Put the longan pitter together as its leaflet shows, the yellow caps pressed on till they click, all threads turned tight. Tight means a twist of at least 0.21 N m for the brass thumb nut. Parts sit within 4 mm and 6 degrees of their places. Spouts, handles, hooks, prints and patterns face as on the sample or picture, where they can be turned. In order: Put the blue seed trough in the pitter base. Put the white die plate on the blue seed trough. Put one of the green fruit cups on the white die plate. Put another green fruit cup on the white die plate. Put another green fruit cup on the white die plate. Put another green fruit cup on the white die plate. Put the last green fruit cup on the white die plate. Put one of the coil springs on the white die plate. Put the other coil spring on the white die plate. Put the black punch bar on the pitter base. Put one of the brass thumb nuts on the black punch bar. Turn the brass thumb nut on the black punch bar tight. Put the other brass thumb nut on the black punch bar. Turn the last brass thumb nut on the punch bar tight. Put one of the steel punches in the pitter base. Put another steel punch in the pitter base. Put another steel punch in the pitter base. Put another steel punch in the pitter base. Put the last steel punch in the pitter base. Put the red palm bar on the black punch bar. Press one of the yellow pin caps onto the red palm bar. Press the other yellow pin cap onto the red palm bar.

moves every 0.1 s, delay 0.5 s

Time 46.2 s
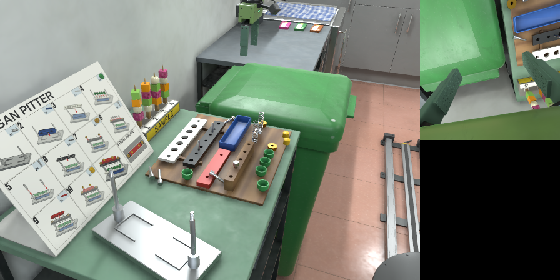C533 R532600541500600500463500407104e617473495

hold
B500498504
B500494516
B500487531
B500481545
B499476557
B497473566
B496471570
B495470571
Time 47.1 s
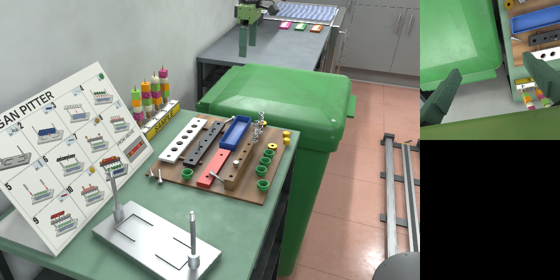C533 R529600535500600500467500405104e616473493

B493472568
B493475562
B493480552
B493485540
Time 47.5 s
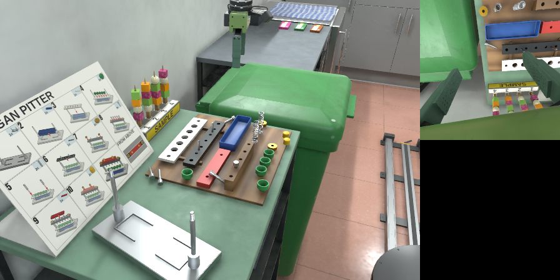C533 R520600509500600500486500401104e613473485

B496491526
hold
hold
hold
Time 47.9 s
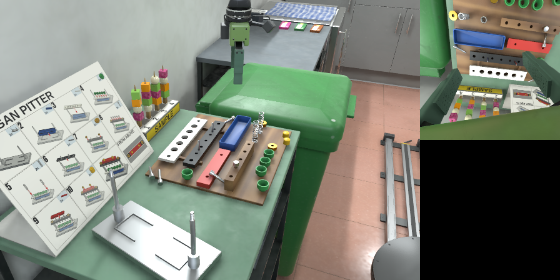C533 R518600482500600500505500400104e614473476

hold
hold
R500497501500498500500
R500495503500496500500
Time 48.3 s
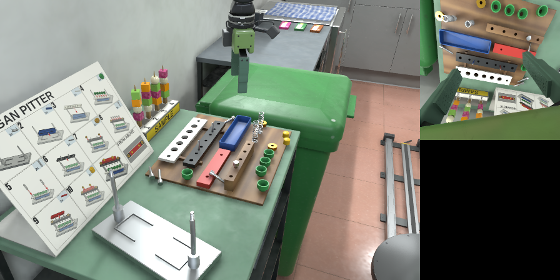C533 R519600475500600500509500400104e615473473

R500499505500492500500
R500506508500487500460
R500513510500483500460
R501517511500482500460
R500520511500481500462
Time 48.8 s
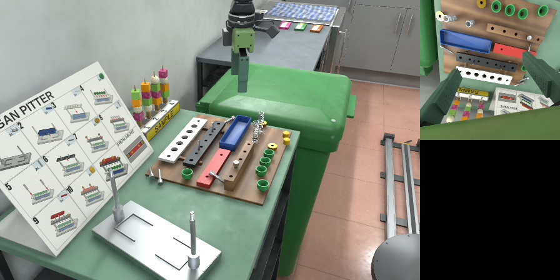C533 R519599475500600500511500401104e616472473

R500522511500481500500
R501523511500481500500
R500524511500481500500
R500524511500481500500
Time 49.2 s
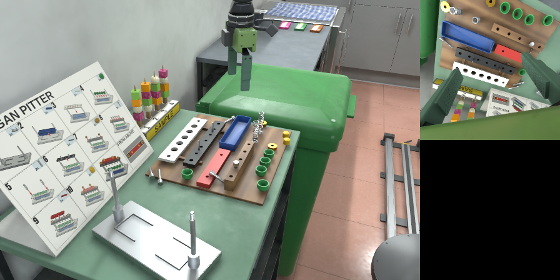C533 R519603479500600500531500405088e613474475

R500525511500481500500
R501526512501481500500
R501528512501481500500
R500530511500481501500
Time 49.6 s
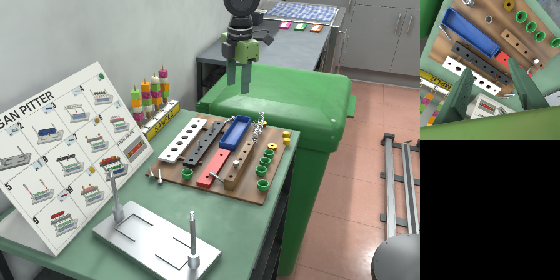C533 R519613484500600500557500418056e608477478

R500532511500482500500
R501531509500485500500
R500528506500489500500
R500520504500494500500
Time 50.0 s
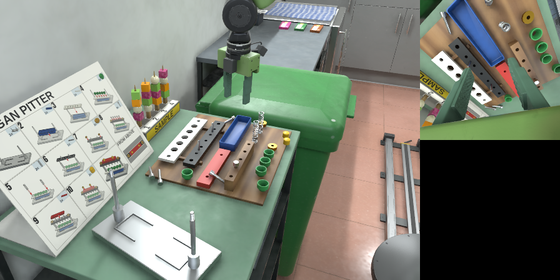C533 R519624489500600500578500438056e602482481

R500513502
hold
R500501500500500500500
hold
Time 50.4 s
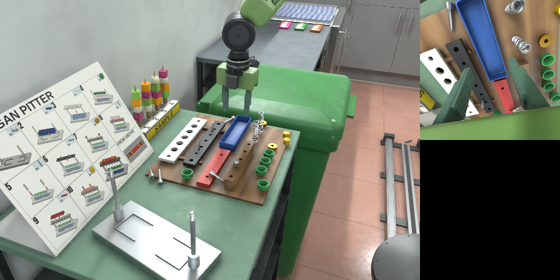C533 R520637493500600500591500459056e595488484

hold
R500504500
R500509500
R500516500
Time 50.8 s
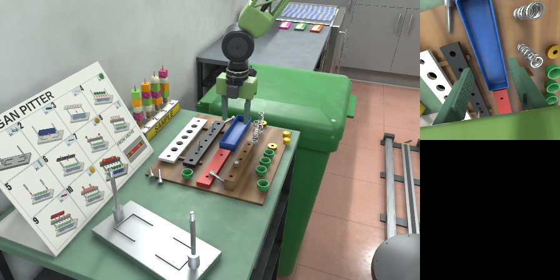C533 R519642494500600500593500463056e593490485

R500521500
R500522500
R500518500
R500512500
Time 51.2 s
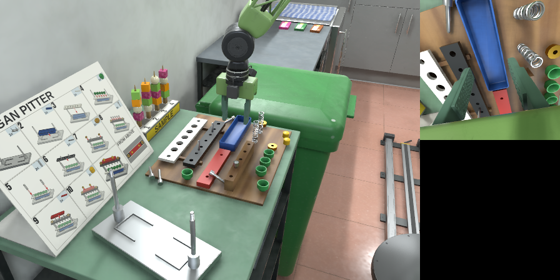C533 R520643494500600500593500463056e592491485

R500508500
R500504500
hold
R500500500500500501489
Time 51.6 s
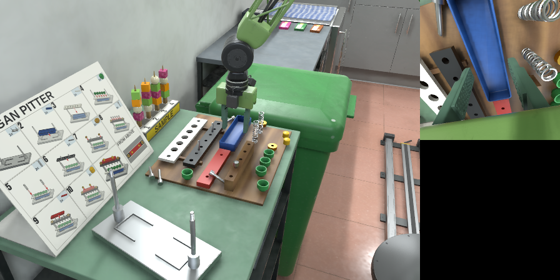C533 R520652494500600500593500463056e587495486

hold
hold
hold
hold
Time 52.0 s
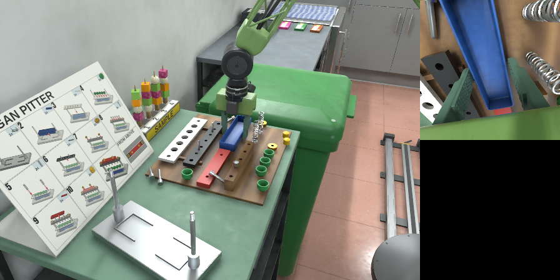C533 R520655494500600500593500463056e586497486

R500500500500500500496
hold
hold
R500494499
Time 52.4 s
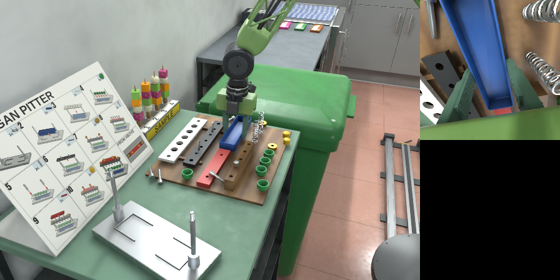C533 R520655494499600500593501463049e586497486

R499486497500499500500
R496475491500496500500
R492468483500493499500
R487465471500490500500
R483467462500487500500
R480472456500485500500
R479475454500484500500
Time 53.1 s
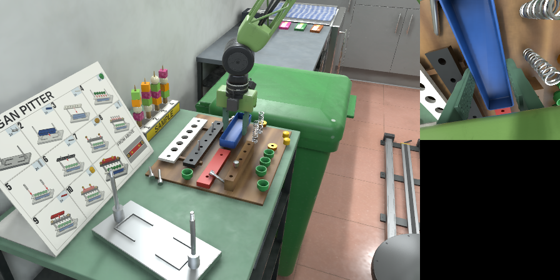C533 R519649492499600500594501465049e589494484

R479479452500484500500
R479481452499483500500
R479483451499483500500
R478484451500483501500
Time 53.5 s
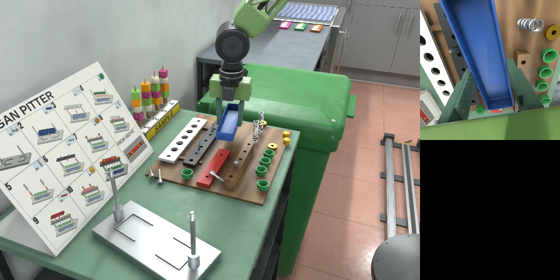C533 R512635477500600500599500483049e593489474

R478486450500483501500
R478487450499483500500
R478488450499483500500
R478489450500482500500
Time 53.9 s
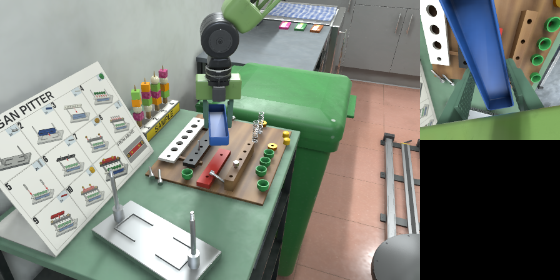C533 R503626456500600500600500508049e593490463

R478489450500482501500
R477490450499483501500
R477491450499483500500
R478492450500483500500
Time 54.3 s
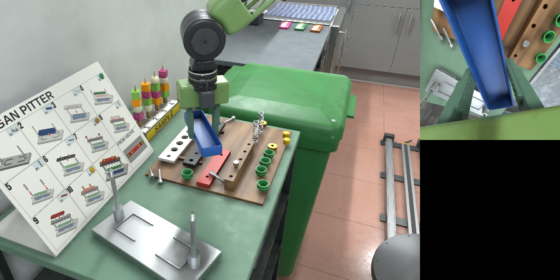C533 R494620434500600500594500534049e589494451

R478495450500483501500
R479497452500483501500
R481503458499485500500
R485509464499488500500
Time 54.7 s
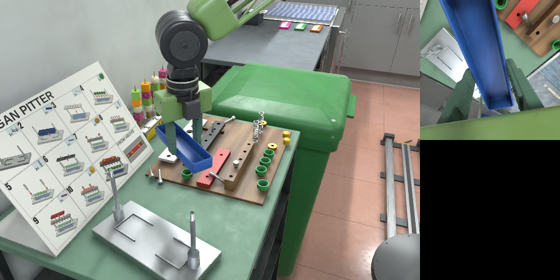C533 R484615412500600499582500558049e584501439

R490516478500492500500
R495524489500496501500
R498535497
R500541500
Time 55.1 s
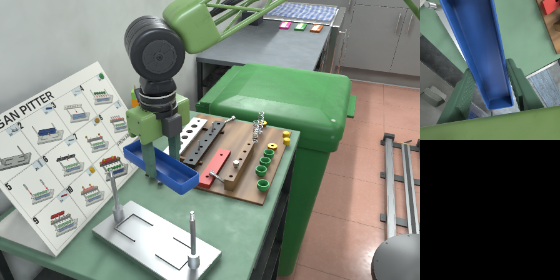C533 R475614391500600499565500576049e578512427

R500545500
R500544500
R500537500
R500531501
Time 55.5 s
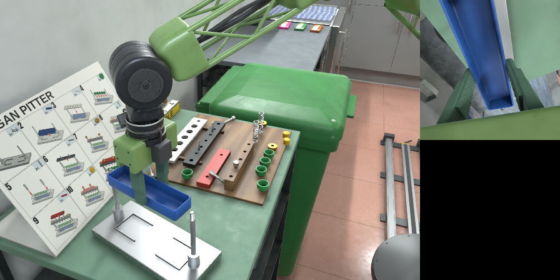C533 R472625385499600499559501581049e574520423

R500521501
R500512500
R500505500
R500502500
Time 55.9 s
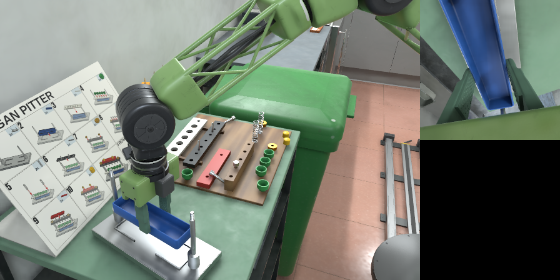C533 R472643385499600499559501581049e569527421

hold
hold
R500500500
R501501500
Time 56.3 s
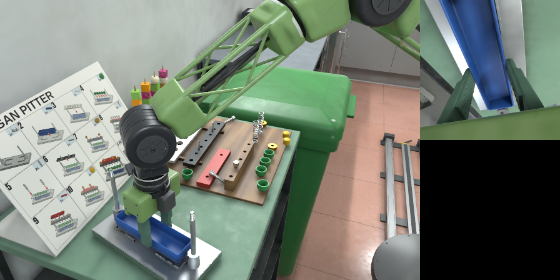C533 R472650385499600499559501581049e568530420

R501503500
R501504500500500499500
R501504500
R500503500
R500501500
hold
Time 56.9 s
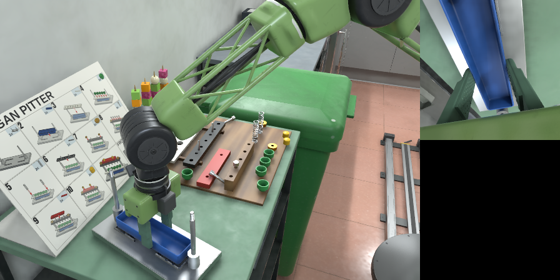C533 R472650385499600499559501581049e568530420

hold
R500500500500500500513
hold
hold
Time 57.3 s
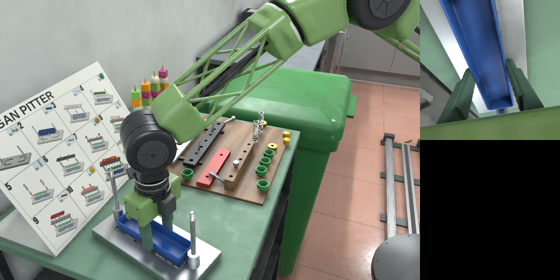C533 R473652385500600499559500581049e567531420

hold
hold
hold
R500495500
R500489500
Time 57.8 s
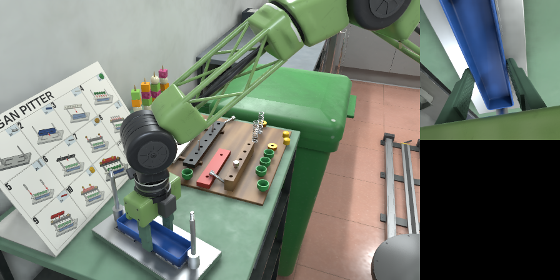C533 R473652385500600499559500581062e567531420

R500483501500501500500
R500481505500502500500
R501483516500506500500
R503486529500511500500
R503489540500515500500
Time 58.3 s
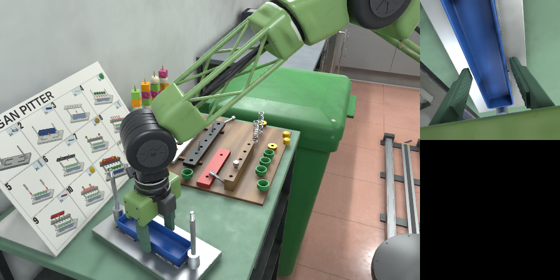C533 R473649385500600499559501581062e568530420

R504492547500517500500
R504494550500518500500
R504495551500519500500
R504496550500519499500
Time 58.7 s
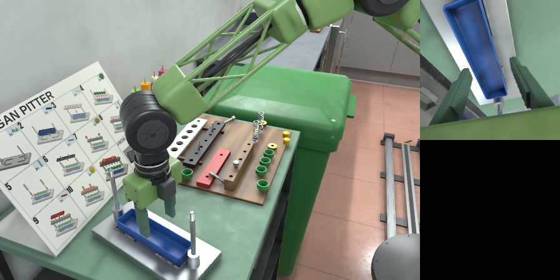C533 R473642392500600499566501575062e570524425

R504496550500519499500
R504497550501518500500
R504498551501518500500
R505498550500519500500
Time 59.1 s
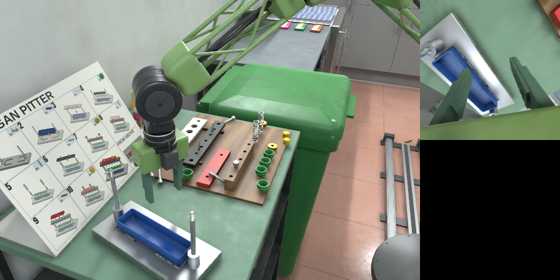C533 R475639413499600499584501554062e572517438

R504499550500519500500
R504499550501518500500
R503499550501518499500
R504500550500519499500
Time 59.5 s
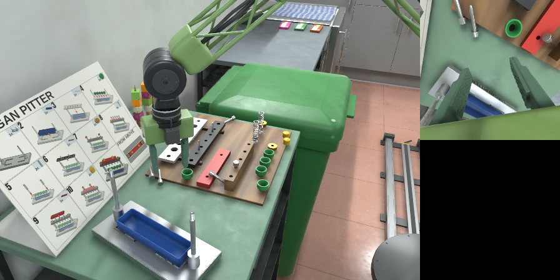C533 R476638435500600500596501529062e573512450

R504501550500519500500
R504502549500518500500
R504504545500516500500
R503507537501514500500
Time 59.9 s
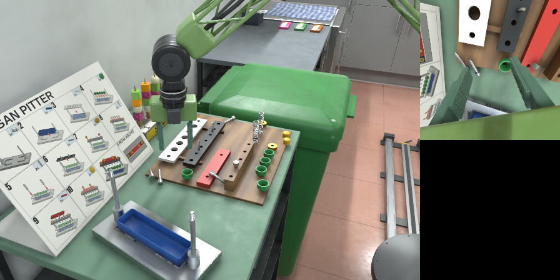C533 R478637457500600500600500501062e574509463

R502507528501511500500
R502507517500506500500
R501507510500503500500
R500504503
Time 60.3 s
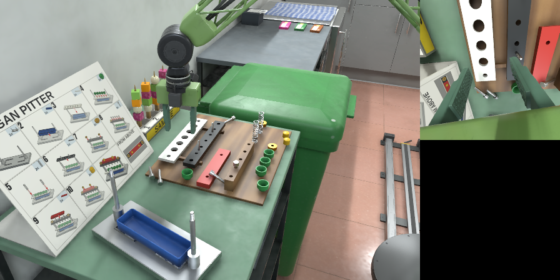C533 R480639478500600499597500474062e574509475

hold
hold
hold
R500504500
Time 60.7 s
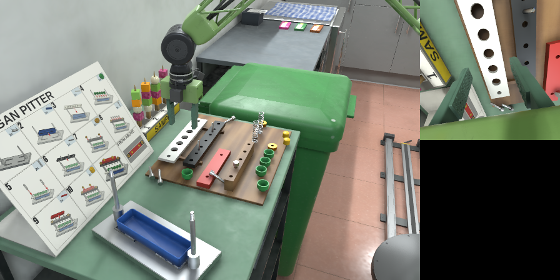C533 R480642487500600500593500463062e573510480

R500510500
R500518499
R500523499
R500524500
R500520500
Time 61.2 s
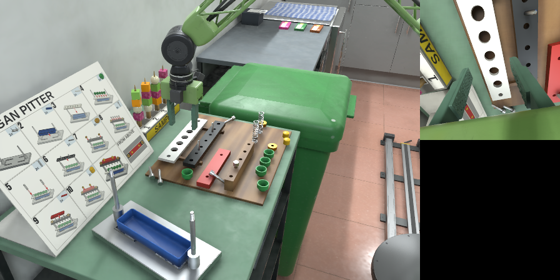C533 R480642487500600500593500463062e573510480

R501514500
R500509500
R500504500
R500501500
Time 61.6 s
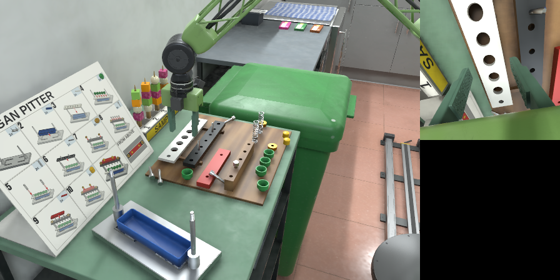C533 R480650486500600500593500463062e569515480

R500500500500500500481
R500500500
hold
hold
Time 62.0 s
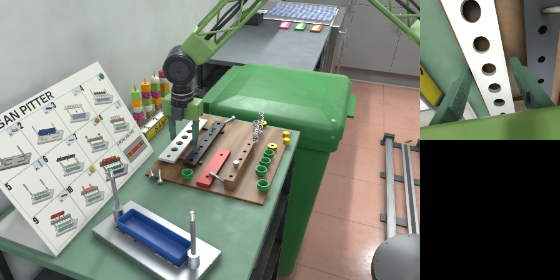C533 R480656487500600500593500463062e568517481

hold
hold
hold
R500500500500500500490
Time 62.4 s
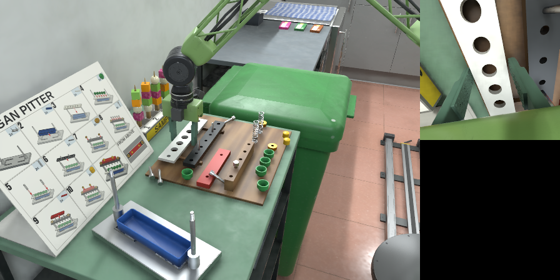C533 R480656487500600500593500463049e568517481

hold
hold
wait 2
R500494498500499500500
R500488494500498500500
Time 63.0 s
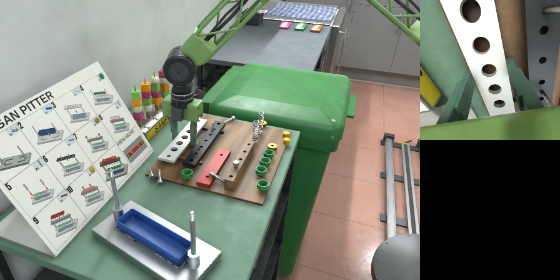C533 R480656487500600500593500463049e568517481

R499481484500494500500
R497477473500490500500
R496473462500486500500
R495473455500483500500
R495476452500482500500
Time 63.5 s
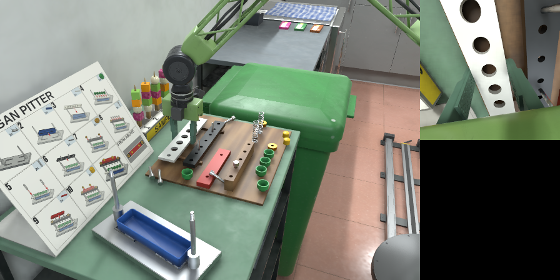C533 R480653485500600500593500464049e569516480

R495478451500482500500
R496478450500481500500
R495479450500481500500
R495481450499481500500
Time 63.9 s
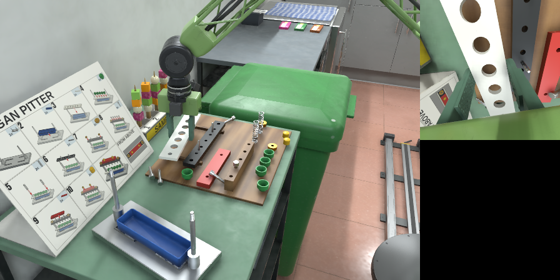C533 R479643470500600500599500484049e572511470

R495481450499481500500
R495482450500481500500
R496483450500482500500
R496484450500482500500
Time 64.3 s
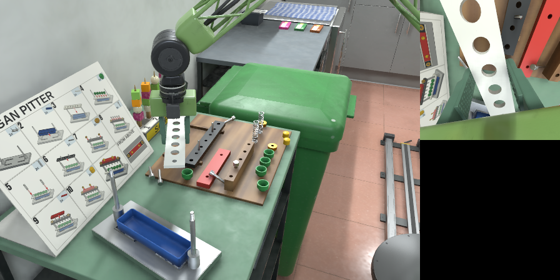C533 R477633448500600500599500512049e575509458

R495483450500481500500
R495485450499481500500
R495487451499482500500
R496489452500482500500
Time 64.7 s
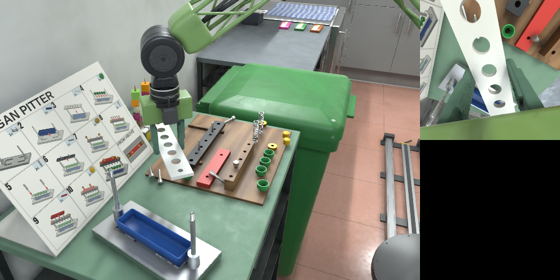C533 R475625427500600500592500540049e576509446

R496492454500483500500
R496497462500486500500
R497502471499489500500
R498506483499493500500
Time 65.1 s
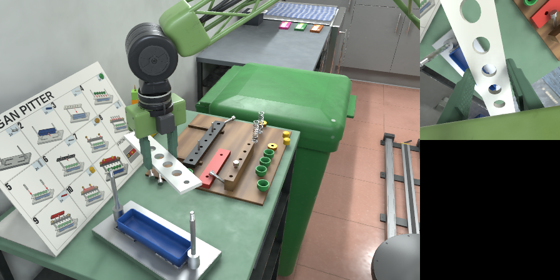C533 R473619405500600500577500564049e576512434

R499506492
R500504498
hold
hold
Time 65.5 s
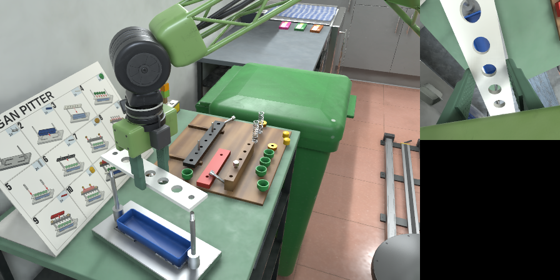C533 R472617388500600500561500579049e575518425

hold
R500501500
R500503500
R500504500
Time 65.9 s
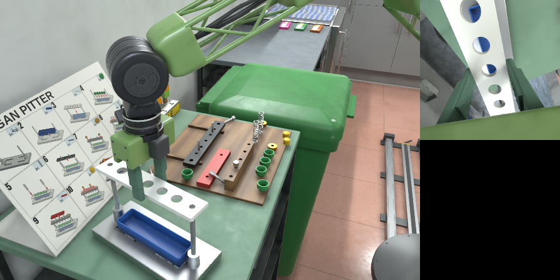C533 R471619386500600499559500581049e574519423

R500505500
R500505500
R500505500
R500503500
hold
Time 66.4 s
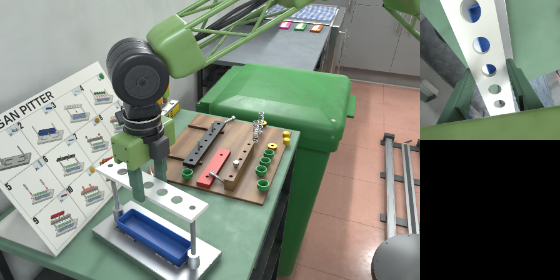C533 R471620386500600499559500581049e574519423

hold
R500505500
R500511500
R500519500
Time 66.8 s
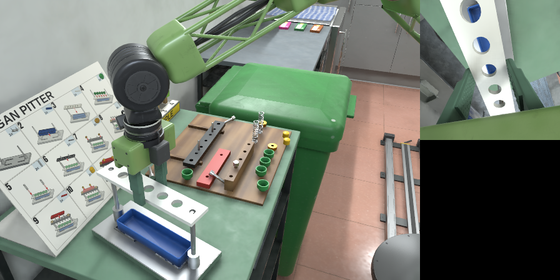C533 R471622386500600499559500581049e574520423

R500524500
R500527500
R500527500
R501526500
R500526500
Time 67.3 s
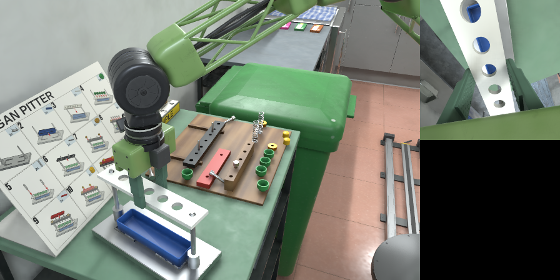C533 R471626386500600499559500581049e573522423

R500521499
R500516499
R501511500
R501509500
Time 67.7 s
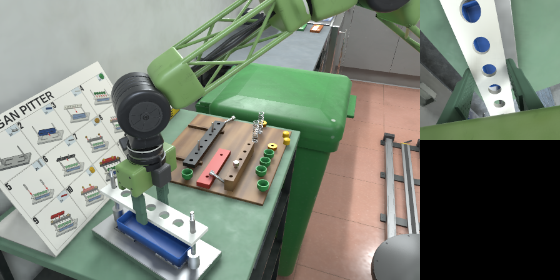C533 R471637386500600499559500581049e570526422

hold
hold
R500500500
R500500500500499500500
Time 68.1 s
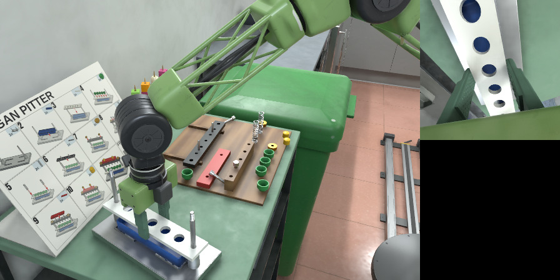C533 R471646386500600499559500581049e568530421

hold
hold
R501500500501500500510
R501500500501500500507
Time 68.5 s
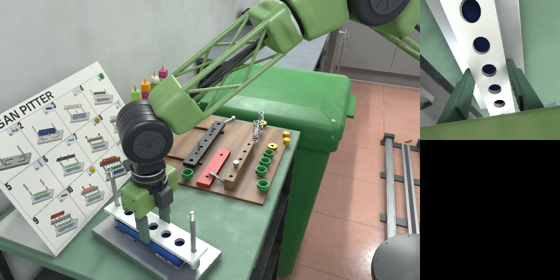C533 R471647386500600499559500581049e567530421

R500501499500500500500
hold
hold
hold
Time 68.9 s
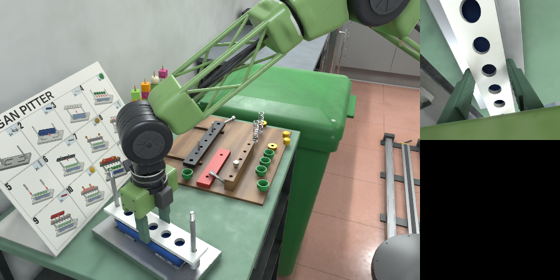C533 R471647386500600500559500581052e567530421

R500494500
R500488501
R501480505500501500500
R502476510500503500500
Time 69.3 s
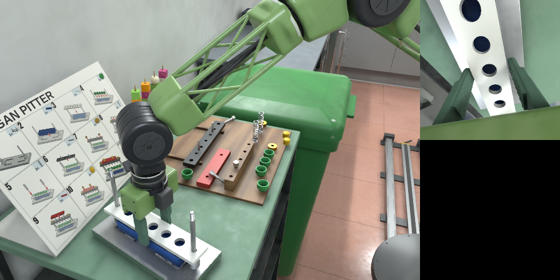C533 R471648386500600500559500581056e567530421

R506477523500506500500
R509482536500509500485
R510491546500512500500
R512498549500513500500
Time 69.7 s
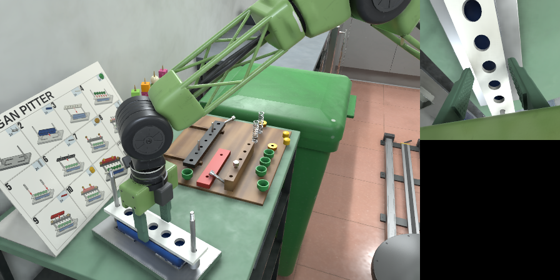C533 R472643387500600500559500581056e569528422

R512503550500514500500
R512505550500514500500
R512507550501513500500
R512509549501513499500
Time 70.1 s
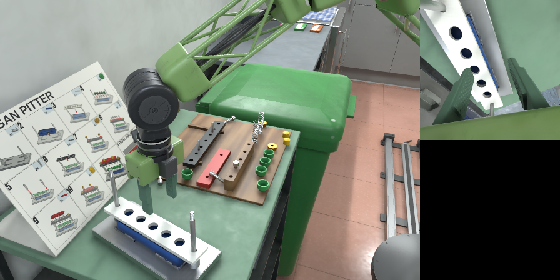C533 R475635401500600500569500572049e573518431

R510511545500512499500
R509512540500510500500
R508512531501508500500
R506513523501506500500
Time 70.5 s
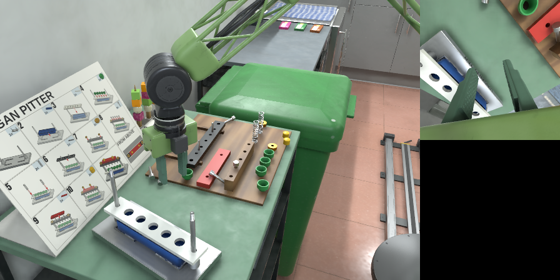C533 R480637423499600500583501556041e575511443

R503512513500504500500
R501507506
R500504501
R500502500
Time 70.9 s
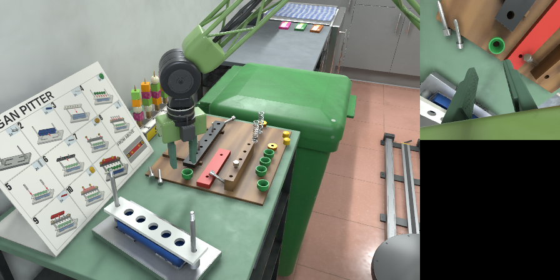C533 R484642440500600500590500543041e575509453

hold
hold
R500504499
R500510499
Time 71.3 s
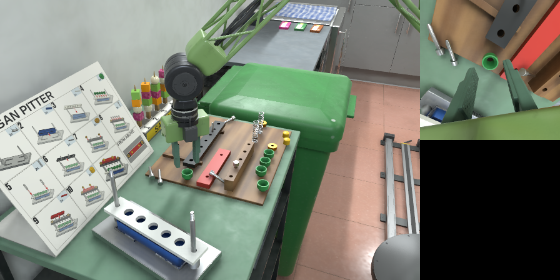C533 R485646444500600500592500539041e574510455

R500516499
R501518499
R500515500
R500510500
R500504500
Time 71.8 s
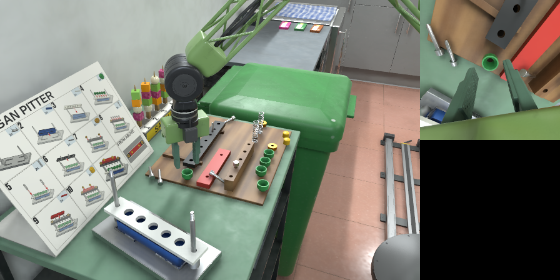C533 R485647443500600500592500540041e573511454

hold
R500500500500500500483
hold
hold
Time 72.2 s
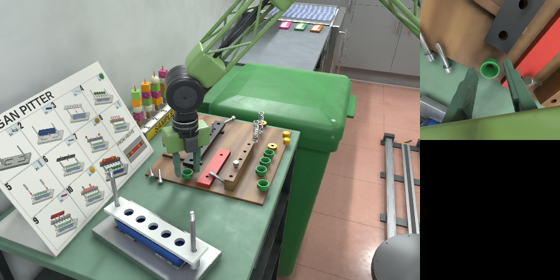C533 R485654443500600500592500540041e571514454

hold
hold
R500500500500500500495
hold
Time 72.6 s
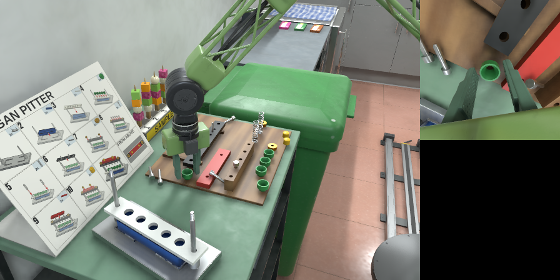C533 R485655443500600500592500540033e570514454

hold
R500495498500502500500
R500490494500506500500
R500485486500514500500
R500484478500522500500
R500485473500527500500
R500488472500528500500
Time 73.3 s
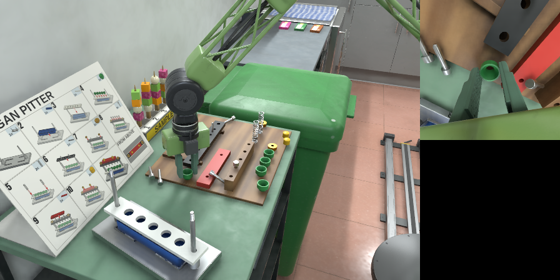C533 R485654443500600500592500538029e571514454

R499490472500528499500
R500491472500528500500
R500492472500528500500
R500491473500528500500
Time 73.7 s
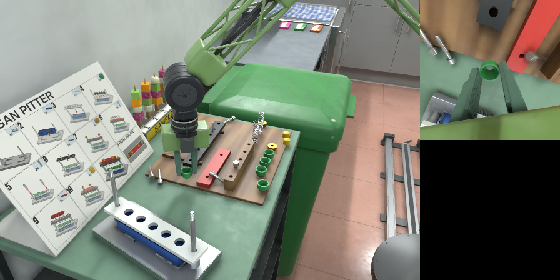C533 R485648434500600500600500510029e574511449

R499492472500528500500
R500493472500528500500
R500493472499528500500
R500494472499528500500
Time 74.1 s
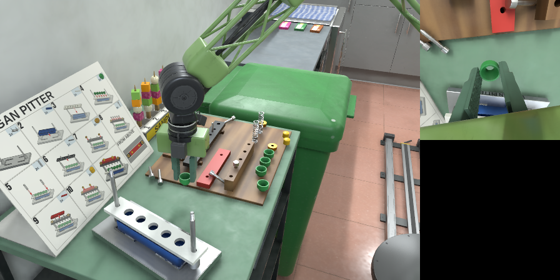C533 R485643422500600500595500468029e575511442

R500494472500528500500
R500494472500528500500
R500495473500528500500
R500495473500528500500
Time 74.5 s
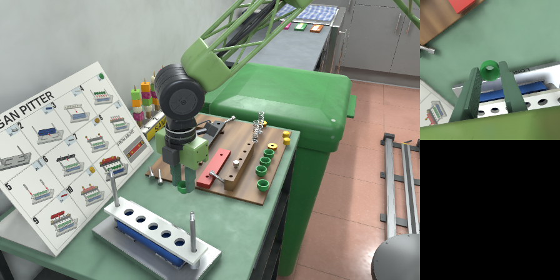C533 R485640410500600500573500431029e577511435

R499496472500528500500
R500497472500528500500
R500498472500528500500
R500500473500527500500
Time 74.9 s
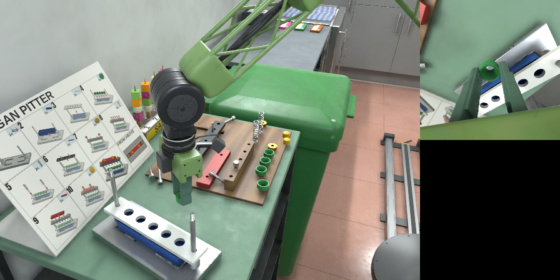C533 R485637398500600500538500407029e578512429

R499504474499525501500
R500509477499522500500
R500510487500514500500
R499509494500506500500
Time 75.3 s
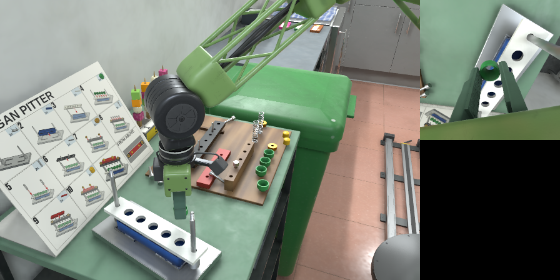C533 R485636386500600500496500400029e578515422

hold
hold
R501500500500500500500
hold
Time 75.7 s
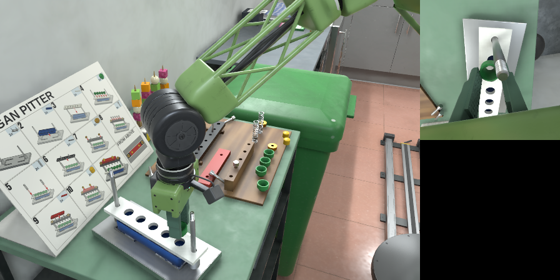C533 R485639377500600500466500406029e577519416

R500501500
R500502501
R500503501
R500504500
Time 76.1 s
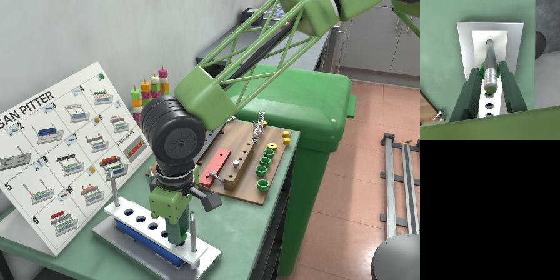C533 R485640376500600500464500407029e577519416

R500505500
R500506500
R500505500
R500504500
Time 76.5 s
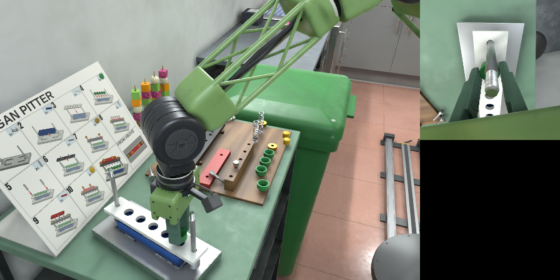C533 R485641376500600500464500407029e577520416

R500503500
R500502500
hold
hold
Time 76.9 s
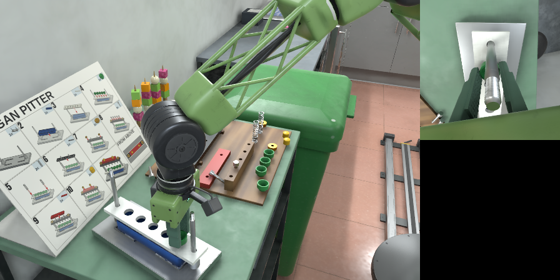C533 R485643376500600500464500407029e576521415

R500500500500500500510
R500500500500500500508
hold
hold
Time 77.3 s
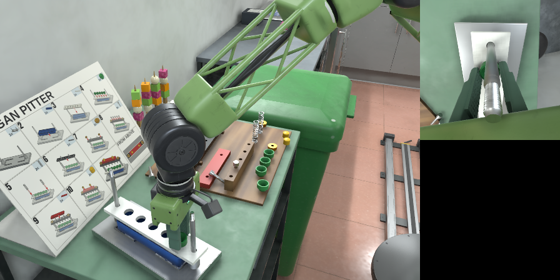C533 R485644376500600500464500407029e576521415

hold
hold
R500495500
R500487500
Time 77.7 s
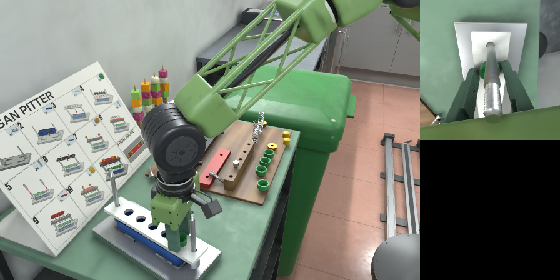C533 R485644376500600500464500407037e576521415

R500475500
R500465500
R501457501
R504455503500498500500
R510463511500493500500
R516473519500487500500
R521485524500484499500
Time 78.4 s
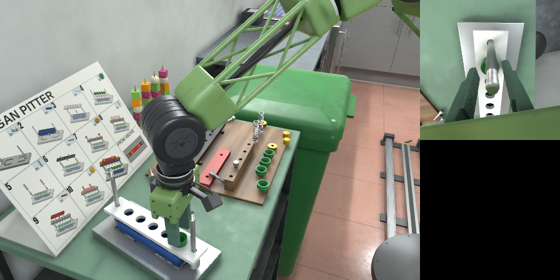C533 R485637376500600500464500407037e579517417

R524495526500482499505
R524501528500482500500
R525504528500482500500
R525507527501481500500
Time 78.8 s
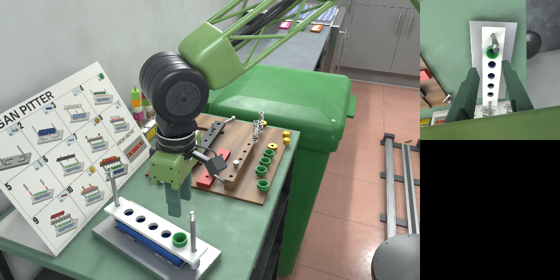C533 R488619380500600500471500404037e586506421

R524510527501481500500
R524511527500482500500
R524511527500482500500
R525512527500482499500
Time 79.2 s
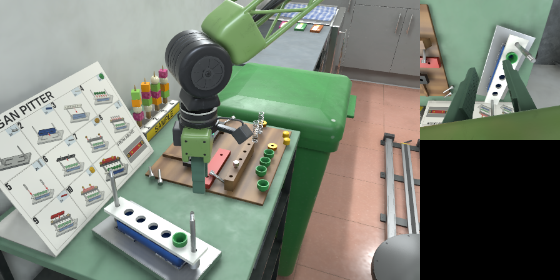C533 R498617391500600499498499400042e593496428

R524514527500482499500
R524515528500482500500
R525516527501481500500
R525517527501481500500
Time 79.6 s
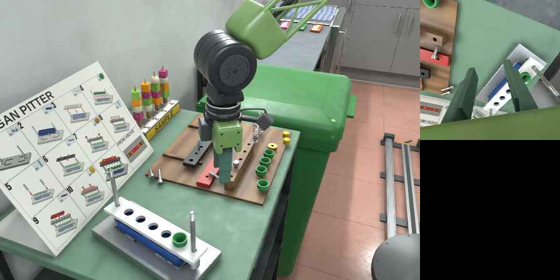C533 R509622403500600500526500403042e598490434

R524519527500482500500
R523521526500483500500
R521524524500484499500
R517525519500488499500
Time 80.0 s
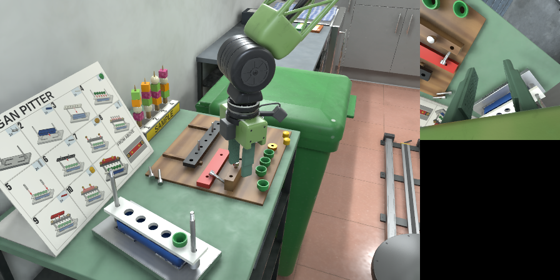C533 R519628415500600500552500414042e601486440

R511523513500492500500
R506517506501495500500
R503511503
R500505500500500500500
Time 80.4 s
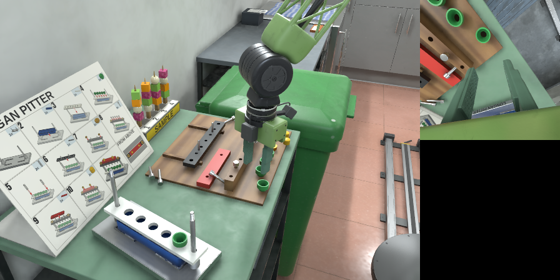C533 R530637427500600500573500431042e601485445

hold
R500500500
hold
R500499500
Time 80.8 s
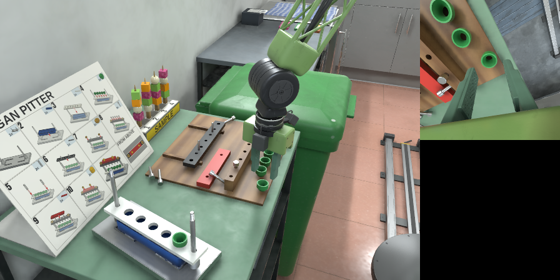C533 R534646431500600500580500440042e598487446

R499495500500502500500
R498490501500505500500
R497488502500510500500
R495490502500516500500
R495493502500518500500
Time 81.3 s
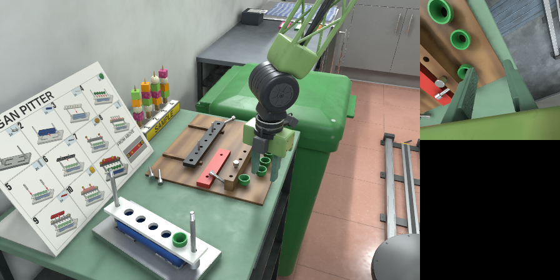C533 R534646431500600500580500440042e598488446

R494495503500518500500
R494497503500518500500
R494498503500518500500
R494499502500518500500
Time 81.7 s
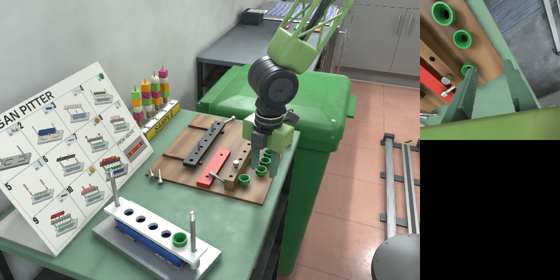C533 R533642432500600500573500431042e600486447

R495499502500519500500
R495500503500519500500
R494500503500518500500
R494501503500518500500
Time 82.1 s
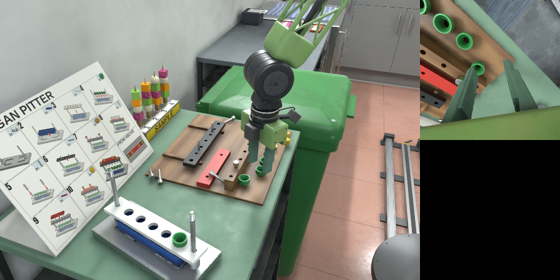C533 R530641433500600500551500414042e599486448

R494501502500518500500
R494501503500518500500
R494502503500518500500
R495504503500518500500
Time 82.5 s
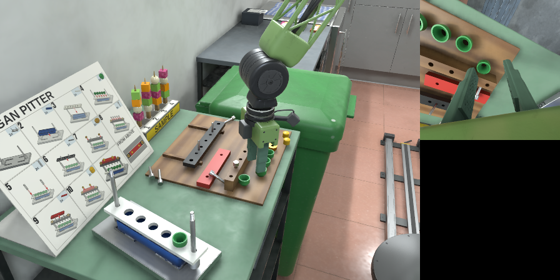C533 R528640434500600500525500403042e598487449

R495505503500518500500
R494508503500518500500
R494510502500517500500
R496510501500511500500
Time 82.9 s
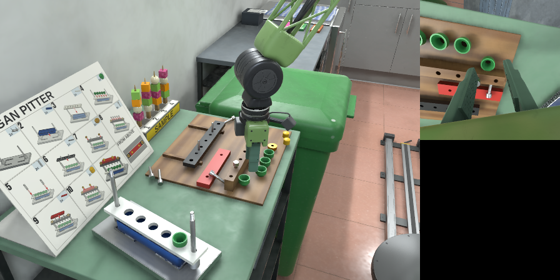C533 R525641435500600500497500400042e596488450

R499508500500505501500
R500505500
hold
hold
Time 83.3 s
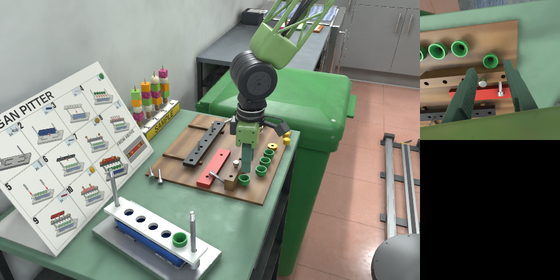C533 R523643437501600500470500405042e593491450

R500500500
R500501500
R500505500
R500509500
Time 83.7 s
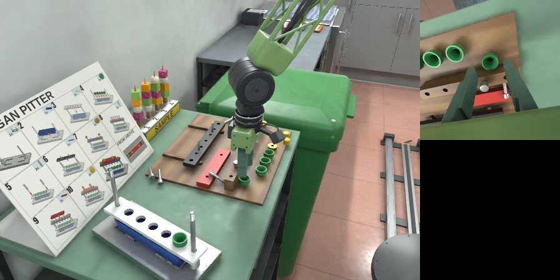C533 R522646437500600500463500407042e592492450

R500515500501501499500
R500518500
R500515500500500500500
R500509500
R500504500
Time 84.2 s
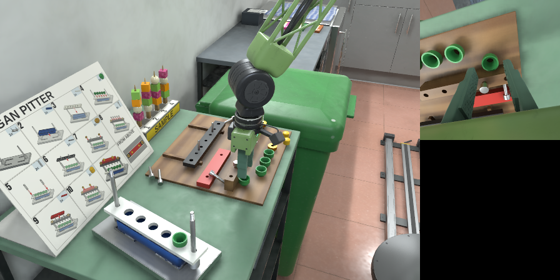C533 R522648437500600500463500407042e591493450

hold
hold
R500500500500500500483
hold
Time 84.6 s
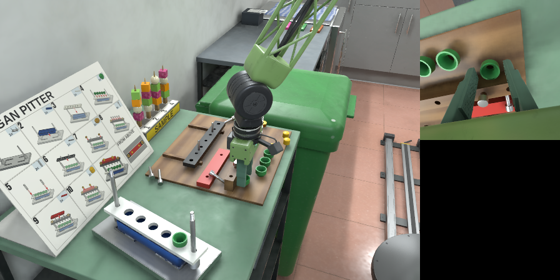C533 R522654437500600500463500407042e587496449

hold
hold
hold
hold
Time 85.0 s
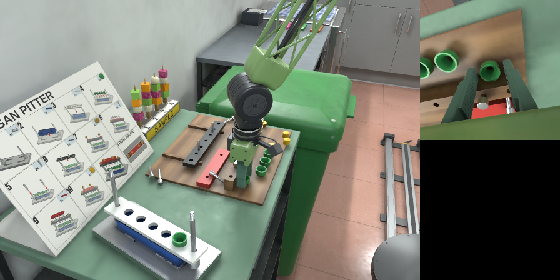C533 R522655437500600500463500407042e587497449

R500500500500500500495
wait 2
R500494500
R500486500
R500476500
R499470499500498500500
R491470494500489500500
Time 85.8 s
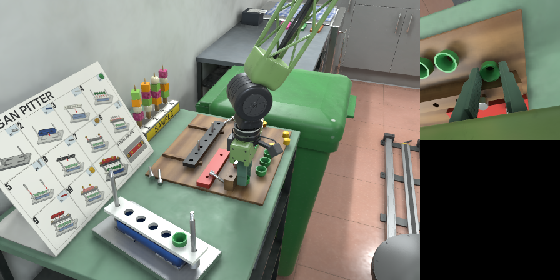C533 R522655437500600500463500407029e587497449

R482475489500480500500
R475483486500473500500
R473487485500469500500
R471491483500468500500
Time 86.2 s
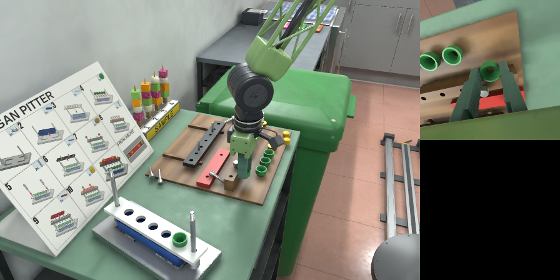C533 R522646437500600500464500407029e592492450

R470494483500467500500
R471495483500467500500
R471496483500467500500
R471498483500467501500
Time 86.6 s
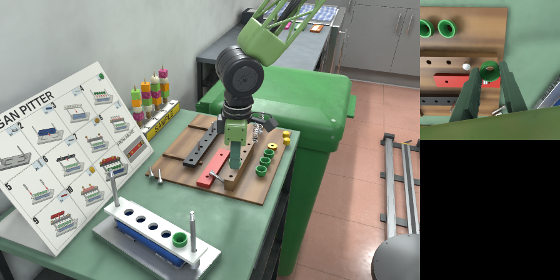C533 R512637431500600500501500400029e592492447

R471498483500468501500
R472498483500468500500
R471499483500467500500
R471499483499467500500
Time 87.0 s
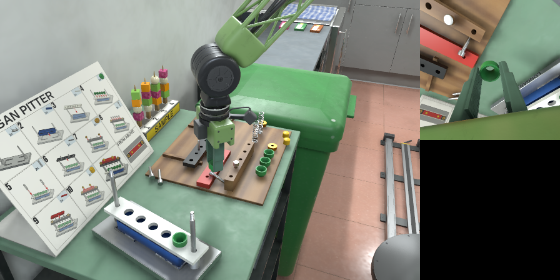C533 R500634424501600501549500413029e587498443

R471499483499467501500
R471501483500467501500
R471501483500468501500
R471502483500468500500
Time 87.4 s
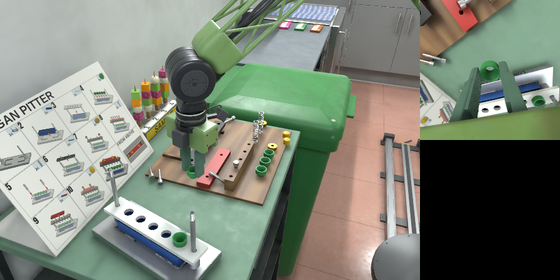C533 R487634416500600501584500446029e580506439

R471502484500467500500
R471504483500467500500
R472507483500468500500
R475510484500471501500
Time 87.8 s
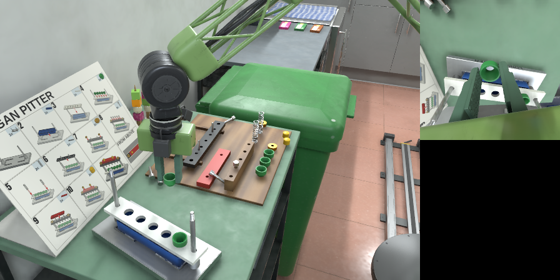C533 R475634408500600500600500493029e573516435

R479513487500476501500
R486512493499485501500
R494510497499493500500
R499504500
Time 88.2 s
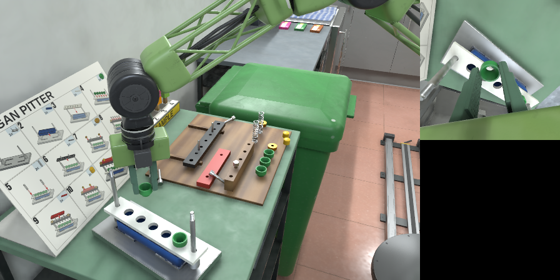C533 R462635401500600501591499541029e565529430

hold
R500501500
hold
hold
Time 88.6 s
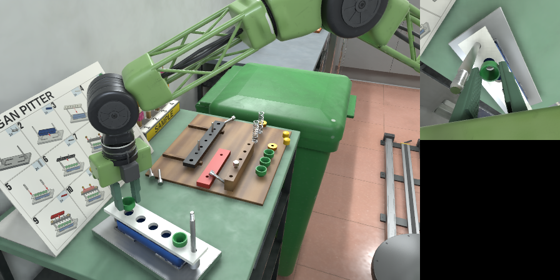C533 R456640398500600500578500563029e560538428

R500502500501500500500
R499503500
R499505500
R500505501
R500505500
R500504500
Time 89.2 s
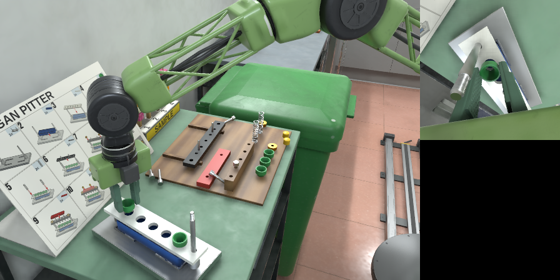C533 R456641397500600500578500563029e560538428

R500504500
R500503500
R500502500
hold
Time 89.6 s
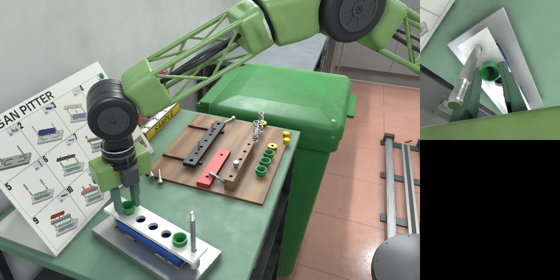C533 R456643397500600501578500563029e560539428

hold
R500500500500500500510
R500500500500500500508
hold
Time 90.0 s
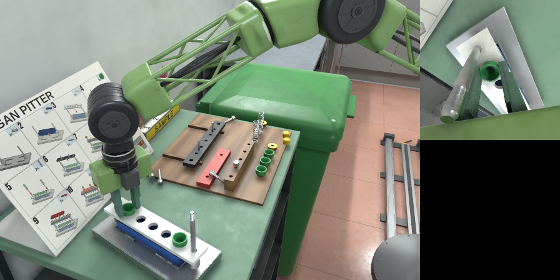C533 R456644397500600501578500563029e559540428

hold
hold
hold
R500494500
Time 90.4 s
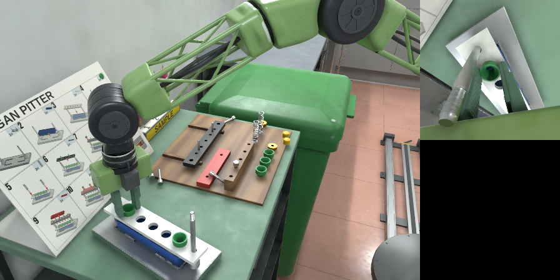C533 R456644397500600501578500563037e559540428

R501488501
R508483505500501500500
R516483510500503500500
R529484518500506500500
R539489524500508500505
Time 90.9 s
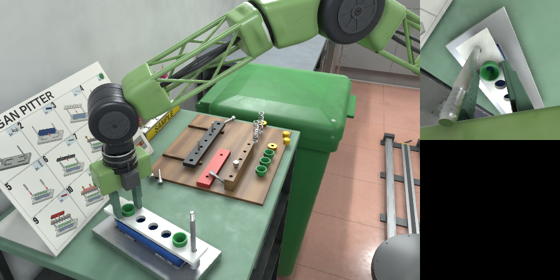C533 R456643397500600501578500563037e560540428

R545494527500509500500
R547498528500509500500
R547501529500509499500
R547502530500509499500
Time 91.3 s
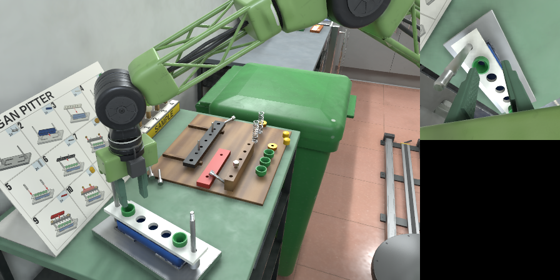C533 R463637402499600501581500559037e565528431

R547504529500509499500
R548504529500509500500
R547505529500509499500
R546506529500509499500
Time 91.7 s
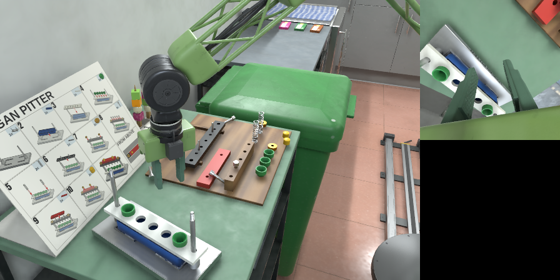C533 R483635414499600500588501547042e577510438

R546507528500509499500
R546507528500509499500
R543508527500509499500
R539510524501508500500
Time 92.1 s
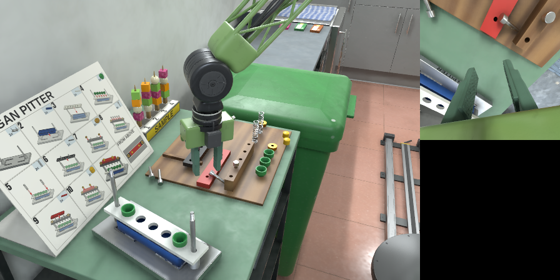C533 R503637427499600500594501535042e588497445

R533511519501506500500
R524511515500504499500
R514510510500503499500
R507508504
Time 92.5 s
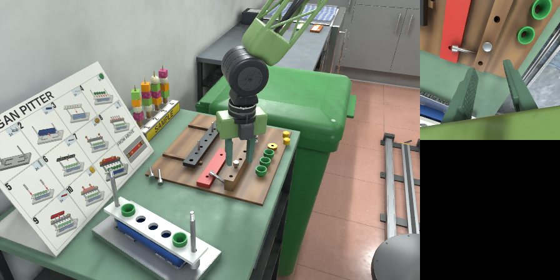C533 R523641439499600500598501522042e596488452

R503504501
hold
hold
hold
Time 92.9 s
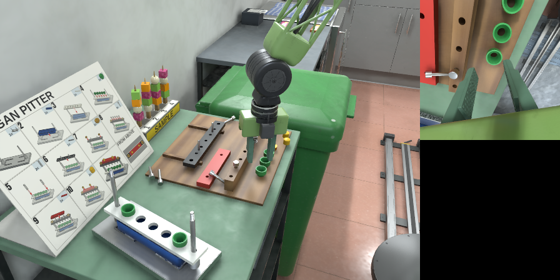C533 R534645446499600500599501514042e598486455

R499505500
R500510500
R500516500
R500518500
R500516500
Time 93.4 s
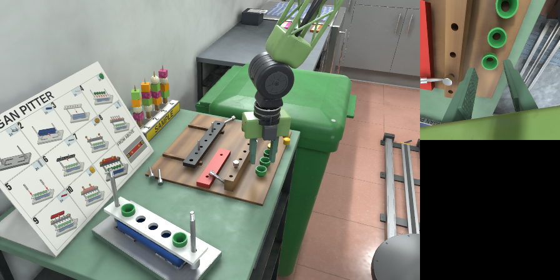C533 R534646446500600500599500514042e597486455

R500510500
hold
hold
R500500500500500500483
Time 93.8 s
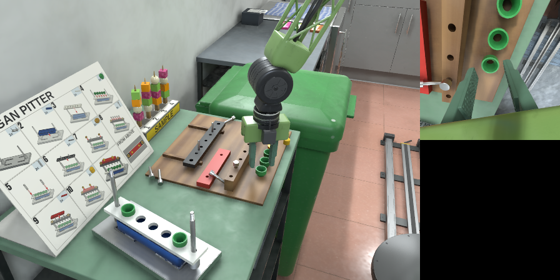C533 R534651446500600500599500514042e593490455

hold
hold
hold
hold
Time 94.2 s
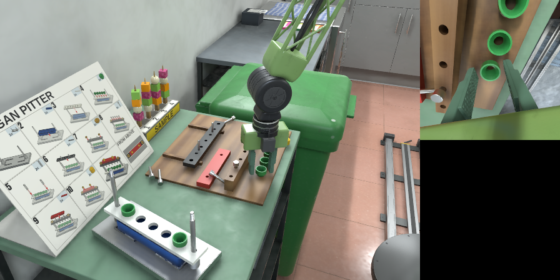C533 R534655446500600500599500514042e592491455

R500500500500500500494
hold
hold
R499495498
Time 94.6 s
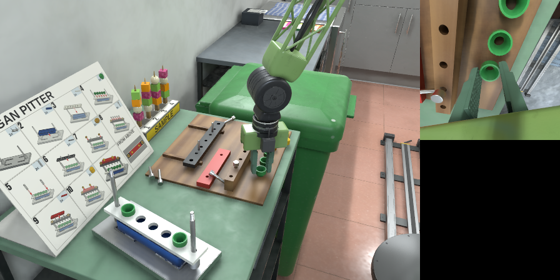C533 R534655446500600500599500514029e591492454

R496489495500499500500
R489483487500497500500
R480480477500494500500
R472481468500492500500
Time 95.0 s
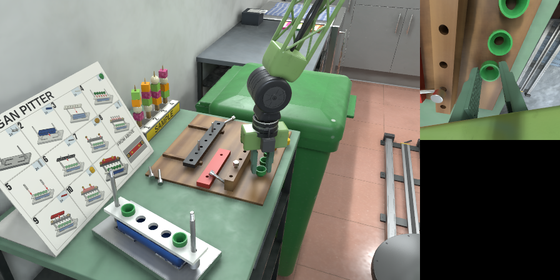C533 R534655446500600500599500514029e591492454

R466484462500491500500
R464487459500491500500
R464489459500491500500
R464491459499490500500
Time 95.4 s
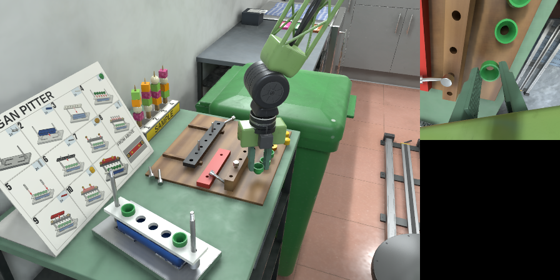C533 R529648441500600500598500519029e594490452

R463492459499490501500
R463493459500490501500
R463494459500490501500
R463496459500490500500
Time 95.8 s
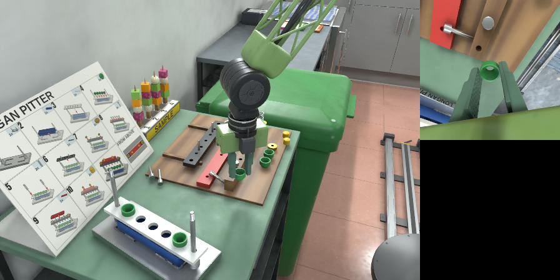C533 R514642424500600501595499532029e591494442

R464495459499490500500
R466497461499491501500
R469500464500492501500
R474503470500493501500
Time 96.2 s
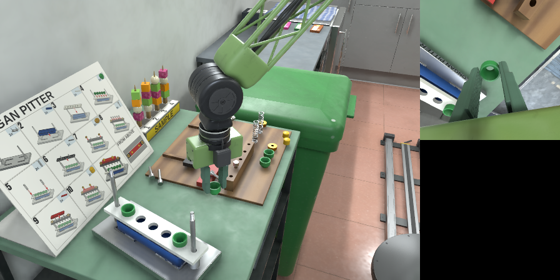C533 R498639406500600501589500546029e584503432

R479506477500495500500
R487506487499497500500
R494507493499498501500
R498504498
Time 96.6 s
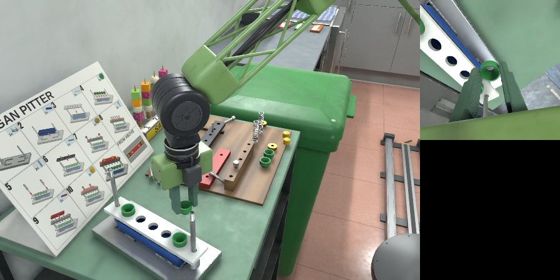C533 R484637389500600501581500558029e577516423

hold
hold
hold
hold
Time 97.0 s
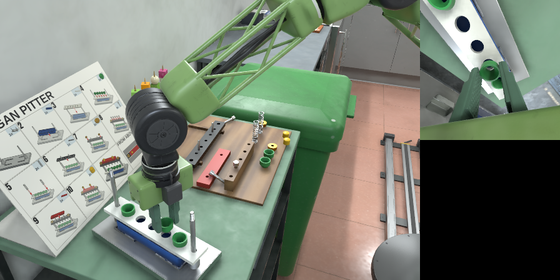C533 R477640382500600500578500563029e573523419

R500501500501500500500
R500503500
R500505500
R500505500
R500505500
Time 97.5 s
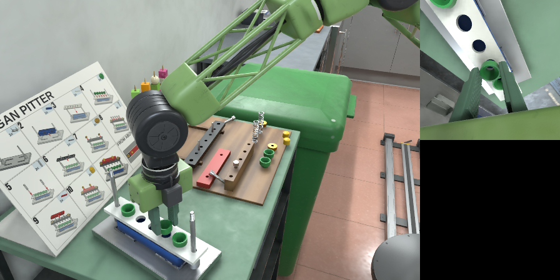C533 R477641382499600500578501563029e573523419

R500505500
R500504500
R500503500
hold
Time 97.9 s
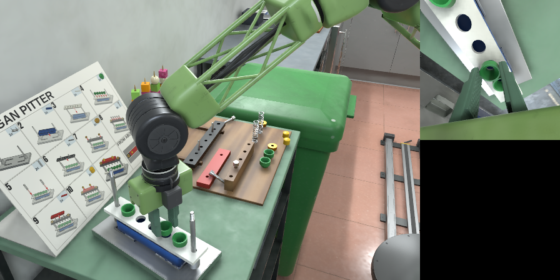C533 R477642382499600501578500563029e573524418

hold
hold
R500500500500500500510
R500500500500500500508
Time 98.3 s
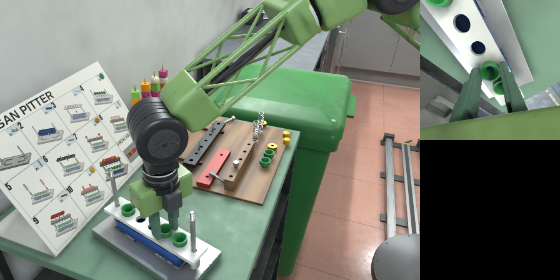C533 R477644381499600501578500563029e572525418

hold
hold
hold
hold
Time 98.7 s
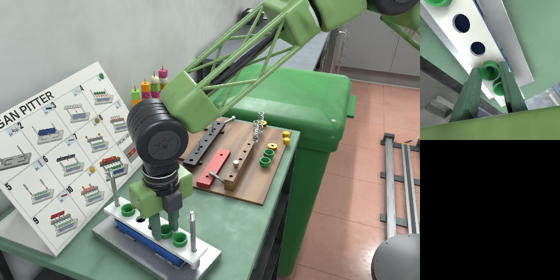C533 R477644382499600501578500563029e572525418

R500495500
R501490501
R505484506500501500500
R510482512500503500500
R519484523500505500500
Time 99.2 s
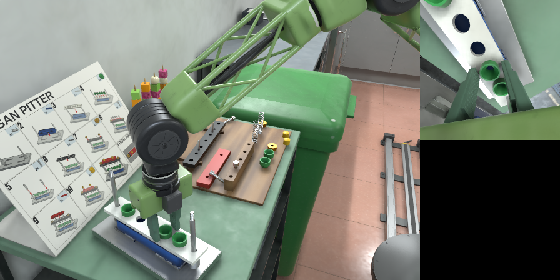C533 R477644382499600501578500563037e572525418

R526490532500506500505
R530494538500507500500
R533497540500508499500
R534499540500509499500
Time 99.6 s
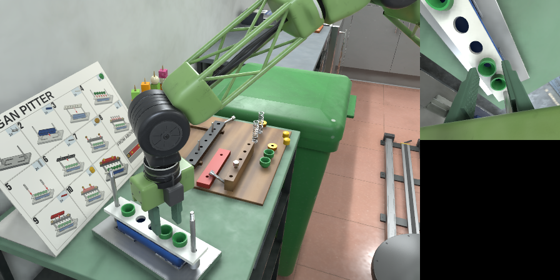C533 R479638384499600501579500561037e575520420

R533501540500509500500
R533502540500508500500
R533503540500508499500
R533504540500508499500
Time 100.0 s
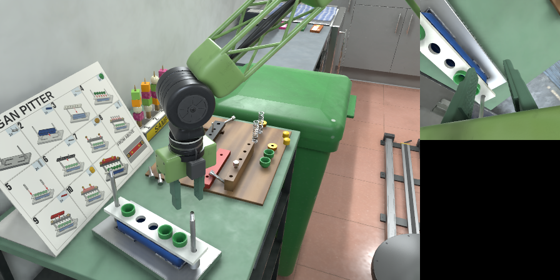C533 R492635400499600501585500553042e583506430

R532505540500508499500
R532505540500508499500
R533506540501509499500
R533506539501508500500
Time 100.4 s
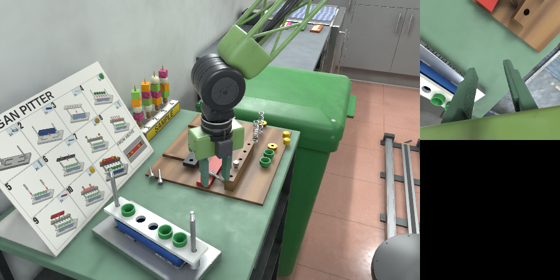C533 R506636417499600500591501541042e590496440

R532507539500508500500
R530508537500507499500
R527509533500507499500
R521511525500506500500
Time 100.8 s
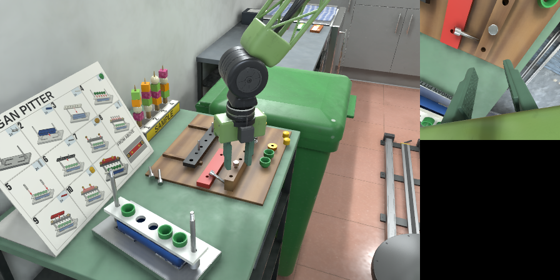C533 R521638435500600500596500529042e596489449

R515511519500504500500
R509509511
R505507506501501499500
R502504502
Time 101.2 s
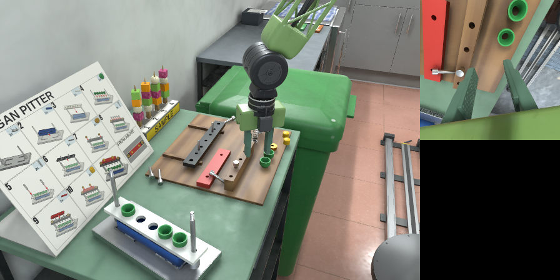C533 R534642451500600500598500518042e600484459

R500502500500500500500
R500500500
hold
R500501500
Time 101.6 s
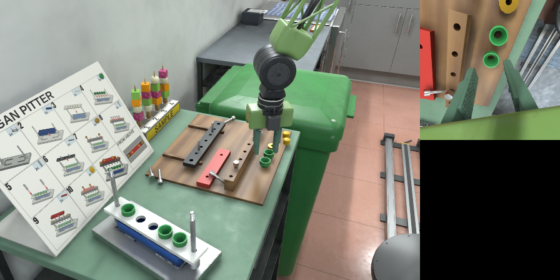C533 R538646456500600500599500514042e599484462

R500505500
R500509500
R500515500
R500518500
R500515500
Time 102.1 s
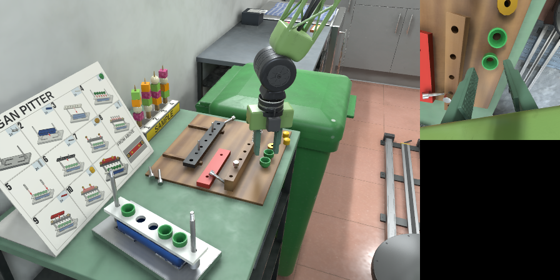C533 R538646457500600500599500514042e599485462

R500509500
R500504500
hold
hold
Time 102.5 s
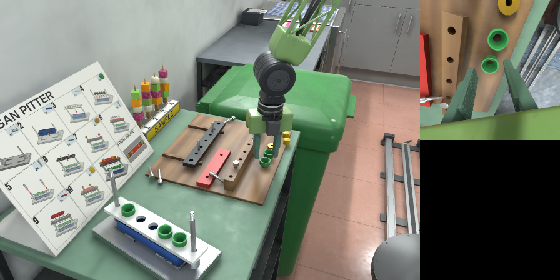C533 R538651457500600500599500514042e595488461

R500499500500500500483
hold
hold
hold
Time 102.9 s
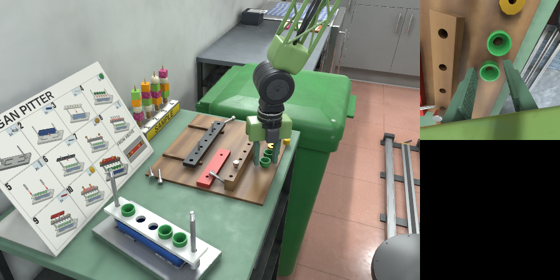C533 R538655457500600500599500514042e593490461

hold
hold
R500500500500500500494
hold
hold
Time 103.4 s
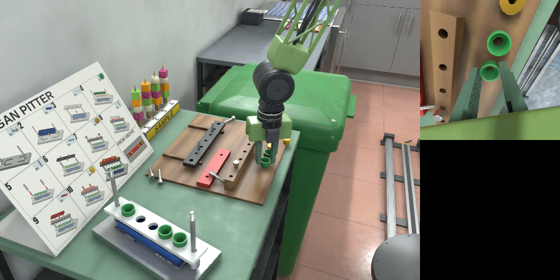C533 R538655457500600500599500514029e593490461

R499495499
R498488498
R494479494500499500500
R487472489500497500500
R478471481500495500500
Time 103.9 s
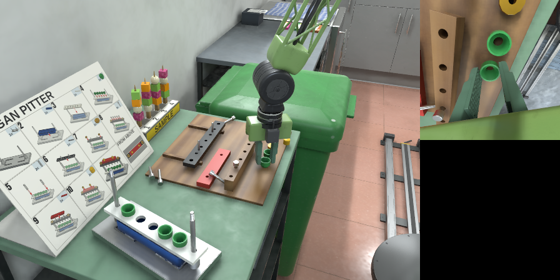C533 R538655457500600500599500514029e593490461

R469474474500494500500
R463481469500493500500
R461486467500492500500
R460490467500492500500
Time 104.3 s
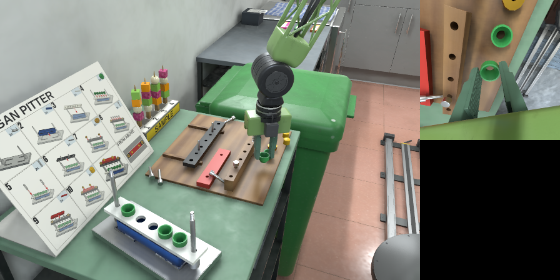C533 R535646454500600500599500516029e597486460

R460493466500492500500
R459496466499492501500
R459498466499492501500
R459499466500492501500
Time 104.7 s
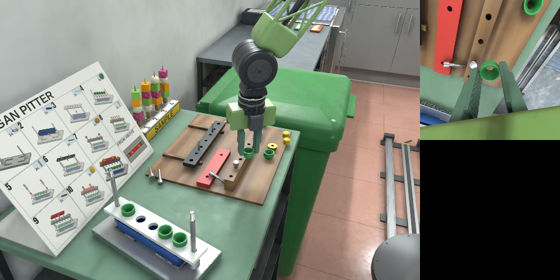C533 R520637441500600501596499527029e596488453

R459500465500491500500
R460500466500491500500
R460502467499492501500
R460502466499492501500
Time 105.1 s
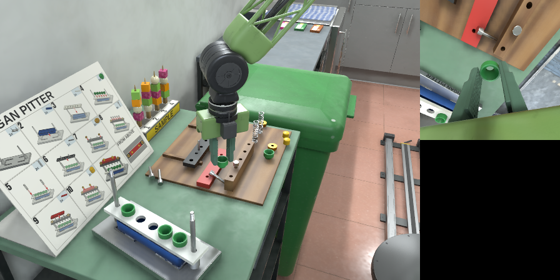C533 R503635426501600500592499538029e588496445

R460503467500492501500
R462506468500493500500
R467506471500493500500
R473507478500494501500
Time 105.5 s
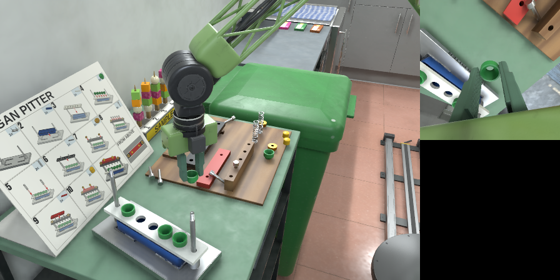C533 R485635411501600500587499550029e579509436

R480508483499496501500
R487508489
R493508495500499500500
R498504498
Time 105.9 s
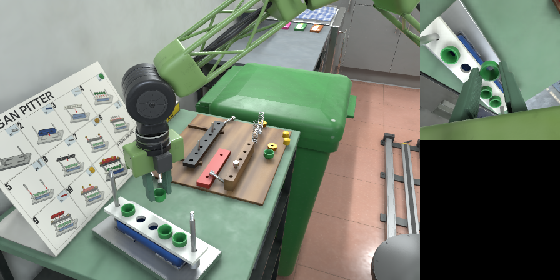C533 R469636397501600501580499559029e569525428

hold
hold
hold
hold
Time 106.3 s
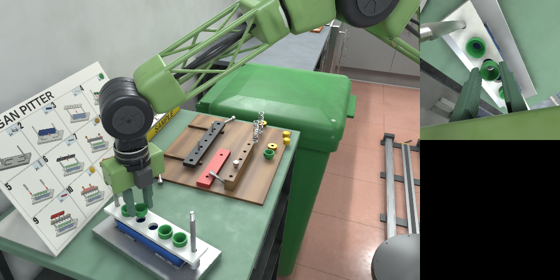C533 R463640392501600500578499563029e564533425

R500502500
R500503500500500501500
R500504500
R500504500
R500505501
R500505501
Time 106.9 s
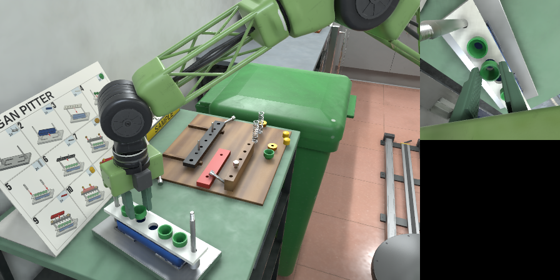C533 R463640392500600500578499563029e564533425

R500504500
R500504499
hold
R500501500
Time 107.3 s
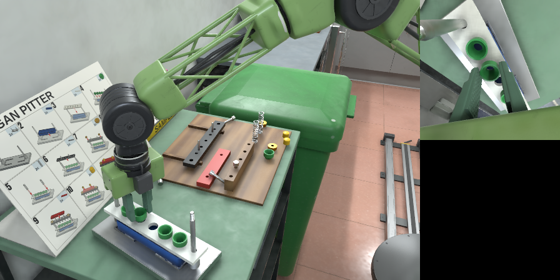C533 R463642392500600500578500563029e564533425

hold
hold
R500500500500500500510
R500500500500500500508
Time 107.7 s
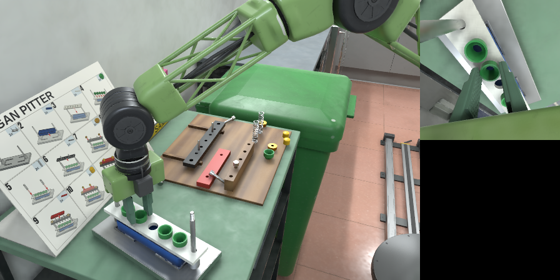C533 R463644392500600500578500563029e564534425

hold
hold
hold
hold
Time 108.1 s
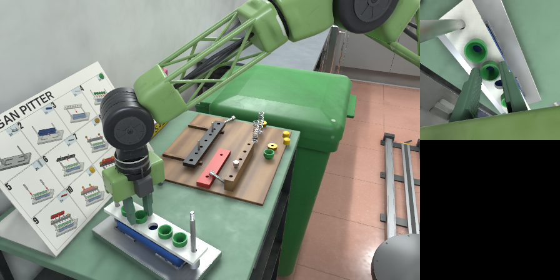C533 R463644392500600500578500563030e564534425

R500494501
R502489502
R509486508500501500500
R517487515500502500500
R527489525500503500500
R535493533500503500505
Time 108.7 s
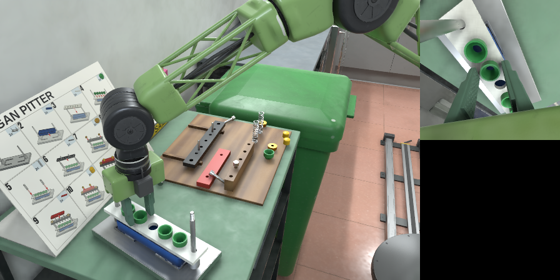C533 R463644392500600500578500563037e564534425

R540496537500504500500
R541497539500504499500
R542500538500504499500
R541501538500504499500
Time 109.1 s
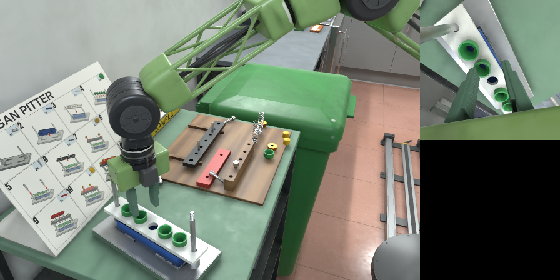C533 R468638397499600500579500561037e569523429

R541501538500504499500
R541502538500504500500
R541502539501504500500
R542502538501504499500
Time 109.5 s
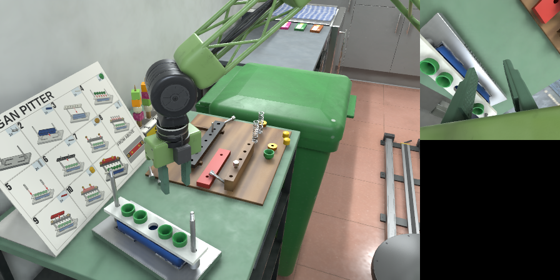C533 R485637413499600500582501557042e579507439

R541504538500504499500
R541504538500504499500
R541504538500504499500
R540505537500504499500
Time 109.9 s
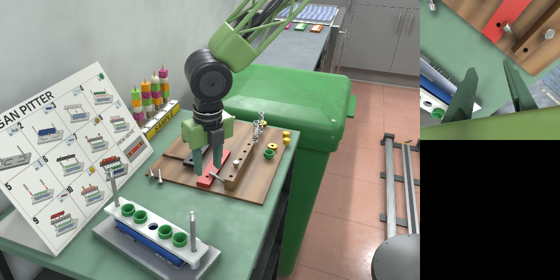C533 R503638430499600500586501551042e589495448

R538507536500504500500
R535508533501504500500
R529509527501503499500
R522510520500502499500
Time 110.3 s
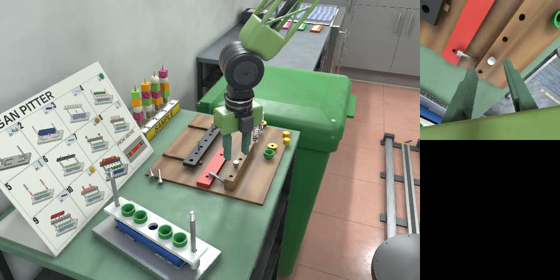C533 R521639447500600500589500546042e596487458

R514509512
R507507506
R502505502
R500502501
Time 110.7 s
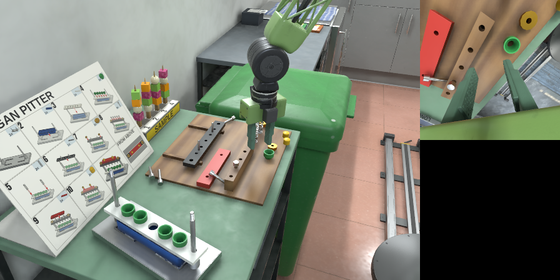C533 R537643462499600500591500541042e601483466

hold
hold
R500504499
R500510499
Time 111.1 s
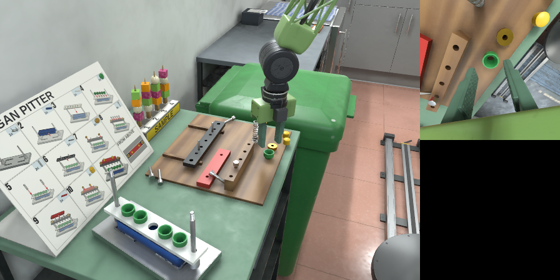C533 R542646466500600500592500540042e600483468

R499516500
R499518500
R500515500
R500509500
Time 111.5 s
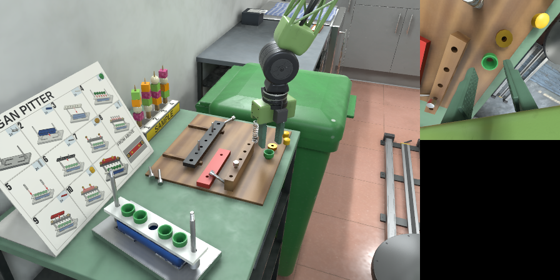C533 R542646467500600500592500540042e600483468

R501504500
hold
hold
R500500500500501500483
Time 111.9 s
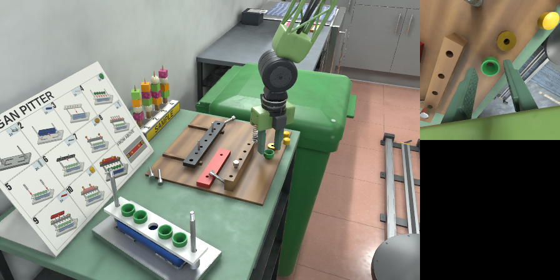C533 R542653466500600500592500540042e595488468

hold
hold
hold
hold
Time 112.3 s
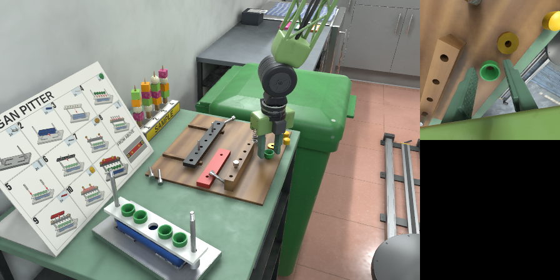C533 R542655466500600500592500540042e594488468

hold
R499495499500499500495
R497488497
R491479490
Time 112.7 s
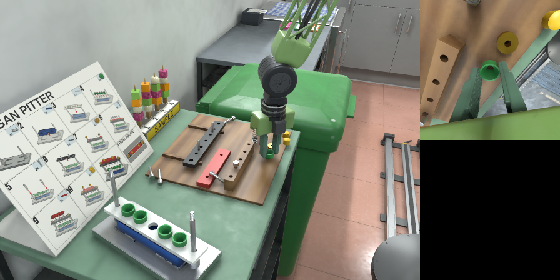C533 R542655466500600500592500539028e594488468

R483474482500499500500
R475475473500497500500
R468480465500496500500
R464485461500496500500
R464488460500496500500
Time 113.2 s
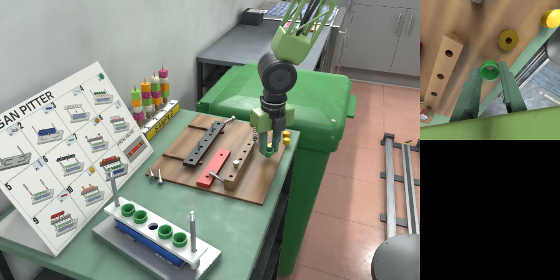C533 R540650465500600500592500540028e597486467

R463491460500496501500
R463494459500496501500
R463496459499496500500
R462496460499496500500
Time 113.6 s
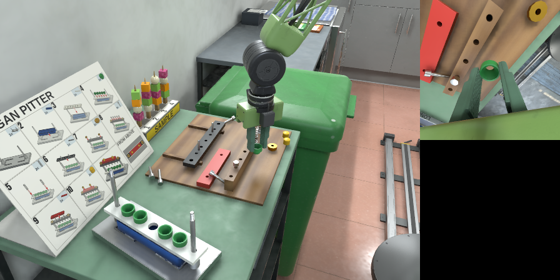C533 R528641450501600500590499544028e598486458

R463497460500496501500
R463498459500496501500
R463499459499496500500
R463499460499496500500
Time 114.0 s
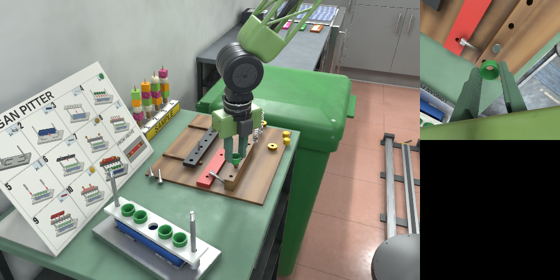C533 R512637433500600500587499550028e592492448

R463500460500496501500
R463501460500496501500
R465503461500496500500
R468504465499497500500
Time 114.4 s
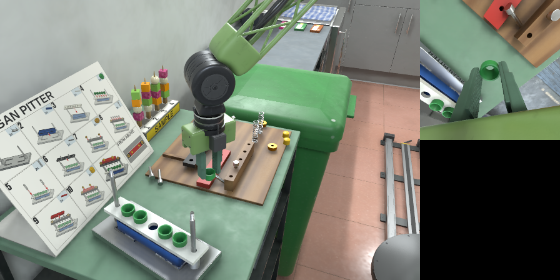C533 R495636415501600500584499555028e584502438

R474506471499497501500
R480507479
R488507487500499501500
R494507493500499500500
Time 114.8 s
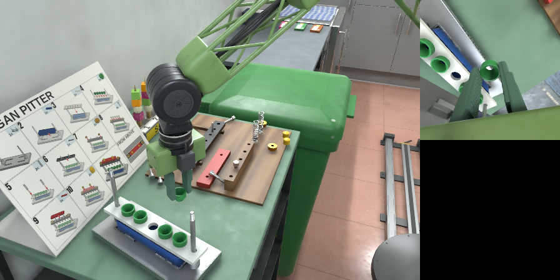C533 R480636397501600501580499560028e575516428

R498504497
hold
R500500500
hold
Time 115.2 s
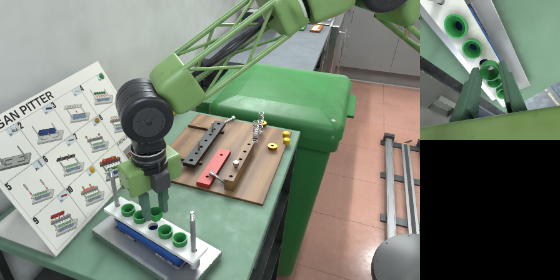C533 R471639388500600500578500562028e569526422

hold
R500502500
R500503500
R500505500
R500505501
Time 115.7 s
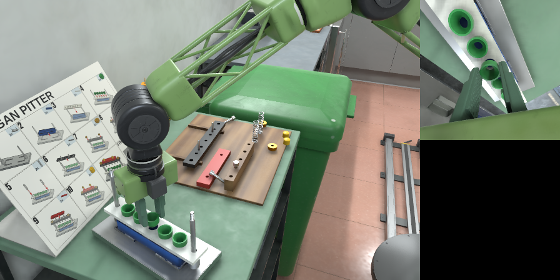C533 R470640387500600500578500563028e569528422

R500505500
R500504500500500501500
R500504500
R500503500
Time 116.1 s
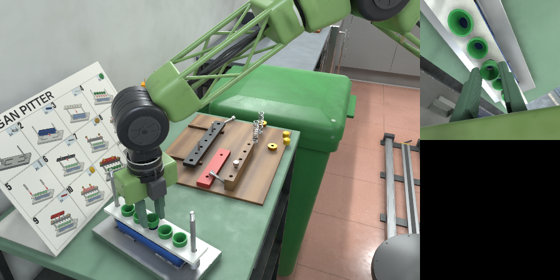C533 R470641387500600500578500563028e568528422

R500502500
hold
R500500500
hold
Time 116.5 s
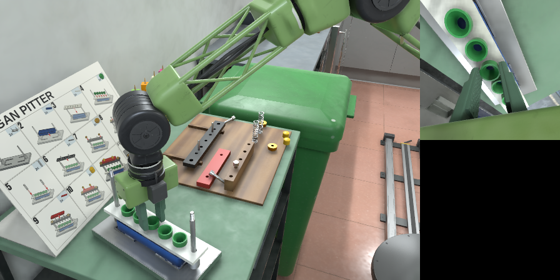C533 R470643387499600500578501563028e568529422

R500500500500500500510
R500500500500500500508
hold
hold
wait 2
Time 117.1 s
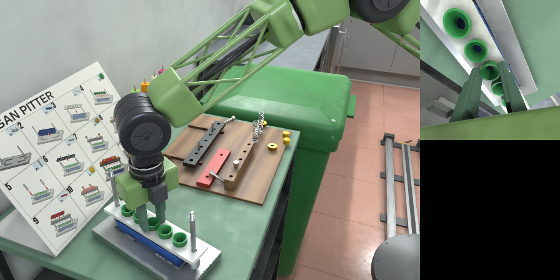C533 R470644387499600500578501563028e568529422

R500495500
R501489502
R506486509
R512486519
R520486531
R526488540
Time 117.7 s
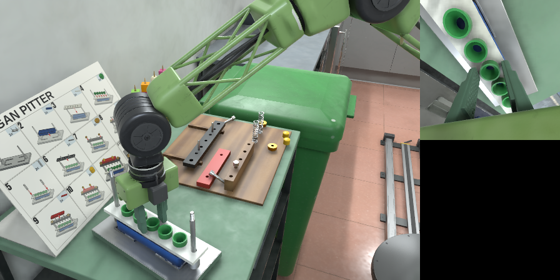C533 R470644387499600500578500563036e568529422

R529491545
R530493546500500499493
R530494547
R530495547
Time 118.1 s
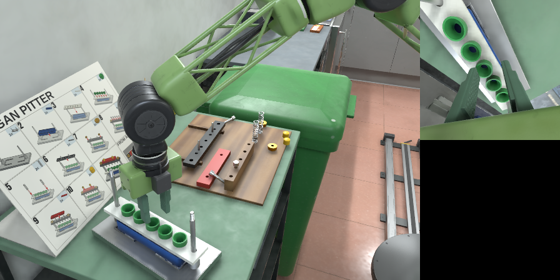C533 R474638393499600500578501563036e573520427

R530496546
R530496546
R530497547501501500500
R530497547
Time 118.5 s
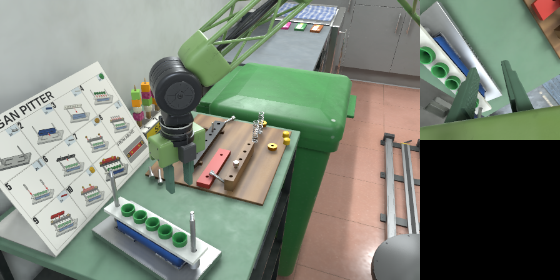C533 R486634412500600500578501563031e581506439

R530498546
R530498547
R530499547
R530499546
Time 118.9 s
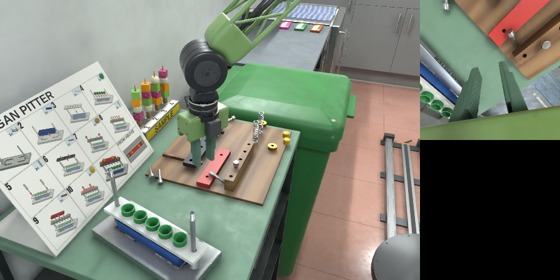C533 R499633433499600500578501563029e589495450

R530499546
R530500546
R528502544
R526504540
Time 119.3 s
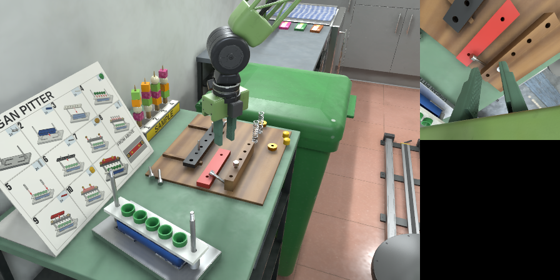C533 R512632453499600500578501562029e596487462

R521506533
R516506525
R510507516
R506506508
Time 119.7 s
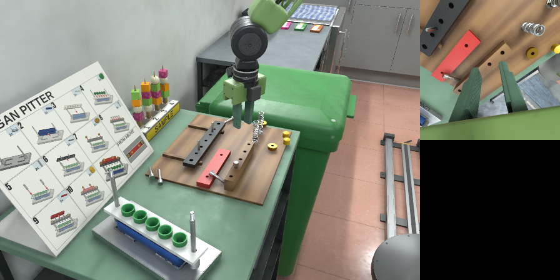C533 R525632473499600500578501562029e603481474

R502504503
hold
hold
R500504500
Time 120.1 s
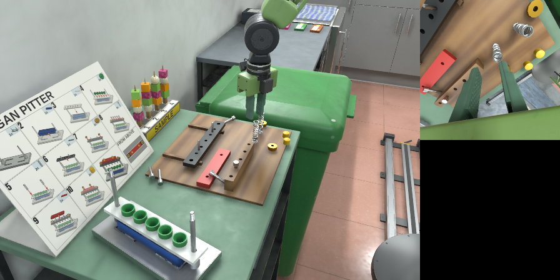C533 R534634486499600500578501562029e605480480

R500509500
R499516500
R499521500
R500522501
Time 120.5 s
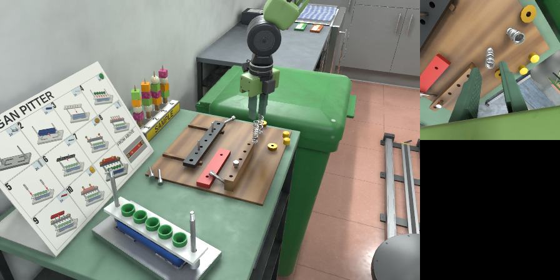C533 R535636488500600500578500562029e604480481

R500519501
R500513500
R500508499
R501503500
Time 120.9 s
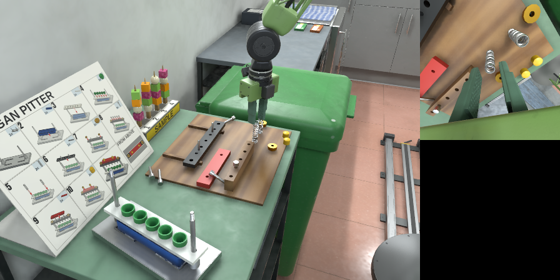C533 R534642488500600500578500562029e600484481

hold
R500500500
R500499499500501500484
R500500500
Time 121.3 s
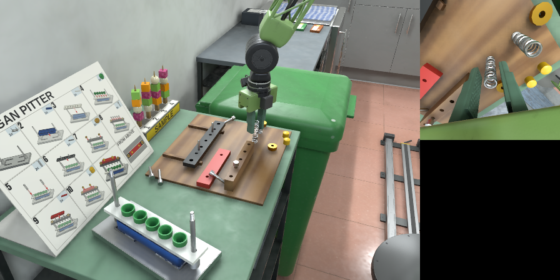C533 R535648488500600500578500562029e596487482

hold
hold
hold
R500500500500500499496
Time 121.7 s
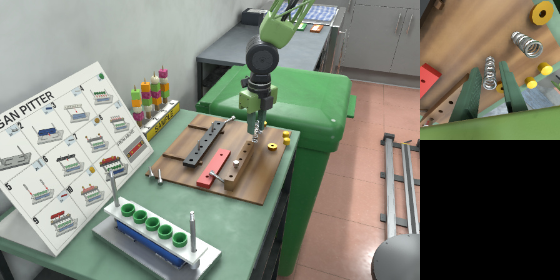C533 R535648488500600500579500562025e596487482

hold
hold
hold
R500495500
R500488500
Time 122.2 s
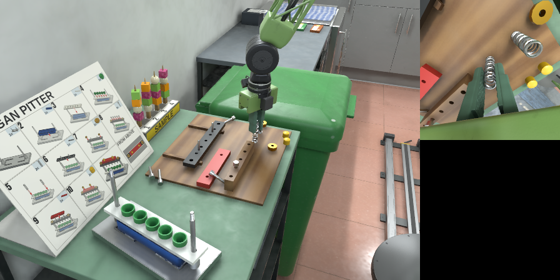C533 R535648488500600500579500561017e596487482

R500481500
R499476498
R496476489
R492478478
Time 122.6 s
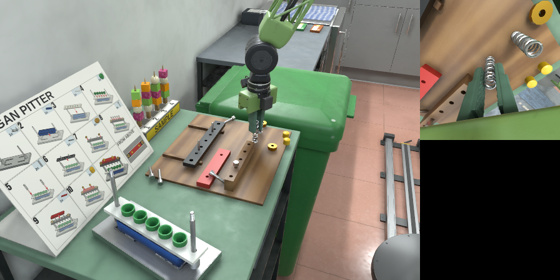C533 R535648488500600500579499561017e596487482

R487480467500499500500
R484480458
R482481453
R482483452
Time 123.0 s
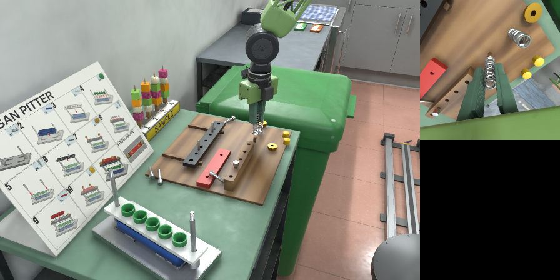C533 R534638486500600500579500561017e602482480

R483484452
R482485452
R482486452
R482487451
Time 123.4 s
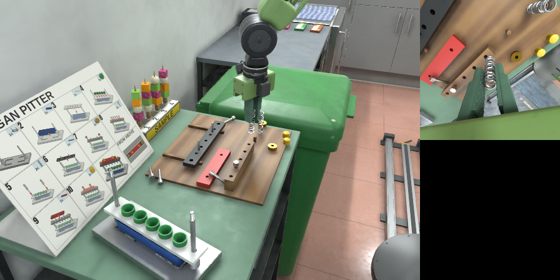C533 R528630469500600501578499562017e604480470

R482487451
R482487451
R481488451
R481488451
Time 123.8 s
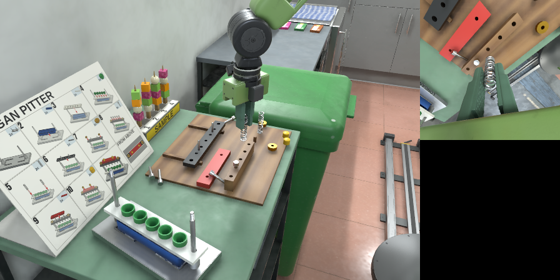C533 R520623448500600501578499562017e604481458

R482488451
R482489451
R482489451
R482490452
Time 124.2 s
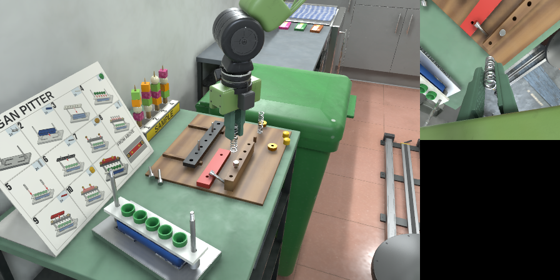C533 R512617426500600501578499562017e602484447

R482490451
R482491451499499501500
R482494454
R484495458
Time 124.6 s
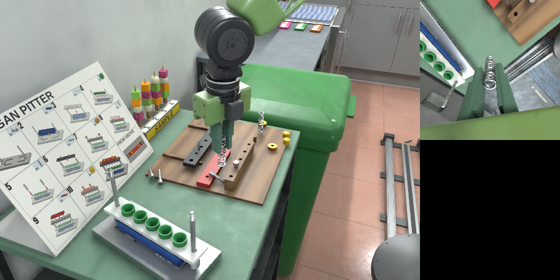C533 R504612405500600501578499562017e598489436

R487498465
R490501473500500500500
R493503484
R497505491
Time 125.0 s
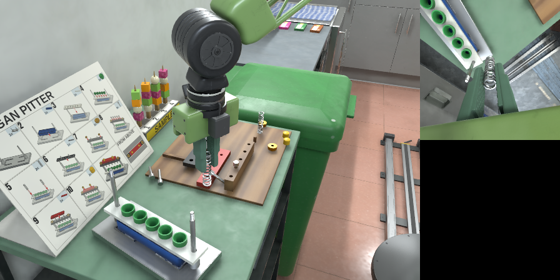C533 R497608384500600500578500563017e594497424

R499503496
hold
hold
hold
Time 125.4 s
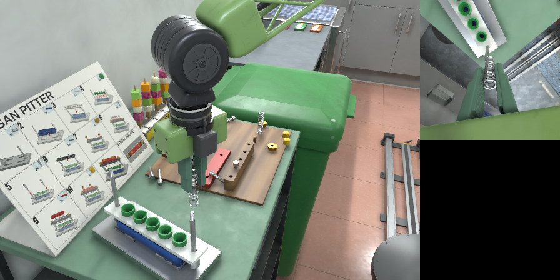C533 R492608372500600500578500563017e590504417

hold
R501502500
R501504500499500499500
R500506500
R499506501
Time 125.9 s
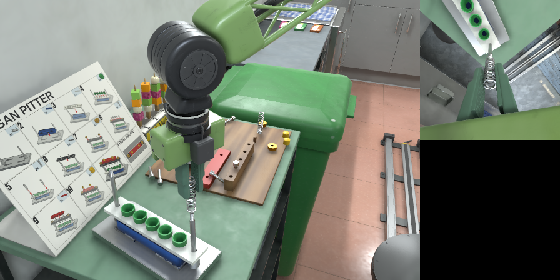C533 R492609371500600500578500563017e590504417

R500505500
R500504500
hold
hold
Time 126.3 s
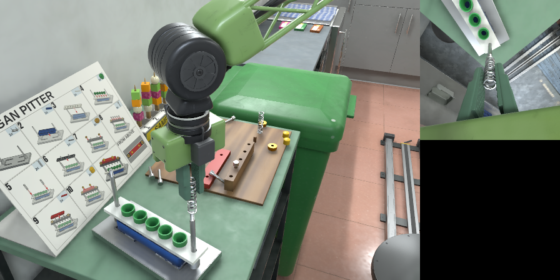C533 R492611371501600499578500563017e589505417

hold
R500504500
R500510500
R500518500
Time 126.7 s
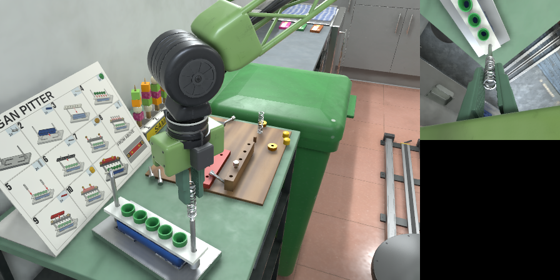C533 R492612371501600499578500563017e588506416

R500523500
R500525500
R500526500
R500525500
R500523500
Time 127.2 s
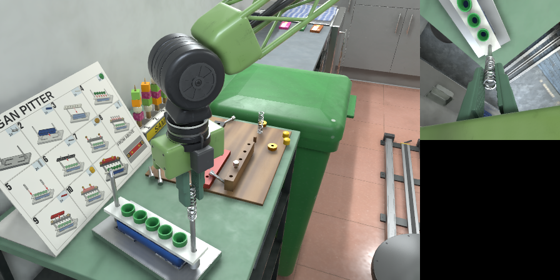C533 R492615371501600499578500563017e587507416

R501519500
R500515500
R500511500
R500507500
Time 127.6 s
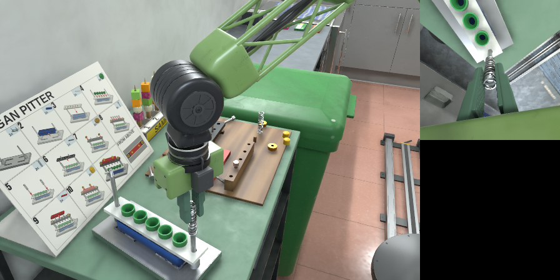C533 R492626371501600499578500563017e584511415

R500503500
hold
hold
R500500500500500500510
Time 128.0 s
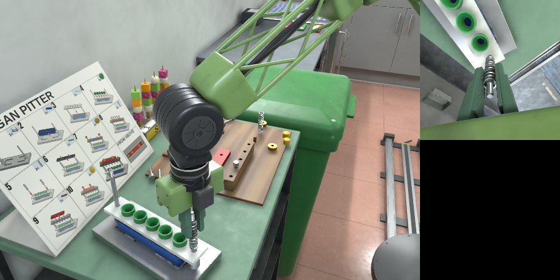C533 R492634371501600499578500563017e582514414

R500500500500500500508
hold
hold
hold
hold
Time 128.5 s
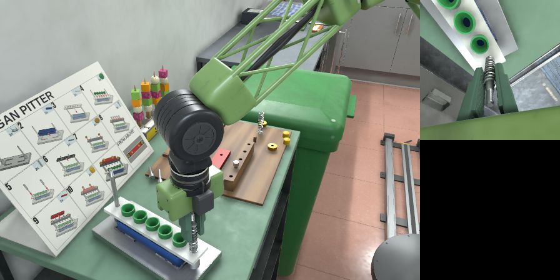C533 R492635371501600499578500563017e582514414

hold
hold
R500495500
R500488500
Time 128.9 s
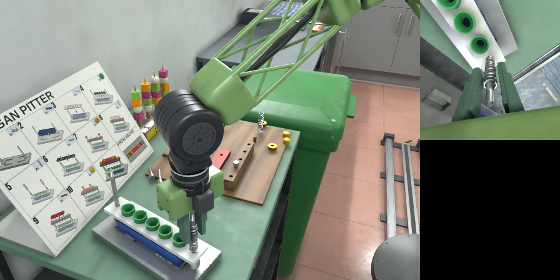C533 R492635371501600499578500563025e582514414

R500476500
R500468500
R501465502
R503468507
R507474519
R512480532
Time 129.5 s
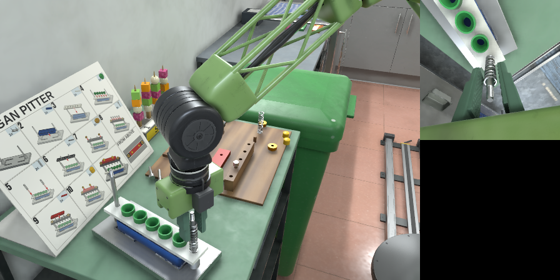C533 R492632371501600499578500563025e584512414

R515487543
R518493548
R519498550
R519500550500500500505
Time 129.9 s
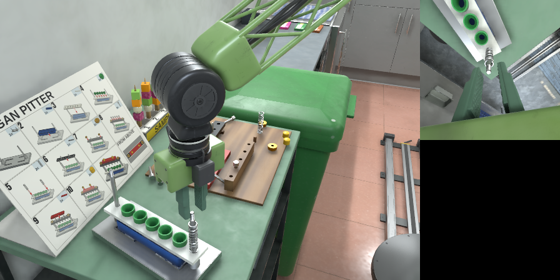C533 R493617373501600499578500563025e589505418

R519503550
R519504550
R518505550
R518505550
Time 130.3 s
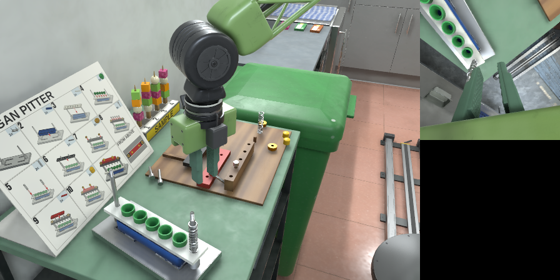C533 R500613392501600499578500563025e595494430

R519506549
R519507549501501500500
R518508549
R518508550
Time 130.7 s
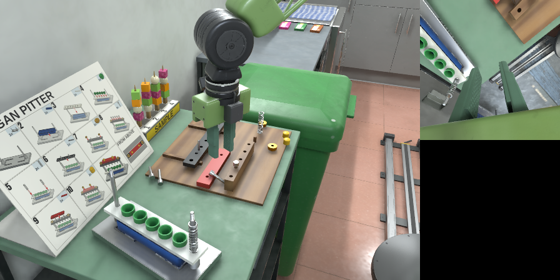C533 R508614414500600499578501563030e601486442

R518508550
R518508549
R519508548
R519510549
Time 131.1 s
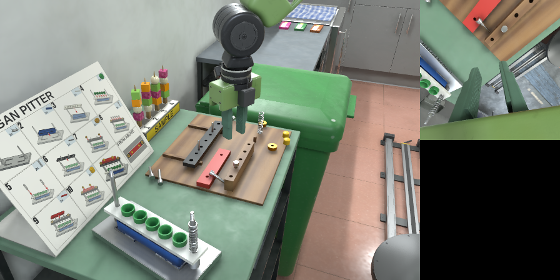C533 R516617436500600499579501562030e605481454

R518510549
R518510548
R518511548
R518513547
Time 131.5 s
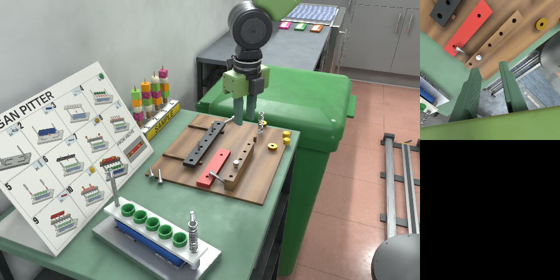C533 R524621457500600499579501562030e608478465

R516514544
R515514539
R512514531
R508514523501500500500
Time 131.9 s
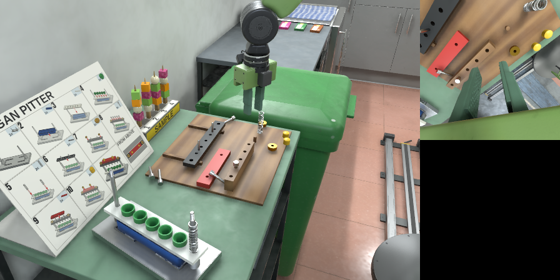C533 R532625478500600499579500562030e610476477

R505512514
R503509506
R501505502
hold
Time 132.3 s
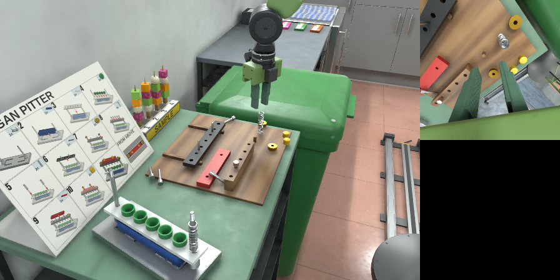C533 R538631497500600499579500562030e609478487

hold
hold
R500504500
R500508500
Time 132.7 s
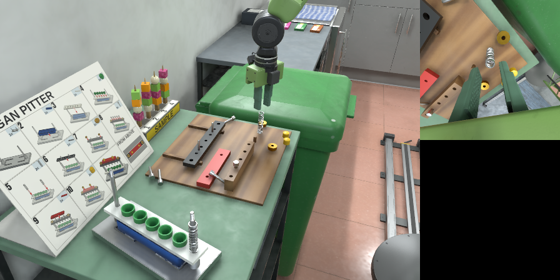C533 R540636502500600500578500562030e607479490

R499515500
R499520500
R500522500
R500519500
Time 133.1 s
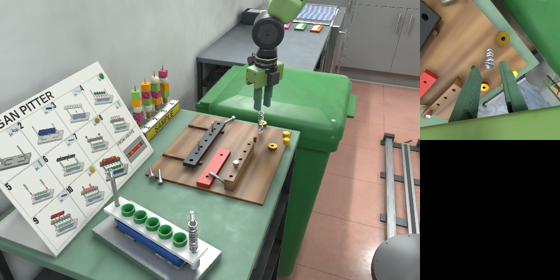C533 R540637502500600500578500562030e607480490

R500513500
R500508500
R500503499
hold
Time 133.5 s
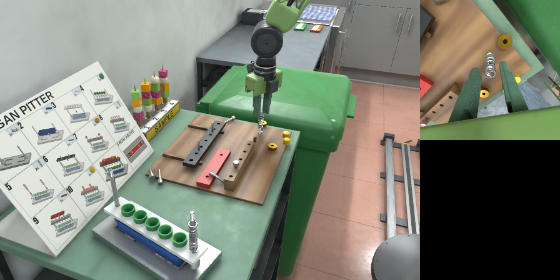C533 R540645502500600500578500562030e601484491

R500500500500500500484
hold
hold
hold
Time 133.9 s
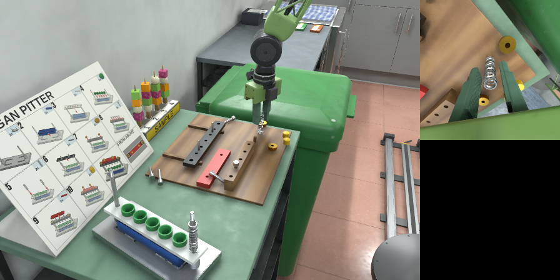C533 R540648502500600500579500562030e599486491

hold
hold
R500495500500500500495
R500489500
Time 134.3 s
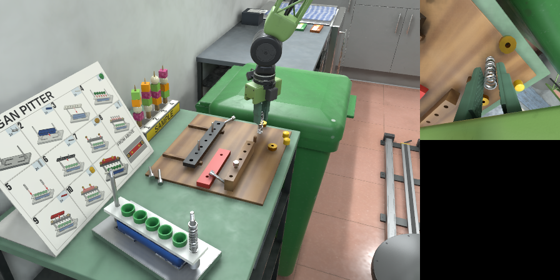C533 R540648502500600500579500562017e599486491

R500481500
R499477498
R493476492
R485479484
R476481475
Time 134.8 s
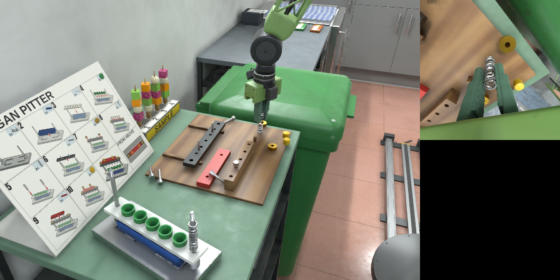C533 R540646502500600500579500562017e600485491

R469481468
R466482464
R465484463
R465485462
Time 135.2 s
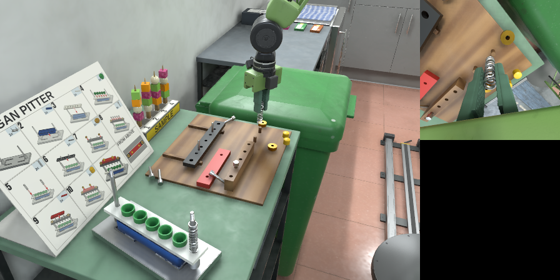C533 R537636498500600500579500562017e605480487

R465486462
R465487462
R465487462
R464488462
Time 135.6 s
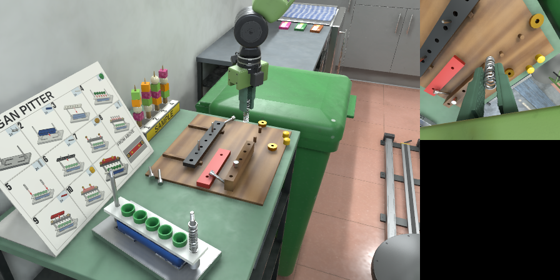C533 R523628483500600500579500562017e602482478

R464489462
R465489462
R464489462
R464489463
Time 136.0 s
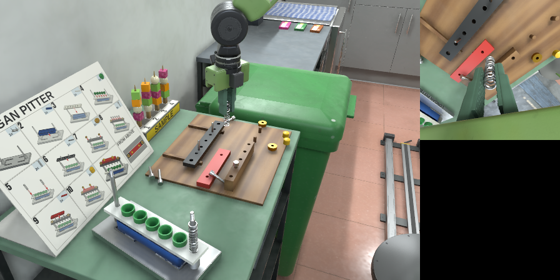C533 R508622467500600500579500562017e597486469

R464489462
R464490462
R465490462
R465491462
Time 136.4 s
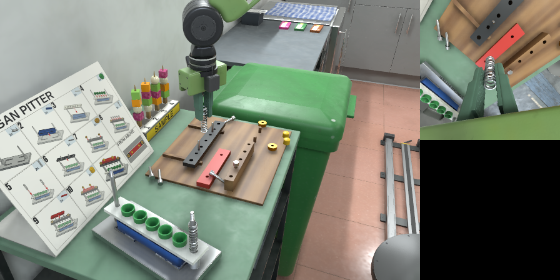C533 R492617450500600500578500562017e590493460

R464491462
R464492462500499500500
R465492462
R467494465
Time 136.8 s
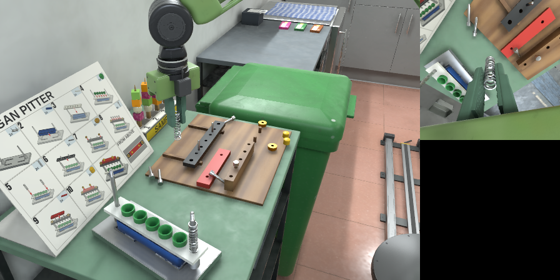C533 R477612433501600500579499562017e581503450

R469497468
R474500474
R480502479
R487504487
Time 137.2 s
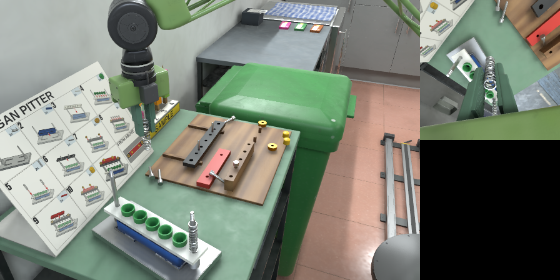C533 R461608417501600500578499563017e570517441

R493505493
hold
R500501500
hold
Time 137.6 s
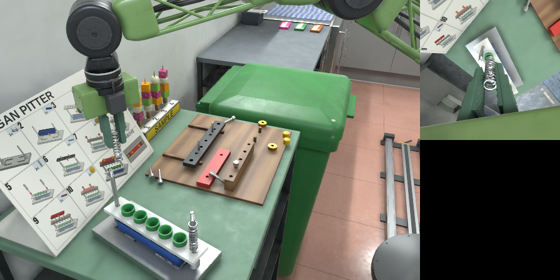C533 R450608405501600500578499563017e561534433

hold
hold
R500502500499500500500
R499504500
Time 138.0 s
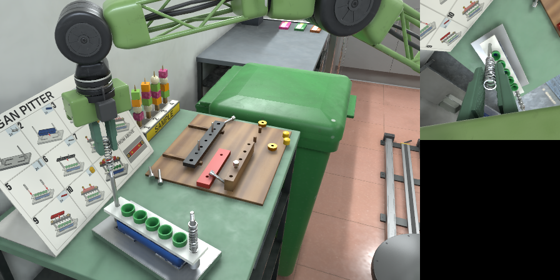C533 R448609403500600500578500563017e560537432

R499505500499500500500
R500505500
R500505501
R500504500
R500503500
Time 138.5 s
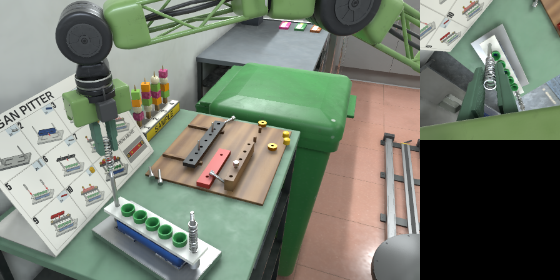C533 R448610403501600499578500563017e559538433

hold
hold
R500505500
R500510500
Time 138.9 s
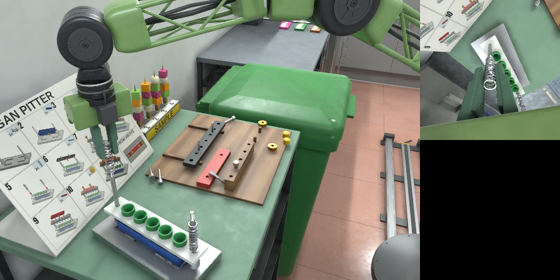C533 R448612403500600499578500563017e559538433

R500517500
R500522500
R500526500
R500526500
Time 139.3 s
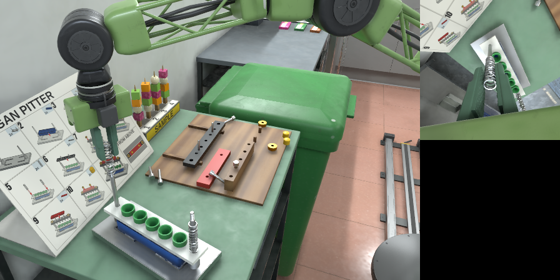C533 R448613403500600499578500563017e559538433

R500525500
R500523500
R500519500
R500514500
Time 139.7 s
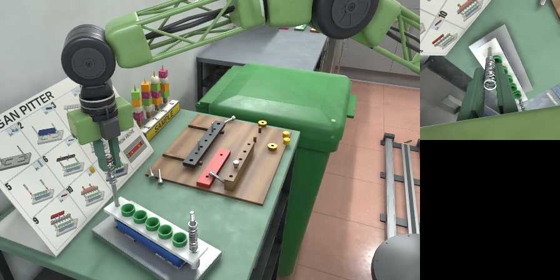C533 R448622403501600499578500563017e558540432

R500511500
R500508500
R500504500
hold
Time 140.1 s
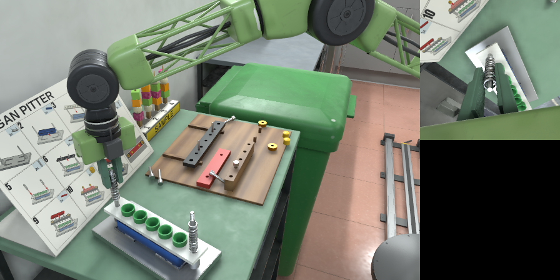C533 R448632403501600499578500563017e557543432

hold
R500501500500500500510
R500501500500500500508
hold
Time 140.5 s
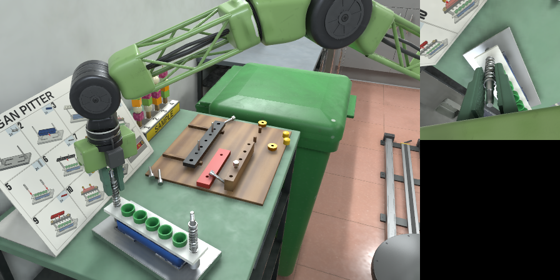C533 R448635403500600499578500563017e556544432

hold
hold
hold
hold
R500494500
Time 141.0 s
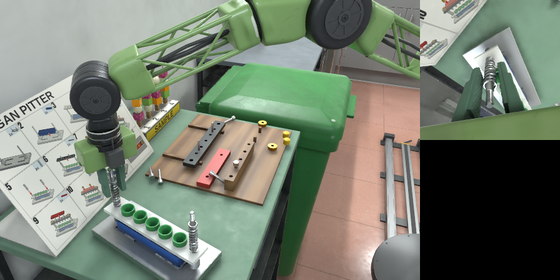C533 R448636403501600499578500563025e556544432

R500487500
R500475500
R500467500
R502463503500501500500
R504465507500503500500
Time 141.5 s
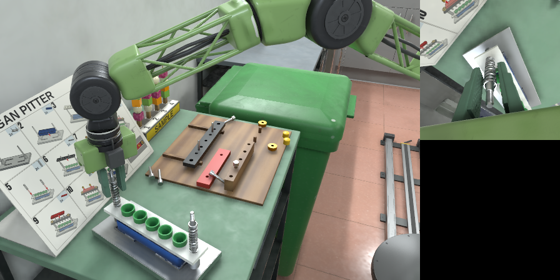C533 R448635403501600499578500563025e556543432

R511475518500507500500
R519485529500511500500
R525494539500515500500
R527502543500517500523
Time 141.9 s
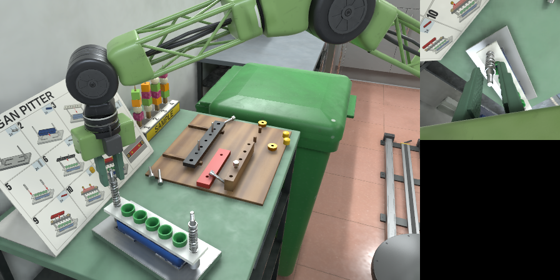C533 R448624403500600499578500562025e559539433

R527508545500517500500
R528510545501517499500
R528513545501517499500
R528515544500517500500
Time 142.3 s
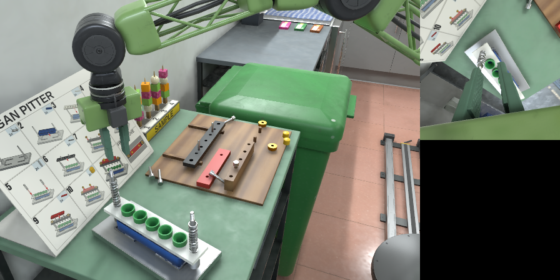C533 R454614413500600499585501552025e566524440

R528515543500517500500
R527516543501517499500
R526518543501517499500
R527517543500517500500
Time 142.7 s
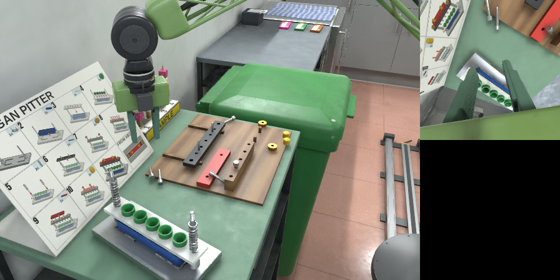C533 R466618432500600499596500528048e573511451

R527518542500516500500
R526519541500516499500
R524520539501515499500
R522519535501513500500
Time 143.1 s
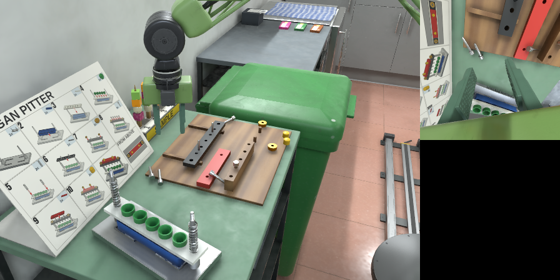C533 R478626451500600500600500502048e579504461

R518518527500511500500
R513516520500508500500
R508513512501504499500
R503509506500502499500
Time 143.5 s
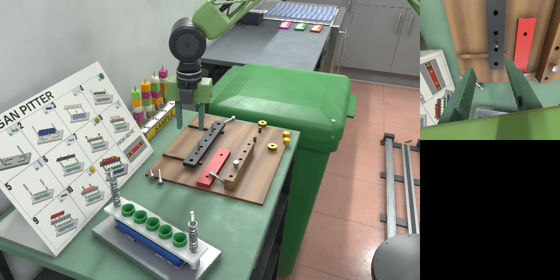C533 R490634469500600499597500478048e582500471

R501505502500501500500
hold
hold
hold
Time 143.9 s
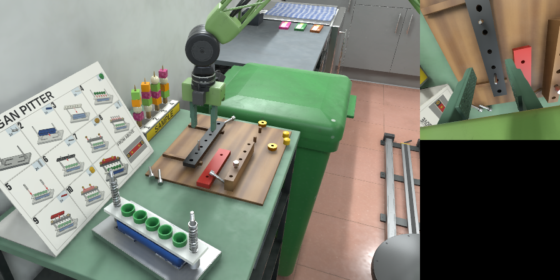C533 R496641481500600500593500464048e582500477

R500504500
R500509500
R500517500
R500522500
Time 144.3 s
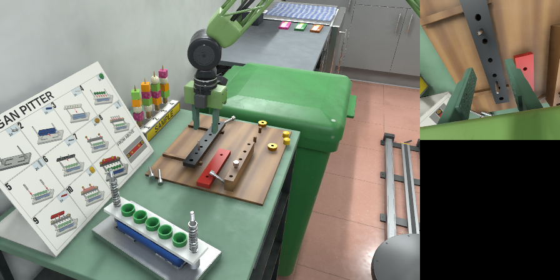C533 R497643481500600500593500463048e581500477

R500524500
R500521500
R500514500
R500508500
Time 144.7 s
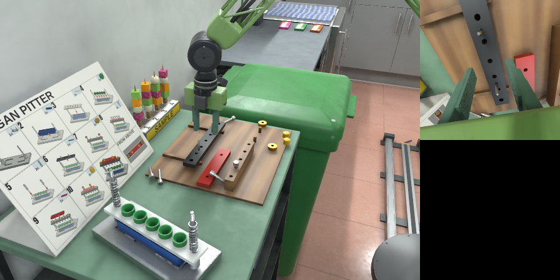C533 R497646481500600500593500463048e579503477

R500504500
hold
R500500500500500500480
hold
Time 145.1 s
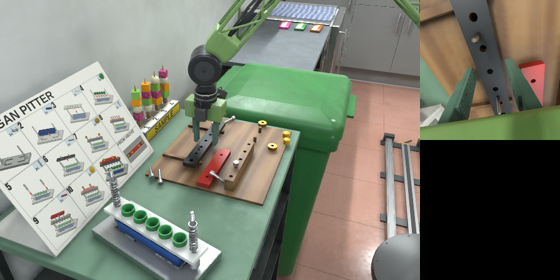C533 R497655481500600500593500463048e575507478

hold
hold
hold
hold
hold
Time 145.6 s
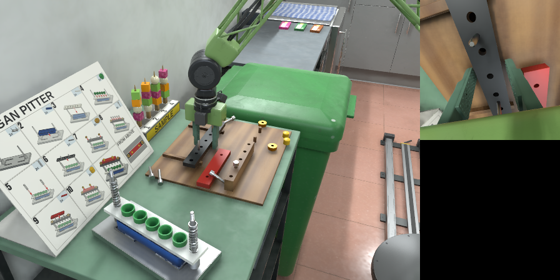C533 R497657481500600500593500463048e575508478

hold
hold
hold
R500495498500499500490
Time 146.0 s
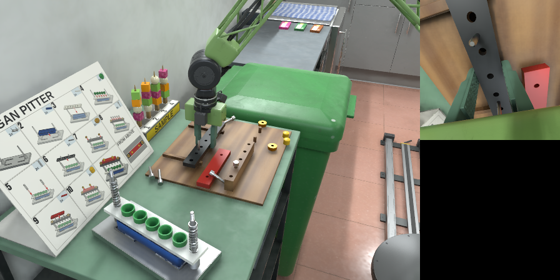C533 R497656481500600500593500463035e575508478

R499489495500498500500
R496480485500494500500
R492475475500490500500
R489472464500486500500
R487473457500483500500
R486476453500481500500
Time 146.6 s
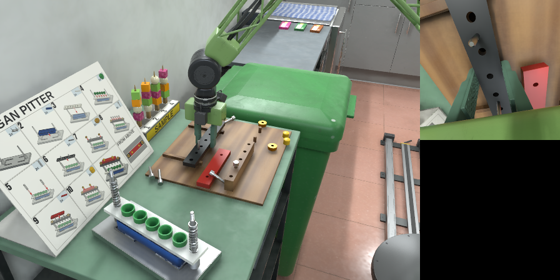C533 R497654480500600500593500464035e576507477

R487478453500481500500
R487478454500482500500
R486479454500482500500
R486481453499481500500
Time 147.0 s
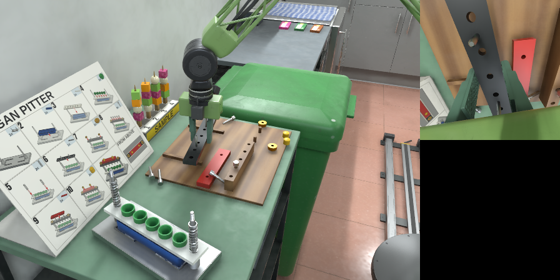C533 R492643466500600500599500483035e579503468

R486482453499481500500
R487482454500482500500
R487482454500482500500
R486483453500481500500
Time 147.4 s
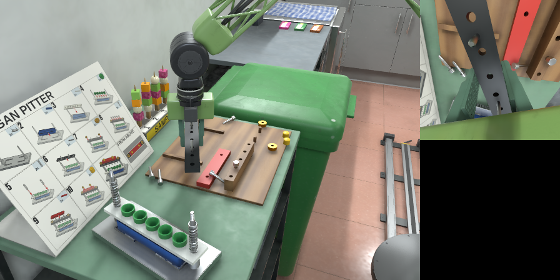C533 R487634446500600501599500512035e580503456

R486484453499481500500
R486485453499481501500
R487486455500482501500
R487488455500482500500
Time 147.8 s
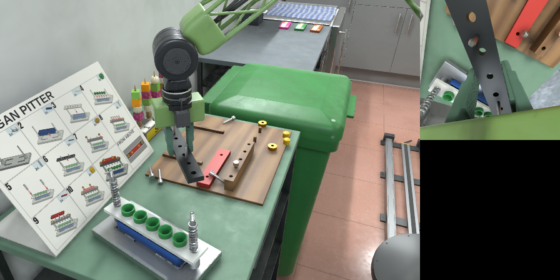C533 R481626425500600500592499539035e579505445

R488492457500483500500
R489498464500486500500
R492501472499489500500
R495506484499493500500
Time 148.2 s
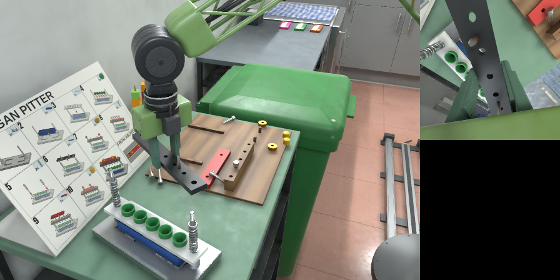C533 R475619405500600500577500564035e577511434

R498507493
hold
hold
R500500500
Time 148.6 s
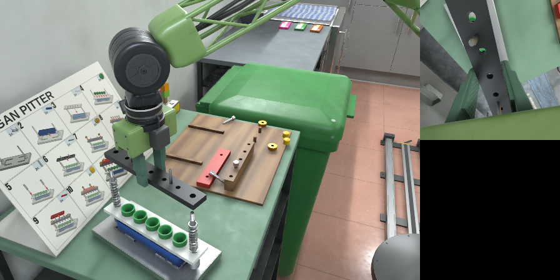C533 R471618389500600500561500579035e574518425

hold
hold
hold
R501500500
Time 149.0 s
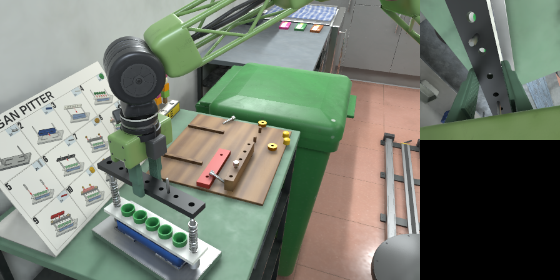C533 R470619387500600500559500581035e573520424

R501502500
R500504500
R500505500
R500505500
R500504500
R500505500
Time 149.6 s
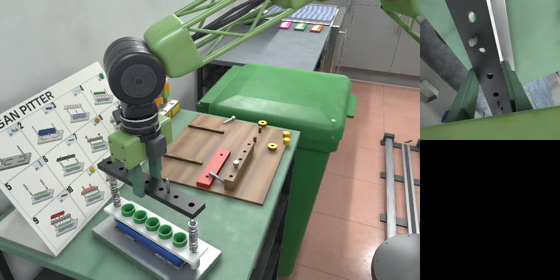C533 R470620387500600500559500581035e573520424

R500505500
R500505500
R500505500
R500504500
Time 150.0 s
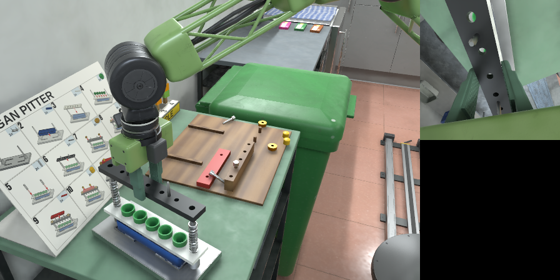C533 R470622387500600500559500581035e573521424

R500504500
R500504500
R500504500
R500504500
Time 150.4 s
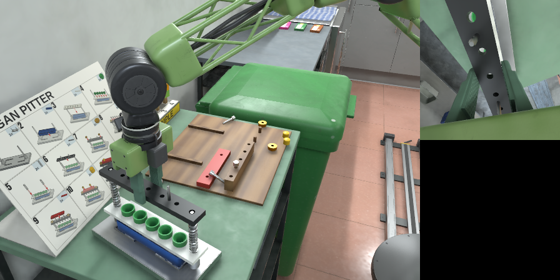C533 R470625387500600500559500581035e572522423

R500504500
hold
hold
R500501500500500500510
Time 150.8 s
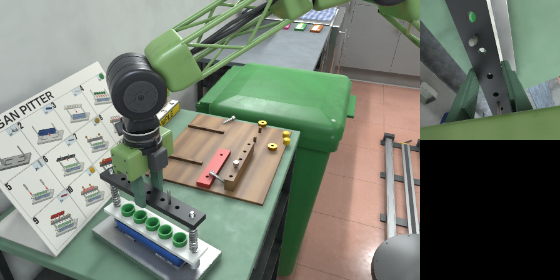C533 R470627387500600500559500581035e572522423

R500500500500499500507
hold
R500500500500500500500
hold
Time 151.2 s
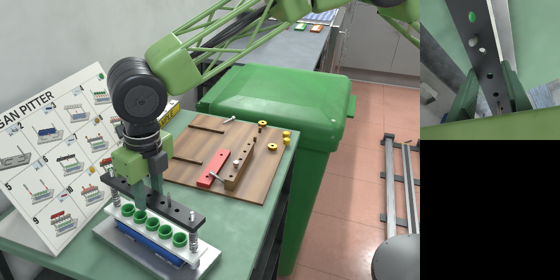C533 R470628387500600500559500581035e572523423

hold
R500494500
R501488500
R501483501
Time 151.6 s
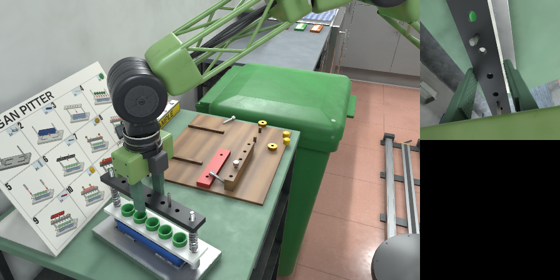C533 R470628387500600500559500581043e572523423

R503483504
R510489512500499500500
R519494521500498500500
R527499531500498500500
R532503539500497500497
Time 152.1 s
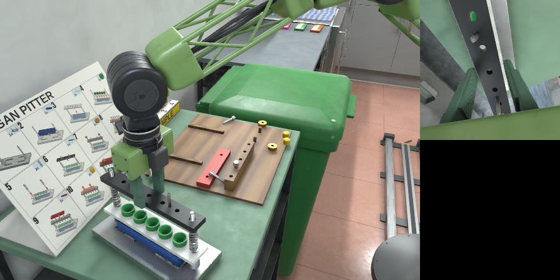C533 R470623387500600500559500581043e573521424

R535506542500497500500
R536507542500497500500
R536508542501497499500
R536509542501496499500
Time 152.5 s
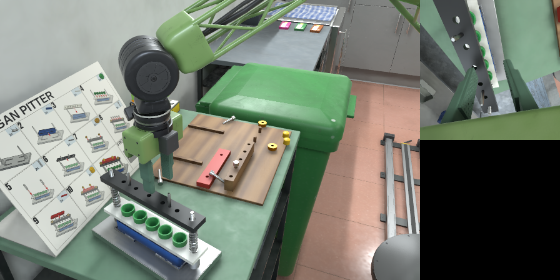C533 R478621396500600500557500582043e579511429

R536510541500496500500
R536510542500497500500
R535511542500497499500
R535512541501497499500
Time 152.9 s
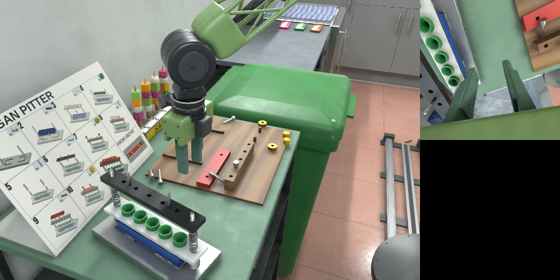C533 R493624414499600500553501585040e588498439

R535511541501497500500
R535511541500496500500
R535512542500496499500
R535513541500497499500
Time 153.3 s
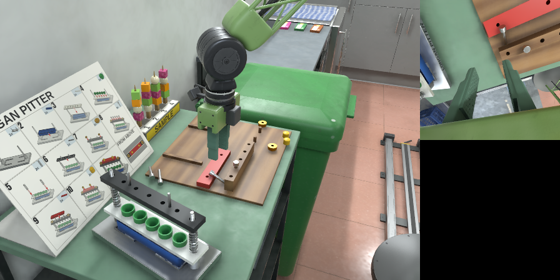C533 R509629432500600499548501587040e595489449

R534515540501497500500
R534515540501497500500
R532516537500497499500
R529518534500497499500
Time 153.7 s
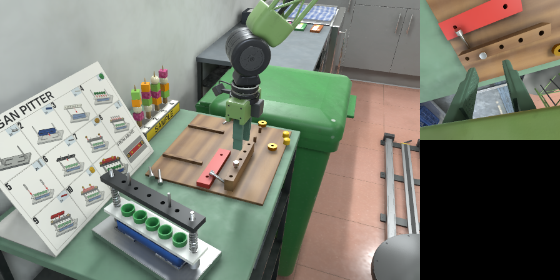C533 R524634451499600500544501590040e600484459

R523518527
R517516520500499500500
R509514511
R505511505
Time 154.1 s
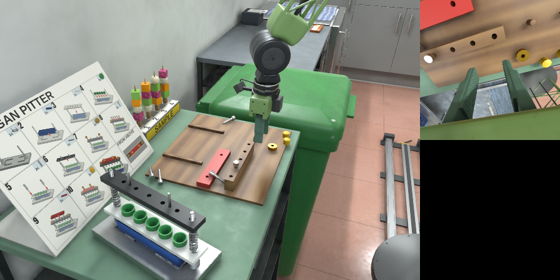C533 R539640468499600500539500592040e603481469

R501505501
hold
hold
hold
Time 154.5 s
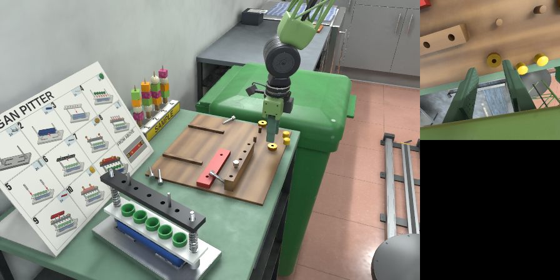C533 R546648477500600499538501593040e601482475

R500504500
R500510500501499500500
R500516500
R500518499500500500500
R500515500
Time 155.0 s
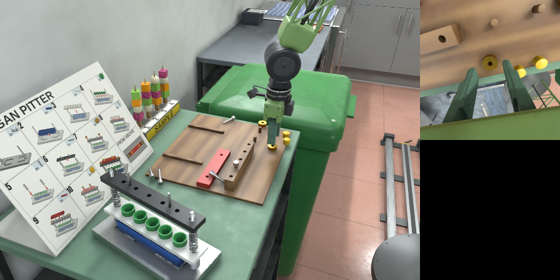C533 R546649477500600500538500593040e600483475

R501509500
R501504500
hold
hold
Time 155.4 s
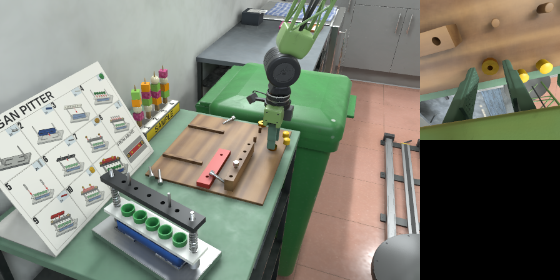C533 R546655477500600500537500593040e596487475

R500500500500500500480
hold
hold
hold
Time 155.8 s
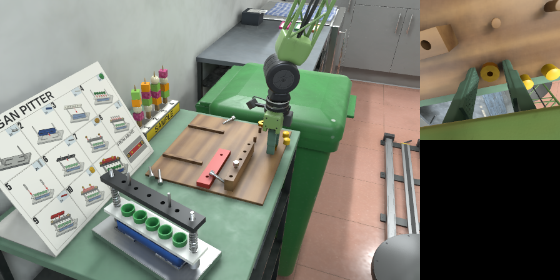C533 R547657477500600500537500593040e594488475

hold
hold
hold
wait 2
R500500500500500500490
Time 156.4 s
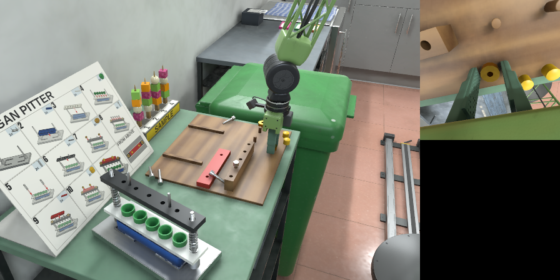C533 R547657477500600500537500593027e594489475

hold
hold
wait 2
R499494498
R497488494
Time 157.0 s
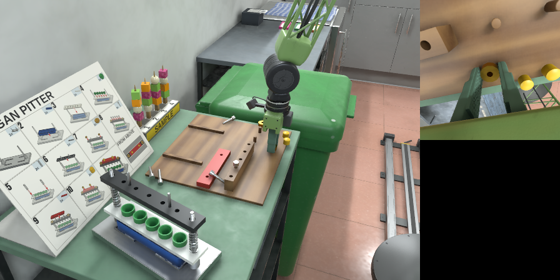C533 R547657477500600500537500593027e594489475

R492482484
R486478474
R481475464
R478476458
R476478455
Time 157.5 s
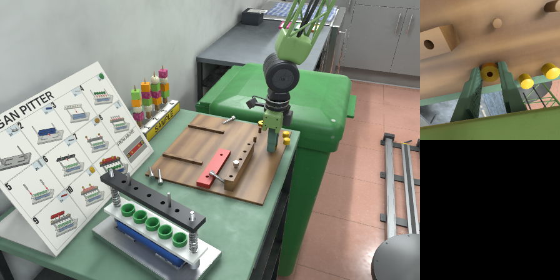C533 R546655476500600500537500593027e595487474

R475479454
R475480453
R475482453
R476483453
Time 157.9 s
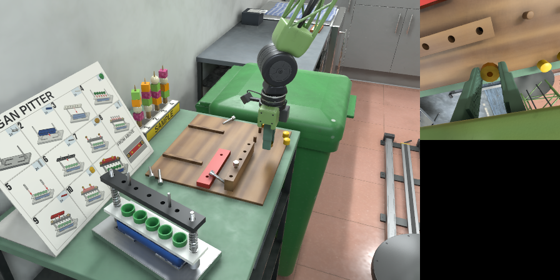C533 R539645461500600501537500593027e600484465

R476483453
R476484452500499500500
R475484452
R475484453
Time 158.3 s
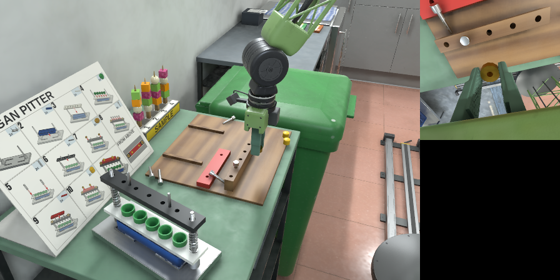C533 R528636441500600501537500593027e601484453

R475484453
R475485452
R475486452
R475486453
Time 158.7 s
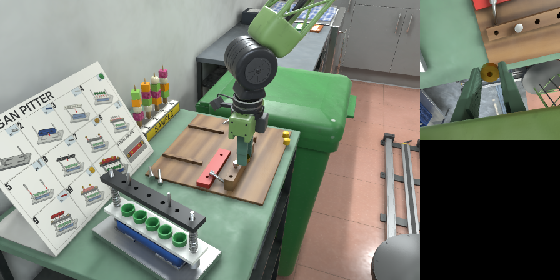C533 R517629420500600501536499593027e599487442

R476488453
R477489455
R478491458
R481495465
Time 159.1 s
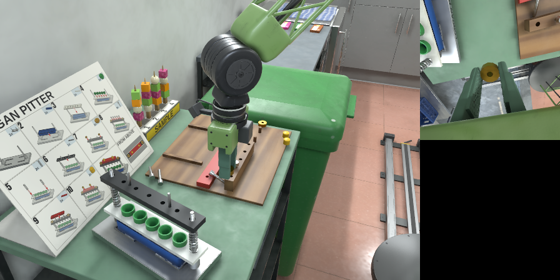C533 R507622399500600501536499593027e596493431

R485499472
R491502482
R495505490
hold
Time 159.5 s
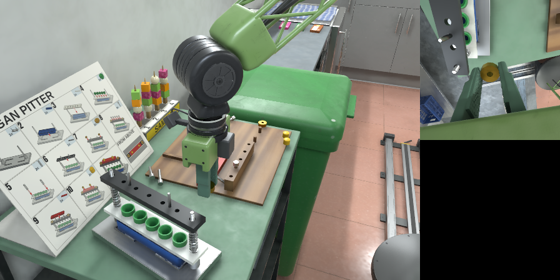C533 R497617380500600501536499593027e591501420

hold
hold
hold
R500501500
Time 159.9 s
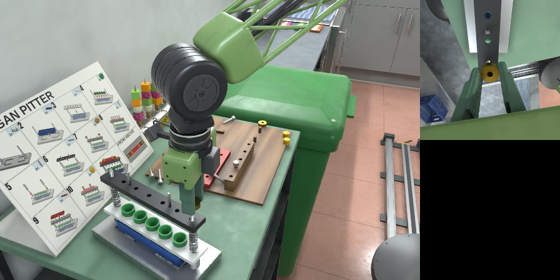C533 R492618371500600501536499593027e588507415

R500502500
R500504500
R500505500
R500505500
R500505500
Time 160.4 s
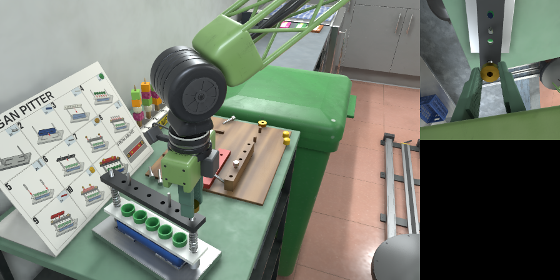C533 R492618371500600501536500593027e587507415

R500506500
R500506500
R500505500
R500504500
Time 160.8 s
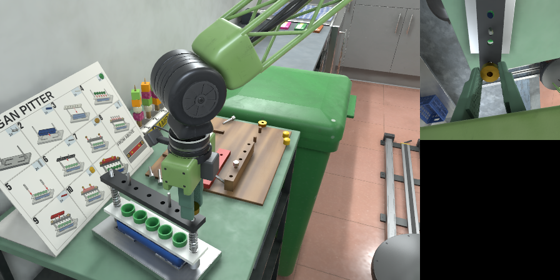C533 R492620371500600501536500593027e587508415

R500500500
hold
hold
hold
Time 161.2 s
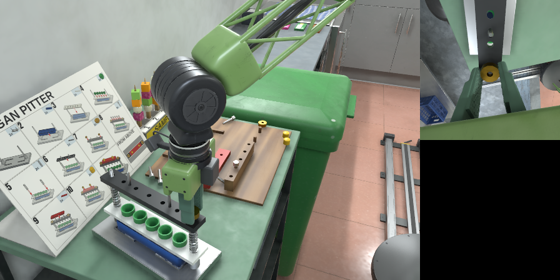C533 R492622371500600501536499593027e586509415

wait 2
R500500499500506500500
R500500499500514501500
R500500500499526501500
R500500500499536500500
R500500500500540500500
R500500500500540500500
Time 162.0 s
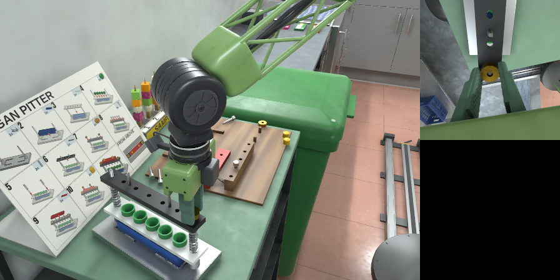C533 R492622371500600501539499592027e586509415

R500500500500540500500
R500500500500540501500
R500500500500540501500
R500500500500540500500
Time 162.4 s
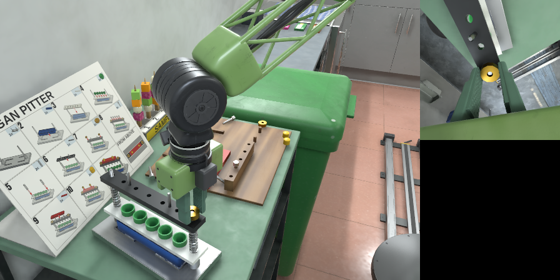C533 R492622371499600501578500563027e586509415

R500500500500540500500
R500500500500541501500
R500500500500541501500
R500500500500540501500
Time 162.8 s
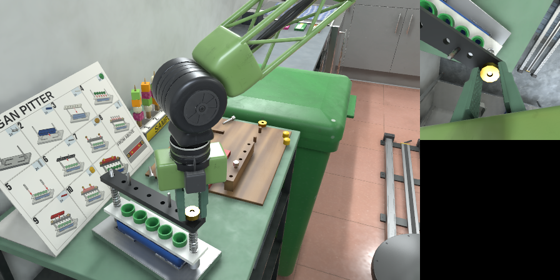C533 R492622371499600501600500508027e586509415

R500500500500540501500
R500500500500540501500
R500500500500540500500
R500500500500540500500
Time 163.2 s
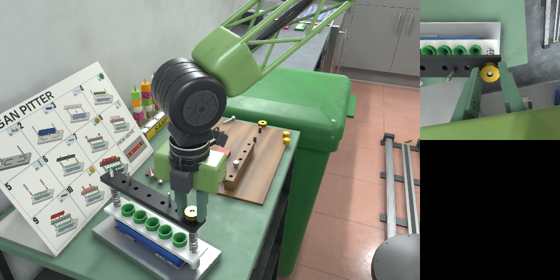C533 R492622371500600501586501449027e586509415

R500500500500540501500
R500500500500540501500
R501500500500541500500
R501500500500541500500
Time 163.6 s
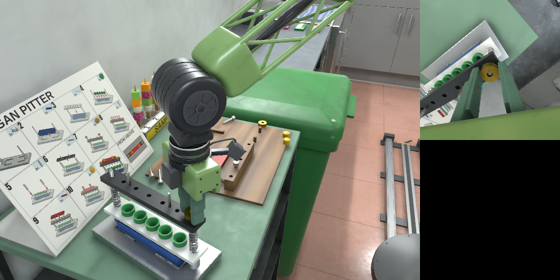C533 R492622371500600501542501409027e586509415

R501500500500540500500
R501500500500540500500
R500500500500540500500
R500500499500540500500
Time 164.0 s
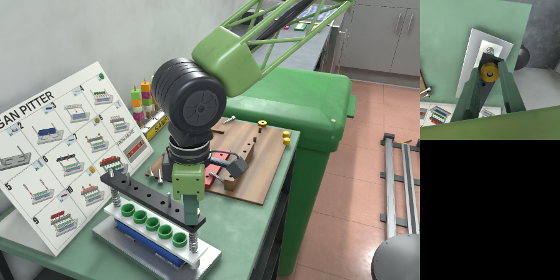C533 R492622371500600501482501402027e586509415

R500500499500540500500
R500500499500541500500
R500500500500541501500
R500500499500540501500
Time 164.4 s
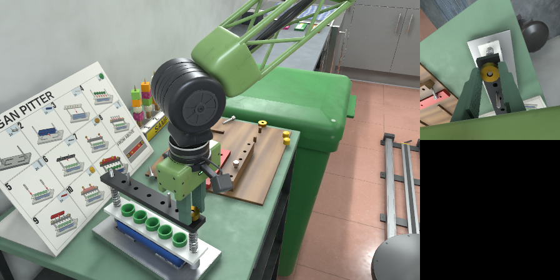C533 R492622371500600501429501429027e586509415

R500500499500540500500
R500500499500540500500
R500500499500540501500
R500500499500540501500
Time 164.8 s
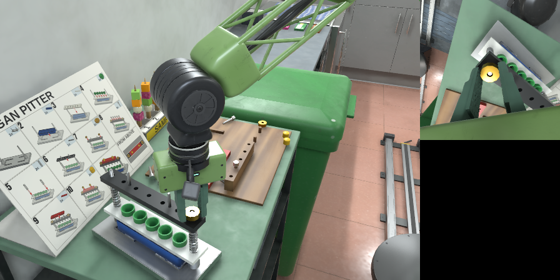C533 R492622371500600501402500483027e586509415

R500500499500536501500
R500500499500527501500
R500500499500517500500
R500500499500508500500
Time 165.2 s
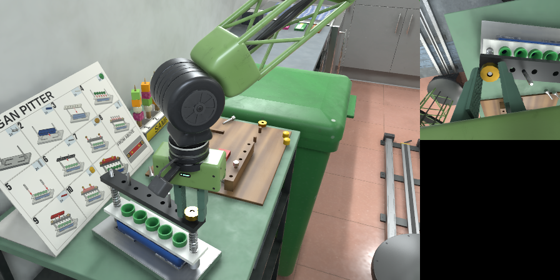C533 R492622371500600500409500542027e586509415

R500500499500503500510
R500500499500502500509
hold
hold
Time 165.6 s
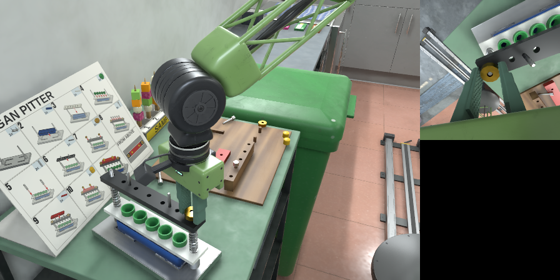C533 R492622371500600500434500575027e586509415

hold
hold
R500500500499493500500
R500500500499485500500
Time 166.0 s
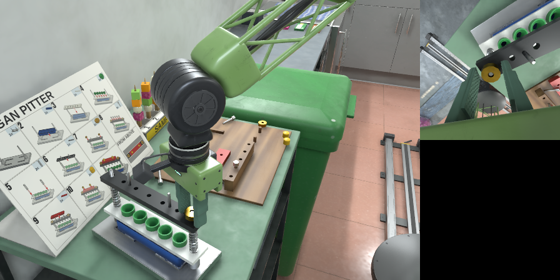C533 R492622371500600500437500578036e586509415

R500500500500474500500
R500500500500465500500
R500500500500460500500
R500500500500460500500
R500500500500460500500
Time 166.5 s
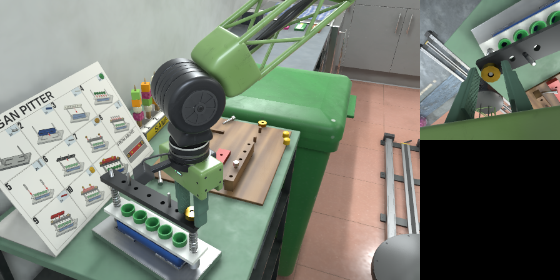C533 R492622371500600500429501570036e586509415

R500500500500460500500
R500500500500460500500
R500500500500460500500
R500500500500460500500
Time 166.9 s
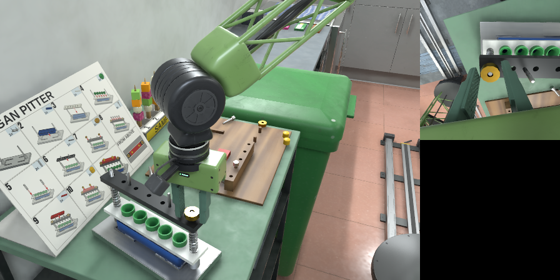C533 R492622371500600500402500521036e586509415

R500499500500460500500
R500500500500460500500
R500500500500460500500
R500500500500460500500
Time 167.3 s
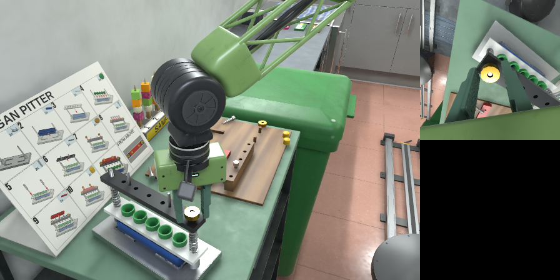C533 R492623371500600500408500462036e586509415

R500500500500460500500
R500500500500460500500
R500500500500460500500
R500500500500460500500
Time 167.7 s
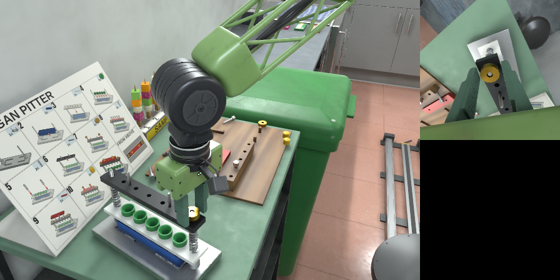C533 R492622371500600500446500416036e586509415

R500500500500460500500
R500500500500460500500
R500500500500460500500
R500500500500460500500
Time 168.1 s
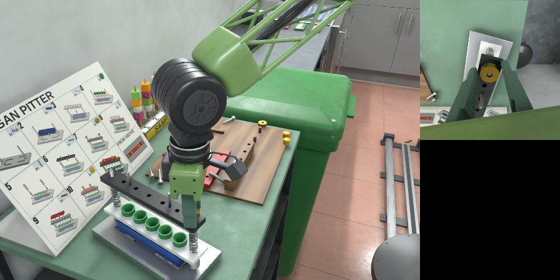C533 R492622371500600500503500400036e586509415

R500500500500460500500
R500500500500460500500
R499500500500460500500
R500500500500460500500
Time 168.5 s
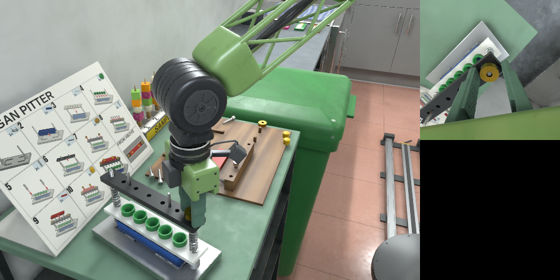C533 R492622371500600500560500420036e586509415

R500500500500460500500
R500499500500460500500
R500500500500460500500
R500500500500460500500
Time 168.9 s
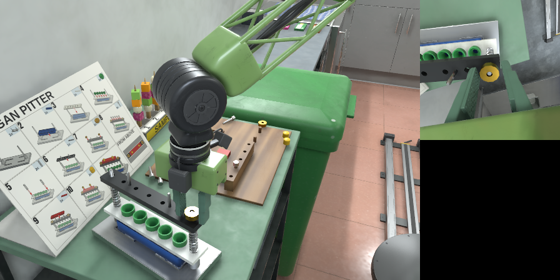C533 R492622371500600500595500468036e586509415

R500500500500460500500
R500500500500460501500
R500500500500460501500
R500499500500460500500
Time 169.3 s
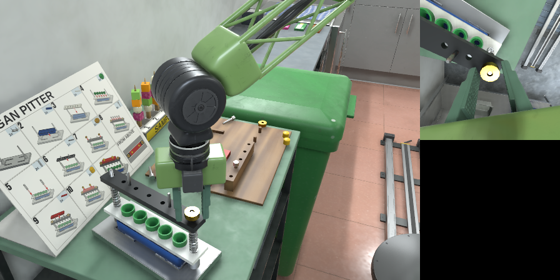C533 R492622371500600500596500528036e586509415

R500500500500460500500
R500500500500460500500
R500500500500460500500
R500501500500465500500
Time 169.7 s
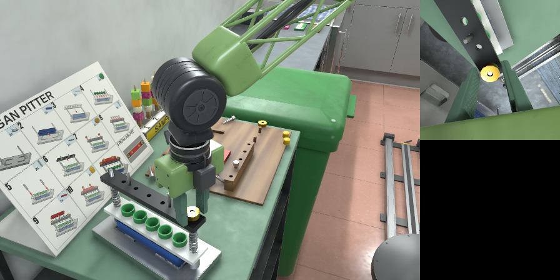C533 R492622371499600500563501578036e587508415

R500500500500474500485
R500499500500484500500
R500500500500492500500
hold
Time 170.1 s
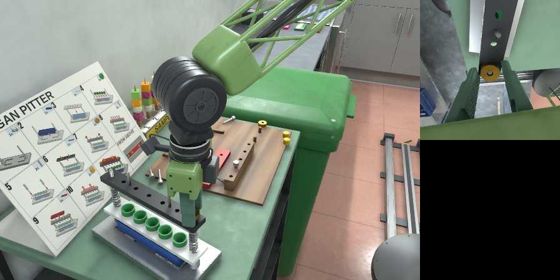C533 R492622371500600499508501600036e586509415

hold
R500500499500507500493
R500500499500515500504
R500500499500526500500
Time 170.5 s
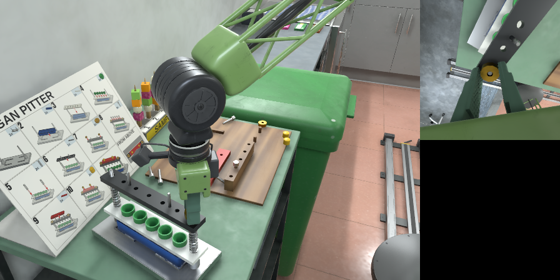C533 R492622371500600499480501598026e586509415

R500500500500535500500
R500500500500540500500
R500500500500541500500
R500500499500541500500
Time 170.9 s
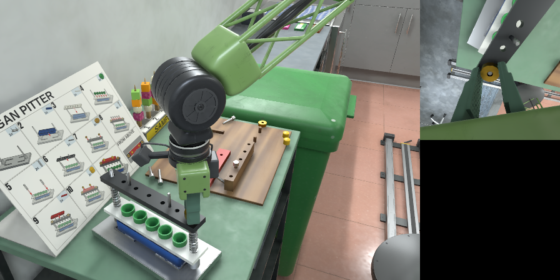C533 R492622371500600500490500600026e586509415

R500500499500540500500
R500500499500540500500
R500500500500540500500
R500500500500540500500
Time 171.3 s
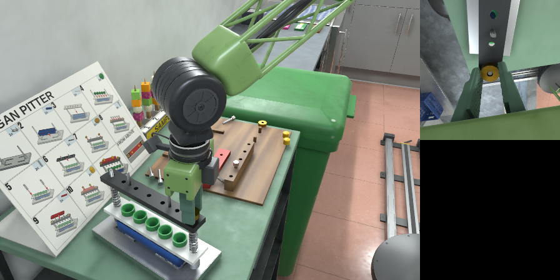C533 R492622371500600500545501589026e586508415

R500500500500540500500
R500500499500540500500
R500500499500540500500
R500500500500541500500
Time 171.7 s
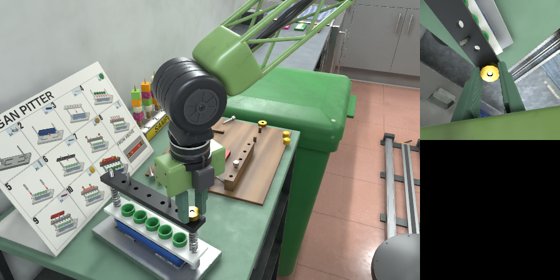C533 R492622371499600500588501548026e587508415

R500500500500541500500
R500500500500540500500
R500500499500540500500
R500500499500540500500
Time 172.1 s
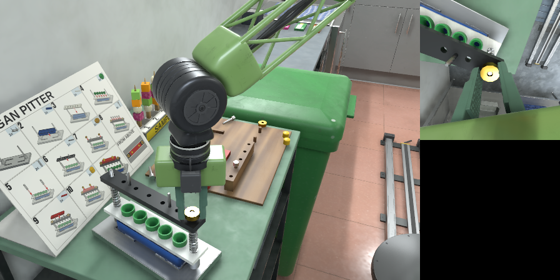C533 R492622371499600500599501489026e586509415

R500500500500540500500
R500500500500540500500
R500500500500540500500
R500500499500540500500
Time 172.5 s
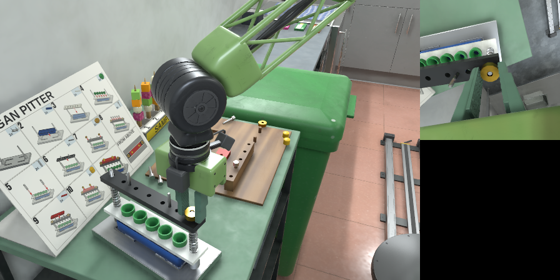C533 R492622371500600501575501434026e586509415

R500500499500540500500
R500500499500540501500
R500500500500541500500
R500500500500541500500
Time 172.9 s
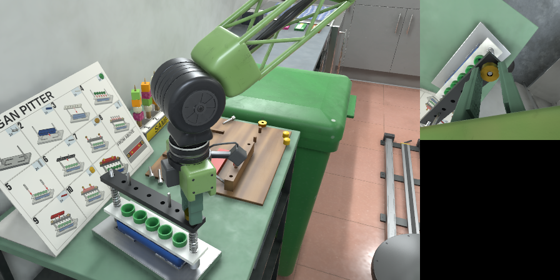C533 R492622371500600501524501403026e586509415

R500500500500540500500
R500500499500540500500
R500500499500540500500
R500500499500540500500
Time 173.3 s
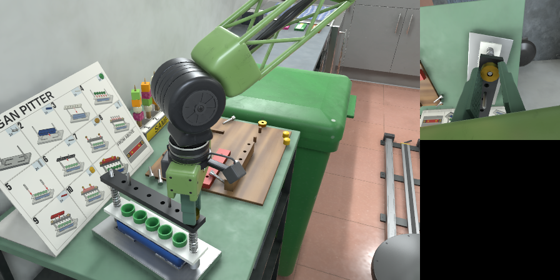C533 R492622371500600501464501407026e586509415

R500500499500540500500
R500500499500540500500
R500500499500540500500
R500500500500540500500
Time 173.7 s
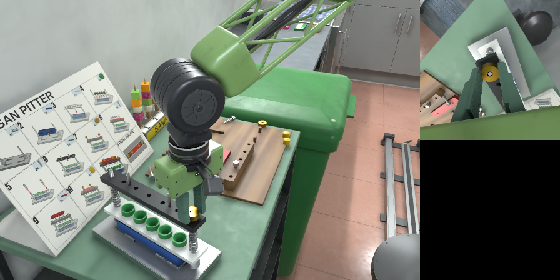C533 R492622371501600500417501444026e586509415

R500500500500540500500
R500500499500541500500
R500500499500541500500
R500500499500534500500
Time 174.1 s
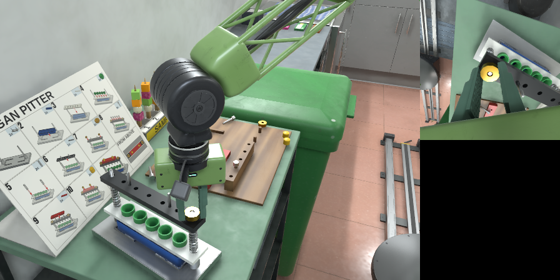C533 R492622371501600500400501501026e586509415

R500500500500525501500
R500500500500516501500
R500500499500508500510
R500500499500503499500
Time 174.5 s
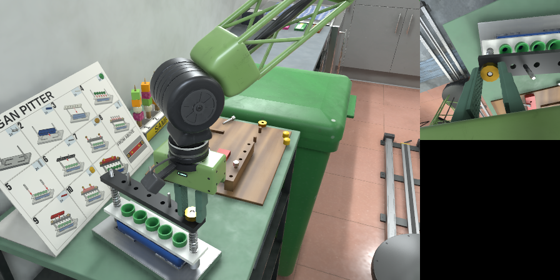C533 R492622371501600500419501558026e586509415

R500500499500501500500
hold
hold
hold
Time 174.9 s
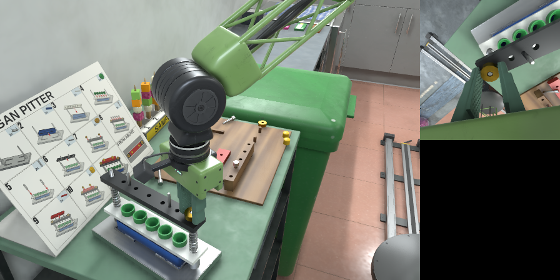C533 R492622371500600500437500577026e586509415

R500500501500499500500
R500500500500494500500
R500500500500486500500
R500500500500474500500
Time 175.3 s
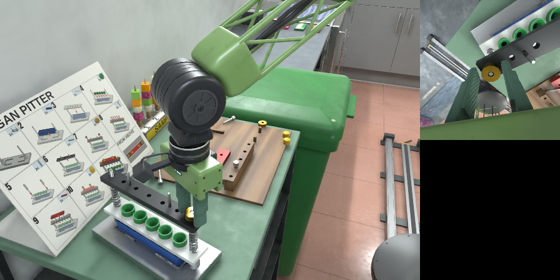C533 R492622371500600500438500578036e586509415

R500500500500465500500
R500500500500461500500
R500500500500460500500
R500500500500460500500
R500500500500460500500
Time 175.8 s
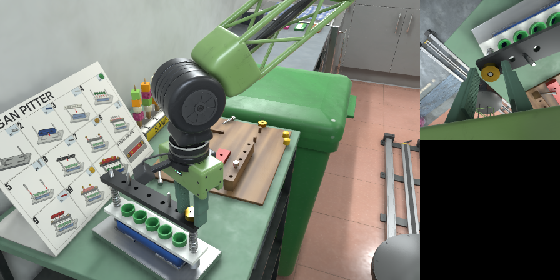C533 R492623371500600500426500568036e586509415

R500500500500460500500
R500500500500460500500
R500500500500460500500
R500500500500460500500
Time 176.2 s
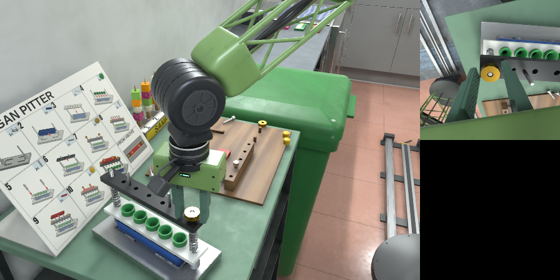C533 R492622371500600500401500515036e586509415

R500500500500460500500
R500500500500460500500
R500500500500460500500
R500500500500460500500
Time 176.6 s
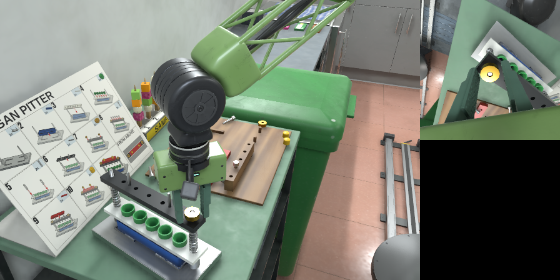C533 R492623371500600500410500456036e586509415

R500500500500460500500
R500500500500460500500
R500500500500460500500
R500500500500459500500
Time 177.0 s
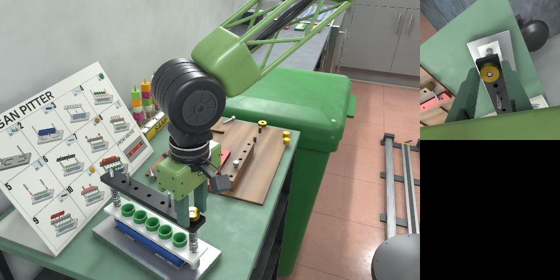C533 R492623371500600500451500413036e586509415

R500500500500459500500
R500500500500460500500
R500500500500460500500
R500500500500460500500
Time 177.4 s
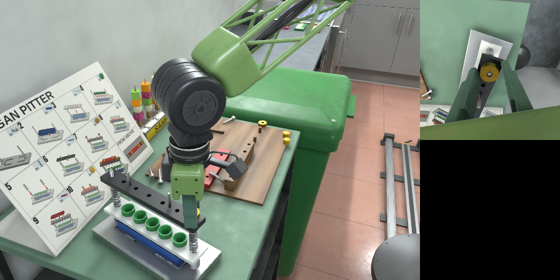C533 R492622371500600500509500400036e586509415

R500500500500460500500
R500500500500460500500
R500500500500460500500
R500500500500460500500
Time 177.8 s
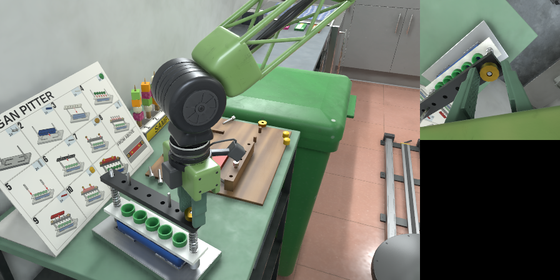C533 R492623371500600500565500424036e586509415

R500500500500460500500
R500500500500460500500
R500500500500460501500
R500500500500460501500
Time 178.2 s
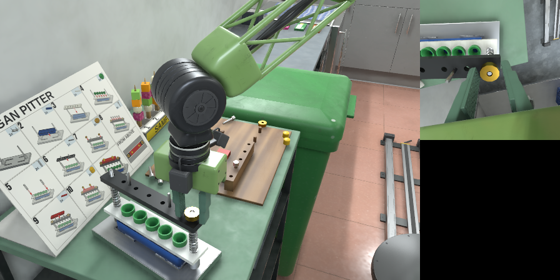C533 R492623371500600500597500475036e586509415

R500500500500460500500
R500500500500460500500
R500500500500460500500
R500500500500460500500
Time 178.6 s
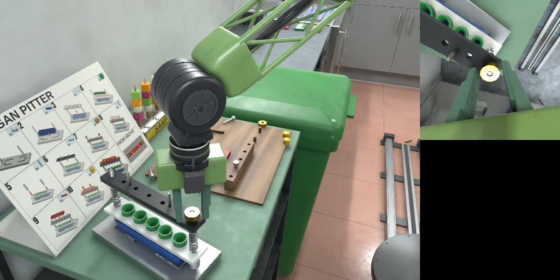C533 R492622371500600500594500534036e586509415

R500501500500460500500
R500500500500460500500
R500499500500466500500
R500500500500475500485
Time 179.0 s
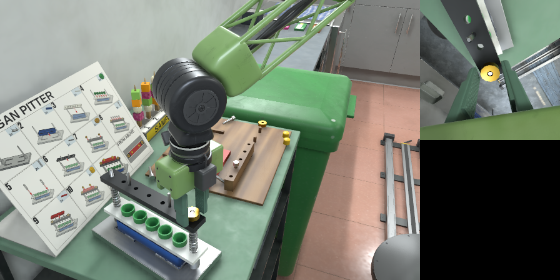C533 R492623371499600499558501582036e586509415

R500501500500484500500
R500500500500492500500
R500499499500497500500
hold
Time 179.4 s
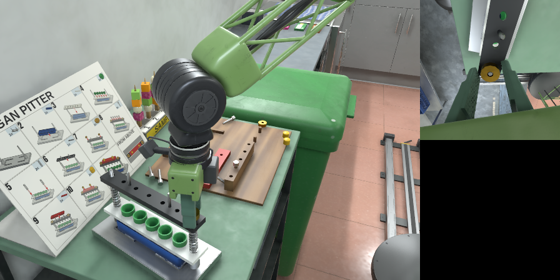C533 R492622371500600499502501600036e586509415

R500499499500500500493
R500499499500500500504
hold
R500499499500505500500
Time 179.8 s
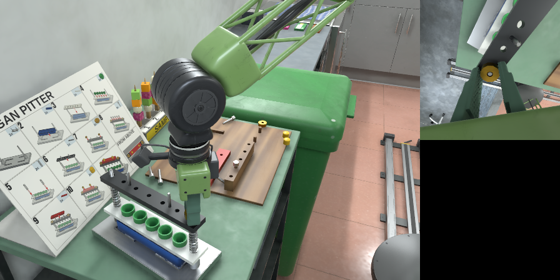C533 R492623371500600499481501598026e586509415

R500499499500511500500
R500499499500521500500
R500499499500533500500
R500500499500539500500
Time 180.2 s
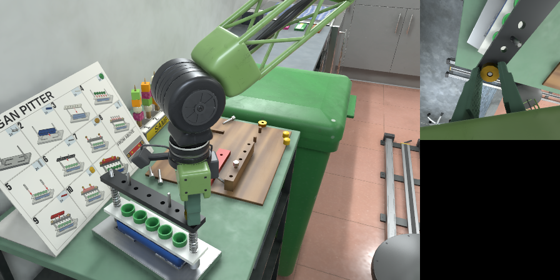C533 R492623371500600500481500598026e586509415

R500500499500541500504
R500500499500541500500
R500500499500541500500
R500500499500541500500
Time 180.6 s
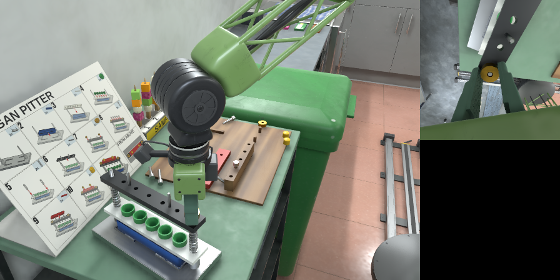C533 R492623371500600500511500599025e586509415

R500500499500541500500
R500500499500541500500
R500500499500541500500
R500500499500541500500
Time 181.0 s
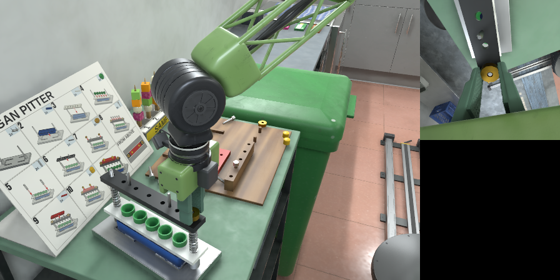C533 R492623371500600500565500576025e586509415

R500500499500541500500
R500500499500541500500
R500500499500542500500
R500500499500542500500
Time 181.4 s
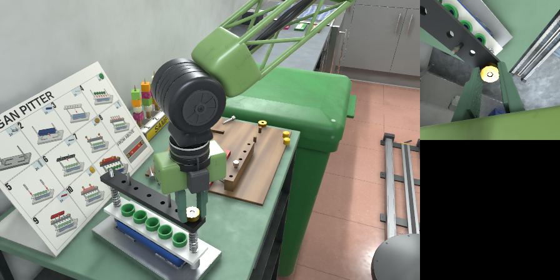C533 R492623371500600500597500525025e586509415

R500500499500541500500
R500500499500541500500
R500500499500541500500
R500500499500541500500
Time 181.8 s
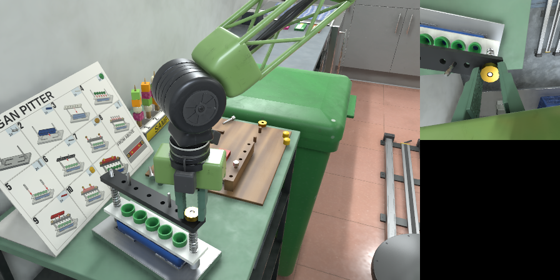C533 R492623371500600500594500465025e586509415

R500500499500541500500
R500500499500541500500
R500500499500541500500
R500500499500541500500
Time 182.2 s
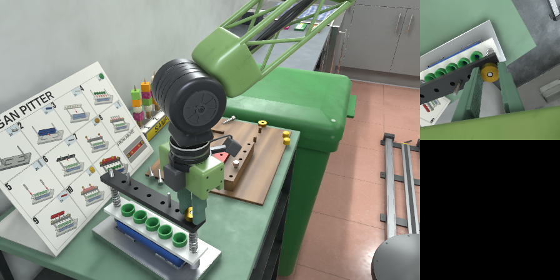C533 R492623371500600500557500418025e586509415

R500500499500541500500
R500500499500541500500
R500500500500542500500
R500500500500542500500
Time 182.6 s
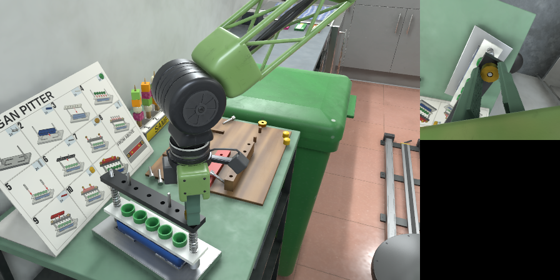C533 R492623371500600500501500400025e586509415

R500500499500541500500
R500500499500540500500
R500500499500540500500
R500500500500540500500
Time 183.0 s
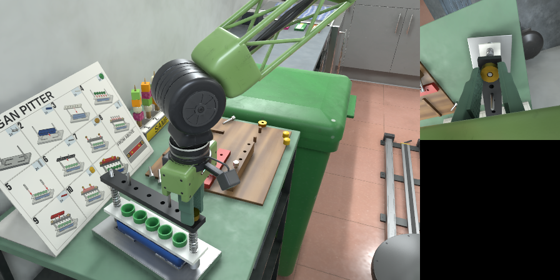C533 R492623371500600500443500418025e586509415

R500500500500540500500
R500500500500540500500
R500500499500540500500
R500500499500540500500
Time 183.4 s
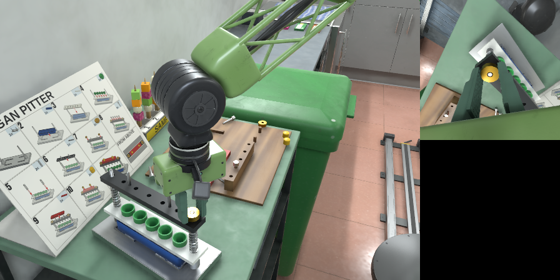C533 R492623371500600500406500465025e586509415

R500500499500540500500
R500500500500538500500
R500500500500530500500
R500500500500520500500
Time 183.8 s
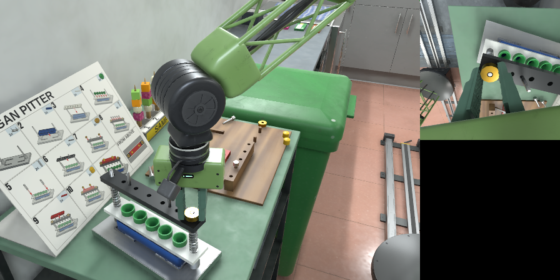C533 R492623371500600500403500525025e586509415

R500500499500511500500
R500500499500505500511
hold
hold
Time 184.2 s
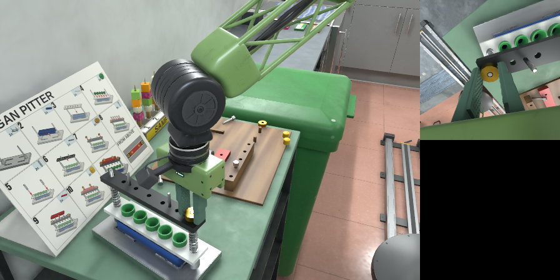C533 R492623371500600500430500571025e586509415

hold
hold
hold
hold
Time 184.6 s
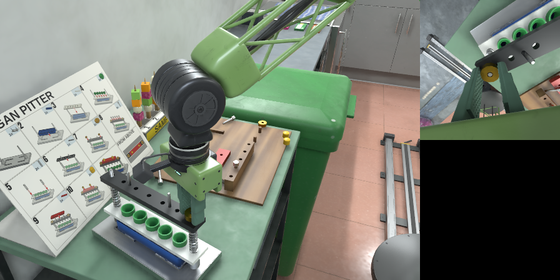C533 R492623371500600500438500578032e586509415

R500500500500493500500
R500500500500485500500
R500500500500474500500
R500500500500465500500
R500500500500461500500
R500500500500460500500
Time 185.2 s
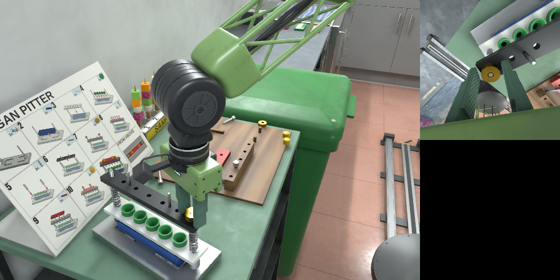C533 R492623371500600500435500576036e586509415

R500500500500460500500
R500500500500460500500
R500500500500460500500
R500500500500460500500
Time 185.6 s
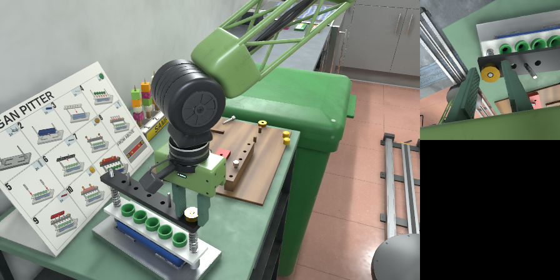C533 R492623371500600500407500537036e586509415

R500500500500460500500
R500500501500460500500
R500499501500460500500
R500499500500460500500
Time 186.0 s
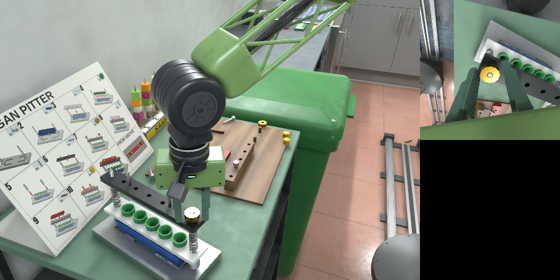C533 R492623371500600500403500478036e586509415

R500500499500460500500
R500501500500460500500
R500500500500460500500
R500500500500460500500
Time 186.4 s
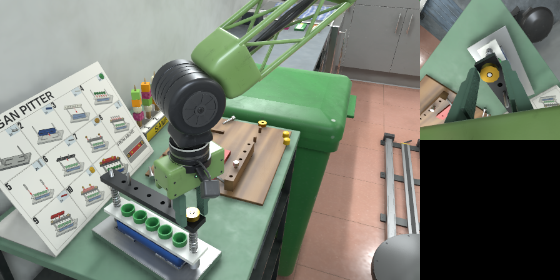C533 R492623371500600500433500426036e586509415

R500500500500460500500
R500500500501460500500
R500500500501460500500
R500500500500460500500
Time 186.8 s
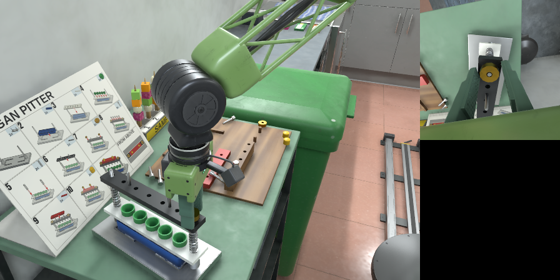C533 R492623371500600500487500401036e586509415

R500500501500460500500
R500500500500460500500
R500500499500459500500
R500500500500459500500
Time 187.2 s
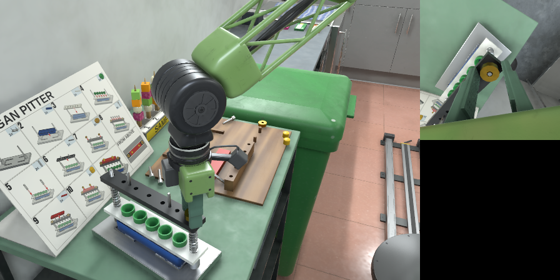C533 R492623371500600501546501411036e586509414

R500500500500460500500
R500500500500460500500
R500500500500460500500
R500499500500460500500
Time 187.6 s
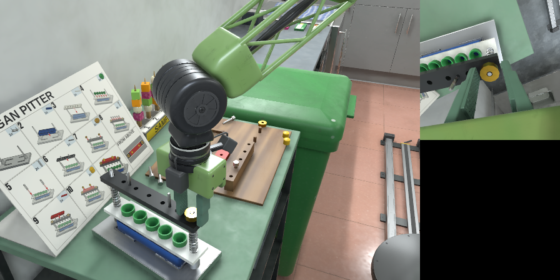C533 R492623371499600500588501453036e586509415

R500500500500460500500
R500501500500460500500
R500500500500460500500
R500500500500460500500
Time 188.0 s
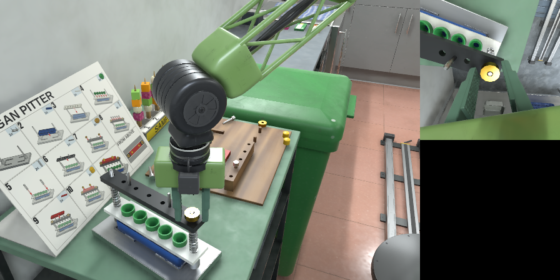C533 R492623371499600500599501512036e586509415

R500500500500460500500
R500500500500460500500
R500500500500460500500
R500500500500460500500
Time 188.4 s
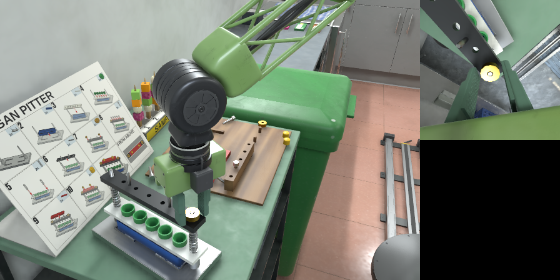C533 R492623371500600500575501567036e586509415

R500500500500466500500
R500500500500474500485
R500500500500484500500
R500500500500492500500
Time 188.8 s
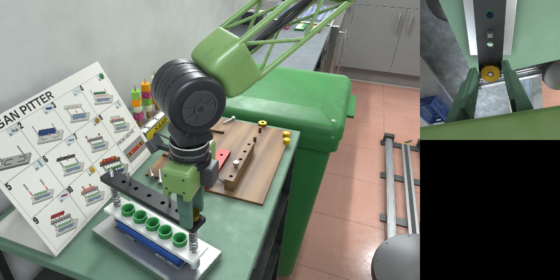C533 R492623371500600499523501597036e586509415

hold
hold
hold
R500500499500500500492
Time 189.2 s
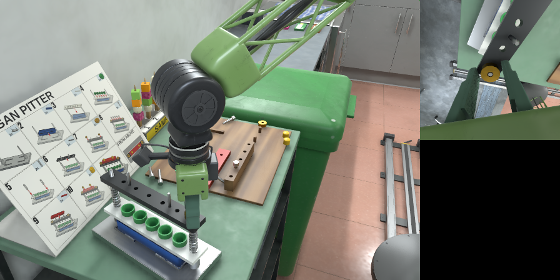C533 R492623371500600500483500599029e586509415

hold
hold
R500500499500507500500
R500500499500515500500
R500500499500526500500
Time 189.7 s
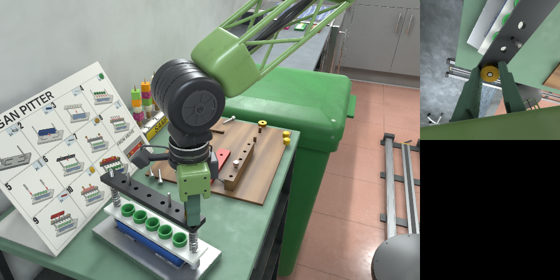C533 R492623371500600500481500598027e586509415

R500500499500535500500
R500500499500540500500
R500500499500541500500
R500500499500541500500
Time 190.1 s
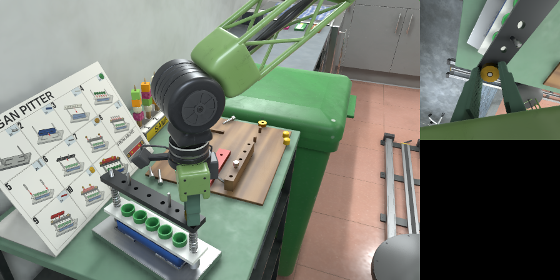C533 R492623371500600500488500599027e586509415

R500500499500541500500
R500500499500541500500
R500500499500541500500
R500500499500541500500
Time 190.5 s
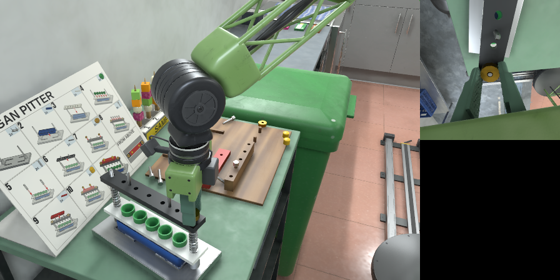C533 R492623371500600500538500592027e586509415

R500500499500541500500
R500500499500541500500
R500500499500541500500
R500500499500541500500
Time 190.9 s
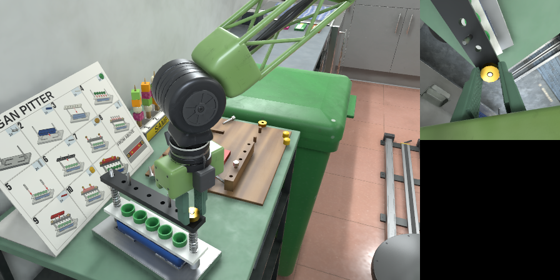C533 R492623371500600500584500554027e586509415

R500500499500540500500
R500500499500540500500
R500500499500541500500
R500500499500541500500
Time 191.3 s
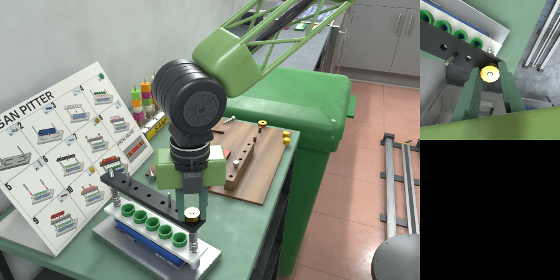C533 R492623371500600500600500496027e586509415

R500500499500541500500
R500500499500541500500
R500500499500541500500
R500500499500541500500
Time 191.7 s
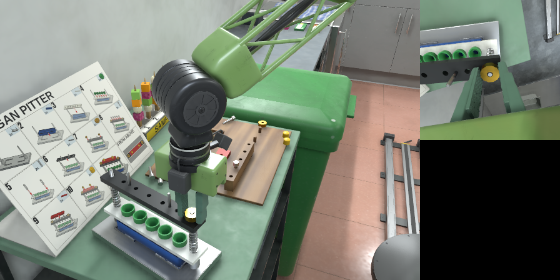C533 R492623371500600500580500440027e586509415

R500500499500541500500
R500500499500541500500
R500500499500541500500
R500500499500541500500
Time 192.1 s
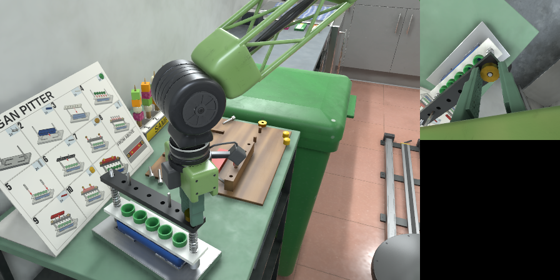C533 R492623371500600501532501405027e586509415

R500500499500541500500
R500500499500541500500
R500500499500541500500
R500500499500541500500
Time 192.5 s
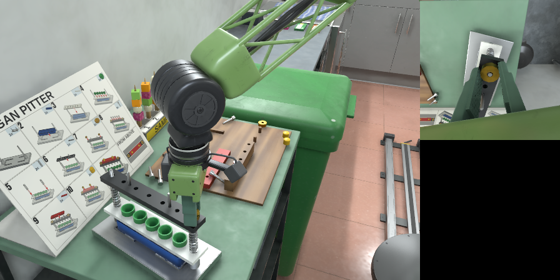C533 R492623371501600500472501404027e586509415

R500500500500541500500
R500500499500541500500
R500500499500540500500
R500500499500540500500
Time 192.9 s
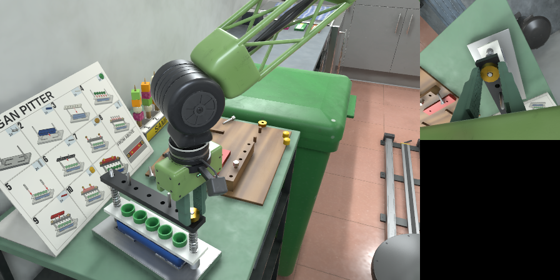C533 R492623371501600500422500437027e586509415

R500500499500541500500
R500500499500541500500
R500500499500540500500
R500500499500534500500
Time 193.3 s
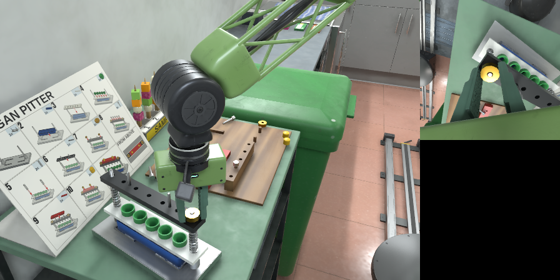C533 R492623371500600500400500493027e586509415

R500500499500526500500
R500500499500517500500
R500500499500508500510
R500500499500503500509
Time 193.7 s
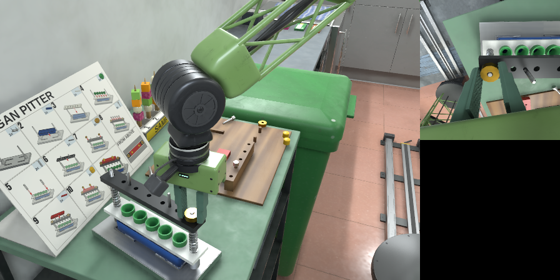C533 R492623371500600500414500551027e586509415

hold
hold
hold
hold
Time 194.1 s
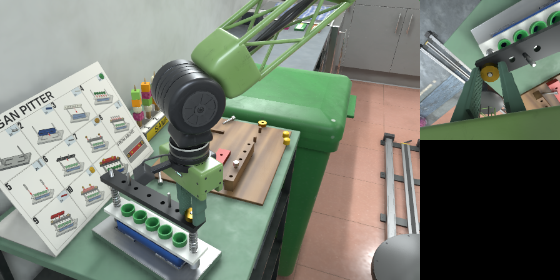C533 R492623371500600500436500577027e586509415

R500500500500494500500
R500500500500485500500
R500500500500474500500
R500500500500465500500
R500500500500460500500
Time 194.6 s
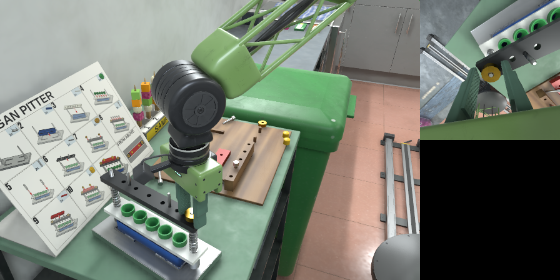C533 R492623371500600500437500578036e586509415

R500500500500460500500
R500500500500460500500
R500500500500459500500
R500500500500459500500
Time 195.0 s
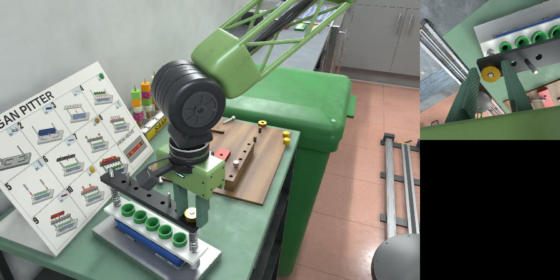C533 R492623371500600500414500550036e586509415

R500500500500460500500
R500500500500460500500
R500500500500460500500
R500500500500459500500
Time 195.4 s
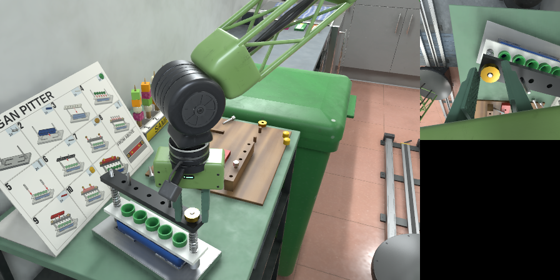C533 R492623371500600500400500491036e586509415

R500500501500459500500
R500500501500460500500
R500500500500460500500
R500500499500460500500
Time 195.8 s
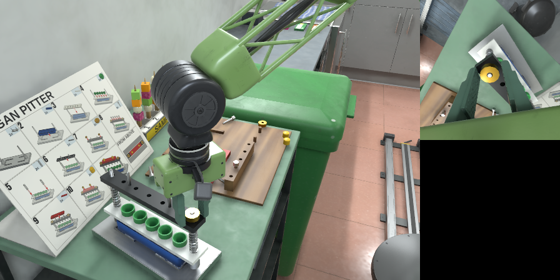C533 R492623371500600500423500436036e586509415

R500500500500459500500
R500500500500459500500
R500500500500460500500
R500500500500460500500
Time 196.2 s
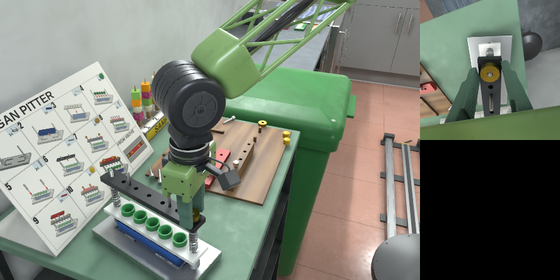C533 R492623371500600500474500403036e586509415

R500500500500460500500
R500500500500460500500
R500500500500459500500
R500500500500459500500
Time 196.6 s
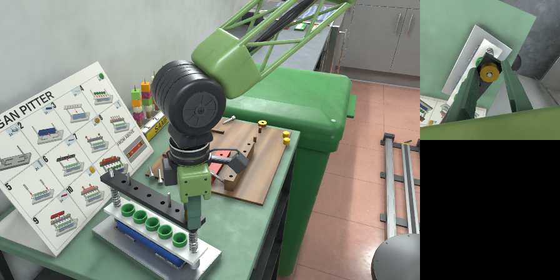C533 R492623371500600500534500406036e586509415

R500500500500460500500
R500500500500460500500
R500500500500459500500
R500500500500459500500
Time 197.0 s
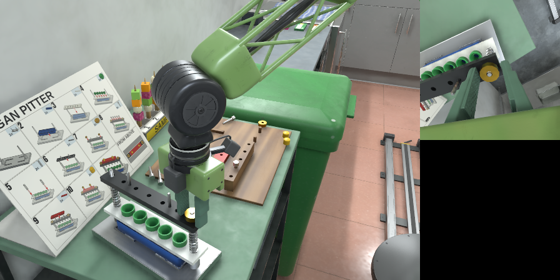C533 R492623371500600500582500443036e586509415

R500500500500460500500
R500500500500463500500
R500500500500471501500
R500500500500480501485
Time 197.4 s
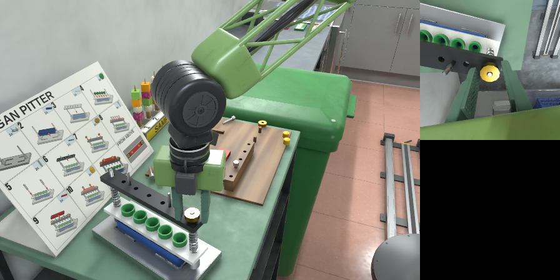C533 R492623371500600500600500500036e586509415

R500499500500489500500
R500500500500495499500
hold
hold
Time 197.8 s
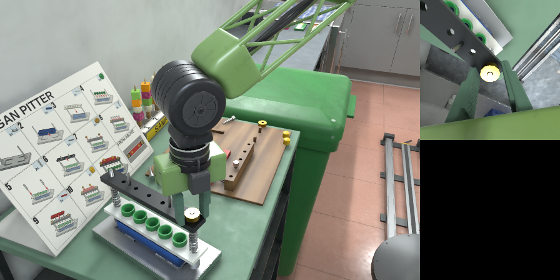C533 R492623371499600500586501551036e586509415

R500500500500500500492
hold
hold
R500500500500507500500
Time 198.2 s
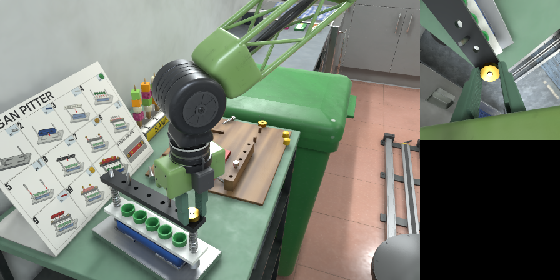C533 R492623371500600500580500561027e586509415

R500500500500515500500
R500500500500526500500
R500500500500536500500
R500500500500540500500
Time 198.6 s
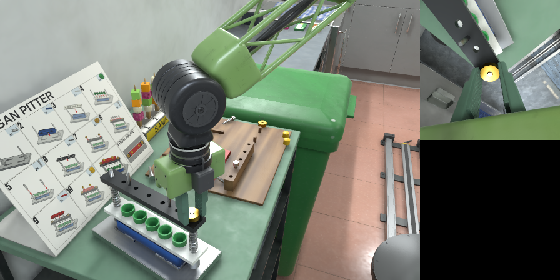C533 R492623371500600500579500561026e586509415

R500500500500541500500
R500500500500541500500
R500500500500541500500
R500500500500541500500
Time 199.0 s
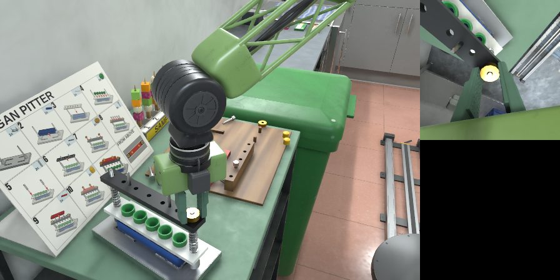C533 R492623371500600500596500527026e586509415

R500500500500541500500
R500500500500540500500
R500500500500540500500
R500500500500541500500
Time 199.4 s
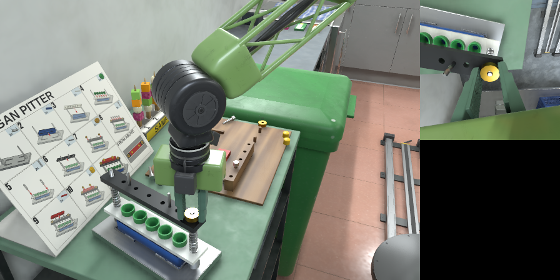C533 R492623371500600500594500467026e586509415

R501500500500541500500
R501500500500541500500
R501500500500541500500
R501500500500539499500
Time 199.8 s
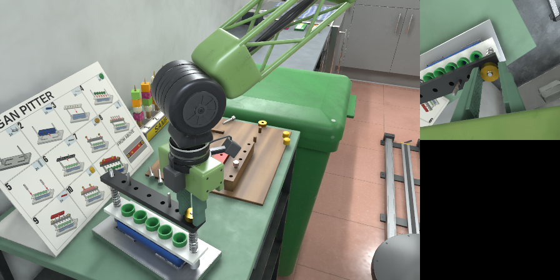C533 R492623371500600500558500419026e586509415

R501500499500531499500
R500500499500522500500
R500500499500513500500
R500500499500506500504
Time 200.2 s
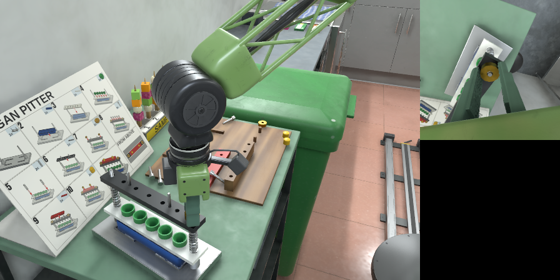C533 R492623371500600500500500400026e586509415

hold
hold
hold
hold
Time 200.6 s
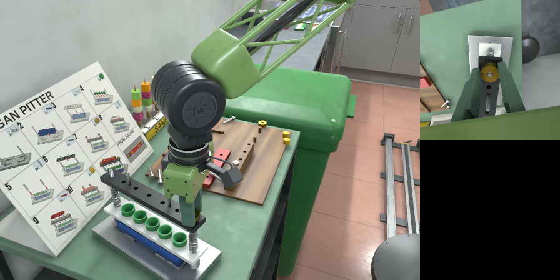C533 R492623371500600500465500406026e586509415

R500500499500505500490
R500500499500510500500
R500500499500512500500
R500500499500513500500
R500500499500513500500
R500500499500513500500
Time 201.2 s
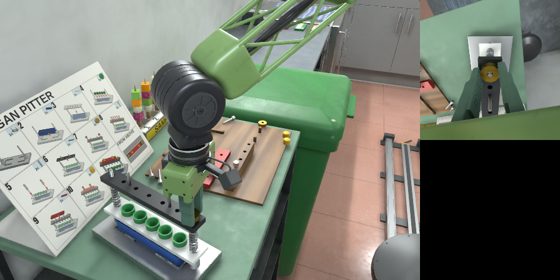C533 R492623371500600500462501407025e586509415

R500500499500513500500
R500500499500513500500
R500500499500513500500
R500500499500513500500
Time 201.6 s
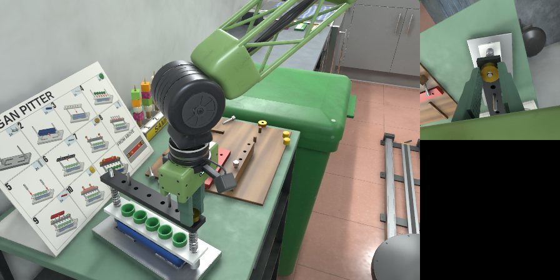C533 R492623371500600500445501416025e586509415

R500500499500513500500
R500500499500513500500
R500500499500510500500
R500500500500499500500
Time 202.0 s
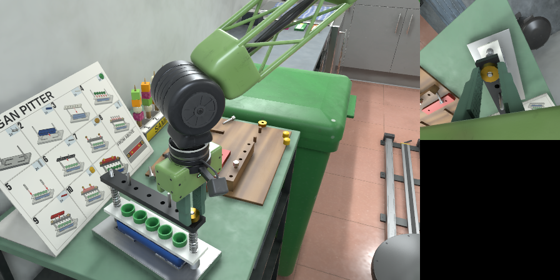C533 R492623371501600500430501428025e586509415

hold
hold
hold
hold
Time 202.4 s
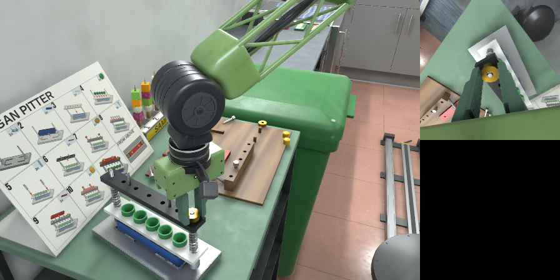C533 R492623371501600500418501442025e586509415

R500500500500504500500
R500500500500510500500
R500500500500514500500
R500500500500514500500
R500500500500509500500
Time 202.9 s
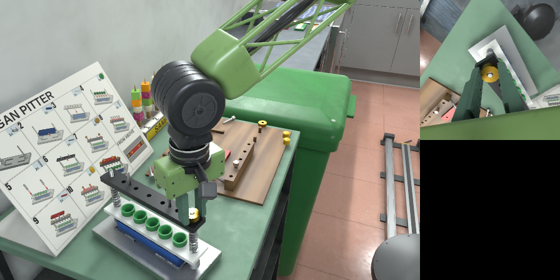C533 R492623371501600500419501441025e586509415

hold
hold
R500500500500502500510
hold
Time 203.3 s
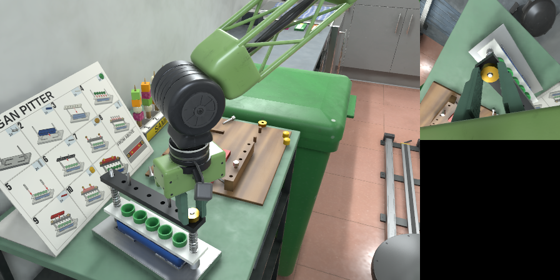C533 R492623371501600500412501452025e586509415

hold
hold
hold
hold
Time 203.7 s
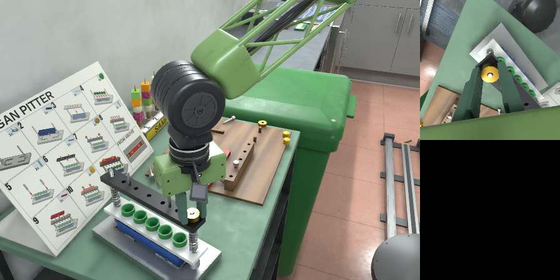C533 R492623371501600500410501456025e586509415

R500494500
R500488501
R503482507500498500500
R506482515500496500500
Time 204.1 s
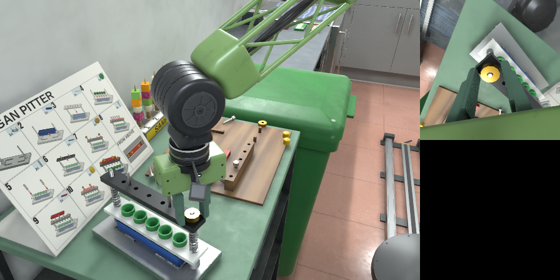C533 R492623371501600500410501457035e586509415

R510486528500493500500
R515492541500490500500
R518498550500487500500
R519502552500486500505
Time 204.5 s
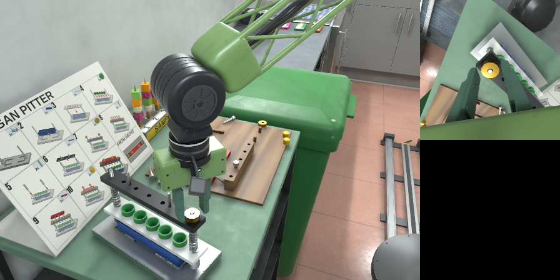C533 R492619372501600500410501456035e587507416

R519506552501486499500
R520507552501487499500
R519508552500487500500
R519509553500486500500
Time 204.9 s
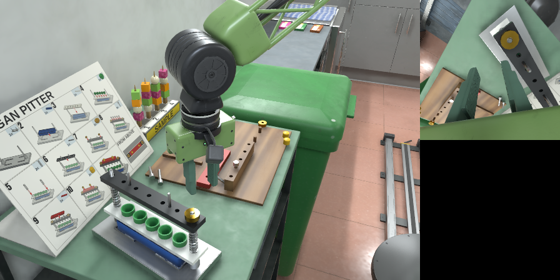C533 R498615388500600500417500444035e593497426

R519510552500486500500
R520510551500487500500
R519510552501487499500
R519511552501487499500
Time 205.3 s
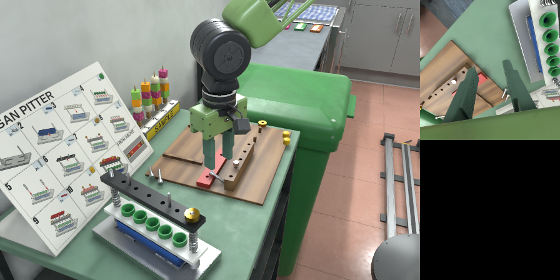C533 R507618411500600500431500428040e598489438

R519512551500487500500
R519511551500487500500
R519512551501486500500
R519513551501486500500
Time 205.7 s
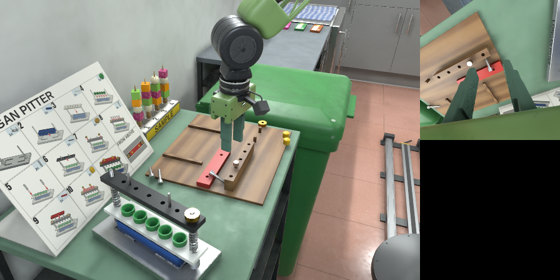C533 R515622434500600500447500415040e601484451

R519513551500487500500
R519513551500487499500
R519514551500487499500
R518514550501487500500
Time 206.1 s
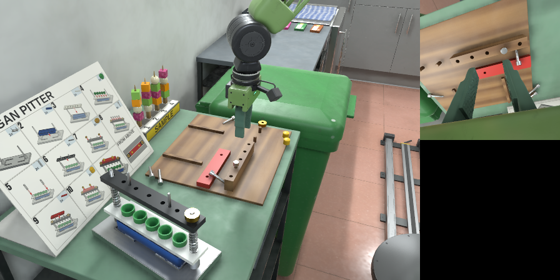C533 R523628456500600500466500406040e603481463

R518515550501487500500
R518516549500487500500
R518517547500488500500
R516518542500489500500
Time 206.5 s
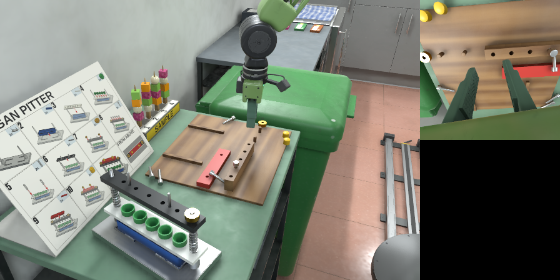C533 R531634479500600500485500401040e604480476

R512518533501491500500
R509516525501494500500
R506513515500497500500
R503510507500498500500
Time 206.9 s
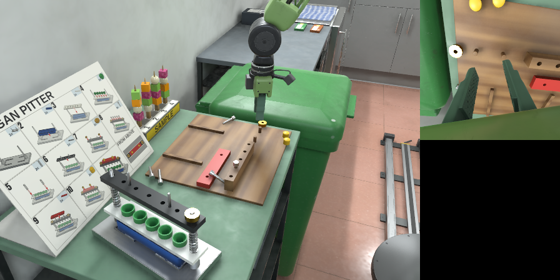C533 R539641500500600500505500400040e603482489

R501505502
hold
hold
R500504500
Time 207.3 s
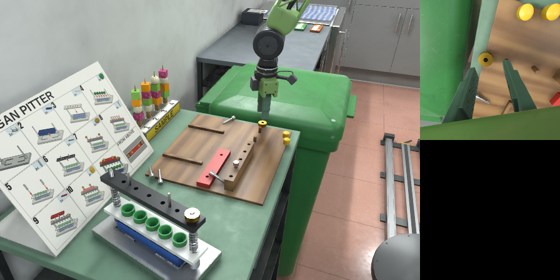C533 R543648511500600500514500401040e601485497

R500510500
R499516500500501500500
R499518500
R500515500
R500509500
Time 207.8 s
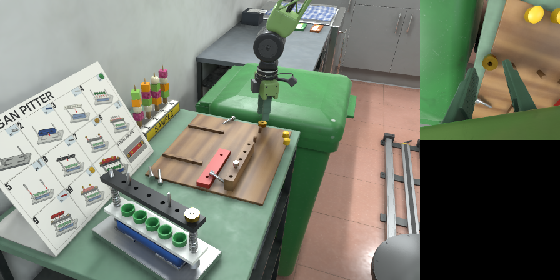C533 R543649512500600500515500401040e600486498

R501504500
hold
hold
R500499500500500500480
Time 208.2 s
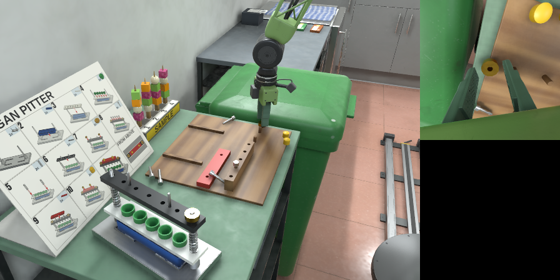C533 R543656512500600500515500401040e595490499

hold
hold
hold
hold
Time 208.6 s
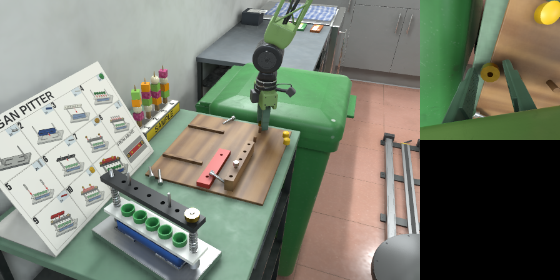C533 R543658512500600500515500401040e594491499

hold
R500495500500500500490
R499488499
R496480496500498500500
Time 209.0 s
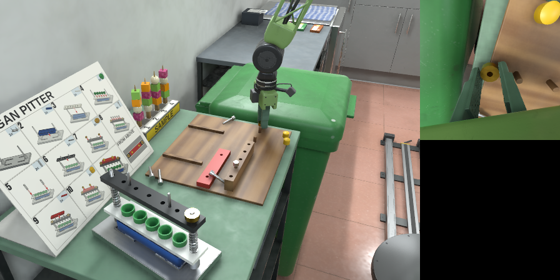C533 R543657512500600500515500401027e594491499

R491475490500496500500
R482473479500493500500
R473474470500490500500
R468478464500488500500
R467481462500487500500
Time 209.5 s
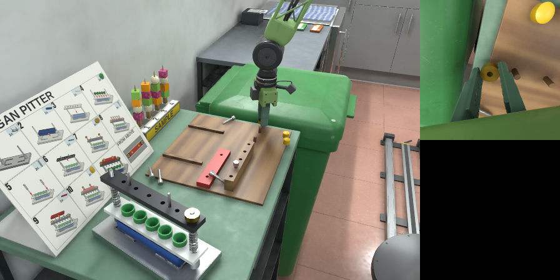C533 R543653511500600500516500401027e597488498

R466483462500486500500
R466485462500486500500
R466486461500486500500
R466486460500486500500
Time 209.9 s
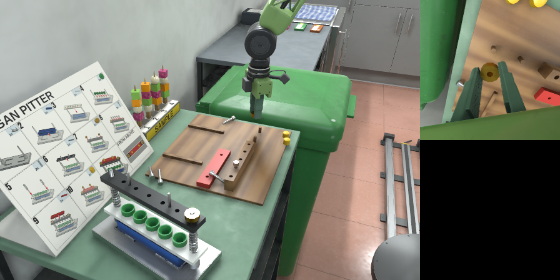C533 R532641499500600500529500404027e600485488

R465487461499487501500
R465488461499487501500
R465489461500486500500
R465488460500486500500
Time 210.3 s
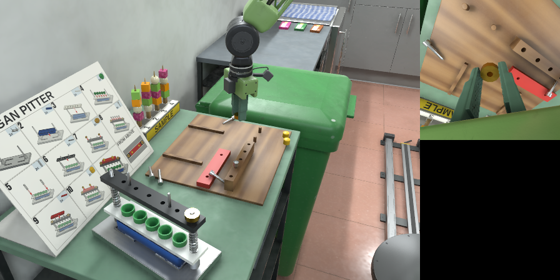C533 R518635483500600501549500413027e596487478

R465489461499486501500
R465490461499486501500
R465490460500487501500
R465490460500487500500
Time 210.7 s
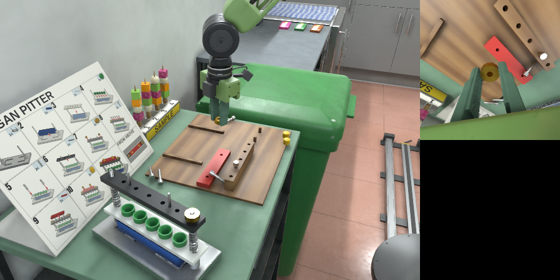C533 R503629465500600501566500425027e591491468

R465489461500486500500
R465491461500486500500
R465491460500486501500
R465491460499486501500
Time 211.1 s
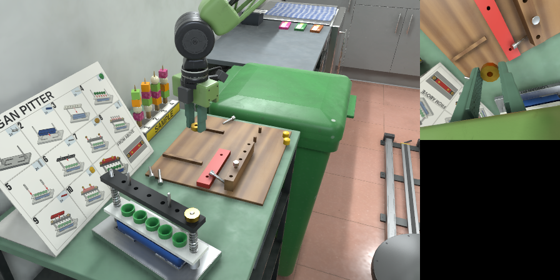C533 R487624448500600500580500440027e584498458

R465492461499486501500
R465494461500487500500
R467495463500487500500
R470497466500488501500
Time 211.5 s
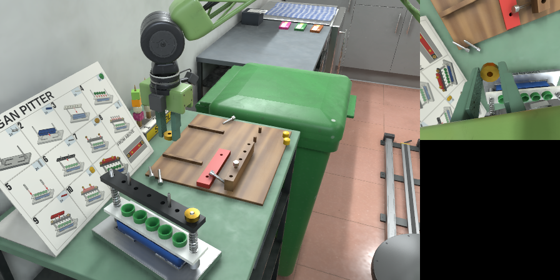C533 R472620430500600501591500458027e576509448

R475498472499490501500
R481501478499493500500
R488505486500496500500
R494505493500497501500
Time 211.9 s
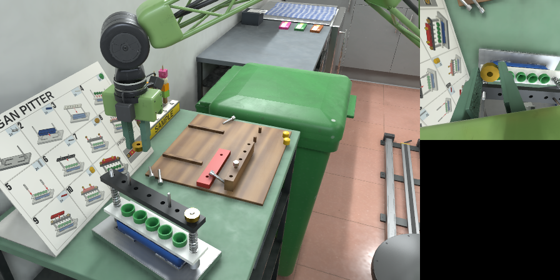C533 R457617413500600500597500478027e566524439

R497502498
R499501500500500500500
hold
hold
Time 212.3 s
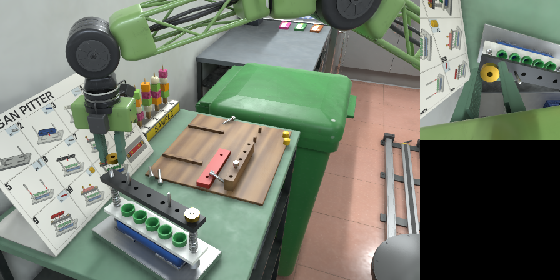C533 R449617404500600500599500489027e560537433

hold
R500502500
R500504500
R500505500
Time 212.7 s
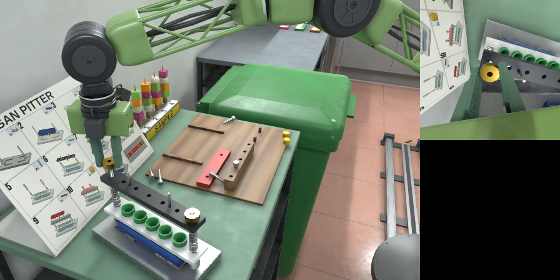C533 R448618403500600500599500490027e559538432

R500505500
R500505500
R500506500
R500506500
R500505500
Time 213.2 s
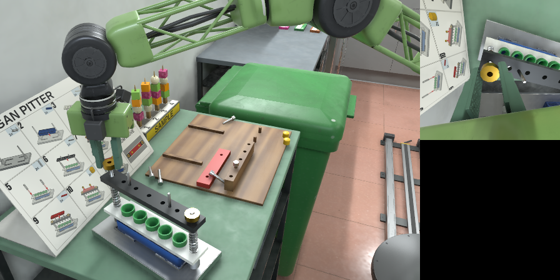C533 R448619403500600500599500490027e559539432

R500504500
R500500500
hold
hold
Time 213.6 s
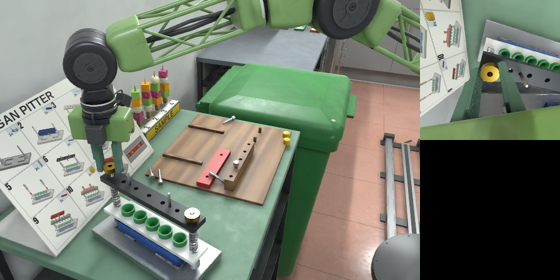C533 R448621403500600500599500490027e559539432

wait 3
R500500501500507500500
R500500501500515500500
R500500500500526500500
R500500500500535500500
R500500500500540500500
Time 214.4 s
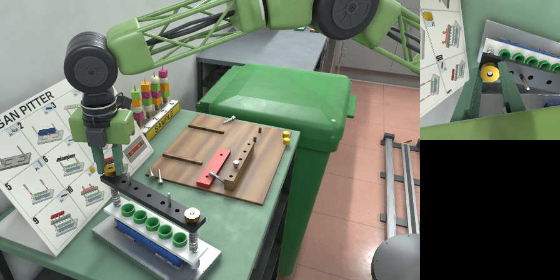C533 R448622403500600500599500490027e559539432

R500500501500541500500
R500500501500540500500
R500500500500540500500
R500500500500541500500
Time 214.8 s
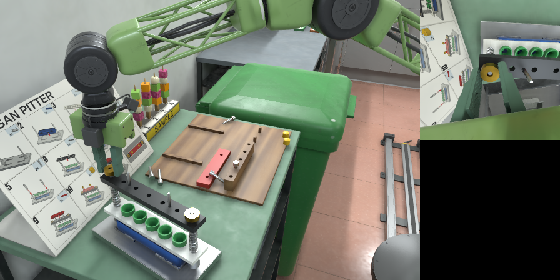C533 R448622403500600500589500455027e559539432

R500500500499541500500
R500500501499540500500
R500500501500540500500
R500500500500541500500
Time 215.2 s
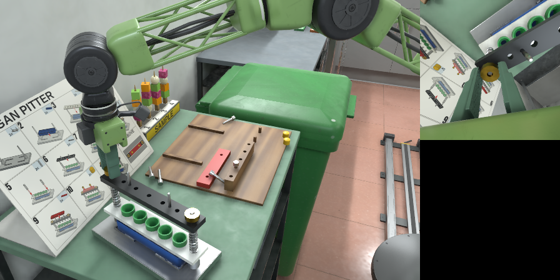C533 R448622403500600500547500412027e559539432

R500500500499541500500
R500500500499540500500
R500500501500540500500
R500500501500541500500
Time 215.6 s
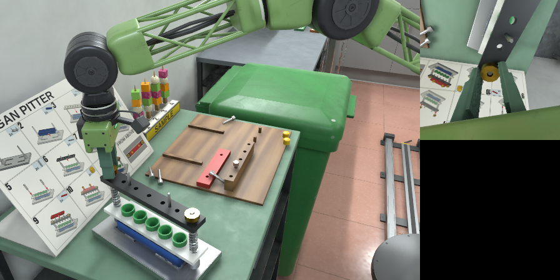C533 R448622403500600500488500401027e559539432

R500500500499541500500
R500500500500540500500
R500500501500540500500
R500500501500541500500
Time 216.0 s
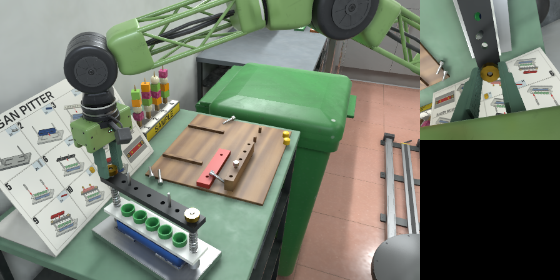C533 R448622403500600500433500426027e559539432

R500500501500541500500
R500500500500540500500
R500500500500540500500
R500500501500541500500
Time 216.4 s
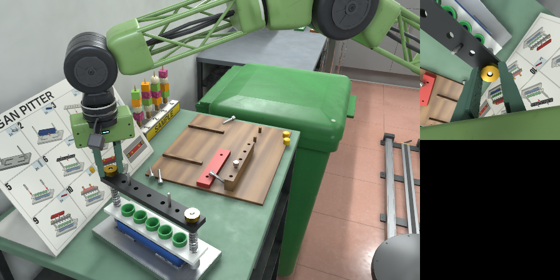C533 R448622403500600499403500478027e559539432

R500500501500541500500
R500500501500539500500
R500500500500531500500
R500500500500522500500
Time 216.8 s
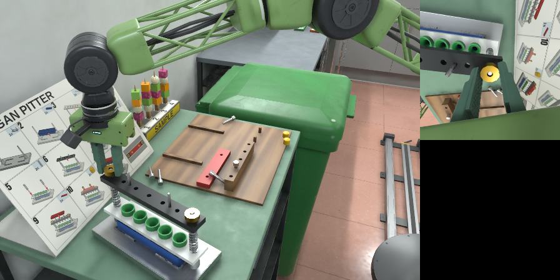C533 R448622403499600500407500538027e559539432

R500500501500512500500
R500500501500505500510
R500500501500502500509
R500500500500501500500
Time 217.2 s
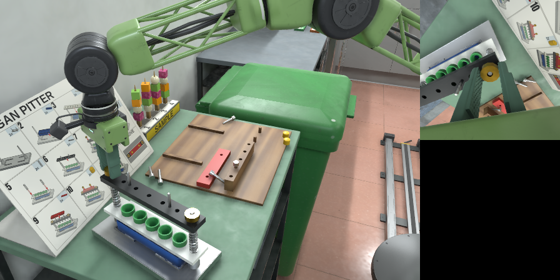C533 R448622403499600500441500581027e559539432

hold
hold
hold
hold
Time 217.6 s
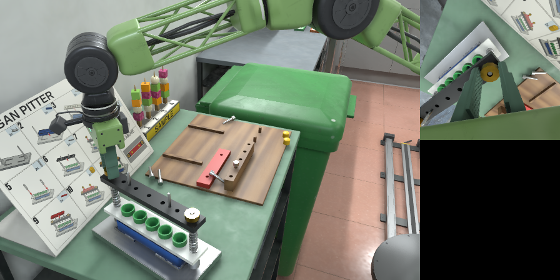C533 R448622403499600500452500588035e559539432

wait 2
R500500500500494500500
R500500500500485500500
R500500500500474500500
R500500500500465500500
R500500500500461500500
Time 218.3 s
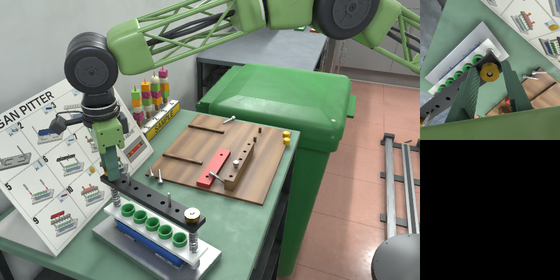C533 R448622403499600500452500588036e559539432

R500500500500460500500
R500500500500460500500
R500500500500460500500
R500500500500460500500
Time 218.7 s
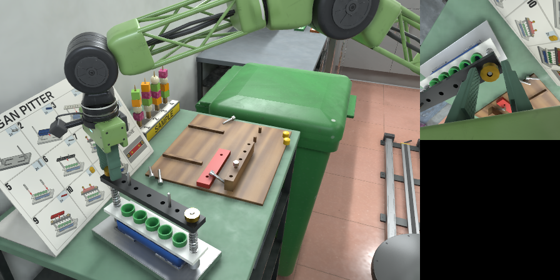C533 R448622403499600500429500570036e559539432

R500500500500460500500
R500500500500460500500
R500500500500460500500
R500500500500460500500
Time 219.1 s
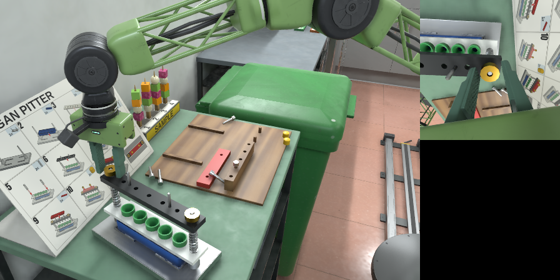C533 R448622403499600500402500517036e559539432

R500500500500460500500
R500500500500460500500
R500500500500460500500
R500500500500460500500
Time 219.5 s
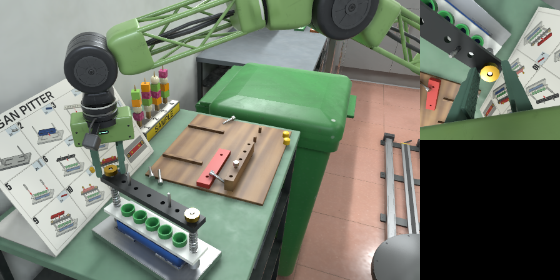C533 R448622403500600499409500458036e559539432

R500500500500460500500
R500500500500460500500
R500500500500460500500
R500500500500460500500
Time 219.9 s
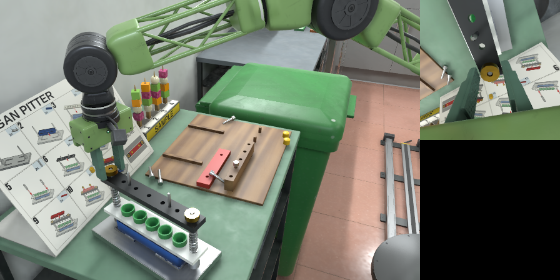C533 R448622403500600499449500414036e558540432

R500500500500459500500
R500500500500459500500
R500500500500460500500
R500500500500460500500
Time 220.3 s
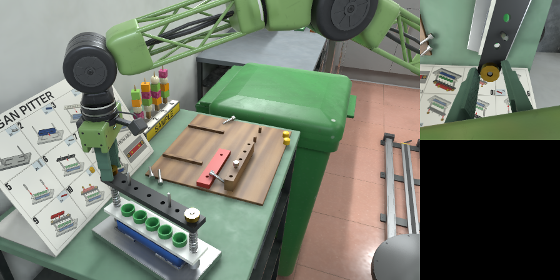C533 R448622403500600499507499400036e558540432

R500500500500460500500
R500500500500460500500
R500500500500460501500
R500500500500460501500
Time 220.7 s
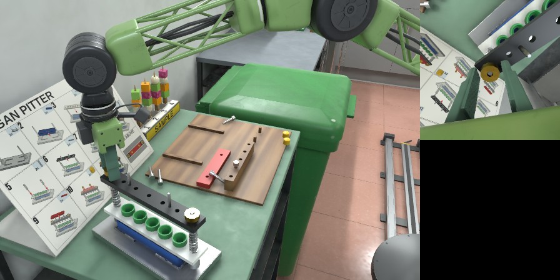C533 R448622403501600500563499423036e558540432

R500499500500460500500
R500501500500460500500
R500501501500460500500
R500499501500460500500
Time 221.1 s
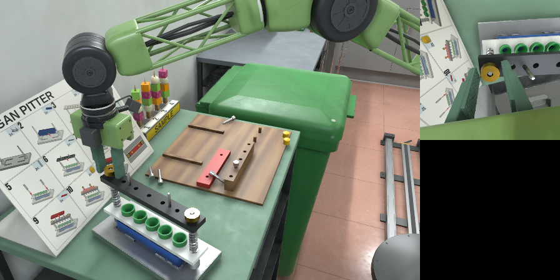C533 R448622403500600500596500473036e558540432

R499500500500460500500
R500500499500460500500
R501499500500460500500
R500500500500460500500
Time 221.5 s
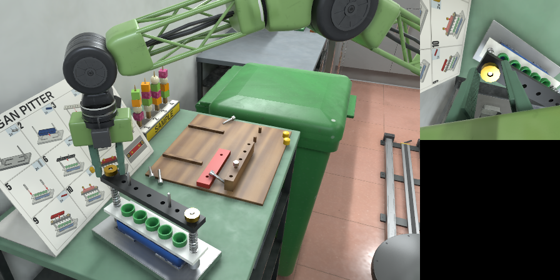C533 R448623403500600500595500532036e559539432

R500500500500460500500
R500501500500466500500
R500500500500475500485
R500500500500484500500
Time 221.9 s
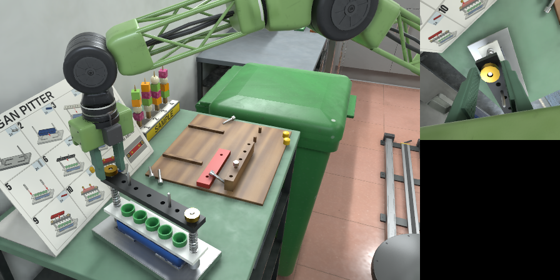C533 R448622403500600500559500580036e559539432

R500500500500492500500
R500500500500497500500
hold
R500500500500500500493
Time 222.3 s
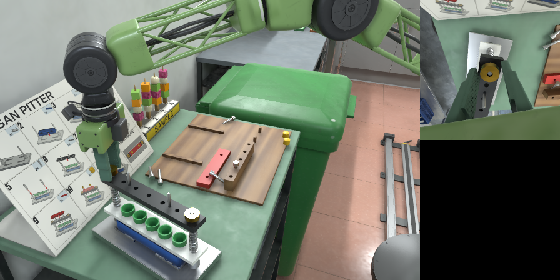C533 R448622403500600500510500600036e558540432

R500500500500500500504
hold
R500500500500505500500
R500500500500511500500
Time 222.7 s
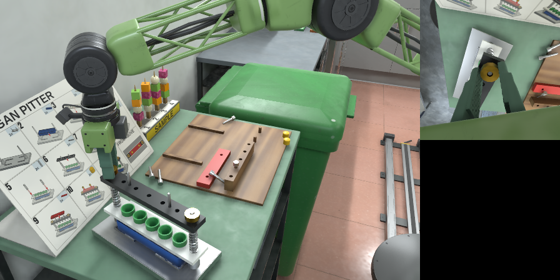C533 R448622403500600500498500600026e558540432

R500500500500521500500
R500500500500532500500
R500500500500538500500
R500500500500540500500
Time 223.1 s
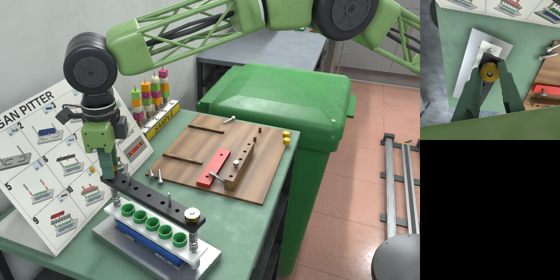C533 R448622403500600500501500600026e558540432

R500500500500540500500
R500500500500540500500
R500500500500540500500
R500500500500540500500
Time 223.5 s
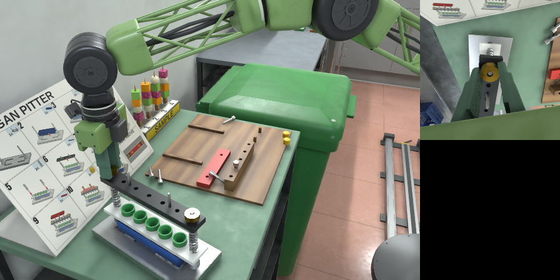C533 R448622403500600500542500591026e558540432

R500500500500540500500
R500500500500540500500
R500500500500540500500
R500500500500540500500
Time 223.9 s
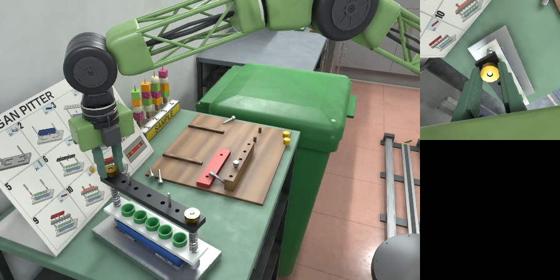C533 R448622403500600500586500550026e558540432

R500500500500541500500
R500500500500541500500
R500500500500540500500
R500500500500540500500
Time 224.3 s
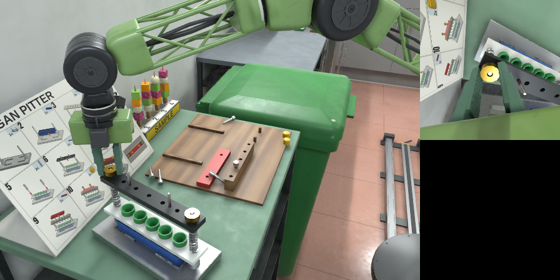C533 R448622403500600500600500492026e558540432

R500500500500540500500
R500500500500540500500
R500500500500540500500
R500500500500540500500
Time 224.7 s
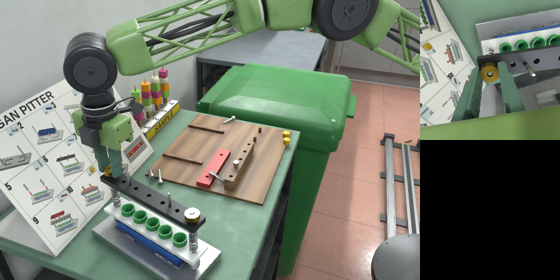C533 R448622403500600500577500436026e558540432

R500500500500540500500
R500500500500540500500
R500500500500540500500
R500500500500540500500
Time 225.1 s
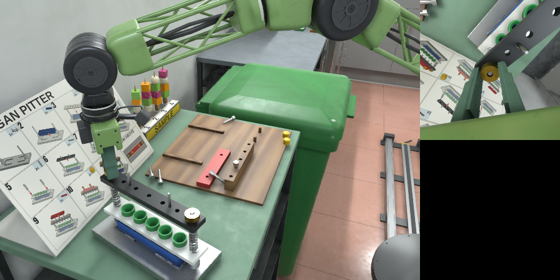C533 R448622403500600500527500404026e558540432

R500500500500540500500
R500500500500540500500
R500500500500541500500
R500500500500541500500
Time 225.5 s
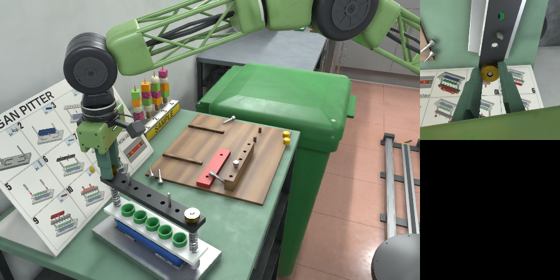C533 R448622403500600500468500405026e558540432

R500500500500540500500
R500500500500540500500
R500500500500540500500
R500500500500540500500
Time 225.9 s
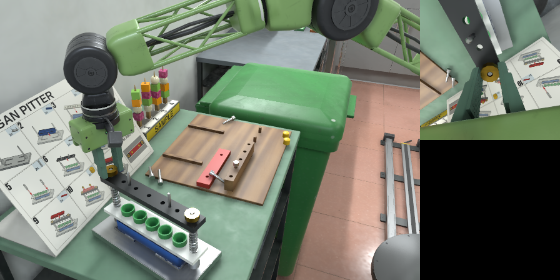C533 R448622403500600500419500441026e558540432

R500500500500540500500
R500500500500540500500
R500500500500540500500
R500500500500540500500
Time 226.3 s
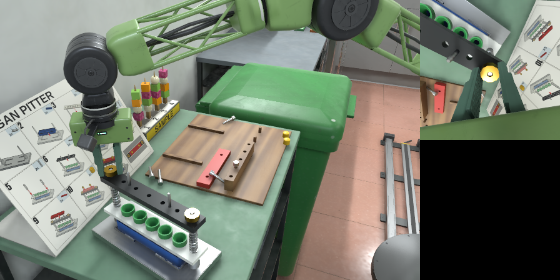C533 R448623403500600500400500497026e558540432

R500500500500538500500
R500500500500529500500
R500500500500520500500
R500500500500511500500
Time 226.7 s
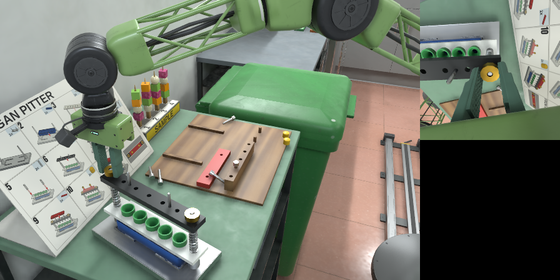C533 R448623403500600500416500555026e558540432

R500500500500505500510
hold
hold
hold
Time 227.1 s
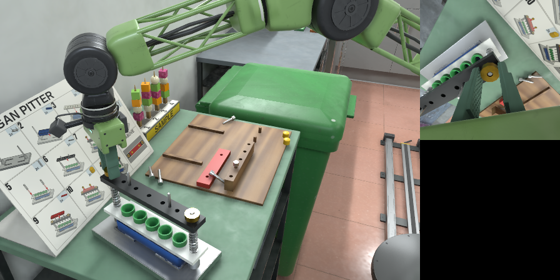C533 R448623403500600500448500586026e558540432

hold
hold
R500500500500494500500
R500500500500485500500
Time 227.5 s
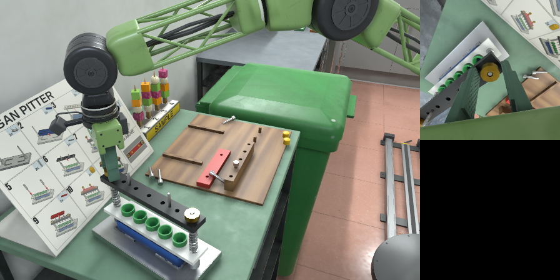C533 R448623403500600500452500588036e558540432

R500500500500474500500
R500500500500465500500
R500500500500461500500
R500500500500460500500
R500500500500460500500
R500500500500460500500
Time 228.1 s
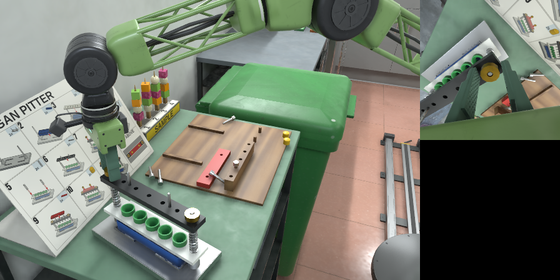C533 R448623403500600500439500579036e558540432

R500500500500460500500
R500500500500460500500
R500500500500460500500
R500500500500460500500
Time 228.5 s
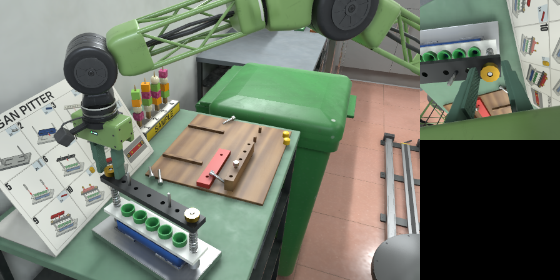C533 R448623403500600500405500532036e558540432

R500500500500460500500
R500500500500460500500
R500500500500460499500
R500500500500460499500
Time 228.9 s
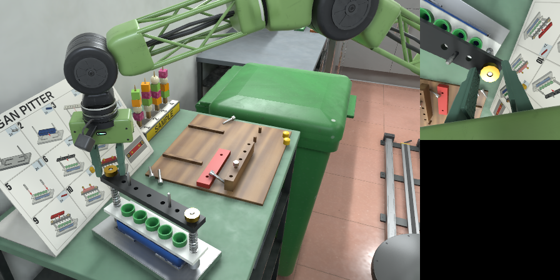C533 R448623403500600500404500473036e559539432

R500501500500460500500
R500500501500460500500
R500499500500460500500
R500501500500460500500
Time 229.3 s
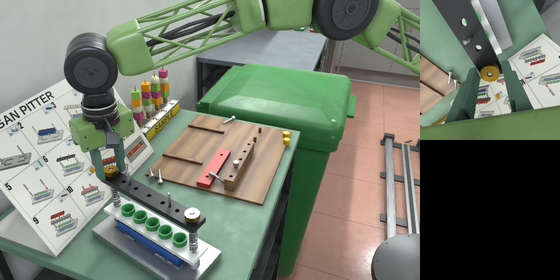C533 R448622403500600500437500423036e558540432

R501499500500460500500
R500500500500460500500
R499500500500460500500
R500500500500460500500
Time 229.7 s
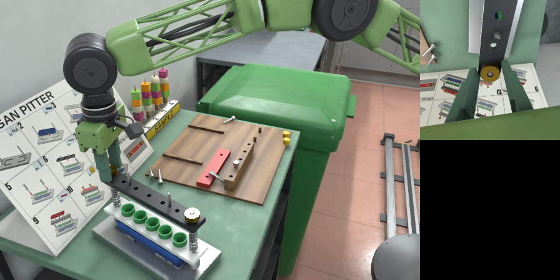C533 R448623403500600500492500400036e558540432

R500500500500460500500
R500500500500460500500
R500500500500460500500
R500500500500460500500
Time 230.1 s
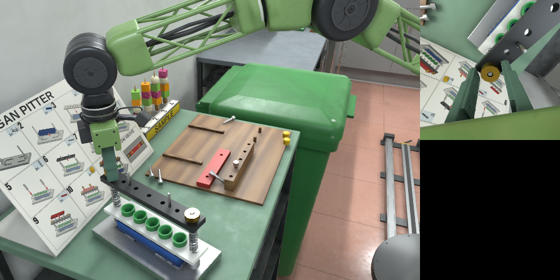C533 R448623403500600500550500413036e558540432

R500500500500460500500
R500500500500460500500
R500500500500460500500
R500500500500460500500
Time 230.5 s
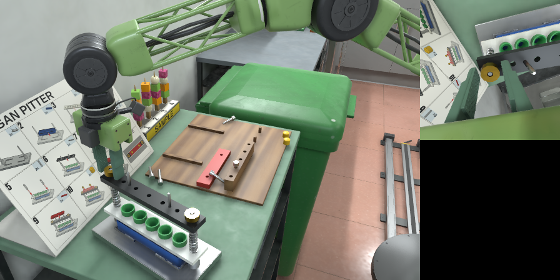C533 R448623403500600500590500457036e558540432

R500500500500460500500
R500500500500460500500
R500500500500460500500
R500501500500460500500
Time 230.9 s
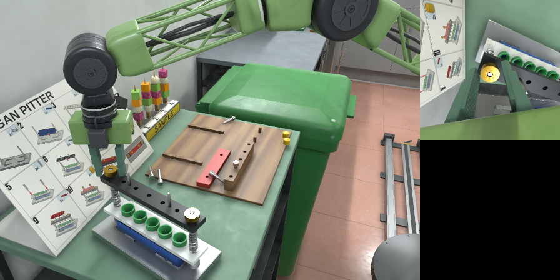C533 R448623403500600500599500517036e558540432

R500500500500460500500
R500500500500460500500
R500500500500465500500
R500500500500474500485
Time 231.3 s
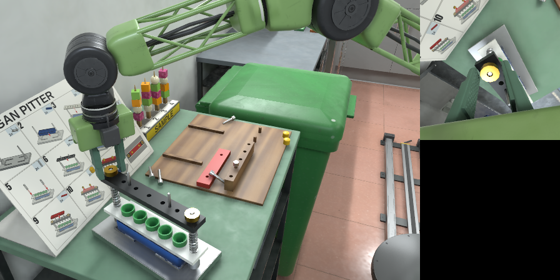C533 R448623403500600500572500570036e558540432

R500500500500484500500
R500500500500492500500
hold
hold
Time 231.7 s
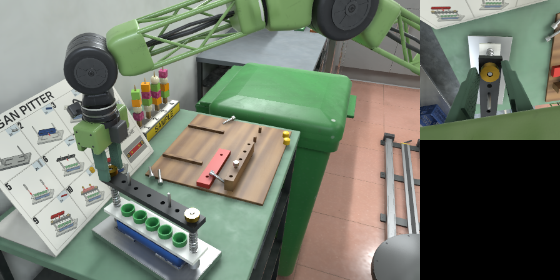C533 R448623403500600500520500598036e558540432

hold
R500500500500500500493
R500500500500500500504
hold
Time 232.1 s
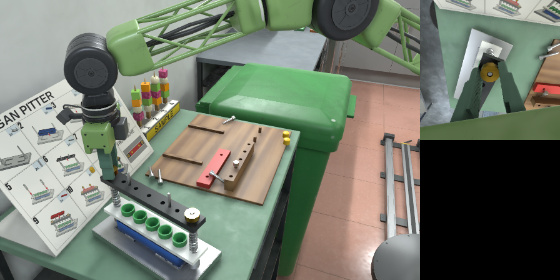C533 R448623403500600500499500600026e559540432

hold
R500500500500507500500
R500500500500515500500
R500500500500526500500
R500500500500535500500
R500500500500539500500
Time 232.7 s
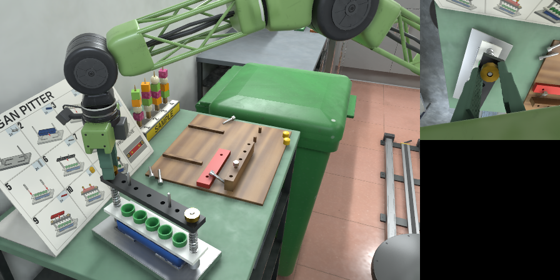C533 R448623403500600500499500600026e559540432

R500500500500540500500
R500500500500540500500
R500500500500540500500
R500500500500540500500
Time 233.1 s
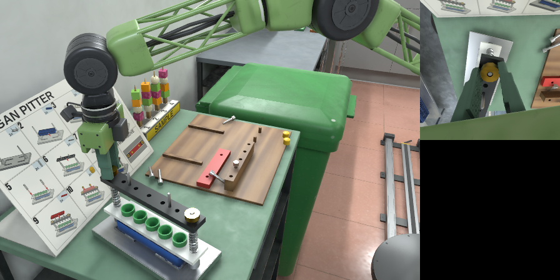C533 R448623403500600500528500596026e558540432

R500500500500540500500
R500500500500540500500
R500500500500540500500
R500500500500540500500
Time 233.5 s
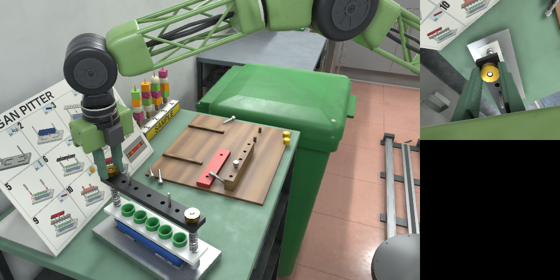C533 R448623403500600500577500564026e558540432

R500500500500540500500
R500500500500540500500
R500500500500540500500
R500500500500540500500
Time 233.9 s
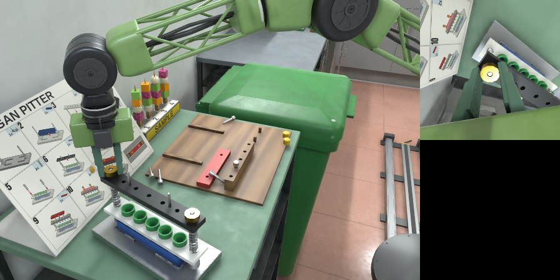C533 R448623403500600500600500508026e558540432

R500500500500540500500
R500500500500540500500
R500500500500540500500
R500500500500540500500
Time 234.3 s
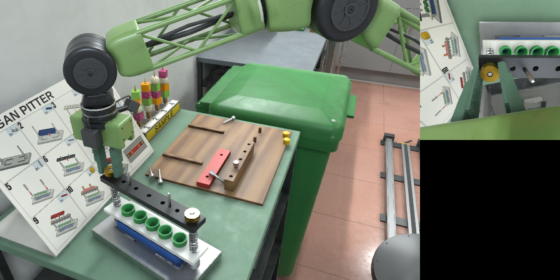C533 R448623403500600500587500450026e558540432

R500500500500540500500
R500500500500540500500
R500500500500540500500
R500500500500540500500
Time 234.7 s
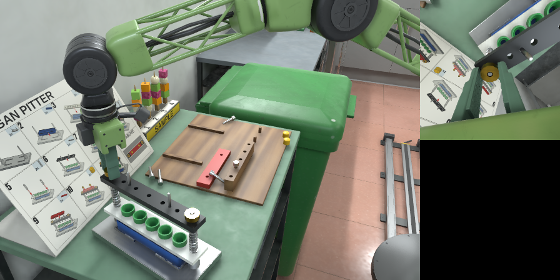C533 R448623403500600500543500410026e558540432

R500500500500540500500
R500500500500540500500
R500500500500540500500
R500500500500541500500
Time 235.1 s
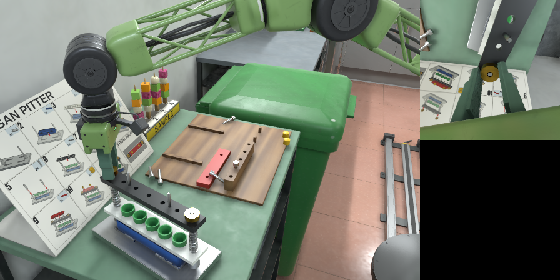C533 R448623403500600500484500401026e558540432

R500500500500541500500
R500500500500540500500
R500500500500540500500
R500500500500540500500
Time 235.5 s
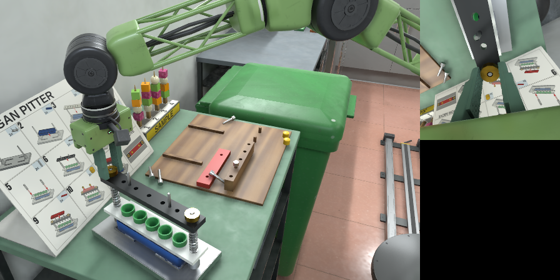C533 R448623403500600500431500428026e558540432

R500500500500540500500
R500500500500540500500
R500500500500540500500
R500500500500540500500
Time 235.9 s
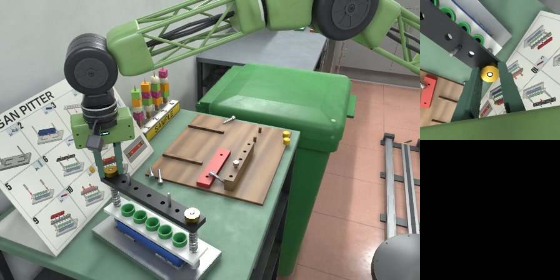C533 R448623403500600500402500481026e559539432

R500500500500540500500
R500500500500534500500
R500500500500525500500
R500500500500516500500
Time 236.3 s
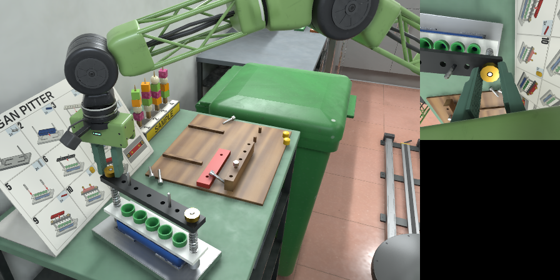C533 R448623403500600500408500540026e559539432

R500500500500508500510
R500500500500503500500
hold
R500500500500501500500
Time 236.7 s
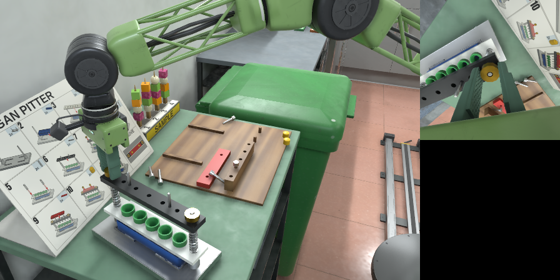C533 R448623403499600500442500581026e559539432

hold
hold
R500500500500493500500
R500500500500485500500
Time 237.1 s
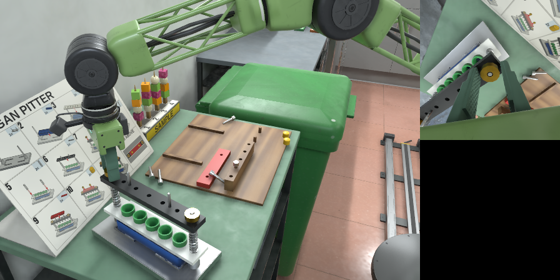C533 R448623403499600500451500587036e559539432

R500500500500474500500
R500500500500465500500
R500500500500461500500
R500500500500460500500
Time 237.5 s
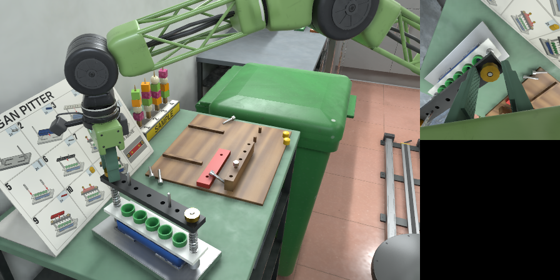C533 R448623403499600500451500587036e559539432

R500500500500459500500
R500500500500460500500
R500500500500460499500
R500500500500460499500
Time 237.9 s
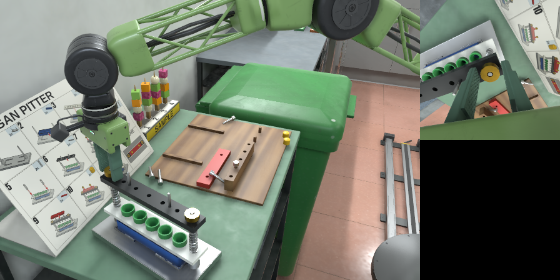C533 R448623403499600500419500559036e559539432

R500501500500460500500
R500500500500460500500
R500499500500460500500
R500501500500460500500
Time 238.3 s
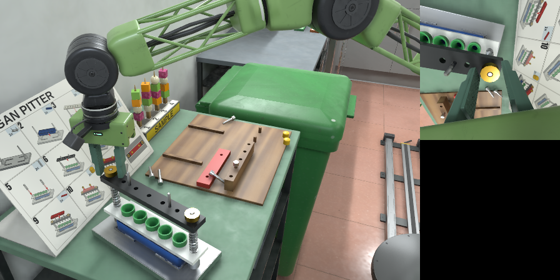C533 R448623403500600500400500502036e558540432

R500499500500460500500
R500500500500460500500
R500501500500460500500
R500499500500460500500
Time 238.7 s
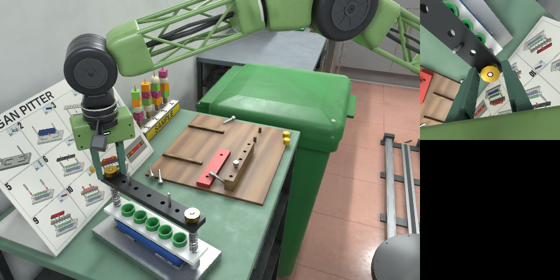C533 R448623403500600500417500445036e558540432

R500500500500460500500
R500501500500460500500
R500499500500460500500
R500500500500460500500
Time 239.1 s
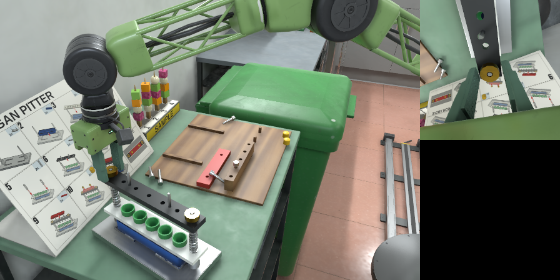C533 R448623403500600500463500407036e558540432

R500500500500460500500
R500500501500460500500
R500500501500460500500
R500500500500460500500
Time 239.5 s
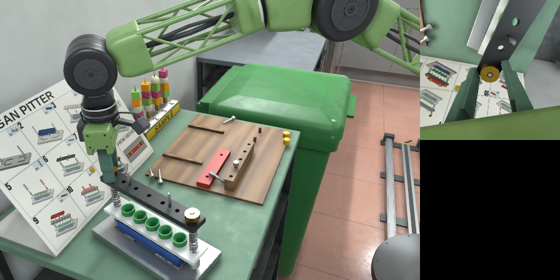C533 R448623403500600500523500403036e558540432

R500500499500460500500
R500501500500460500500
R500500500500459500500
R500499500500459500500
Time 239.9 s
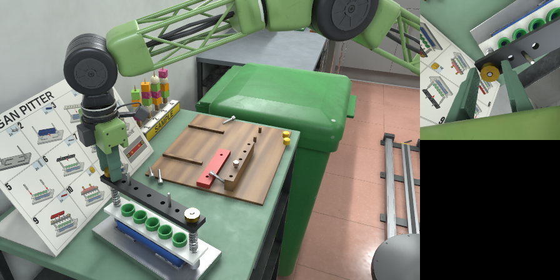C533 R448623403500600500574500433036e558540432

R500500500500460500500
R500501500500460500500
R500500500500460500500
R500500500500460500500
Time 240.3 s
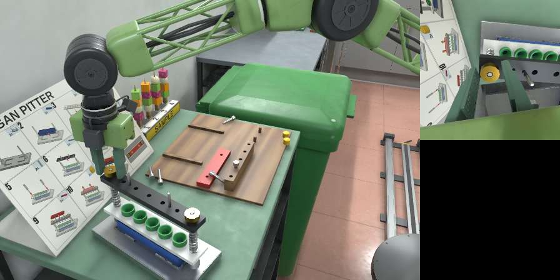C533 R448623403500600500599500487036e558540432

R500500500500460500500
R500500500500460500500
R500500500500460500500
R500500500500460500500
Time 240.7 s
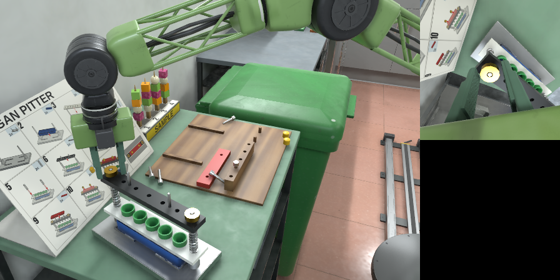C533 R448623403500600500589500546036e558540432

R500500500500466500500
R500500500500475500485
R500500500500484500500
R500500500500492500500
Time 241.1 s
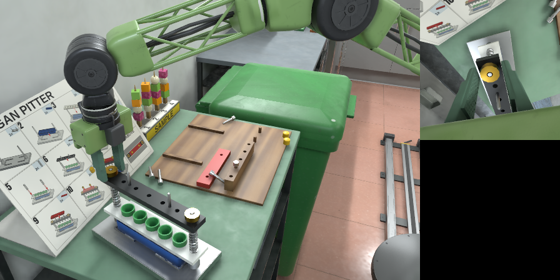C533 R448623403500600500546500589036e558540432

R500500500500497500500
hold
R500500500500500500492
hold
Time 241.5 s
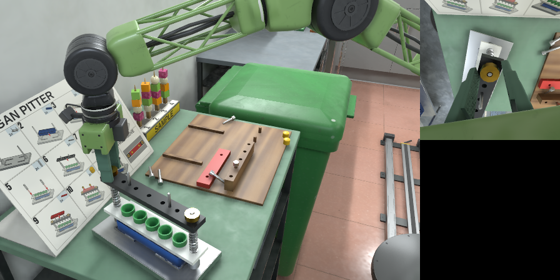C533 R448623403500600500503500600029e558540432

hold
R500500500500504500500
R500500500500511500500
R500500500500521500500
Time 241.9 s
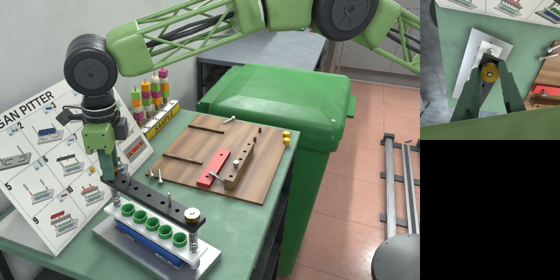C533 R448623403500600500498500600027e558540432

R500500500500532500500
R500500500500539500500
R500500500500540500500
R500500501500540500500
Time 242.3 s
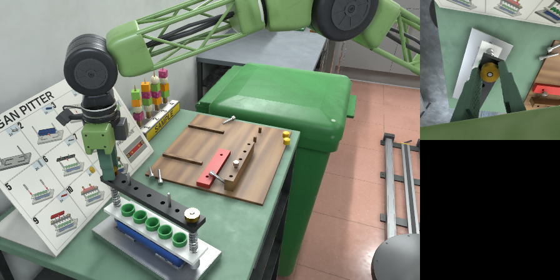C533 R448623403500600500502500600027e558540432

R500500501500540500500
R500500500500540500500
R500500500500540500500
R500500500500540500500
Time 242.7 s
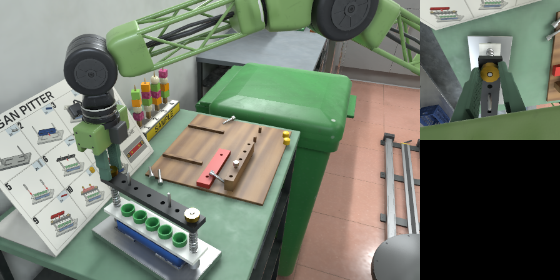C533 R448623403500600500549500587027e558540432

R500500501500540500500
R500500501500540500500
R500500501500541500500
R500500500500541500500
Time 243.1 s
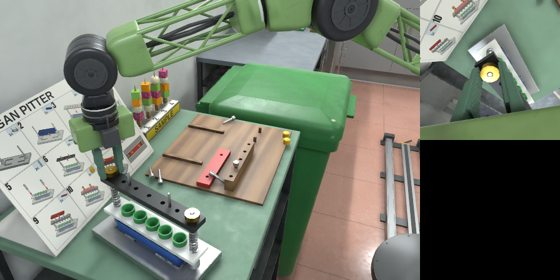C533 R448623403500600500590500544027e558540432

R500500500500540500500
R500500500500540500500
R500500501500540500500
R500500501500540500500
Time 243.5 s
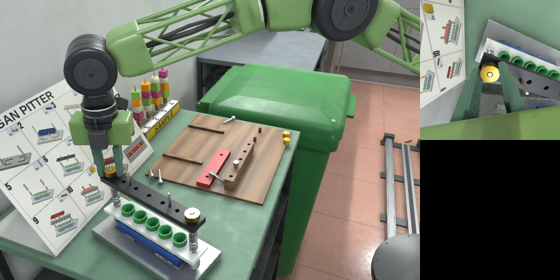C533 R448623403500600500599500485027e558540432

R500500501500540500500
R500500500500540500500
R500500500500540500500
R500500500500540500500
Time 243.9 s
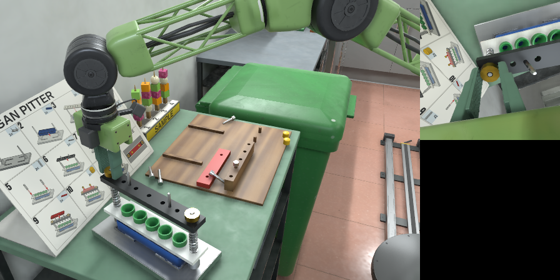C533 R448623403500600500572500431027e558540432

R500500500500540500500
R500500500500540500500
R500500500500540500500
R500500500500541500500
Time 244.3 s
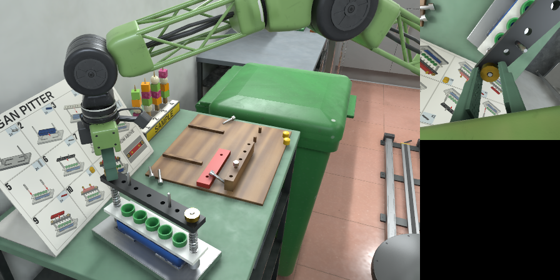C533 R448623403500600500520500402027e558540432

R500500500500541500500
R500500500500540500500
R500500500500540500500
R500500500500540500500
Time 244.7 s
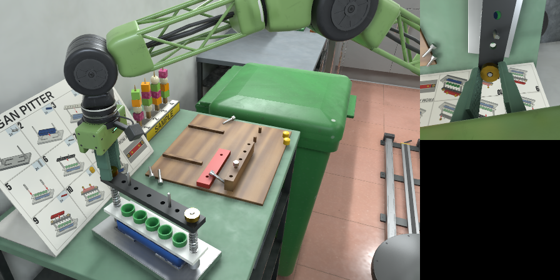C533 R448623403500600500461500408027e558540432

R500500500500540500500
R500500500500540500500
R500500500500540500500
R500500500500540500500
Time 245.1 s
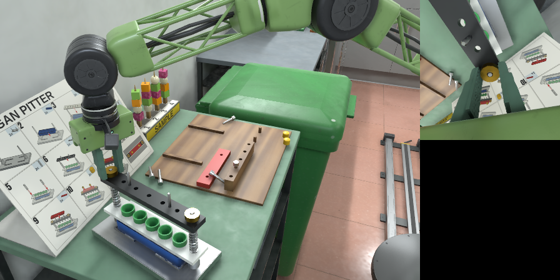C533 R448623403500600500415500447027e558540432

R500500500500540500500
R500500500500540500500
R500500500500540500500
R500500500500538500500
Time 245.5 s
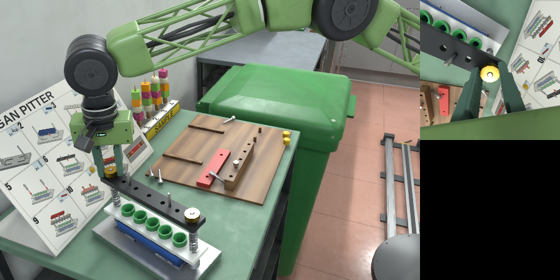C533 R448623403500600500400500505027e558540432

R500500500500530500500
R500500500500520500500
R500500500500511500500
R500500500500505500510
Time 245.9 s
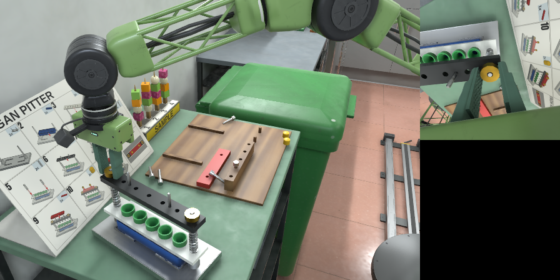C533 R448623403500600500420500561027e558540432

R500500500500502500509
hold
hold
hold
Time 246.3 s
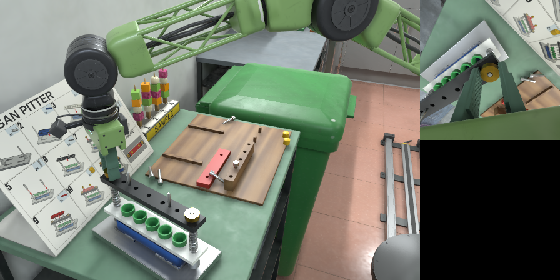C533 R448623403500600500450500587027e558540432

hold
R500500500500493500500
R500500500500485500500
R500500500500474500500
R500500500500465500500
R500500500500461500500
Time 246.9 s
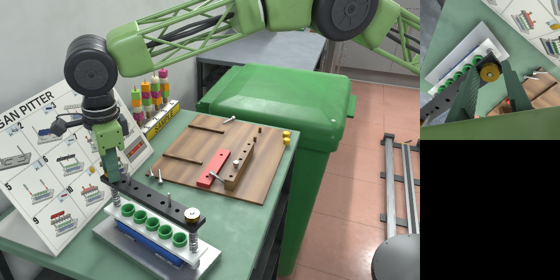C533 R448623403500600500452500588036e558540432

R500500500500460500500
R500500500500460500500
R500500500500460500500
R500500500500459500500
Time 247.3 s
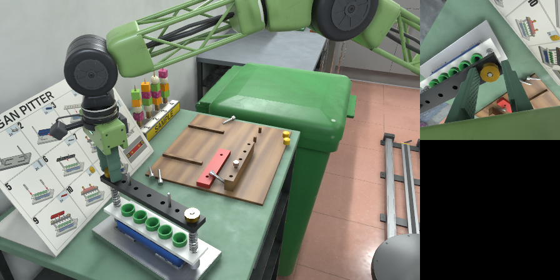C533 R448623403500600500429500570036e558540432

R500500500500459500500
R500500500500460500500
R500500500500460500500
R500500500500460499500
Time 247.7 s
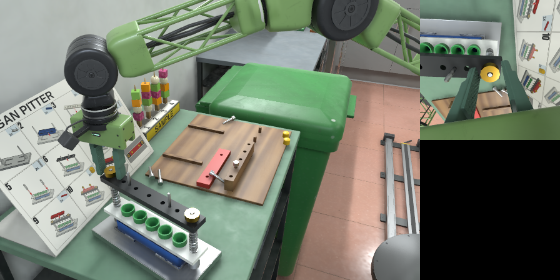C533 R448623403500600500402500518036e558540432

R500500500500460499500
R500501500500460500500
R500499500500460500500
R500499500500460500500
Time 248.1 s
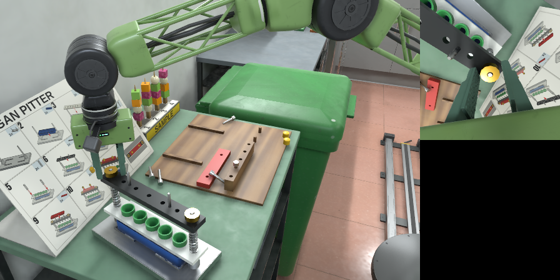C533 R448623403500600500409500458036e558540432

R500501500500460500500
R500500500500460500500
R500500500500460500500
R500501500500460500500
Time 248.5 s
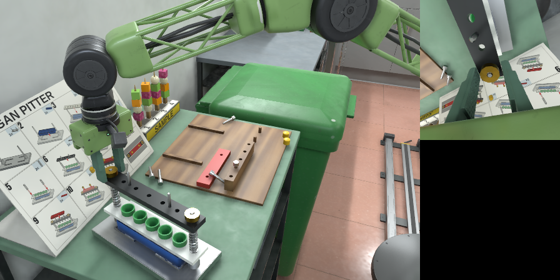C533 R448623403500600500449500414036e558540432

R500499500500460500500
R500500500500460500500
R500501500500460500500
R500499501500460500500
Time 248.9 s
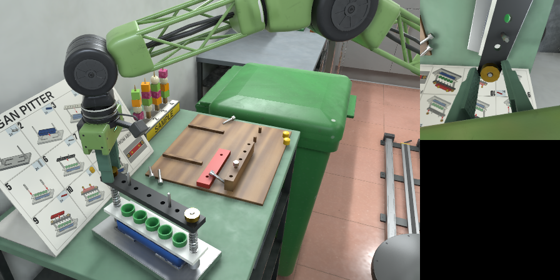C533 R448623403500600500508500400036e558540432

R500500500500460500500
R500500500500460500500
R500500500500460500500
R500500500500460500500
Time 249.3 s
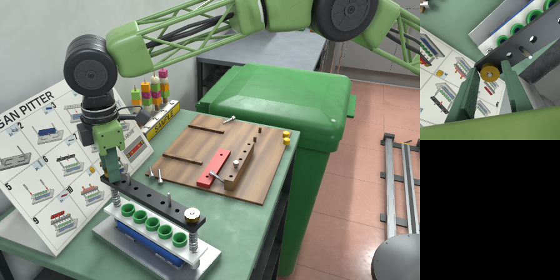C533 R448624403500600500563500422036e558540432

R500500500500460500500
R500500500500460500500
R500500500500460500500
R500500500500460500500
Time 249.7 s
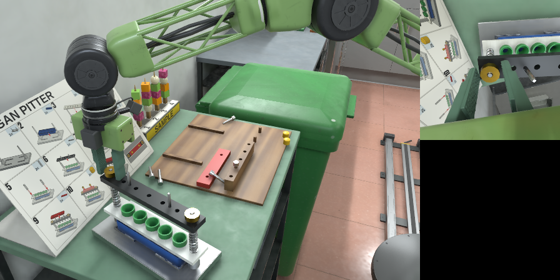C533 R448623403500600500596500472036e558540432

R500500500500459500500
R500500500500459500500
R500500500500460500500
R500500500500460500500
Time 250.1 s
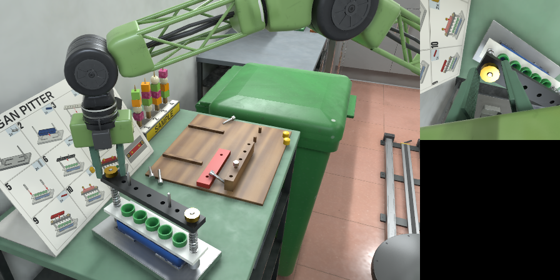C533 R448623403500600500595500532036e558540432

R500500500500460500500
R500500500500466500500
R500500500500475500485
R500500500500484500500
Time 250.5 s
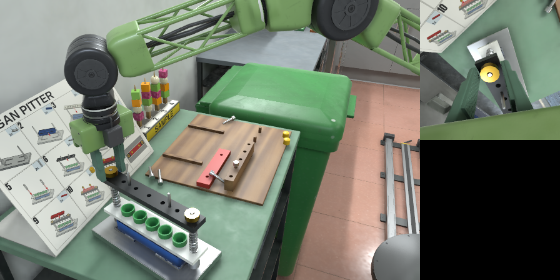C533 R448623403500600500559500581036e558540432

R500500500500492500500
R500500500500497500500
hold
R500500500500500500493
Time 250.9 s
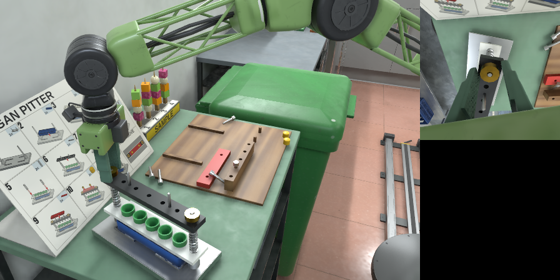C533 R448623403500600500509500600036e558540432

R500500500500500500504
hold
R500500500500504500500
R500500500500511500500
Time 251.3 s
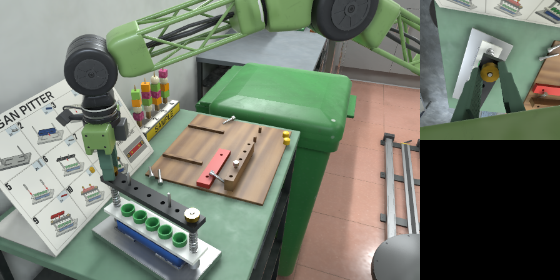C533 R448623403500600500498500600026e558540432

R500500500500522500500
R500500500500532500500
R500500500500538500500
R500500500500540500500
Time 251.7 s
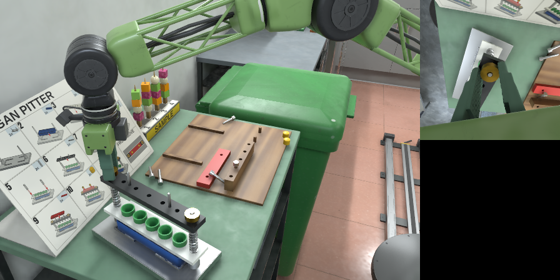C533 R448623403500600500500500600026e558540432

R500500501500541500500
R500500501500541500500
R500500500500540500500
R500500500500540500500
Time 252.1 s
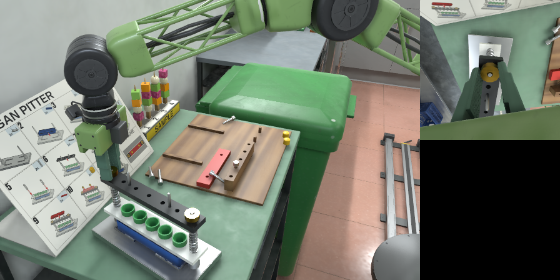C533 R448623403500600500542500591026e558540432

R500500500500540500500
R500500501500540500500
R500500501500541500500
R500500500500541500500
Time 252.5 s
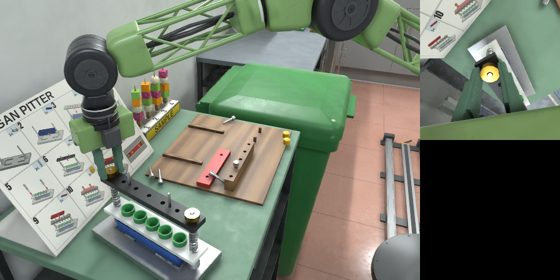C533 R448623403500600500587500550026e558540432

R500500500500540500500
R500500500500540500500
R500500501500540500500
R500500501500540500500
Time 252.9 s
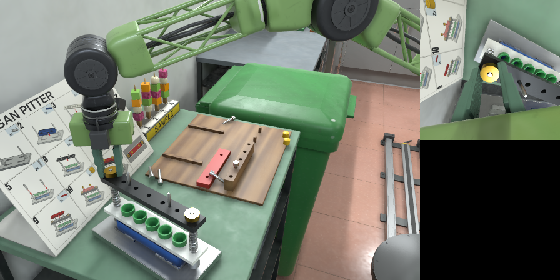C533 R448623403500600500600500491026e558540432

R500500500500541499500
R500500500500541499500
R500500500500540500500
R500500500500540500500
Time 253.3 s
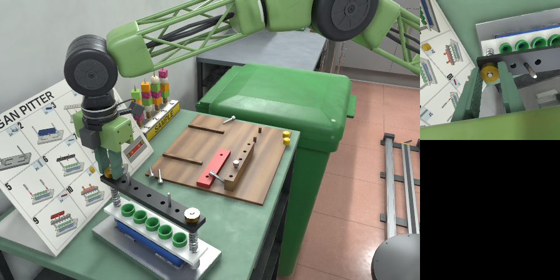C533 R448623403500600500577500436026e558540432

R500500500500540500500
R500500500500540500500
R500500500500538500500
R500500500500531500500
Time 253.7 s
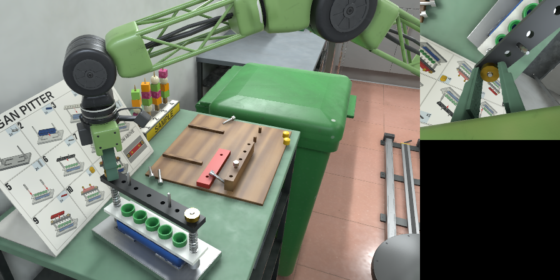C533 R448623403501600500526500404026e558540432

R500500500500521500500
R500500500500512500500
R500500500500506500500
hold
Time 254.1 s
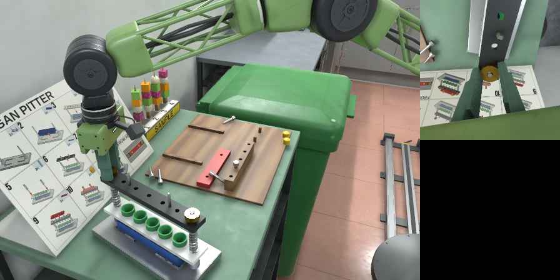C533 R448623403500600499468500405026e558540432

hold
R500500500500505500490
R500500500500511500500
R500500500500513500500
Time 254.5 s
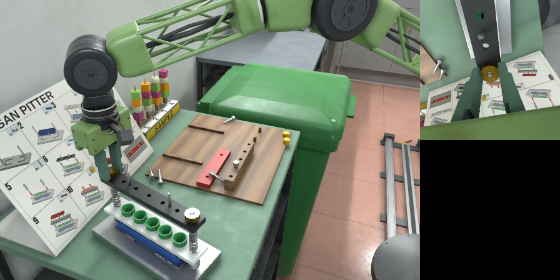C533 R448623403500600499448500414026e558540432

R500500500500514500500
R500500500500514500500
R500500500500513500500
R500500500500510500500
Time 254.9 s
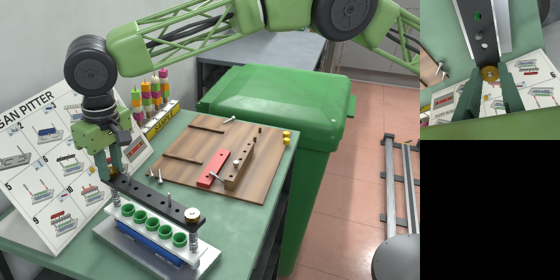C533 R448623403500600499442500419026e558540432

R500500500500499500500
hold
hold
hold
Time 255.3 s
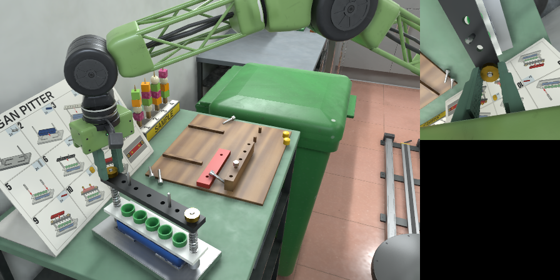C533 R448623403500600499427500431026e558540432

hold
R500500500500506500500
R500500500500511500500
R500500500500514500500
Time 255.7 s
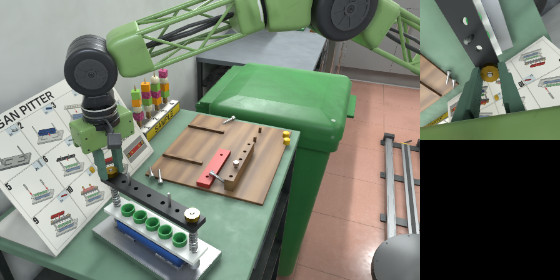C533 R448623403500600499428500431025e558540432

R500500500500514500500
R500500500500509500500
hold
hold
R500500500500506500500
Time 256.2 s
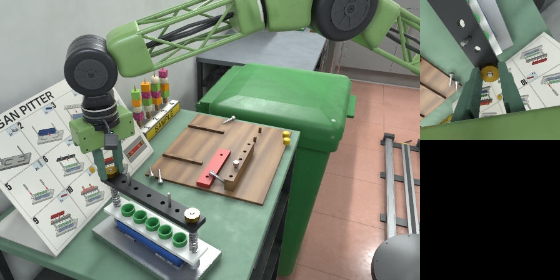C533 R448623403500600499420500440026e558540432

R500500500500512500500
R500500500500514500500
R500500500500514500500
R500500500500514500500
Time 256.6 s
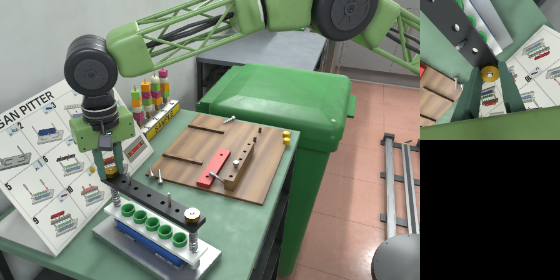C533 R448623403500600499416500446027e558540432

R500500500500514500500
R500500500500514500500
R500500500500513500500
R500500500500513500500
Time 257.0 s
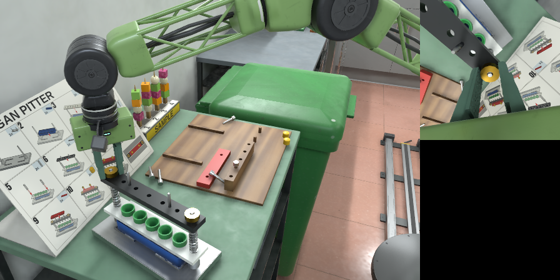C533 R448623403500600499408500462027e558540432

R500500500500513500500
R500500500500513500500
R500500500500513500500
R500500500500514500500
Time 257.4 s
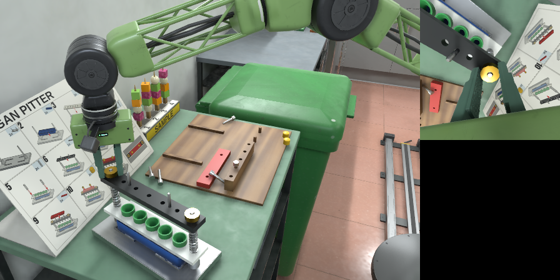C533 R448623403500600500402500482026e558540432

R500500500500515500500
R500500500500515500500
R500500500500515500500
R500500500500515500500
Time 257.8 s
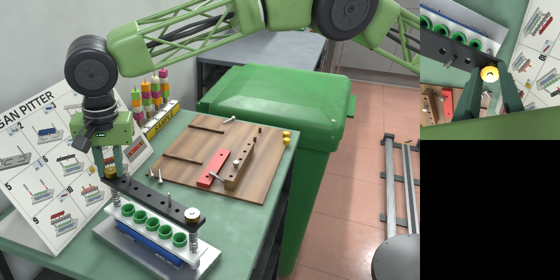C533 R448624403500600500400500500025e558540432

R500500500500514500500
R500500500500514500500
R500500500500514500500
R500500500499514500500
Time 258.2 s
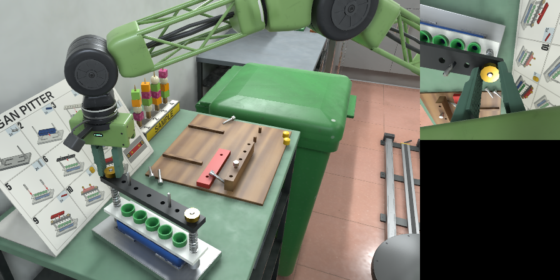C533 R448623403500600500402500520026e558540432

R500500500499514500500
R500500500500514499500
R500500500500512499500
R500500500500508500500
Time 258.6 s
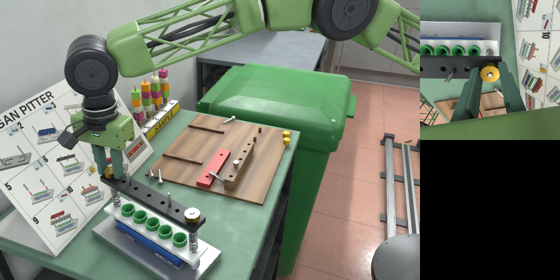C533 R448623403500600500408500540027e558540432

hold
hold
R500500500500500500510
hold
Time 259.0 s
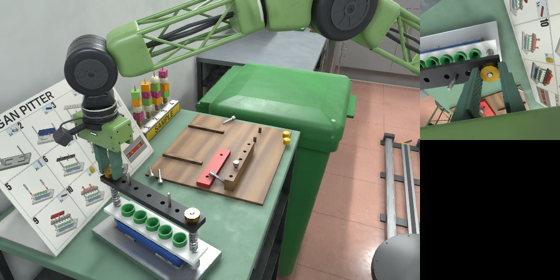C533 R448623403500600499418501557026e558540432

hold
hold
hold
hold
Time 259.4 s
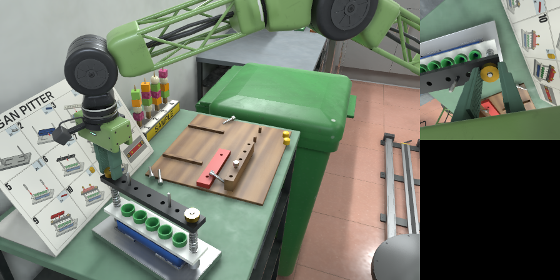C533 R448623403500600499420501560029e558540432

R500500500501493500500
R500500500501484500500
R501500500501473500500
R500500500500464500500
R500499500500460500500
R500500500500459500500
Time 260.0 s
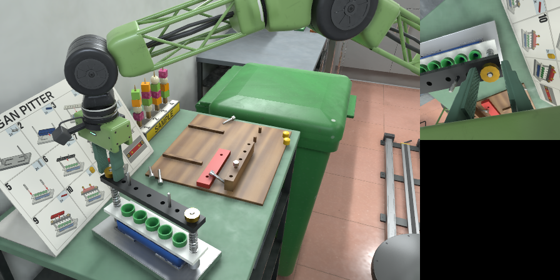C533 R448623403500600499417500556036e558540432

R500499500500458500500
R500500500500458500500
R500501500500459500500
R500500500500459500500
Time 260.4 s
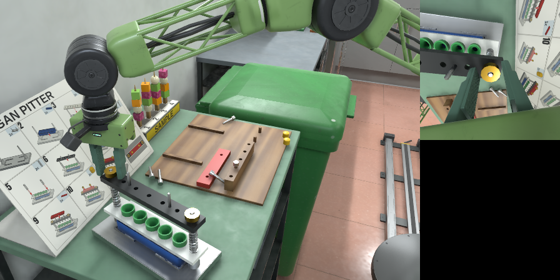C533 R448623403500600500401500510036e558540432

R500500500500461500500
R500500500500470500500
R500499500500480500485
R500500500500489500500
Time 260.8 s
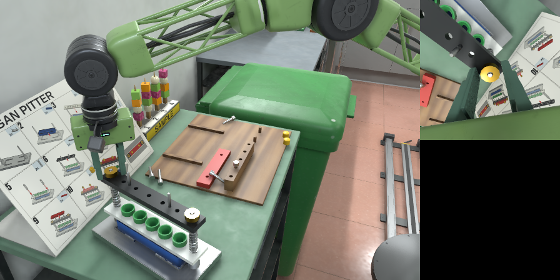C533 R448623403500600500414500450036e558540432

hold
R500500500500499500500
hold
hold
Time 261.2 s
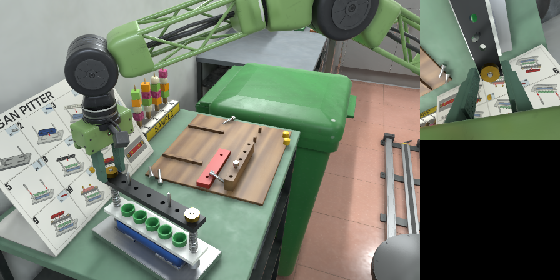C533 R448623403500600500445500417036e559539432

hold
hold
R500500500500500500492
hold
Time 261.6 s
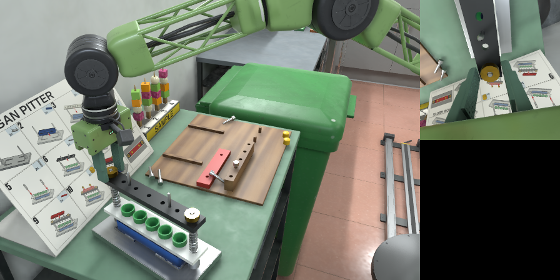C533 R448623403500600500448500414028e559539432

hold
R500500500500506500490
R500500500500511500500
R500500500500513500500
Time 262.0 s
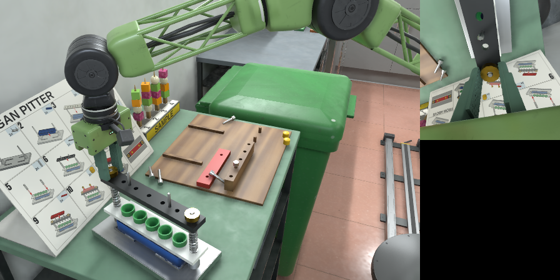C533 R448623403500600500448500414027e559539432

R500500500500513500500
R500500500500510500500
R500500500500506500500
R500500500500504500500
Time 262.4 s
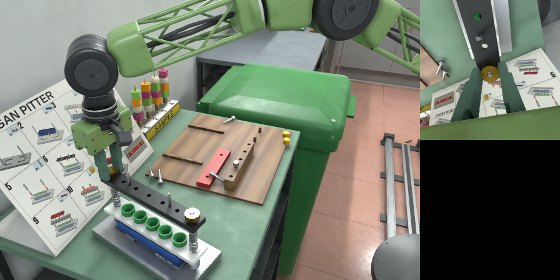C533 R448623403500600500442500419026e559540432

R500500500500504500500
R500500500500505500500
R500500500500500500500
hold
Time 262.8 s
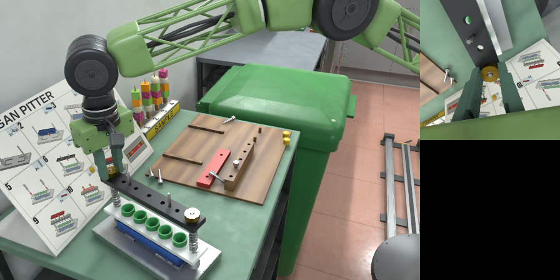C533 R448623403500600500430500428025e559540432

hold
hold
hold
R500500500500505500500
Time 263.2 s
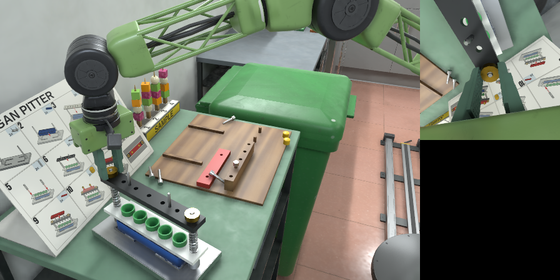C533 R448623403500600500428500431025e559540432

R500500500500510500500
R500500500500514500500
R500500500500514500500
R500500500500509500500
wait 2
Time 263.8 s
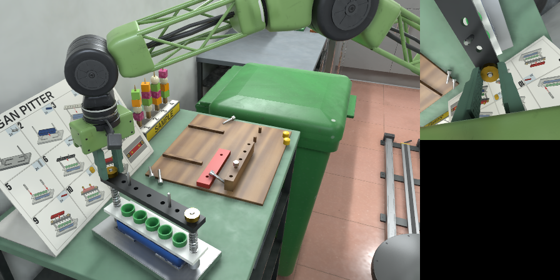C533 R448623403500600500426500433025e558540432

R500500500500507500500
R500500500500512500500
R500500500500514500500
R500500500500514500500
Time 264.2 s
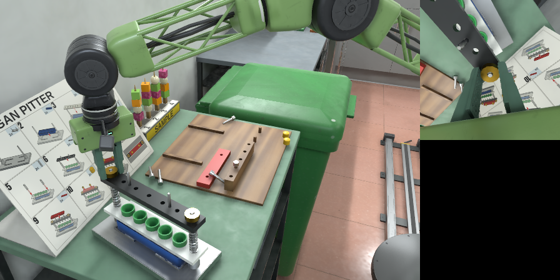C533 R448623403500600500417500444026e558540432

R500500500500514500500
R500500500500514500500
R500500500500514500500
R500500500500514500500
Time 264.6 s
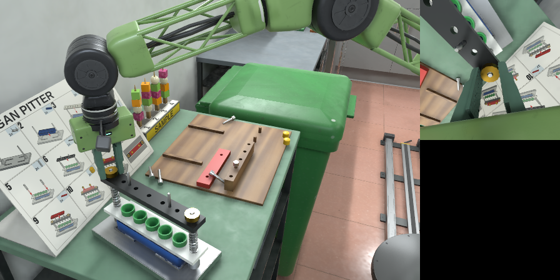C533 R448623403500600500411500454027e558540432

R500500500500514500500
R500500500500513500500
R500500500500513500500
R500500500500513500500
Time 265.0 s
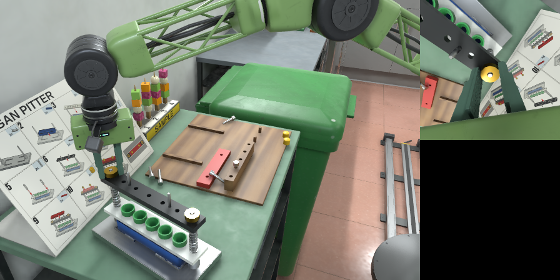C533 R448623403500600500404500473027e558540432

R500500500500513500500
R500500500500513500500
R500500501500514500500
R500500501500514500500
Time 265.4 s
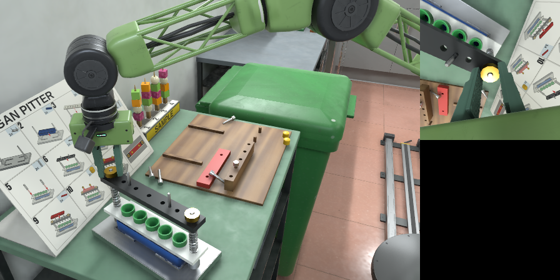C533 R448623403500600500400500493026e558540432

R501500500500511500500
R500500500500508500500
R500500500500506500500
R500500500500505500500
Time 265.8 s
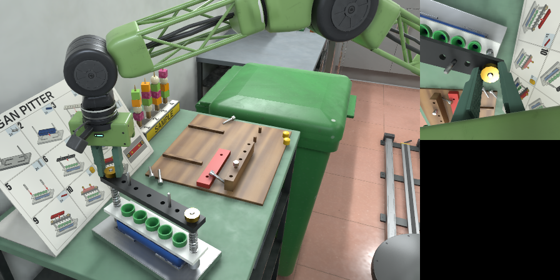C533 R448623403500600500401500511026e558540432

R500500500500505500500
R500500500500506500500
R500500500500509500500
R500500500500512500500
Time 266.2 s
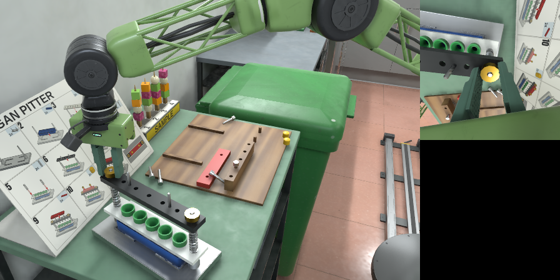C533 R448623403500600500403500525026e558540432

R500500500500514500500
R500500500500514500500
R500500500500514500500
R500500500500513500500
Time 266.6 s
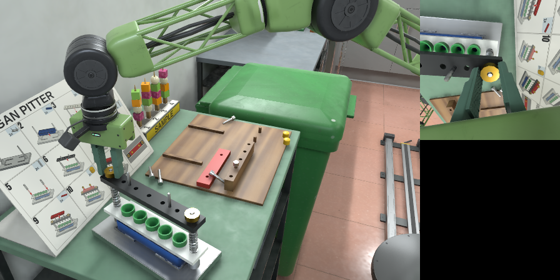C533 R448623403500600500405500532027e558540432

R500500500500508500500
hold
hold
R500500500500500501510
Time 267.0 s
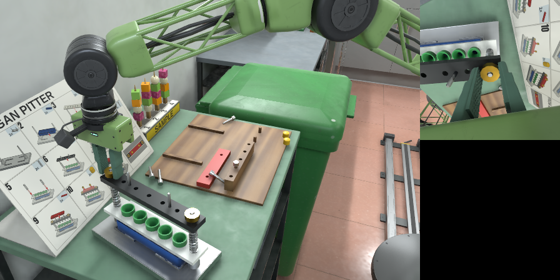C533 R448623403500600500413500550027e558540432

hold
R501500500500500500500
hold
R500500500
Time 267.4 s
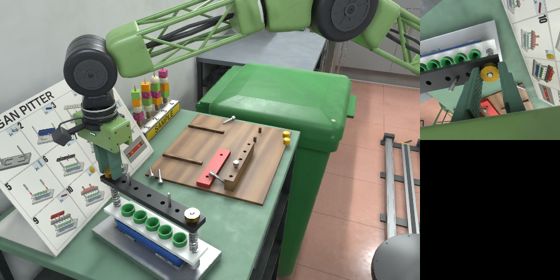C533 R448623403500600500419500558026e558540432

hold
hold
hold
R500500500500493500500
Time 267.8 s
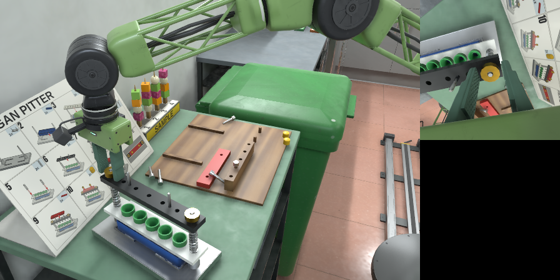C533 R448623403500600500419500558036e559539432

R500500500500485499500
R500500500500474499500
R500501500500464500500
R500499500500460500500
R500499500500459500500
R500501500500459500500
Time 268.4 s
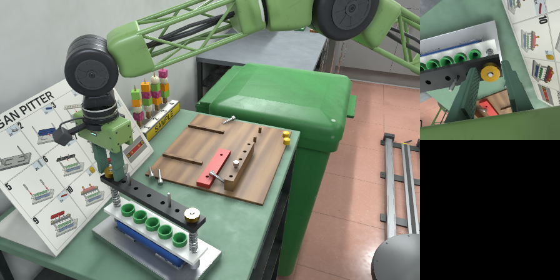C533 R448623403500600500415500552036e558540432

R500499500500459500500
R500499500500459500500
R500501500500459500500
R500500500500461500500
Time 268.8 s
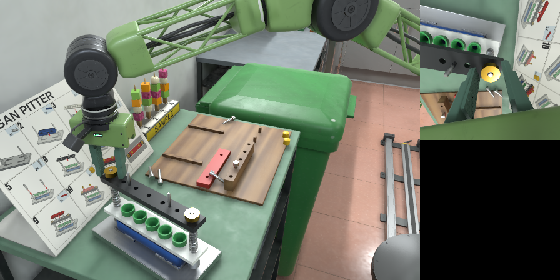C533 R448623403500600500400500502036e558540432

R500500500500470500500
R500500500500480500485
R500500500500489500500
R500500500500495499500
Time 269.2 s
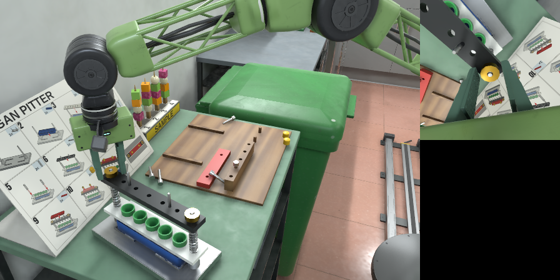C533 R448623403500600500418500443036e558540432

hold
hold
R500500500500500501492
hold
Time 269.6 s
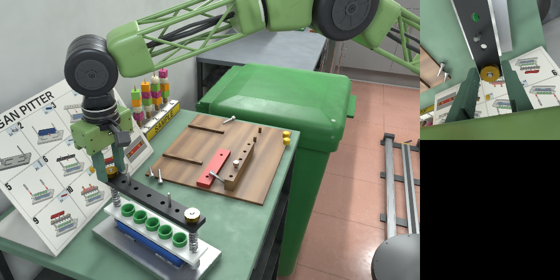C533 R448623403500600500447500415032e559540432

hold
R500500500500506500490
R500500500500511500500
R500500500500513500500
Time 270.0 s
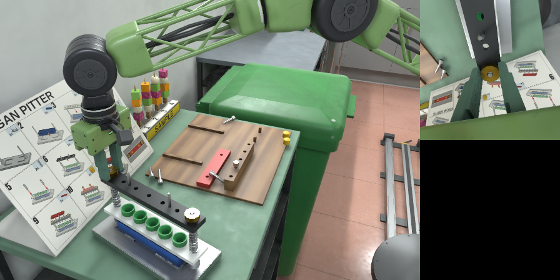C533 R448623403500600500449501414027e558540432

R500500500500513500500
R500500500500510500500
R500500500500507500500
R500500500500505500500
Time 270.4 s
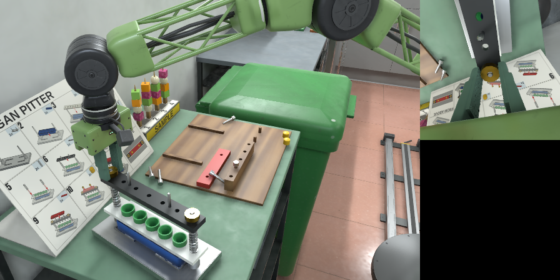C533 R448623403500600500444500417026e559540432

R500500500500504500500
R500500500500500500500
hold
hold
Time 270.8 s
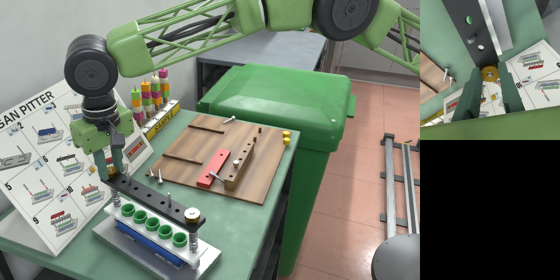C533 R448623403500600500431500428025e558540432

hold
hold
R500500500500504500500
R500500500500510500500
R500500500500514500500
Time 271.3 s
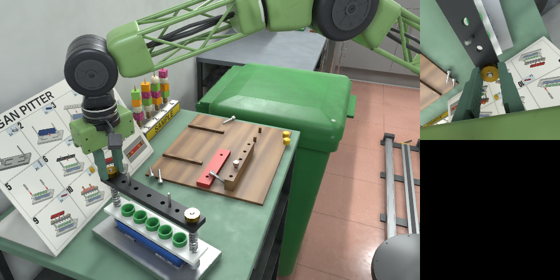C533 R448623403500600500429500430025e558540432

R500500500500514500500
R500500500500509500500
hold
hold
R500500500500507500500
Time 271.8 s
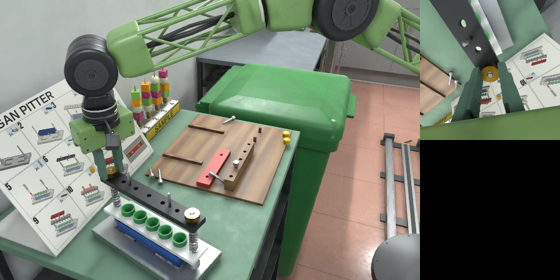C533 R448623403500600500421500438026e558540432

R500500500500512500500
R500500500500514500500
R500500500500514500500
R500500500500514500500
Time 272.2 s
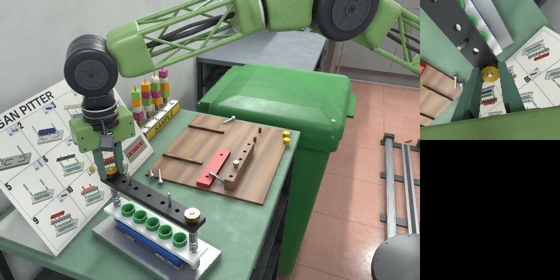C533 R448623403500600500417500444026e558540432

R500500500500514500500
R500500500500514500500
R500500500500514500500
R500500500500514500500
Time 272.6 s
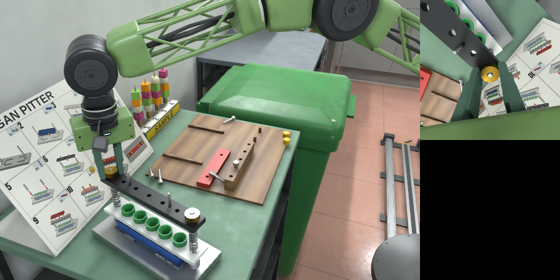C533 R448623403500600500408500460027e558540432

R500500501500514500500
R500500501500513500500
R501500500500513500500
R501500500500513500500
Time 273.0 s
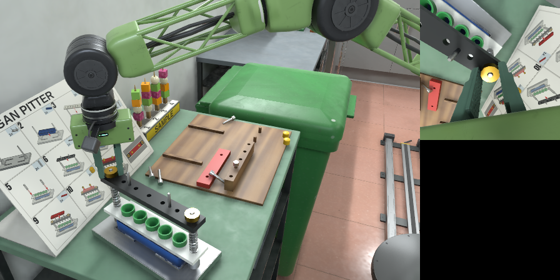C533 R448623403500600500402500479027e558540432

R501500500500513500500
R500500500500514500500
R501500500500514500500
R501500500500511500500
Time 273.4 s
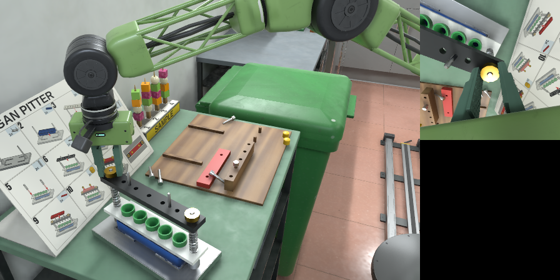C533 R448623403500600500400500500025e558540432

R501500500500507500500
R501500500500505499500
R501500500500505500500
R501500500500505500500
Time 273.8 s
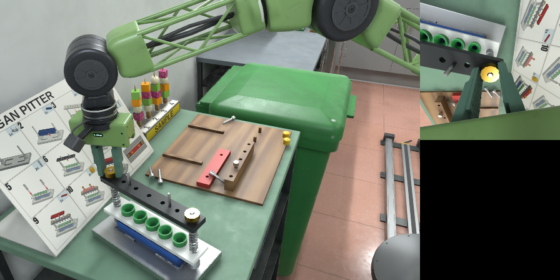C533 R448623403500600500402500518026e558540432

R501500500500506500500
R501500500500509499500
R501500500500512500500
R501500500500514500500
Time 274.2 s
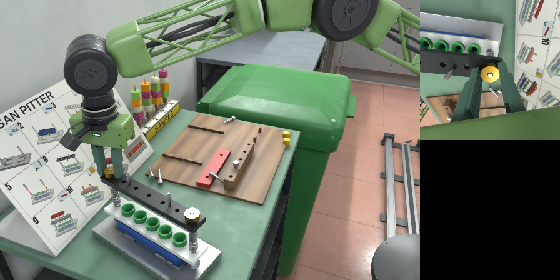C533 R448623403500600500404499526026e559540432

R501500500500514500500
R501500500500514499500
R501500500499513500500
R501500499499508500500
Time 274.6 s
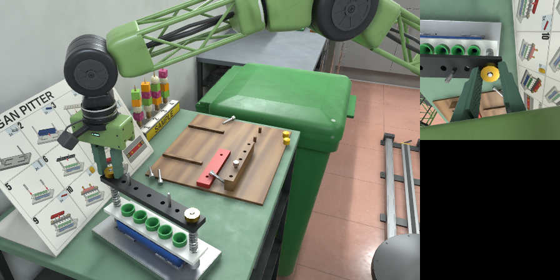C533 R448623403500600500407500538027e559540432

hold
hold
R501500500500500500510
hold
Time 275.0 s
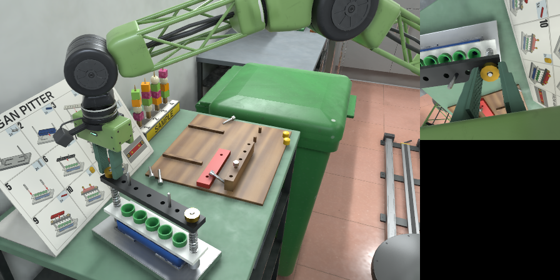C533 R448623403500600500417500556027e559539432

hold
hold
hold
hold
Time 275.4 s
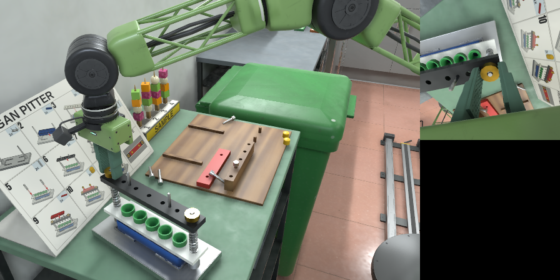C533 R448623403499600500418500558027e559539432

R499500500500493499500
R499500500500485499500
R500501500500474500500
R501499500500464500500
R500499500500459500500
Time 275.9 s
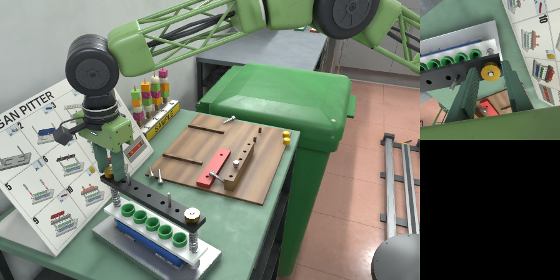C533 R449623403499600500418500558036e559539432

R499501500500459500500
R500500500500459500500
R500500500500459500500
R500500500500459500500
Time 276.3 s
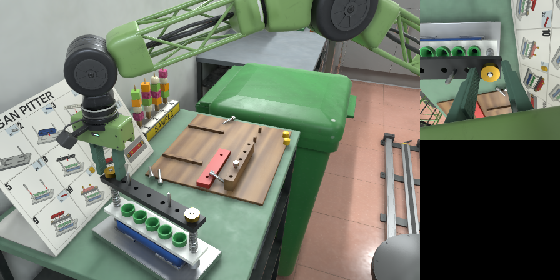C533 R449623403500600500403500524036e558540432

R500500500500459500500
R500500500500462500500
R500500500500471500500
R500500500500480500484
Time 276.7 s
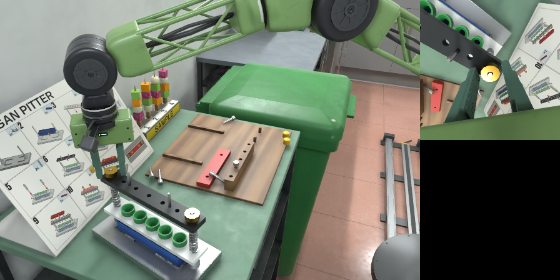C533 R448623403500600500407500463036e558540432

R500500500500489500500
R500501500500496500500
R500500500500499500500
hold
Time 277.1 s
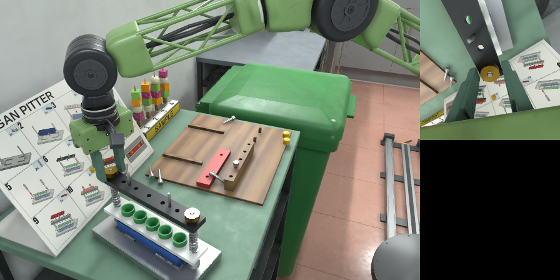C533 R448623403500600500440500420036e558540432

R500500500500500500492
hold
R500500500500501500490
R500500500500506500500
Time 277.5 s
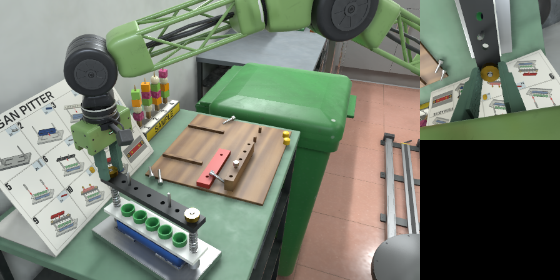C533 R448623403500600500448500415027e558540432

R500500500500512500500
R500500500500514500500
R500500500500512500500
R500500500500509500500
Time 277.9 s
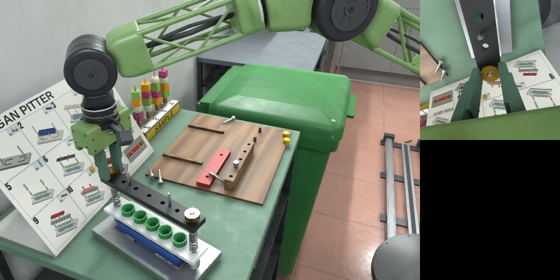C533 R448623403500600500448500415026e558540432

R500500500500506500500
R500500500500504500500
R500500500500504500500
R500500500500505500500
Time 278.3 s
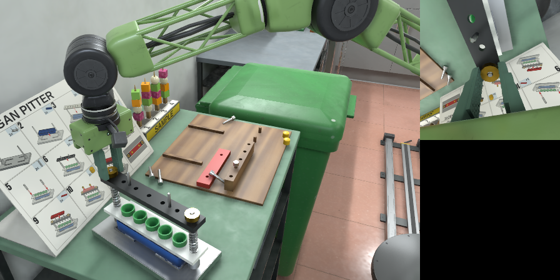C533 R448623403500600500434500425026e558540432

R500500500500506500500
R500500500500500500500
hold
hold
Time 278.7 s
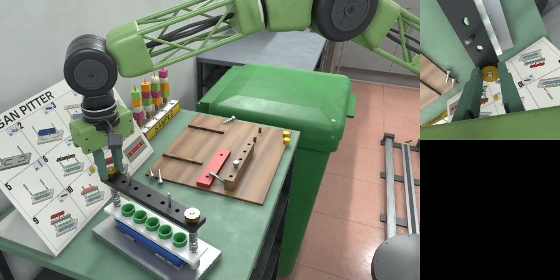C533 R448623403500600500428500430025e558540432

hold
hold
R500500500500505500500
R500500500500510500500
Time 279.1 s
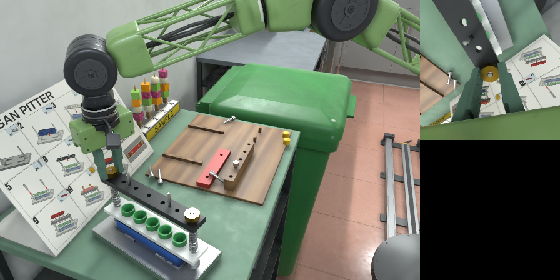C533 R448623403500600500427500432025e558540432

R500500500500514500500
R500500500500514500500
R500500500500509500500
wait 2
R500500500500507500500
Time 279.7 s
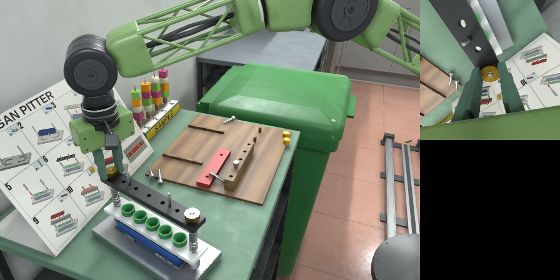C533 R448623403500600500421500438026e558540432

R500500500500512500500
R500500500500514500500
R500500500500514500500
R500500500500514500500
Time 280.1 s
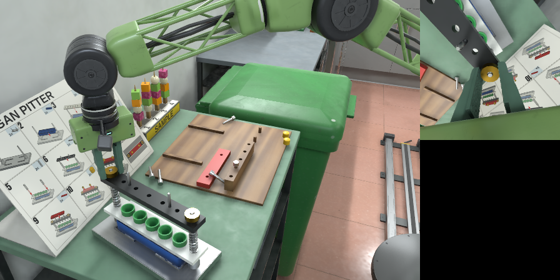C533 R448623403500600500416500446026e558540432

R500500500500514500500
R500500500500514500500
R500500500500514500500
R500500500500514500500
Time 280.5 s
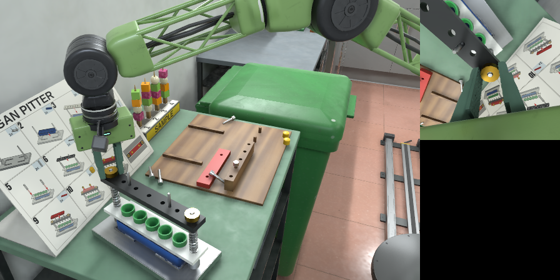C533 R448623403500600500408500460027e558540432

R500500500500513500500
R500500500500513500500
R500500500500513500500
R500500500500513500500
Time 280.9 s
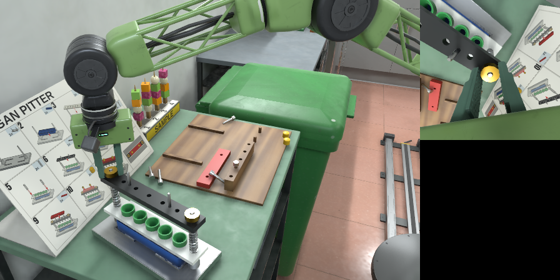C533 R448623403500600500402500480027e558540432

R500500500500514500500
R500500501500514500500
R501500501500514500500
R501500500500515500500
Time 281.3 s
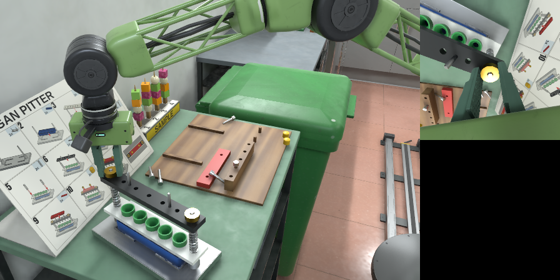C533 R448623403500600500400500500025e558540432

R501500500500514499500
R500500500500510499500
R500500500500507500500
R500500500500506500500
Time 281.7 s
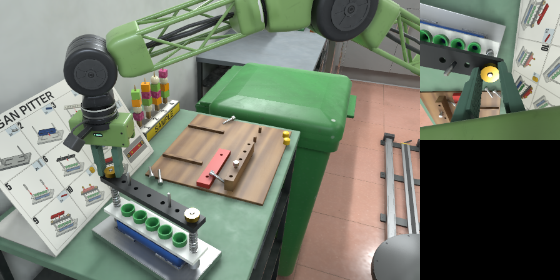C533 R448623403500600500402500519026e558540432

R500500500500505500500
R500500500500505500500
R500500500500506500500
R500500500500509500500
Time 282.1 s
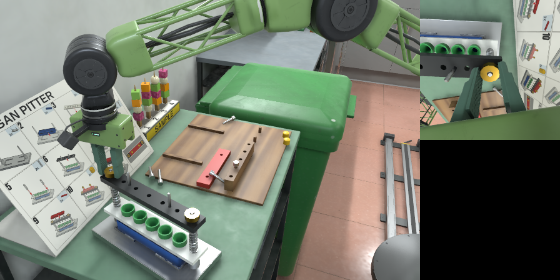C533 R448623403500600500406501535027e558540432

R500500500500512500500
R500500500500513500500
R500500500500513500500
R500500500500508500500
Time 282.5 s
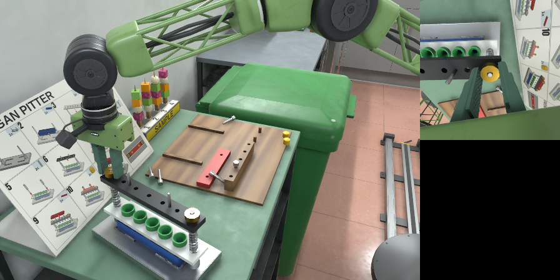C533 R448623403500600500409500541027e558540432

hold
hold
R501500500500500500510
hold
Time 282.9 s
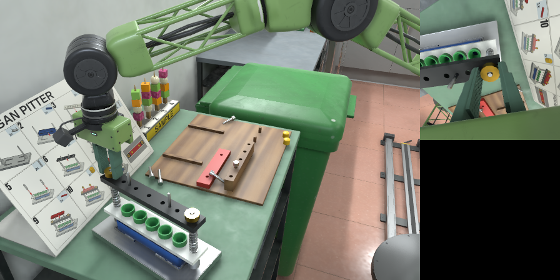C533 R448623403500600500417500556027e558540432

hold
hold
hold
hold
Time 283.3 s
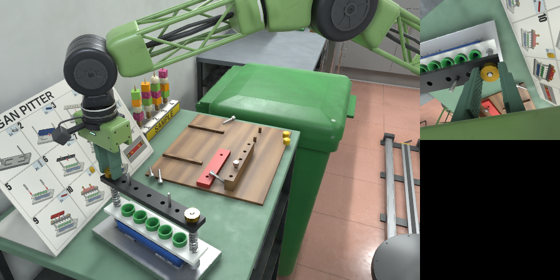C533 R448623403500600500420500560028e558540432

R499500500500494500500
R499500500500485500500
R500500500500474500500
R500500500500465500500
R500500500500461500500
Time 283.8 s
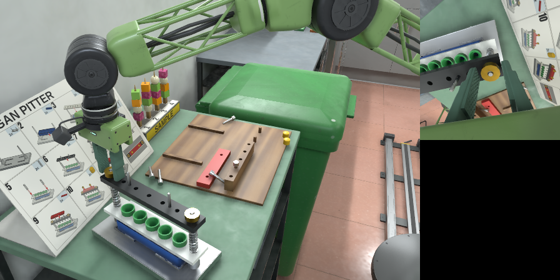C533 R449623403500600500420500560036e558540432

R500501500500460500500
R500499500500460500500
R500499500500460500500
R500500500500460500500
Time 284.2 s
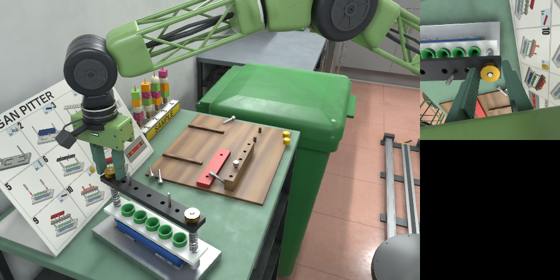C533 R448623403500600500404500527036e558540432

R500500500500460500500
R500500500500461500500
R500501500500468500500
R500500500500476500485
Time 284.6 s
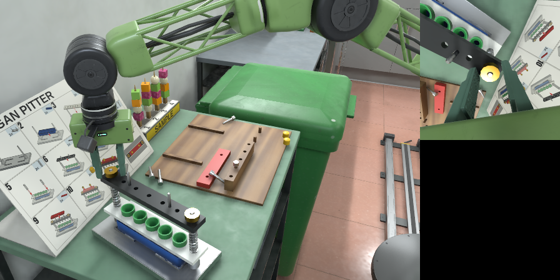C533 R448623403500600500405500468036e558540432

R500500500500486500500
R500500500500494500500
R500500500500498500500
hold
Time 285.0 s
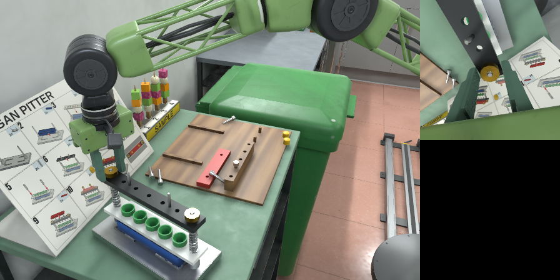C533 R448623403500600500437500423036e558540432

R500500500500500500492
hold
hold
hold
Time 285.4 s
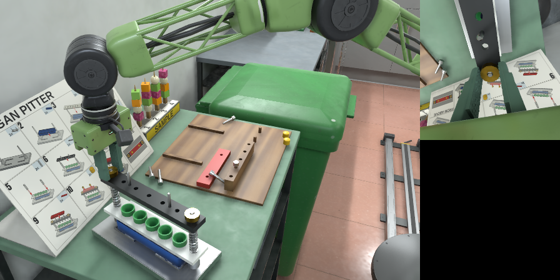C533 R448623403500600500448500415027e558540432

R500500500500505500490
R500500500500511500500
R500500500500513500500
R500500500500513500500
R500500500500514500500
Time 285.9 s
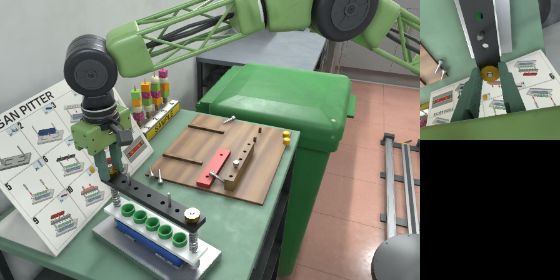C533 R448623403500600500448500415027e558540432

R500500500500514500500
R500500500500513500500
R500500500500499500500
hold
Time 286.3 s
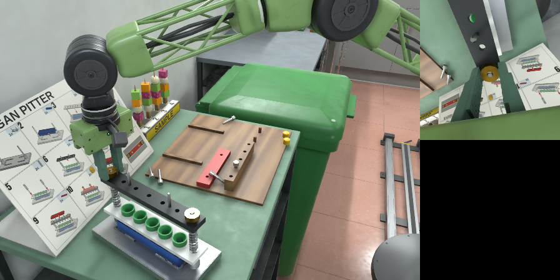C533 R448623403500600500434500425026e558540432

hold
hold
hold
R500500500500505500500
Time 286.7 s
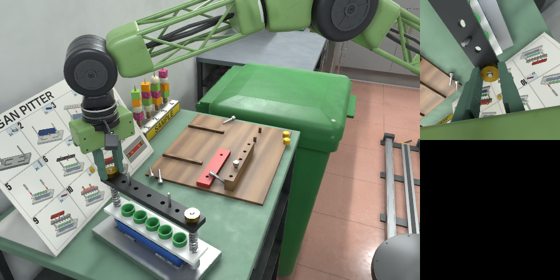C533 R448623403500600500426500433025e558540432

R500500500500510500500
R500500500500514500500
R500500500500514500500
R500500500500509500500
hold
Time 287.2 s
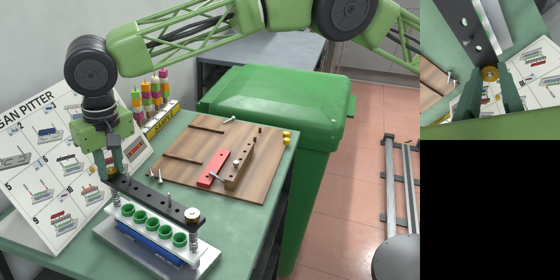C533 R448623403500600500425500434025e558540432

hold
R500500500500501500510
R500500500500501500509
hold
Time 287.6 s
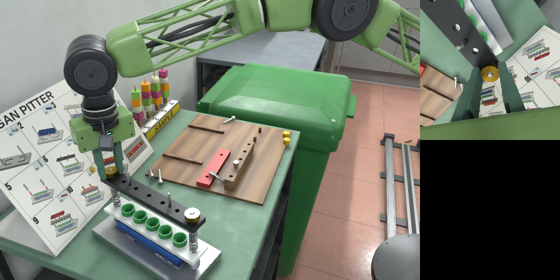C533 R448623403500600500416500446026e558540432

hold
hold
hold
R500495500
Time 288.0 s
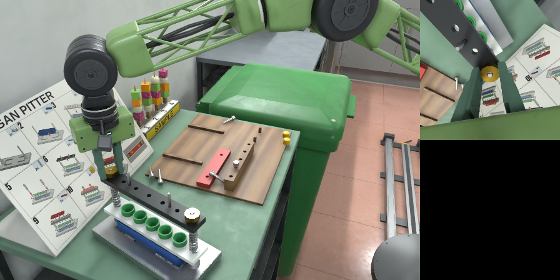C533 R448623403500600500415500447034e558540432

R501489501
R504482502499499499500
R509479505499498498500
R519485512497494496500
R530494519495491495487
R537505525493489493500
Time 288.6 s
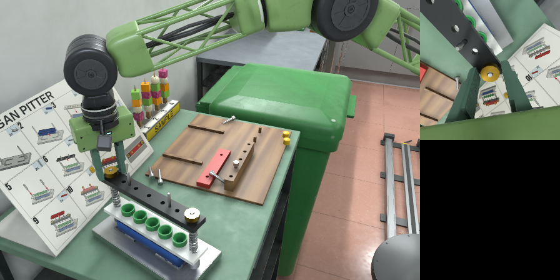C533 R448622403500600500415500447035e559539432

R542512526493488492500
R542518527493487491500
R543519527493487491500
R542521527493488492500
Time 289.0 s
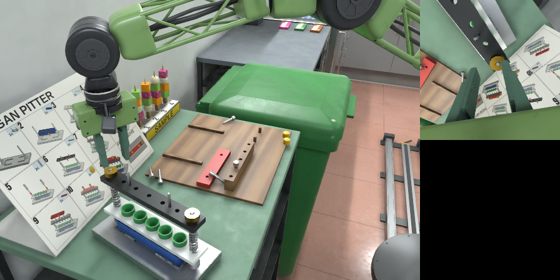C533 R455615406504600497419502442035e563529437

R542522526493488492500
R541522526493487492500
R539524526494488491500
R537523524494489492500
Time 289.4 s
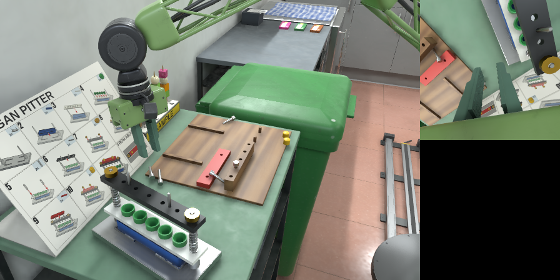C533 R472621418517598488431504428022e569518446

R532523522495490493500
R525521517496492495500
R518518512497495496500
R510513507
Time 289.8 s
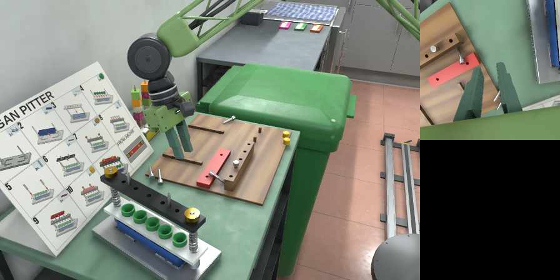C533 R490631430531594483446502416022e571514454

R504510503500499499500
hold
R500502500500499500500
hold
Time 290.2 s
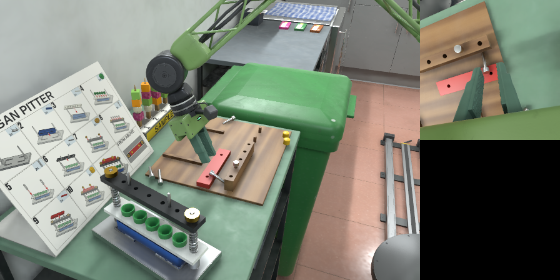C533 R503640438541589481458500409022e569515459

hold
R500505500
R500510500
R500516500
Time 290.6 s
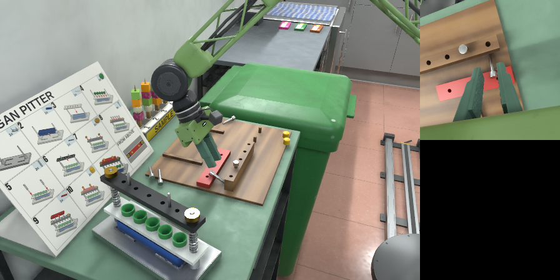C533 R505644439543588481459500409022e568516459

R500519500
R500516500
R500510500
R500504500500501500500
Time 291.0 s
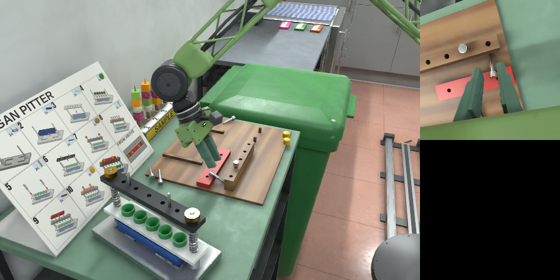C533 R505645439543588481460500409022e568517459

R500502500
hold
R500500500500500500487
hold
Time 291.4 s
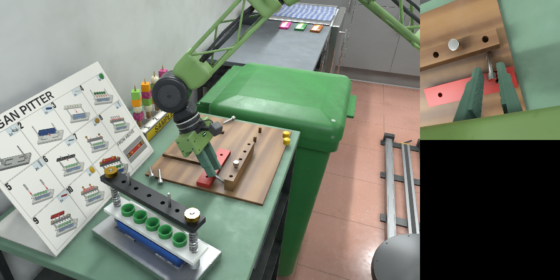C533 R505652439543588481460500409022e565521459

hold
hold
hold
R500499500500500500494
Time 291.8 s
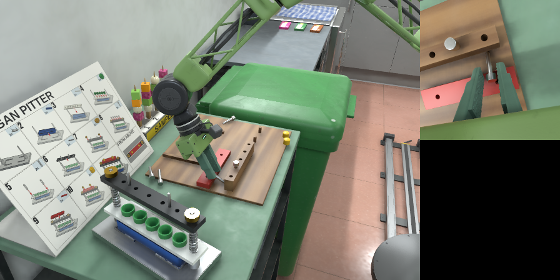C533 R505653439543588481459500409022e565521459

hold
R500500500
hold
R500499500
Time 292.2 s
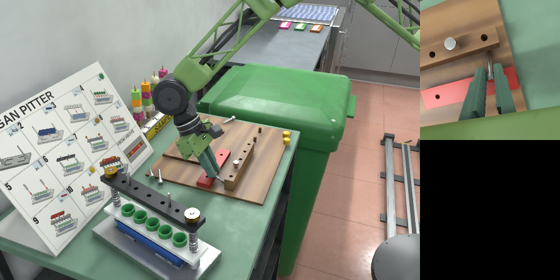C533 R505653439543588481459500409014e565521459

R500494500
R500487500
R500476500
R499467498500500501500
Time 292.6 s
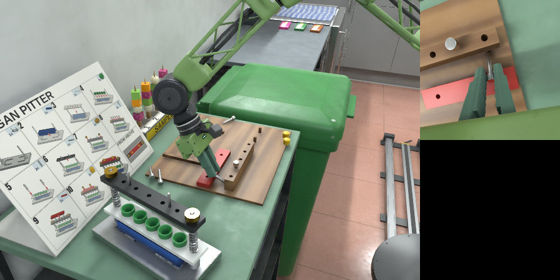C533 R505653439543588481459500409013e565521459

R491464491503501505500
R481466484506502510500
R474471479508502513500
R472475477509503515500
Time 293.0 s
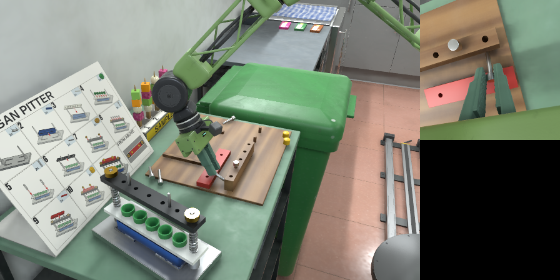C533 R505649439543588481459500409013e567518459

R469480475510503517500
R470481475510503517500
R470483476510503517500
R469484476510503517500
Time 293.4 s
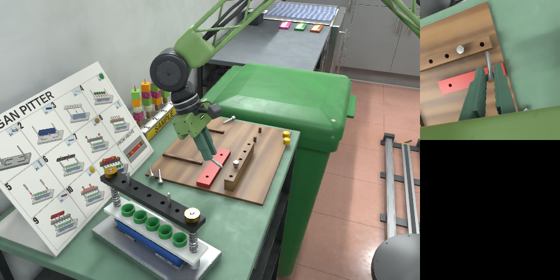C533 R499634435533593485457501410013e574510454

R469484475510503517500
R469485476510503517500
R470485476510503517500
R470486476510503517500
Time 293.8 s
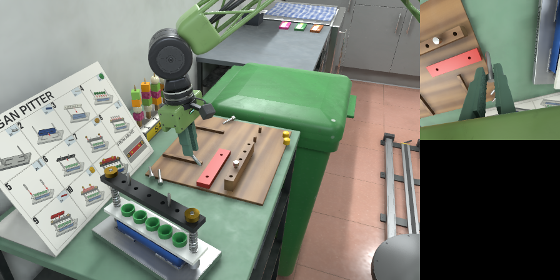C533 R487625424510600498452503412013e580505444

R469487475510503517500
R470488476509503517500
R473491478509503516500
R477496482508503514500
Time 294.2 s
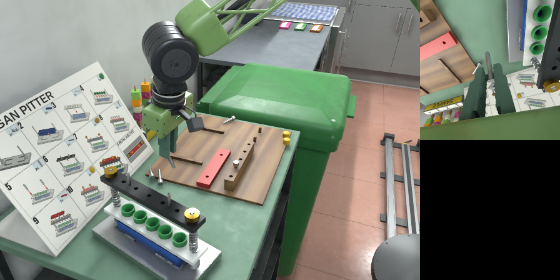C533 R473618414485598513448504415013e582505433

R484502487506502509500
R492506495503501505500
R497504498
hold
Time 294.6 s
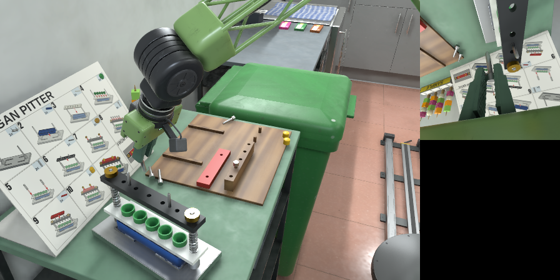C533 R461612403463589527443502418013e582510422

R500500500
hold
hold
hold
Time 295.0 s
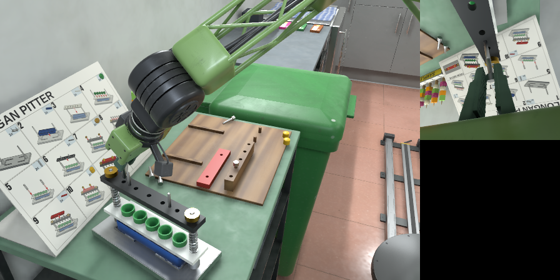C533 R455613398454582534441500420013e581513418

R500501500
R500503500501500500500
R500504500
R500505500
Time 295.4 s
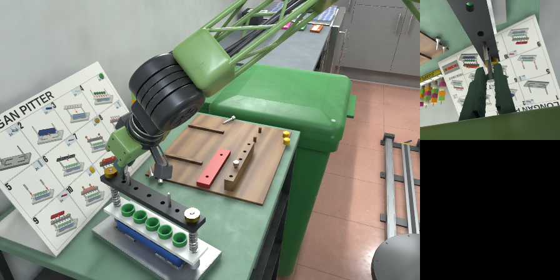C533 R455613398454582534441500420013e581514418

R500505500500500501500
R500505500
R500505500
R500505500
R500505500
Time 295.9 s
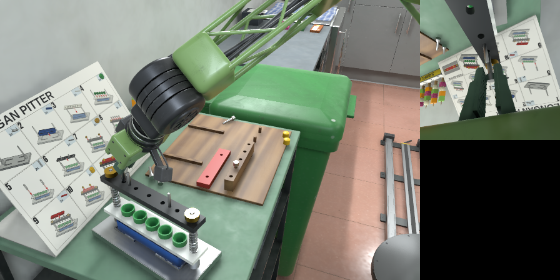C533 R455615398454582535441501420013e580514417

R500505500
R500505500
R500506500
R500505500
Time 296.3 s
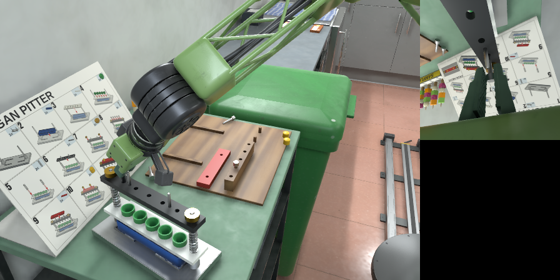C533 R455617398453581535441500420013e580515417

R500505500
R500504500
R500504500
R500503500
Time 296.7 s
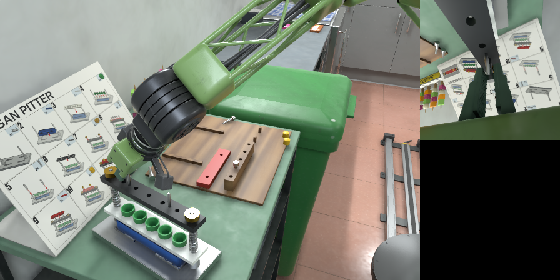C533 R455619398453581535441500420013e579516417

hold
hold
R501500500498500497508
R501500500496500494500
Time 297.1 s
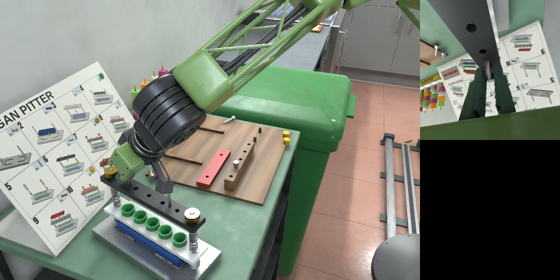C533 R455621398453581535441500420013e579517417

R502500499493500491500
R502500498491500488500
R502500499490500486500
R502500498490500486500
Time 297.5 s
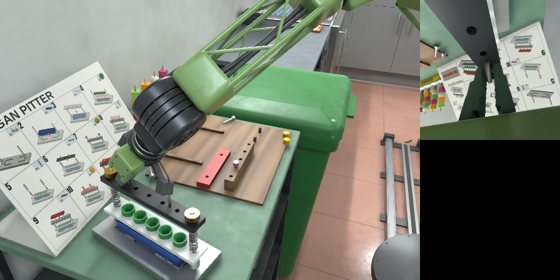C533 R455621398455582534441501420014e578517417

R503500498490500487500
R503500498490500487500
R502500498489500487500
R502499498490500487500
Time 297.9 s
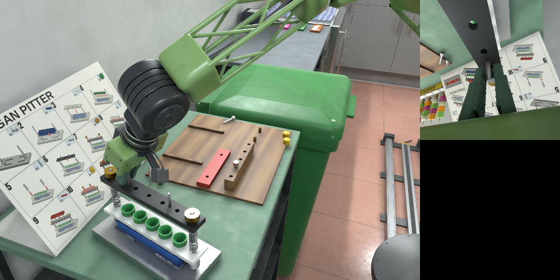C533 R456621398469592524441501420014e575519421

R502499499492500489500
R501500499494500492500
hold
R500500500499500499500
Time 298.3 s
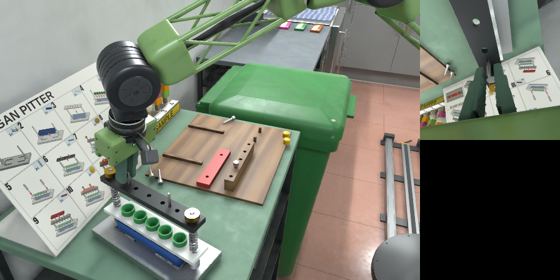C533 R457621397488599509441500419014e569525426

hold
hold
hold
R500502500
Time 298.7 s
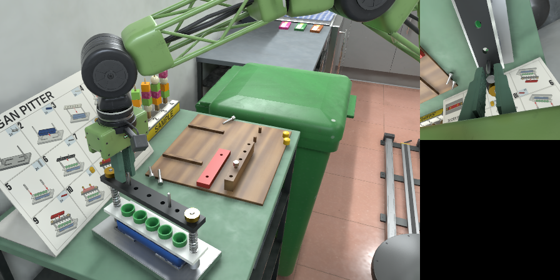C533 R457621396500600500441500419014e565530428

R500503500
R500504500
R500504500
R500505500
R500505500
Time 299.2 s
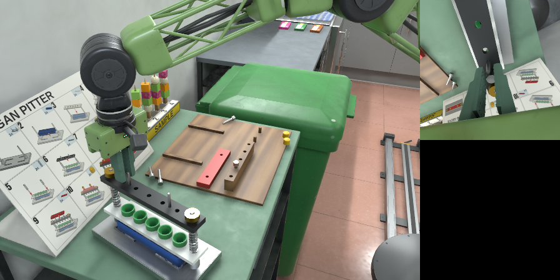C533 R457621396500600500441500419014e565530429

R501504500
R501503500
R500502500
hold
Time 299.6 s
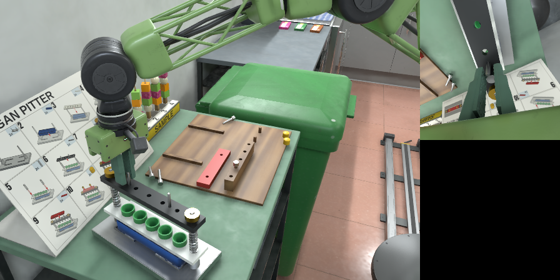C533 R457623396500600500441500419014e564531428

R500500500
hold
R500499500500500500510
R500499500500500500508
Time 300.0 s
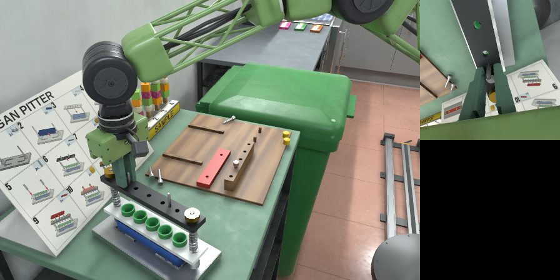C533 R457625396500600500441500419014e564531428

R500499500
R500499500
hold
hold
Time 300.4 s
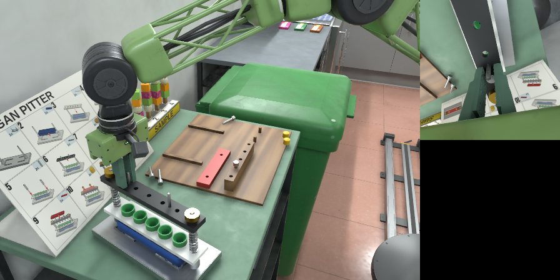C533 R457625396500600500441500419017e564531428

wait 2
R500494500
R500487500
R500478500
R500473501
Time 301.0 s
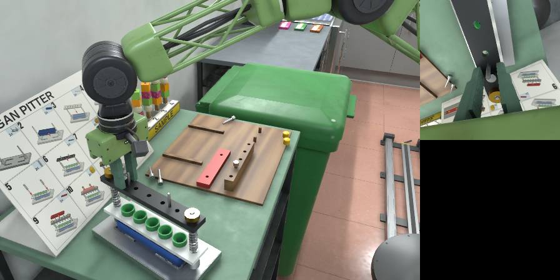C533 R457624396500600500441500419022e564531428

R502476506501503500500
R503485513502507501500
R505500522504511502500
R507511529505515503504
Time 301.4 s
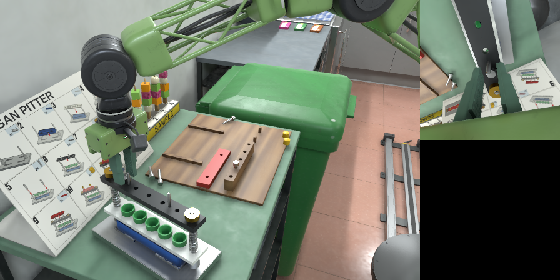C533 R457619396500600500441500419022e565530429

R508521532505517503500
R508525533506517504500
R508529534506517504500
R509530535506518503500
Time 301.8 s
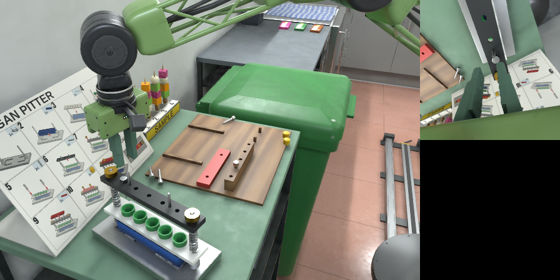C533 R459612402499600503433502425022e568524431

R508533535506518503500
R509534533506517504500
R509535531505516503500
R507535529505515503500
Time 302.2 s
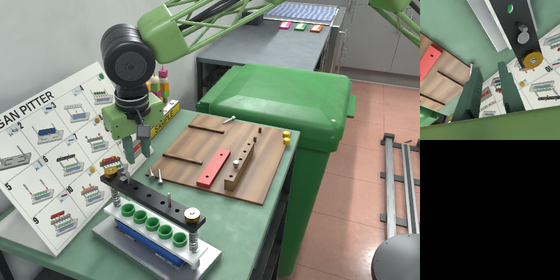C533 R462623416495599512416503445026e570520436

R505532522504511502500
R505526513502507501500
R502518507501504501500
R501512503
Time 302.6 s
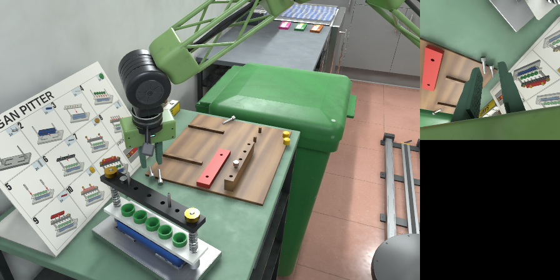C533 R466638431495598521405502469026e568521440

hold
R500502500
R500500500
hold
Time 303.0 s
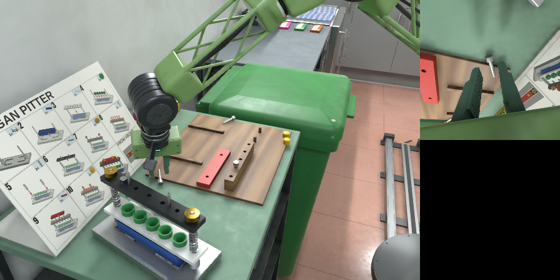C533 R468649438495597526402500481026e565525441

R500500500500500500493
R500505500
R500510500500501500500
R500516499
R500519499500501500500
R500516500
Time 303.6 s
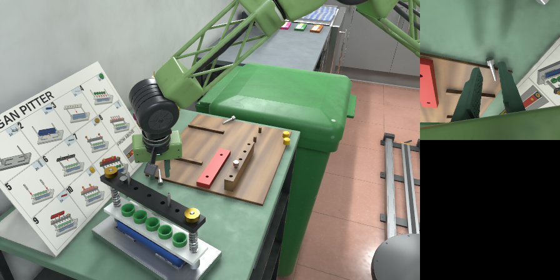C533 R468651438495596526402500481026e565526441

R500510500
R500504500
hold
R500500500500500500490
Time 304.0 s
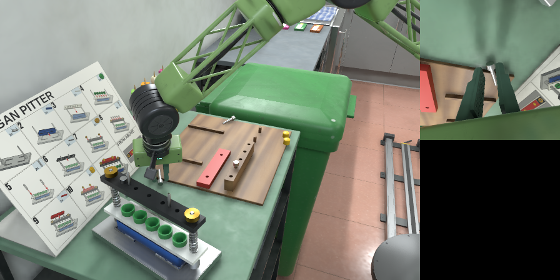C533 R468656438496596526402500482019e563529441

hold
hold
hold
hold
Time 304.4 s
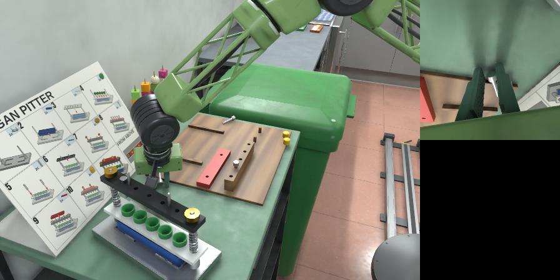C533 R468660438496596526402500483019e562530441

R500500500500500500494
hold
hold
R500494499499500500500
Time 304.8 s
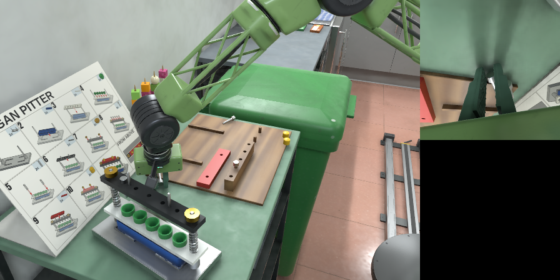C533 R468660438496596526402500483014e562531441

R500487496497500500500
R502478488491501499500
R503473481485501498500
R504470476481501497500
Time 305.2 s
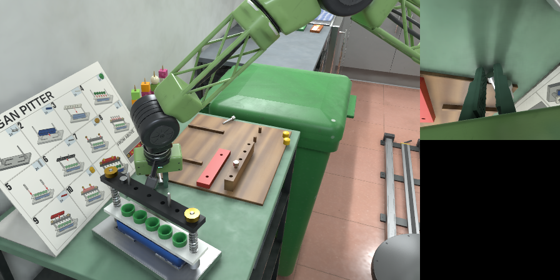C533 R468660438496596526402500483013e562531441

R505471473479500497500
R505474472478500497500
R505473472478501497500
R504475472478501497500
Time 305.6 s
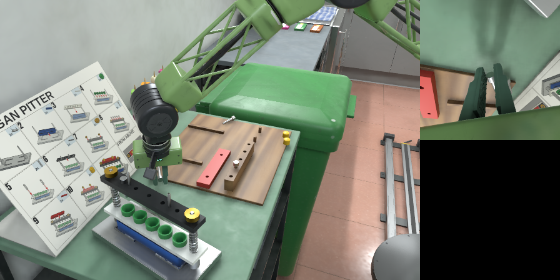C533 R468652433497599514401500483013e565525443

R504475472478501497500
R504475472477501497500
R505475472477500497500
R505476473478500497500
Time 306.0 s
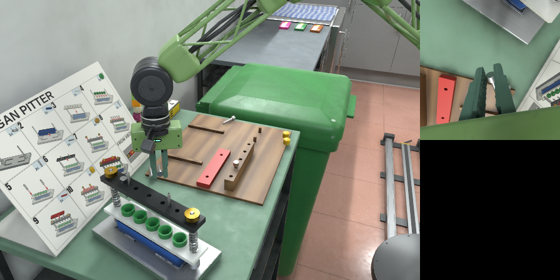C533 R471640421501599483401499484013e568519448

R504475473478501497500
R504475474477501497500
R504476474477501497500
R505477474478501497500
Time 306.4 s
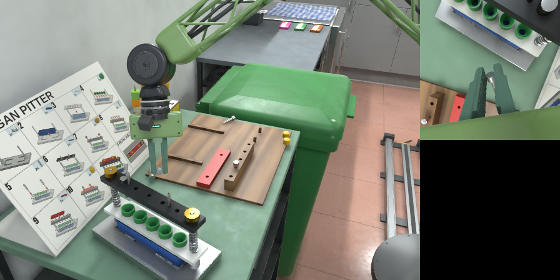C533 R472629409505588453401498486013e569517452

R505477474478500497500
R504477475478500497500
R503478476477501497500
R504480476477501497500
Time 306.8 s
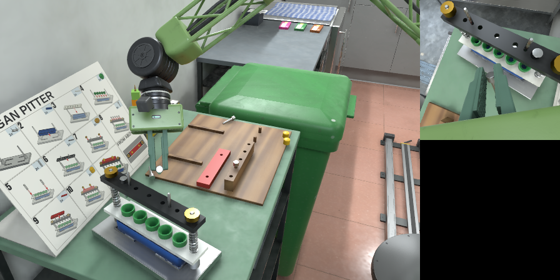C533 R474618398508568427401498488013e569517455

R504483477478501497500
R504491479480500497500
R504498482482500498500
R502505489489500499500
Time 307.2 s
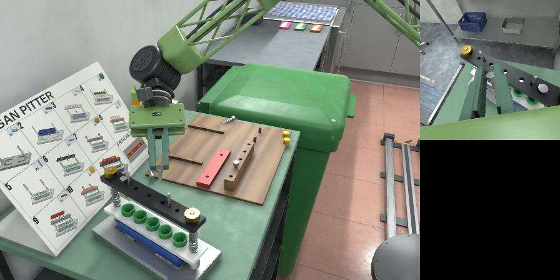C533 R476608387510542410401499489013e567519455

R501508496495500499500
R500505499
hold
hold
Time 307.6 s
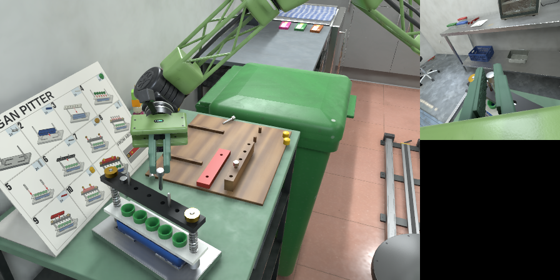C533 R478604378510513401401499490013e563525452

hold
hold
R500502501
R500504501
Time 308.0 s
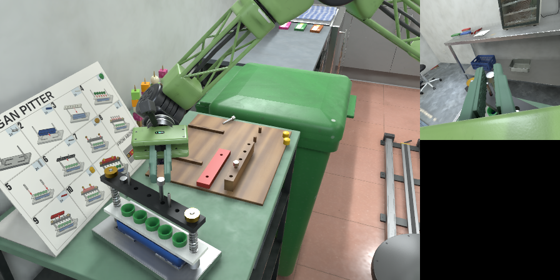C533 R478606376510509401401500490013e561528451

R500505501
R500505500
R500506500
R500505500
hold
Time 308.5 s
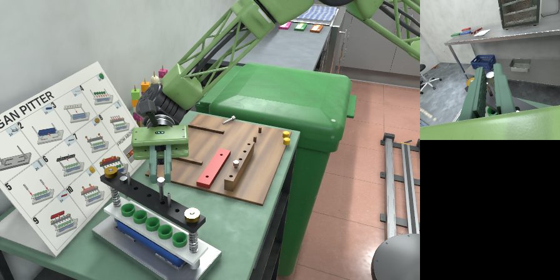C533 R478606377510509401401500490013e561529452

hold
R500506500
R500512500
R499517500
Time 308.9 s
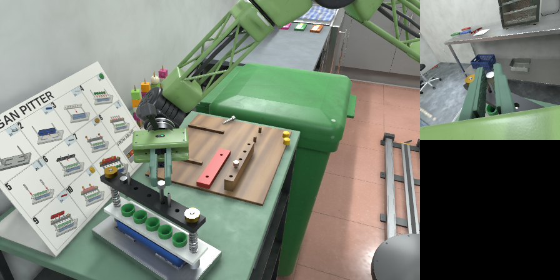C533 R478609377510509401401500490013e560530451

R500516500
R500513500
R500510500
hold
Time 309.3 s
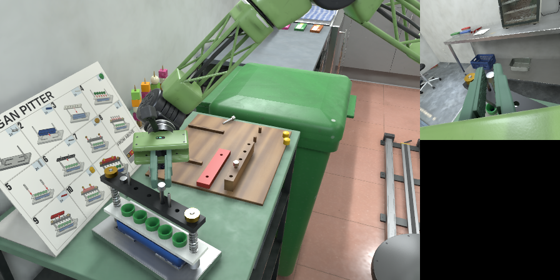C533 R478611377510509401401500490013e559532451

R500502500
hold
hold
R500500500500500500510
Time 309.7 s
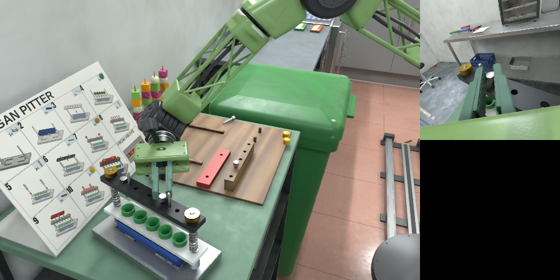C533 R478617377510509401401500490013e557535451

R500500500500500500508
hold
hold
hold
hold
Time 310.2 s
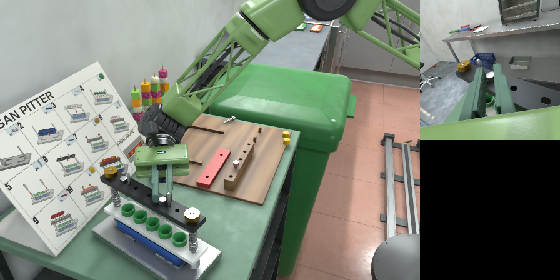C533 R478618377510509401401500490013e557535451

R500494501
R502488502502500500500
R507484509507499501500
R512484516511498503500
R515489522515497504500
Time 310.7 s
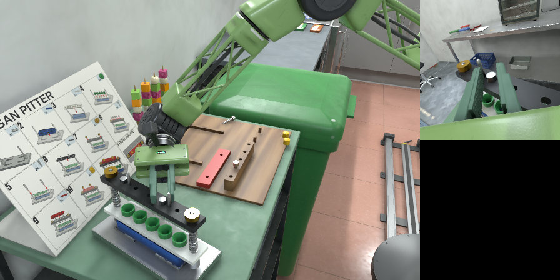C533 R478618377510509401401500490021e557535451

R517498524517497504505
R518504526518497505500
R519506527519497505500
R518508528519496504500
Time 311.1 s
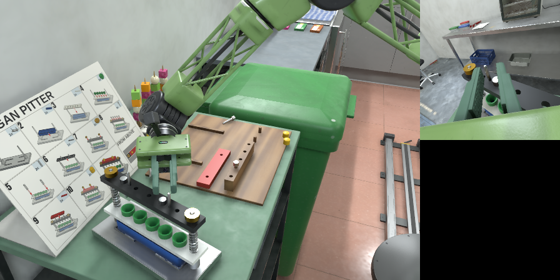C533 R481612381511518402401499489021e562527453

R517511528518496504500
R516513528518497505500
R518512528519497505500
R518513528519496504500
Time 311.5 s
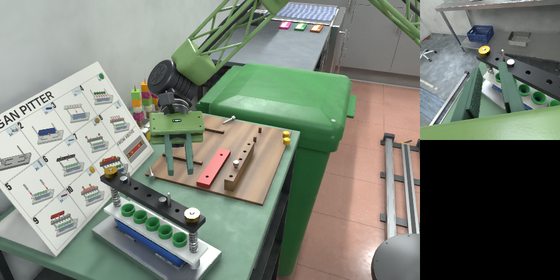C533 R488613392513543411401495484026e571514457

R517514529519496504500
R517514529519497504500
R517512529519497505500
R517514529518497504500
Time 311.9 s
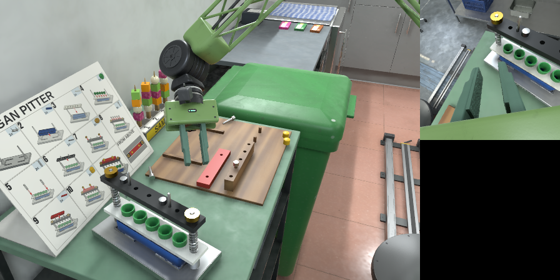C533 R496618404513566426403494478026e578504459

R516514530518497504500
R516514530519497504500
R517514530519496505500
R517515530519496505500
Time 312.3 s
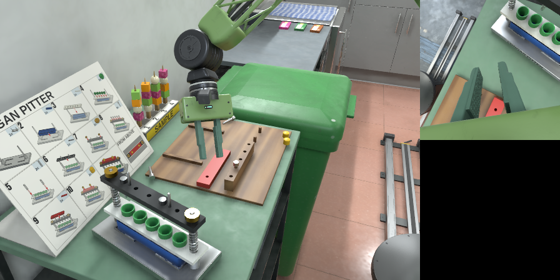C533 R503624417511584448404494471026e585497459

R516516530519497504500
R514517526517498503500
R512517522514498503500
R508514515509498502500
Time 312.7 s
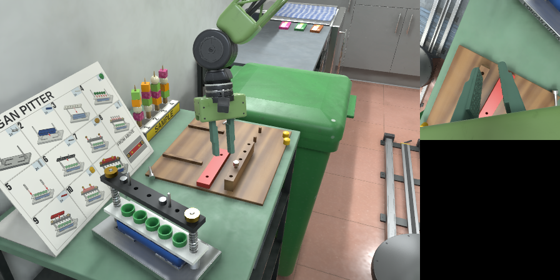C533 R510630430506596472406496465026e591491458

R504510507505499501500
hold
R500502500
hold
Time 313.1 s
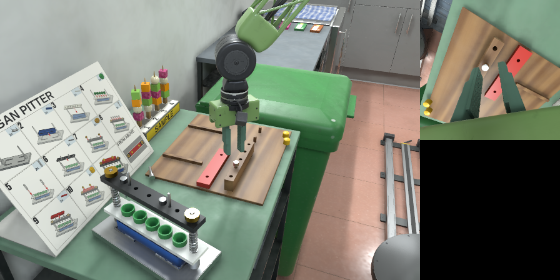C533 R516637442501600496408499461026e594489455

hold
R500505500
R500510500
R500516500
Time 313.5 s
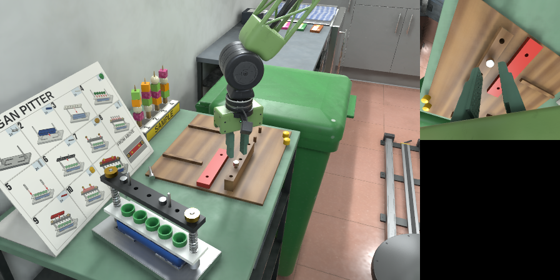C533 R517639444500600500408500460026e593490455

R500518500
R500515500
R500510500
hold
hold
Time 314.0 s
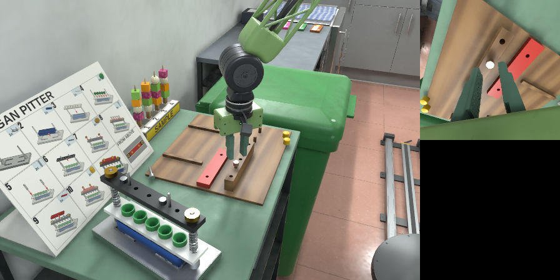C533 R517642444500600500408500460026e591492454

R500500499500500500482
hold
hold
hold
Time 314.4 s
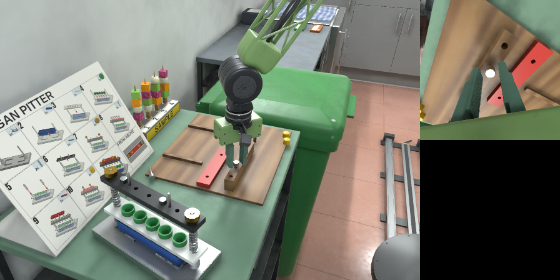C533 R517648444500600500408500460026e589494454

hold
R500500500500500500494
hold
hold
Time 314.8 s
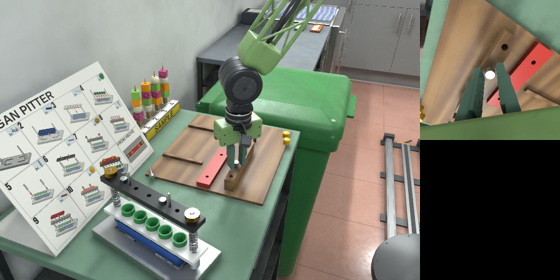C533 R517648443500600500408500460014e588494454

R500495500
R500488500
R500477500
R500470499
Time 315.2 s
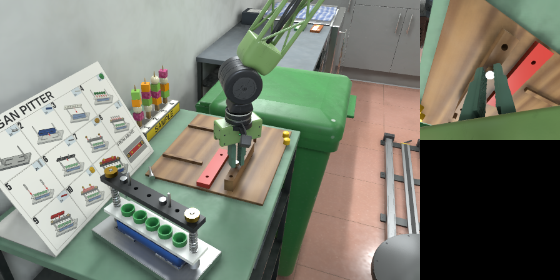C533 R517648443500600500408500460013e588494454

R496468492
R491469483500498500500
R486471471500496500500
R482474462500496500500
R480478457500496500500
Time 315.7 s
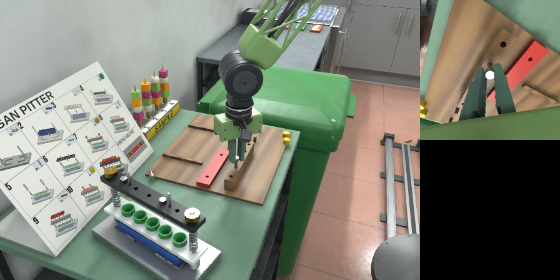C533 R517641443500600500408500460013e593490454

R479481456500495500500
R478482456500494500500
R477484455499494500500
R478485454499495500500
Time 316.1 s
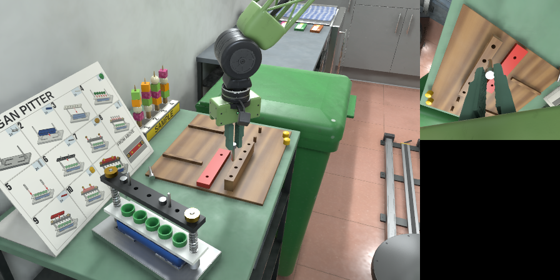C533 R513628434500600500410500457013e597487449

R478486454500495501500
R478488454500495501500
R478488455500495500500
R479491458500495500500
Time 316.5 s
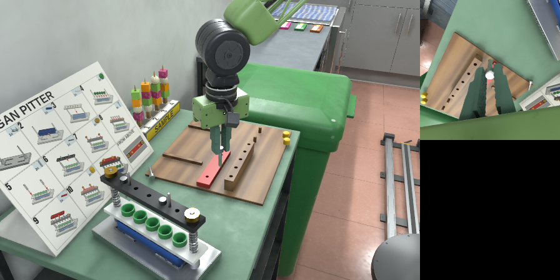C533 R503619415501600501413501450013e595492439

R481494461499495500500
R485497468499496501500
R488502475500497501500
R492505485
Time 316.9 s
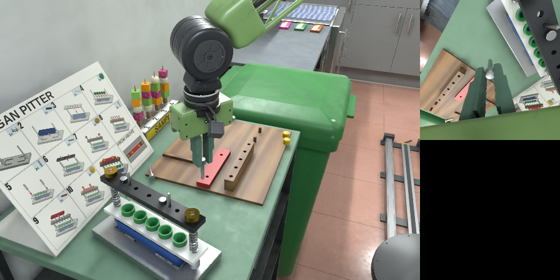C533 R494613395500600501417501444013e590499428

R496506493
R499503498
hold
R500500500
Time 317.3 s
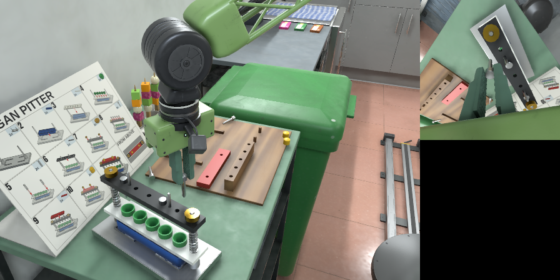C533 R487611379500600501421500438013e586507420

hold
hold
R500502500
R499504500
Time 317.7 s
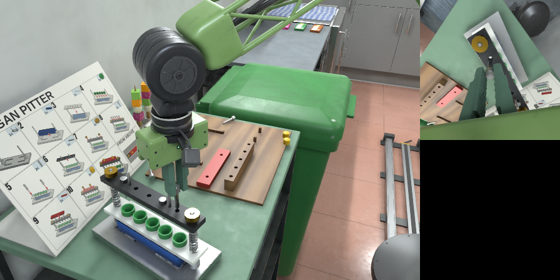C533 R485613376500600501422500438013e585509418

R499505500
R500505500
R500505500
R500504500
hold
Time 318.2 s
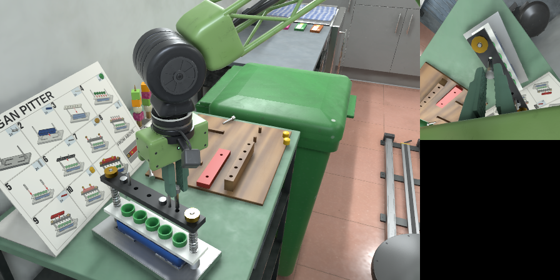C533 R485614376500600501422500438013e584509418

hold
R500506500
R500513500
R500517500
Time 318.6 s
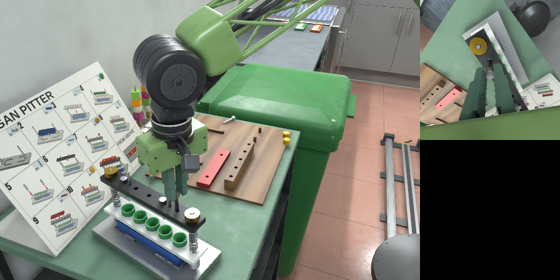C533 R485616376500600501422500438013e584510418

R500516500
R500513500
R500510500
R500505500
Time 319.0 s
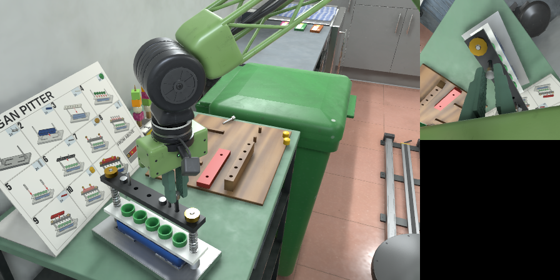C533 R485618376500600501422500438013e583511418

hold
hold
R500500500499500499510
R500500500499500499508
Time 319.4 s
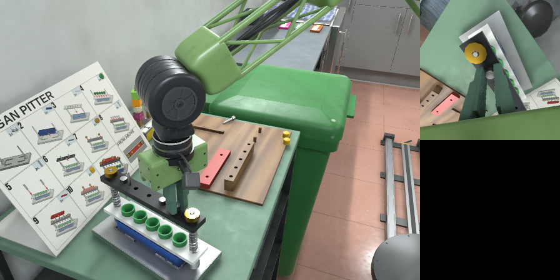C533 R485624376500600501422500438013e582513417

R500500500500500500500
hold
hold
hold
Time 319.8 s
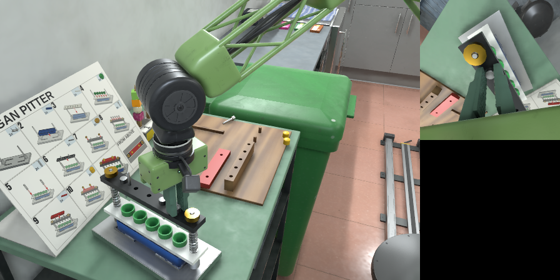C533 R485625376500600500422500438017e581513417

R500495500
R500488500
R500479500
R500475501
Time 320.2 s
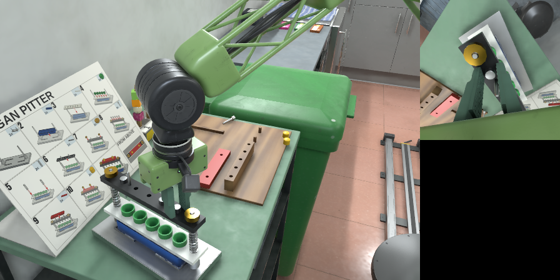C533 R485625376500600500422500438021e581513417

R502477506500502500500
R504483514500504500500
R507489527500508500500
R509496539500511500500
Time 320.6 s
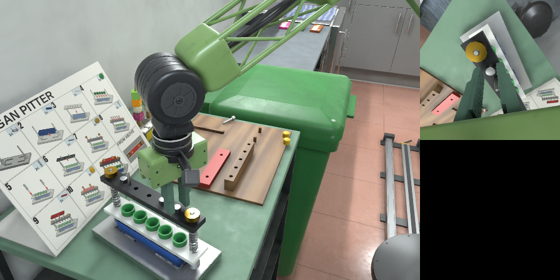C533 R485620376500600500422500438021e583511418

R511501547500514500500
R513504550500515500500
R513506551500515499500
R513507551500515499500
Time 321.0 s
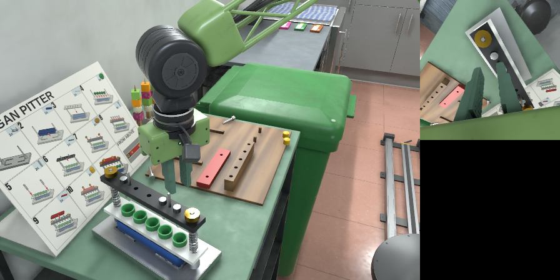C533 R486612382500600500418500443021e586506422

R513509551501516500500
R514509551501516500500
R513510551500515500500
R512511551500515500500
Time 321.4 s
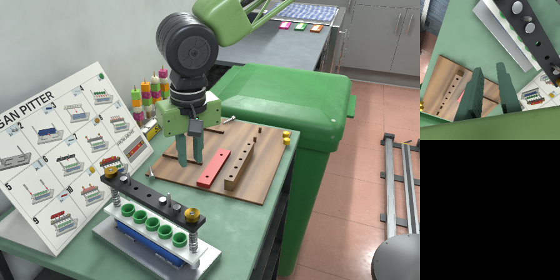C533 R492613404500600500408500462021e590497435

R513510550501515500500
R513511550501515499500
R513511550500515500500
R513512551500515500500
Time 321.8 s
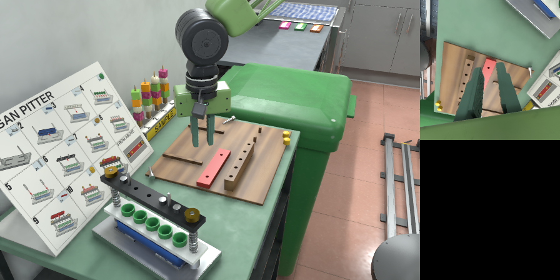C533 R497618426500600500401500485021e592492447

R513512550500515500500
R512513550501515500500
R513513550501515500500
R513513549500515499500
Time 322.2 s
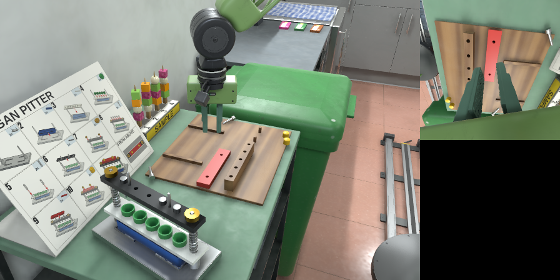C533 R503622448500600500400500507021e594489458

R512513550500514499500
R512514550501514500500
R513514549501515500500
R513515548500515500500
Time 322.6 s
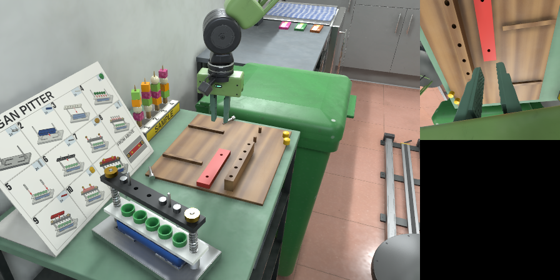C533 R508628470500600500405500530021e595488470

R512516548500514500500
R512516548500514500500
R511516544501513500500
R510517540501512500500
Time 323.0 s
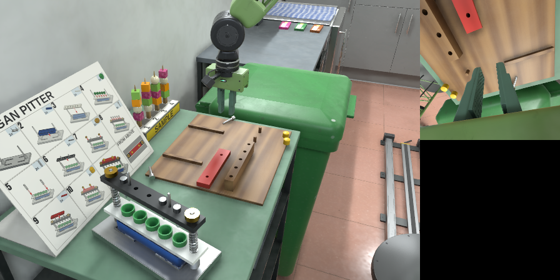C533 R514634492501600500414500550021e594489483

R508517531500509500500
R506516523500507500500
R503512513501504500500
R502508506501502500500
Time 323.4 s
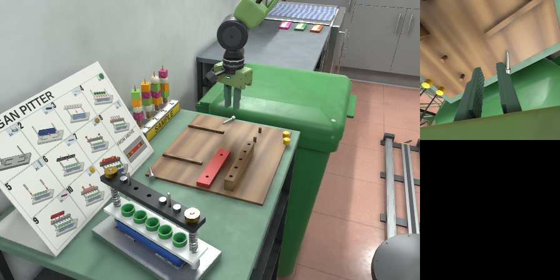C533 R519641512501600500426501567021e593491496

R501505502
hold
hold
hold
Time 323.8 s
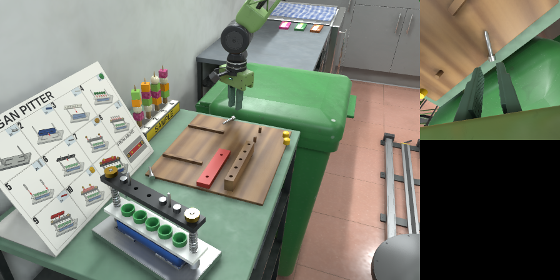C533 R521648523500600500434500575021e591495503

R500504500
R500510500
R499516500
R499519500
R500516500
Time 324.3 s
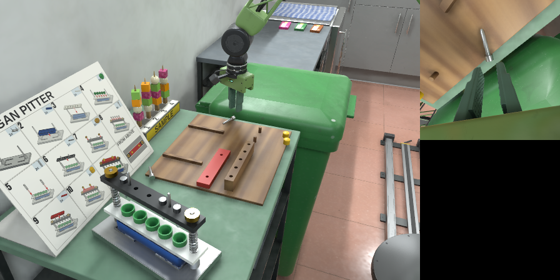C533 R521649523500600500435500576021e591495503

R500510500
R500504500
hold
R500500500500500500487
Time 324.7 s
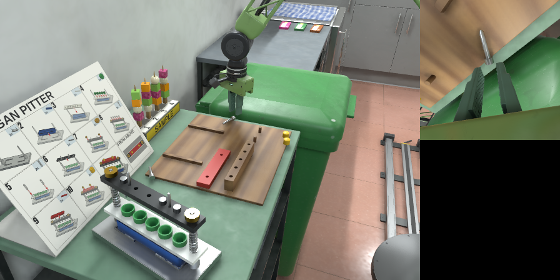C533 R521654523501600500434500576021e587499504

hold
hold
hold
hold
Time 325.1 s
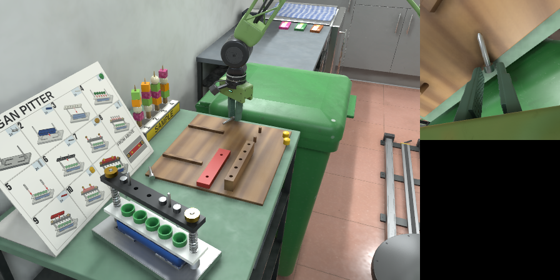C533 R521658523501600500434500576021e586500505

R500500500500500500494
hold
hold
R499494498500499501500
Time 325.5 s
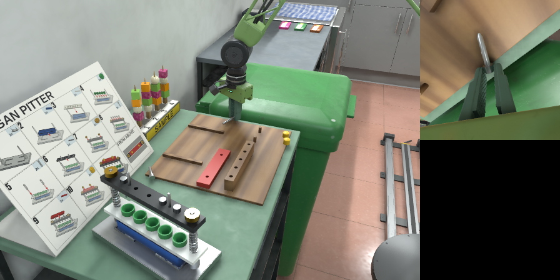C533 R521658523501600500434500576014e586500505

R497488494501496503500
R491482484502490506500
R485479473503483509500
R480476463504477512500
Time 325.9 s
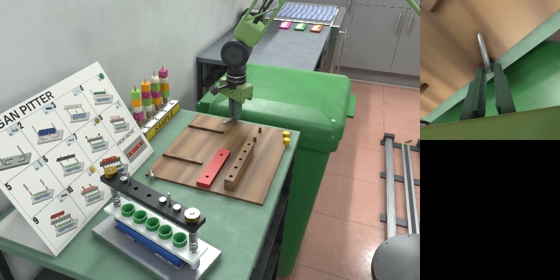C533 R521658523501600500434500576013e586500505

R477476457505474514500
R475477454506472515500
R475478452508472515500
R475478452509472515500
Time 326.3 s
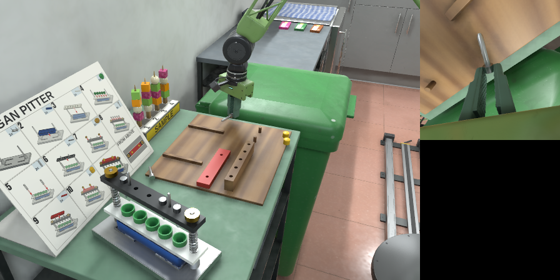C533 R517651516492600503424492565013e590495499

R476481452509473514500
R478483458509476513500
R481484462509479512500
R481485462509480512500
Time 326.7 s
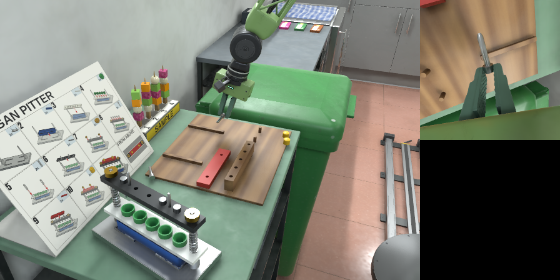C533 R507641497469595504409469528013e595488485

R480485458510480512500
R478483455513479514500
R477481453514478515500
R476481451515478516500
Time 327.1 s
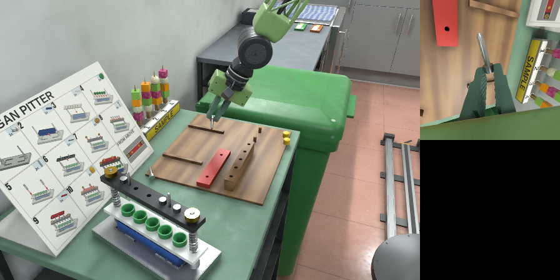C533 R498633478450587502414451489013e598485475

R475481450516478517500
R476481449517479517500
R477480450517481518500
R477481449518482519500
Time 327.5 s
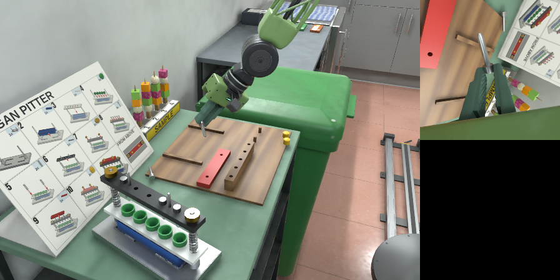C533 R488625459434575498434441454013e599485465

R477482449518484519500
R477482450519486519500
R477482450519487520500
R478483450519488520500
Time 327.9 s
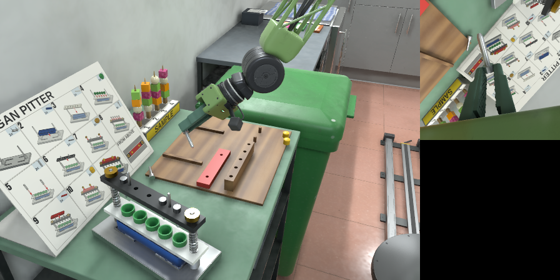C533 R478617437419557492468444424013e597487453

R479487452518490519500
R481489456517492518500
R484494464515495516500
R488499472511497513500
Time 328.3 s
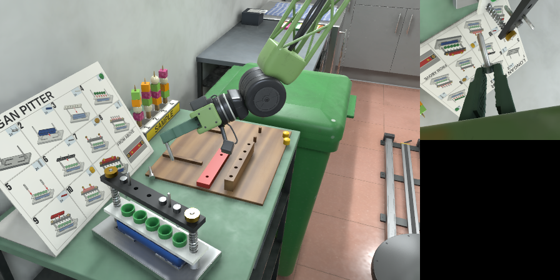C533 R468609415408535486501464407013e592493441

R493503483507498507500
R497506492503498503500
R500504497501499501500
hold
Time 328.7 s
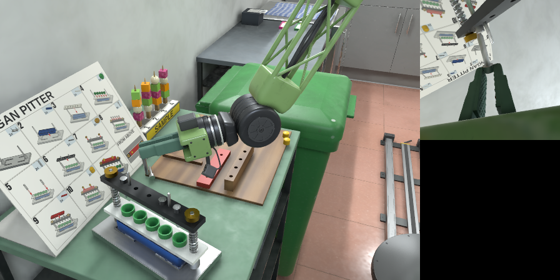C533 R460604396403515481518492402013e586502430

hold
hold
hold
R499502500500501500500
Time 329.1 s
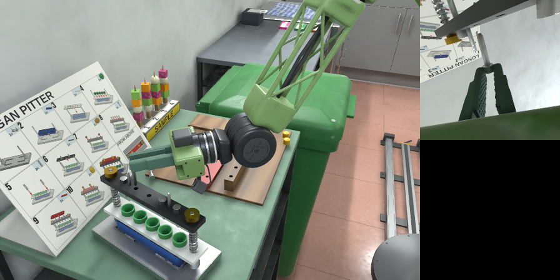C533 R458606391403509479521500402013e583507427

R499504501501502499500
R499506500
R500505501
R500506501
R500505500
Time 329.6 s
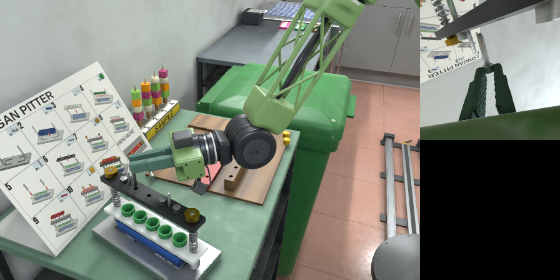C533 R458606391403509480520500402013e583507427

hold
hold
hold
hold
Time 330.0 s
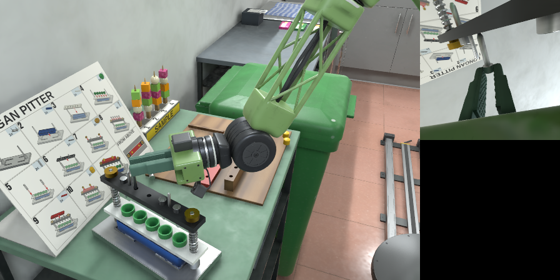C533 R458608391402510481519501402013e582508426

R500506500
R500512500500500501500
R500516500
R500515500
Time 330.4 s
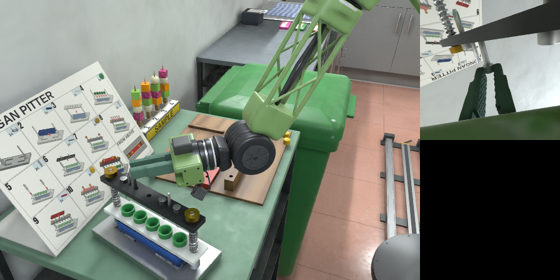C533 R458609391402510481519501402013e582508426

R500513500
R500511500
R500505500
hold
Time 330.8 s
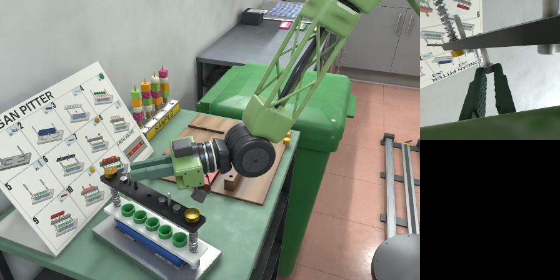C533 R458613391402510481519501402013e580511425

hold
R500500500500500500510
R500500500500500500508
hold
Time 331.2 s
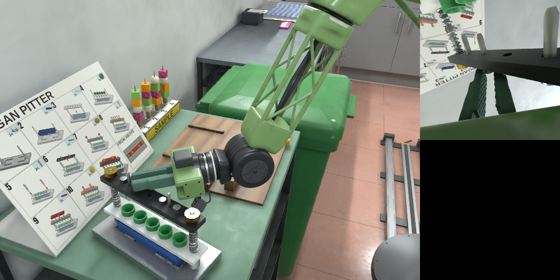C533 R458618391402510481519501402013e578514424

hold
hold
hold
R500494500500500501500
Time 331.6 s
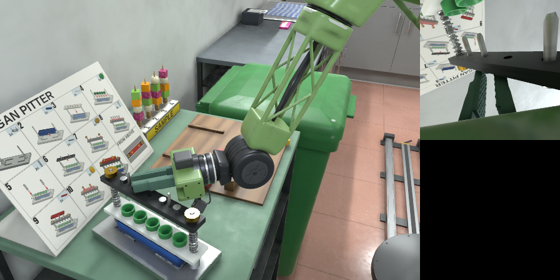C533 R458618391402510481519501402022e578514424

R500487500
R500476501500500502500
R499469504503499501500
R499474510510498496500
R499483516517497492500
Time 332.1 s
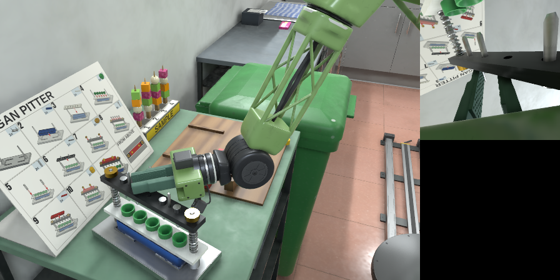C533 R458618391402509481519501402021e578514424

R499496518521495488500
R499506520522494486504
R500511521522493486500
R501514520522492486500
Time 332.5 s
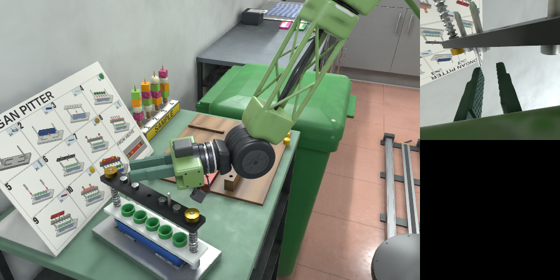C533 R457607393402509481520505402021e584506428

R501517521522491486500
R501517520521490485500
R501519521521489485500
R501519522520488485500
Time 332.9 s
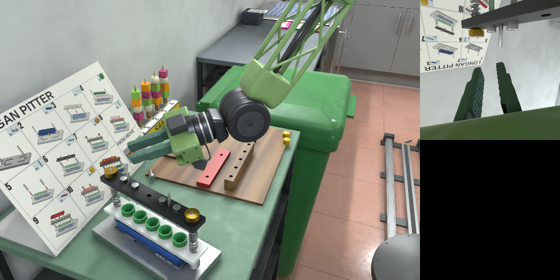C533 R457606401407532480530530410025e588498436

R501521521519487485500
R502520521519486485500
R503521522518485485500
R503521522517485484500
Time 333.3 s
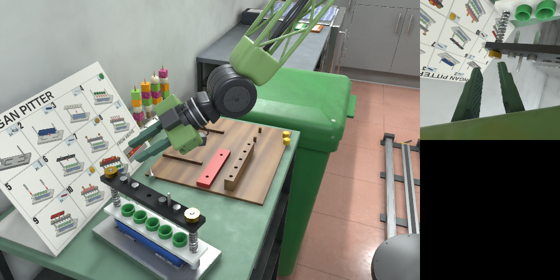C533 R457614410420557482550549429025e588497442

R502522522516484483500
R503521522515483483500
R504522523514483483500
R503523522513483483500
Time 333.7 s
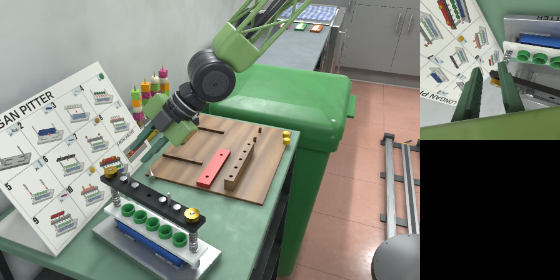C533 R458622419438577487574552457025e584500446

R503525522512483482500
R503526522511483482500
R504525519509485484500
R504525515507489486500
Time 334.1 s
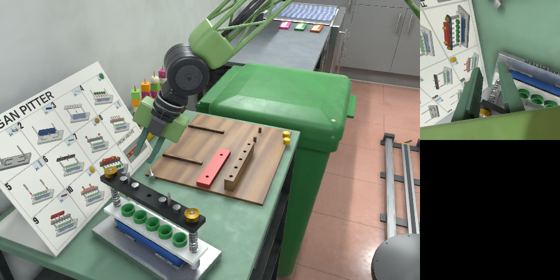C533 R459632429461592494592538489025e576508449

R502519509504494491500
R500512504502497496500
R501504501
hold
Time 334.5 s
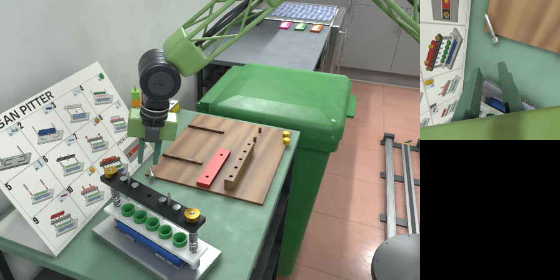C533 R461642438487599504597512518025e566521450

hold
hold
R499502500500500496495
R499504500500500492500
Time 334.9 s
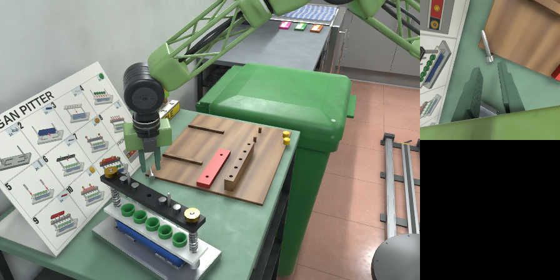C533 R461649442497600509596500528025e562528450

R500509500501501489500
R501511501501501488500
R501516501500500492500
R502519501500500496500
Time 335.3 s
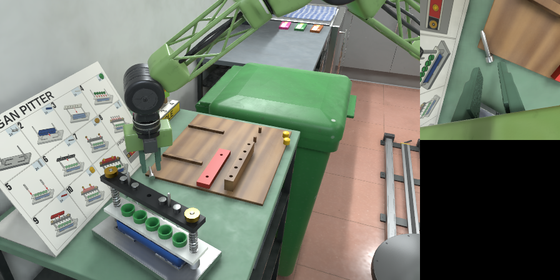C533 R462649442499600509596498527025e561529450

R503513500
R502509500
R501503501
hold
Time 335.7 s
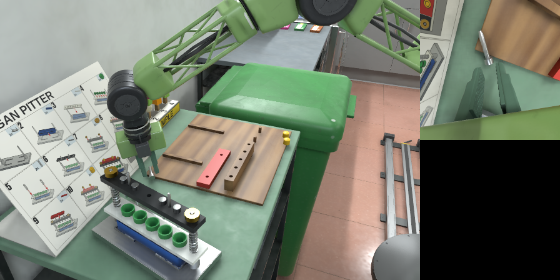C533 R462655442514599510595484527020e555540450

R500501500500500500488
R500500500
hold
hold
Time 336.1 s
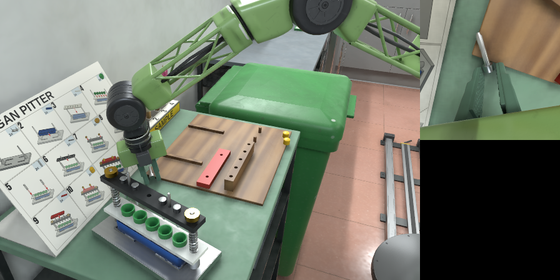C533 R463659442515598510595483527020e554542450

hold
R500500500500500500494
hold
hold
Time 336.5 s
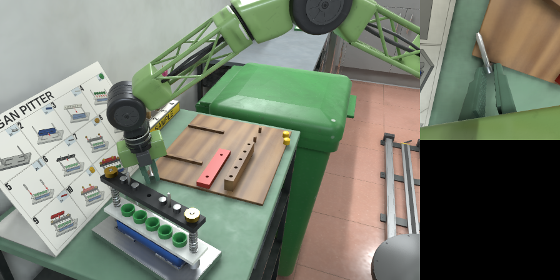C533 R462659442515598510595482527014e554542450

R499495499500500501500
R498488499500500502500
R498478497500502505500
R498471494500504509500
R499467488500508515500
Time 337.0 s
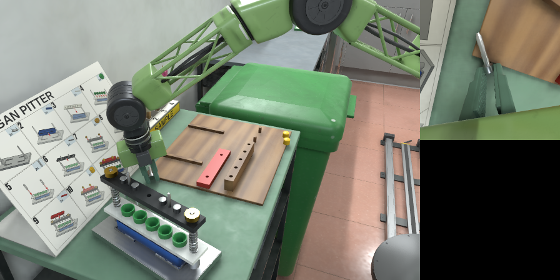C533 R463659442515598510595482527013e554542450

R498468482500511520500
R498472479498512521500
R498475478496513521500
R499478478493513521500
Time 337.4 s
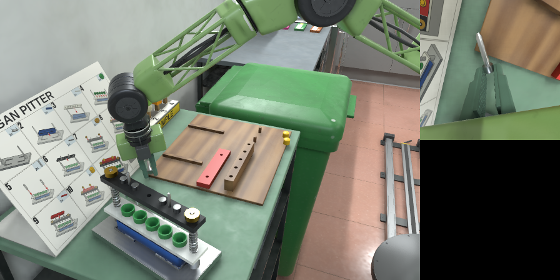C533 R462651441508599510597490524013e558534449

R499478477491511521500
R499479478489511520500
R499480477487510519500
R500480476484509518500
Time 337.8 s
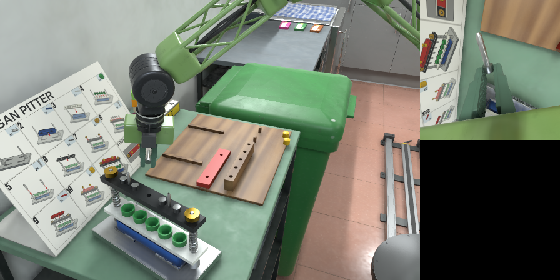C533 R461638432479598508598520505013e570516446

R500481476482508517500
R501481476481507515500
R501481475479506514500
R502481475477505513500
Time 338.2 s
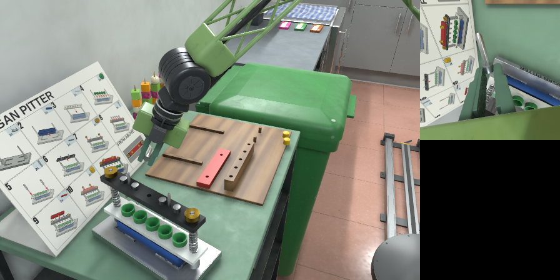C533 R460629422452588499587547484013e581504443

R503482474475504512500
R504481474474502510500
R504482474473500509500
R504482475472499508500
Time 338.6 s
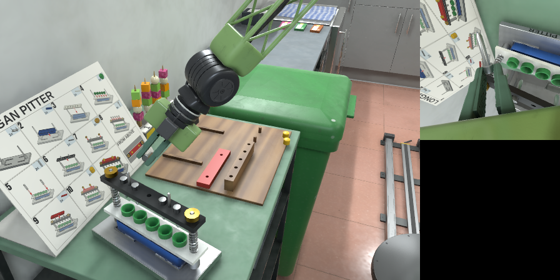C533 R461620412432571482571558459013e587498443

R504483475471498507500
R504484475471496505500
R505486475471494504500
R506491477471492502500
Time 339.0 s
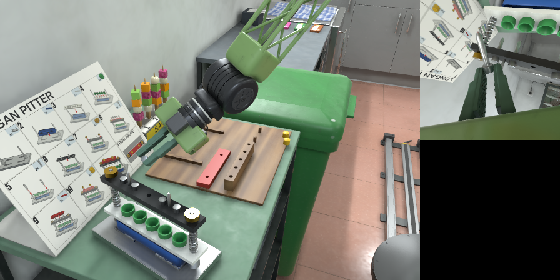C533 R462612401422549462560547436013e588497443

R505496480474492501500
R503502487483494500500
R501506494492497500500
R500504499
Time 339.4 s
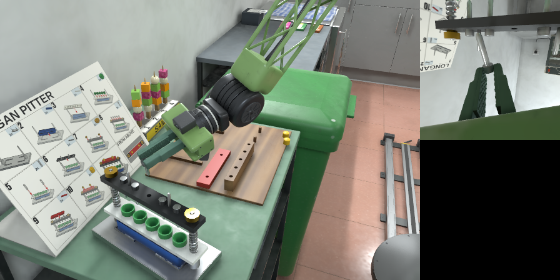C533 R465605390421522443561521424013e584501442

hold
R500501500
hold
hold
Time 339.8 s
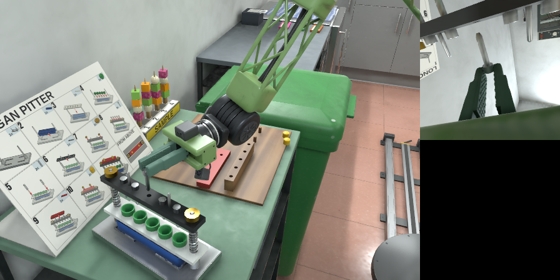C533 R466605383426505432568500426013e578508441

hold
R500501500
R499503500
R499504499
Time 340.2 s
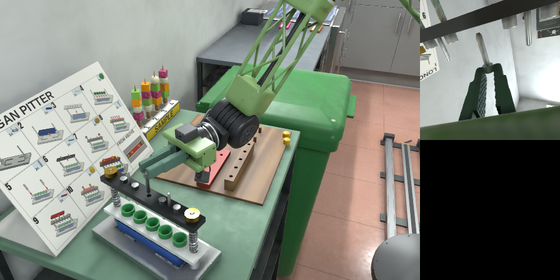C533 R466606383426505432568500426013e578508441

R500505500
R500505500
R500504500
R500503500
hold
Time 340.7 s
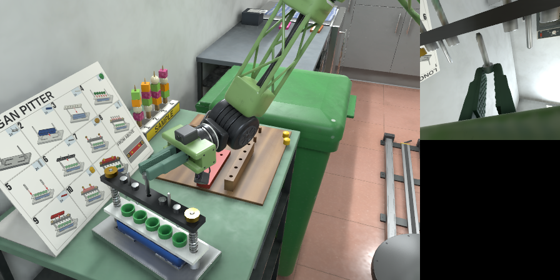C533 R466607383426505432568500426013e577509441

hold
hold
R500506500
R500512500
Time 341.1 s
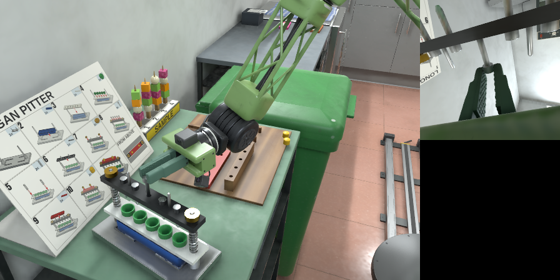C533 R466609383426505432568500426013e576510441

R500516500
R500516500
R500514500
R500510500
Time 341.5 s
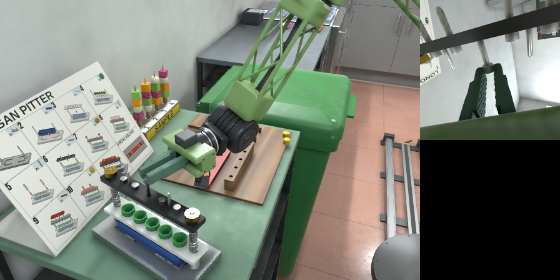C533 R466610383426505432568500426013e576511441

R500505499
hold
hold
R500500500500500500510
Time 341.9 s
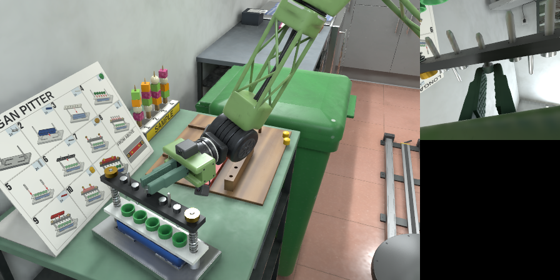C533 R466616383426505432568500426013e572515440

R500500500500500500508
hold
hold
hold
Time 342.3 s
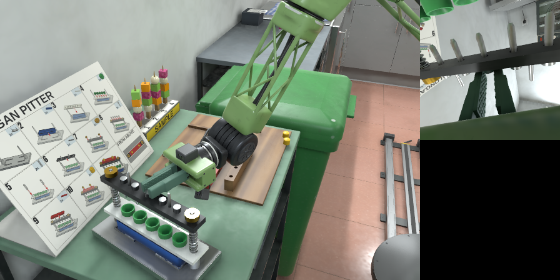C533 R466618383426505432568500426013e572516440

hold
R500495501
R501489503502501501500
R504484511508504500500
R507484520515507498500
R511490527520508497500
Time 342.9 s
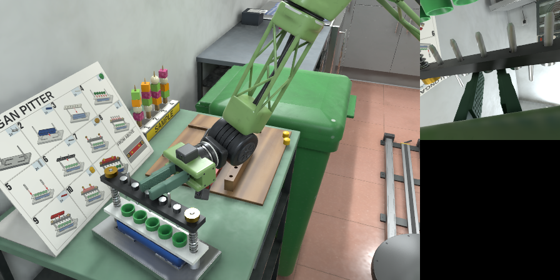C533 R466618383426505432568500426021e572516440

R512501529522508495526
R512507530522507493500
R513509531522506491500
R513512531522505490500
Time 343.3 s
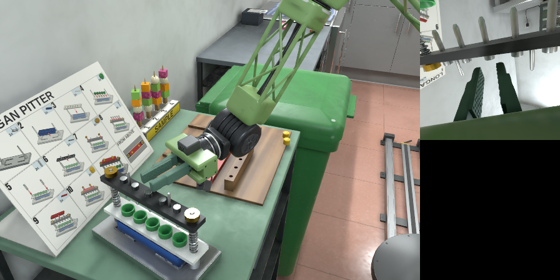C533 R468612388423513438563509423021e578507442

R514514531522503489500
R515515531520502488500
R515516531519502488500
R515516530518501487500
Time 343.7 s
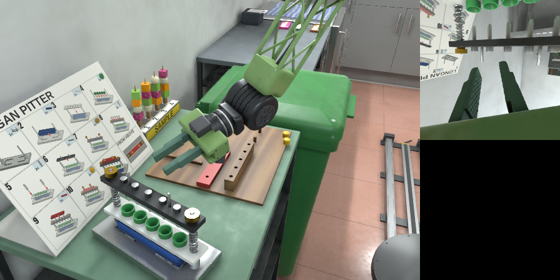C533 R473614401420538454557529423043e589495445

R515516530517500486500
R516516531516499485500
R517518530515498484500
R517517530513497483500
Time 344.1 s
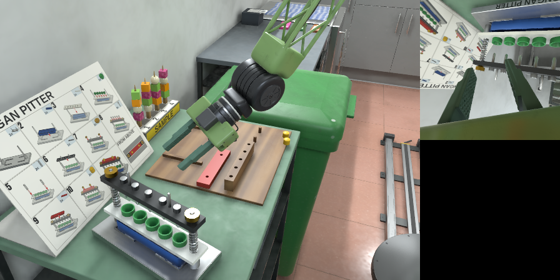C533 R479620415427562472560541432047e595490447

R517517530511497482500
R518517529509496481500
R518517529508495480500
R519519529506495480500
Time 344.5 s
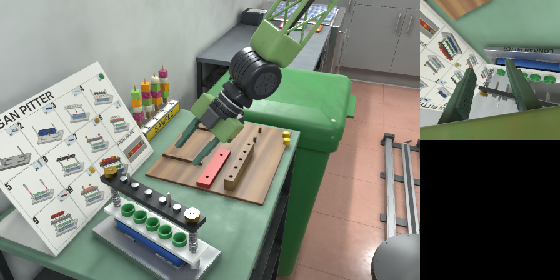C533 R487627428443581488571542444047e596488450

R519519527504495480500
R517519524502495481500
R514519520500495483500
R509515513500497489500
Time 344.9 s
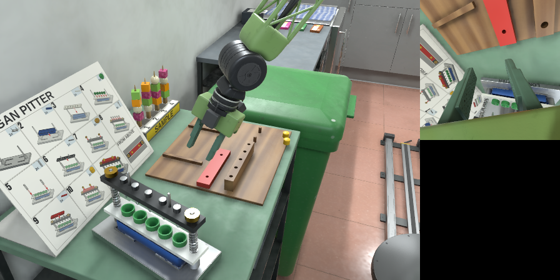C533 R495635441468595498584528454047e593490454

R504511506500499494500
R501505501
hold
hold
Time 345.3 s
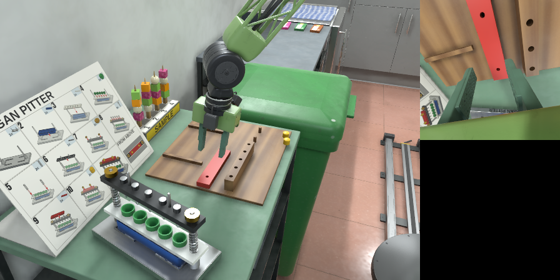C533 R502643451495600500592505462047e586497459

hold
R500506500
R501513500
R500521500
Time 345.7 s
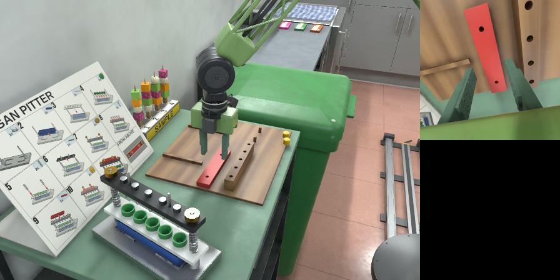C533 R503646453500600500593500462047e583499460

R500524500
R500520500
R500513500
R500506500
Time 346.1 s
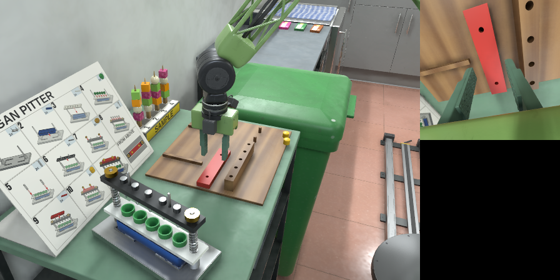C533 R503648453500600500593500462047e582501460

hold
hold
R500499500500500500481
hold
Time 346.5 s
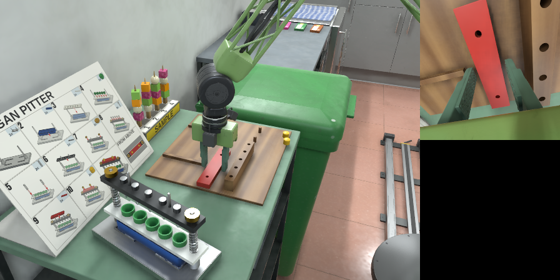C533 R503657453500600500593500462047e577505460

hold
hold
hold
R500500500500500500492
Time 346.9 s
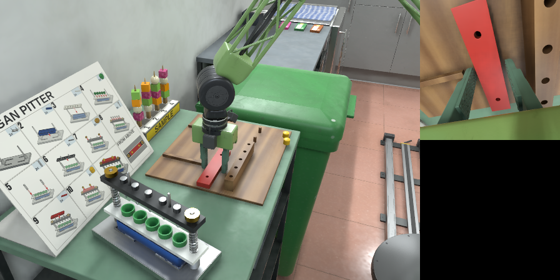C533 R503657453500600500593500462045e577505460

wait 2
R500495499500499500500
R498488496500498500500
R495479489500494500500
R490473482500489500500
R487469475500485500500
R485469470500483500500
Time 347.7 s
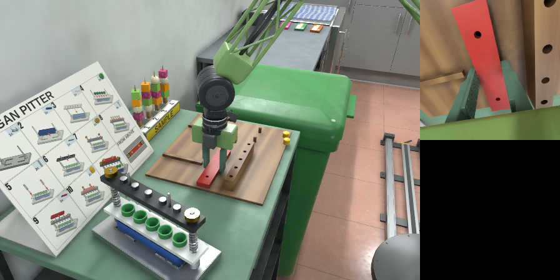C533 R503657453500600500593500463035e578505460

R484471467500482500500
R484473468500482500500
R484475468500482500500
R484475468500482500500
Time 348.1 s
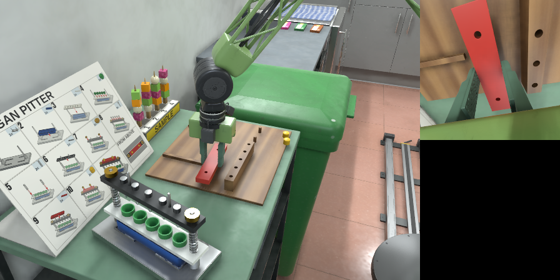C533 R500647447500600500597500474035e581501456

R484477468500482500500
R484477469500482501500
R483478468499481501500
R484478468499481500500
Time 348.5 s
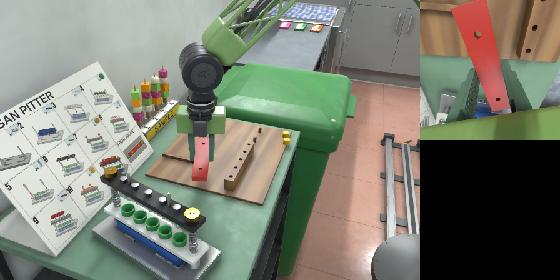C533 R493635433500600500600500501035e583501448

R484480468500482500500
R484480468500482500500
R484481468500482500500
R483483468500482500500
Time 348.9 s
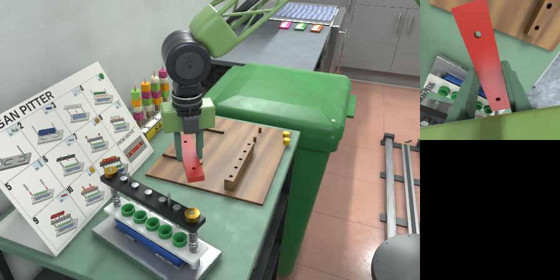C533 R486624419500600500596500529035e583502441

R484486468500482500500
R484491469499482500500
R486497473499484500500
R489505479500488501500
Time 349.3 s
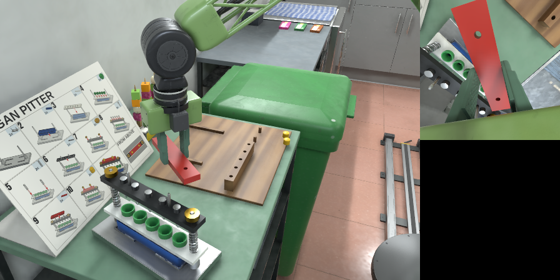C533 R479615405500600500584500554035e581507434

R493509487500493501500
R498508494
hold
hold
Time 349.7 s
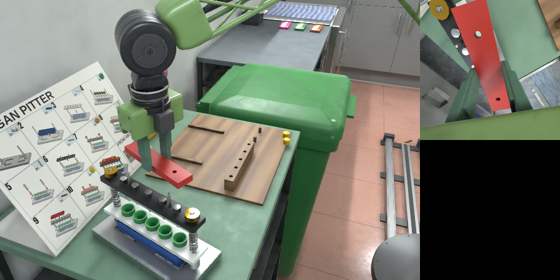C533 R473610391500600500566500575035e577515426

hold
hold
R500500500
R500502500
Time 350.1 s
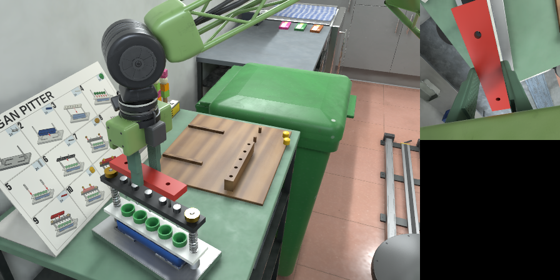C533 R470613387500600500559500580035e575518424

R500504500
R500505500
R500504500
R499504500500499500500
R499505500
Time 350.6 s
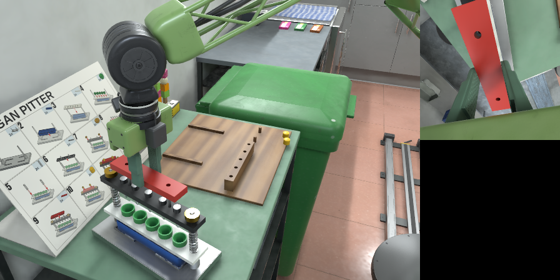C533 R470614387500600500560500580035e575518424

R500505500
R501505500
R500504500
R500505500
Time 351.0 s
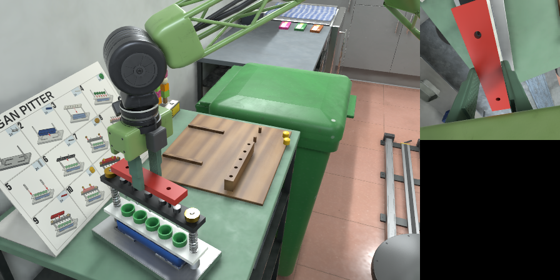C533 R470616387500600500559500581035e574519424

R500505500
R500505500
R500504500
R500503500
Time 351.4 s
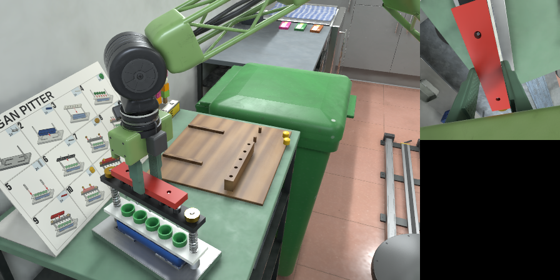C533 R470618387500600500559500581035e574519424

R500502500
hold
hold
R500500500500500500510
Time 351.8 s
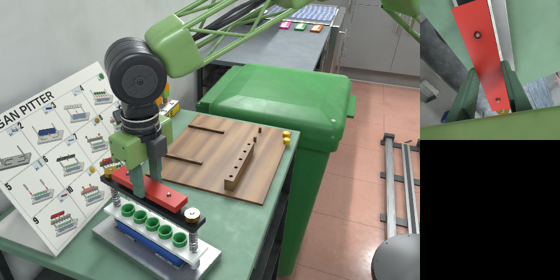C533 R470620387500600500559500581035e574520424

R500500500500500500508
hold
hold
hold
hold
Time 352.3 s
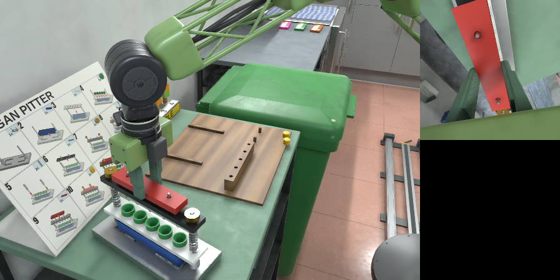C533 R470621387500600500559500581035e573520424

R500494500
R501488501
R505483505500501500500
R509482511
R519485521500502500500
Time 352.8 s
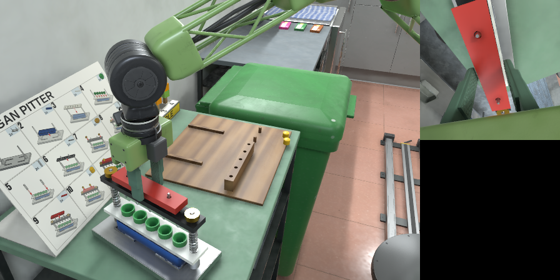C533 R470621387500600500559500581043e573520424

R528493531500502500500
R534499537500503500500
R536504540500503499489
R537507540500503499500
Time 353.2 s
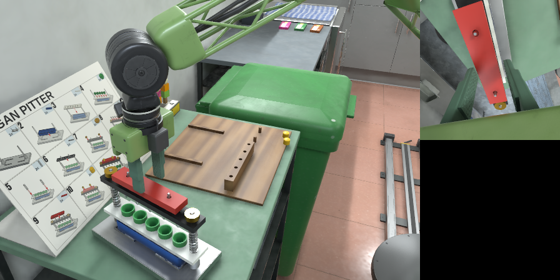C533 R472614389500600500560500580043e576516426

R536509540500503500500
R536511540501503500500
R536512540501503499500
R536512540500504499500
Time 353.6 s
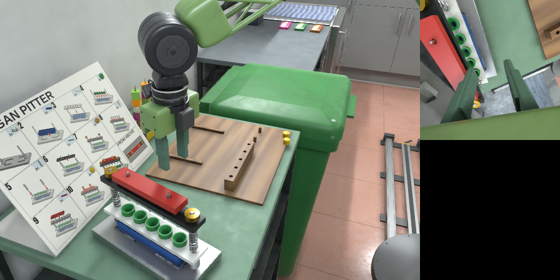C533 R486614404500600500563501578043e586501435

R536512539500504500500
R536513539500503500500
R535514539500503499500
R535514540501503499500
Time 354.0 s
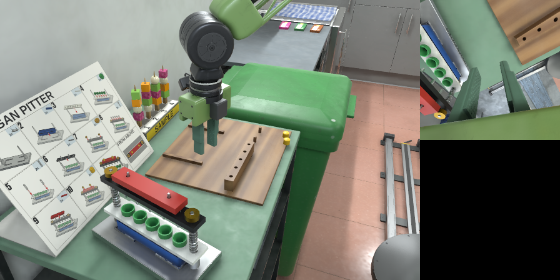C533 R501618422500600500566500575032e595490444

R535514539501503500500
R536515539500503500500
R535516539500503499500
R535516538500503499500
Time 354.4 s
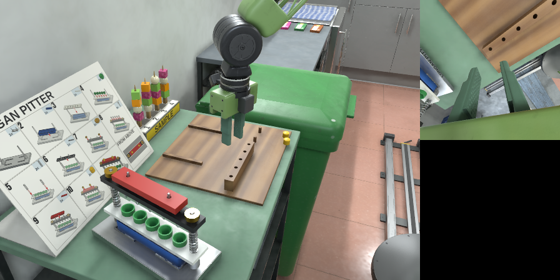C533 R517624439500600499570501571032e602483454

R535516538501503500500
R534517539501503500500
R533518537500503500500
R532519535500503499500
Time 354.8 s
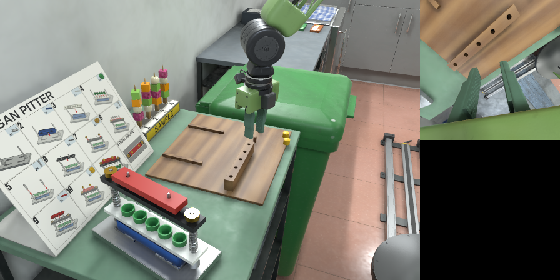C533 R532631456500600499573501568032e606479463

R529519531
R523519525501502500500
R517518518
R510514510500501500500
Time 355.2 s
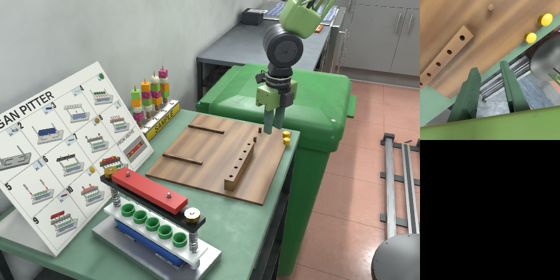C533 R547638473499600500577501564032e609477472

R504510505
R501505502
hold
hold
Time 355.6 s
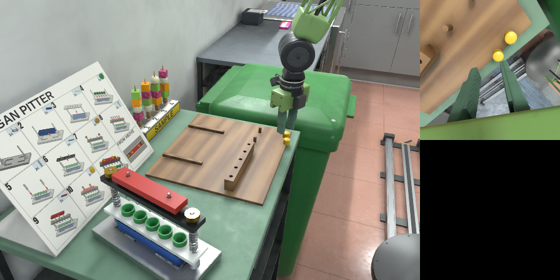C533 R558647484499600500578500562032e607479480

hold
R500504500
R500509500
R500515500
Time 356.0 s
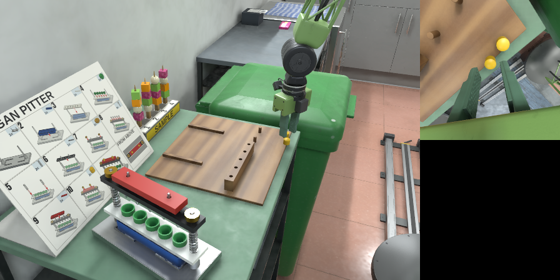C533 R559649485500600500579500562032e605480481

R501518500
R500515500
R500509500
R500504500
hold
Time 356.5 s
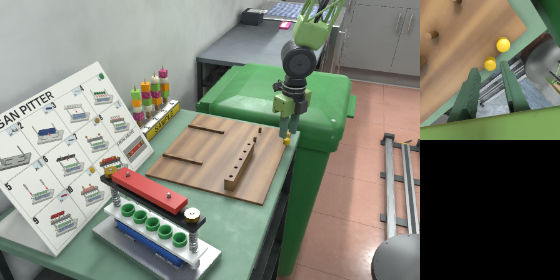C533 R559652485500600500579500562032e602482481

hold
R500500500500500499468
hold
R500500500500500500500
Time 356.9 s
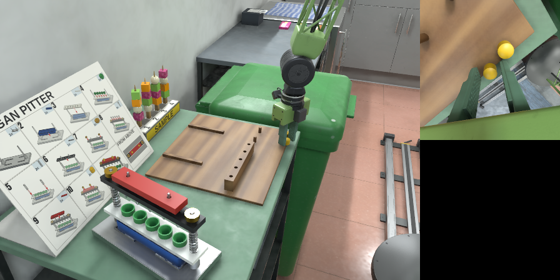C533 R559657485500600500579500562032e598485482

hold
hold
hold
hold
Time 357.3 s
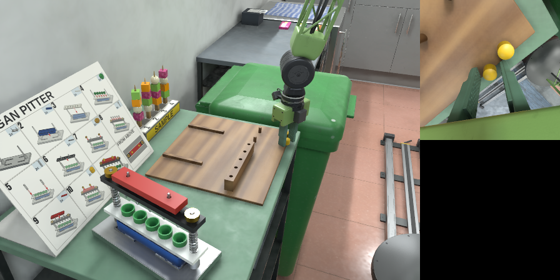C533 R559658486500600500579500562027e598486482

hold
R499495498
R496489494
R489482485
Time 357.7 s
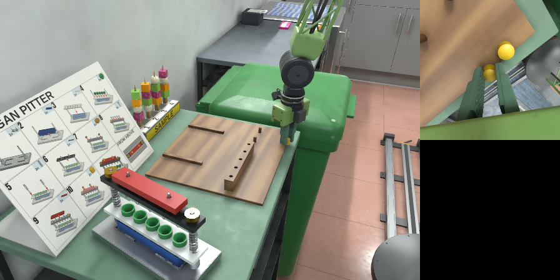C533 R559658486500600500579500562018e598486482

R482478476
R476476467
R472476462
R469478459
R469479458
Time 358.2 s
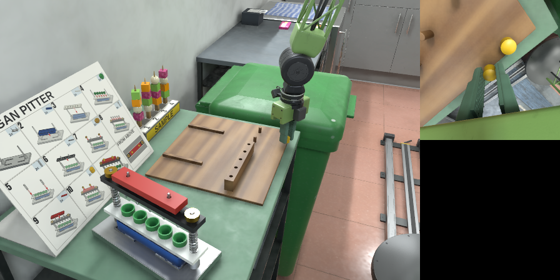C533 R557653482500600500579500562018e601483479

R469480457
R468481457
R468482457
R468483457
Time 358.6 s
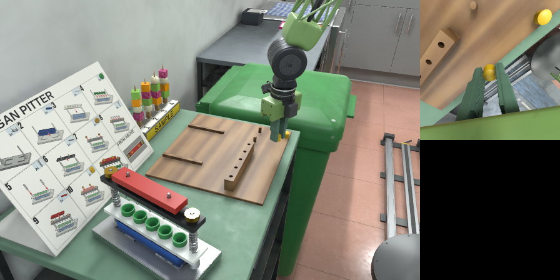C533 R545643467500600500579500562018e604480468

R469484457
R468484457
R468483457
R468484457
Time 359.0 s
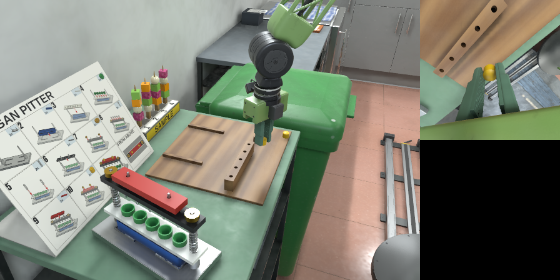C533 R531634448500600500579500562018e603481457

R468485456
R468485457
R468485457500499500500
R468486457
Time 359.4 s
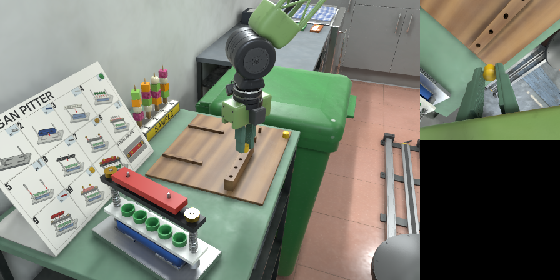C533 R517627429500600500579499562018e600485447

R468487456
R468487457499500501500
R469489459
R472491462
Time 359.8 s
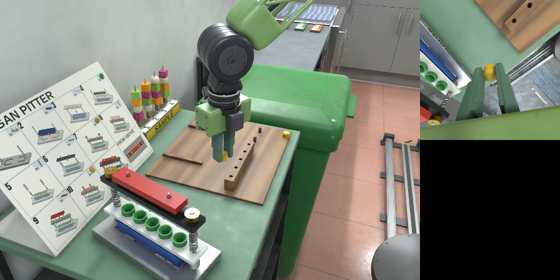C533 R504620410501600500578499562018e595492437

R476495467
R481498475
R488502484
R494504491
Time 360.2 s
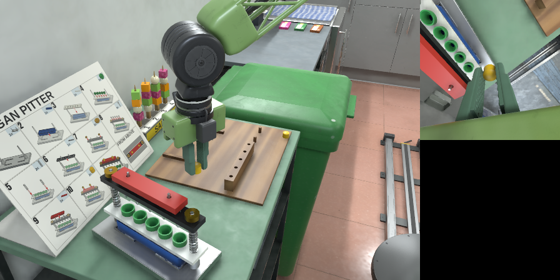C533 R490614391501600500578499563018e588502427

R498503497
hold
hold
hold
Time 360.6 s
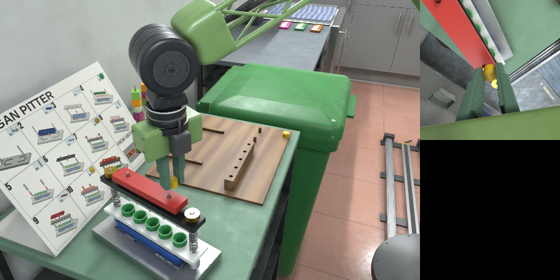C533 R482613380500600500578500563018e582511421

R500502500499500499500
R500504500
R499506500499500499500
R500506500
R500506500
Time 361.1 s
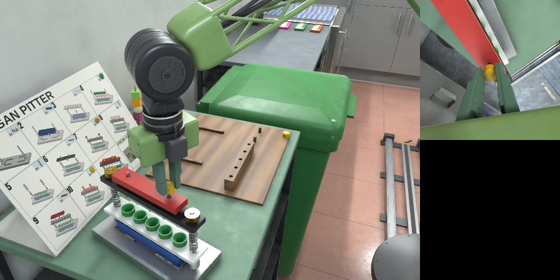C533 R481614379500600500578500563018e582511420

R500504500
R500502500
hold
hold
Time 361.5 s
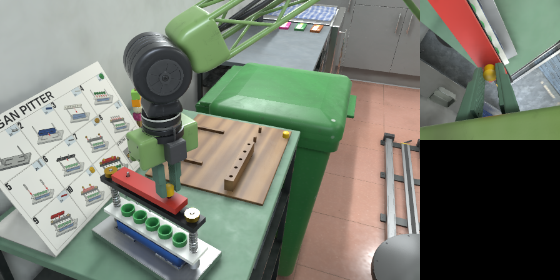C533 R481616379502600498578500563018e581513420

R500503500
R500506500
R500508500
R500510500
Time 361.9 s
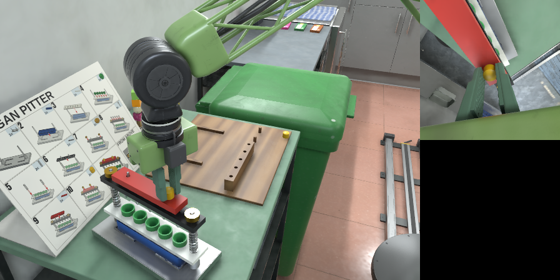C533 R481617379501600498578500563018e580513420

R500511500
hold
hold
R500508500
R500505500
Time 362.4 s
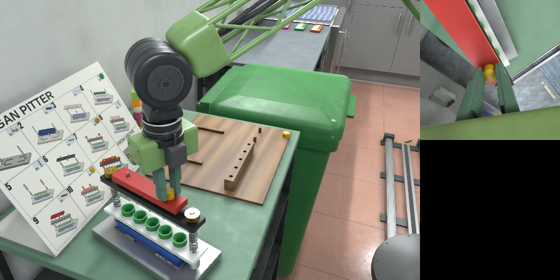C533 R481618379501600498578500563018e580513420

R500503500
R500502500500500499510
R500501500500500499508
hold
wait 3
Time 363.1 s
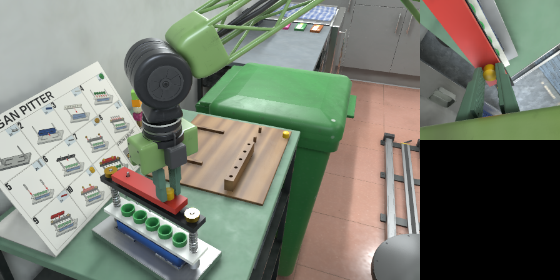C533 R481618379501600498578500563019e580513420

R500494500
R501488500
R503480503
R506477508
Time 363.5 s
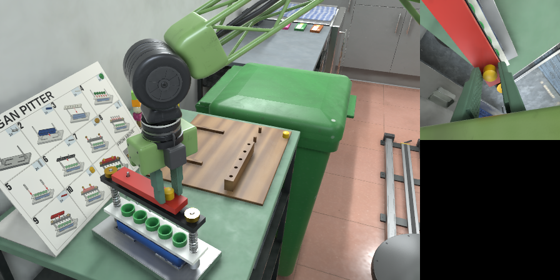C533 R481618379502600498578499563027e580514420

R513481520
R521488531
R527496540
R530502544500500500505
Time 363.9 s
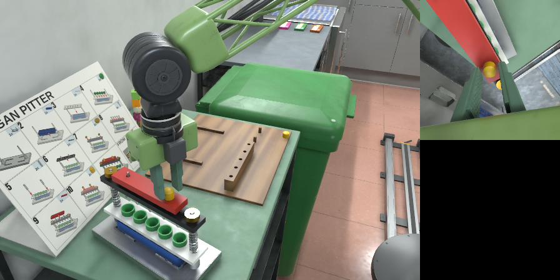C533 R482613379502600498578499563027e581511421

R531506545
R531508544501500500500
R530511544
R530512544
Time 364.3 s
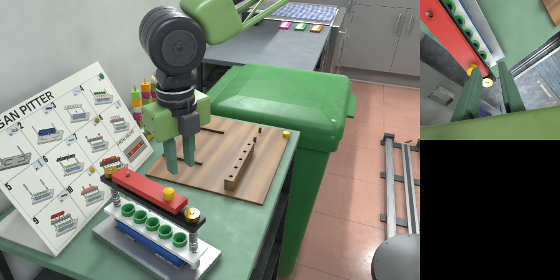C533 R490608392502600498578500562027e589500429

R530513544
R530514543
R529514543501500500500
R530515544
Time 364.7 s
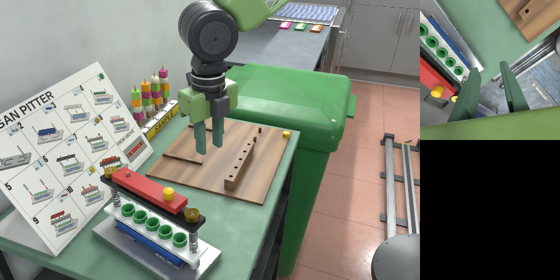C533 R503611411501600499578500563032e598489440

R530515543
R529516543
R529516543
R530516543
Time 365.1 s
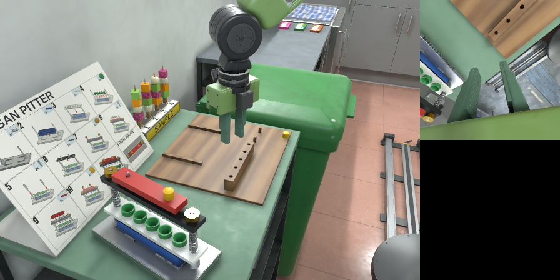C533 R516617430501600499578500563032e604482450

R529516543501501500500
R529517542
R529517542
R529518542
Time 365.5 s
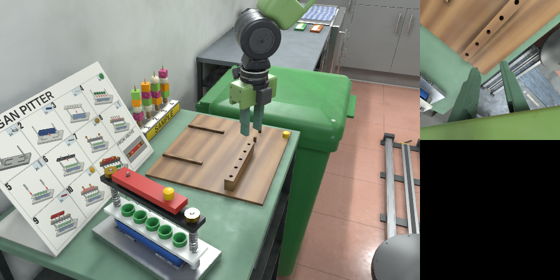C533 R529624449501600499578500563032e608478459

R528519542
R528520540
R526520538
R523520534501500501500
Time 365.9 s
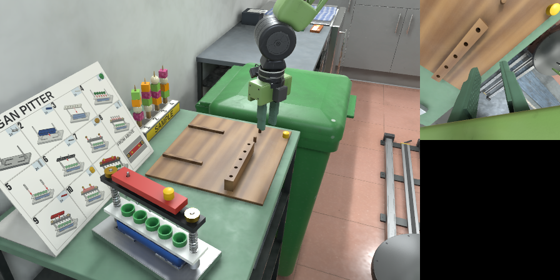C533 R541632468501600500579500562032e610476469

R518519527
R514517520
R508514512
R504510506
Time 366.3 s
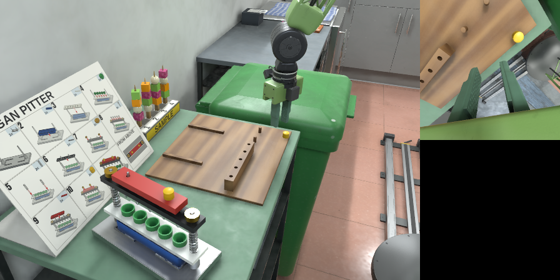C533 R553640485501600499579500562032e610477480

R501505501
hold
hold
hold
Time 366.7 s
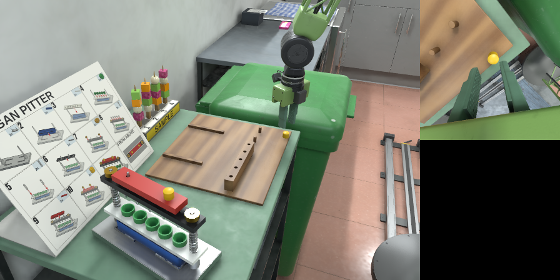C533 R560648495500600500579500562032e607479487

R500504500
R500510500
R500516500
R500518500
R500515500
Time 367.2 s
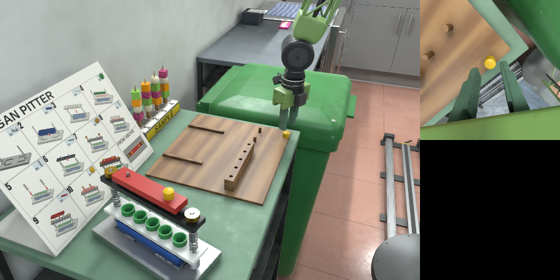C533 R560649495500600500579500562032e606480487

R500510500
hold
hold
R500500500500500500468
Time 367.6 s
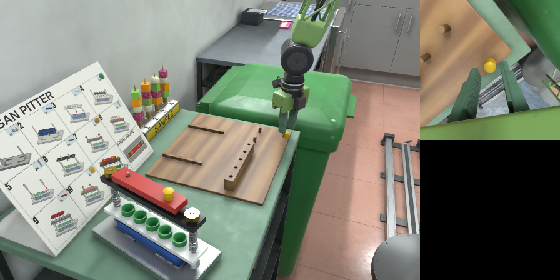C533 R560654495500600500579500562032e601484488

hold
hold
hold
hold
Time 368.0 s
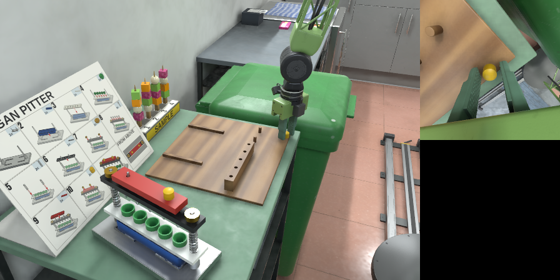C533 R560658495500600500579500562032e599486489

hold
hold
hold
R498494498
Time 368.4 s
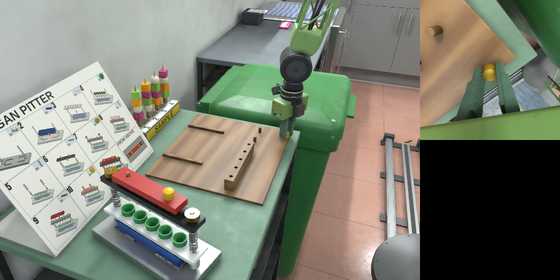C533 R560658495500600500579500562019e598486489

R495489495
R487483488
R478480480
R471477471
R467477466
R464479464
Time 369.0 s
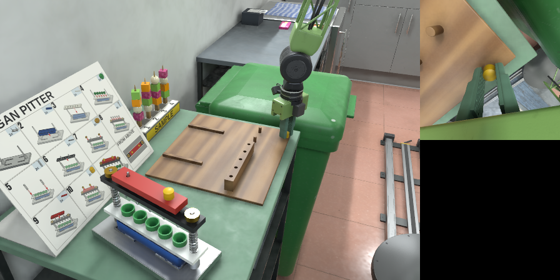C533 R559656494500600500579500562018e600484487

R463481464
R463482464
R462483463
R462483463
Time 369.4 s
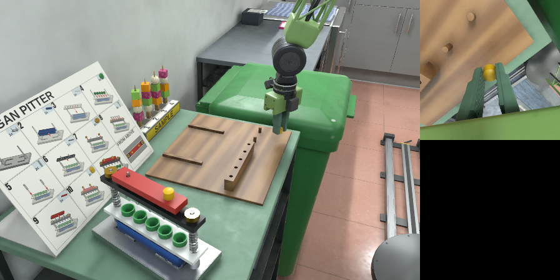C533 R549647484500600501579500562018e603481478

R462484463
R463484463
R463485462
R462485463
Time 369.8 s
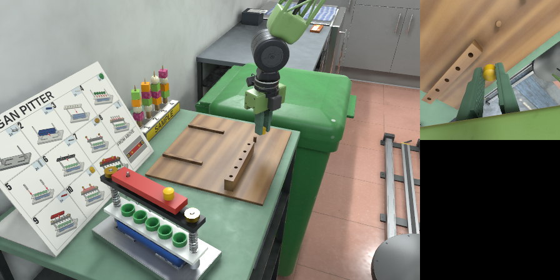C533 R533639469500600501579499562018e601482468

R462485463
R462485463
R462486463
R462486463500499500500
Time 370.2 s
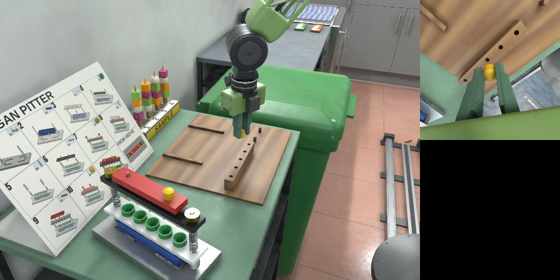C533 R517631452500600501579499562018e597486459

R462486462
R462487462
R462487463
R462488463
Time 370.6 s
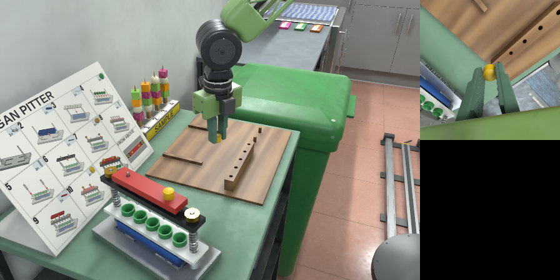C533 R500625436500600501579499562018e591493450

R462489463
R463491464
R466493467
R472496473
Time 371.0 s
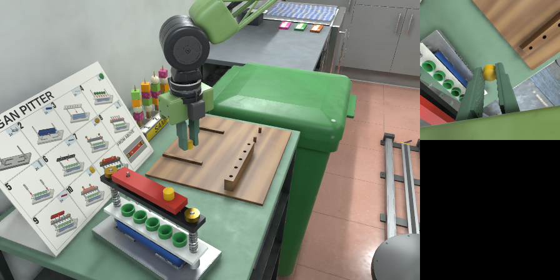C533 R484618419501600501578499563018e582503441

R478499478
R486503487
R492505493
R497503497
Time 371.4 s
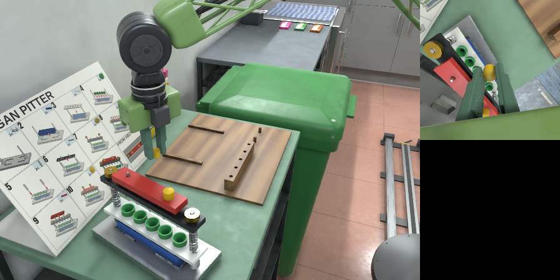C533 R468614403501600501578499562018e572518432

hold
hold
hold
hold
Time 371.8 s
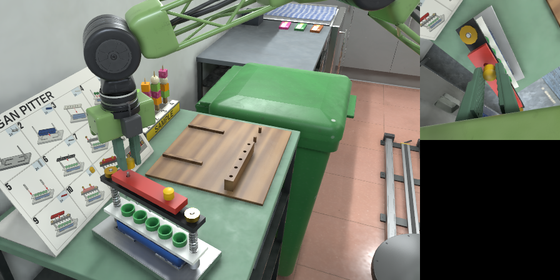C533 R460614395501600501578499562018e567527428

R500502501499500500500
R500504500498500499500
R500505500
R500506500
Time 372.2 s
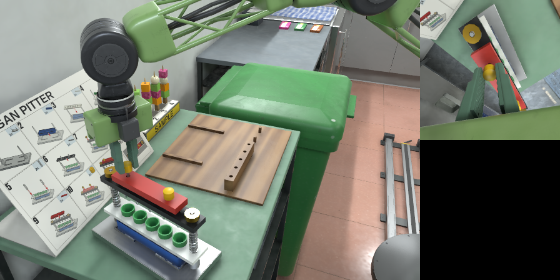C533 R459614395500600501578499562018e567527428

R500505501
R500505501
hold
hold
hold
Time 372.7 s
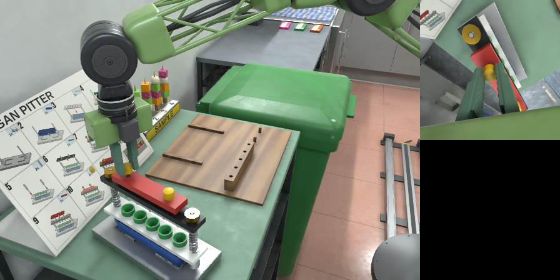C533 R459616395501600499578500563018e566528428

R500503500
R500506500
R500508500
R500511500
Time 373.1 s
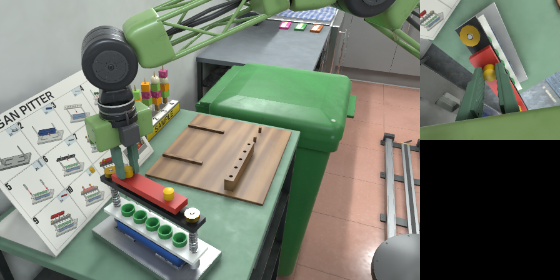C533 R459617395501600499578500563018e566528428

hold
hold
R500508500
R500506500
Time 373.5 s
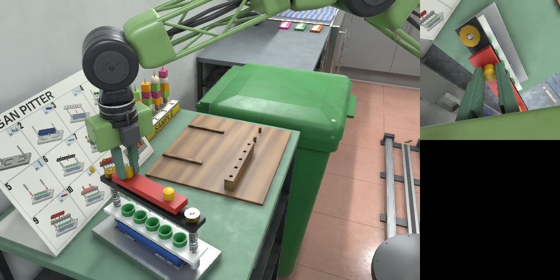C533 R459618395501600499578500563018e566528428

R500503500
R500502500500500500510
R500501500500500500508
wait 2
R500499500
R500495500
R500490500501500501500
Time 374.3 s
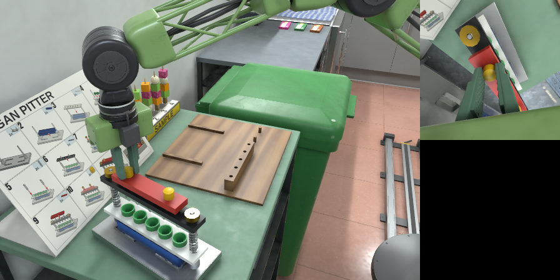C533 R459618395501600499578500562023e566528428

R500488500
R500490500
R499495500
R500498500
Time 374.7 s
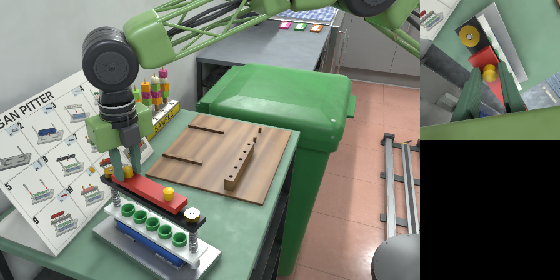C533 R459617395501600499578500563027e566528428

hold
hold
R500500500500500500473
hold
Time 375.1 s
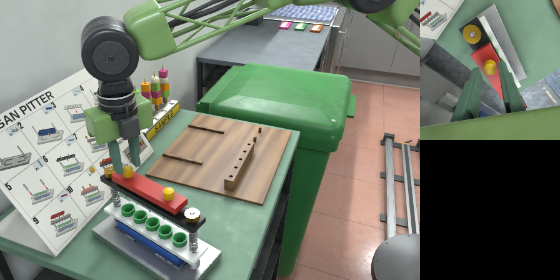C533 R459613395500600500578500562027e567526428

hold
hold
hold
hold
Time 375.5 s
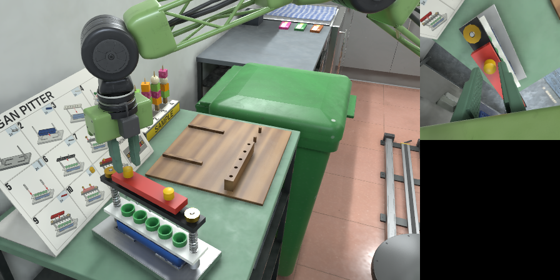C533 R459613395500600500578500563024e567526428

hold
R500504500
R500507500
R499510500
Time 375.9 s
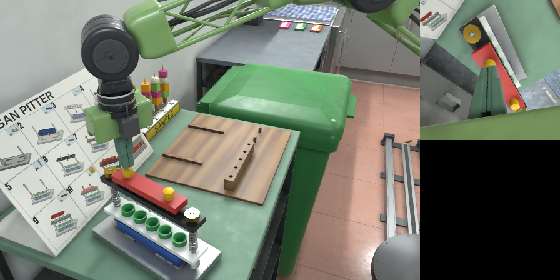C533 R459613395500600500578500563000e567526428

R500510500
R500512500
R500515500
hold
hold
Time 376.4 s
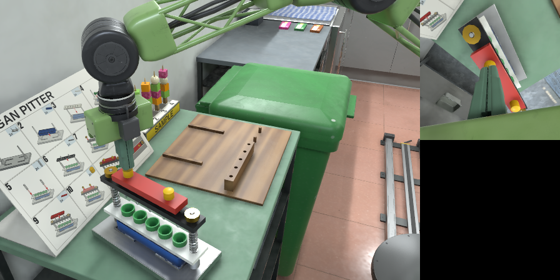C533 R459615395500600500578500563000e567527428

R500510500
R500505500501500499540
R500495500500500499540
R500483500500500500540
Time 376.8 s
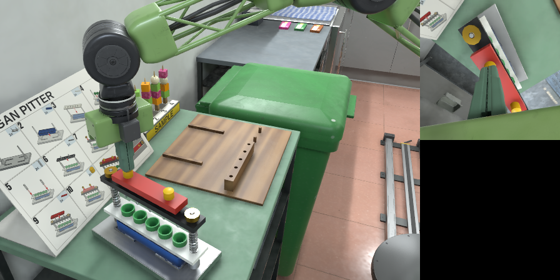C533 R459615395499600500578501563000e567527428

R500472501500500500540
R501467500500500500530
R500473500
R500478500
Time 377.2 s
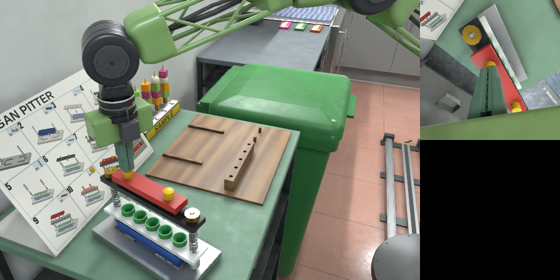C533 R459614395500600500578500563014e567527428

R500485500
R500491500
hold
R500499500
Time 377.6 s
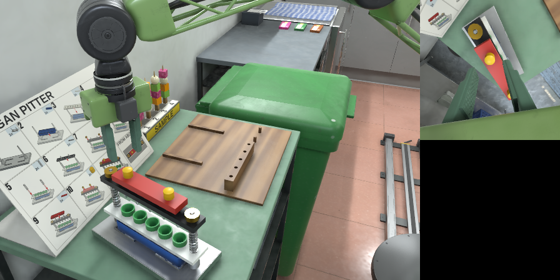C533 R459602395500600500578500562040e569524429

hold
hold
hold
hold
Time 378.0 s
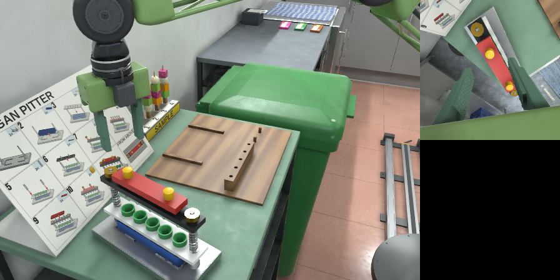C533 R459597395500600500578500562059e569523429

hold
hold
hold
hold
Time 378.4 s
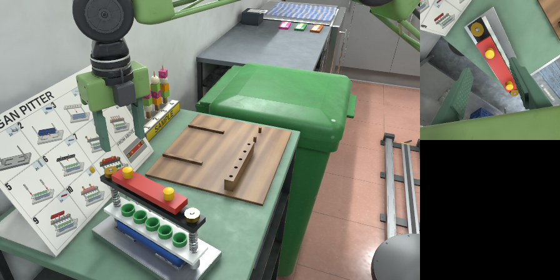C533 R459597395500600500578500562059e569524429

hold
hold
hold
hold
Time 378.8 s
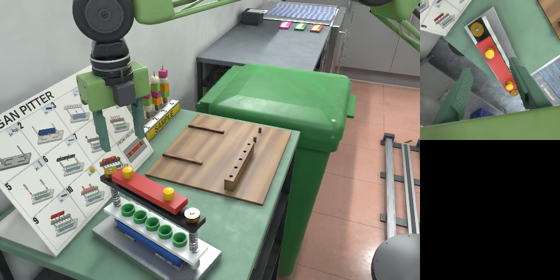C533 R459597395500600500578500562059e569524429

done
